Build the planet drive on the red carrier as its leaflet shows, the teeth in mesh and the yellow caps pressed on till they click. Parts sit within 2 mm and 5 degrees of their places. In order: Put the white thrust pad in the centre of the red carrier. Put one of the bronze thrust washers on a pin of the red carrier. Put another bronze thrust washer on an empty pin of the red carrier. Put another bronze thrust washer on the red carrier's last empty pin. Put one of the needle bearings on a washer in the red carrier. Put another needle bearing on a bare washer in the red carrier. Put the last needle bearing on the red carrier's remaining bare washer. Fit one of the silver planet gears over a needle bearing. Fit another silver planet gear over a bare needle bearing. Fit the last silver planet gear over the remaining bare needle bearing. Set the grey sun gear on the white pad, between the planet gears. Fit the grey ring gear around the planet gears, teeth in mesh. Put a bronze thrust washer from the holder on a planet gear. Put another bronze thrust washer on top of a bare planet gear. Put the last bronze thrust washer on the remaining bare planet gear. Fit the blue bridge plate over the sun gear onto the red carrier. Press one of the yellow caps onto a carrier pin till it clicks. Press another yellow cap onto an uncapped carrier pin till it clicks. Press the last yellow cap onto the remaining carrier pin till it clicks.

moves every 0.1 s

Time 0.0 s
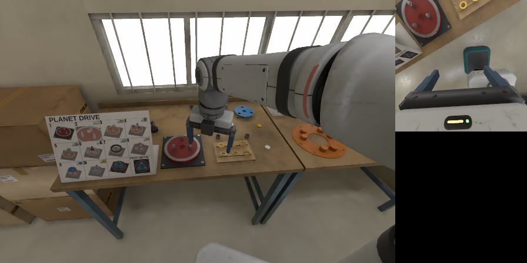C542 R510596339500600500595500468110e544517255 E518542

hold
E490503
E465509
E432517
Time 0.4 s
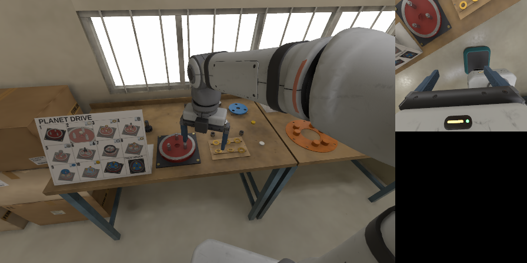C543 R502595340500600500597500475110e542517258 E514543

E405524
E394527
E405525
E434517
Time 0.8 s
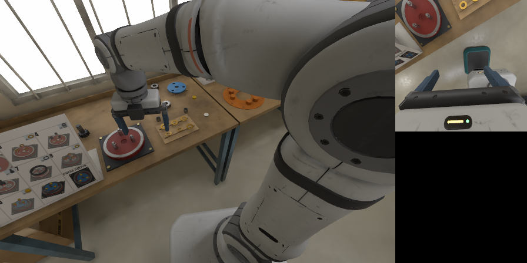C549 R458593332500600500599500516110e528515274 E490549

hold
hold
hold
hold
hold
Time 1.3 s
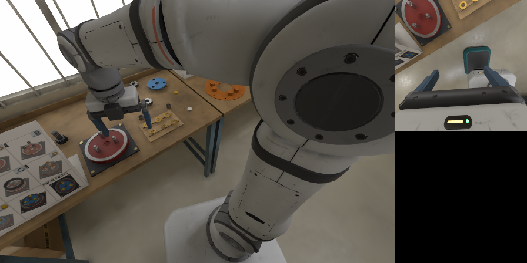C551 R450593329500600500597500524110e524514276 E486550

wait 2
B500500503
B500500510
B500500521
B500500533
R499500499 B500500545
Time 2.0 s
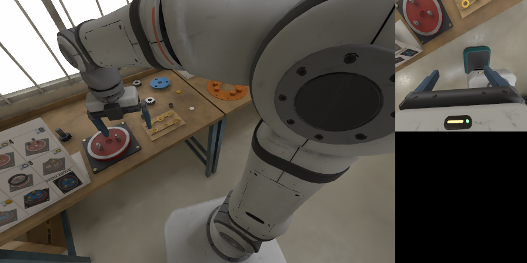C551 R450593329500600500597500524110e524514276 E486550

B501500557
B501500568
B501500579
B501501588
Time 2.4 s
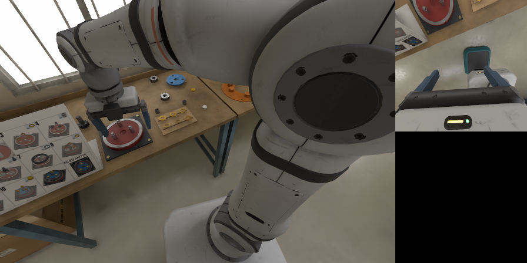C551 R449593329500600500597500524110e524514276 E486550

R500500499 B502501598
B501501606
R500500499500499500500 B501501614
B502502620
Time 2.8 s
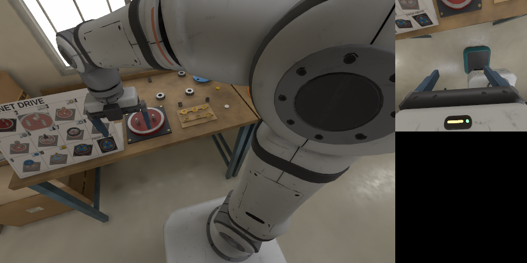C550 R449593329500600500597500524110e523514277 E486550

B502503620
B500500619
B500501620
B502506616
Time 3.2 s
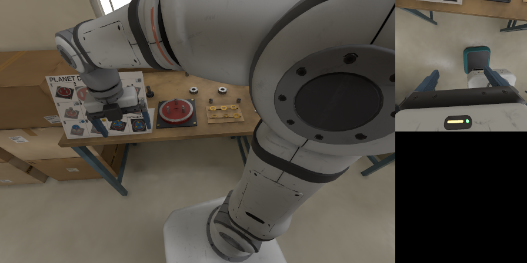C550 R449592329499600500597501525110e522514278 E486550

B498501610
B496500606
B500505597
B499504593
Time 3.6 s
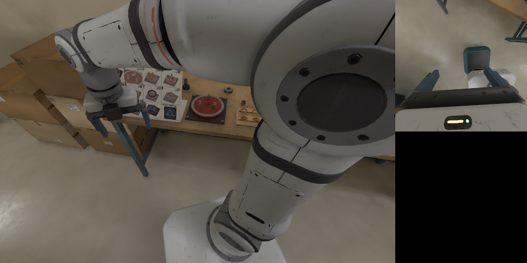C550 R449593328500600500597500525110e524514277 E486550

B497500585
B499503581
R497501502 B501505573
B498501562
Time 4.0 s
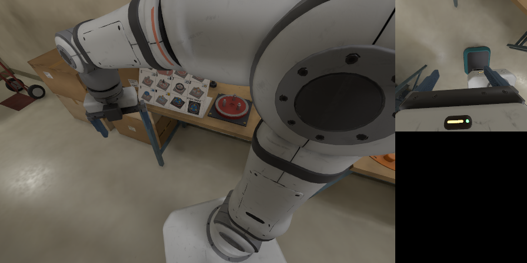C551 R450594328501600499597499525110e526514276 E486550

B499502558
B501504547
R495503503 B500503537
R503499500500501500500 B499502527
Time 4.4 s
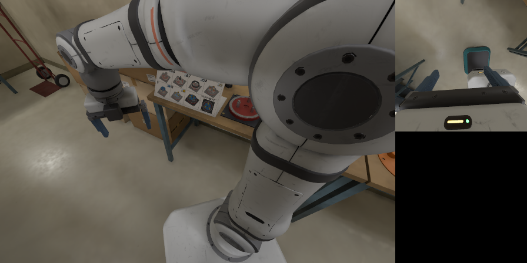C551 R450593329501600499597499525110e525514276 E486550

B501503516
R498502502 B505503504
B512502488
R502499501 B520502470
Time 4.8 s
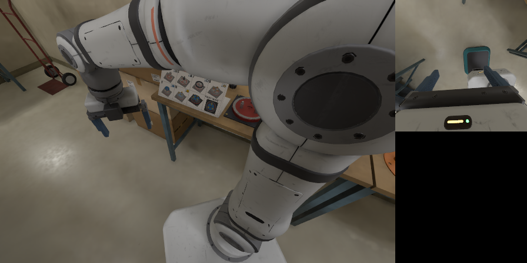C550 R449593329500600500597500524110e524514277 E486550

R500500502 B527501449
B534499426
R501500502 B540498407
R501500502 B545496393
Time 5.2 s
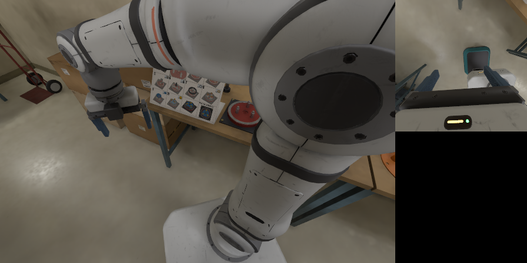C550 R450593329500600500597500524110e524514277 E486550

B549495382
R501500501500501500500 B552492373
B555490369
B554491371
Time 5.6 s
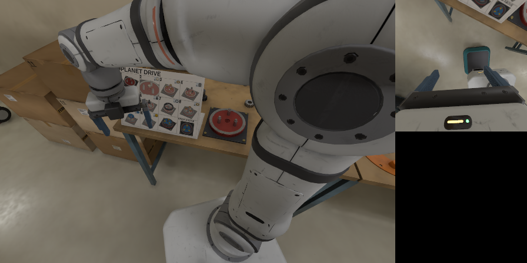C551 R450593329500600500597500523110e524514276 E486550

B551490374
B552485387
B548484401
R501500501 B539488417
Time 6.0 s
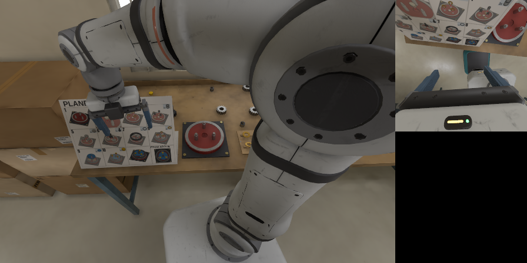C551 R450593329500600499597500523110e523514274 E486550

B538483447
R502500501 B533480466
B523481472
R496500494500499500500 B515480484
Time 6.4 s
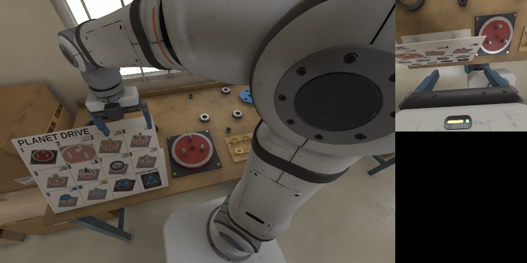C551 R450593329500600499597500523110e524514276 E486550

B507478501
hold
R500499497501500500500
hold
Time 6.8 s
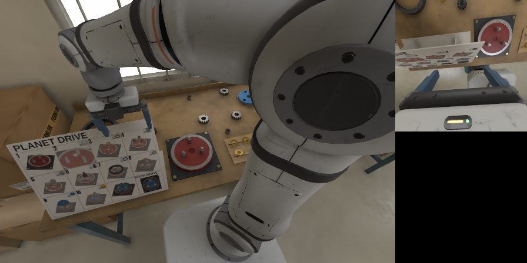C550 R450593329500600499597500524110e524514277 E486550

hold
hold
hold
hold
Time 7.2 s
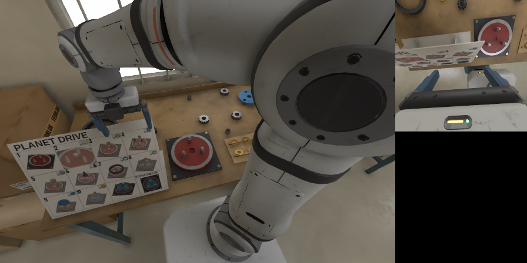C551 R450593329500600500597500524110e524514276 E486550

hold
hold
R511504503500500500460 B500500500
R524508507500500500460
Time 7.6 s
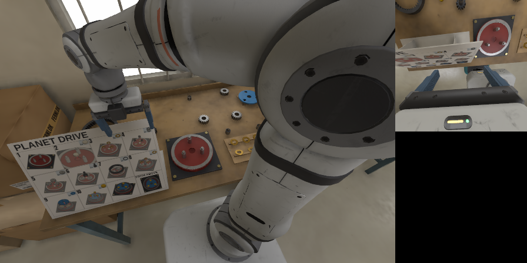C551 R453594330500600500597500524104e525514276 E486550

R539512512500500500460
R546515514500500500460
R550517515500500500460
R551517515500500500463
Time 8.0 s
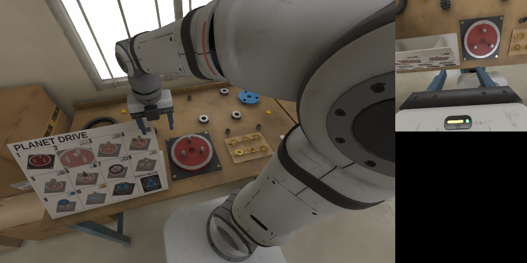C551 R472600336499600499597501524068e531514270 E486550

R551516515501500499500
R551516516
R551517516
R551517516
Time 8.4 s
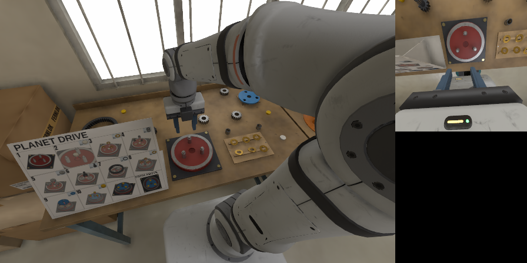C551 R493607342499600500597501524044e533515265 E486550

R551517515
R551517516
R551517516
R551517516
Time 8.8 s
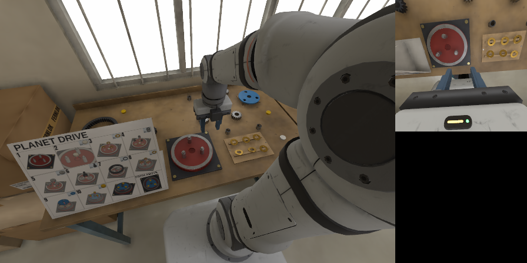C551 R514615348499600500597501524044e530514265 E486550

R551517516
R551517516
R552516516
R552516516
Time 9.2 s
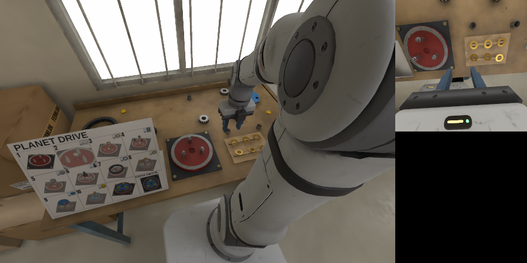C551 R536622354499600500597501524044e528514274 E486550

R551517516
R551517517
R552517517
R552517516
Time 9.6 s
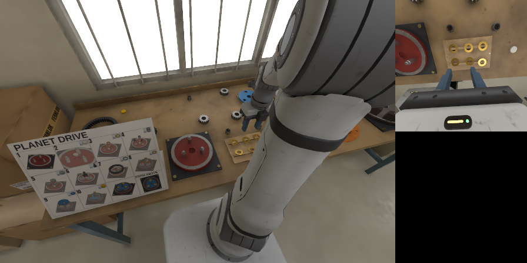C551 R557629361499600500597501524044e532515287 E486550

R551517516
R551517517
R552517517
R552517517
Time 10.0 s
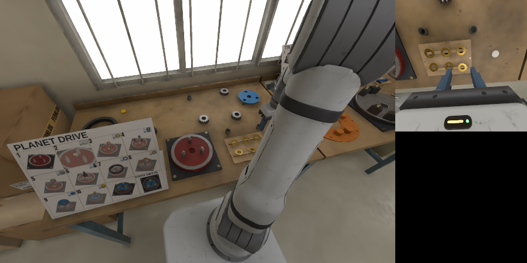C551 R578636367499600500597501524044e542519301 E486550

R552517516
R551517516500500499500
R550520516
R547523516
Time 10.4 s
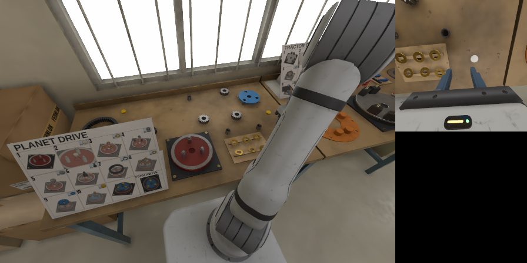C551 R599644373499600500597501524044e555526313 E486550

R536524512
R523522508
R510513504
hold
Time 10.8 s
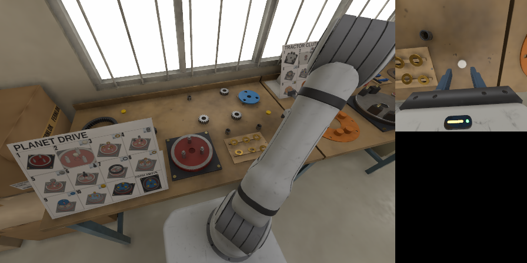C551 R608651376500600500597500524044e563532319 E486550

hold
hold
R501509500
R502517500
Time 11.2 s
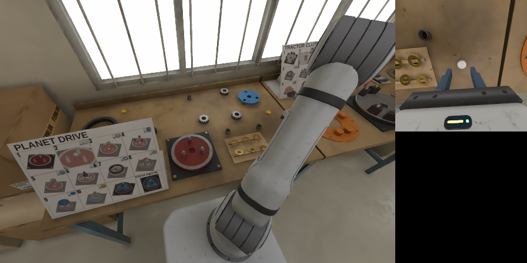C550 R608654376500600500597500524044e564533320 E486550

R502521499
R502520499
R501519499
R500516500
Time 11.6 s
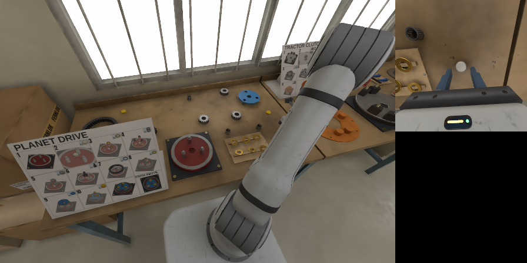C551 R609662375500600500597500524044e567537323 E486550

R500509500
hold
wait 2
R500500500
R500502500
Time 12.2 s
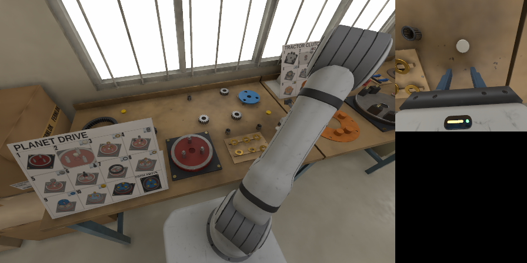C551 R609663375500600500597500524044e568538324 E486550

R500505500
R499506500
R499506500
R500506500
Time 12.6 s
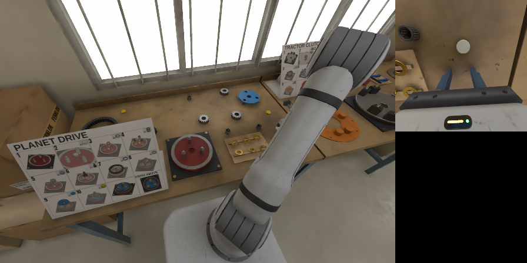C551 R608666375500600500597500524044e568539325 E486550

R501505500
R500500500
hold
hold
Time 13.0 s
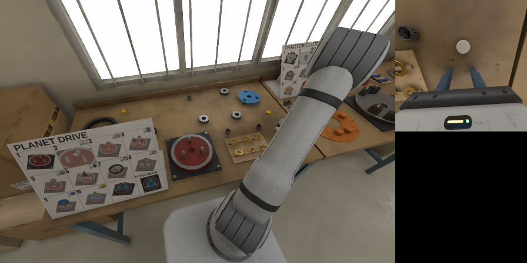C551 R608666375500600500597500524044e568539325 E486550

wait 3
R501501500
R501502500
hold
hold
R500491500
R500479502
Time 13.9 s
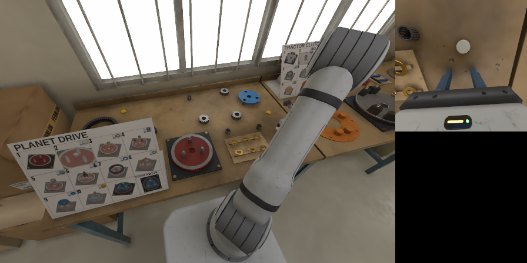C551 R608665375500600500597500524044e568538325 E486550

R499469510
R499467519
R498472529
R498479532
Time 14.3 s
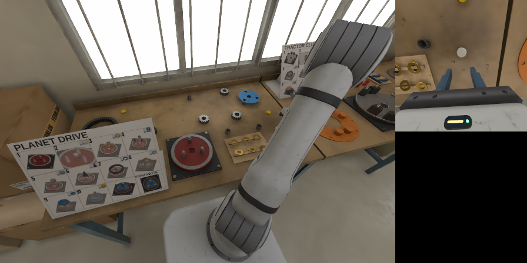C551 R608652383500600500597500524044e564535324 E486550

R498496524
R499510513
R500511504
hold
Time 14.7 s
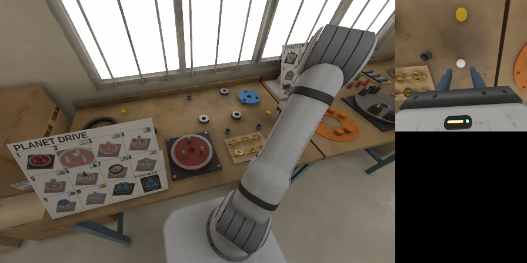C551 R607653390500600500597500524044e565538328 E486550

hold
hold
hold
R499510501
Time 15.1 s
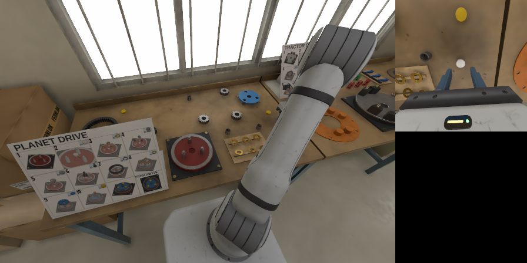C551 R608653390500600500597500524044e565538328 E486550

R499520502
R499522501
R500515500
R500511499
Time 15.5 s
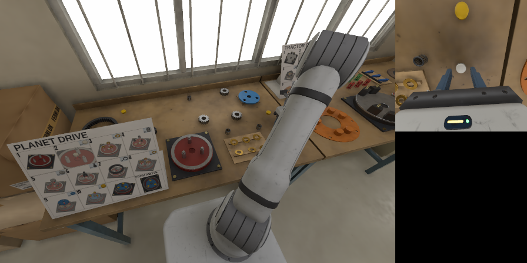C551 R607661390500600500597500524044e567542331 E486550

R500510500
R500509500
R500506500
R500503500
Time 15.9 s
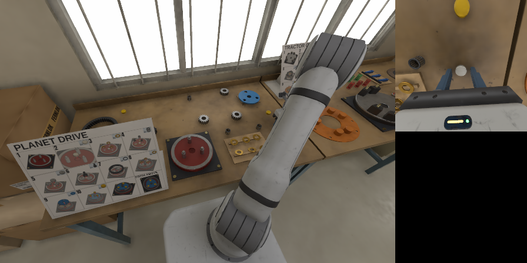C551 R607664390500600500597500524044e568543332 E486550

hold
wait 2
R500500500500500500460
R500500500500500500460
R500500500500500500460
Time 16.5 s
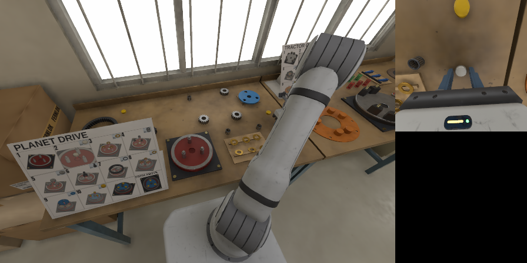C551 R607665390500600500597500524033e568544333 E486550

R500499500500500500462
hold
hold
R499494499
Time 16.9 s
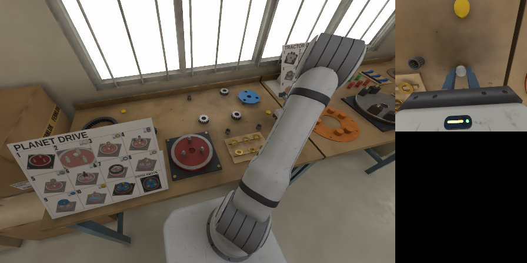C551 R607664390500600500597500524026e568543332 E486550

R496483498
R486476495
R471475490
R458479486
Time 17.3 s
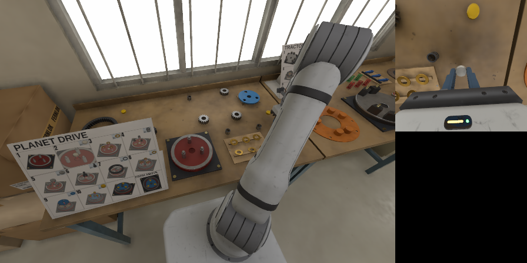C551 R599655387500600500597500524026e562537328 E486550

R451484484
R449489483
R448491482
R448491482
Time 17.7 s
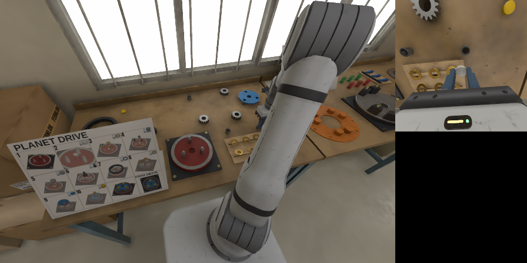C551 R577650380501600500597499524026e550528320 E486550

R448491482
R448492483
R448492483
R448491482
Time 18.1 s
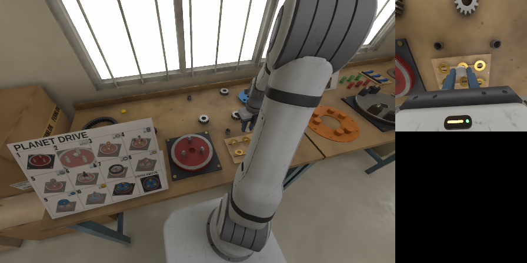C551 R556647373501600500597499524026e539522311 E486550

R448491482
R448491483
R448492483
R448492483
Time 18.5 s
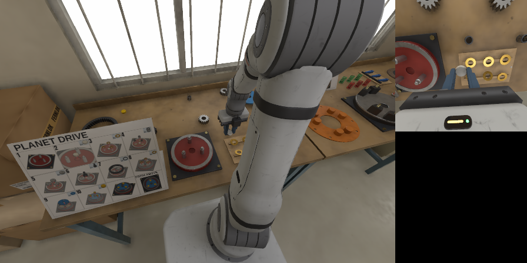C551 R534643366501600500597499524026e530518301 E486550

R448492483
R448491483
R448491483
R448493483
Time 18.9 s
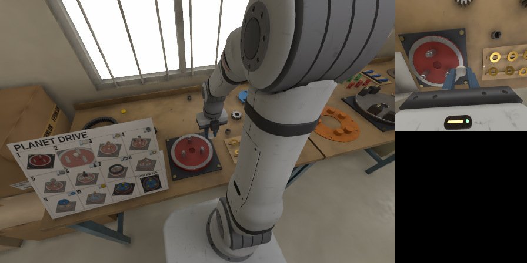C551 R512639359501600500597499524026e525516293 E486550

R448496483
R455502486
R467509490
R481510495
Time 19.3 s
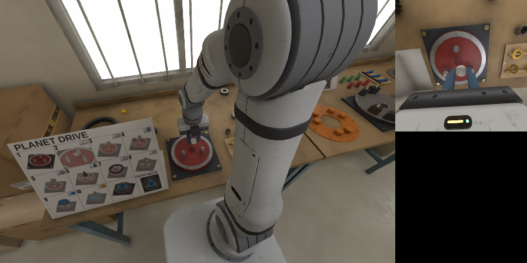C551 R495641354501600500597499524026e520516292 E486550

R492506499
R498501500
hold
hold
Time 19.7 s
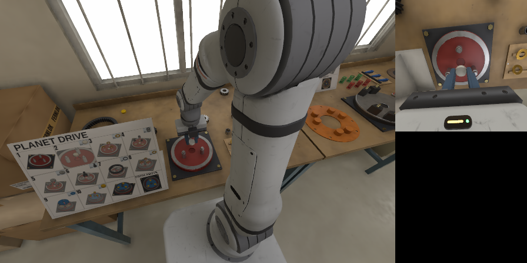C551 R494642353500600500597500524026e520516293 E486550

R499511500
R499520499
R499522499
R500518500
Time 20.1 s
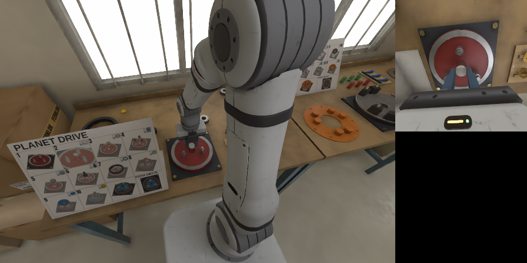C551 R494649353500600500597500524026e517518298 E486550

R500516500
R500515500
R500514500
R500511500
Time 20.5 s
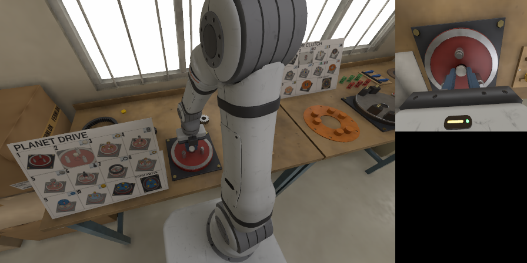C551 R494656353500600500597500524026e515520304 E486550

R500509500
R500508499
hold
R500502500
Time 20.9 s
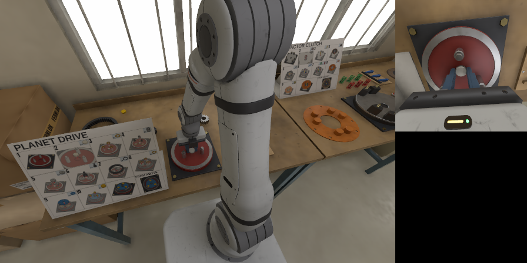C551 R494658353500600500597500524026e514521307 E486550

hold
hold
R500501501500500500523
hold
hold
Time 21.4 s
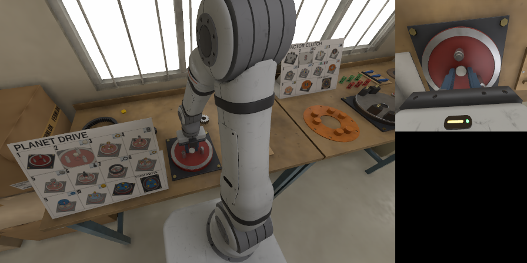C551 R494658353500600500597500524035e514521307 E486550

R500501500
hold
hold
R500495500
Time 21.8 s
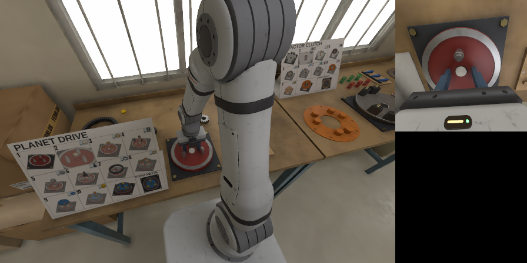C551 R494658353500600500597500524049e514521307 E486550

R500485500
R503472500
R506460501
R514459504
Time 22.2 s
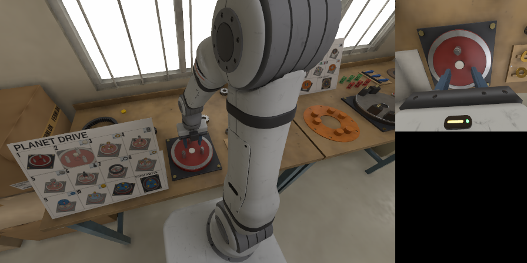C551 R496645354500600500597500524049e518517298 E486550

R523467507
R533482510
R541496512
R546506514
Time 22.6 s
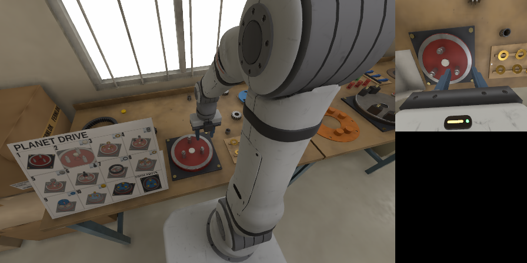C551 R510639358499600500597501524049e524516291 E486550

R548510514
R549510515
R549510514
R548512514
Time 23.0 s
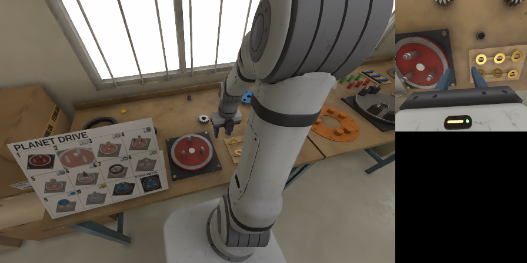C551 R531643363499600499597501524049e528517298 E486550

R546515514
R538518512
R525520507
R512516504
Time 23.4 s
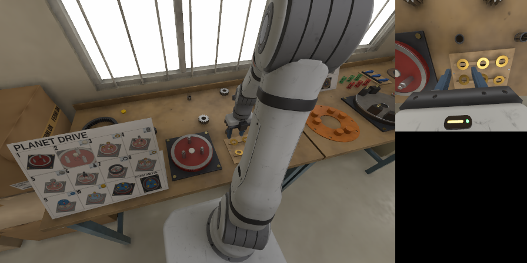C551 R544650367499600499597501524049e533520307 E486550

R504508501
hold
hold
hold
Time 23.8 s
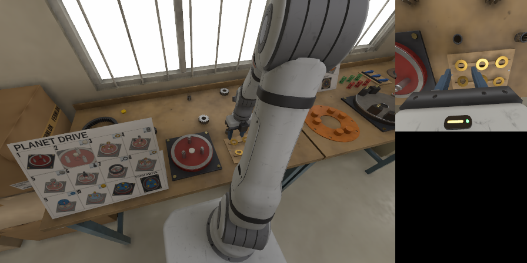C551 R545652367500600500597500524049e534521309 E486550

R500511500
R501520499
R501522499
R500517500
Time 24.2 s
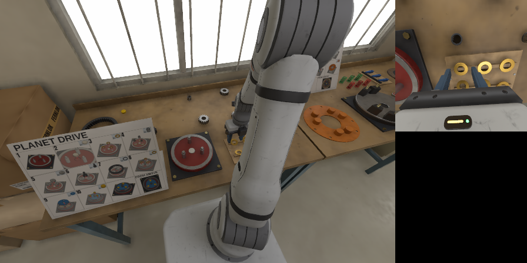C551 R545659367500600500597500524049e535523314 E486550

R500513499
R500510500
R500506500
hold
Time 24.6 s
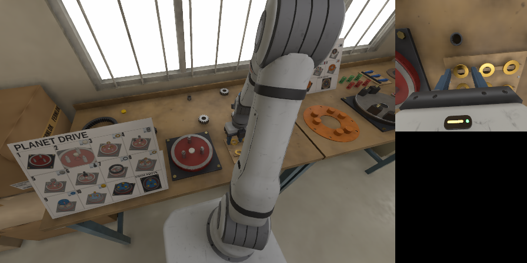C550 R545662367500600500597500524049e536524318 E486550

R500503500
hold
R500503500500500499460
R500503500500500499460
R500503500500500500460
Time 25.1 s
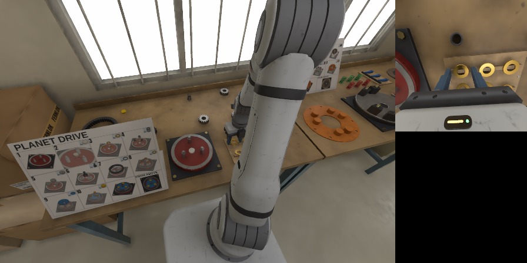C550 R545661367500600500597500524043e536524318 E486550

hold
R501503500501499499461
R500503500
R500501500
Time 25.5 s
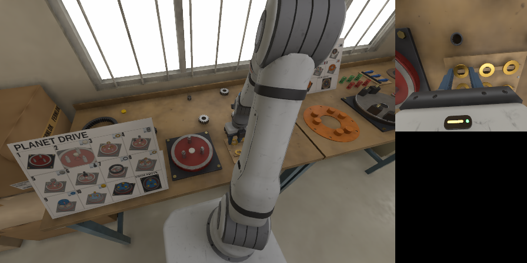C550 R545662367500600500597500524037e536524317 E486550

R500492500
R497479500
R488466499500499500500
R477462498
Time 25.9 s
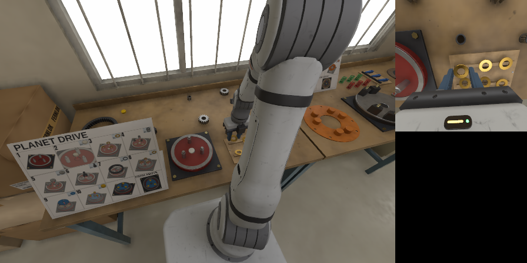C551 R542652367501600501597499525037e533521310 E486550

R464470498499498500500
R453481498499497500500
R448489497500497501500
R446492497500497501500
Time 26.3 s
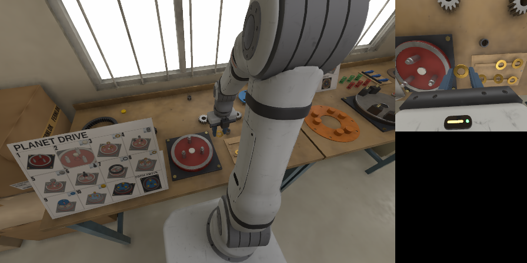C551 R522644366501600500596499528037e527518301 E486550

R446492496500497501500
R446493497500497501500
R446495497500497501500
R449499497
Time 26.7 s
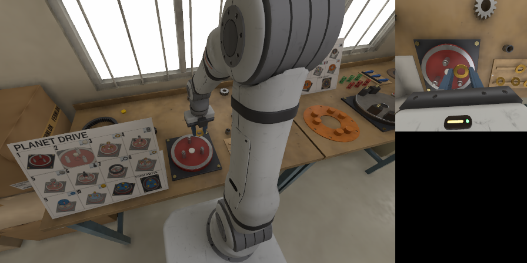C551 R500641365501600500595499533037e520518300 E486550

R462507498500498501500
R477512499
R490510500
R497504500
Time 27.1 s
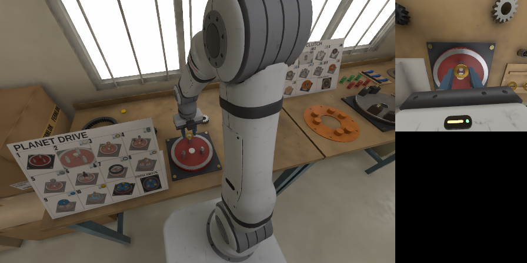C551 R491645365501600500594499534037e516519303 E486550

hold
hold
hold
R500502500
R500503500
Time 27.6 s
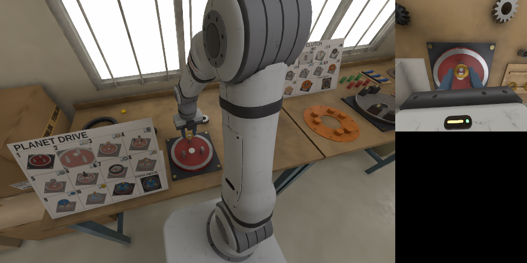C551 R491645365500600501594499534037e515519304 E486550

R500504500
R500505500
R500505499
R500505500
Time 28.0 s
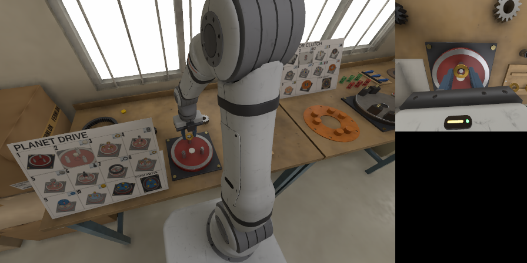C551 R491647364501600500594499534037e515520305 E486550

R500505500
R500505500
R500505500
R500505500
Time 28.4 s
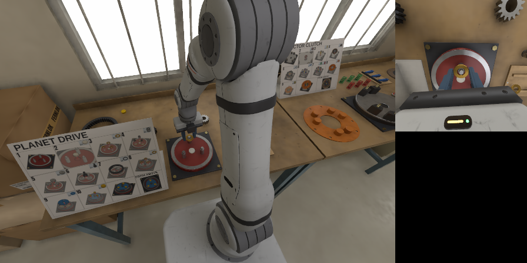C551 R491649364500600501594499534037e514521307 E486550

R500505500
R500505500
R500505500
R500505500
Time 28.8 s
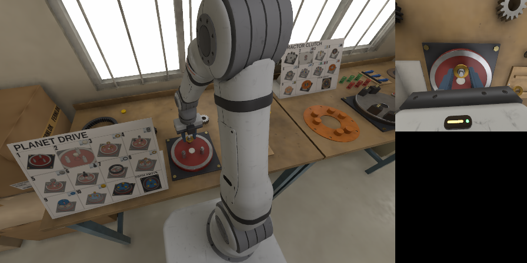C551 R491652365500600501594499534037e514521308 E486550

R500505500
R500505500
R500506500
R500506500
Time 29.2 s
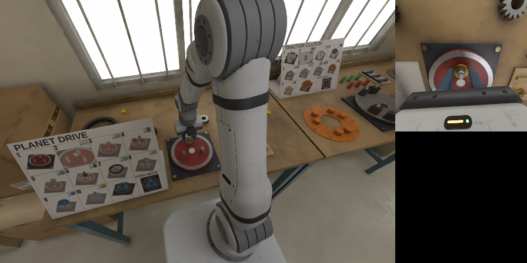C551 R491654365500600501594499534037e513522310 E486550

R500505499
R500505499
R500505500
R500505500
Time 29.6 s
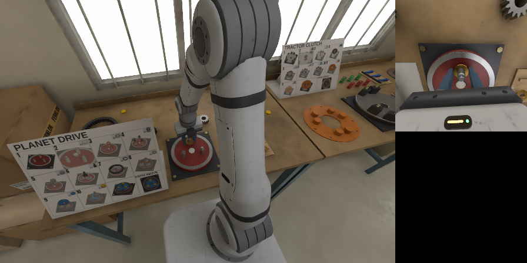C551 R491656365501600501594499534037e512523312 E486550

R500505500
R501505499
hold
R500501500
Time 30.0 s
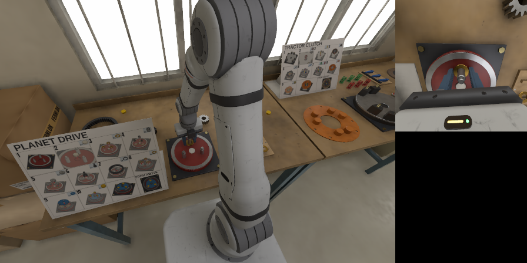C551 R491658364500600500594500534037e512524313 E486550

hold
hold
R500500500
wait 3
R500500500500500500512
hold
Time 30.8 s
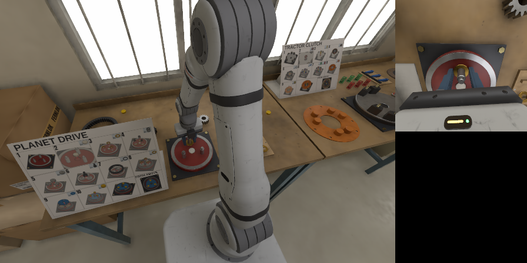C551 R491658365500600500594500534037e512524313 E486550

hold
hold
hold
hold
R500496500
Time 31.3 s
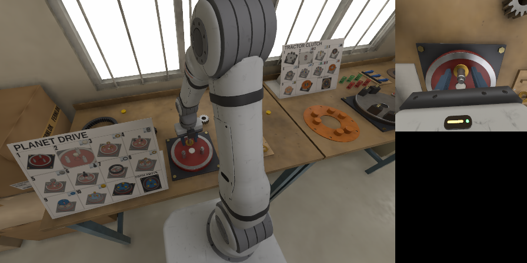C551 R491658364500600500594499534049e512524313 E486550

R500485500
R501473500
R503463499
R511463497500501500500
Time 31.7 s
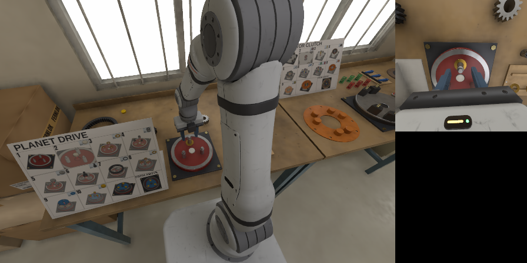C551 R492646364500600501594499534049e515520305 E486550

R526474495499502500500
R540488492499503500500
R548499491500505500500
R552504489500505500500
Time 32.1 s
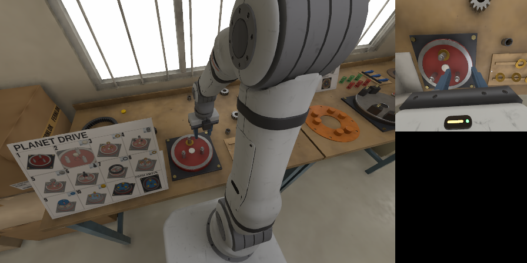C551 R509641361500600500596500529049e522517296 E486550

R553506489500505499500
R554507490500506499500
R553507489500506499500
R553508489500505499500
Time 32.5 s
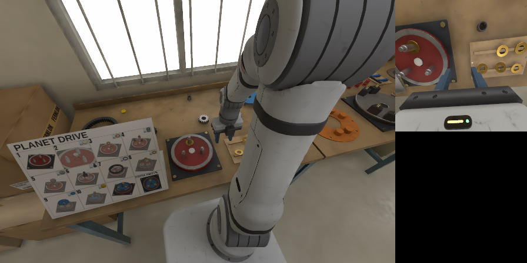C551 R531644356500600500598500521049e528516293 E486550

R552510490500505499500
R546514492499504499500
R532518494
R518517496500501499500
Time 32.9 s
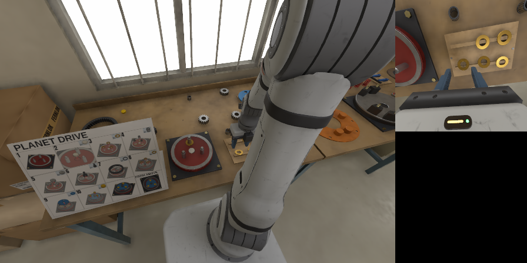C551 R547650353500600500599500517049e533517297 E486550

R507510498
hold
hold
hold
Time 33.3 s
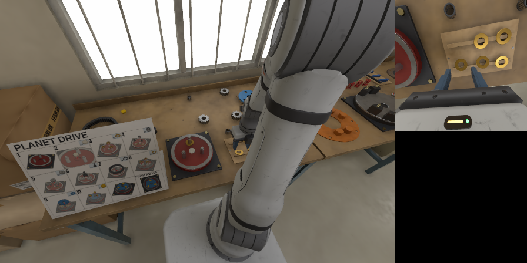C551 R549652353500600500599500516049e534518299 E486550

R500504501493500499500
R500507501486500498500
R501509502483500497500
R500509501484500497500
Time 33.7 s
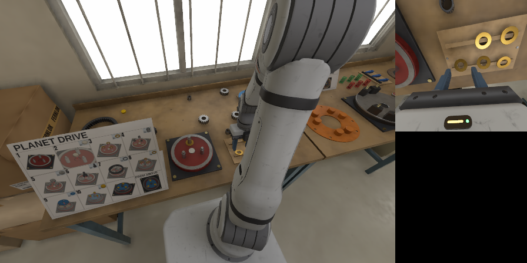C551 R549654353503598481599500516049e535520308 E486550

R500508499484500497500
R500509500484500497500
R500512501490500498500
R500515500
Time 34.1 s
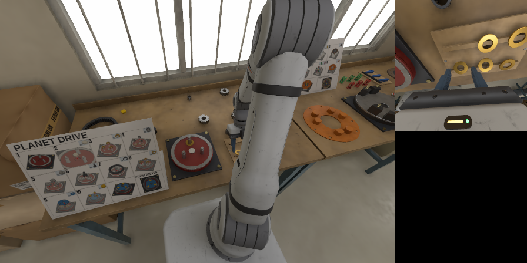C551 R549659353506593464599500516049e536526321 E486550

R500514499
R500511499
R500506500
hold
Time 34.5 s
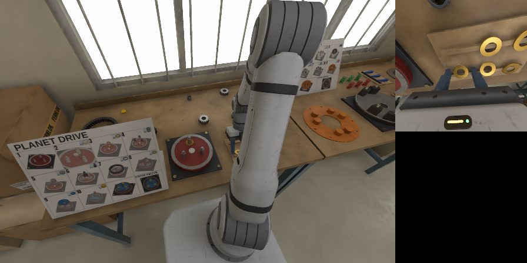C550 R549662353507593465599499516049e536528325 E486550

R500503500500500501500
hold
R500503500500500501460
R500503500500500501460
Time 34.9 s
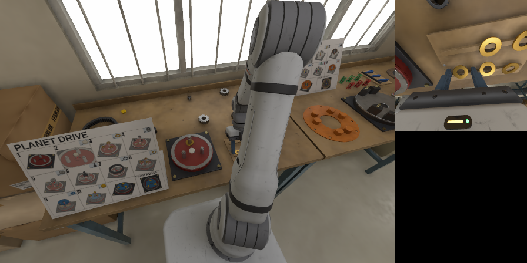C550 R549662353507593464599499516043e536529325 E486550

R499503500500500502460
R497503499500500502462
R499501498
R499491498501501501500
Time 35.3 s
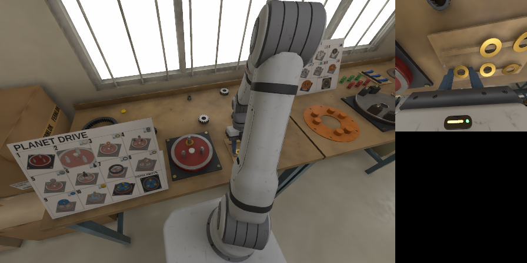C551 R549662353506593464599500516037e536529325 E486550

R498477498
R493461499503504501500
R485454498505507501500
R471460496507509501500
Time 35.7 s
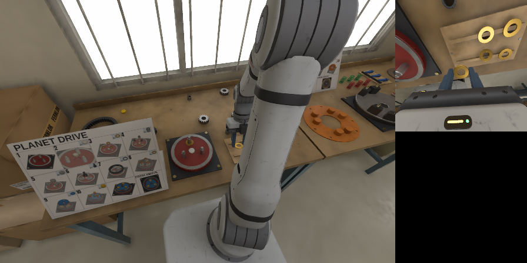C551 R544646353503595469600500509037e534522311 E486550

R459472494507510501500
R451485494508512500500
R447494494509513500500
R445499493509513501500
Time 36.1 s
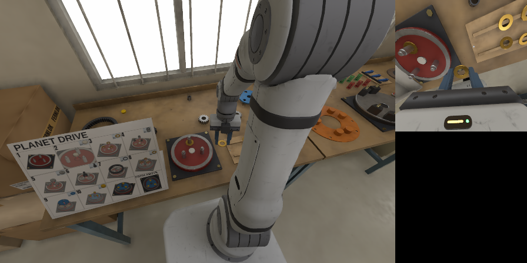C551 R523640350500598481600499492037e527517297 E486550

R444500493509513501500
R444499493509512500500
R445499493509511499500
R446501493508511499500
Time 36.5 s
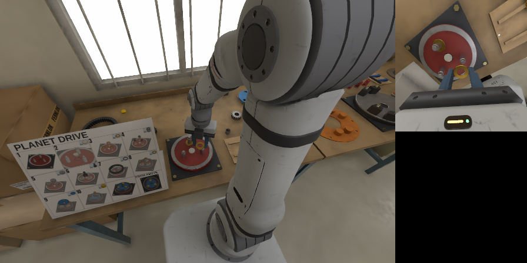C550 R500640347500600494597499475037e523515289 E486550

R448505493506510500500
R460511494504507500500
R475515497503503500500
R489512499
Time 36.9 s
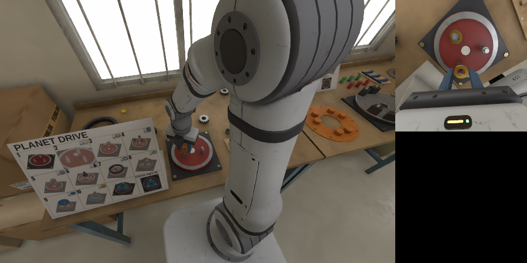C551 R486645345500600500594500467037e518516291 E486550

hold
hold
R500500500500501500500
hold
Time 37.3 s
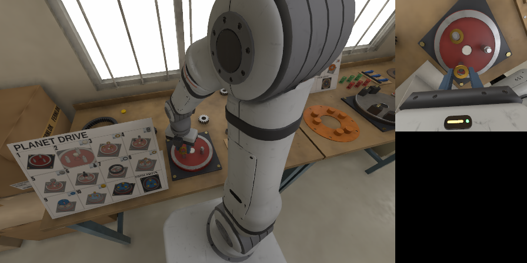C551 R486645345500600500594500466037e517516292 E486550

hold
hold
R500501500
R500503501
R500505500
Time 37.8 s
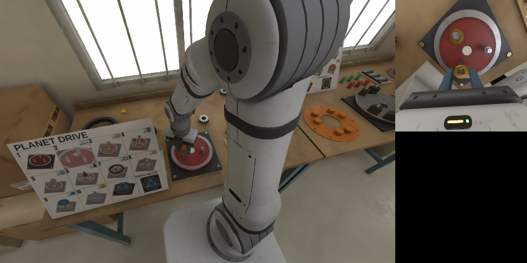C551 R486646346500600500594500466037e517517293 E486550

R500505500
R500505500
R501505500
R501506500
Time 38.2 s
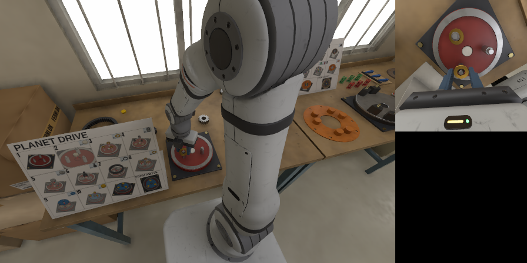C551 R486648345500600500594500466037e516517294 E486550

R500506500
R500506500
R500505500
R500505500
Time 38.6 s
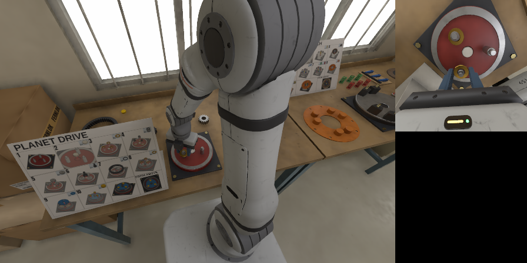C551 R486651346500600500594500466037e514518296 E486550

R500505500
R500506500
R500506500
R500506500
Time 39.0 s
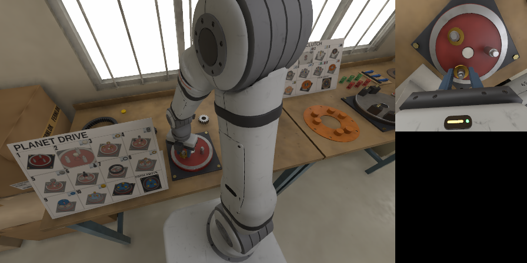C551 R486653346500600500594500466037e513518299 E486550

R500505500
R500505500
R500505500
R500506500
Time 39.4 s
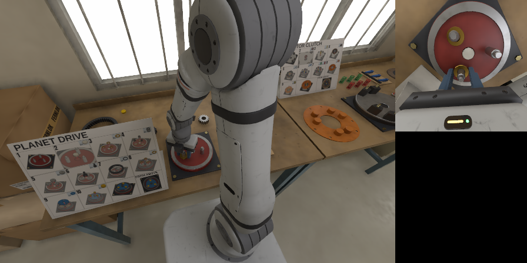C551 R486656345500600500594500466037e512519301 E486550

R500506500
R500505500
R500505500
hold
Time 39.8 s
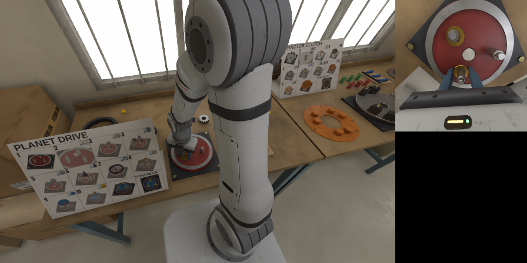C551 R486658346500600500594500466037e511520303 E486550

R500501500
R500500500
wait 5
R500500500500500500512
hold
hold
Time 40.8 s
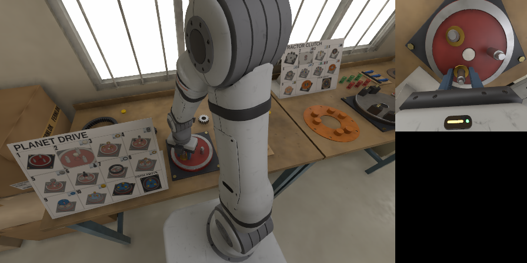C551 R486658346500600500594500466042e511520303 E486550

hold
hold
hold
R500495500
R500485500
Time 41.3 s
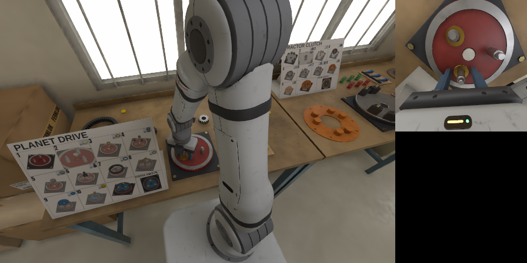C551 R486657345500600500594500466049e511520302 E486550

R501473500
R503464501
R512464504500498500500
R526474509500495500500
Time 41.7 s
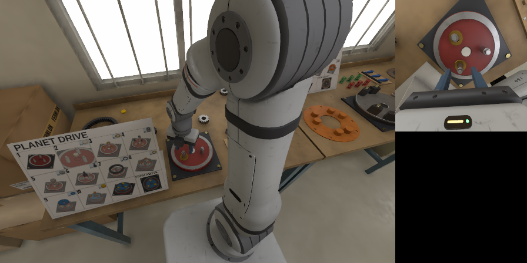C550 R488644346500600500595500467049e518516291 E486550

R538487513500493500500
R545497516499491500500
R548502517500489499500
R549504518500488499500
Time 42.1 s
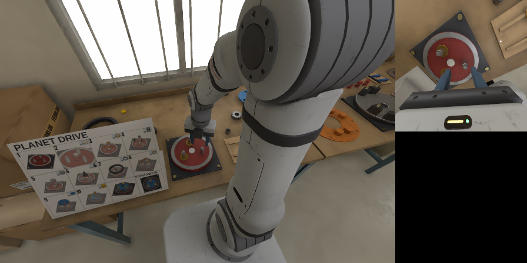C551 R505641352499600500598501479049e523515289 E486550

R550505518500487499500
R550505518500487499500
R550505518500487499500
R550505518500487499500
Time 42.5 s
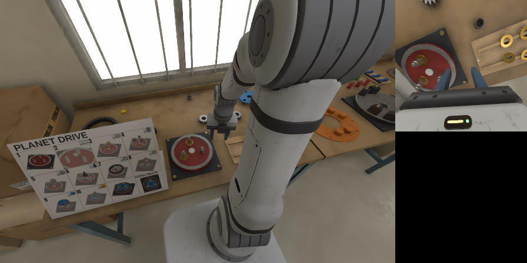C551 R526643360499600500600501498049e527516295 E486550

R550506518500487499500
R550506518501487499500
R549507517501488499500
R548510517500490499500
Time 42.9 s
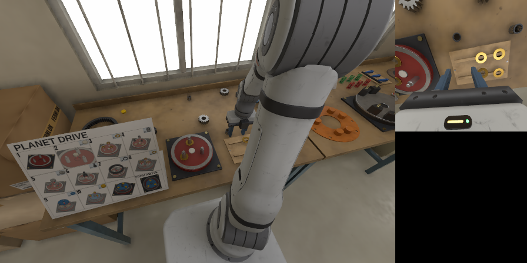C551 R547645367499600500599501516049e534519303 E486550

R542513515500492499500
R529517511500495499500
R516515505500497499500
R506509502
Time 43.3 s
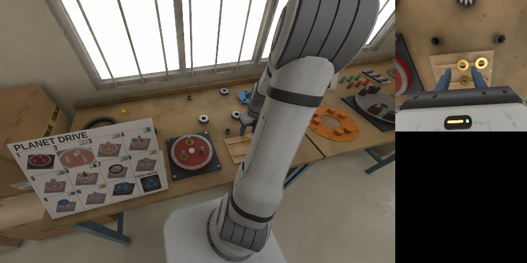C551 R559651371499600500597501524049e540523312 E486550

hold
hold
R501510498
R501519497
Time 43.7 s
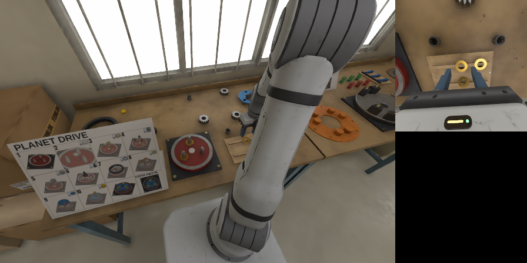C550 R560653371500600500597500524049e541523314 E486550

R501522498
R500518500
R500514500
R500510500
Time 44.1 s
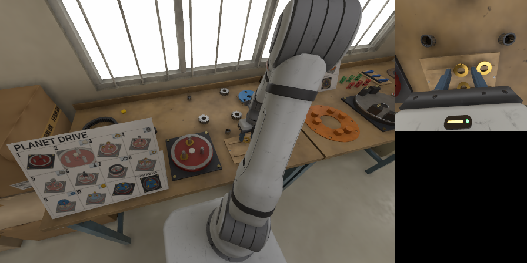C551 R560661370500600500597500524049e543526319 E486550

R500506500
R500503500
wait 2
R500503500500500500460
R500503500500500500460
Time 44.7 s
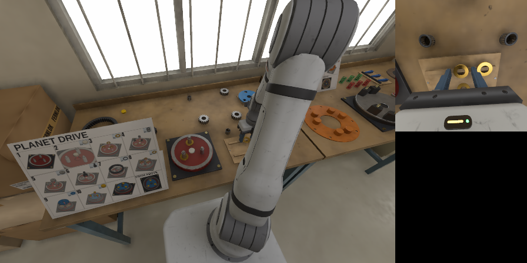C550 R560662371500600500597500524048e543527320 E486550

R500503500500500500460
hold
R500503500500500500460
hold
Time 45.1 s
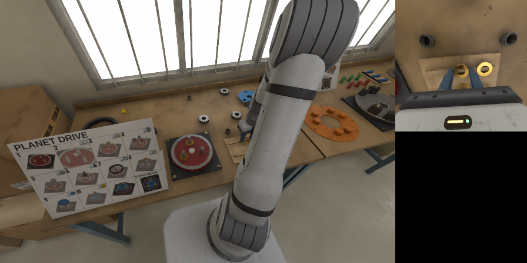C550 R560662371500600500597500524037e543526320 E486550

R499497500
R498487499
R490477496500496499500
R476472490500490499500
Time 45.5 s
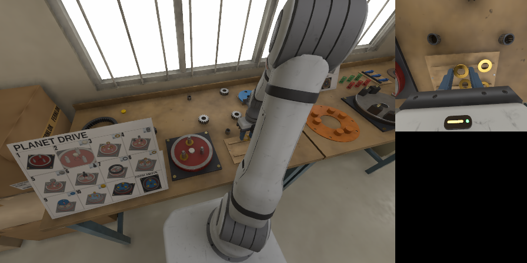C551 R557655369500600500596500528037e541524315 E486550

R465475486500486500500
R460482484500483501500
R460488484500482501500
R460490485499482500500
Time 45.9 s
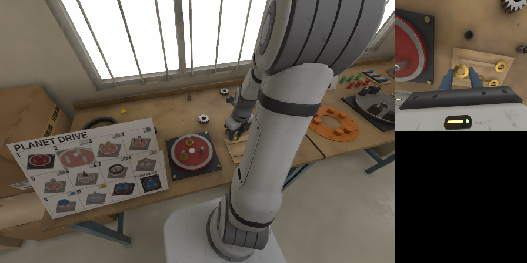C551 R541648363501600500586499550037e533519304 E486550

R461491485499482500500
R463491485500481501500
R462491485500481501500
R461490485500482501500
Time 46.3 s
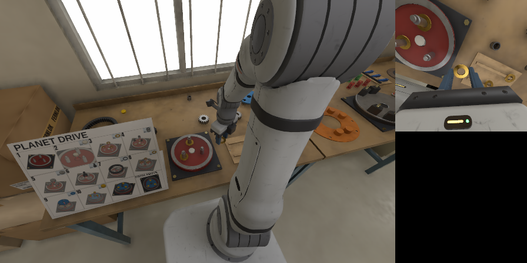C551 R525644357501600500570499572037e527516295 E486550

R458491484500482500500
R456493483500483501500
R461499485499486501500
R472508489499491501500
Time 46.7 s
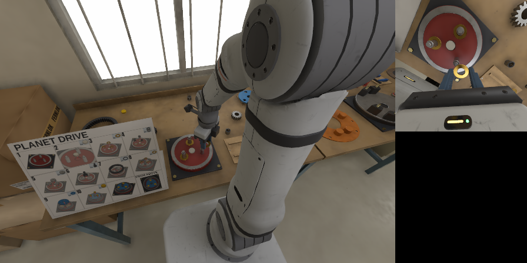C550 R508642351501600500552500585037e524515289 E486550

R485511494500495501500
R494507498
R499501500500500500500
hold
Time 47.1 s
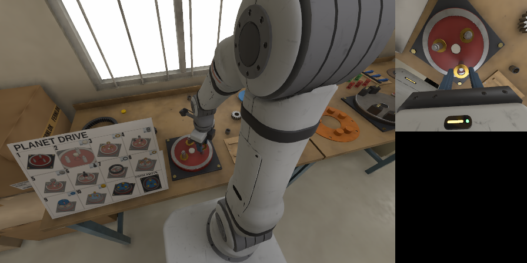C551 R506645350500600500550500586037e523516291 E486550

R500500500
hold
R500501500
R500502500
R500503500
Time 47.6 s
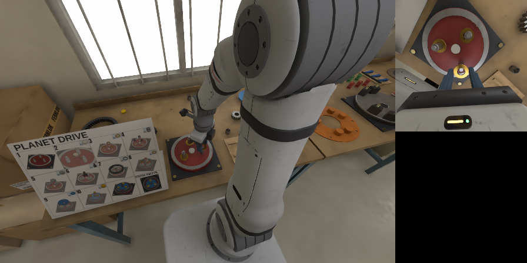C551 R506645350500600500550500586037e523516291 E486550

R500504500
R500505500
R500506500
R500506500
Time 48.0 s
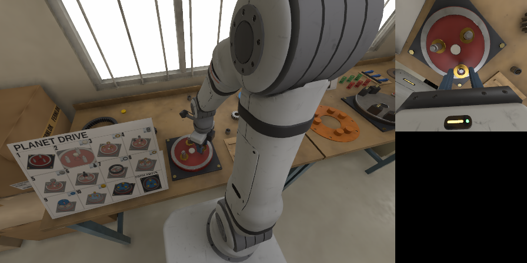C551 R506648350500600500550500586037e522516293 E486550

R500506500
R500506500
R500505500
R500505500
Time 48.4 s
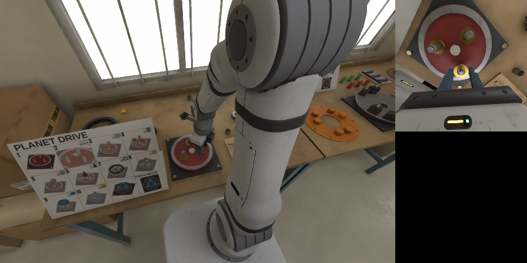C551 R505650350500600500550500586037e521517296 E486550

R500506500
R500506500
R500505500
R500505500
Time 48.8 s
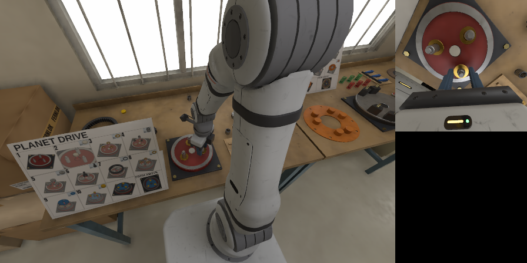C551 R505653350500600500550500586037e521517298 E486550

R500506500
R500506500
R500506500
R500505500
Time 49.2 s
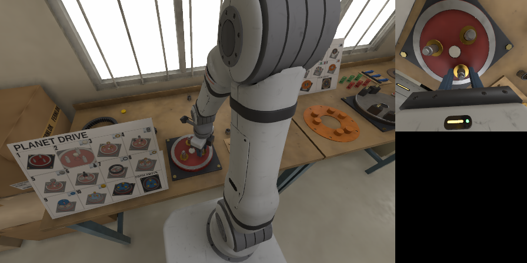C551 R505655350500600500550500586037e520518301 E486550

R500505500
R500505500
R500506500
R500505500
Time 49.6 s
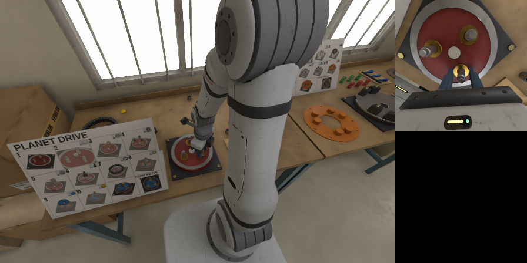C551 R505658350500600500550500586037e519519303 E486550

hold
hold
hold
R500500499500500500511
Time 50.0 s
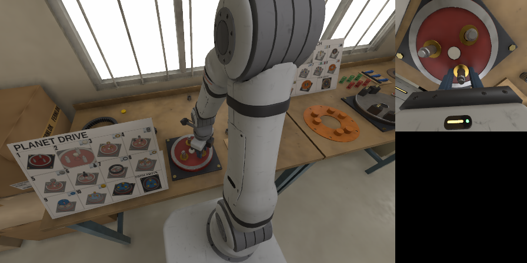C551 R505658350500600500550500586037e519519304 E486550

hold
hold
hold
R500499500
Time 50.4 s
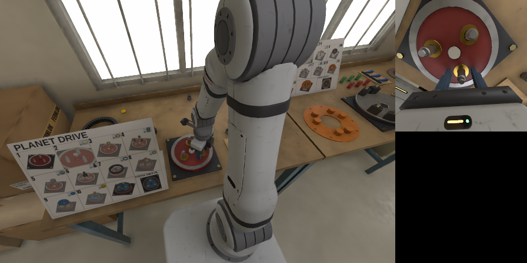C551 R505658350500600500550500586048e519519304 E486550

R500489500
R500477500
R502465502
R505462505500502500500
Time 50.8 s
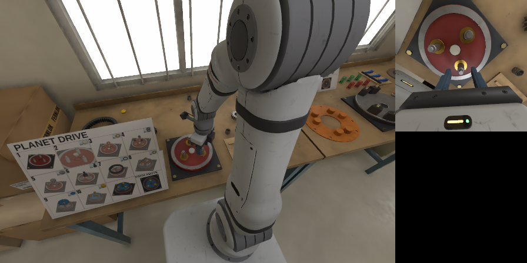C551 R506647350500600500550500586048e522517295 E486550

R513472515500506500500
R522486524500511500500
R529499531499515500500
R531506532499518500500
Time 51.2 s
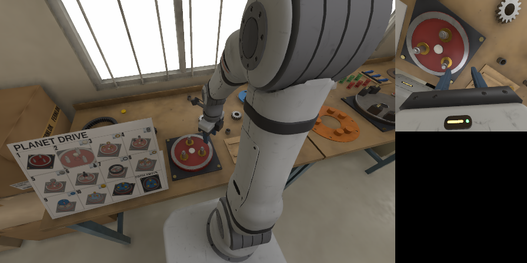C551 R516642360500600499564501576048e524516294 E486550

R530509532500518500500
R529510531501518499500
R529510531501519499500
R529510531500519499500
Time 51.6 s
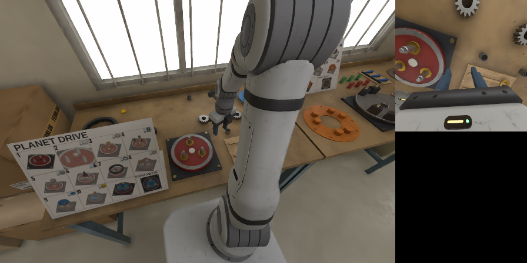C551 R528646373500600500583500556048e527520307 E486550

R530512532500518500500
R530515532501516500500
R523519524501512500500
R513519514500507499500
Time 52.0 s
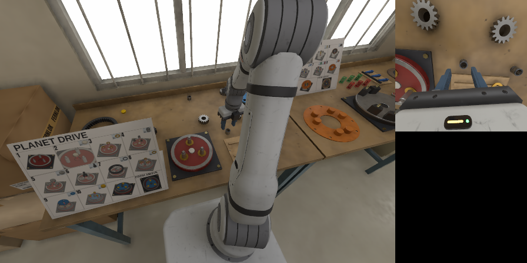C551 R539653384499600500592501538048e532525320 E486550

R505513505
hold
hold
hold
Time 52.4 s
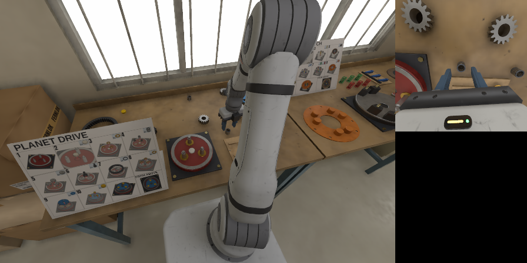C551 R540656385500600500593500537048e533527323 E486550

R500510500500500500492
R501520499
R501522499
R500517499
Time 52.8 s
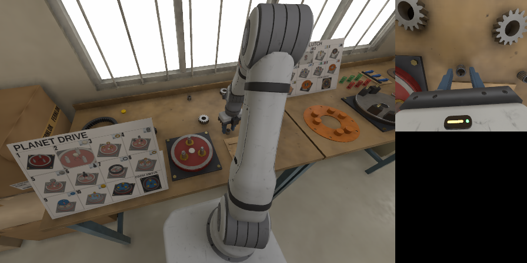C551 R540663385500600500593500537040e533530327 E486550

R499512500501500500500
R500510500
hold
R500502499
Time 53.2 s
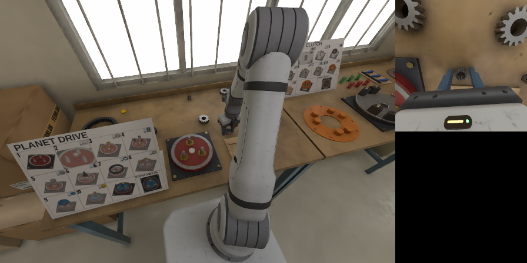C551 R540666385500600500593500537040e534531330 E486550

hold
hold
R500502499500500500460
hold
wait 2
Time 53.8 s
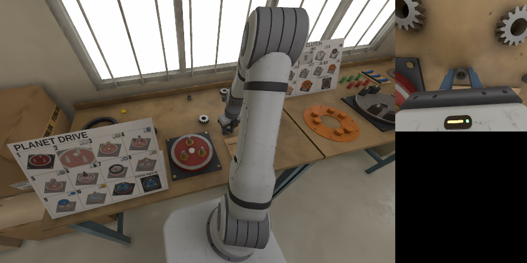C550 R540666385500600500593500537030e534531330 E486550

R500502500
hold
R501496500
R499486500
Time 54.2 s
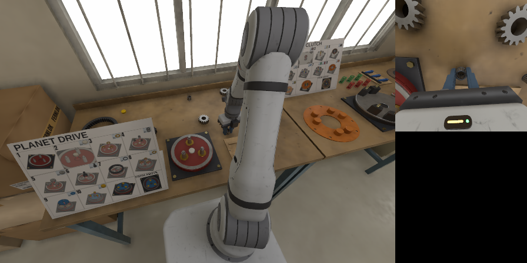C551 R540665385500600500593500537024e534531329 E486550

R491476496
R478470490
R466472485
R459477483
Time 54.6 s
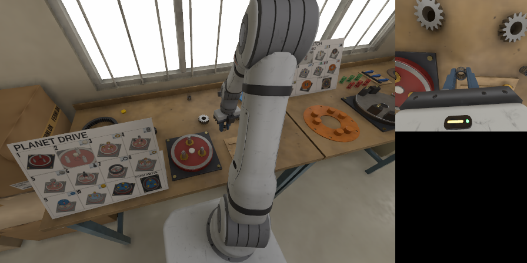C551 R532654382500600501593499537024e529525320 E486550

R456482481
R455483481
R454484480
R454484480
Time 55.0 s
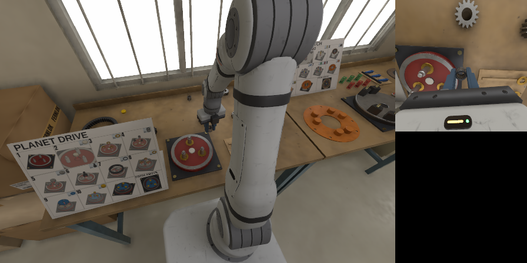C551 R513647374501600501593499537024e522521309 E486550

R454486480
R455488481
R462495484
R474505489
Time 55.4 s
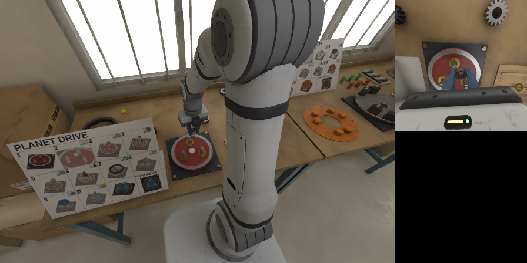C550 R495642366501600501593499537024e517519302 E486550

R487510495
hold
R499501500
hold
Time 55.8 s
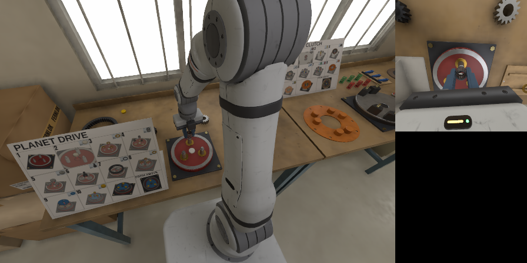C551 R491645365500600500593500537024e516519304 E486550

hold
R500501500
R500502499
R500504499
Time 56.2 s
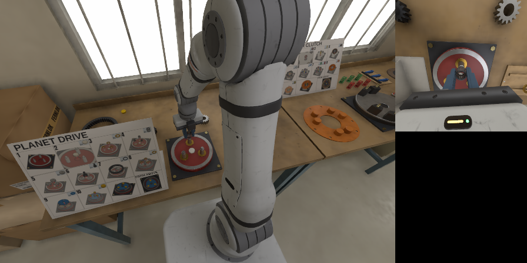C551 R491645364500600500593500537024e515520304 E486550

R500505499
R500505500
R500505500
R500505500
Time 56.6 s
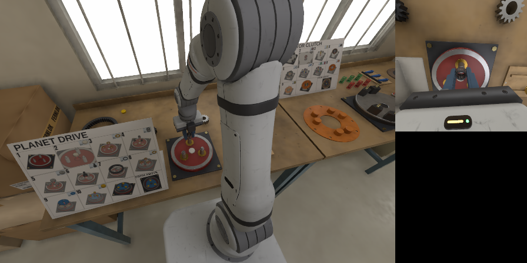C551 R491648364500600500593500537024e515520305 E486550

R500505500
R500505500
R500505500
R500505500
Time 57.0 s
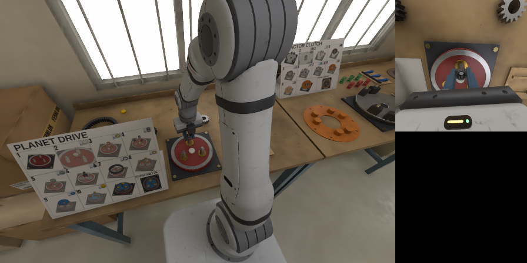C551 R491650364500600500593500537024e514521307 E486550

R500506500
R500506500
R500505499
R500505499
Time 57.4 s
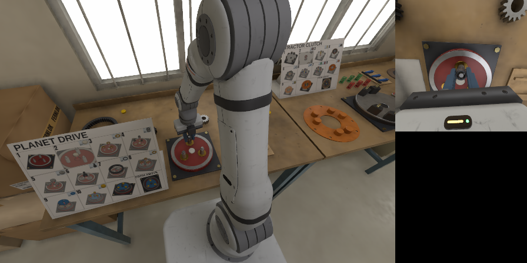C551 R491652364500600500593500537024e513522309 E486550

R500506500
R500506500
R500505499
R500505499
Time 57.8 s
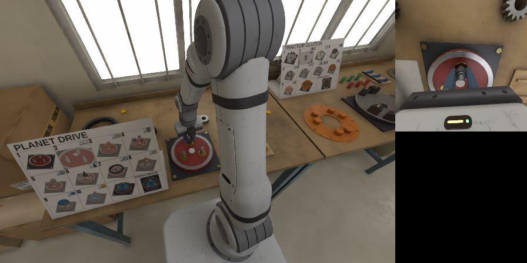C551 R491655364500600500593500537024e513522310 E486550

R500505499
R500506499
R500506499
R500504499
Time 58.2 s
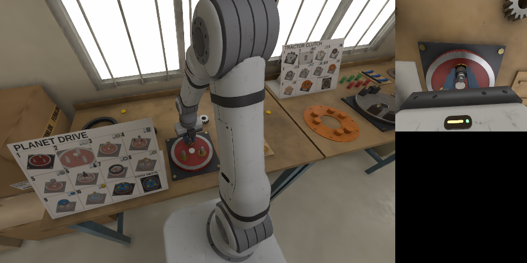C551 R491657364500600500593500537024e512523312 E486550

hold
hold
R500500499500500500516
hold
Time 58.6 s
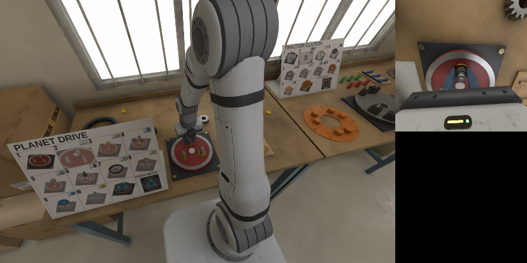C551 R491657364500600500593500537031e512523313 E486550

hold
hold
R500498501
R500488500
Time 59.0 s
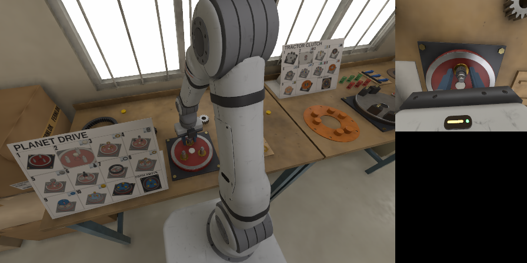C551 R491657364500600500593500537040e512523312 E486550

R500477500
R504467501
R510464503
R524472508
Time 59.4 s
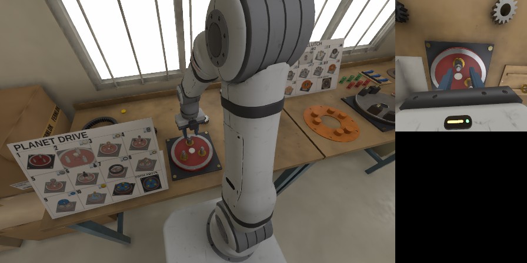C551 R494643365500600501593500537040e516519304 E486550

R538485513
R548497516
R551503517
R551505516
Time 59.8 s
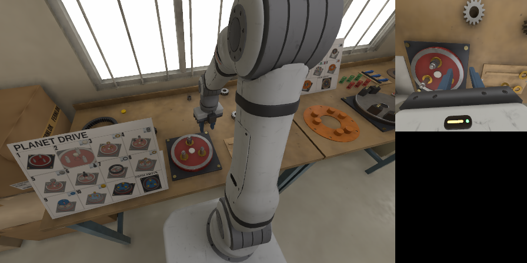C551 R514642371499600500593501537040e523519304 E486550

R551506517
R552507517
R552507517
R552506517
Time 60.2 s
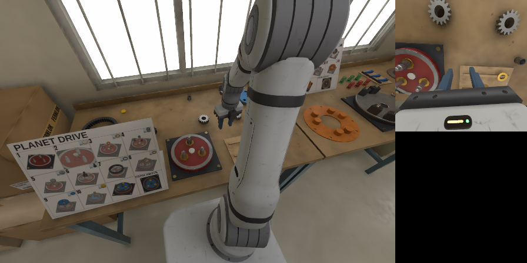C551 R535644378499600500593501537040e530521310 E486550

R552507517
R552507517500500499500
R552507518
R552507517
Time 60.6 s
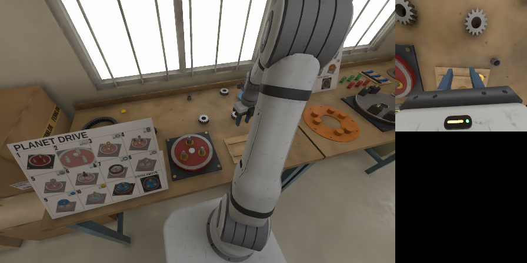C551 R557647385499600500593501537040e538525317 E486550

R551507517
R550510517
R548513516
R536517512
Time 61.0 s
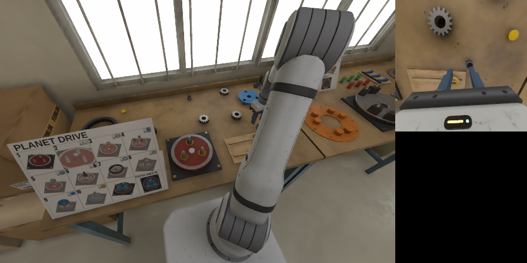C551 R578652391499600500593501537040e549531325 E486550

R522517507
R510511503
hold
hold
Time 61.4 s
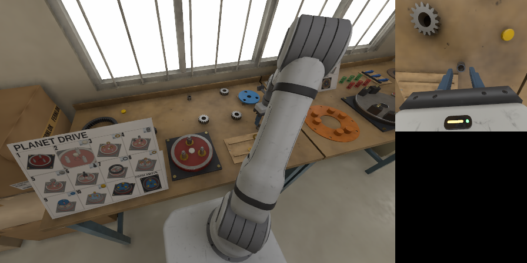C551 R582656393500600500593500537040e553535329 E486550

hold
hold
R500511500
R500521500
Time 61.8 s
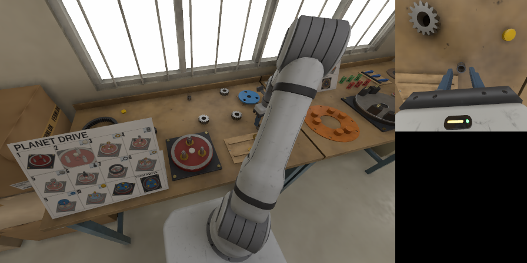C550 R582658393500600500593500537040e553535330 E486550

R500523500
R500517500
R500512499
R500510499
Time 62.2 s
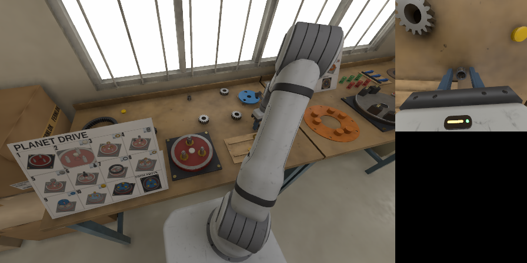C551 R582666393500600500593500537040e555539334 E486550

hold
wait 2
R500503500500500500460
hold
hold
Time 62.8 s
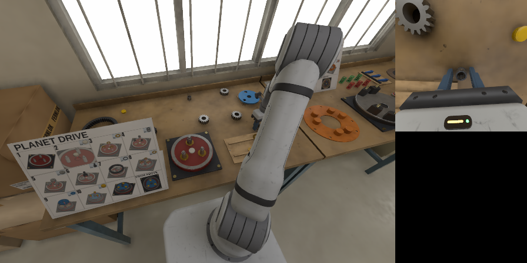C550 R582666393500600500593500537034e555539335 E486550

hold
hold
hold
R498497499
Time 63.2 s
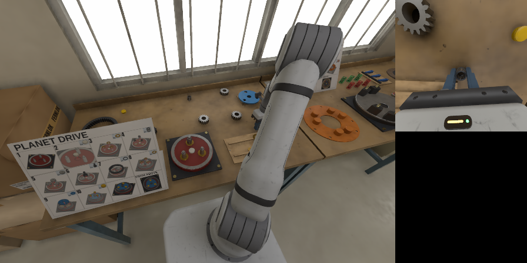C550 R582666393500600500593500537024e555539334 E486550

R495486499
R485476497
R469473494
R456478491500501500500
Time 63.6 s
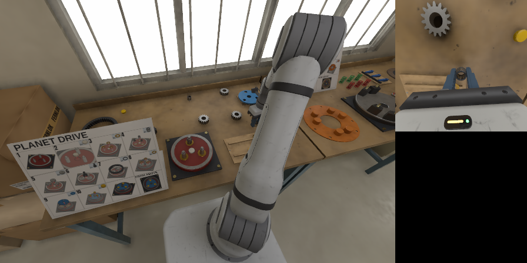C551 R573657391500600500593500537024e550534329 E486550

R449484489500502500500
R447488488
R446490487499501500500
R446491485499502501500
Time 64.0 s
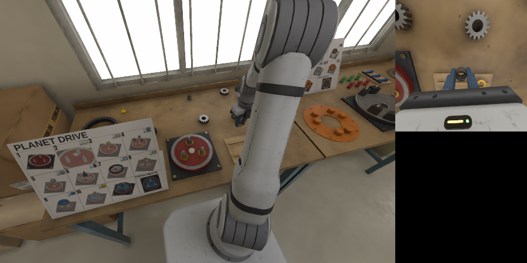C551 R550652386501600500594499535024e538527322 E486550

R447491483500502501500
R448491480
R449491477500501501500
R450491475500502501500
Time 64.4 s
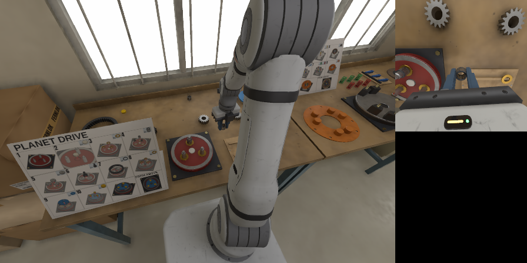C551 R529648377500600500595500532024e529522314 E486550

R451491473500502501500
R453491471500502500500
R454491468
R456491466499501501500
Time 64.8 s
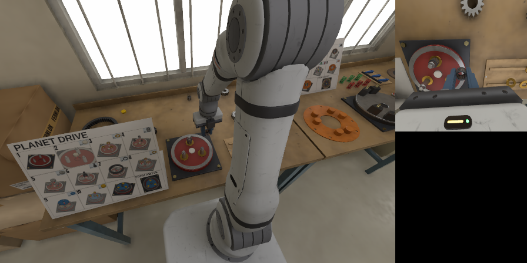C551 R509644365501600501595499530024e522519303 E486550

R457491464499502501500
R458493464
R458495463500501501500
R464501467
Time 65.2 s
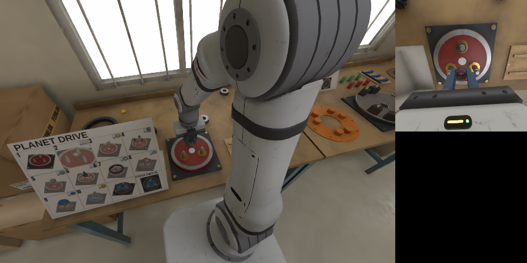C551 R491642350501600501596499528024e520516292 E486550

R474509476499501501500
R485511487
hold
R499501499
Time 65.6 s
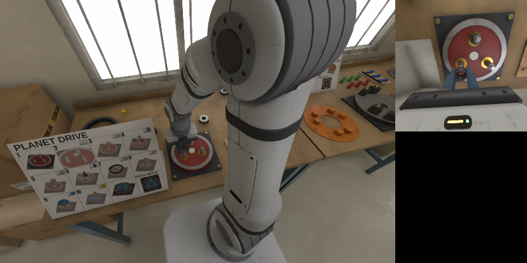C551 R486645345500600500596500527024e517516292 E486550

hold
hold
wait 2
R500501500
R499503501
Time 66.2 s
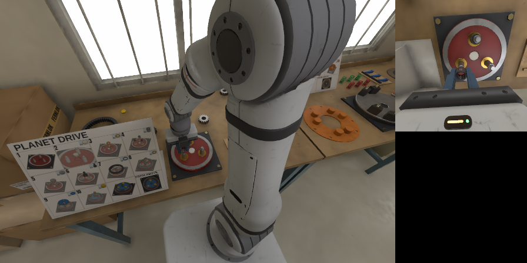C551 R486645345500600500596500527024e517516292 E486550

R499504500
R500505500
R500505500
R500505500
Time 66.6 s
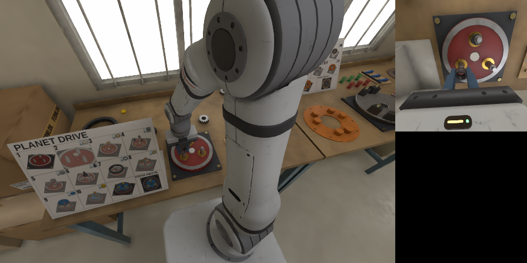C551 R485647345500600500596500527024e516517294 E486550

R500505500
R500506500
R500506500
R500505500
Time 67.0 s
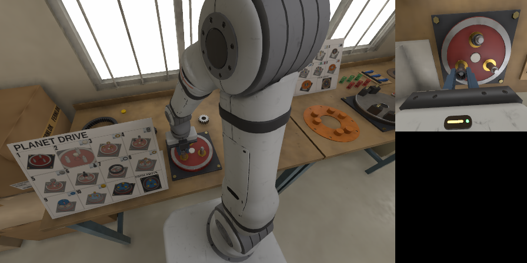C551 R485650345500600500596500527024e515517296 E486550

R500505500
R500505500
R500505500
R500505500
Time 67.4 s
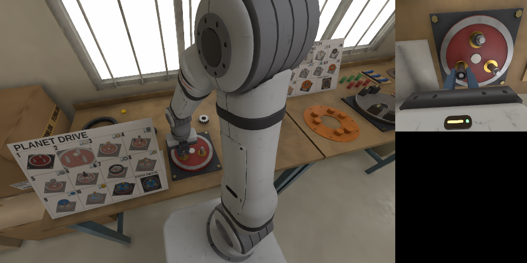C551 R485652345500600500596500527024e514518297 E486550

R500506500
R500506500
R500505500
R500505500
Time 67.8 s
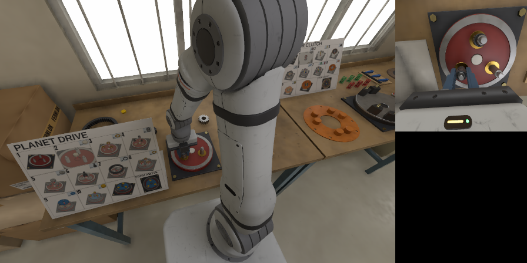C551 R485654345500600500596500527024e512519299 E486550

R500505500
R500505500
R500505500
R500505500
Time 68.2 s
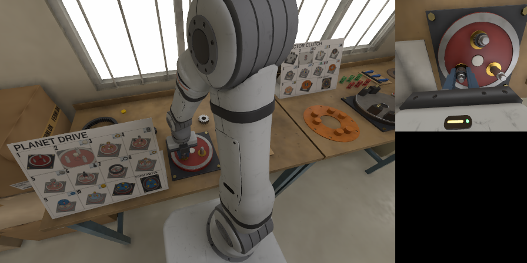C551 R485657345500600500596500527024e511519301 E486550

hold
hold
R500501500500500500516
hold
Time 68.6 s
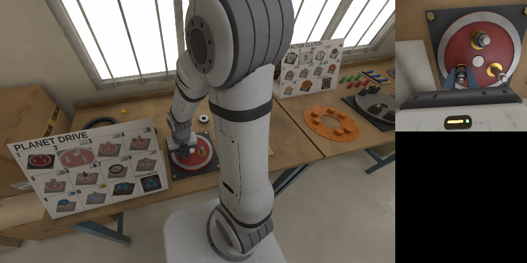C551 R485657345500600500596500527024e511520302 E486550

hold
hold
hold
hold
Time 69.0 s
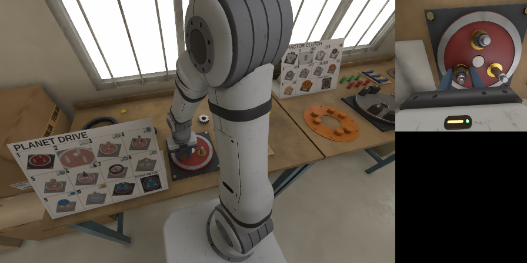C551 R485658345500600500596500527040e511520302 E486550

R500497500
R500487500
R500476501
R500466504
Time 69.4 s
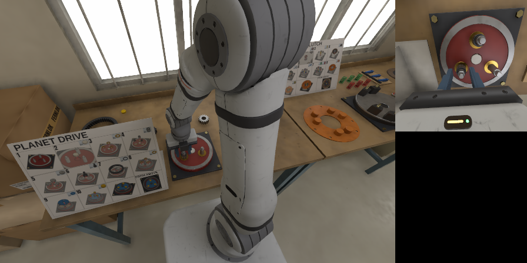C551 R485651346500600500596500527040e513518298 E486550

R500464511
R501473527
R501486542
R501496552
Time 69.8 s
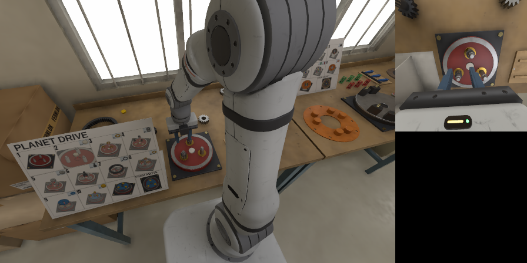C551 R486641358500600500596500527040e516517296 E486550

R501501554
R501504554
R501505555
R501505555
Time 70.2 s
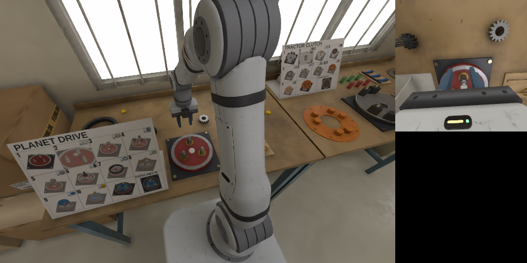C551 R487643381500600499596500527040e512523312 E486550

R502505555
R501505554
R501505555
R501505555
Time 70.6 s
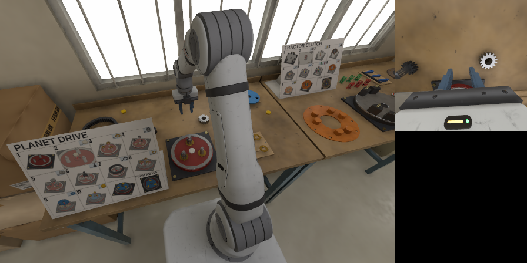C551 R487645404500600499596500527040e510532328 E486550

R502505555
R501505555
R501505555
R501506554
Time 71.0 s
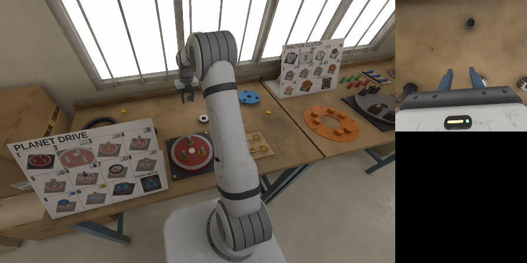C551 R488647427500600499596500527040e509546344 E486550

R501506554
R501508554
R501512551
R501516539
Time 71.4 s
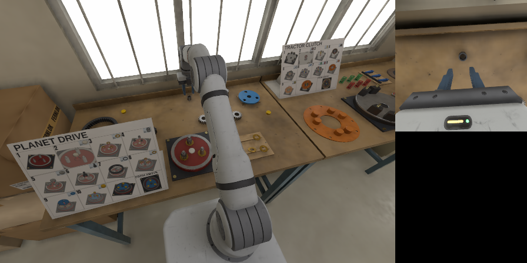C551 R489651449500600499596500527040e508566359 E486550

R501517524
R500510511
hold
hold
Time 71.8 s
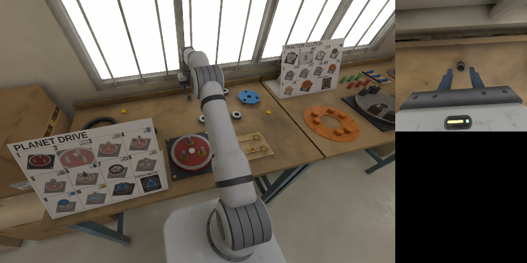C551 R489655453500600500596500527040e508576364 E486550

hold
R500500500
R500502500
R500511499
R500520498
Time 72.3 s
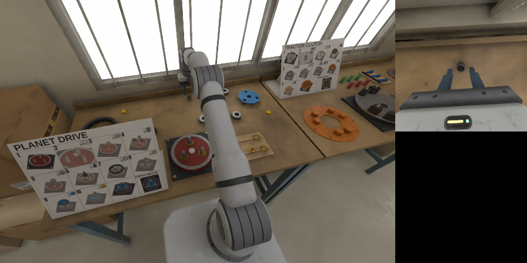C551 R489656453500600500596500527040e508576364 E486550

R499521498
R499517499
R500513500
R501511500
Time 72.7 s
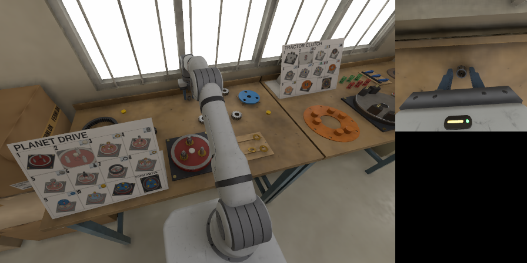C551 R489664453500600500596500527040e507579365 E486550

hold
R500502499
hold
hold
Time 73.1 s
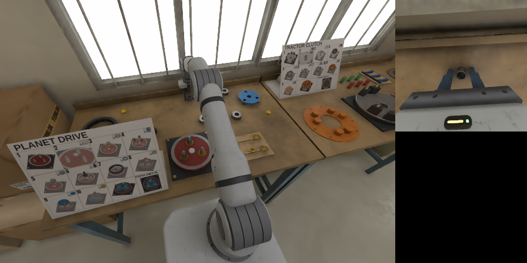C551 R489666453500600500596500527040e507579365 E486550

R500502500
R500503500
R500504500
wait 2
R500504500500500500460
hold
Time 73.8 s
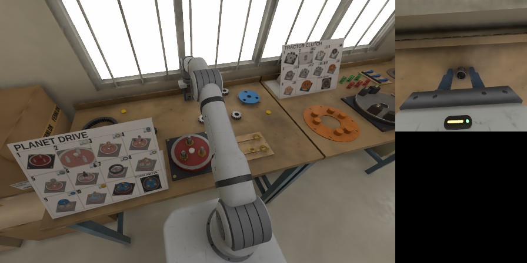C550 R489666453500600500596500527040e507580366 E486550

hold
hold
hold
hold
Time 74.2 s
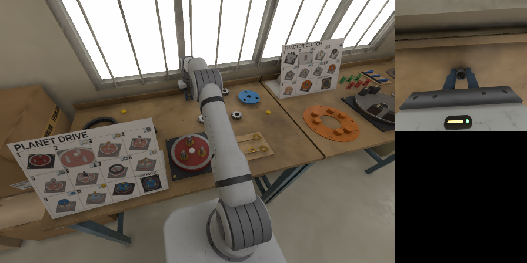C550 R489666453500600500596500527024e507580366 E486550

R501498499
R502488497
R503477487
R505472471
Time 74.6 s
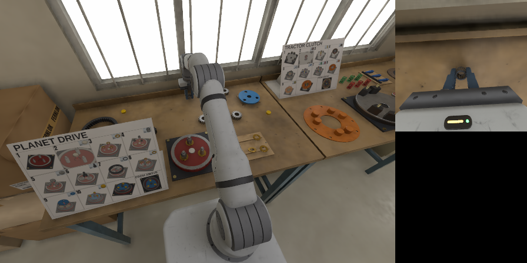C551 R489660449500600500596500527024e508574363 E486550

R507476457
R508482450
R509487448
R509489447
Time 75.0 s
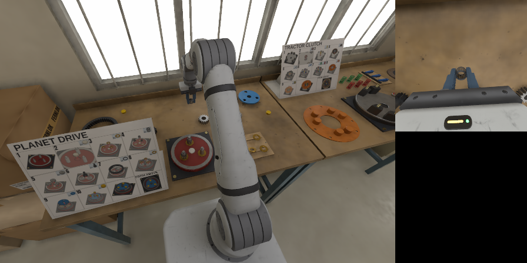C551 R493653428500600501596500527024e510552350 E486550

R509490447
R509491447
R509491447
R509490447
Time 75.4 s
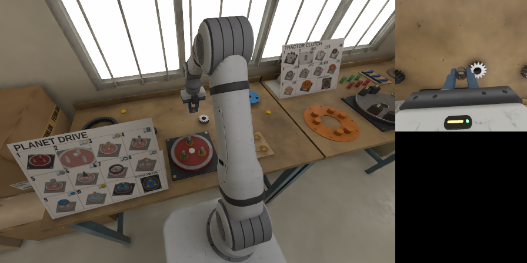C551 R496649406500600501596500527024e513536335 E486550

R509490447
R509491447
R509491447
R509491447
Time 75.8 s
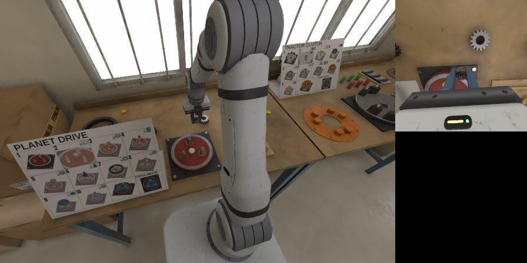C551 R500646384500600500596500527024e516525318 E486550

R509491447
R509491447
R509492447
R509495447
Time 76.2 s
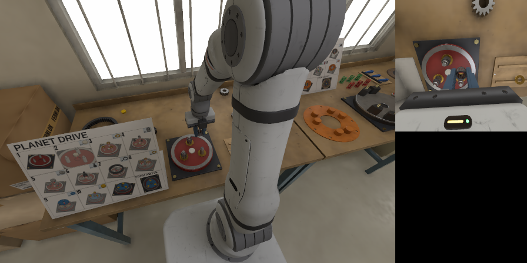C551 R503642362500600501596500527024e521518300 E486550

R508501455
R506509469
R503510483
R501506493
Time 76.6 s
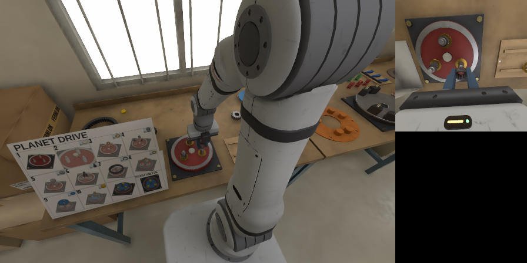C551 R505645350500600500596500527024e523516291 E486550

hold
hold
hold
R500500501
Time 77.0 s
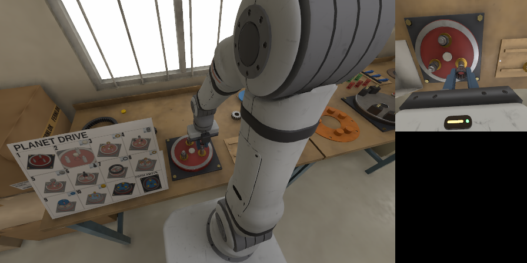C551 R505645350500600500596500527024e523516291 E486550

R500502501
R500504501
R500505500
R500505500
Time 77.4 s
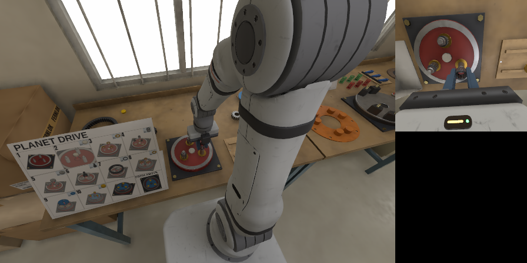C551 R505647350500600500596500527024e522516293 E486550

R500505500
R500505500
R500505500
R500505500
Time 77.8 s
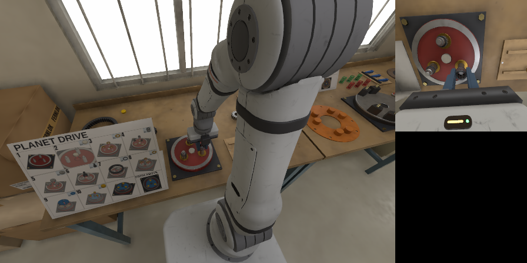C551 R505649350500600500596500527024e522517295 E486550

R500505500
R500505500
R500505500
R500505500
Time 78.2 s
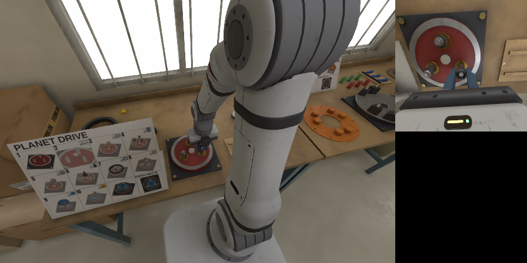C551 R505651350500600500596500527024e521517297 E486550

R500505500
R500505500
R500505500
R500505500
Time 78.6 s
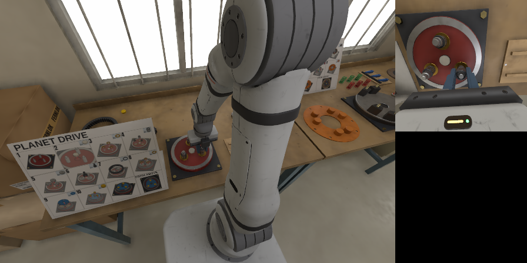C551 R505654350500600500596500527024e520518299 E486550

R500505500
R500505500
R500505500
R500505500
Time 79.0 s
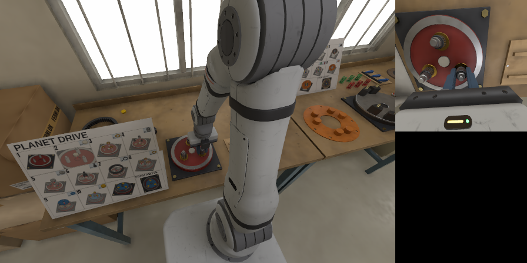C551 R505656350500600500596500527024e520518301 E486550

R500505500
R500504500
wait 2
R500500500
hold
R500500500500500500540
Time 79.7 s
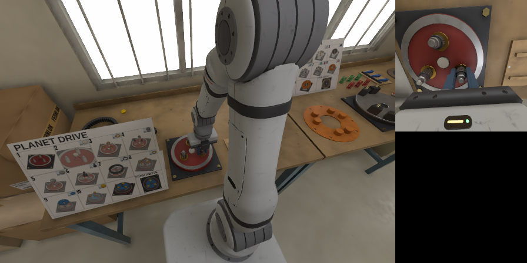C551 R505657350500600500596500527024e519519303 E486550

R500499500500500500540
R500498500500500500540
R500498500500500500540
R500499500500500500533
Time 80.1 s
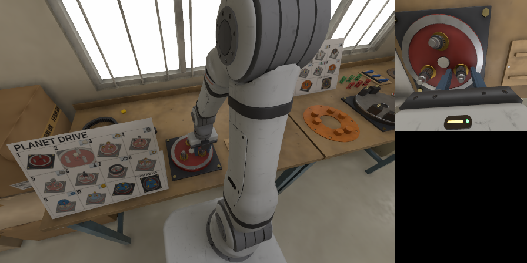C551 R505657350500600500596500527049e519519302 E486550

hold
R500494500
R500484500
R501473501
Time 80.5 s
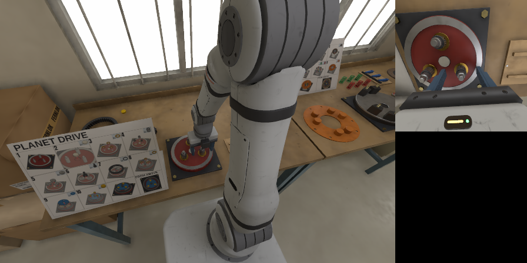C551 R505654350500600500596500527073e520518299 E486550

R502465504
R506468514
R512481529
R516495541
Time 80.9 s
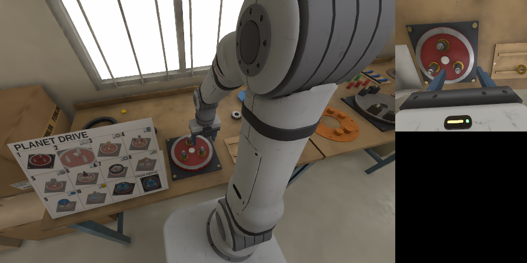C550 R508642356500600500596500527073e523516293 E486550

R517504548
R514508550
R509510552
R503511553
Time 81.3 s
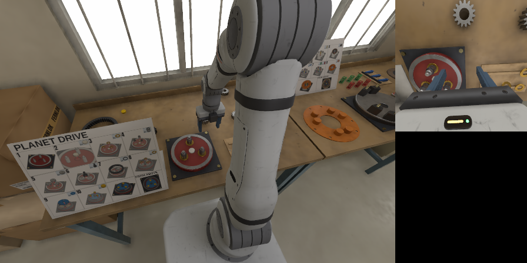C551 R514644377500600499596501527073e523521310 E486550

R496511553
R491512552
R488514550
R488517541
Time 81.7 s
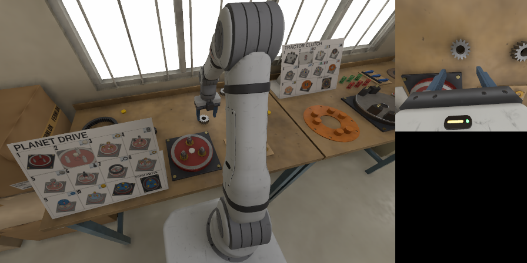C551 R511650398500600499596500527073e521530328 E486550

R492519527
R495516513
R498508504
hold
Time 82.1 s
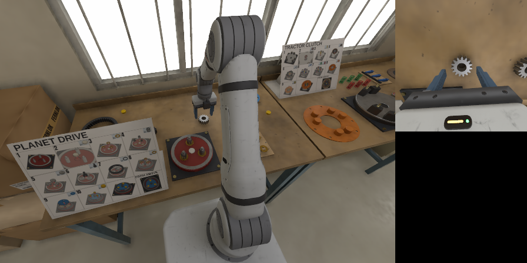C551 R509656406500600499596500527073e519536336 E486550

hold
R500500500
R500503501
R501509502
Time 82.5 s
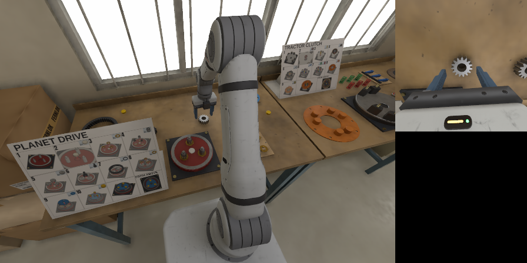C551 R509656406500600500596500527073e519536336 E486550

R501514502
R501515502
R500514501
R500512500
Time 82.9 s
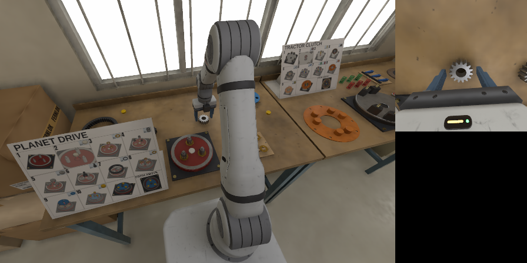C551 R510662407500600500596500527073e518539339 E486550

R500510499
R500509499
R500507500
hold
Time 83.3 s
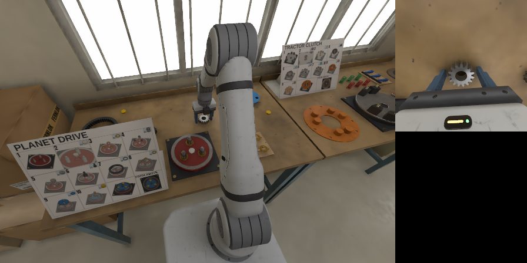C550 R509666407500600500596500527073e518541341 E486550

hold
R500503500501501500460
R500503500501501500460
R500503500500500500460
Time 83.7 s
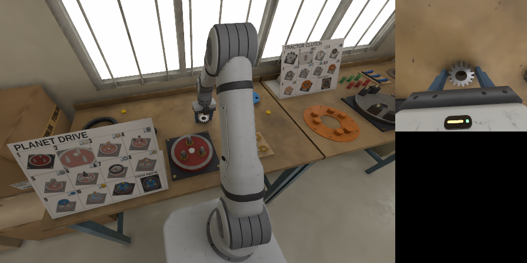C550 R509666407500600500596500527064e518541341 E486550

R500503501500500499460
R500503501500500499490
R500503501500500500490
R500497500500500500490
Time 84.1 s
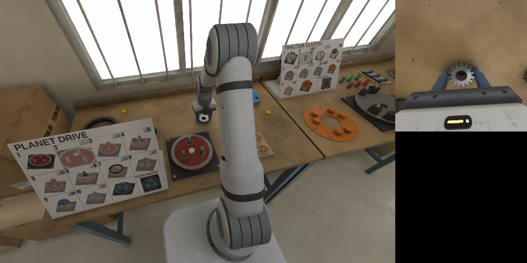C550 R509666407500600500596500527058e518541341 E486550

R500485500
R498470495
R494459486501499500500
R489461473500498500500
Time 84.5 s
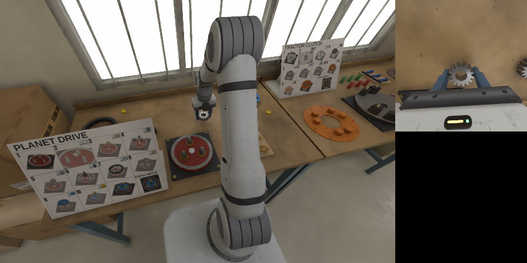C551 R508656404500600501596500527058e518535334 E486550

R484471462500497500500
R481480454
R479484451499498500500
R479486451499497500500
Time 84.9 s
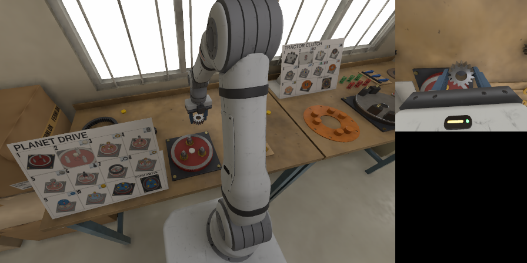C551 R501646386500600501595499530058e517525318 E486550

R480487451500497500500
R481492454500498500500
R484501461499498500500
R489512474
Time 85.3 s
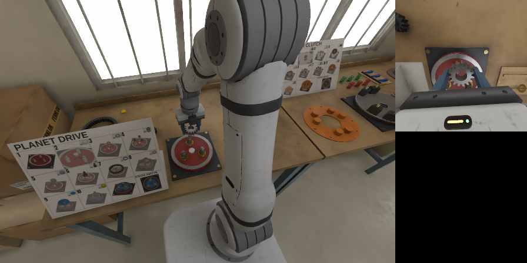C550 R493643368501600501594499534058e516520305 E486550

R495520488
R498518496
hold
R500501500
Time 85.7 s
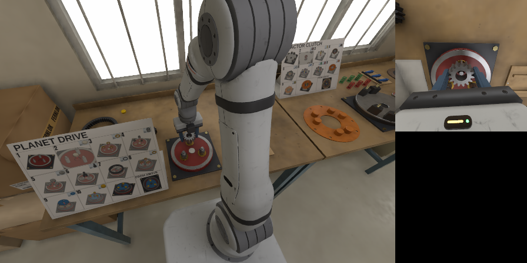C551 R491650364501600500594499534058e514521307 E486550

hold
hold
R500500500
R500501499
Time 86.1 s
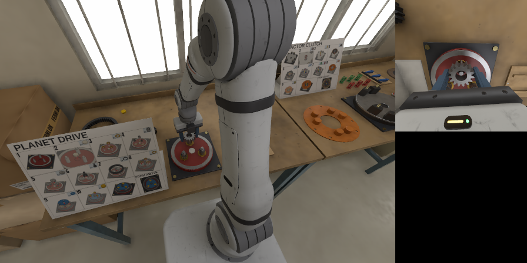C551 R491650365501600500594500534058e514521307 E486550

R500502500
R500503500
R500504500
R500505500
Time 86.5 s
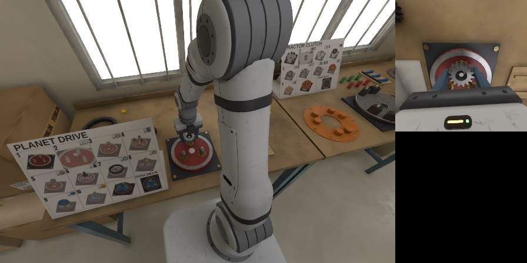C551 R491652365501600500594500534058e514521308 E486550

R500505500
R500505500
R500504499
R500504499
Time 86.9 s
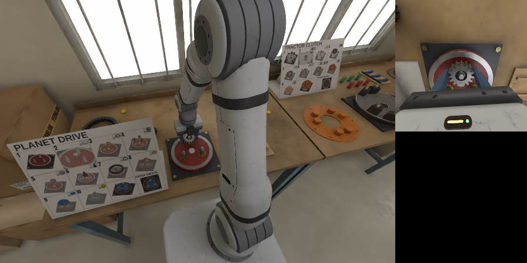C551 R491654365501600500594499534058e513522310 E486550

R500504500
R501504500
R501504500
R500505499
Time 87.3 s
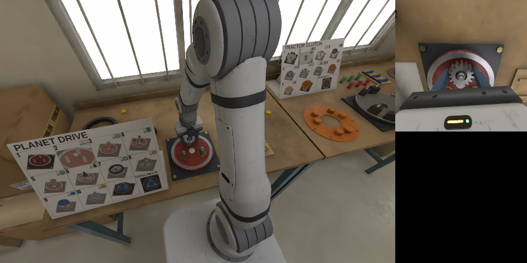C551 R491656365501600500594500534058e512523312 E486550

R500504500
hold
hold
hold
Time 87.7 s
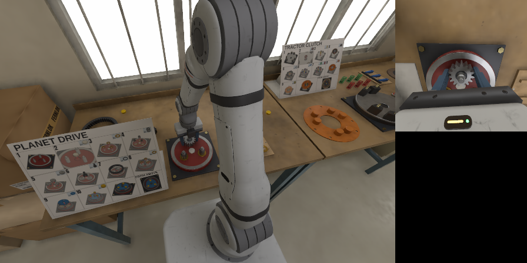C551 R491657365500600500594500534058e512523313 E486550

R500500499500500500515
hold
hold
hold
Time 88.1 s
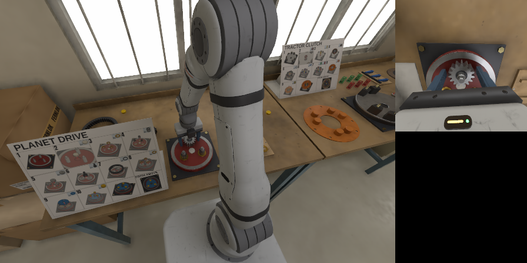C551 R491657364500600500594500534073e512523313 E486550

R500498500
R500488500
R500477501
R503467502
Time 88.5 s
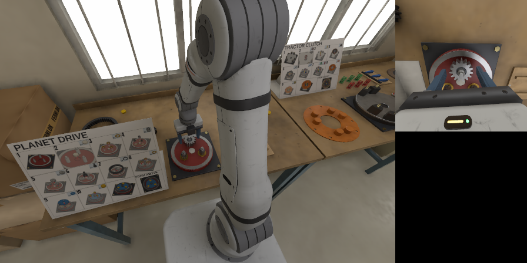C551 R491651365500600500594500534073e513522309 E486550

R507464506
R519473515
R531486524
R539497531
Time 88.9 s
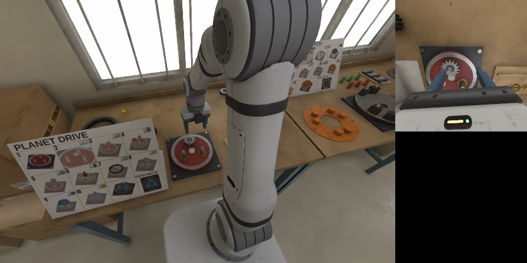C551 R501641372500600500594500534073e518519304 E486550

R541503533
R542506533
R542507533
R542508533
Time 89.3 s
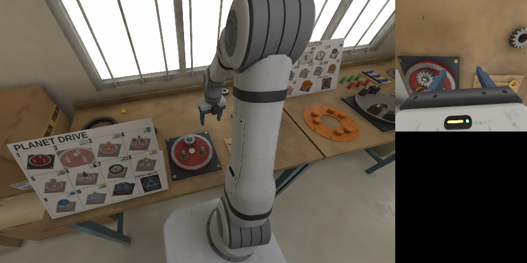C551 R518644385500600500594500534073e523523314 E486550

R542508533
R542507533
R542507533
R542507533
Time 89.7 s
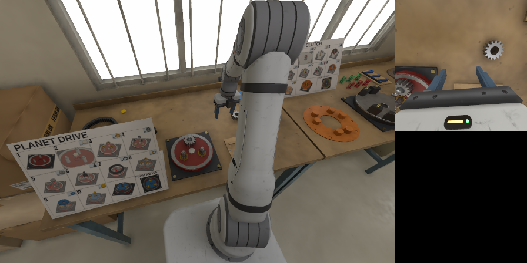C551 R536647399500600500594500534073e530528325 E486550

R541508533
R540511533
R538514530
R529517523
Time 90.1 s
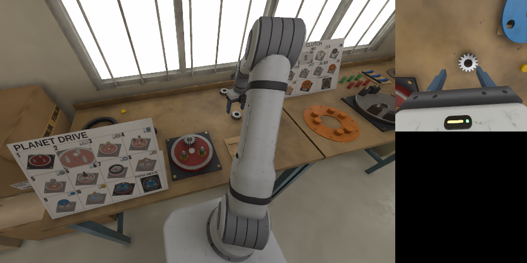C551 R553652412500600500594500534073e538537336 E486550

R518517514
R507511506
hold
hold
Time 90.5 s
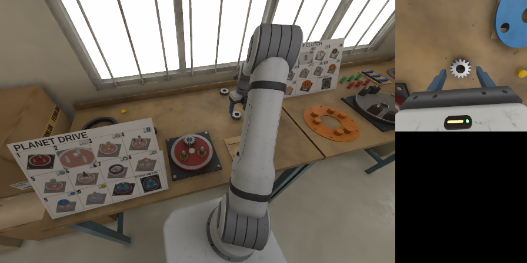C551 R556656414500600500594500534073e541541341 E486550

hold
R500506499500498500500
R500512498500497500500
R500516498
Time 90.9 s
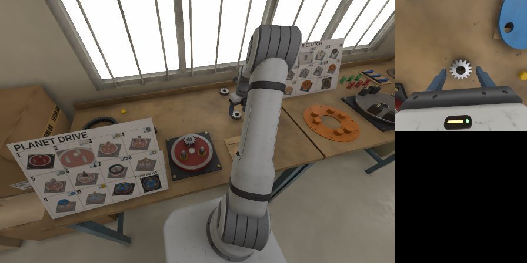C551 R556659414500600500593500537073e541542342 E486550

R499515499500499500500
R499514500
R500511500
R500510500
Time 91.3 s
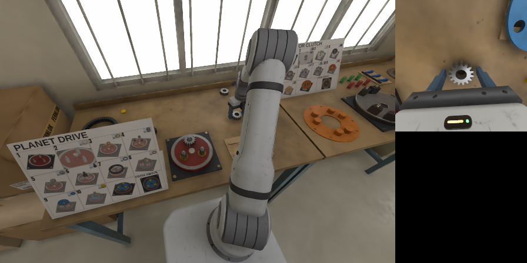C551 R556664414500600500593500537073e541544344 E486550

R500508499
R500505500
hold
hold
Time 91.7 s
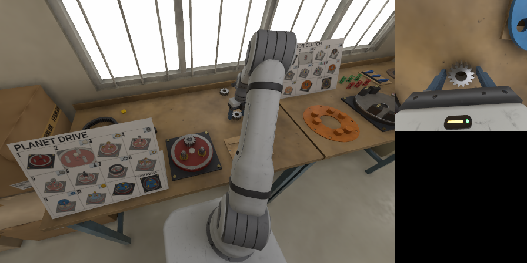C550 R556666414500600500593500537073e542545345 E486550

R500502500501500500460
R500502500501500500460
R500502500500500500460
R501502500500500499460
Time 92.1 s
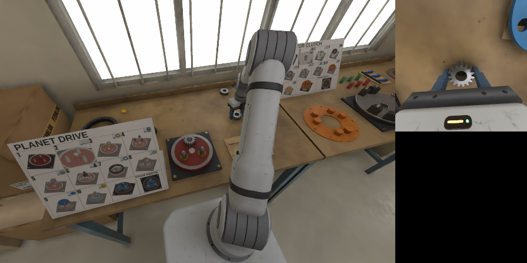C550 R556666414500600500593500537058e542545345 E486550

R501502500500500499460
R501503500500500500490
R500497500500500500490
R499486498500499499490
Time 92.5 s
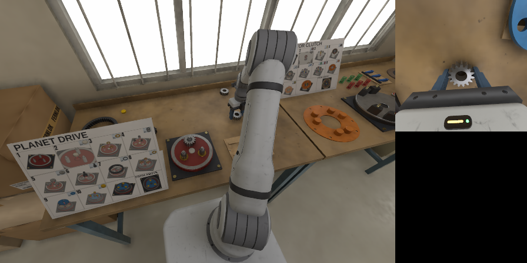C551 R555665413500600500593500537058e542545345 E486550

R491475491500496500500
R480470479500492500500
R471473470500488500500
R465479466500485500500
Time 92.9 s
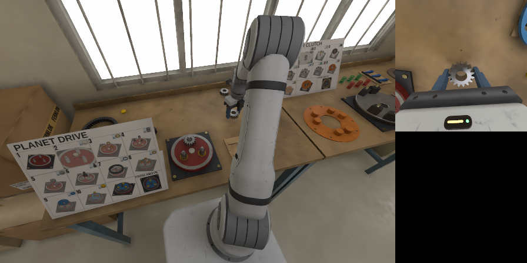C551 R546654405500600500587500549058e537536336 E486550

R464484464500483500500
R464487463500482500500
R465488464500481501500
R466488466499481501500
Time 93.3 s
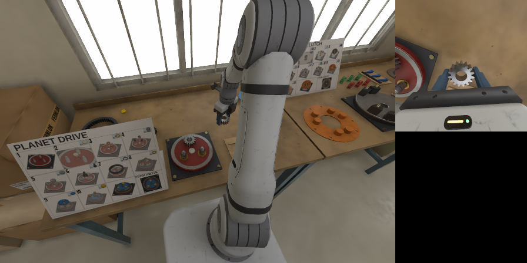C551 R531649390500600501571500570058e530527323 E486550

R467489467499482500500
R468489468500482500500
R469489468500481500500
R469489468499481500500
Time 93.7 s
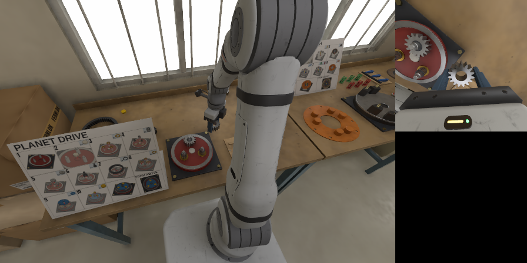C551 R518645376500600501550499587058e525521311 E486550

R468490468499482500500
R467489468500482501500
R467488466500481501500
R465488464499481500500
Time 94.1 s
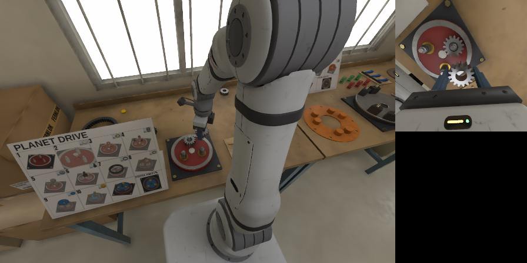C551 R504640363500600501524499597058e522517299 E486550

R463490463499482500500
R462494463500483501500
R466502467500485501500
R473515473499488500500
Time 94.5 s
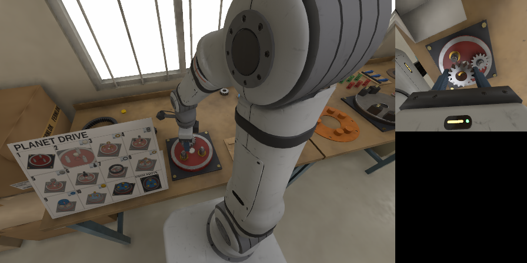C550 R489640348500600501501499600058e520516289 E486550

R482524482499492500500
R491527492
R498521498500499501500
hold
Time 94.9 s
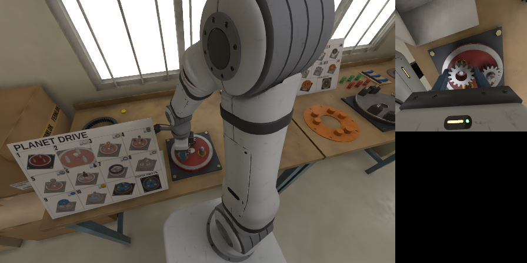C551 R486650345500600500496500600058e515517295 E486550

hold
hold
R500499500
R500500500
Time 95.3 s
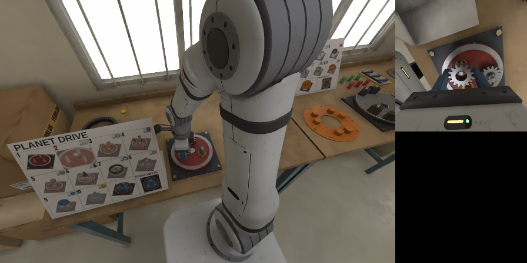C551 R486650345500600500496500600058e515517295 E486550

R500501500500501500500
R500503500
R500504500
R500505500
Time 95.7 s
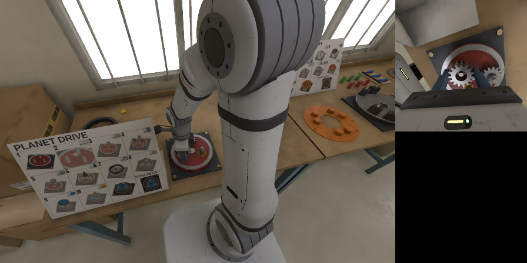C551 R486651345500600500497500600058e514518296 E486550

R500504499
R500504500
R500504500
R500505500
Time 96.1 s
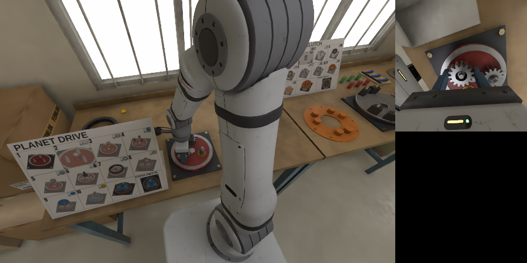C551 R486654345500600500497500600058e513518298 E486550

R500505500
R500504500
R500504500
R500504500
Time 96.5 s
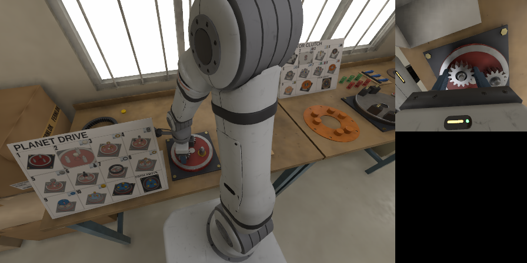C551 R486656345500600500497500600058e512519300 E486550

R500504500
R500503500
hold
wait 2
R500500500500500500515
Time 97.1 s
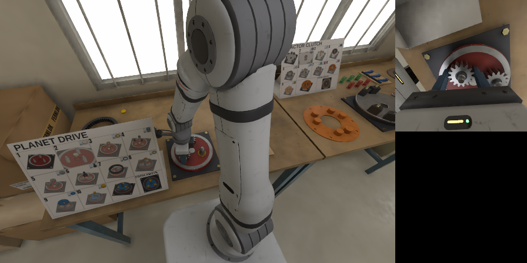C551 R485657345500600500497500600058e511520302 E486550

hold
hold
hold
hold
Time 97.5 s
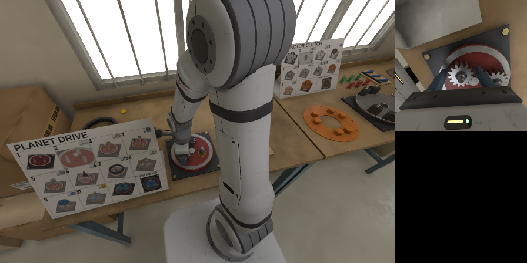C551 R485657345500600500497500600072e511520302 E486550

hold
R500494499
R500482499
R502470502
R504462508500501500500
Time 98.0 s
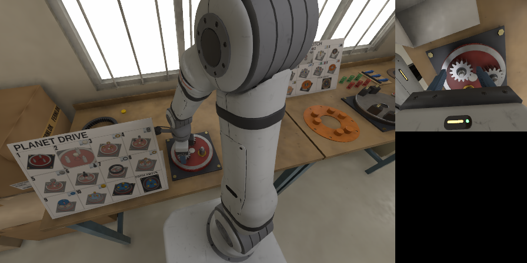C551 R486650345499600500497500600073e515517296 E486550

R509467519500504500500
R515479534500508501500
R521492545500510501500
R523500551500512501500
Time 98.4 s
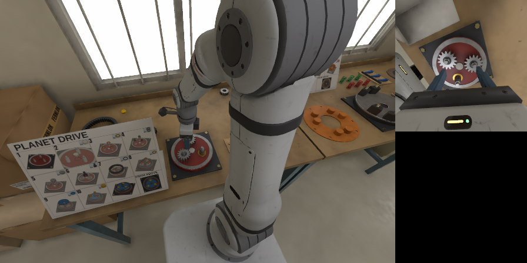C551 R492641358498600500507500600073e519517295 E486550

R524503551500513501500
R524504551500514502500
R524505551501515502500
R524505551501515501500
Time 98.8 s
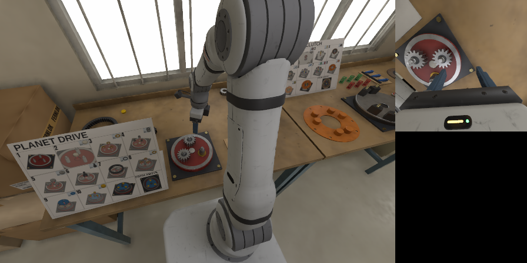C551 R502642379495600501526501596073e520521310 E486550

R523504551501516501500
R523504552502517502500
R524505551502517502500
R524505551502517502500
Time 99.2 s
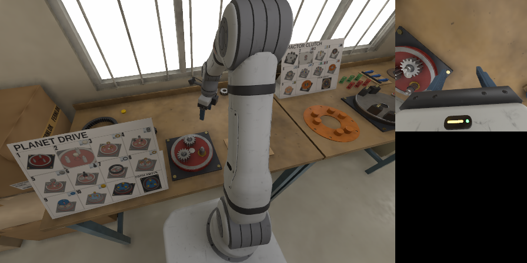C551 R512644400493600503548501587073e523528325 E486550

R524504551502517501500
R523504551502517501500
R523504552502517502500
R524504552502517502500
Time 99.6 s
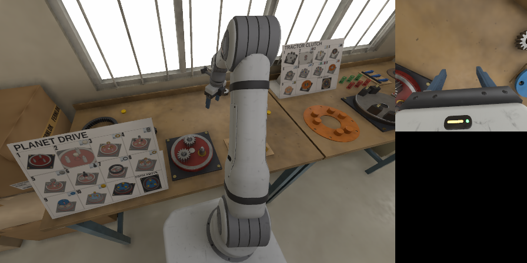C551 R522646422492599507569501573073e527538338 E486550

R525504551502516501500
R524504551502515501500
R524504551502514501500
R524505552502513501500
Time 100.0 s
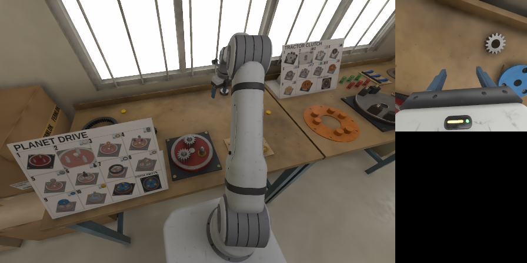C551 R533648443492599510583501556073e532551352 E486550

R524506551503513500500
R523509551503512500500
R520512543502509500500
R515517530501506500500
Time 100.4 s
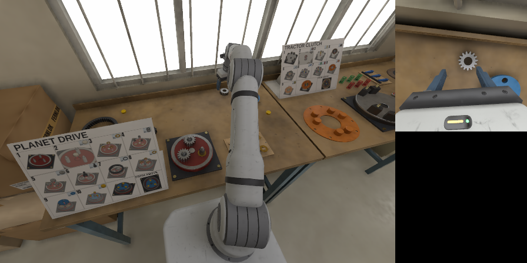C551 R542651463494599514591500541073e536573364 E486550

R508515517501504500500
hold
R500501501
hold
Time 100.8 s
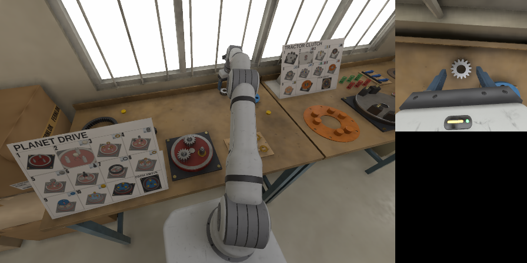C551 R545655467494599514592500538073e538581368 E486550

hold
R500510500500496500500
R500520500500494500500
R500523500500496500500
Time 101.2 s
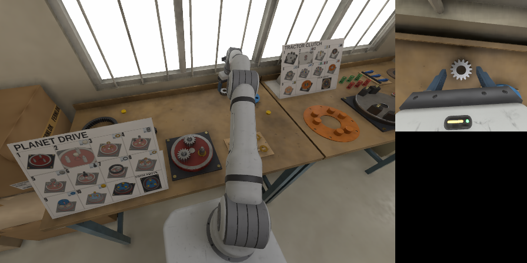C551 R545659467494599514591500542073e538582368 E486550

R500517500
R500512499
R500510500
R500506500
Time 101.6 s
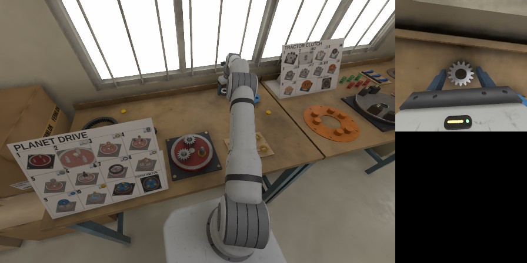C551 R545665467493599514590500543073e538585369 E486550

hold
hold
R500502500500499500460
R500502500500499500460
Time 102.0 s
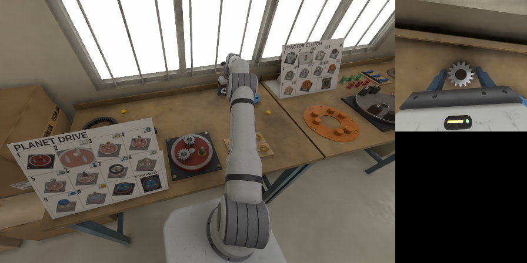C551 R545665468493599514590500544073e538585369 E486550

R500502500500500500460
R500502500500501500460
R501502500500500500460
R501502500500500499490
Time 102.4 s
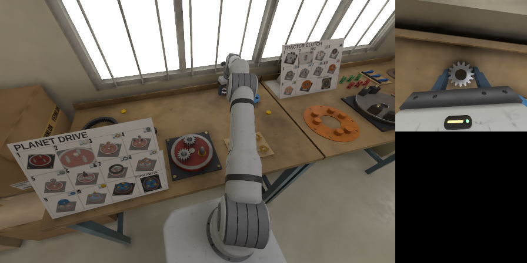C551 R544665468493599514590500544058e538585369 E486550

R500496499500500500490
R499485496500500500490
R496475487501498500500
R490471471501494500500
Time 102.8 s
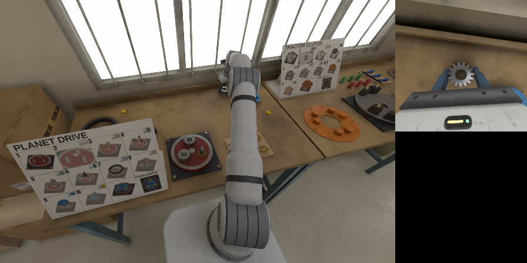C551 R543659464492599515589500545058e538579367 E486550

R487476457500492500500
R485483451499490499500
R483488448499489500500
R483490447499488500500
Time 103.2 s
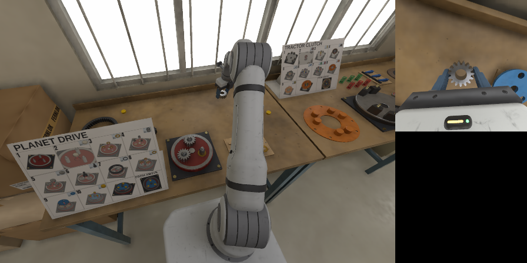C551 R536653443491599513581500558058e535555354 E486550

R484491447500488500500
R483491448500487500500
R483492448499486500500
R483492447499486500500
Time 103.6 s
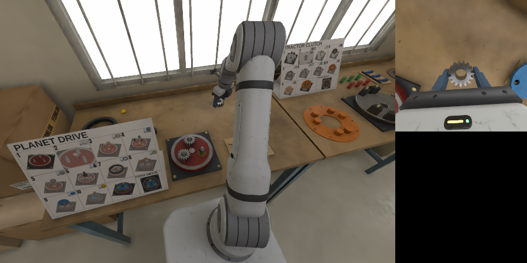C551 R529650422489599511569500573058e532540340 E486550

R483492447499486500500
R483491448499486500500
R483491448500486500500
R484492448500486500500
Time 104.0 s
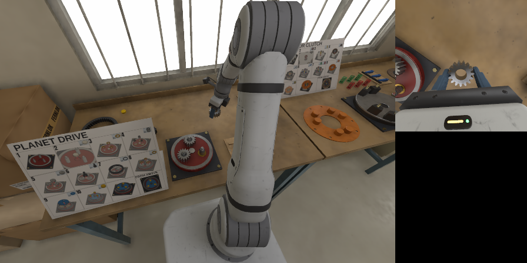C551 R522647400487599509553499585058e529529326 E486550

R484492447499486500500
R483492448499486500500
R483492448499486500500
R483492448499487501500
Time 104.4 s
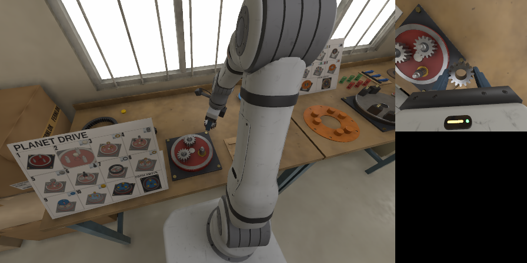C551 R515644378485599506535500594058e526521310 E486550

R484492448500489501500
R483493448500489500500
R484497450499490500500
R485504455499492500500
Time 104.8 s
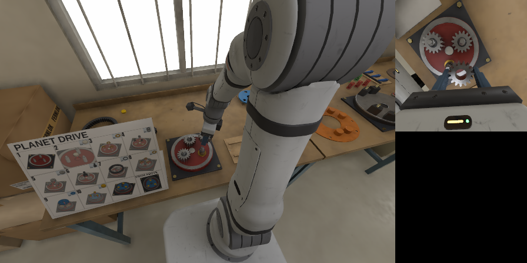C550 R508642357484599504520500598058e525516293 E486550

R489512467499494500500
R494519483
R499518495
hold
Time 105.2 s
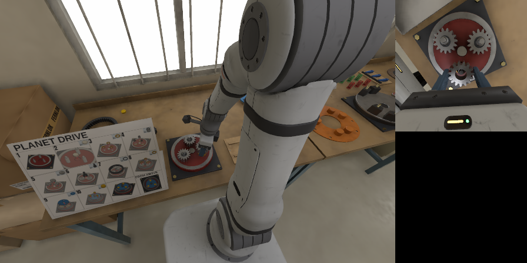C551 R505650350485599502516500599058e524516293 E486550

R500501500
hold
hold
hold
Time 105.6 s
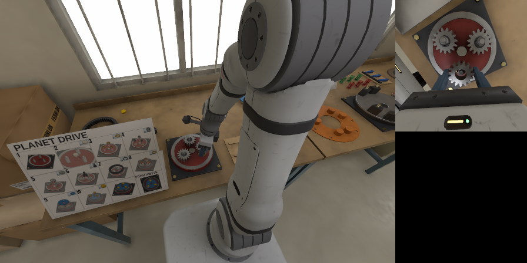C551 R505650350485599502516500599058e524516294 E486550

hold
R500500500
R500502501
R500504500
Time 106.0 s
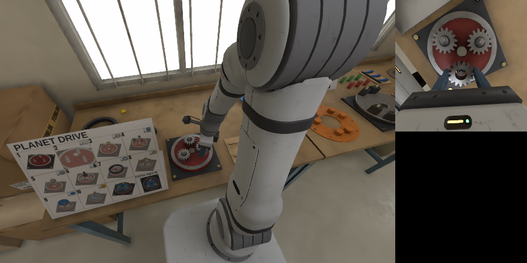C551 R505650350484599502516500599058e524516295 E486550

R500504500
R500504500
R500504500
R500504500
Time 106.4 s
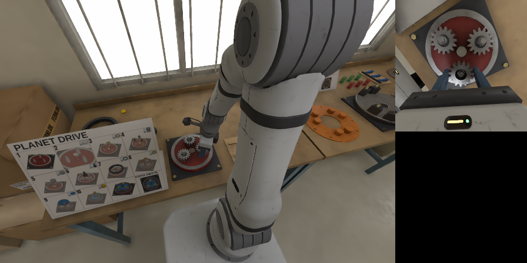C551 R505652350484599502517500599058e524517297 E486550

R500504500
R500504500
R500504500
R500504499
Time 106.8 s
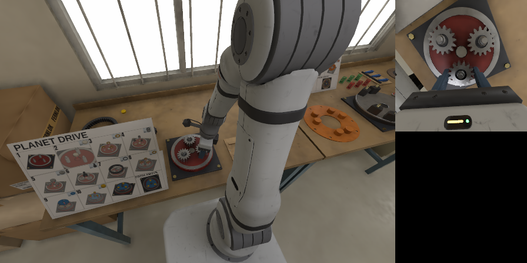C551 R505655350484599502517500599058e523518299 E486550

R501505499
R501505500
R500504500
hold
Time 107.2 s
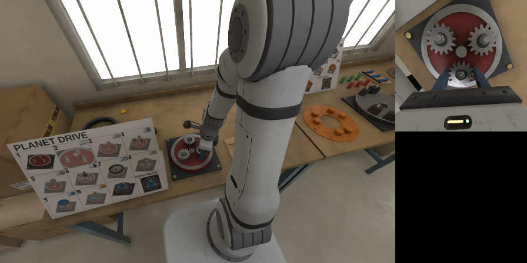C551 R505657350484599502517500599058e523518302 E486550

hold
hold
R500500500500501500511
hold
hold
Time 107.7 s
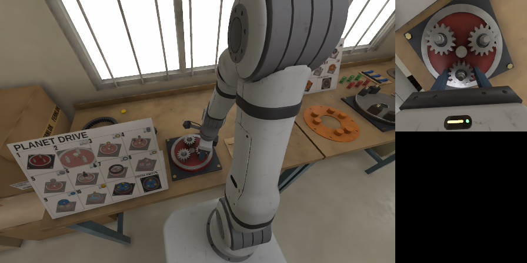C551 R505657350484599503517500598065e523518302 E486550

hold
hold
hold
R500494500
R500482500
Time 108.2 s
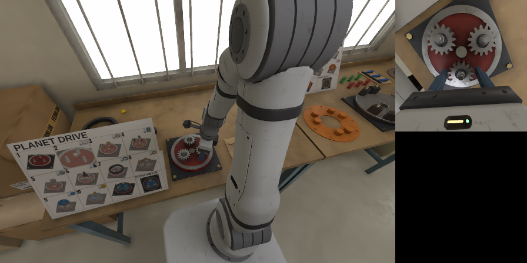C551 R505655350485599502517500598069e523518301 E486550

R499470502
R496463505
R488466515500501499500
R478476528500503498500
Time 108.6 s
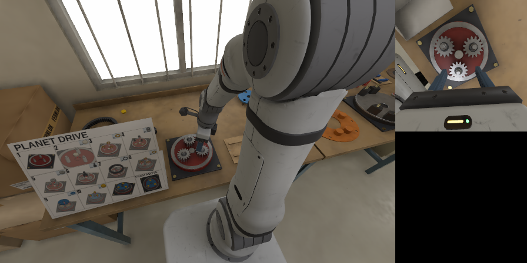C550 R502641355486599503519500598069e524515290 E486550

R469487539499505498500
R465494543499506498500
R463497541499506497500
R460498536499506497500
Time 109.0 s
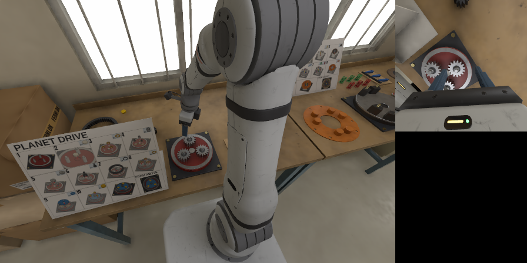C551 R487638371490600502527500596069e518518302 E486550

R455499531499506497500
R452499526500507497500
R449499520500507497500
R447498514499506497500
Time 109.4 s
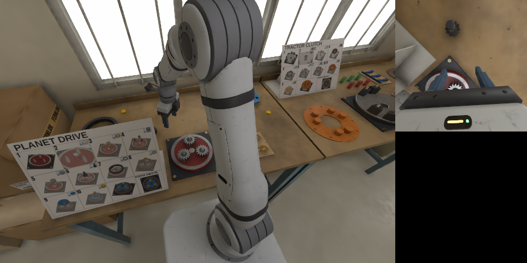C551 R467638382496600502536500593069e507524313 E486550

R447500510499505497500
R446503507499505498500
R454508505499504498500
R468514503500503499500
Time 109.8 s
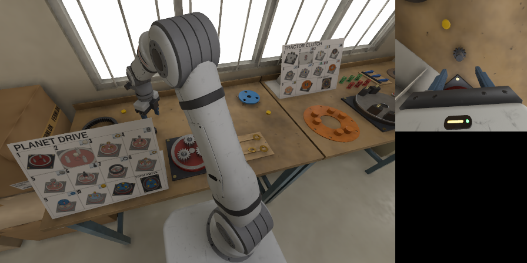C551 R447640385500600500542500591069e495532319 E486550

R483513501
R494507500
hold
hold
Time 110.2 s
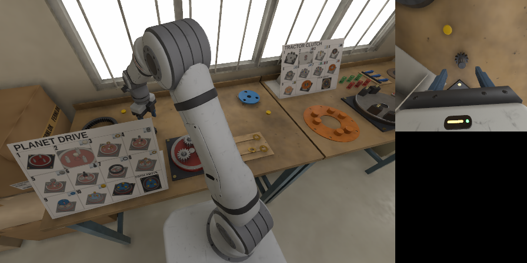C551 R444643385500600501543500590069e491534321 E486550

hold
R497505503500500500468
R495513505
R496522504
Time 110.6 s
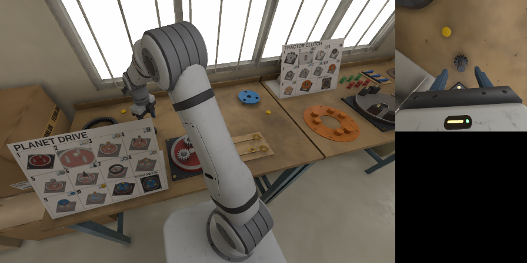C551 R442647386500600501543500590060e490536323 E486550

R499526501
R500524499
R500519500
R500514500
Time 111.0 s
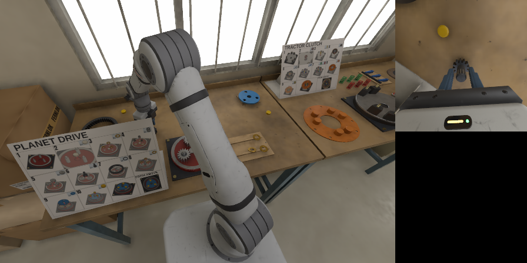C551 R442656386500600500543500590037e487540327 E486550

R501511500
R500510500
R500510500
hold
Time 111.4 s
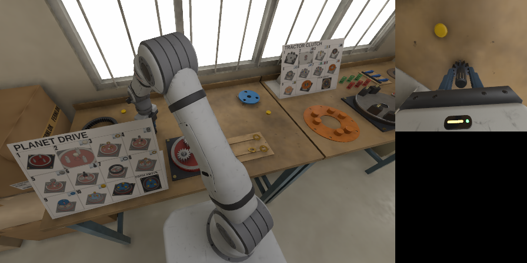C551 R442660386500600500543500590037e486542328 E486550

hold
R500502500499500500464
hold
R500502500500500500500
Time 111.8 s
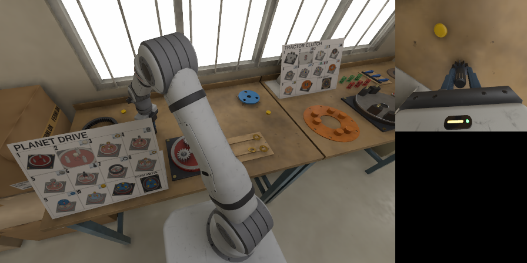C551 R442660387500600500543500590026e486542329 E486550

R500502499
hold
hold
R500500499
R501489499
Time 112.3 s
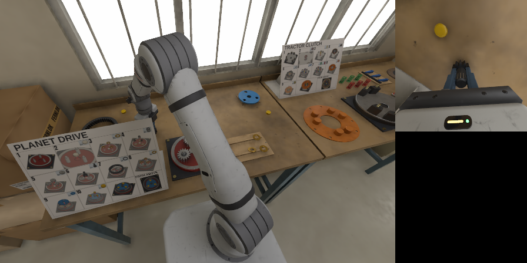C551 R442660386500600500543500590022e486542329 E486550

R504476499500501500500
R515463498500503500500
R529459497500505500500
R542466495500507500500
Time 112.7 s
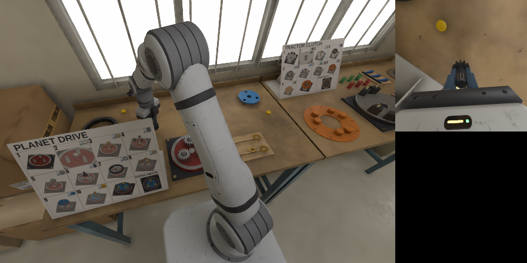C551 R448648385500600500546500589022e493535323 E486550

R550477493500508500500
R553485489500509500500
R553487483500509499500
R550487475500510499500
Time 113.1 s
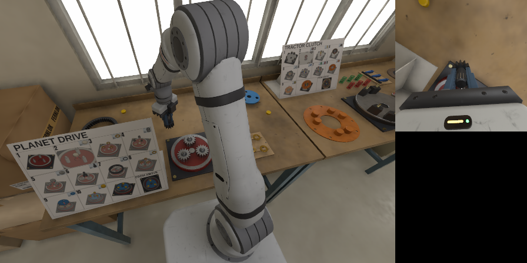C551 R470640381499600500557500582022e505526314 E486550

R546487468500510500500
R540488461500509500500
R535491456500508499500
R530499456500507499500
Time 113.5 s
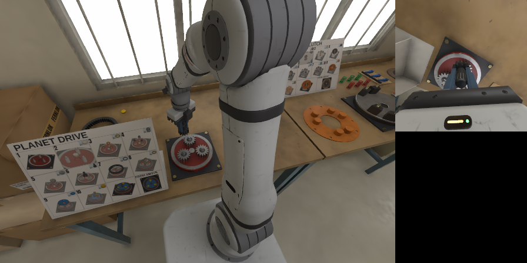C551 R487636365500600501567500574022e516518299 E486550

R525509460499506500500
R516518473499505500500
R508521487
R502515496
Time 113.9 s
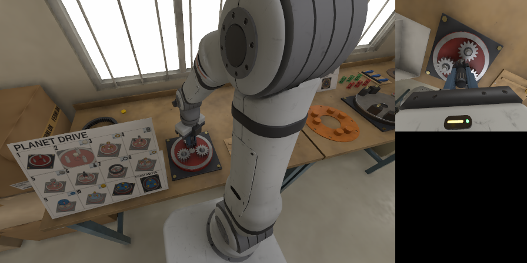C551 R494643354500600500572500569022e519516294 E486550

R501505499
hold
hold
hold
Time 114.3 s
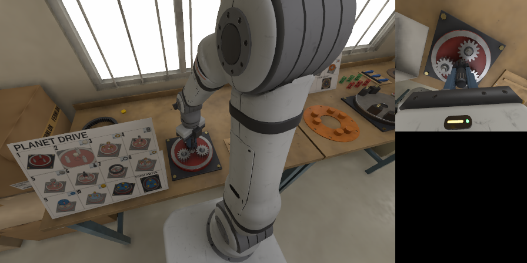C551 R494644353500600500572500569022e519517295 E486550

R500500499
R500501499
R500503499
R500504500
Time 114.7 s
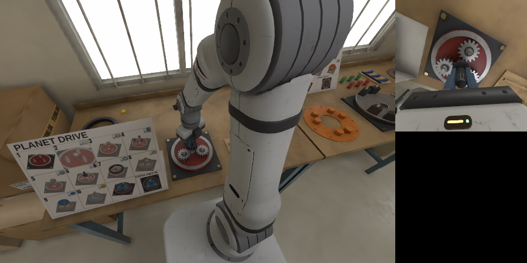C551 R494645353500600500572500569022e519517295 E486550

R500504500
R500504500
R500504500
R500504499
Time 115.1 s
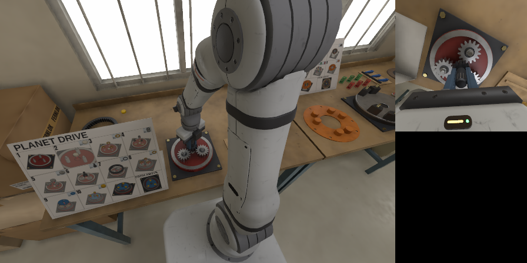C551 R494648353500600500572500569022e518517297 E486550

R500504500
R500504500
R500504500
R500504499
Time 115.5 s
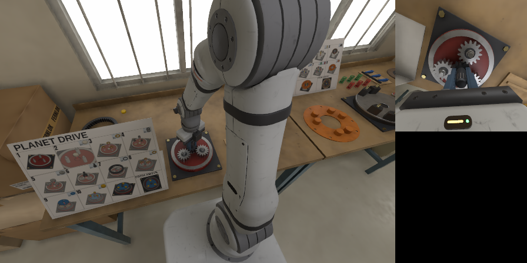C551 R494650353500600500572500569022e517518299 E486550

R500504499
R500503500
hold
R500500500
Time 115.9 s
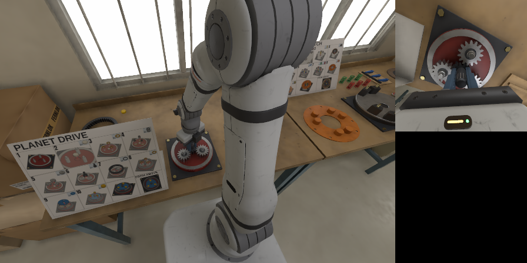C551 R494652353500600500572500569022e516519301 E486550

hold
hold
R500500500500500500511
hold
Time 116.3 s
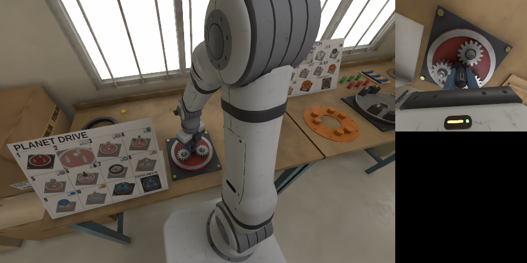C551 R494652353500600500572500569028e516519301 E486550

hold
hold
R500498499
R500489499
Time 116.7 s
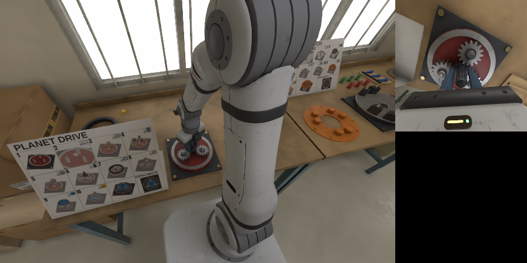C551 R494651353500600500572500569033e516519301 E486550

R500477500
R501463500
R501454500500501500500
R500452499500507500500
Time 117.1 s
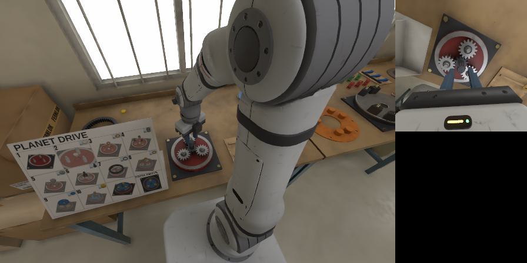C551 R494635353500600500573500568033e521516290 E486550

R500454499500513500500
R501456498500516500500
R501458496499517500500
R501465495499515500500
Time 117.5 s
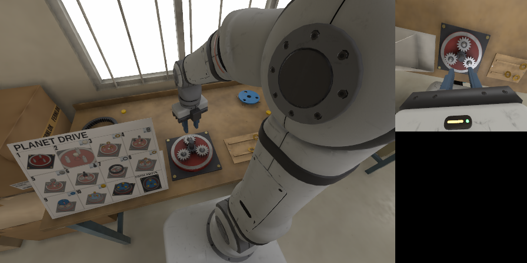C550 R494617352500600500587500550033e527514277 E486550

R501474496500511500500
R501486497500506500500
hold
R500500500
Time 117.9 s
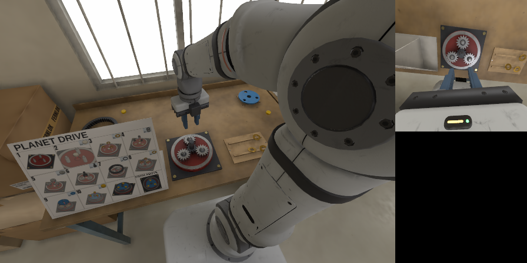C551 R495611351500600500590500543033e529514272 E486550

R500500501
hold
R500496500e500496501
R500489500e500489501
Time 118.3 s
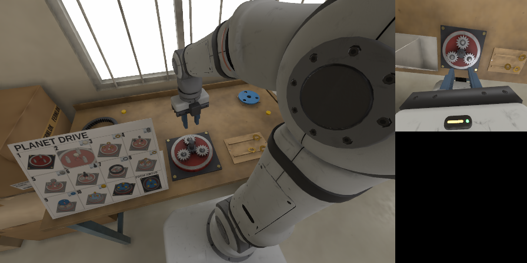C551 R495611351500600500590500543033e529515272 E486550

R500481500e500482500
R500475500e501479499
R500474500e501478498
R500475500e500478499
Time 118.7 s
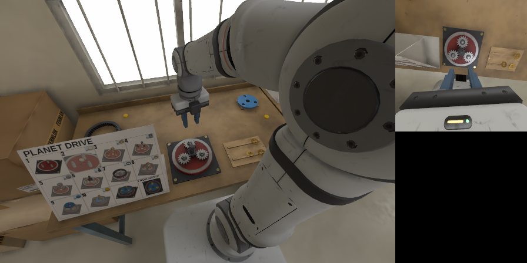C551 R495610351500600500590500543033e529515272 E486550

R500478500e500478500
R500479500e500478501
R500478500e500478500
R500478500e500478500
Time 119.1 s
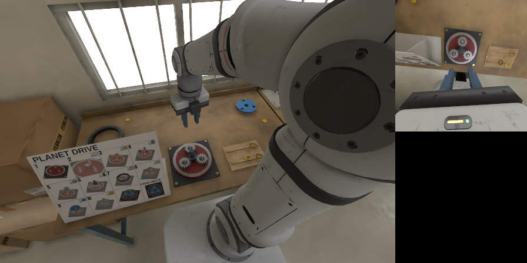C551 R495610351500600500590500543033e529515272 E486550

R500479500e500478501
R500484500e499478503
R500491500e499485503
hold
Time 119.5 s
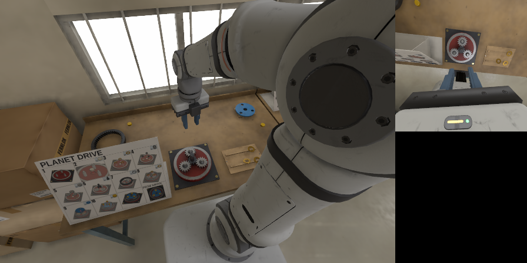C551 R495612351500600500590500543033e528514272 E486550

hold
hold
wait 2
B500500502
B499500507
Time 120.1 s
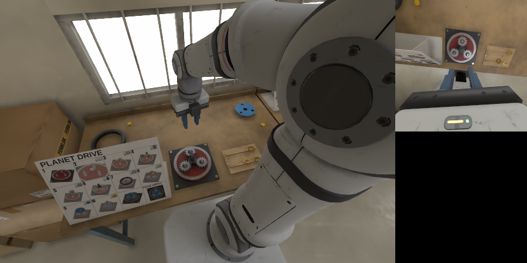C551 R495612351500600500590500543033e528514272 E486550

B497500515
B495500525
B494500535
B493500545
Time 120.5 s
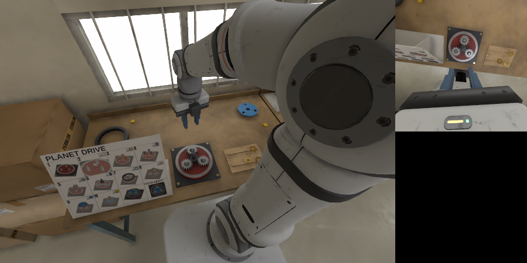C551 R495611351500600500590500543033e528514272 E486550

R499500500 B492500554
B490500563
B489500571
R500499499 B488500581
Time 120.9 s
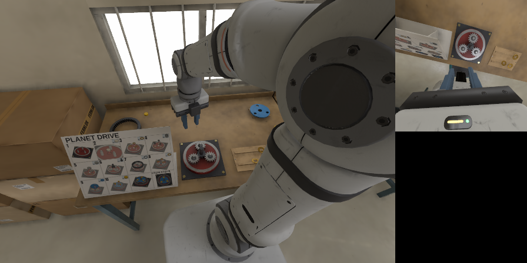C551 R494611351500600500590500543033e528514272 E486550

B486500590
R500500499 B486499598
B486500605
B485500612
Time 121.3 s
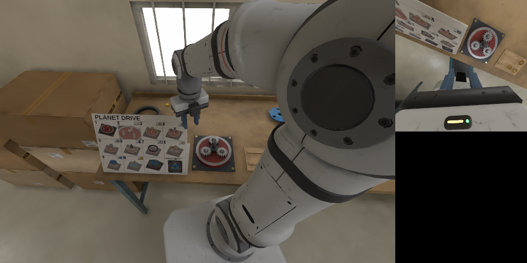C550 R494611351499600500590500543033e528514273 E486550

R498500501 B483497616
B482498618
R501499499500499500500 B483501619
B481499624
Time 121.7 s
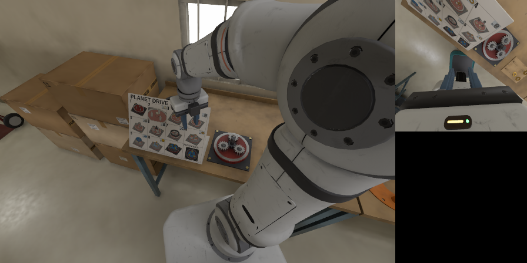C551 R494611351500600500590500544033e528514272 E486550

B479496625
R507497495 B482501623
B483503621
B480497616
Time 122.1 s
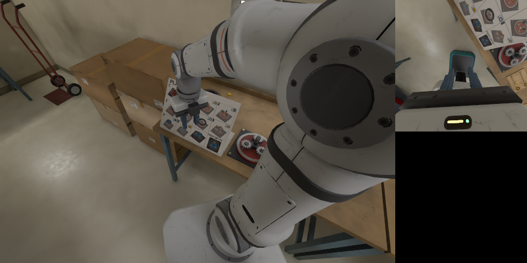C551 R495612350500600500590500544033e531514271 E486550

B480496614
B483502608
B482500610
B480495604
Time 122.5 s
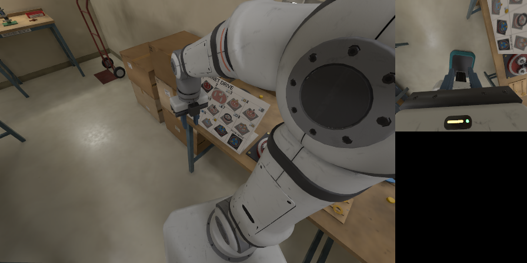C551 R495612350501600499590500544033e532514271 E486550

B483499600
R501500501 B486503594
B485498588
B486496582
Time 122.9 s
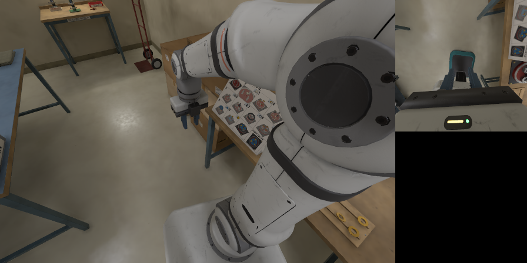C551 R495612350501600500590500544033e531514271 E486550

B489500575
B490500571
R495502503500501499500 B490496560
B492497553
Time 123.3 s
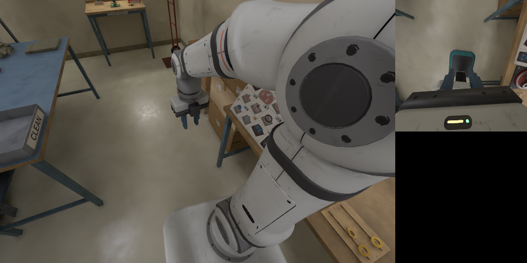C551 R495612350500600500590500543033e529514272 E486550

B494499544
B494498537
B495497527
B498498519
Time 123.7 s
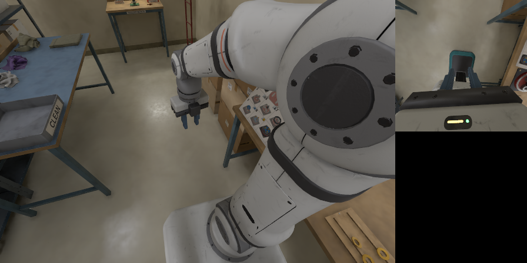C550 R494611351500600501590500543033e528514273 E486550

R499501502 B503498512
R498501503 B510498508
B518497506
B526498506
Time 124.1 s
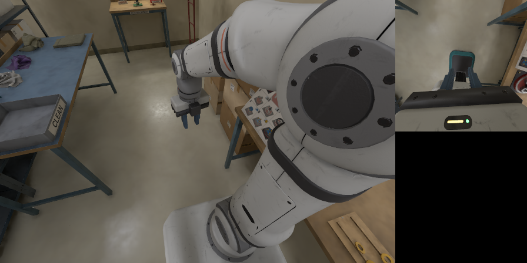C550 R494611351500600501590500543033e528514273 E486550

B534498506
B541498506
B546498506
B549498506
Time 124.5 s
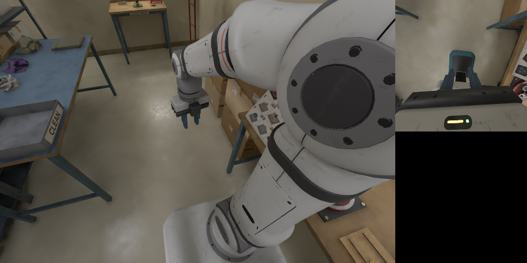C551 R495611351500600501590500543033e528514272 E486550

B551499506
B551499507
B548499507
B544499507
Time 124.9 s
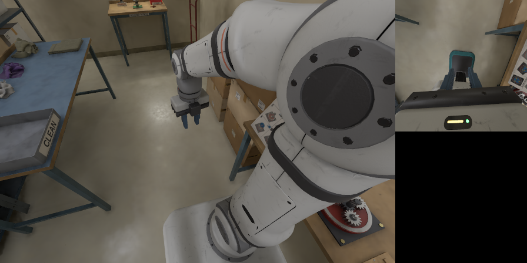C551 R495611351500600500590500543033e529514272 E486550

B538500507
B531500507
B523500507
B514500507
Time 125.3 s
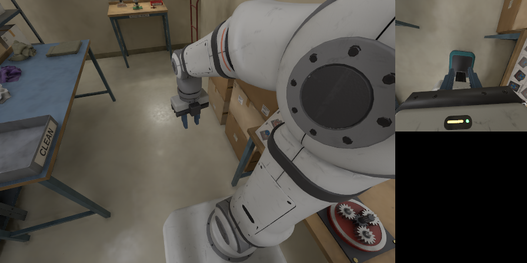C551 R495611351500600500590500543033e529514272 E486550

hold
hold
hold
hold
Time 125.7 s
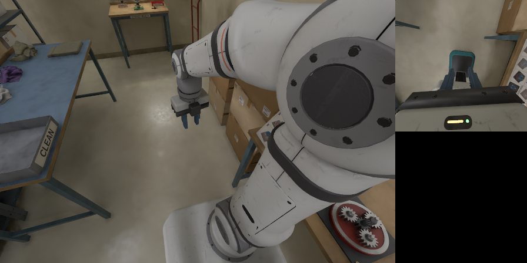C550 R495611351500600500590500543033e528514273 E486550

hold
hold
hold
B500500499
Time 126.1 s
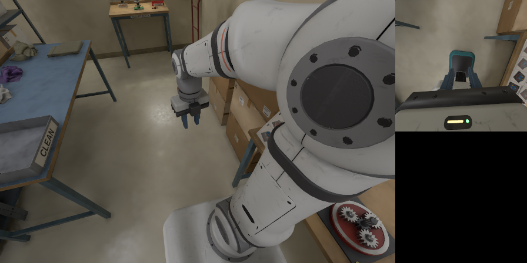C550 R495611351500600500590500543033e528514272 E486550

B501500495
B503500488
B505500478
B506500466
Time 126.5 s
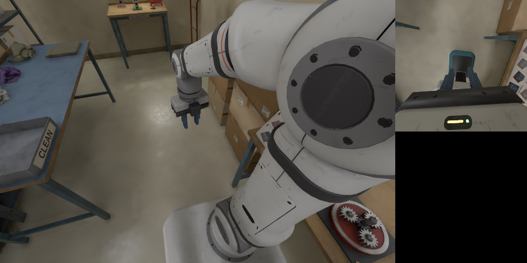C550 R495611351500600501590500543033e529514272 E486550

B508500456
R501500500 B510499447
B511499440
B513499431
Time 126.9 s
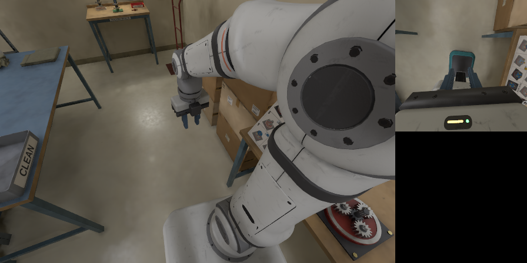C551 R495611351500600500590500543033e529514272 E486550

B514499423
B514499417
R500500501 B515498409
B518496402
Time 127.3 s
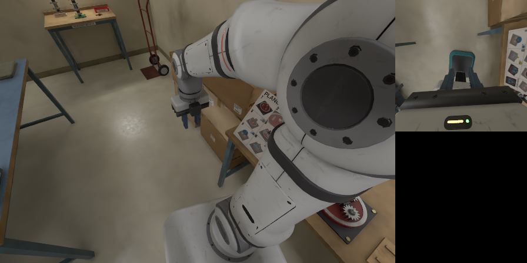C550 R495611351500600501590500543033e529514273 E486550

B519496398
R502501502 B517499396
B519496393
B523491399
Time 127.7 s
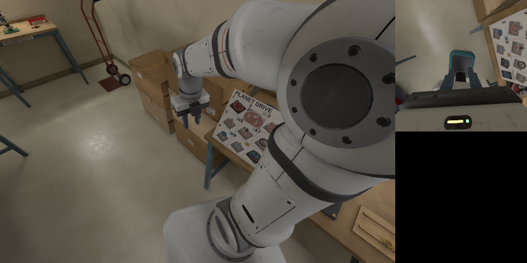C550 R496611352500600501590499543033e530514275 E486550

B520495402
B519498401
B521492406
B522489413
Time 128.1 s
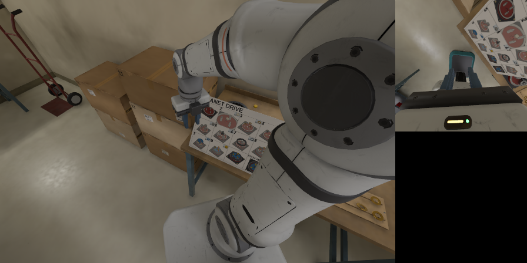C550 R496611351500600501590499543033e530514274 E486550

R504502506 B519494414
B520492410
B524486422
B519490427
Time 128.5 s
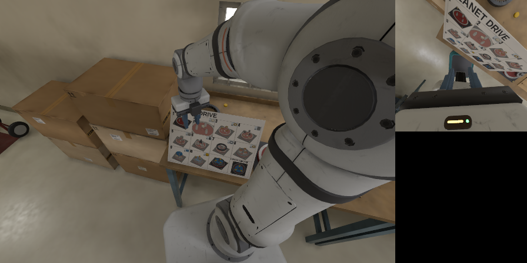C551 R495611351500600500590500543033e528514271 E486550

B516493426
B517487433
B516484437
B511488440
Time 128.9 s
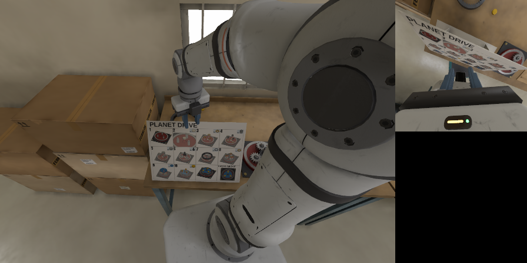C551 R495612350500600500590500543033e527514270 E486550

B510488440
B510482454
B508483460
B506485461
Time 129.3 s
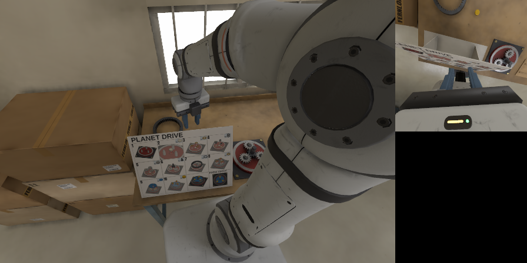C551 R495612350500600500590500543033e527514270 E486550

R495498493 B506483466
B504481475
B501482478
B500482482
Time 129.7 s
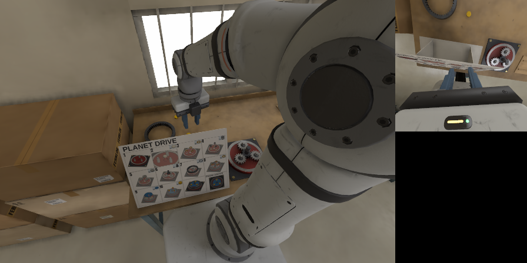C551 R495612351500600500590500543033e528514272 E486550

hold
hold
hold
hold
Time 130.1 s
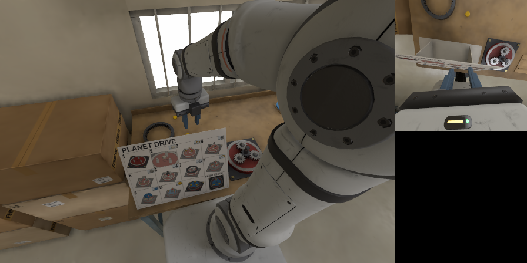C551 R495611351500600500590500543033e529514272 E486550

hold
R500500501
hold
hold
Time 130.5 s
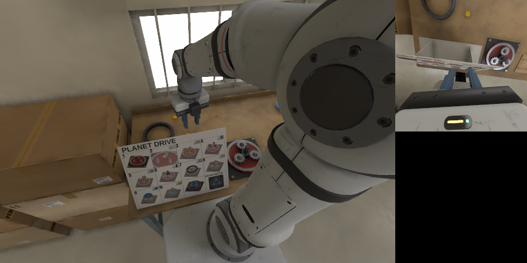C551 R495611351500600500590500543033e529514272 E486550

hold
hold
R499500501 B500500500
R494498505499502500500
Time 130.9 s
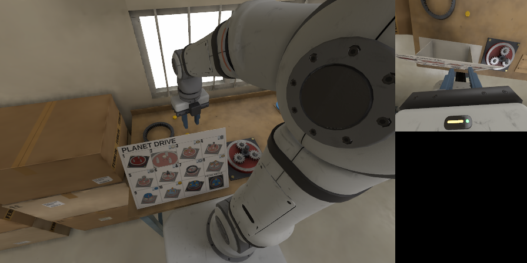C551 R495611351500600500590500543033e528514273 E486550

R487499512498504499500
R477509521497507498500
R470522527495510498500
R467531530494513498500
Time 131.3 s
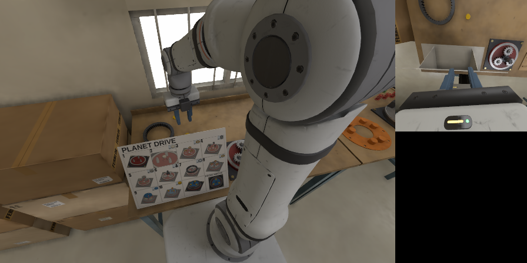C550 R486615359502600496594499534033e522515286 E486550

R467534530494514499500
R468534529493515499500
R468533529493516499500
R467534529492516500500
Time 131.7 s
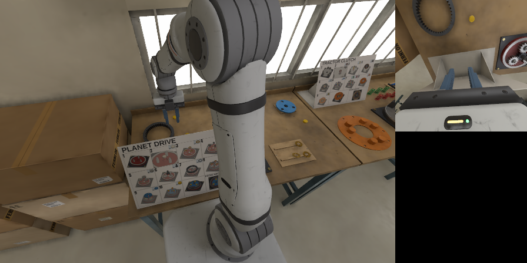C551 R473629371503599485599499513033e509523309 E486550

R466534528492517500500
R466533528492517500500
R466533529492517501500
R466533529492517502500
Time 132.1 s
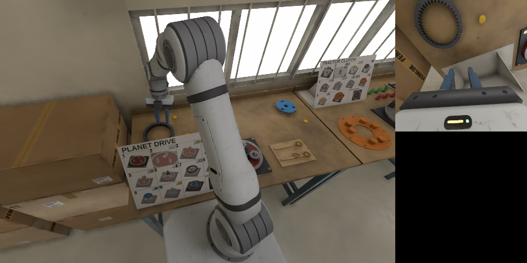C551 R459644383498596472599499489033e497537330 E486550

R467533529493517502500
R466533529493517503500
R465533530493516503500
R465533531494515503500
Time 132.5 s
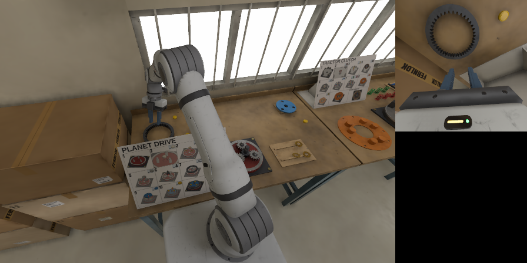C551 R444658395488592463594499466033e489556345 E486550

R466534530494514504500
R467535528495513504500
R470536527496511503500
R478532520498507503500
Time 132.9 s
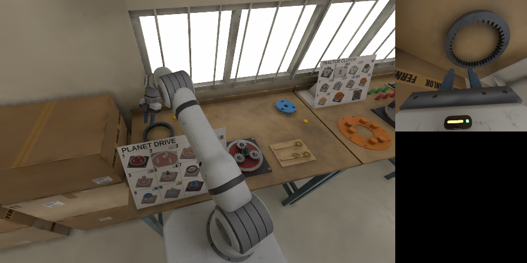C551 R431673407477588459586499449033e483580357 E486550

R486526512499504502500
R494514506
hold
hold
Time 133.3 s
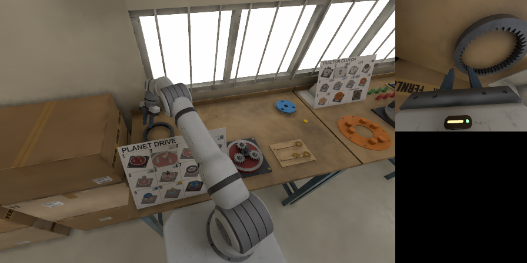C551 R428680410475588459584499446033e482590359 E486550

hold
hold
R499507503503499499500
R498514505505498498500
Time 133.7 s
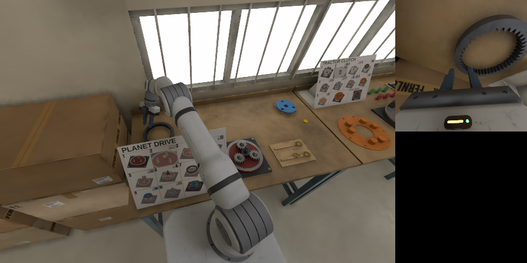C551 R427681411475588461585500447033e481590359 E486550

R498517504
R499515502501500499500
R500513500
R500511500
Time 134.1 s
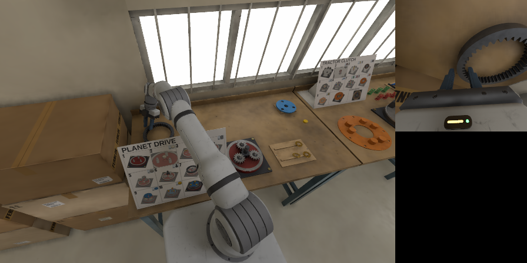C551 R427687412477590463585500447033e480594360 E486550

R500511500
R500510500
R500506500
R500502499
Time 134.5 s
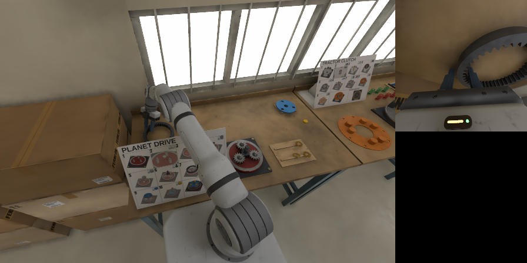C551 R427691412477590463585500447033e480597360 E486550

hold
hold
R500502499500500500467
hold
hold
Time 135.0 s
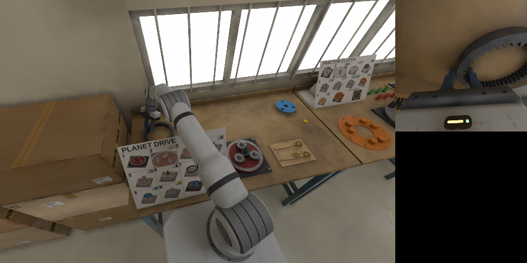C551 R427691412477590463585500447026e480597360 E486550

hold
hold
hold
R500498500502499502500
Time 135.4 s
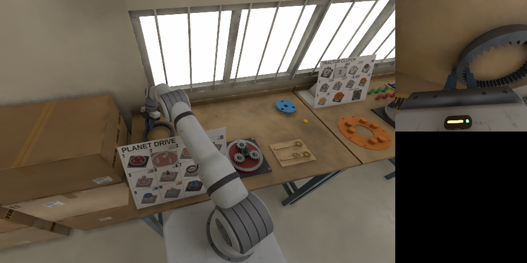C550 R427691412477590463584500446020e480597360 E486550

R501490500504499506500
R502483499505499509500
R503478499506499510500
R504476498507499511500
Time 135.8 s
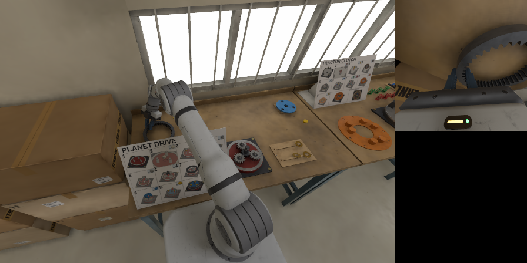C551 R427687411467589469584512447020e483586358 E486550

R505474498508499512500
R507472497509499514500
R508472496509499514500
R510473495509499514500
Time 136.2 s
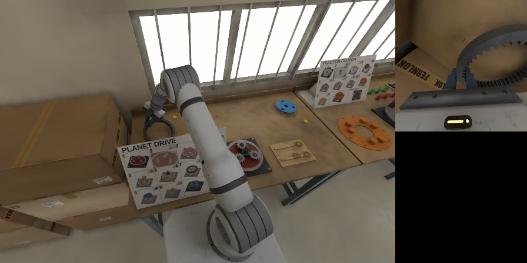C551 R429677410450584480579535450020e489570355 E486550

R511474494508499514500
R512474493508499514500
R513475493509499513500
R514477492509500513500
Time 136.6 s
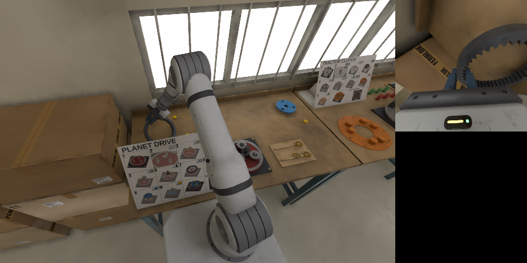C551 R433668408434574489570556456020e496559351 E486550

R515478491509499514500
R517479491509499514500
R517481490508499514500
R518482489508499514500
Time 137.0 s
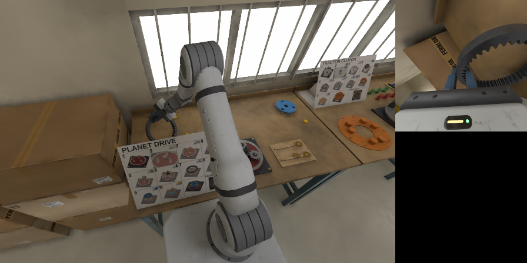C551 R439660404420560498557574464020e504552349 E486550

R519483489509499514500
R519485488509500514500
R519487488508500513500
R520488488508499513500
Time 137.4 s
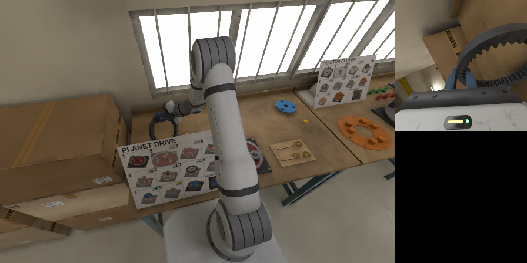C551 R446654400409542505539588475020e510550348 E486550

R520490487508499513500
R517487490507499510500
R510482495504500505500
R510475500
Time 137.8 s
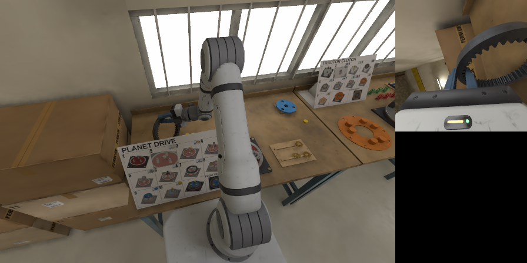C551 R453650396404528508527595484020e516550349 E486550

R518470503
R530469505500499500500
R538473507
R542479507
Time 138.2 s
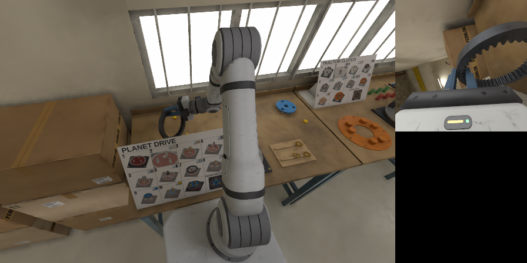C551 R464639398404529507527595484020e523543343 E486550

R543483508500500501500
R543484508500499501500
R544485508
R545486507
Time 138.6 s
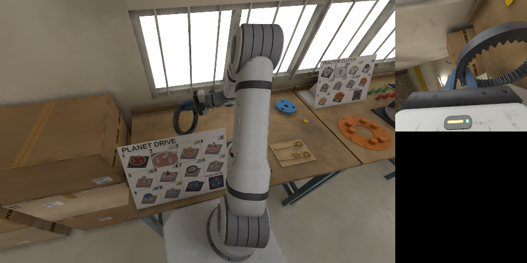C551 R482634401404528506527595484020e533541342 E486550

R545486506
R544486505500499501500
R544487504
R545487502
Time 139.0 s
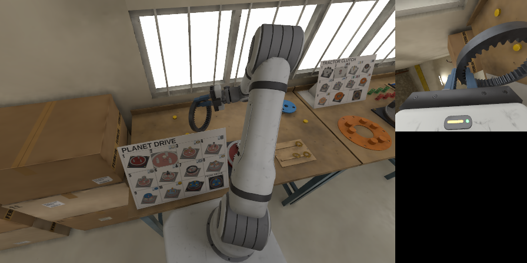C551 R501629403404528505527595484020e543541341 E486550

R546487500500499500500
R546487498
R545488497
R544488494500499501500
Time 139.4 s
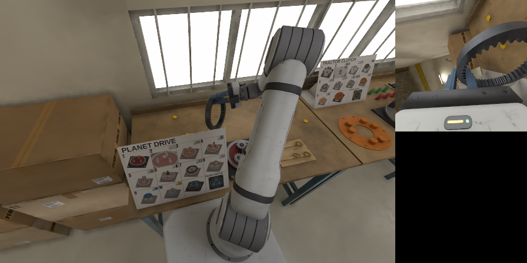C551 R520625402404528504527595484020e552542338 E486550

R544488490
R544488487
R543489484501499500500
R541490480
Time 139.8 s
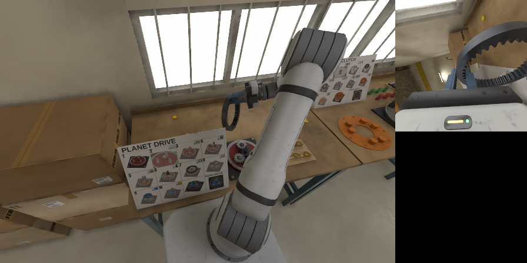C551 R538622397404528503528595485020e561542335 E486550

R538491476500499501500
R535492471
R532493467
R529494464500499500500
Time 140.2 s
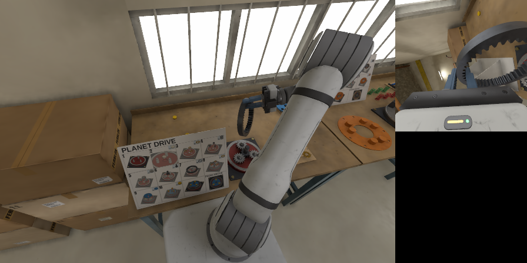C551 R553619386404528502527595485020e568540328 E486550

R527496461
R525501461500499500500
R524505461
R523511463500499501500
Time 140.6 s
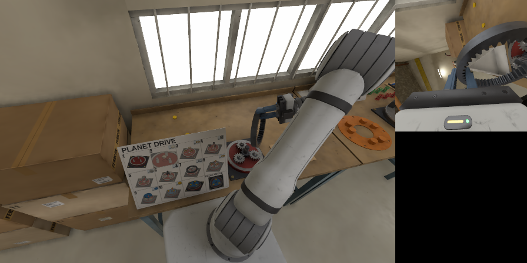C551 R563620370404528501528595486020e573538321 E486550

R521519467
R516527475500498500500
R510533484
R504531491
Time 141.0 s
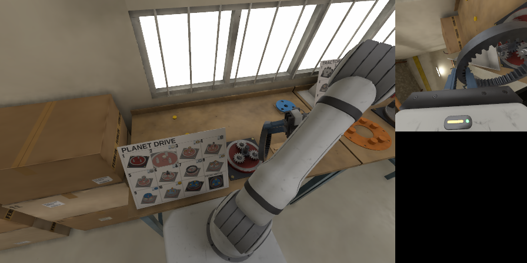C551 R570632359404528499528595487020e581543320 E486550

R502525496
R501514498499500500500
R500505499
hold
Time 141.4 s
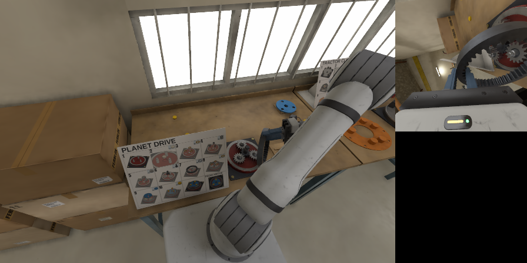C551 R571640358404528499528595486020e585548323 E486550

hold
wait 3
R500496499
hold
hold
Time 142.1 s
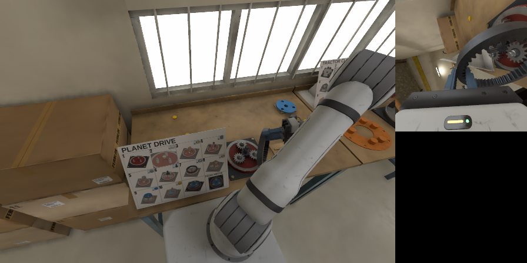C551 R570639358404528499528595486020e584548323 E486550

hold
R500502498496501501500
R500506498493501501500
R500506498494501501500
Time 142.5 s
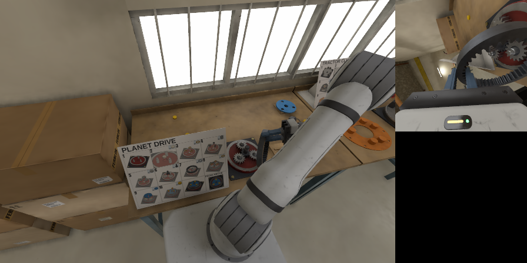C551 R570641358404527499526595481020e585549323 E486550

R500503500
R496501501498500497500
R491502503497500493500
R486503506495500489500
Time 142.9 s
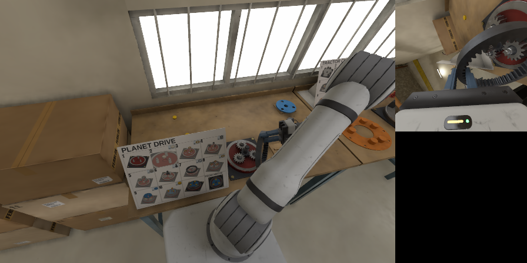C551 R568644359405531498531593478020e584549324 E486550

R483505508493500487500
R482507509492500486500
R482508509493500486500
R483509508493500485500
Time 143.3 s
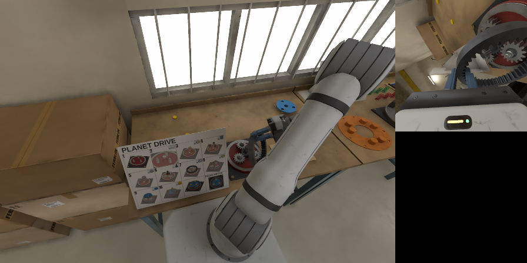C551 R561648363413548494547582469020e575543326 E486550

R485509507493500486500
R489507505494500489500
R494504504496500493500
R498500502498500496500
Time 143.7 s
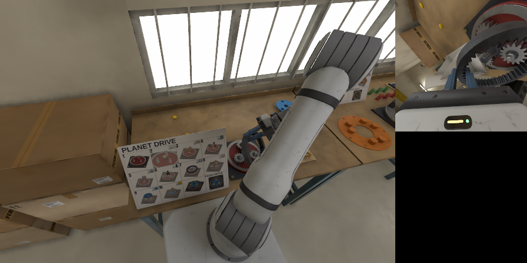C551 R556652365421560490559572463020e569540328 E486550

hold
hold
R499500501497500497500
R497504503495500494500
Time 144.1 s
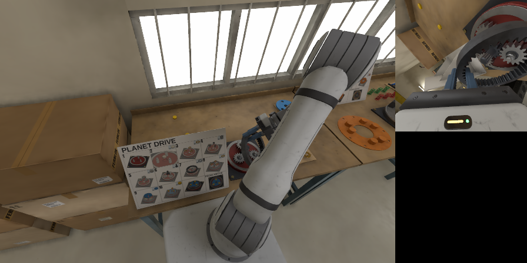C551 R555652366422562489560570462020e568540328 E486550

R492509505493499490500
R489513505493499486500
R488515506493500484500
R488517506492500484500
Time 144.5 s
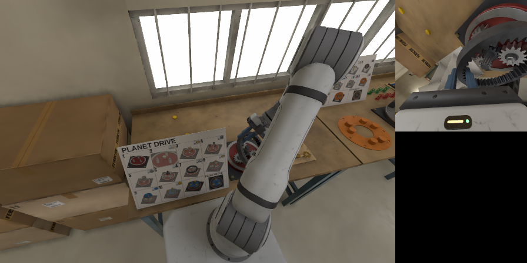C551 R551658368434573482572555456020e562540331 E486550

R489519506492500484500
R490520505492500484500
R491519504493500485500
R493517503493500487500
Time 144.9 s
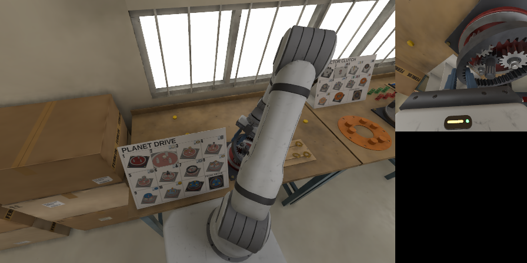C551 R546668370451583473581532451020e554542337 E486550

R495513502494500489500
R497508502496500492500
R499503501
hold
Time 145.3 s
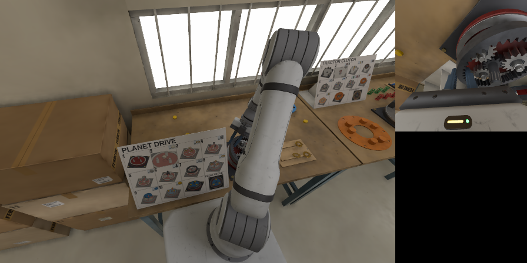C551 R545673371461587469584520450020e551544341 E486550

hold
hold
R500497499499500499500
R500498499
R499499499499500498500
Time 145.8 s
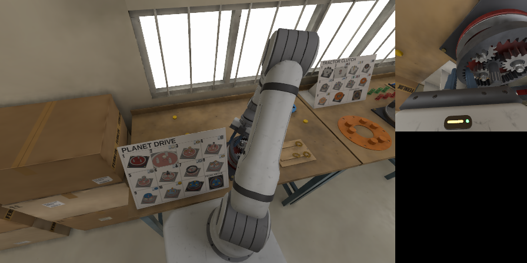C551 R545673371461587469584520450020e550544341 E486550

R499501500498500496500
R499502500497500496500
R499502500497500496500
R500502500498500496500
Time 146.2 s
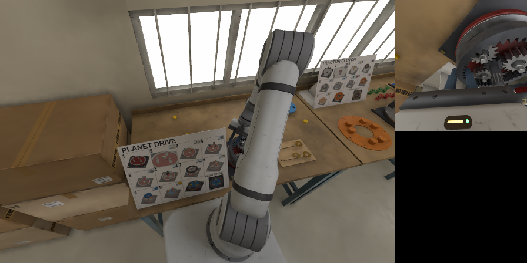C551 R544675371465587466585515450020e549545342 E486550

R500502500498500496500
R500503499498500496500
R500503500498500496500
R500503500498500496500
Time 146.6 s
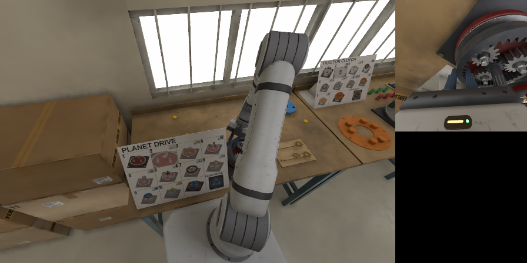C551 R544677371469588465586509449020e548546344 E486550

R501502500497500496500
R501502500497500496500
R500503500498500496500
R500503500498500496500
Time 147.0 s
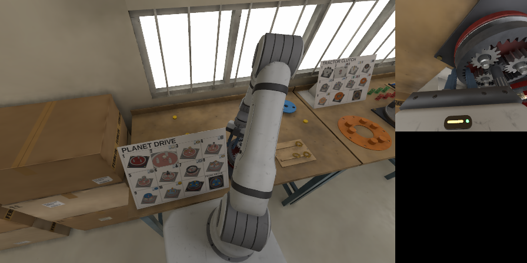C551 R544679372474589462586504449020e546548346 E486550

R500502499498500496500
R500502500498500496500
R500502500498500496500
R500502500498500497500
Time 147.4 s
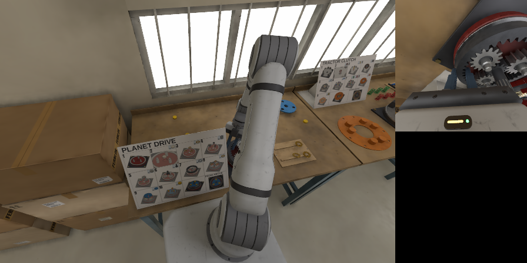C551 R544682372478589461586499449020e545549348 E486550

hold
R500500500
hold
hold
R500497500
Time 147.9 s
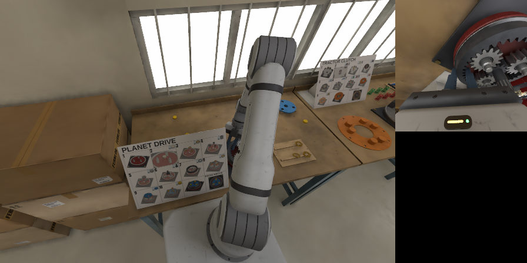C551 R544682372479589460586498449020e545550348 E486550

hold
hold
hold
R500500500500500500529
hold
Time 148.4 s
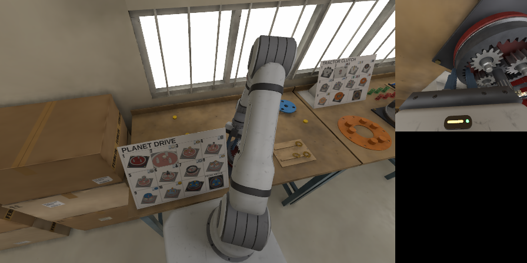C551 R543682372478589460586498449021e545549348 E486550

hold
hold
hold
hold
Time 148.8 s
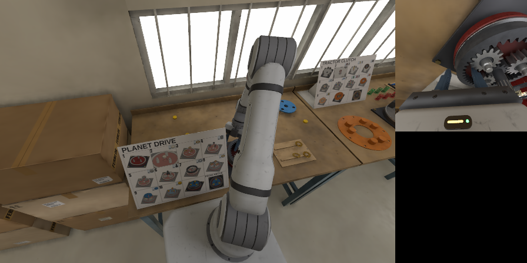C551 R544682372479589460586498449049e545550348 E486550

R500495499
R500485499
R502471499500499499500
R507458499502496499500
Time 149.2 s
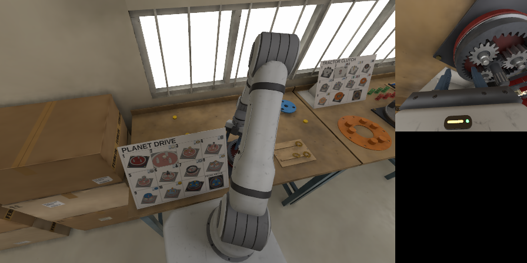C551 R544676372479589460586497449049e544546345 E486550

R516452498504494498500
R530456497505492498500
R542467496506490497500
R552480496507488497500
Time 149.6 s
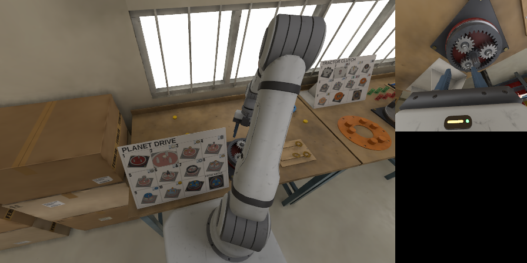C551 R555658371486593465591498459049e545534332 E486550

R556490495508488497500
R558496495508487498500
R559498495509487498500
R559498496509487498500
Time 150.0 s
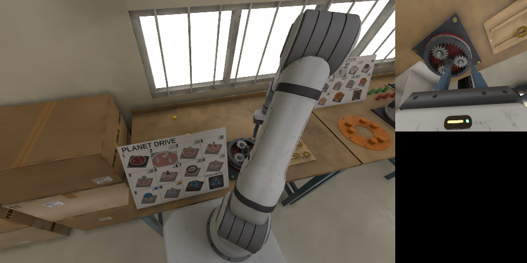C551 R579656368494597475597500476049e553532325 E486550

R558498496509486498500
R558498496509486498500
R558499495509487499500
R558498495509488499500
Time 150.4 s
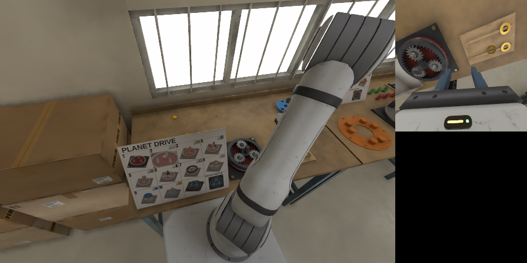C551 R603654366499599487600500495049e562532320 E486550

R557499496508489500500
R556502496507490500500
R551506496506492500500
R538512496504494500500
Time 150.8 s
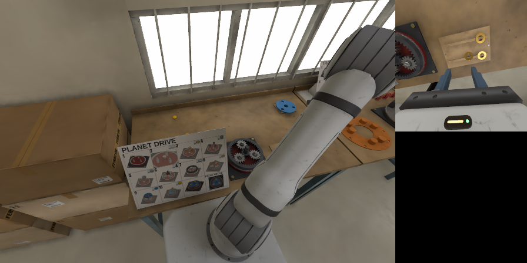C551 R626655364500600498600500510049e574536317 E486550

R522513498502497500500
R509508500
R502502500501500499500
hold
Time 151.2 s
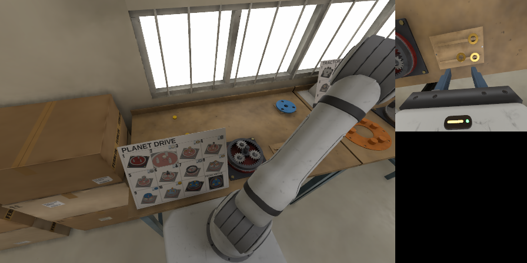C551 R632659363500600500599500513049e578539317 E486550

hold
R500502500
R500507500e500507501
R500515500e500516500
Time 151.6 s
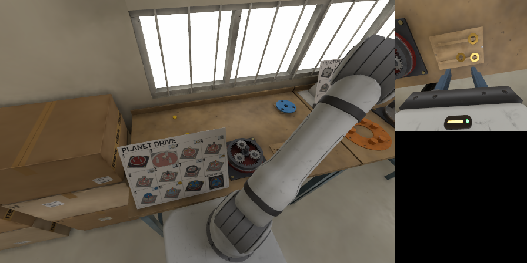C550 R632659363500600500599500513049e578539317 E486550

R500523500e500523501
R499527500e502525502
R499526500e502524502
R500523500e501522501
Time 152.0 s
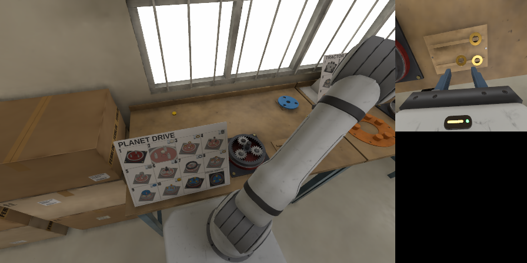C551 R632661363500600500599500513049e579540318 E486550

R500520500e500521500
R500517500e499520499
R500510500e498515498
hold
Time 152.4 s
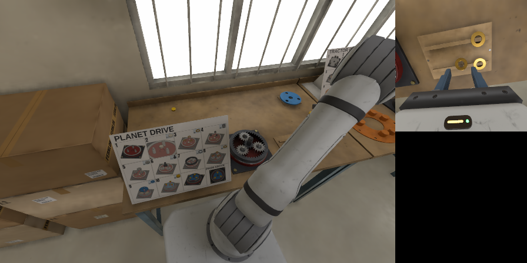C551 R632659363500600500599500513049e578539317 E486550

hold
hold
hold
R500501500498500500497
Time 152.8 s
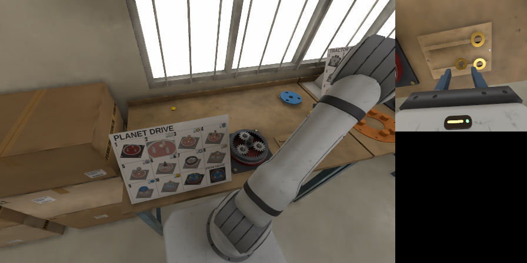C551 R632659363500600500599500513049e578539317 E486550

R500504500492500499500
R500507501485500498500
R500509502482500498500
R500509502481500497500
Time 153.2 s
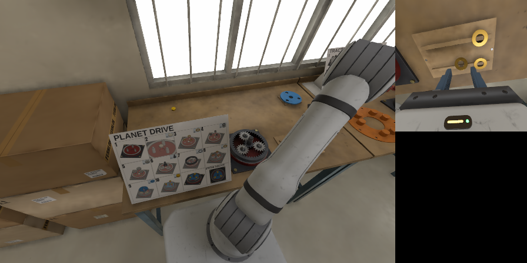C551 R632661364502598483599500512046e579544324 E486550

R500509500481500497500
R500509501482500497500
R500512501488500499500
R500514500
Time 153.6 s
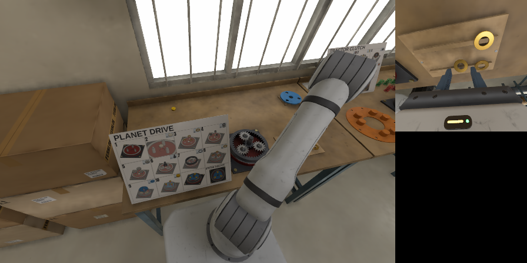C551 R632666364505592460599500512046e580553333 E486550

R500514499
R500511499
R500507500
hold
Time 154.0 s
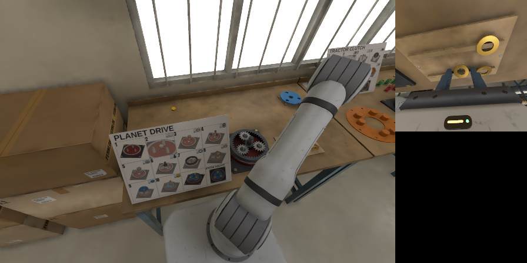C551 R632670364505591459599500512046e582556335 E486550

hold
R500503500500500500460
R500502500500499500460
R500502500500499501460
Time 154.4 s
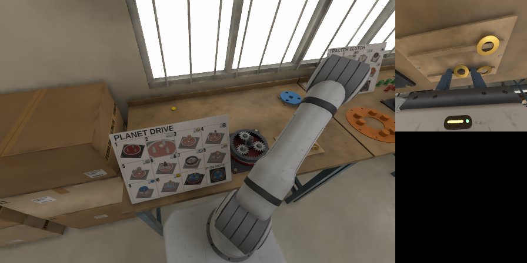C551 R632670364506591459599499513043e581556335 E486550

R500502500501500501460
R499502499501500501490
R500502499500500501490
R499496499500500501490
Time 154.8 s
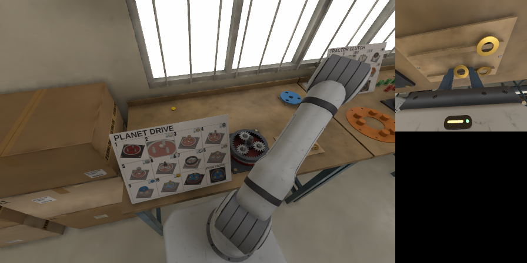C551 R632670364505591459599500513037e581556335 E486550

R497485500
R486475501502502500500
R469473504504505500500
R455477506507507501500
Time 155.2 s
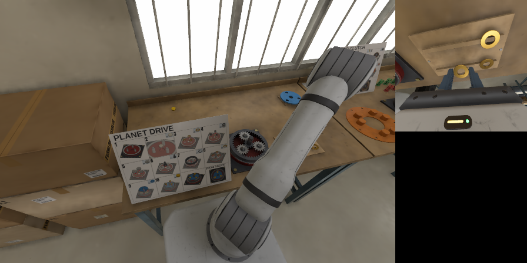C551 R626662365504592462600500510037e576549332 E486550

R448483507508508501500
R446488507509509501500
R444490508510510501500
R444490509511510501500
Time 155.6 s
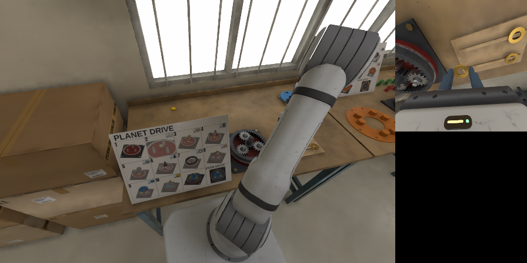C551 R604656368500597474600500497037e564537326 E486550

R444490509511510500500
R444490508511510500500
R444490508511510499500
R445491508510509499500
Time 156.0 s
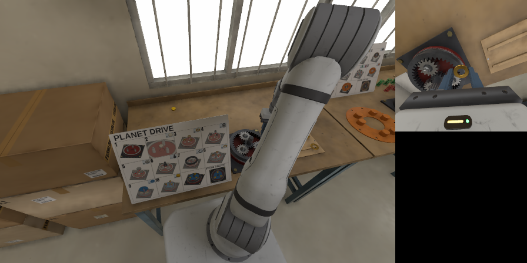C551 R580652372499599489599500483037e551528319 E486550

R445493509508508499500
R453500507506506500500
R467508505504504500500
R482511502503502500500
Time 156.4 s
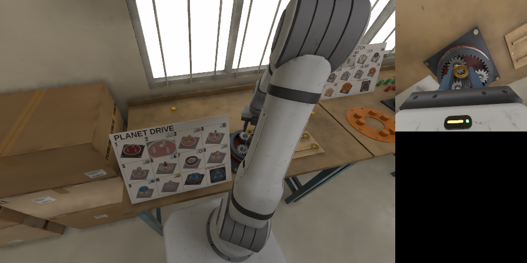C551 R562651375500600499597500474037e542524316 E486550

R492507501
hold
hold
hold
hold
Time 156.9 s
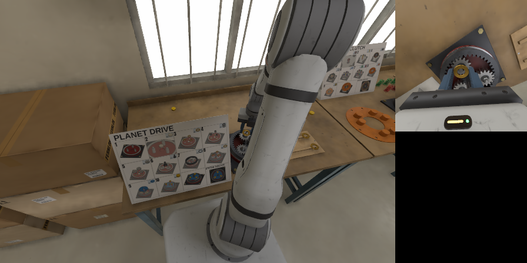C551 R559653375500600500596500473037e541524316 E486550

hold
R501500501
hold
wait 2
R499500500
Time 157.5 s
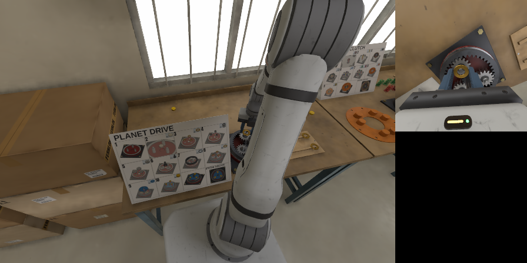C551 R560653375500600500596500473037e541525316 E486550

R499502499
R499504499
R500505500
R500505500
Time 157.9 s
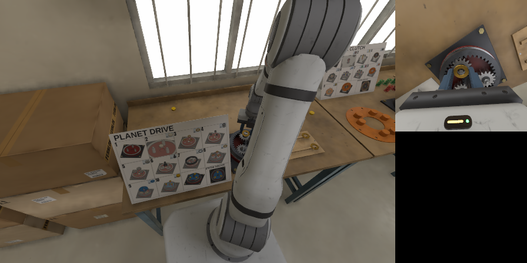C551 R559655375500600500596500473037e541525317 E486550

R500505500
R500505500
R500505500
R500505500
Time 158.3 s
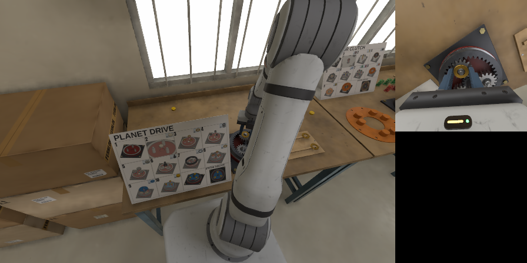C551 R559657375500600500596500473037e542526319 E486550

R500505500
R500505500
R500505499
R500504499
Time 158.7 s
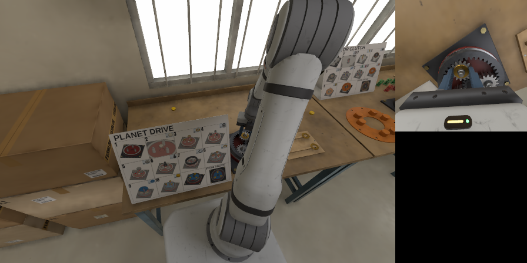C551 R559659375500600500596500474037e542527320 E486550

hold
hold
R500500500
hold
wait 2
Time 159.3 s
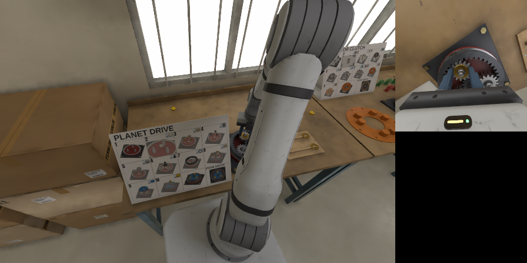C551 R559659375500600500596500473037e542527320 E486550

R500500500500500500512
hold
hold
hold
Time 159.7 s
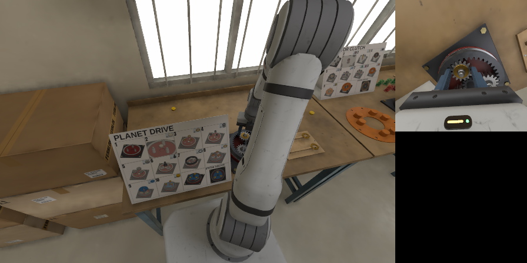C551 R559659375500600500596500473049e542527320 E486550

R500495500
R500485500
R506476500
R520475501500498500500
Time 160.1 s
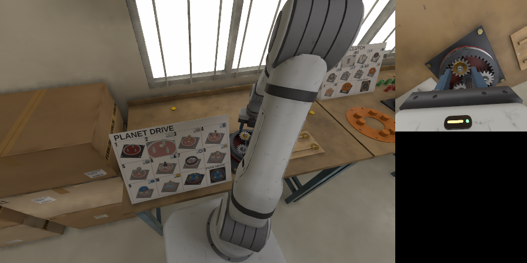C550 R561652375500600500597500474049e542525317 E486550

R536480503500496500500
R548490505500493500500
R554498506500491500500
R557503506499490500500
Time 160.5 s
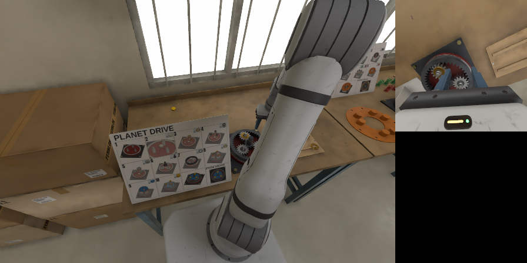C551 R581649377499600500599501484049e548526316 E486550

R558504506500490499500
R557504505500490499500
R557504505500489499500
R557505506500489499500
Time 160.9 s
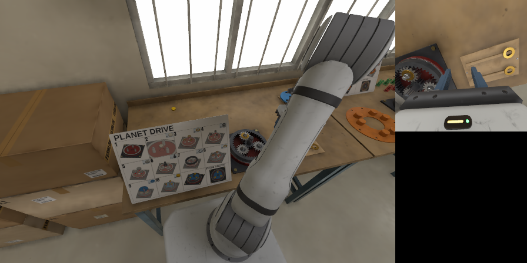C551 R605651379499600500600501500049e561532320 E486550

R557505506500489499500
R557504506500490499500
R557505505500490500500
R556508505500491500500
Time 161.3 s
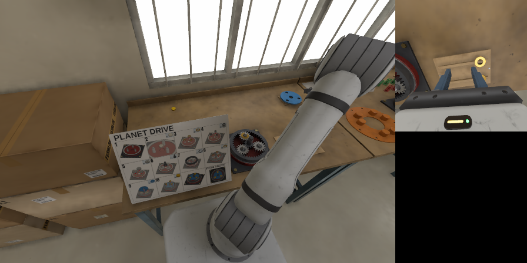C551 R629653381499600500599501515049e574541324 E486550

R550512505500493499500
R536516504500495499500
R521516503
R508509501
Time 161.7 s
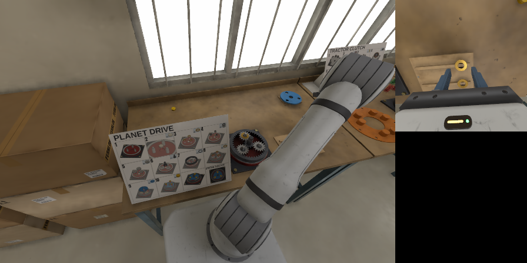C551 R643659383499600499598501521049e584552328 E486550

R502502500
hold
hold
R499510499
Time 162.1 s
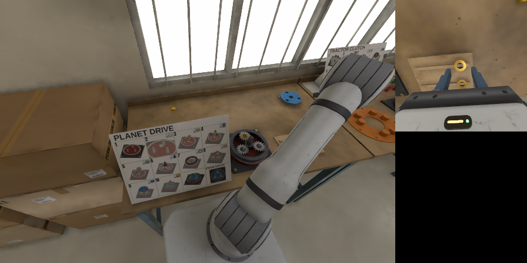C551 R643659383500600500598500521049e585552328 E486550

R498519497
R498522497
R499518499
R500515500
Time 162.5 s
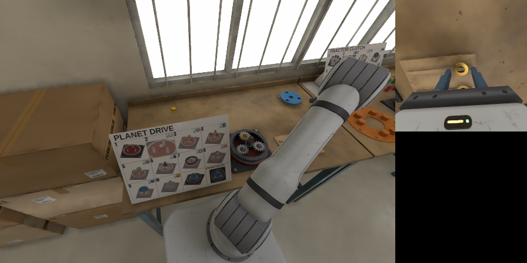C551 R642668382500600500598500521049e586555329 E486550

R500512500
R500506500
hold
hold
R500503500500500500460
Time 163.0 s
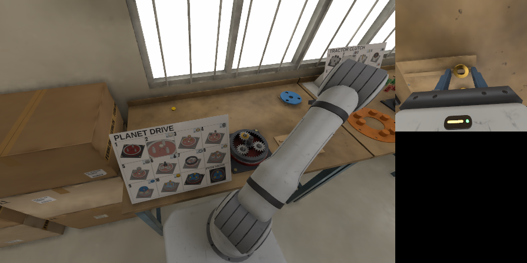C550 R642669382500600500598500521049e587556330 E486550

R500503500500500500460
R500503500500500500460
R500503500500500500460
R500503500500500500462
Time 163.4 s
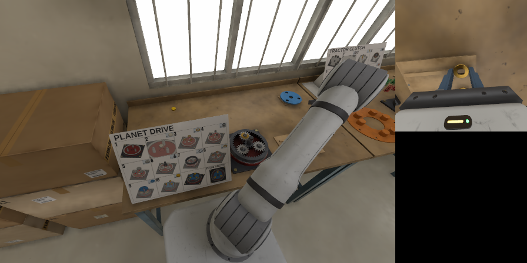C550 R642669382500600500598500521037e587556330 E486550

hold
R498497499500499500500
R496486498
R487474496500495499500
R471469491500490500500
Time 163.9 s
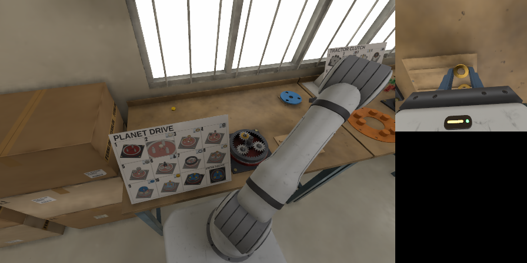C551 R640664381500600500597500524037e584552328 E486550

R459473488500485500500
R453479486500482500500
R453483486500481500500
R454485486499481501500
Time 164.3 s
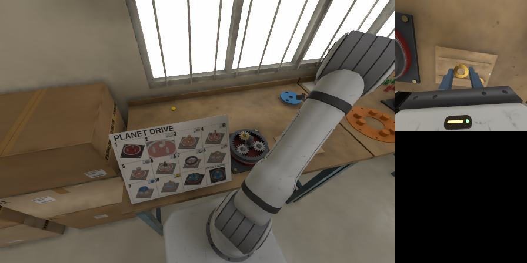C551 R622655376501600501589499546037e571538322 E486550

R457487487499481501500
R459488487500481501500
R460489488500480500500
R461489488500481500500
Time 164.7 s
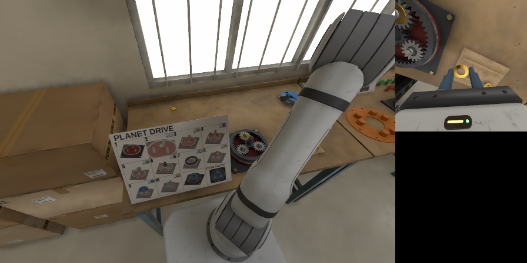C551 R604650371500600500572499569037e560529315 E486550

R462489489499481500500
R462489488499481501500
R462489488500481501500
R461488488500481501500
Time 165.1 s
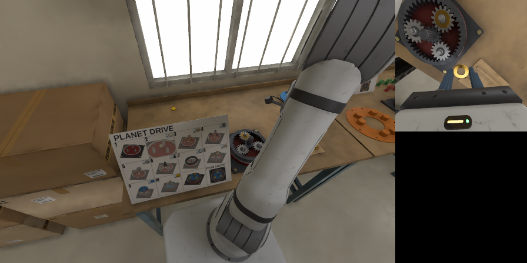C551 R588645366500600500550500586037e550523308 E486550

R460488488500481500500
R459488487500481500500
R457490487500481500500
R454494486499481501500
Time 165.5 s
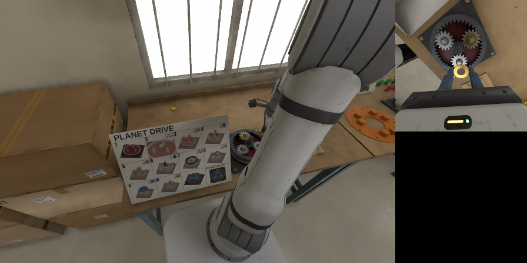C551 R570640361501600500525499597037e540518299 E486550

R456506487499482501500
R462521489500483501500
R474530492500486501500
R486531496500491501500
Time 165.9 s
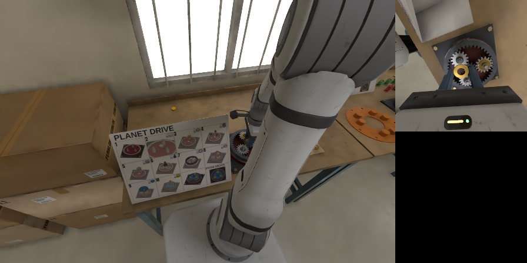C551 R555647356500600500500500600037e536517298 E486550

R495522498500495500500
R499510499
R500502500
hold
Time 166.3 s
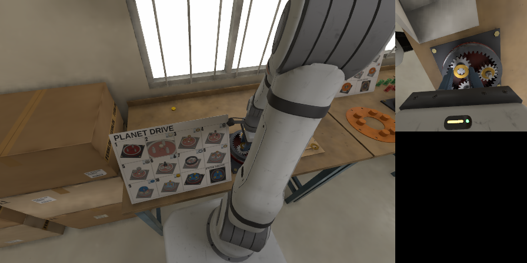C551 R553653356500600500496500600037e537519303 E486550

hold
hold
R500500499
R500501499
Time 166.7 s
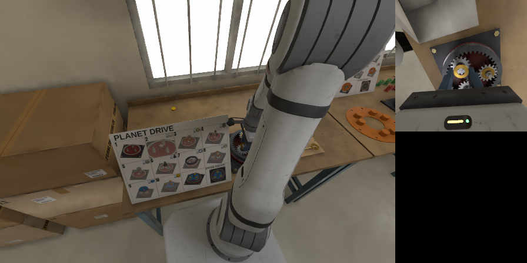C551 R553653356500600500496500600037e537519303 E486550

R499503499
R499504499
R500505500
R500505500
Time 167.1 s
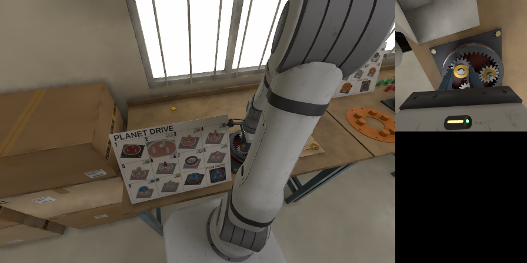C551 R553655356500600500496500600037e537519304 E486550

R500506500
R500506500
R500505500
R500505500
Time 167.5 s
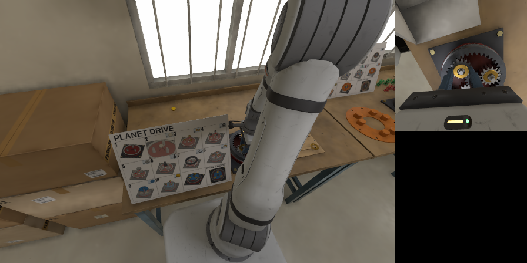C551 R553657355500600500496500600037e538520307 E486550

R500505500
R500506500
R500505500
R500503500
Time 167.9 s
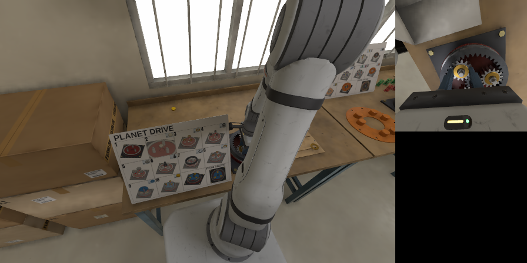C551 R553659356500600500496500600037e539521309 E486550

hold
hold
R500501500501500500512
hold
R500501499500500500500
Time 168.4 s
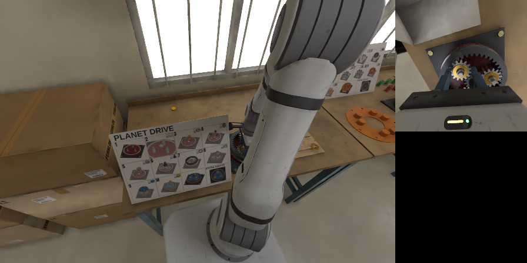C551 R553659356500600500496500600048e539521309 E486550

hold
hold
R500493499
R500481499
R504466500500504500500
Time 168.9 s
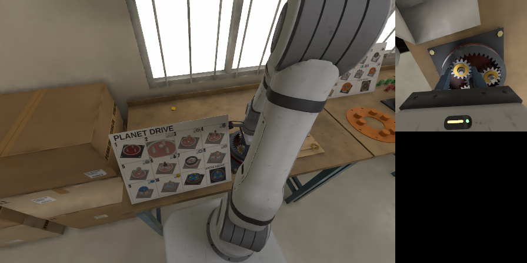C551 R553656355500600500496500600049e537520305 E486550

R510455501500509500500
R522458502500514500500
R533469504500517500500
R541485505500518500500
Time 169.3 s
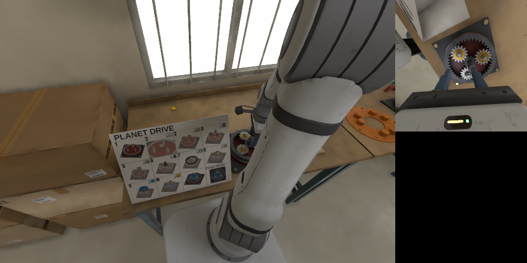C550 R562640356500600500514500599049e536516294 E486550

R544497505500519500500
R543504504499519500500
R541507504499518500500
R539509505500518499500
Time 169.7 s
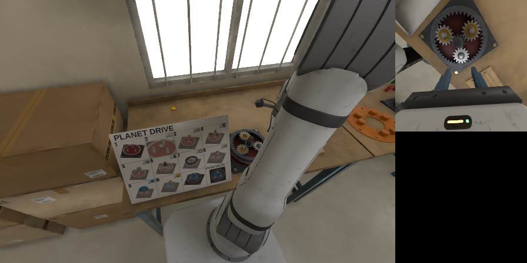C551 R579640358499600500540501592049e543519299 E486550

R538509505500519499500
R538508504500519499500
R538507504500519500500
R537507504500518500500
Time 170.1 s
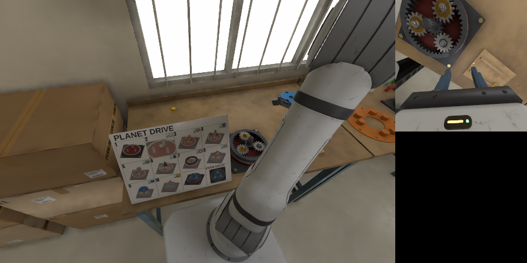C551 R595643360499600500563501577049e552522305 E486550

R537508504500518499500
R537508504500519499500
R538508504500519499500
R539508504500518500500
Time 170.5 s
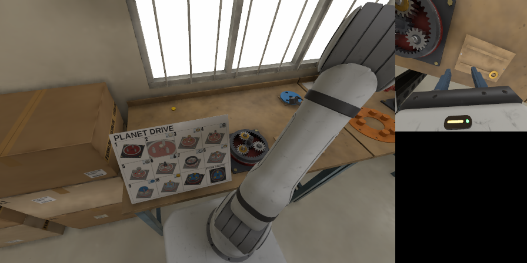C551 R611647361500600500582500557049e562527310 E486550

R540508505500518500500
R542508505501519499500
R544509505500519499500
R547512505500518500500
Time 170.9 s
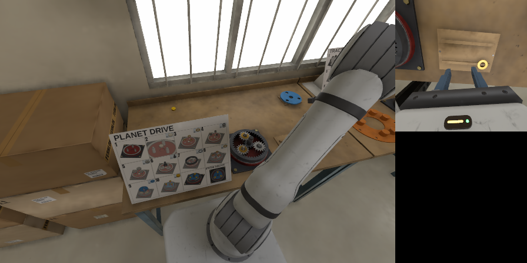C551 R629650363500600500594500533049e573534314 E486550

R548516506500517500500
R540519504500514499500
R526520502500509499500
R513514502501504499500
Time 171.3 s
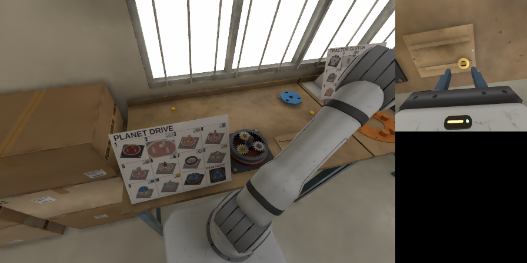C551 R645658364500600499599501514049e585545318 E486550

R505506501
hold
hold
R499510500
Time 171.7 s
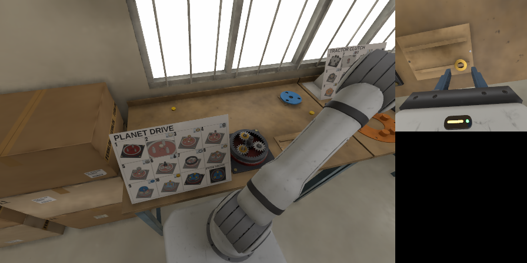C551 R646660365500600500599500513049e586546319 E486550

R499520500
R499522500
R500517500
R500512500500500500500
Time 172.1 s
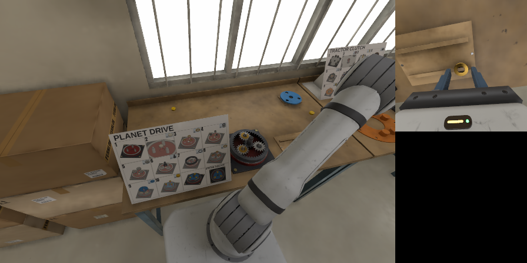C551 R646667365500600500599500513049e588549321 E486550

R500510500
R500506500
R500503500
hold
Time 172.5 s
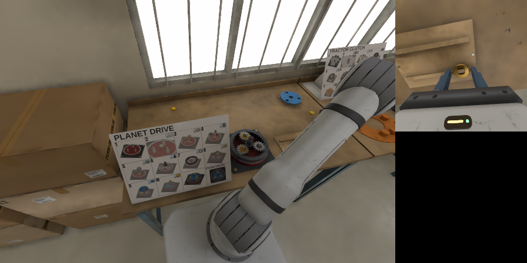C550 R646669365500600500599500513049e589551321 E486550

hold
R500503500500500500460
R500503500500500500460
R500503500500500499460
R500503500500500500460
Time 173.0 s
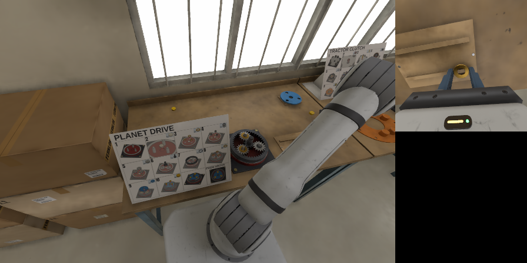C550 R646669365500600500599500513037e589551322 E486550

R501503500500500500490
R501503500500500500490
R499497500500500500490
R497486500
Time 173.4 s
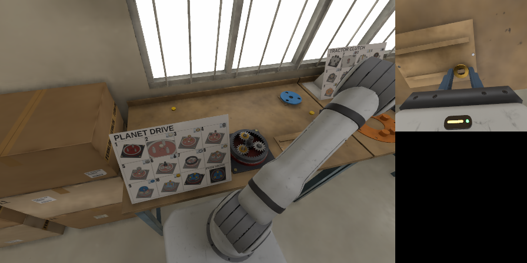C551 R646669365500600500599500513037e589550321 E486550

R487476499500499499500
R470472497500498500500
R456476497500497500500
R448483497500496500500
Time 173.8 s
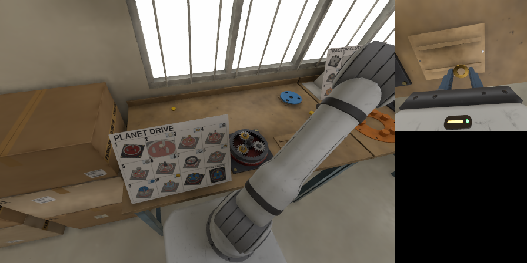C551 R635659364500600500599500515037e579541318 E486550

R446488496500495500500
R445489495500495501500
R445489495499495501500
R444490495499495501500
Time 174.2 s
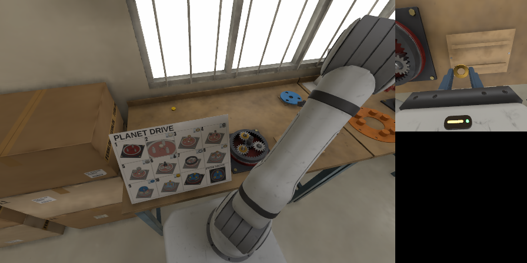C551 R612654362501600500598499522037e565530314 E486550

R444490496500495501500
R445490496500495501500
R445491496500495501500
R445494496500496501500
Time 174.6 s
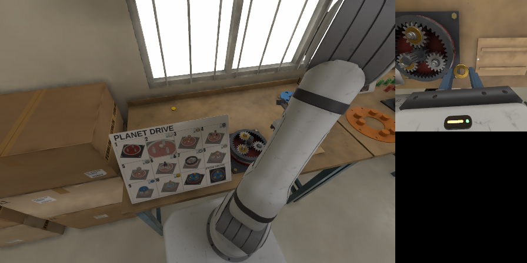C551 R589650361500600500596500529037e552523309 E486550

R453500496500497500500
R467508497
R481511499500499501500
hold
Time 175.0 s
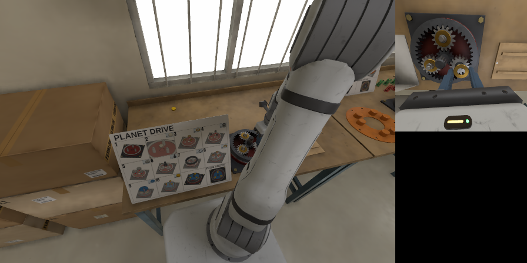C551 R574652360500600500595500532037e545522307 E486550

hold
hold
R500501500
R499502499
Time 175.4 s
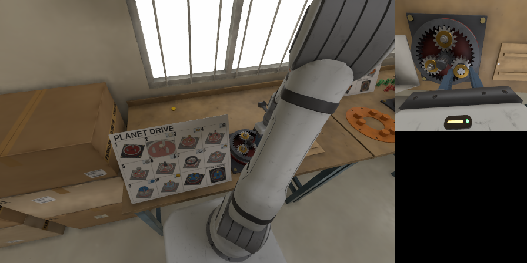C551 R573653360500600500595500532037e546522308 E486550

R498504499
R499505499
R500505500
R500505500
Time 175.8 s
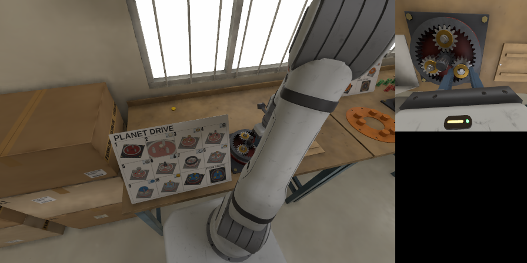C551 R573655359500600500595500532037e546522309 E486550

R500505500
R500505500
R500505500
R500505500
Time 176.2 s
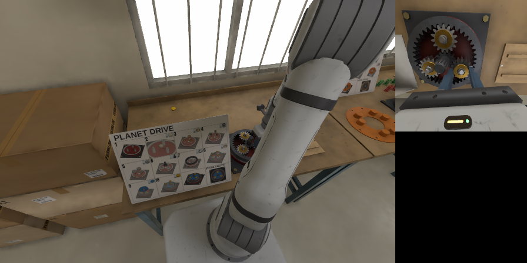C551 R573657360500600500595500532037e547523311 E486550

R500505500
R500506499
R500505499
hold
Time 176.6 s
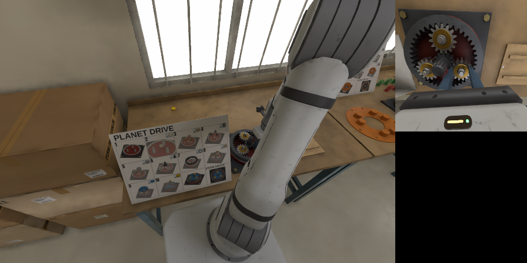C551 R573659360500600500595500532037e548524312 E486550

hold
hold
R499499500500500500540
R499498500500500500540
R500498499500500500540
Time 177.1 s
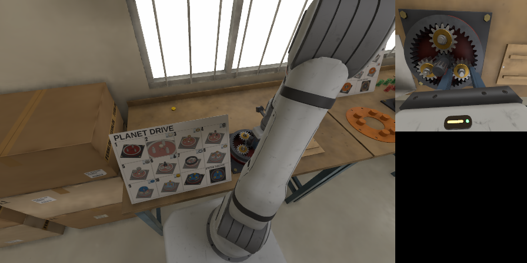C551 R573659360500600500595500532046e548524312 E486550

R500498500500500500540
R500499500500500500540
R500497501500500500540
R501488500500500500540
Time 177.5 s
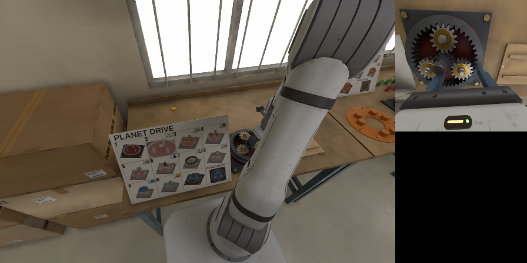C551 R573658360500600500595500532082e547524311 E486550

R501476501500502500532
R504462504498512500500
R509455511496523499500
R517461521494531499500
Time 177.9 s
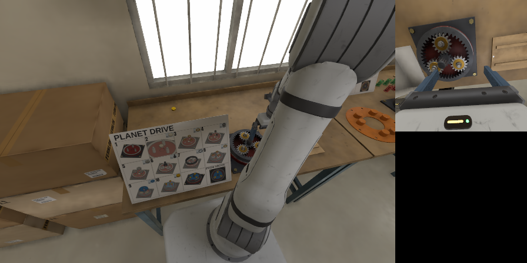C550 R576642363501600497599500511110e544520304 E486550

R522475529493534500500
R526490534493535501500
R526500535493535502500
R524505533494535502500
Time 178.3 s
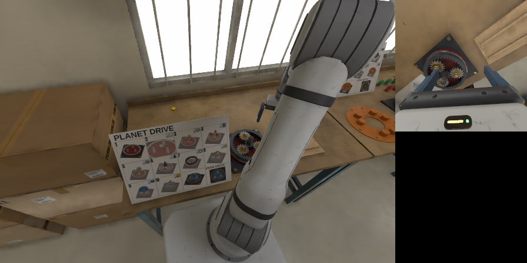C551 R586638376494599487592500461110e550526315 E486550

R522507532495535503500
R521507531495534504500
R521507530496534504500
R520507530496535504500
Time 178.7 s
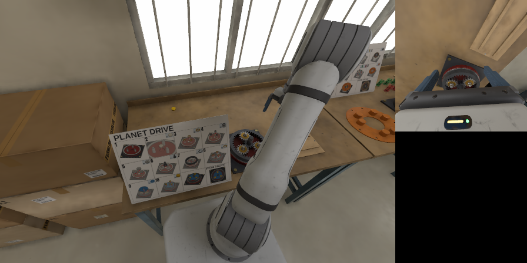C551 R595641389482597486561500421110e561536327 E486550

R519506530497535505500
R519506530498534506500
R519505530499534506500
R519505530499535506500
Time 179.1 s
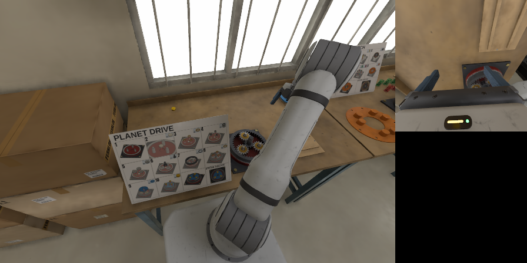C551 R603643402469595495515500401110e570547335 E486550

R519505531500535506500
R519506531501535506500
R520506532502534506500
R520506532503534506500
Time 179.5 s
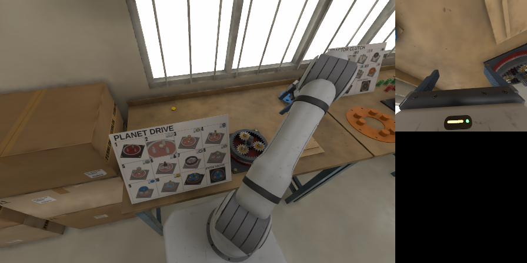C551 R611646415462592513466499406110e578557339 E486550

R522505533504535506500
R523505533504535505500
R523505533505535505500
R524506534506535504500
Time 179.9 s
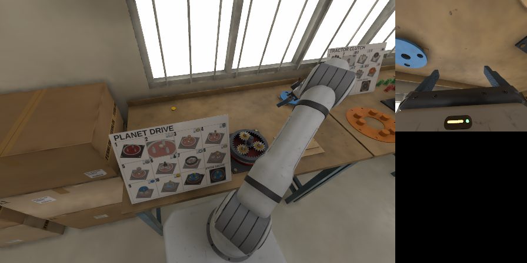C551 R621648429467587536424499434110e583564340 E486550

R527505535506535503500
R528506536506535502500
R529506538507535501500
R530507539507535501500
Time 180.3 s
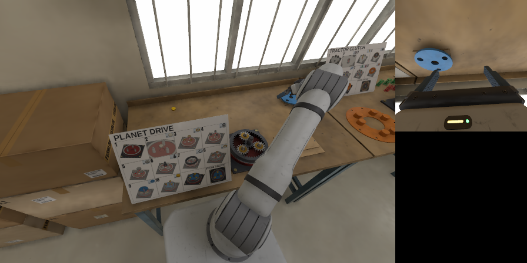C551 R633651444488583555402499479110e584569343 E486550

R532507539507534500500
R532510538507532499500
R530512535506529498500
R523515527505522498500
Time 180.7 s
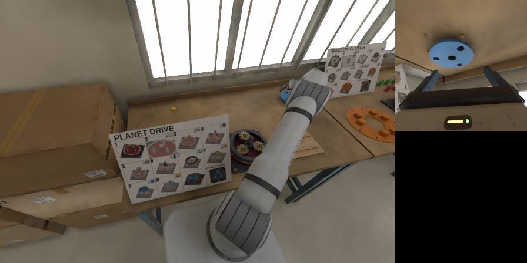C551 R646656458514578561403499523110e584581350 E486550

R515517519503514498500
R508511510502507498500
R503504504
hold
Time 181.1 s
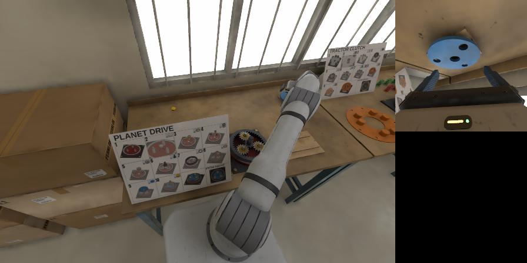C551 R649660462520576561405500532110e584590353 E486550

hold
R500505499500499500500
R500511498
R501516498500499500500
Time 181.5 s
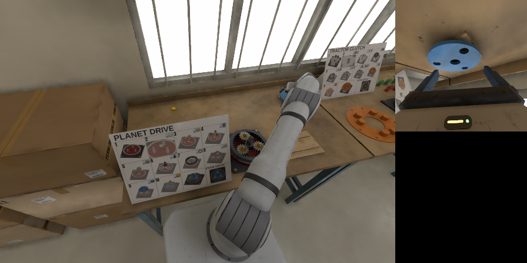C551 R649663462520576561405500531110e584591353 E486550

R500516499
R500512499
R500507500
hold
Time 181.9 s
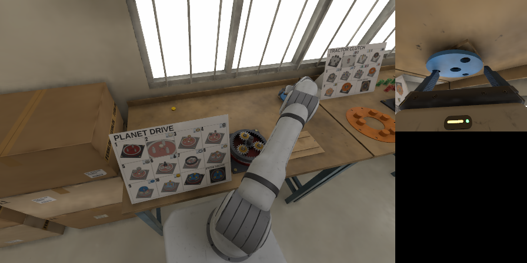C551 R649667462520576561405500531110e585593354 E486550

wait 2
R500500499500500500460
R500500499500500500460
R500500500500500500460
R500499500
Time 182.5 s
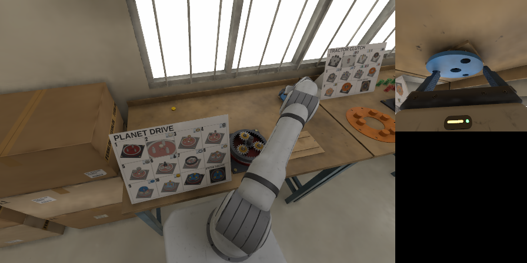C551 R649667461520576562405500530102e585593354 E486550

R500500500500500500460
R500500500500500500490
R500498500500500500490
R500491499500500500490
R498483498
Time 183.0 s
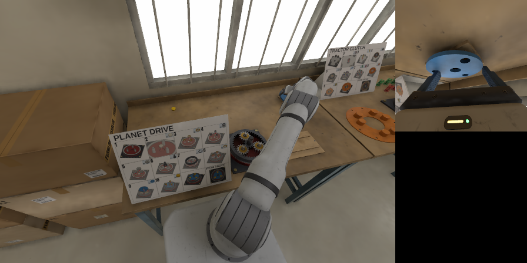C551 R648667461519577561405500530101e585593353 E486550

R493474491500496500500
R484471483500491499500
R477474473500487499500
R471479468500484500500
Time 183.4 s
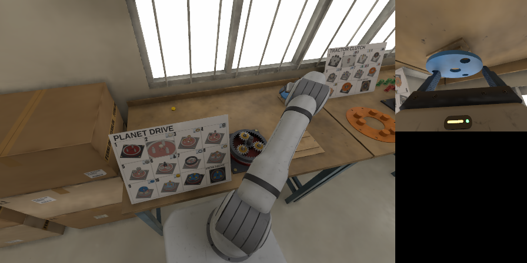C551 R642658455513577563402500520101e583578349 E486550

R470485465500482500500
R469489466500481500500
R470491467500481500500
R471491469500481500500
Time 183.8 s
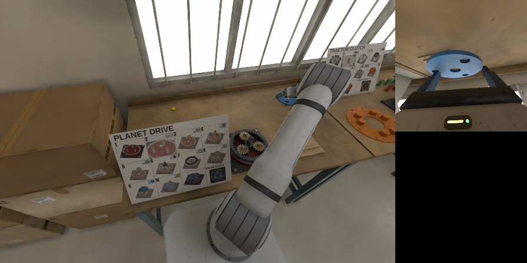C551 R630653442496577564400500494101e581562341 E486550

R473492470500481500500
R473492470500481500500
R474492471500481500500
R474492471501481500500
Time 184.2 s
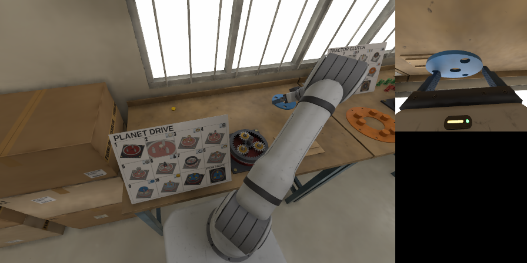C551 R618651430479577560406500467101e580554335 E486550

R475493472501481500500
R476493472500481500500
R476492472500481500500
R476493472500481500500
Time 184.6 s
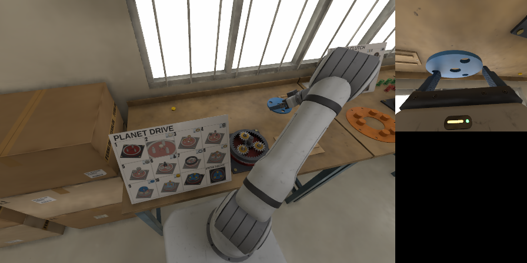C551 R608649418463577553418500443101e579549331 E486550

R476493472500481500500
R477493472500481500500
R477492472501481500500
R476493471500481500500
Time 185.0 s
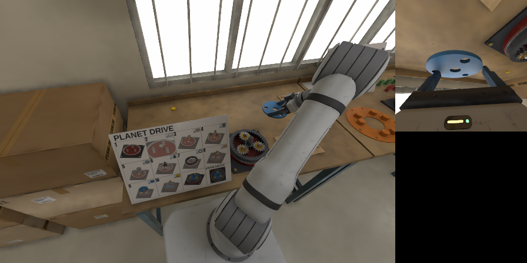C551 R598647407451577541436500423101e577545328 E486550

R476493471500481500500
R476493471500481501500
R476492471500481501500
R476492470500481500500
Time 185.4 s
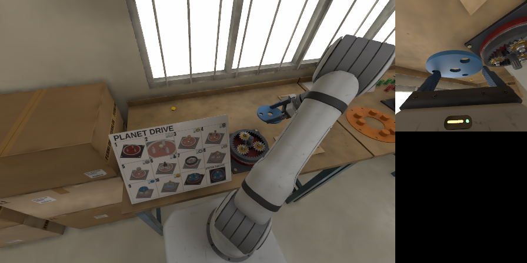C551 R589644395441577526459500409101e573541325 E486550

R475492468500481500500
R475492467500481500500
R475492466500481501500
R473492465500480501500
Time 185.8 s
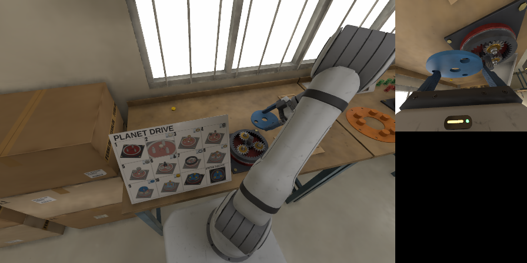C551 R578642382437577510484500401101e569536322 E486550

R472492463500481500500
R471493462500481500500
R472496463500483501500
R474500466500485501500
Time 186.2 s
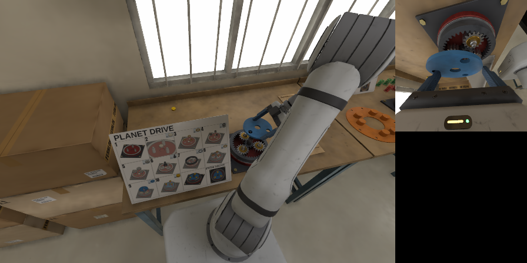C551 R566640367436577493511500401101e562531318 E486550

R481505475500490501500
R489508485500494500500
R496506494
hold
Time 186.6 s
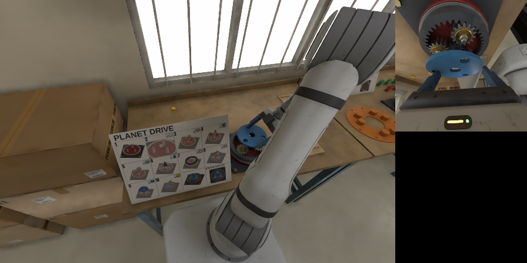C551 R560643360438577487521500402101e559529317 E486550

R500498499
hold
R501498500500500501500
R501499500
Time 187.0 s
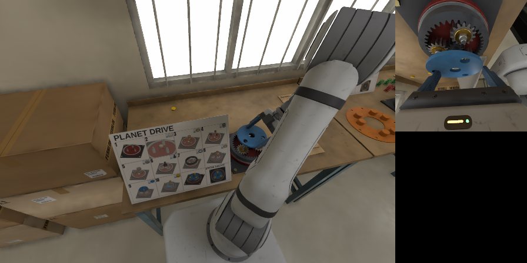C551 R561643360437577486521500402101e559529317 E486550

R501500500
R501502500
R501503500
R501504500
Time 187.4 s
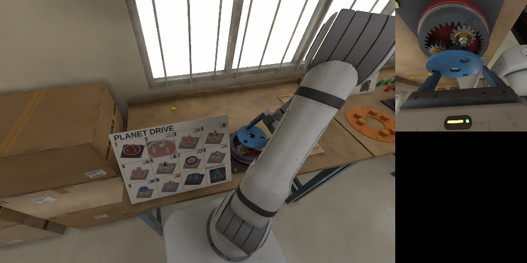C551 R561645360437577486521500402101e560530318 E486550

R500504500
R500504499
R500503499
R500503500
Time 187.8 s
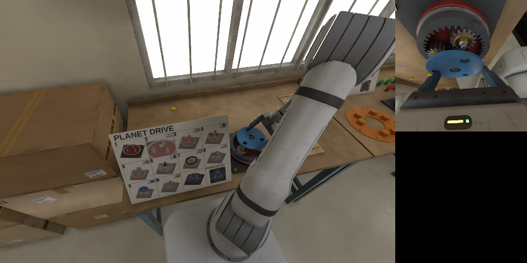C551 R561647360437576486521500402101e561531319 E486550

R500504500
R500504500
R501504500
R501503500
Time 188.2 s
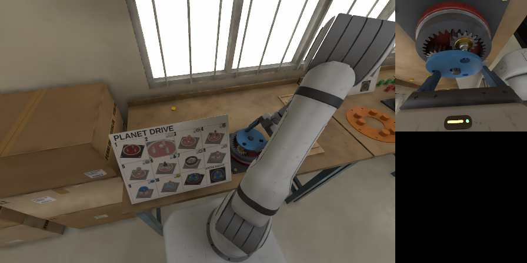C551 R561650360437577486521500402101e562532320 E486550

R500504500
R500504500
R500504500
R501503500
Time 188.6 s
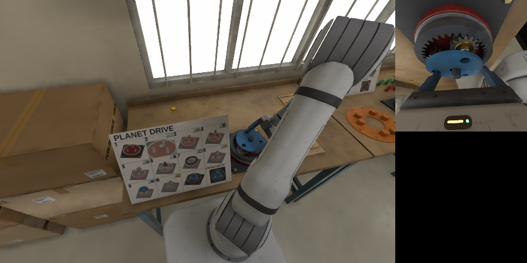C551 R561652360437577486521500402101e563534322 E486550

R501503499
hold
R500498500
hold
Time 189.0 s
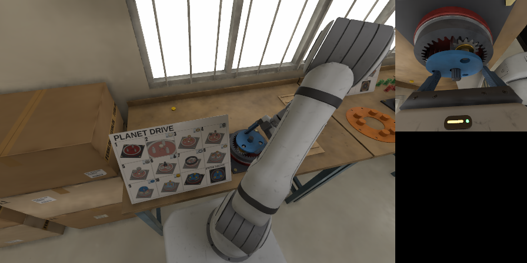C551 R561653360437576487521500402101e563534322 E486550

R500497500
hold
hold
hold
R500499499504500501500
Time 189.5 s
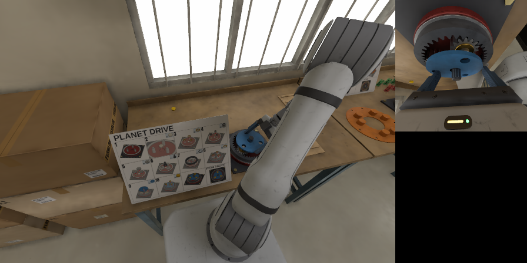C551 R561653360437577486521500402101e563534322 E486550

R500501499507500502500
R500502499508500502500
R501502500507500502500
R501501500506500501500
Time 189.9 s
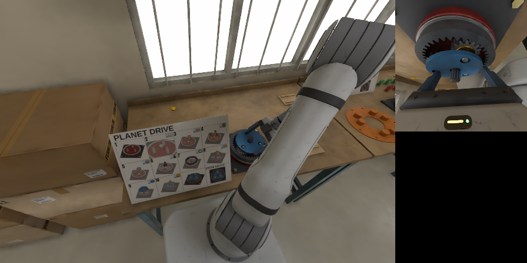C551 R561654360435576494521510403101e565534321 E486550

R500500500506500501500
hold
R500498501
hold
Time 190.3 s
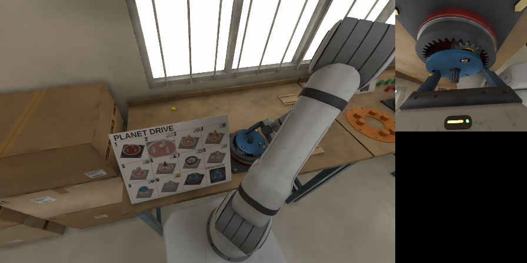C551 R561655360435576497521514403101e565533320 E486550

hold
R500498500
R500498500500500500500
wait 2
R500499500501500500510
R500499500500500500505
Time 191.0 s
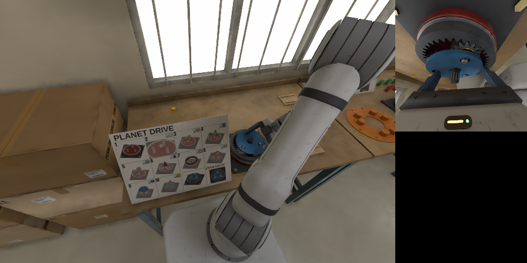C551 R561655360436576497521514403101e565533320 E486550

R500499500
hold
R500498501501500501500
R499493500
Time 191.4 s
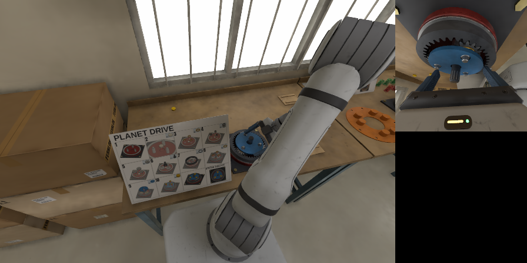C551 R561654360435576498521515403106e565533320 E486550

R499485500
R499476500
R500470500
R500470500
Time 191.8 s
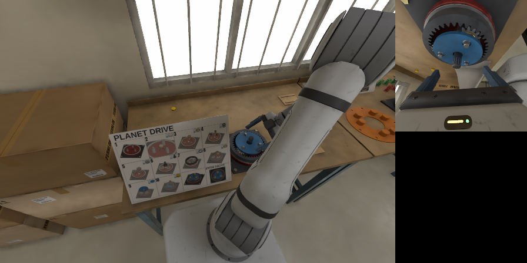C551 R561644360435576498521515403106e561529315 E486550

R500477500
R500488500
hold
hold
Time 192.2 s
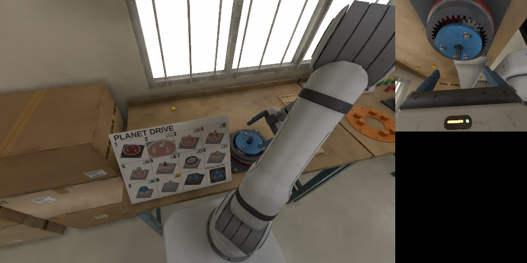C551 R561639360435576498521515403106e558527312 E486550

R495494506500498499460
R489489513500496498460
R479492525501494496460
R473499534501493494460
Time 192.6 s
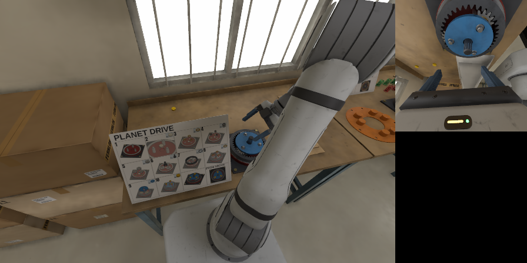C550 R555637368439579494528514405091e554526313 E486550

R468505539501491493460
R468508540501490493460
R467509539502489492464
R467510538503489492500
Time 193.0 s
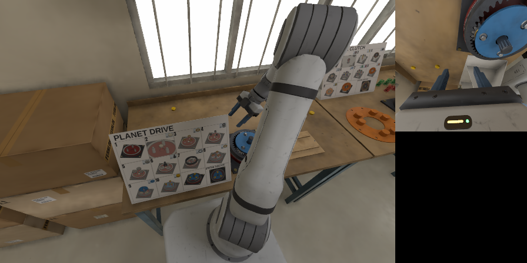C551 R541640384450585486543511411055e547529323 E486550

R465510537503488492500
R465510536504488491500
R464510535504487491500
R463509534505487491500
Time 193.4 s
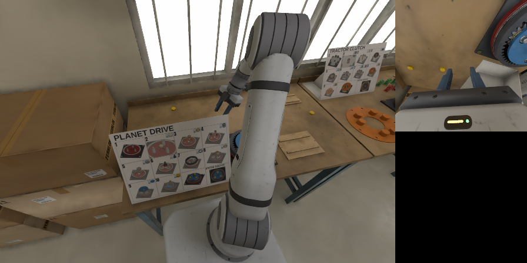C551 R526644399464592482560508421042e538534333 E486550

R462509533505487492500
R461509532506487492500
R460510531506487492500
R458510530506487492500
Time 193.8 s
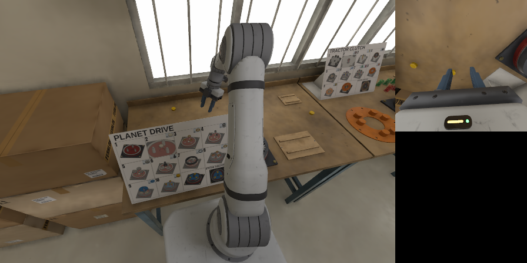C551 R510648413479596484575506435042e526541342 E486550

R458509529506487493500
R457509528507487493500
R456509526507488494500
R455509525507489495500
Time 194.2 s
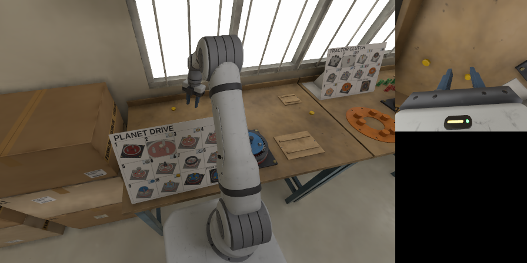C551 R491652424491599490586503450042e514549348 E486550

R454509524507490495500
R454509524506490495500
R454512523506491496500
R457515521505492497500
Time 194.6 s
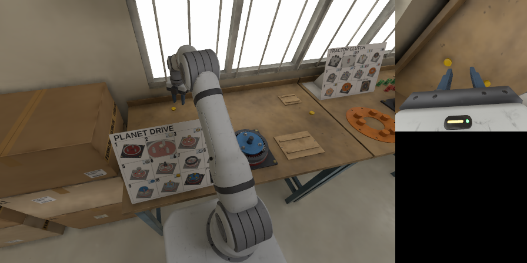C551 R472657434499600497593500462042e502560353 E486550

R467518515504495498500
R480518509
R492511504501499501500
R498504501
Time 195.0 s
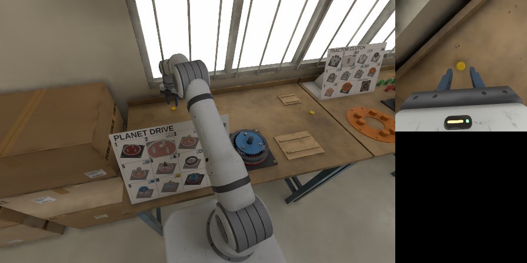C551 R465663438500600500594500466042e495569357 E486550

hold
hold
R499510500
R499520500
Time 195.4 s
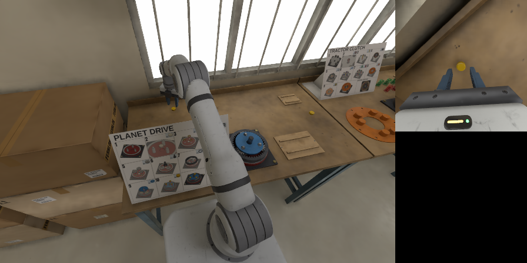C551 R464666438499600500594501466042e495569357 E486550

R499522500
R500517500
R500512500
R501510499
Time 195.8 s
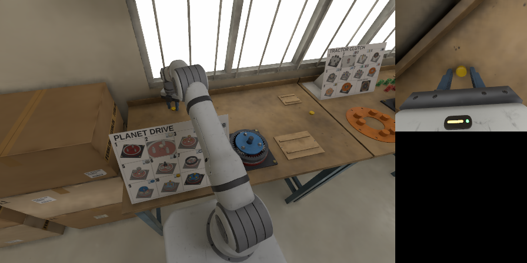C551 R464673438499600500594500466042e495573359 E486550

R500506500
hold
R500501500
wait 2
R500499500
R500496500
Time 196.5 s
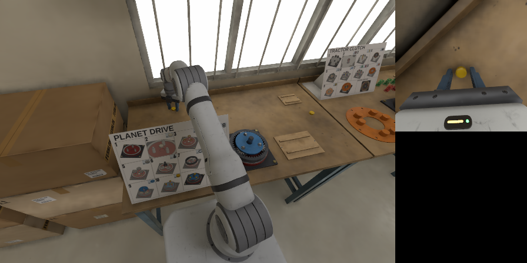C551 R465673438500600500594500466042e494574359 E486550

hold
hold
hold
hold
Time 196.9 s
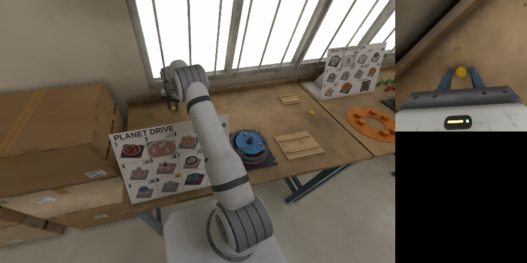C551 R465672438499600500594500466042e495573359 E486550

R500499500500500499460
R500499500500500499460
R500500500500500500460
hold
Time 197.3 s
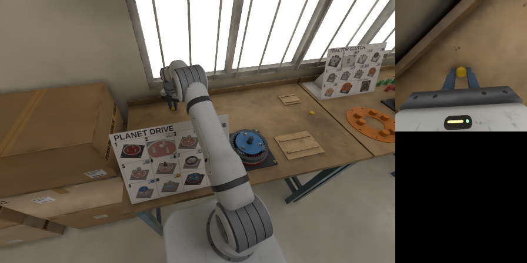C551 R465672438500600500594500466025e494574359 E486550

hold
hold
R501494499
R503482497
R510471492
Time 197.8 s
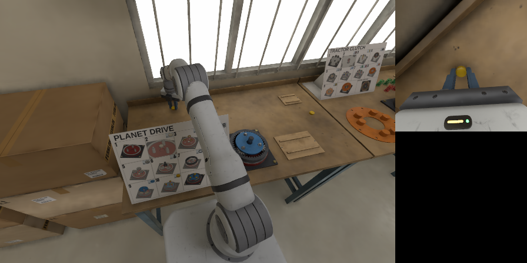C551 R465669437500600500594500466025e495571358 E486550

R522466485
R533467479
R539470475
R540473473
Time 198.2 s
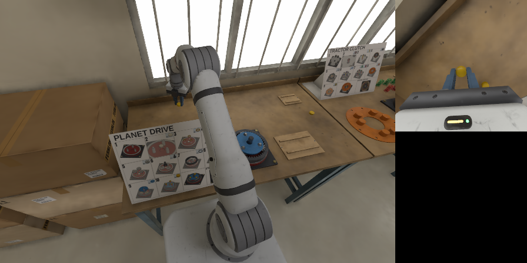C551 R477656430500600500594501466025e502555350 E486550

R541475472
R542476472
R542476473
R541476473
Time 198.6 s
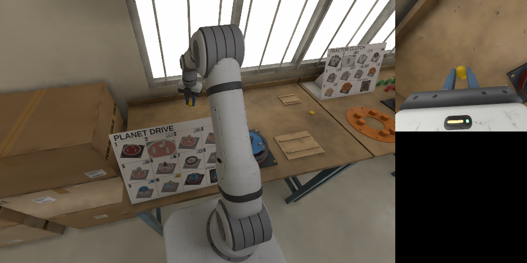C551 R494646418499600501594501466025e512540339 E486550

R541476472
R542477472
R542476473
R542476473
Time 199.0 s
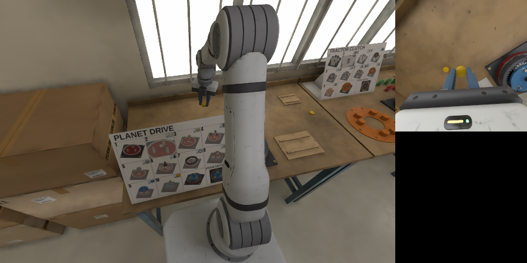C551 R511636406499600500594501466025e521529326 E486550

R541476473
R541477473
R542477473
R542476473
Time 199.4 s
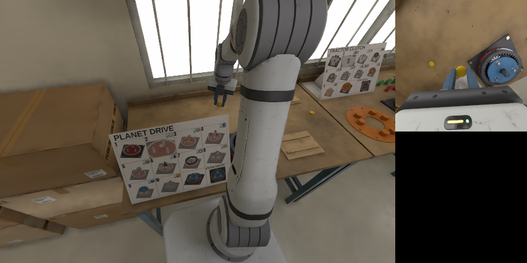C551 R529626395499600500594501466025e528522313 E486550

R542476473
R541478473
R541483473
R539496475
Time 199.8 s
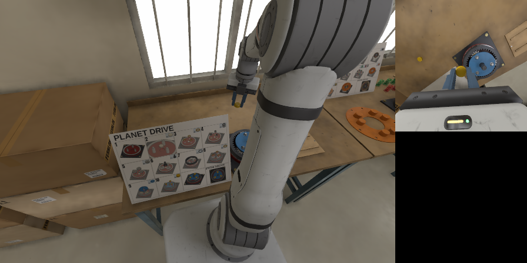C551 R546617383499600501594501466025e532518300 E486550

R534516479
R526534485
R517546490
R511551493
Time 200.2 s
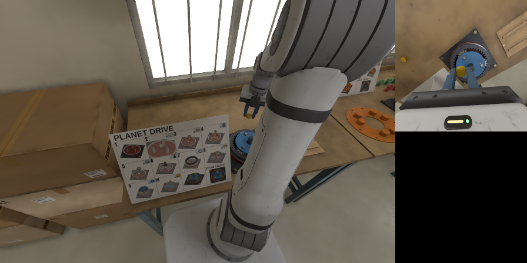C551 R557629376499600500594501466025e536518302 E486550

R507553496
R504547498
R501537499
R500524499
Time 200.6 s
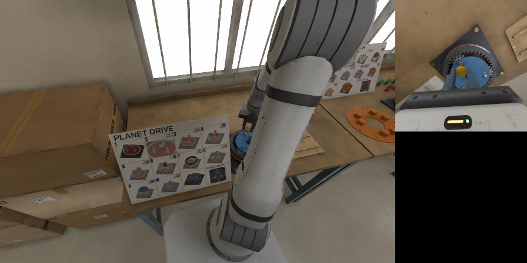C551 R559649375500600500594500466025e540523313 E486550

hold
R500502500
hold
hold
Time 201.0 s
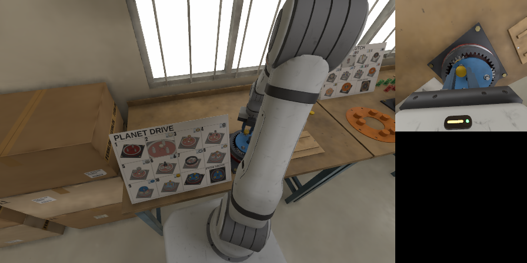C551 R559652375500600500594500466025e540524315 E486550

R500501500
R500503500
R500505500
R500506500
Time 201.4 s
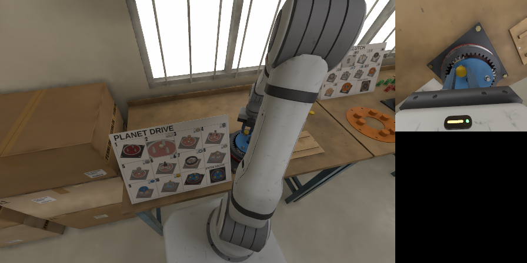C551 R559653375500600500594500466025e541524315 E486550

R500507500
R500506500
R500506499
R499505499
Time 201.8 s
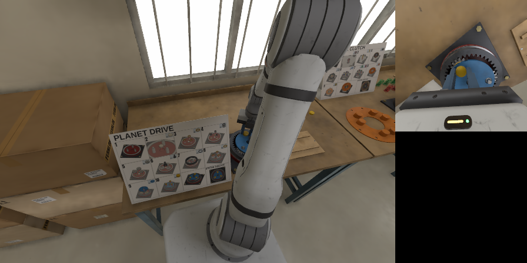C551 R559655375500600500594500466025e541525317 E486550

R499505499
R499506499
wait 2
R499503499
R499501499
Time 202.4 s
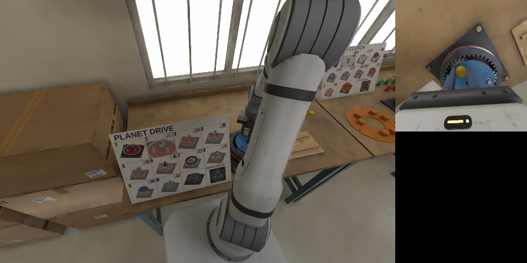C551 R559656375500600501594500466025e541525318 E486550

R499498499
R499496498
hold
hold
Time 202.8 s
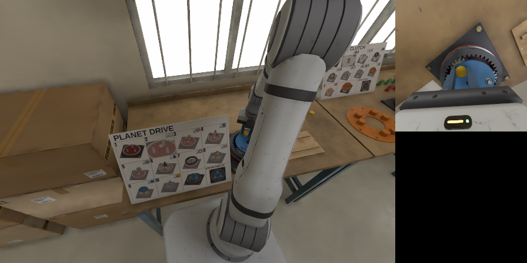C551 R559655375500600500594500466025e541525317 E486550

R500499499500500500500
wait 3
R500500500
hold
hold
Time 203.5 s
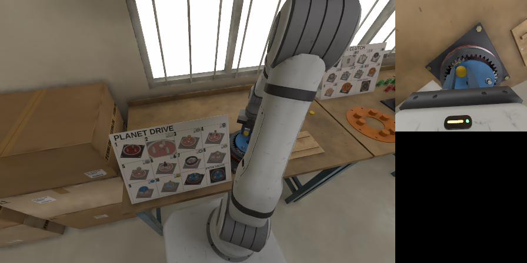C551 R559656375500600500594500466025e541525317 E486550

hold
R500500500500500500517
hold
hold
hold
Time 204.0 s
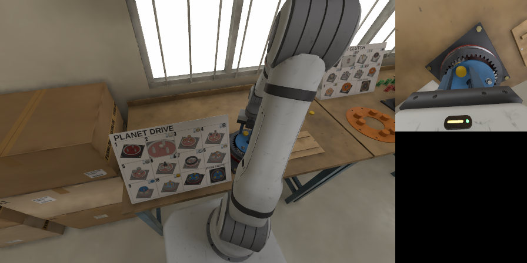C551 R559656375500600500594500466042e541525317 E486550

hold
R501491500
R503478500
R514474506501501500500
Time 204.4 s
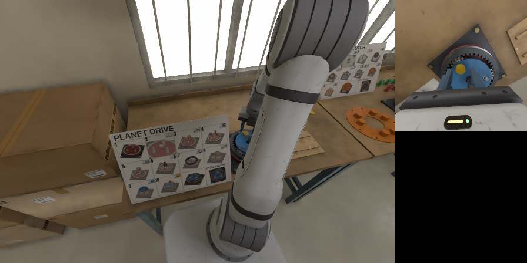C551 R560650375500600501594500466042e541524315 E486550

R530481514502501499500
R544491521503501499500
R550499524504502498500
R552503525505502498500
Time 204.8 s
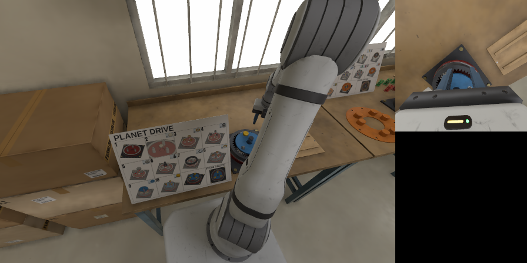C551 R579647384502600505593500464042e546525316 E486550

R553505526505502497500
R553505526506502497500
R552505525506503497500
R553505525507503497500
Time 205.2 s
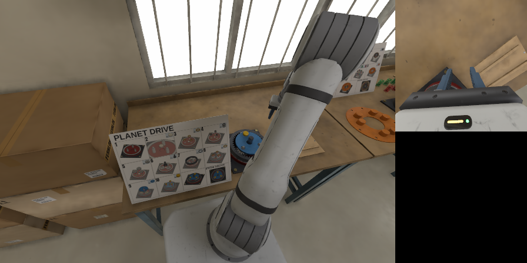C551 R601649394505599513592500460042e557532323 E486550

R553505526507503497500
R553505526507502496500
R552505526507502496500
R552505526507503497500
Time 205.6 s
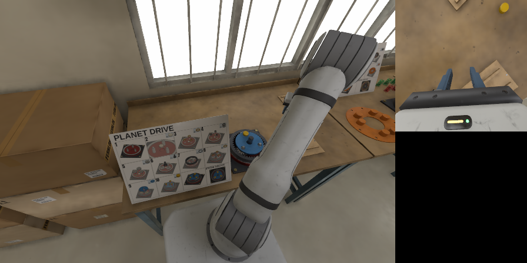C551 R623651405510597522590500457042e568541329 E486550

R553505526507503497500
R553505526506503496500
R553505526506503496500
R553505526506502496500
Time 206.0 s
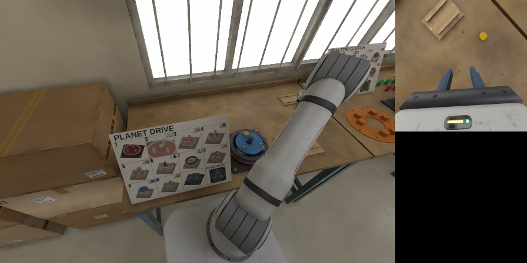C551 R645653415515594530589500454042e580554334 E486550

R553505526506502497500
R552507526505502497500
R551510526505502497500
R543514521504502497500
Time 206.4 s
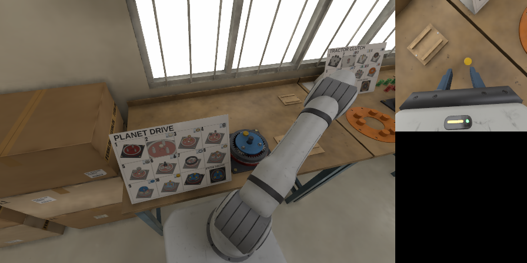C551 R667657425520592535587500451042e591573340 E486550

R530518514503501498500
R515514508
R506507504
hold
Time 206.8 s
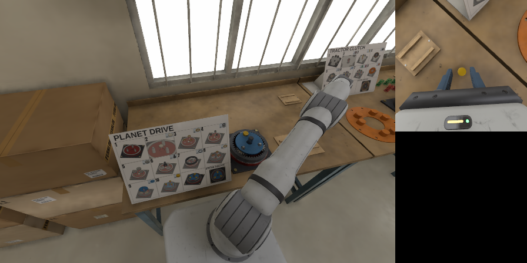C551 R673661428521591537587500451042e596587342 E486550

hold
R500502500
R500511500
R500520499
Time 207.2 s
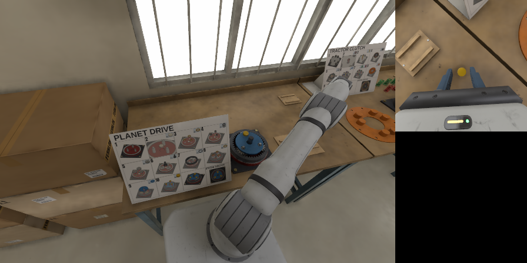C551 R673664428521591537587500451042e596588343 E486550

R500522499
R500517499
R500513500
R500511500
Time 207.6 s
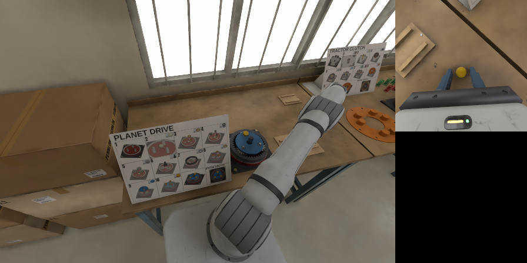C551 R673671428521591537587500451042e597591343 E486550

R500506500
R500501500
hold
hold
R500501500
R500503500
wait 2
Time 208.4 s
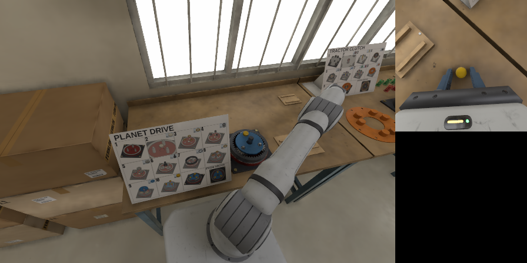C550 R673672428521590537587500451042e597592343 E486550

R500500500500500500500
R500497500
R500496500
hold
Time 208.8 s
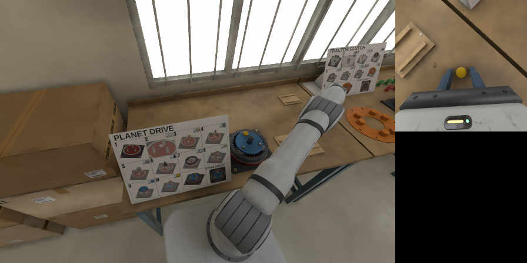C551 R673671428521590537587500451042e597592343 E486550

hold
hold
R500500500500500500460
R500500500500500500460
R500500500500500500460
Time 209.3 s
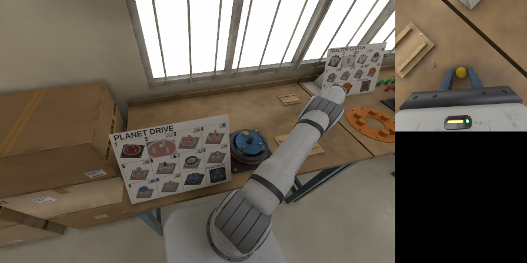C551 R673672428521591537587500451030e597592343 E486550

R500499500500500500465
hold
hold
R498494499
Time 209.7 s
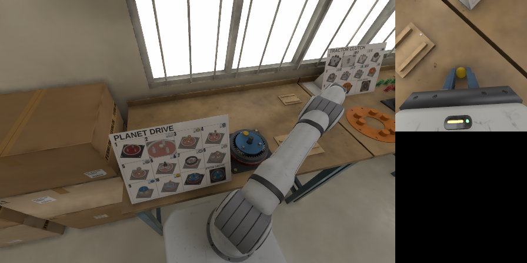C551 R673671428521591537587500451025e597592343 E486550

R496482497
R487473492500497500500
R473472483500492500500
R460476476500489500500
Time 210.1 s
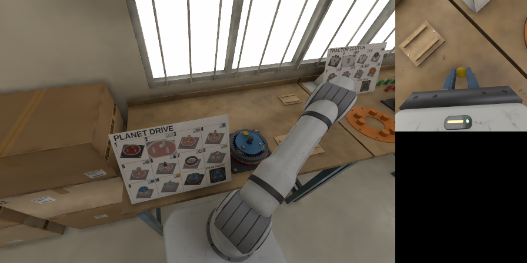C551 R665661423519590539590500457025e593577340 E486550

R453481472500488500500
R451486471499487501500
R451488470499485501500
R451488470499484501500
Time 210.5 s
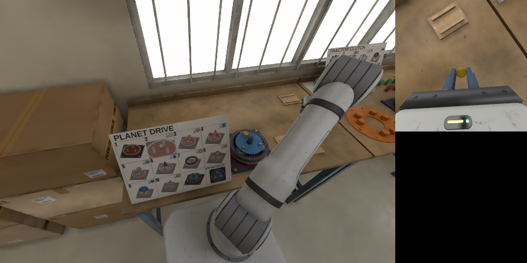C551 R645655411511590542597500476025e584554331 E486550

R450488470499483501500
R450489471499483501500
R451489471499482500500
R450488471500481500500
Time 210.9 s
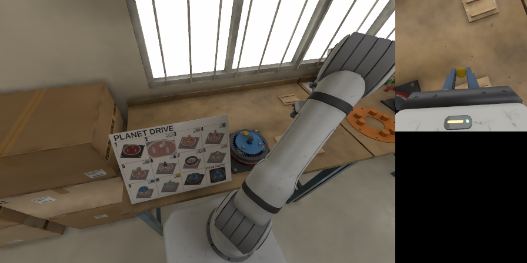C551 R624650399501590543600499500025e574540323 E486550

R450488471500481501500
R450489470499481501500
R451489470499481501500
R451488470499481501500
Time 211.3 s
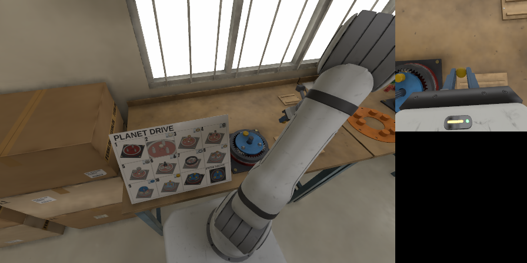C551 R603645387489590541596499527025e564530313 E486550

R451488471500481501500
R450488471500481501500
R450488470500482500500
R451488470499483500500
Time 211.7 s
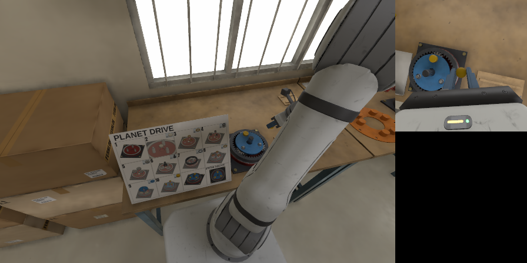C551 R582640374479590537586499550025e553522303 E486550

R451488470499483501500
R451491470499484501500
R451495469500485501500
R455506472500486501500
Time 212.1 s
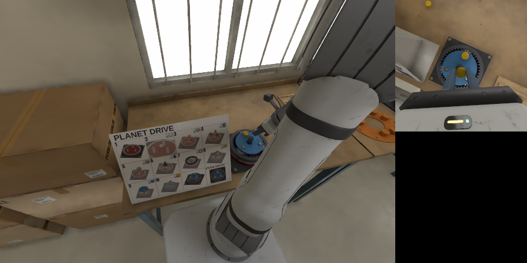C550 R562637362471590532573499568025e542517292 E486550

R463521477500487501500
R475531485499490500500
R487532492499493500500
R495524496500496500500
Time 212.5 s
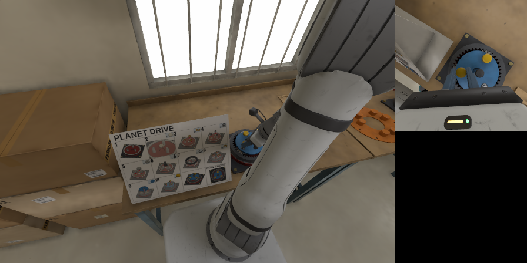C551 R553649356467591527564500577025e543518296 E486550

R499512499
hold
hold
hold
R500501500
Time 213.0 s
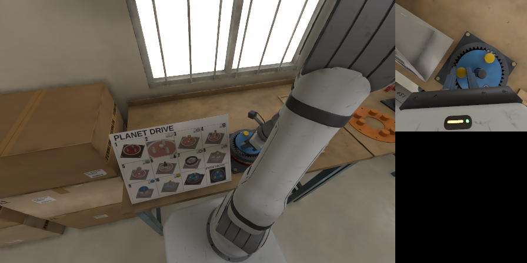C551 R553651356467590527563500577025e544519299 E486550

R500503500
R500505500
R500506501
R500506500
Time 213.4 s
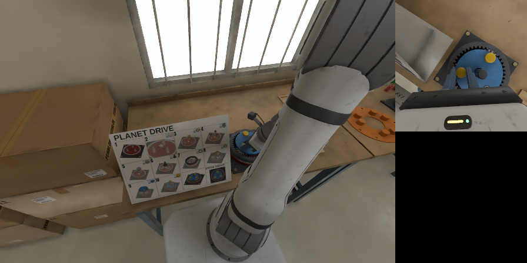C551 R553653356467590527563500577025e545519300 E486550

R500506500
R500506499
R500505499
R500505499
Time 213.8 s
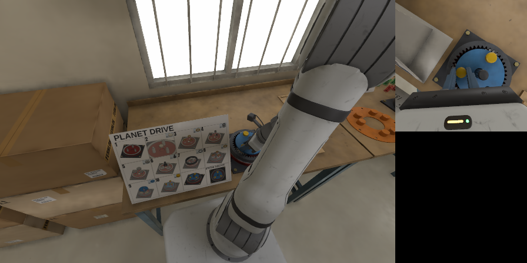C551 R553655356467590528563499577025e547520302 E486550

R500505499
R500505499
hold
R500503499
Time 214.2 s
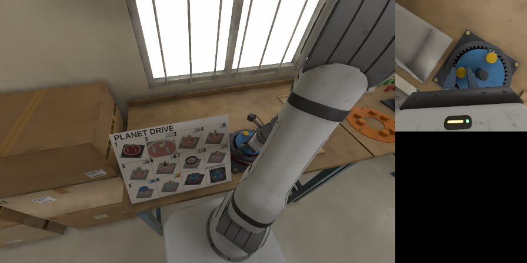C550 R553655356467590528563499577024e547520302 E486550

R500501499
R500499499
R500497499
R500496499
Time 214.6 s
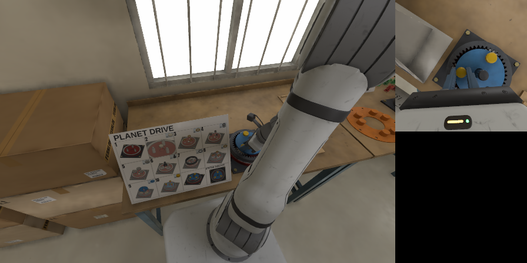C551 R552654356467591527563500577024e546520302 E486550

hold
hold
R500499499
hold
R500499499500500500500
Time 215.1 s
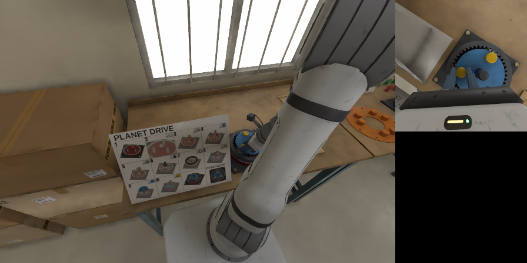C551 R552655356467591527563500577024e546520302 E486550

hold
R500500500
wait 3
R500500500500500500518
hold
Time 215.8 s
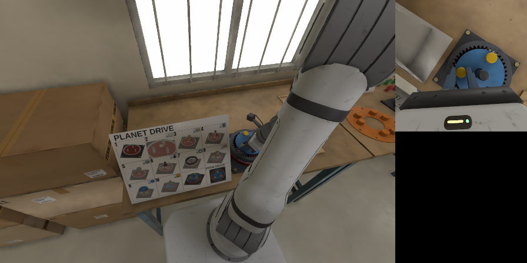C551 R552655356467591527563500577025e546520302 E486550

hold
hold
hold
hold
R500496500
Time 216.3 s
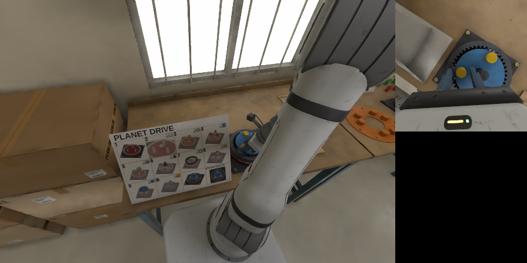C551 R552655356467591527563500577042e546520302 E486550

R500484499
R500470500500501500500
R500456501499502499500
R499448503498503498500
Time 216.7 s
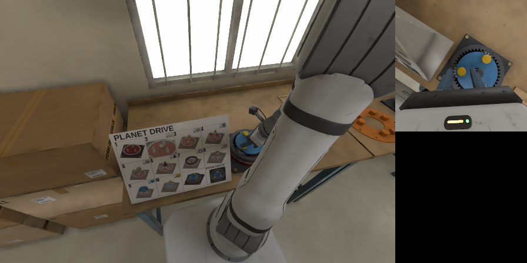C551 R552643356468591527564500577042e540516292 E486550

R498446506498504498500
R498446509497505498500
R496448515497505498500
R493452522497506497500
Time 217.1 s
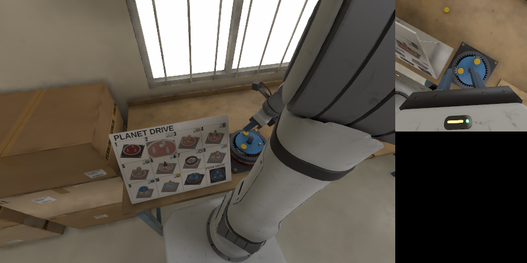C551 R551620360474593525569500572042e530514277 E486550

R489463533497506497500
R486476542497506497500
R482492549496506498500
R478502550496506498500
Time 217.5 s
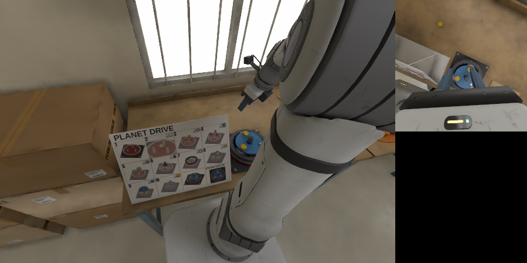C551 R546609376480595522575500566042e531514282 E486550

R473508547497507497500
R468509543497507497500
R462509538497507497500
R458510532496507497500
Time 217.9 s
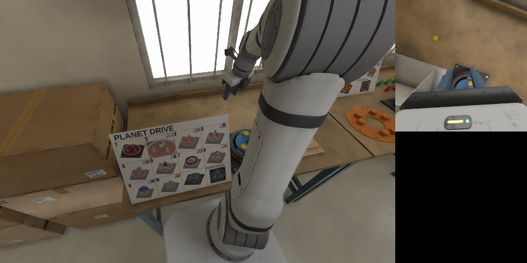C551 R533613394487597518582500558042e531517299 E486550

R453510524496507498500
R449509517496507498500
R447508509496507498500
R447510504496507498500
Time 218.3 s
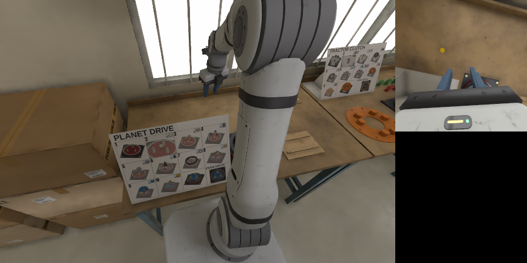C551 R512617402493599513587500549042e524521310 E486550

R450517500496506498500
R454526499496506498500
R463537498496506499500
R472545498497506499500
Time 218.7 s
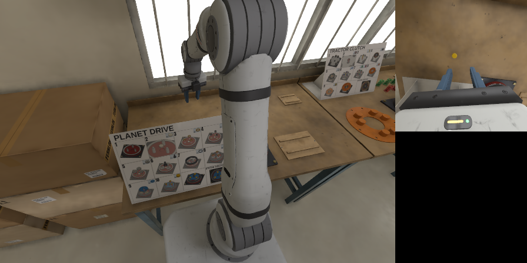C551 R493627402497600507591500541042e516525318 E486550

R482551498497505499500
R487554499496505499500
R492555499496505499500
R495552499497504499500
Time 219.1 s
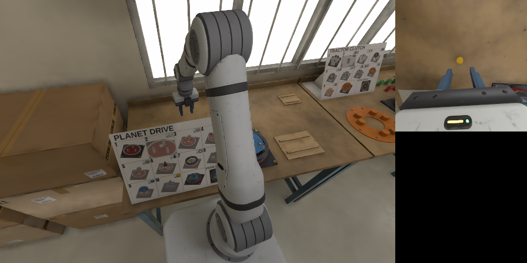C551 R487650402499600502594500534042e509534330 E486550

R497542498
R499530499499502500500
R500516500
hold
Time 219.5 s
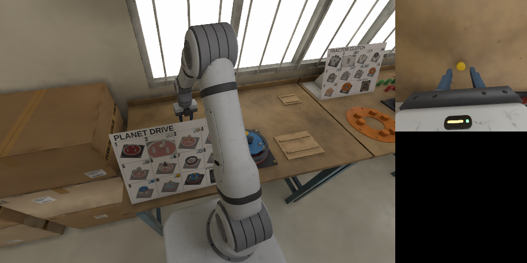C551 R486664402500600500595500531042e507540337 E486550

hold
hold
hold
R500510500
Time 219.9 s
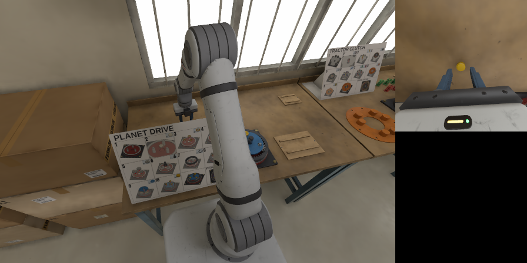C551 R486664402500600500595500531042e507540337 E486550

R500520500
R500521500
R500514500
R500508499
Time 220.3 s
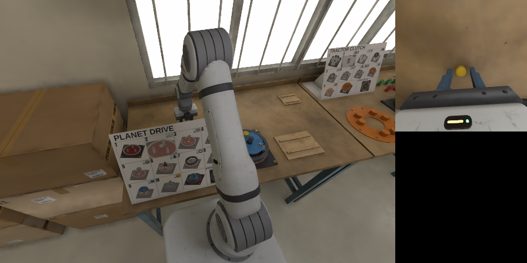C551 R486671402500600500595500531042e505544341 E486550

R500506500
hold
R500501500
hold
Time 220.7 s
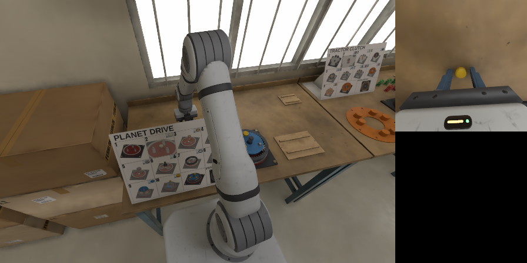C551 R486673402500600500595500531042e505545342 E486550

hold
R500500500500500500460
R500500500500500500460
R500500499500500500460
R500500499500500500460
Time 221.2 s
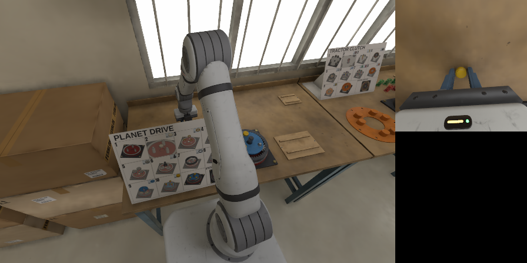C551 R486673402500600500595500531027e505545342 E486550

hold
hold
R502493500
R504483501
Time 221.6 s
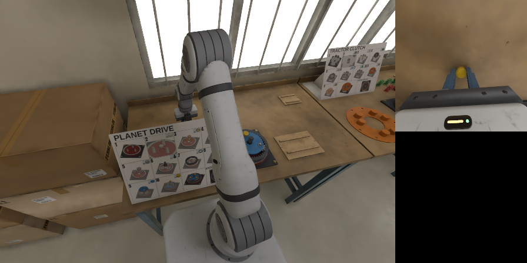C551 R487671401500600500595500531025e505544341 E486550

R513474502
R528471503
R542474504500501500500
R549480505
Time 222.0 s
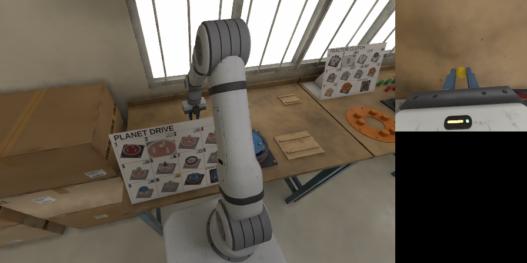C551 R499660403499600500595500530025e512538337 E486550

R552484505500501500500
R553485503500501499500
R553485499500502499500
R552485495
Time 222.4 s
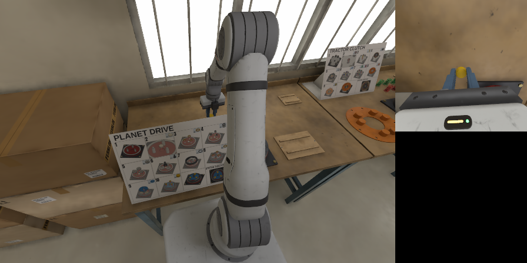C551 R521654403500600500596500528025e523534333 E486550

R551485490500502500500
R550484486
R548484480500502499500
R545484475
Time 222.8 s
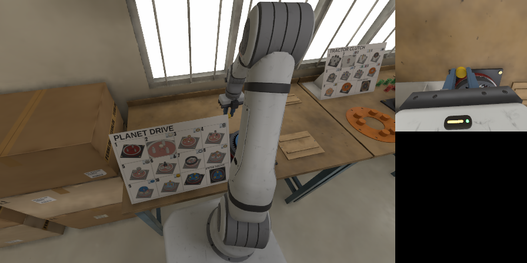C551 R542647396500600501597500526025e533529326 E486550

R543484471499501499500
R540484467499502500500
R537485463
R533486459500501499500
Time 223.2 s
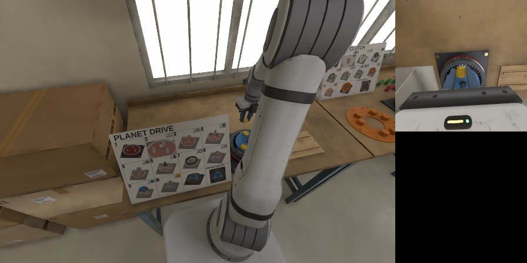C551 R558641382499600500597501524025e538523314 E486550

R531489456500501499500
R530494455
R527506460499502500500
R521522467
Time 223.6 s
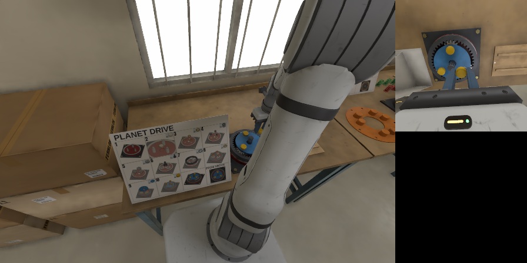C550 R570641365499600501598501522025e540519302 E486550

R514531478
R507531489
R503522496
R501510499
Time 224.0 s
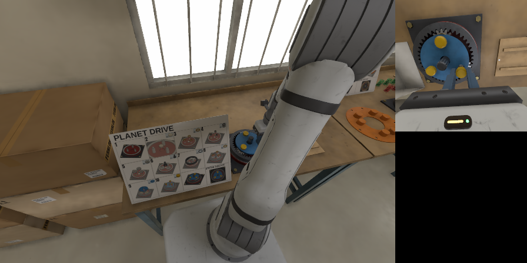C551 R573652360500600500598500522025e545521306 E486550

R500502500
hold
hold
R499502500
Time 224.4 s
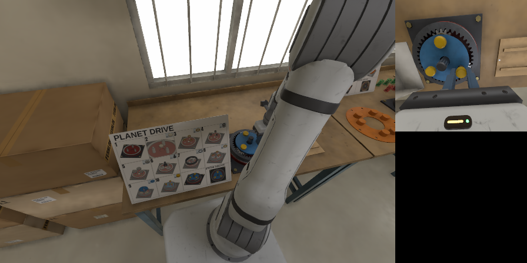C551 R573652360500600500598500522025e545521307 E486550

R499504499
R499505500
R500506500
R500507500
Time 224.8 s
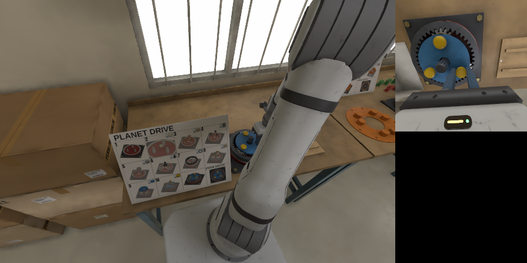C551 R573654360500600500598500522025e546522308 E486550

R500506500
R500505499
R499505499
R499504499
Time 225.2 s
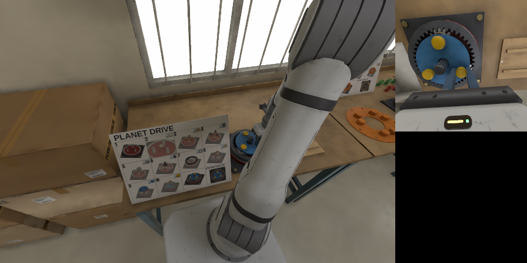C550 R573656360500600500598500522025e547523310 E486550

R499505499
hold
R499504499
R499502499
R499500499
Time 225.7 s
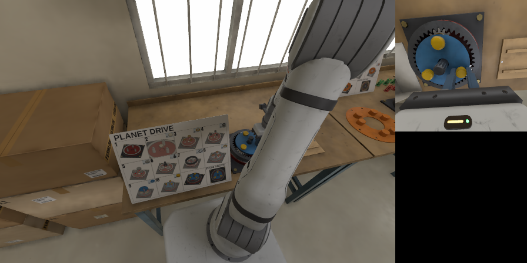C551 R573656360500600500598500522025e547523310 E486550

R499498499
R499496499
R499495499
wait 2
R500499499500500500500
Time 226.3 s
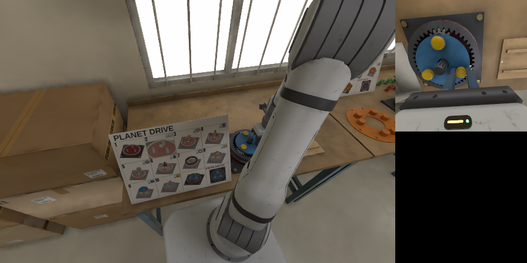C551 R573656360500600500598500522025e546523309 E486550

hold
hold
hold
R500500500
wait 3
R500500500500500500510
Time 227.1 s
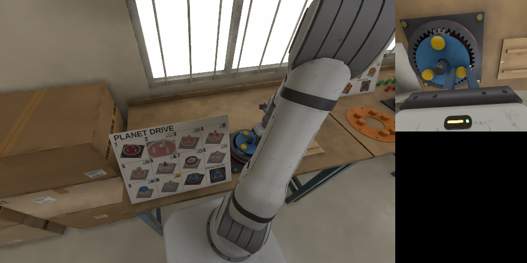C551 R573656360500600500598500522025e547523310 E486550

hold
hold
hold
R500497500
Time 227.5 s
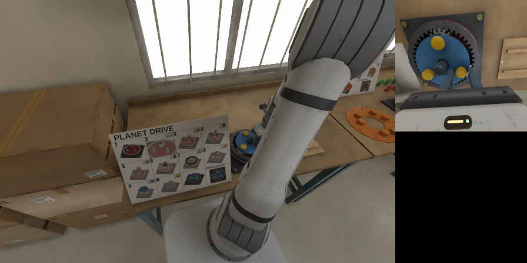C551 R573656360500600500598500522035e547523310 E486550

R499487499
R498475499
R496465499
R491461499
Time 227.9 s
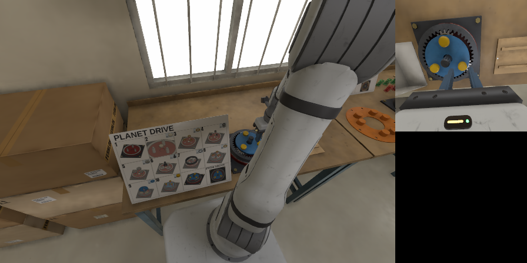C551 R572645360500600500598500522035e543520303 E486550

R481464498
R472470497
R473480497
R480489498
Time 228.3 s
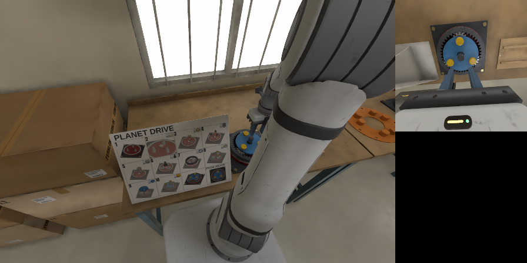C550 R562634359500600500598500522035e535516292 E486550

R490496500
hold
hold
R500500499
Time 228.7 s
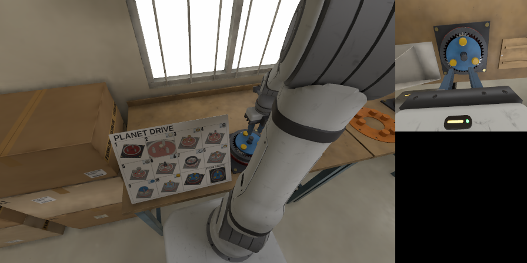C551 R560633359500600500598500522035e534516291 E486550

hold
hold
hold
hold
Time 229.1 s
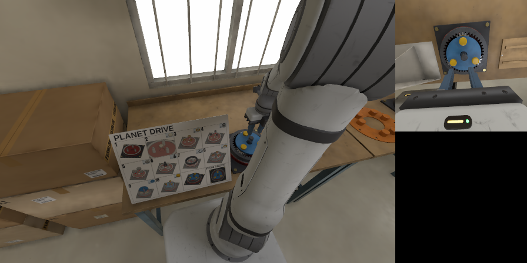C551 R560633359500600500598500522035e534516291 E486550

hold
hold
hold
hold
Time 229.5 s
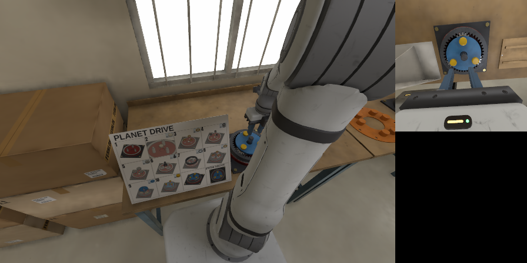C551 R560633359500600500598500522035e534516291 E486550

done
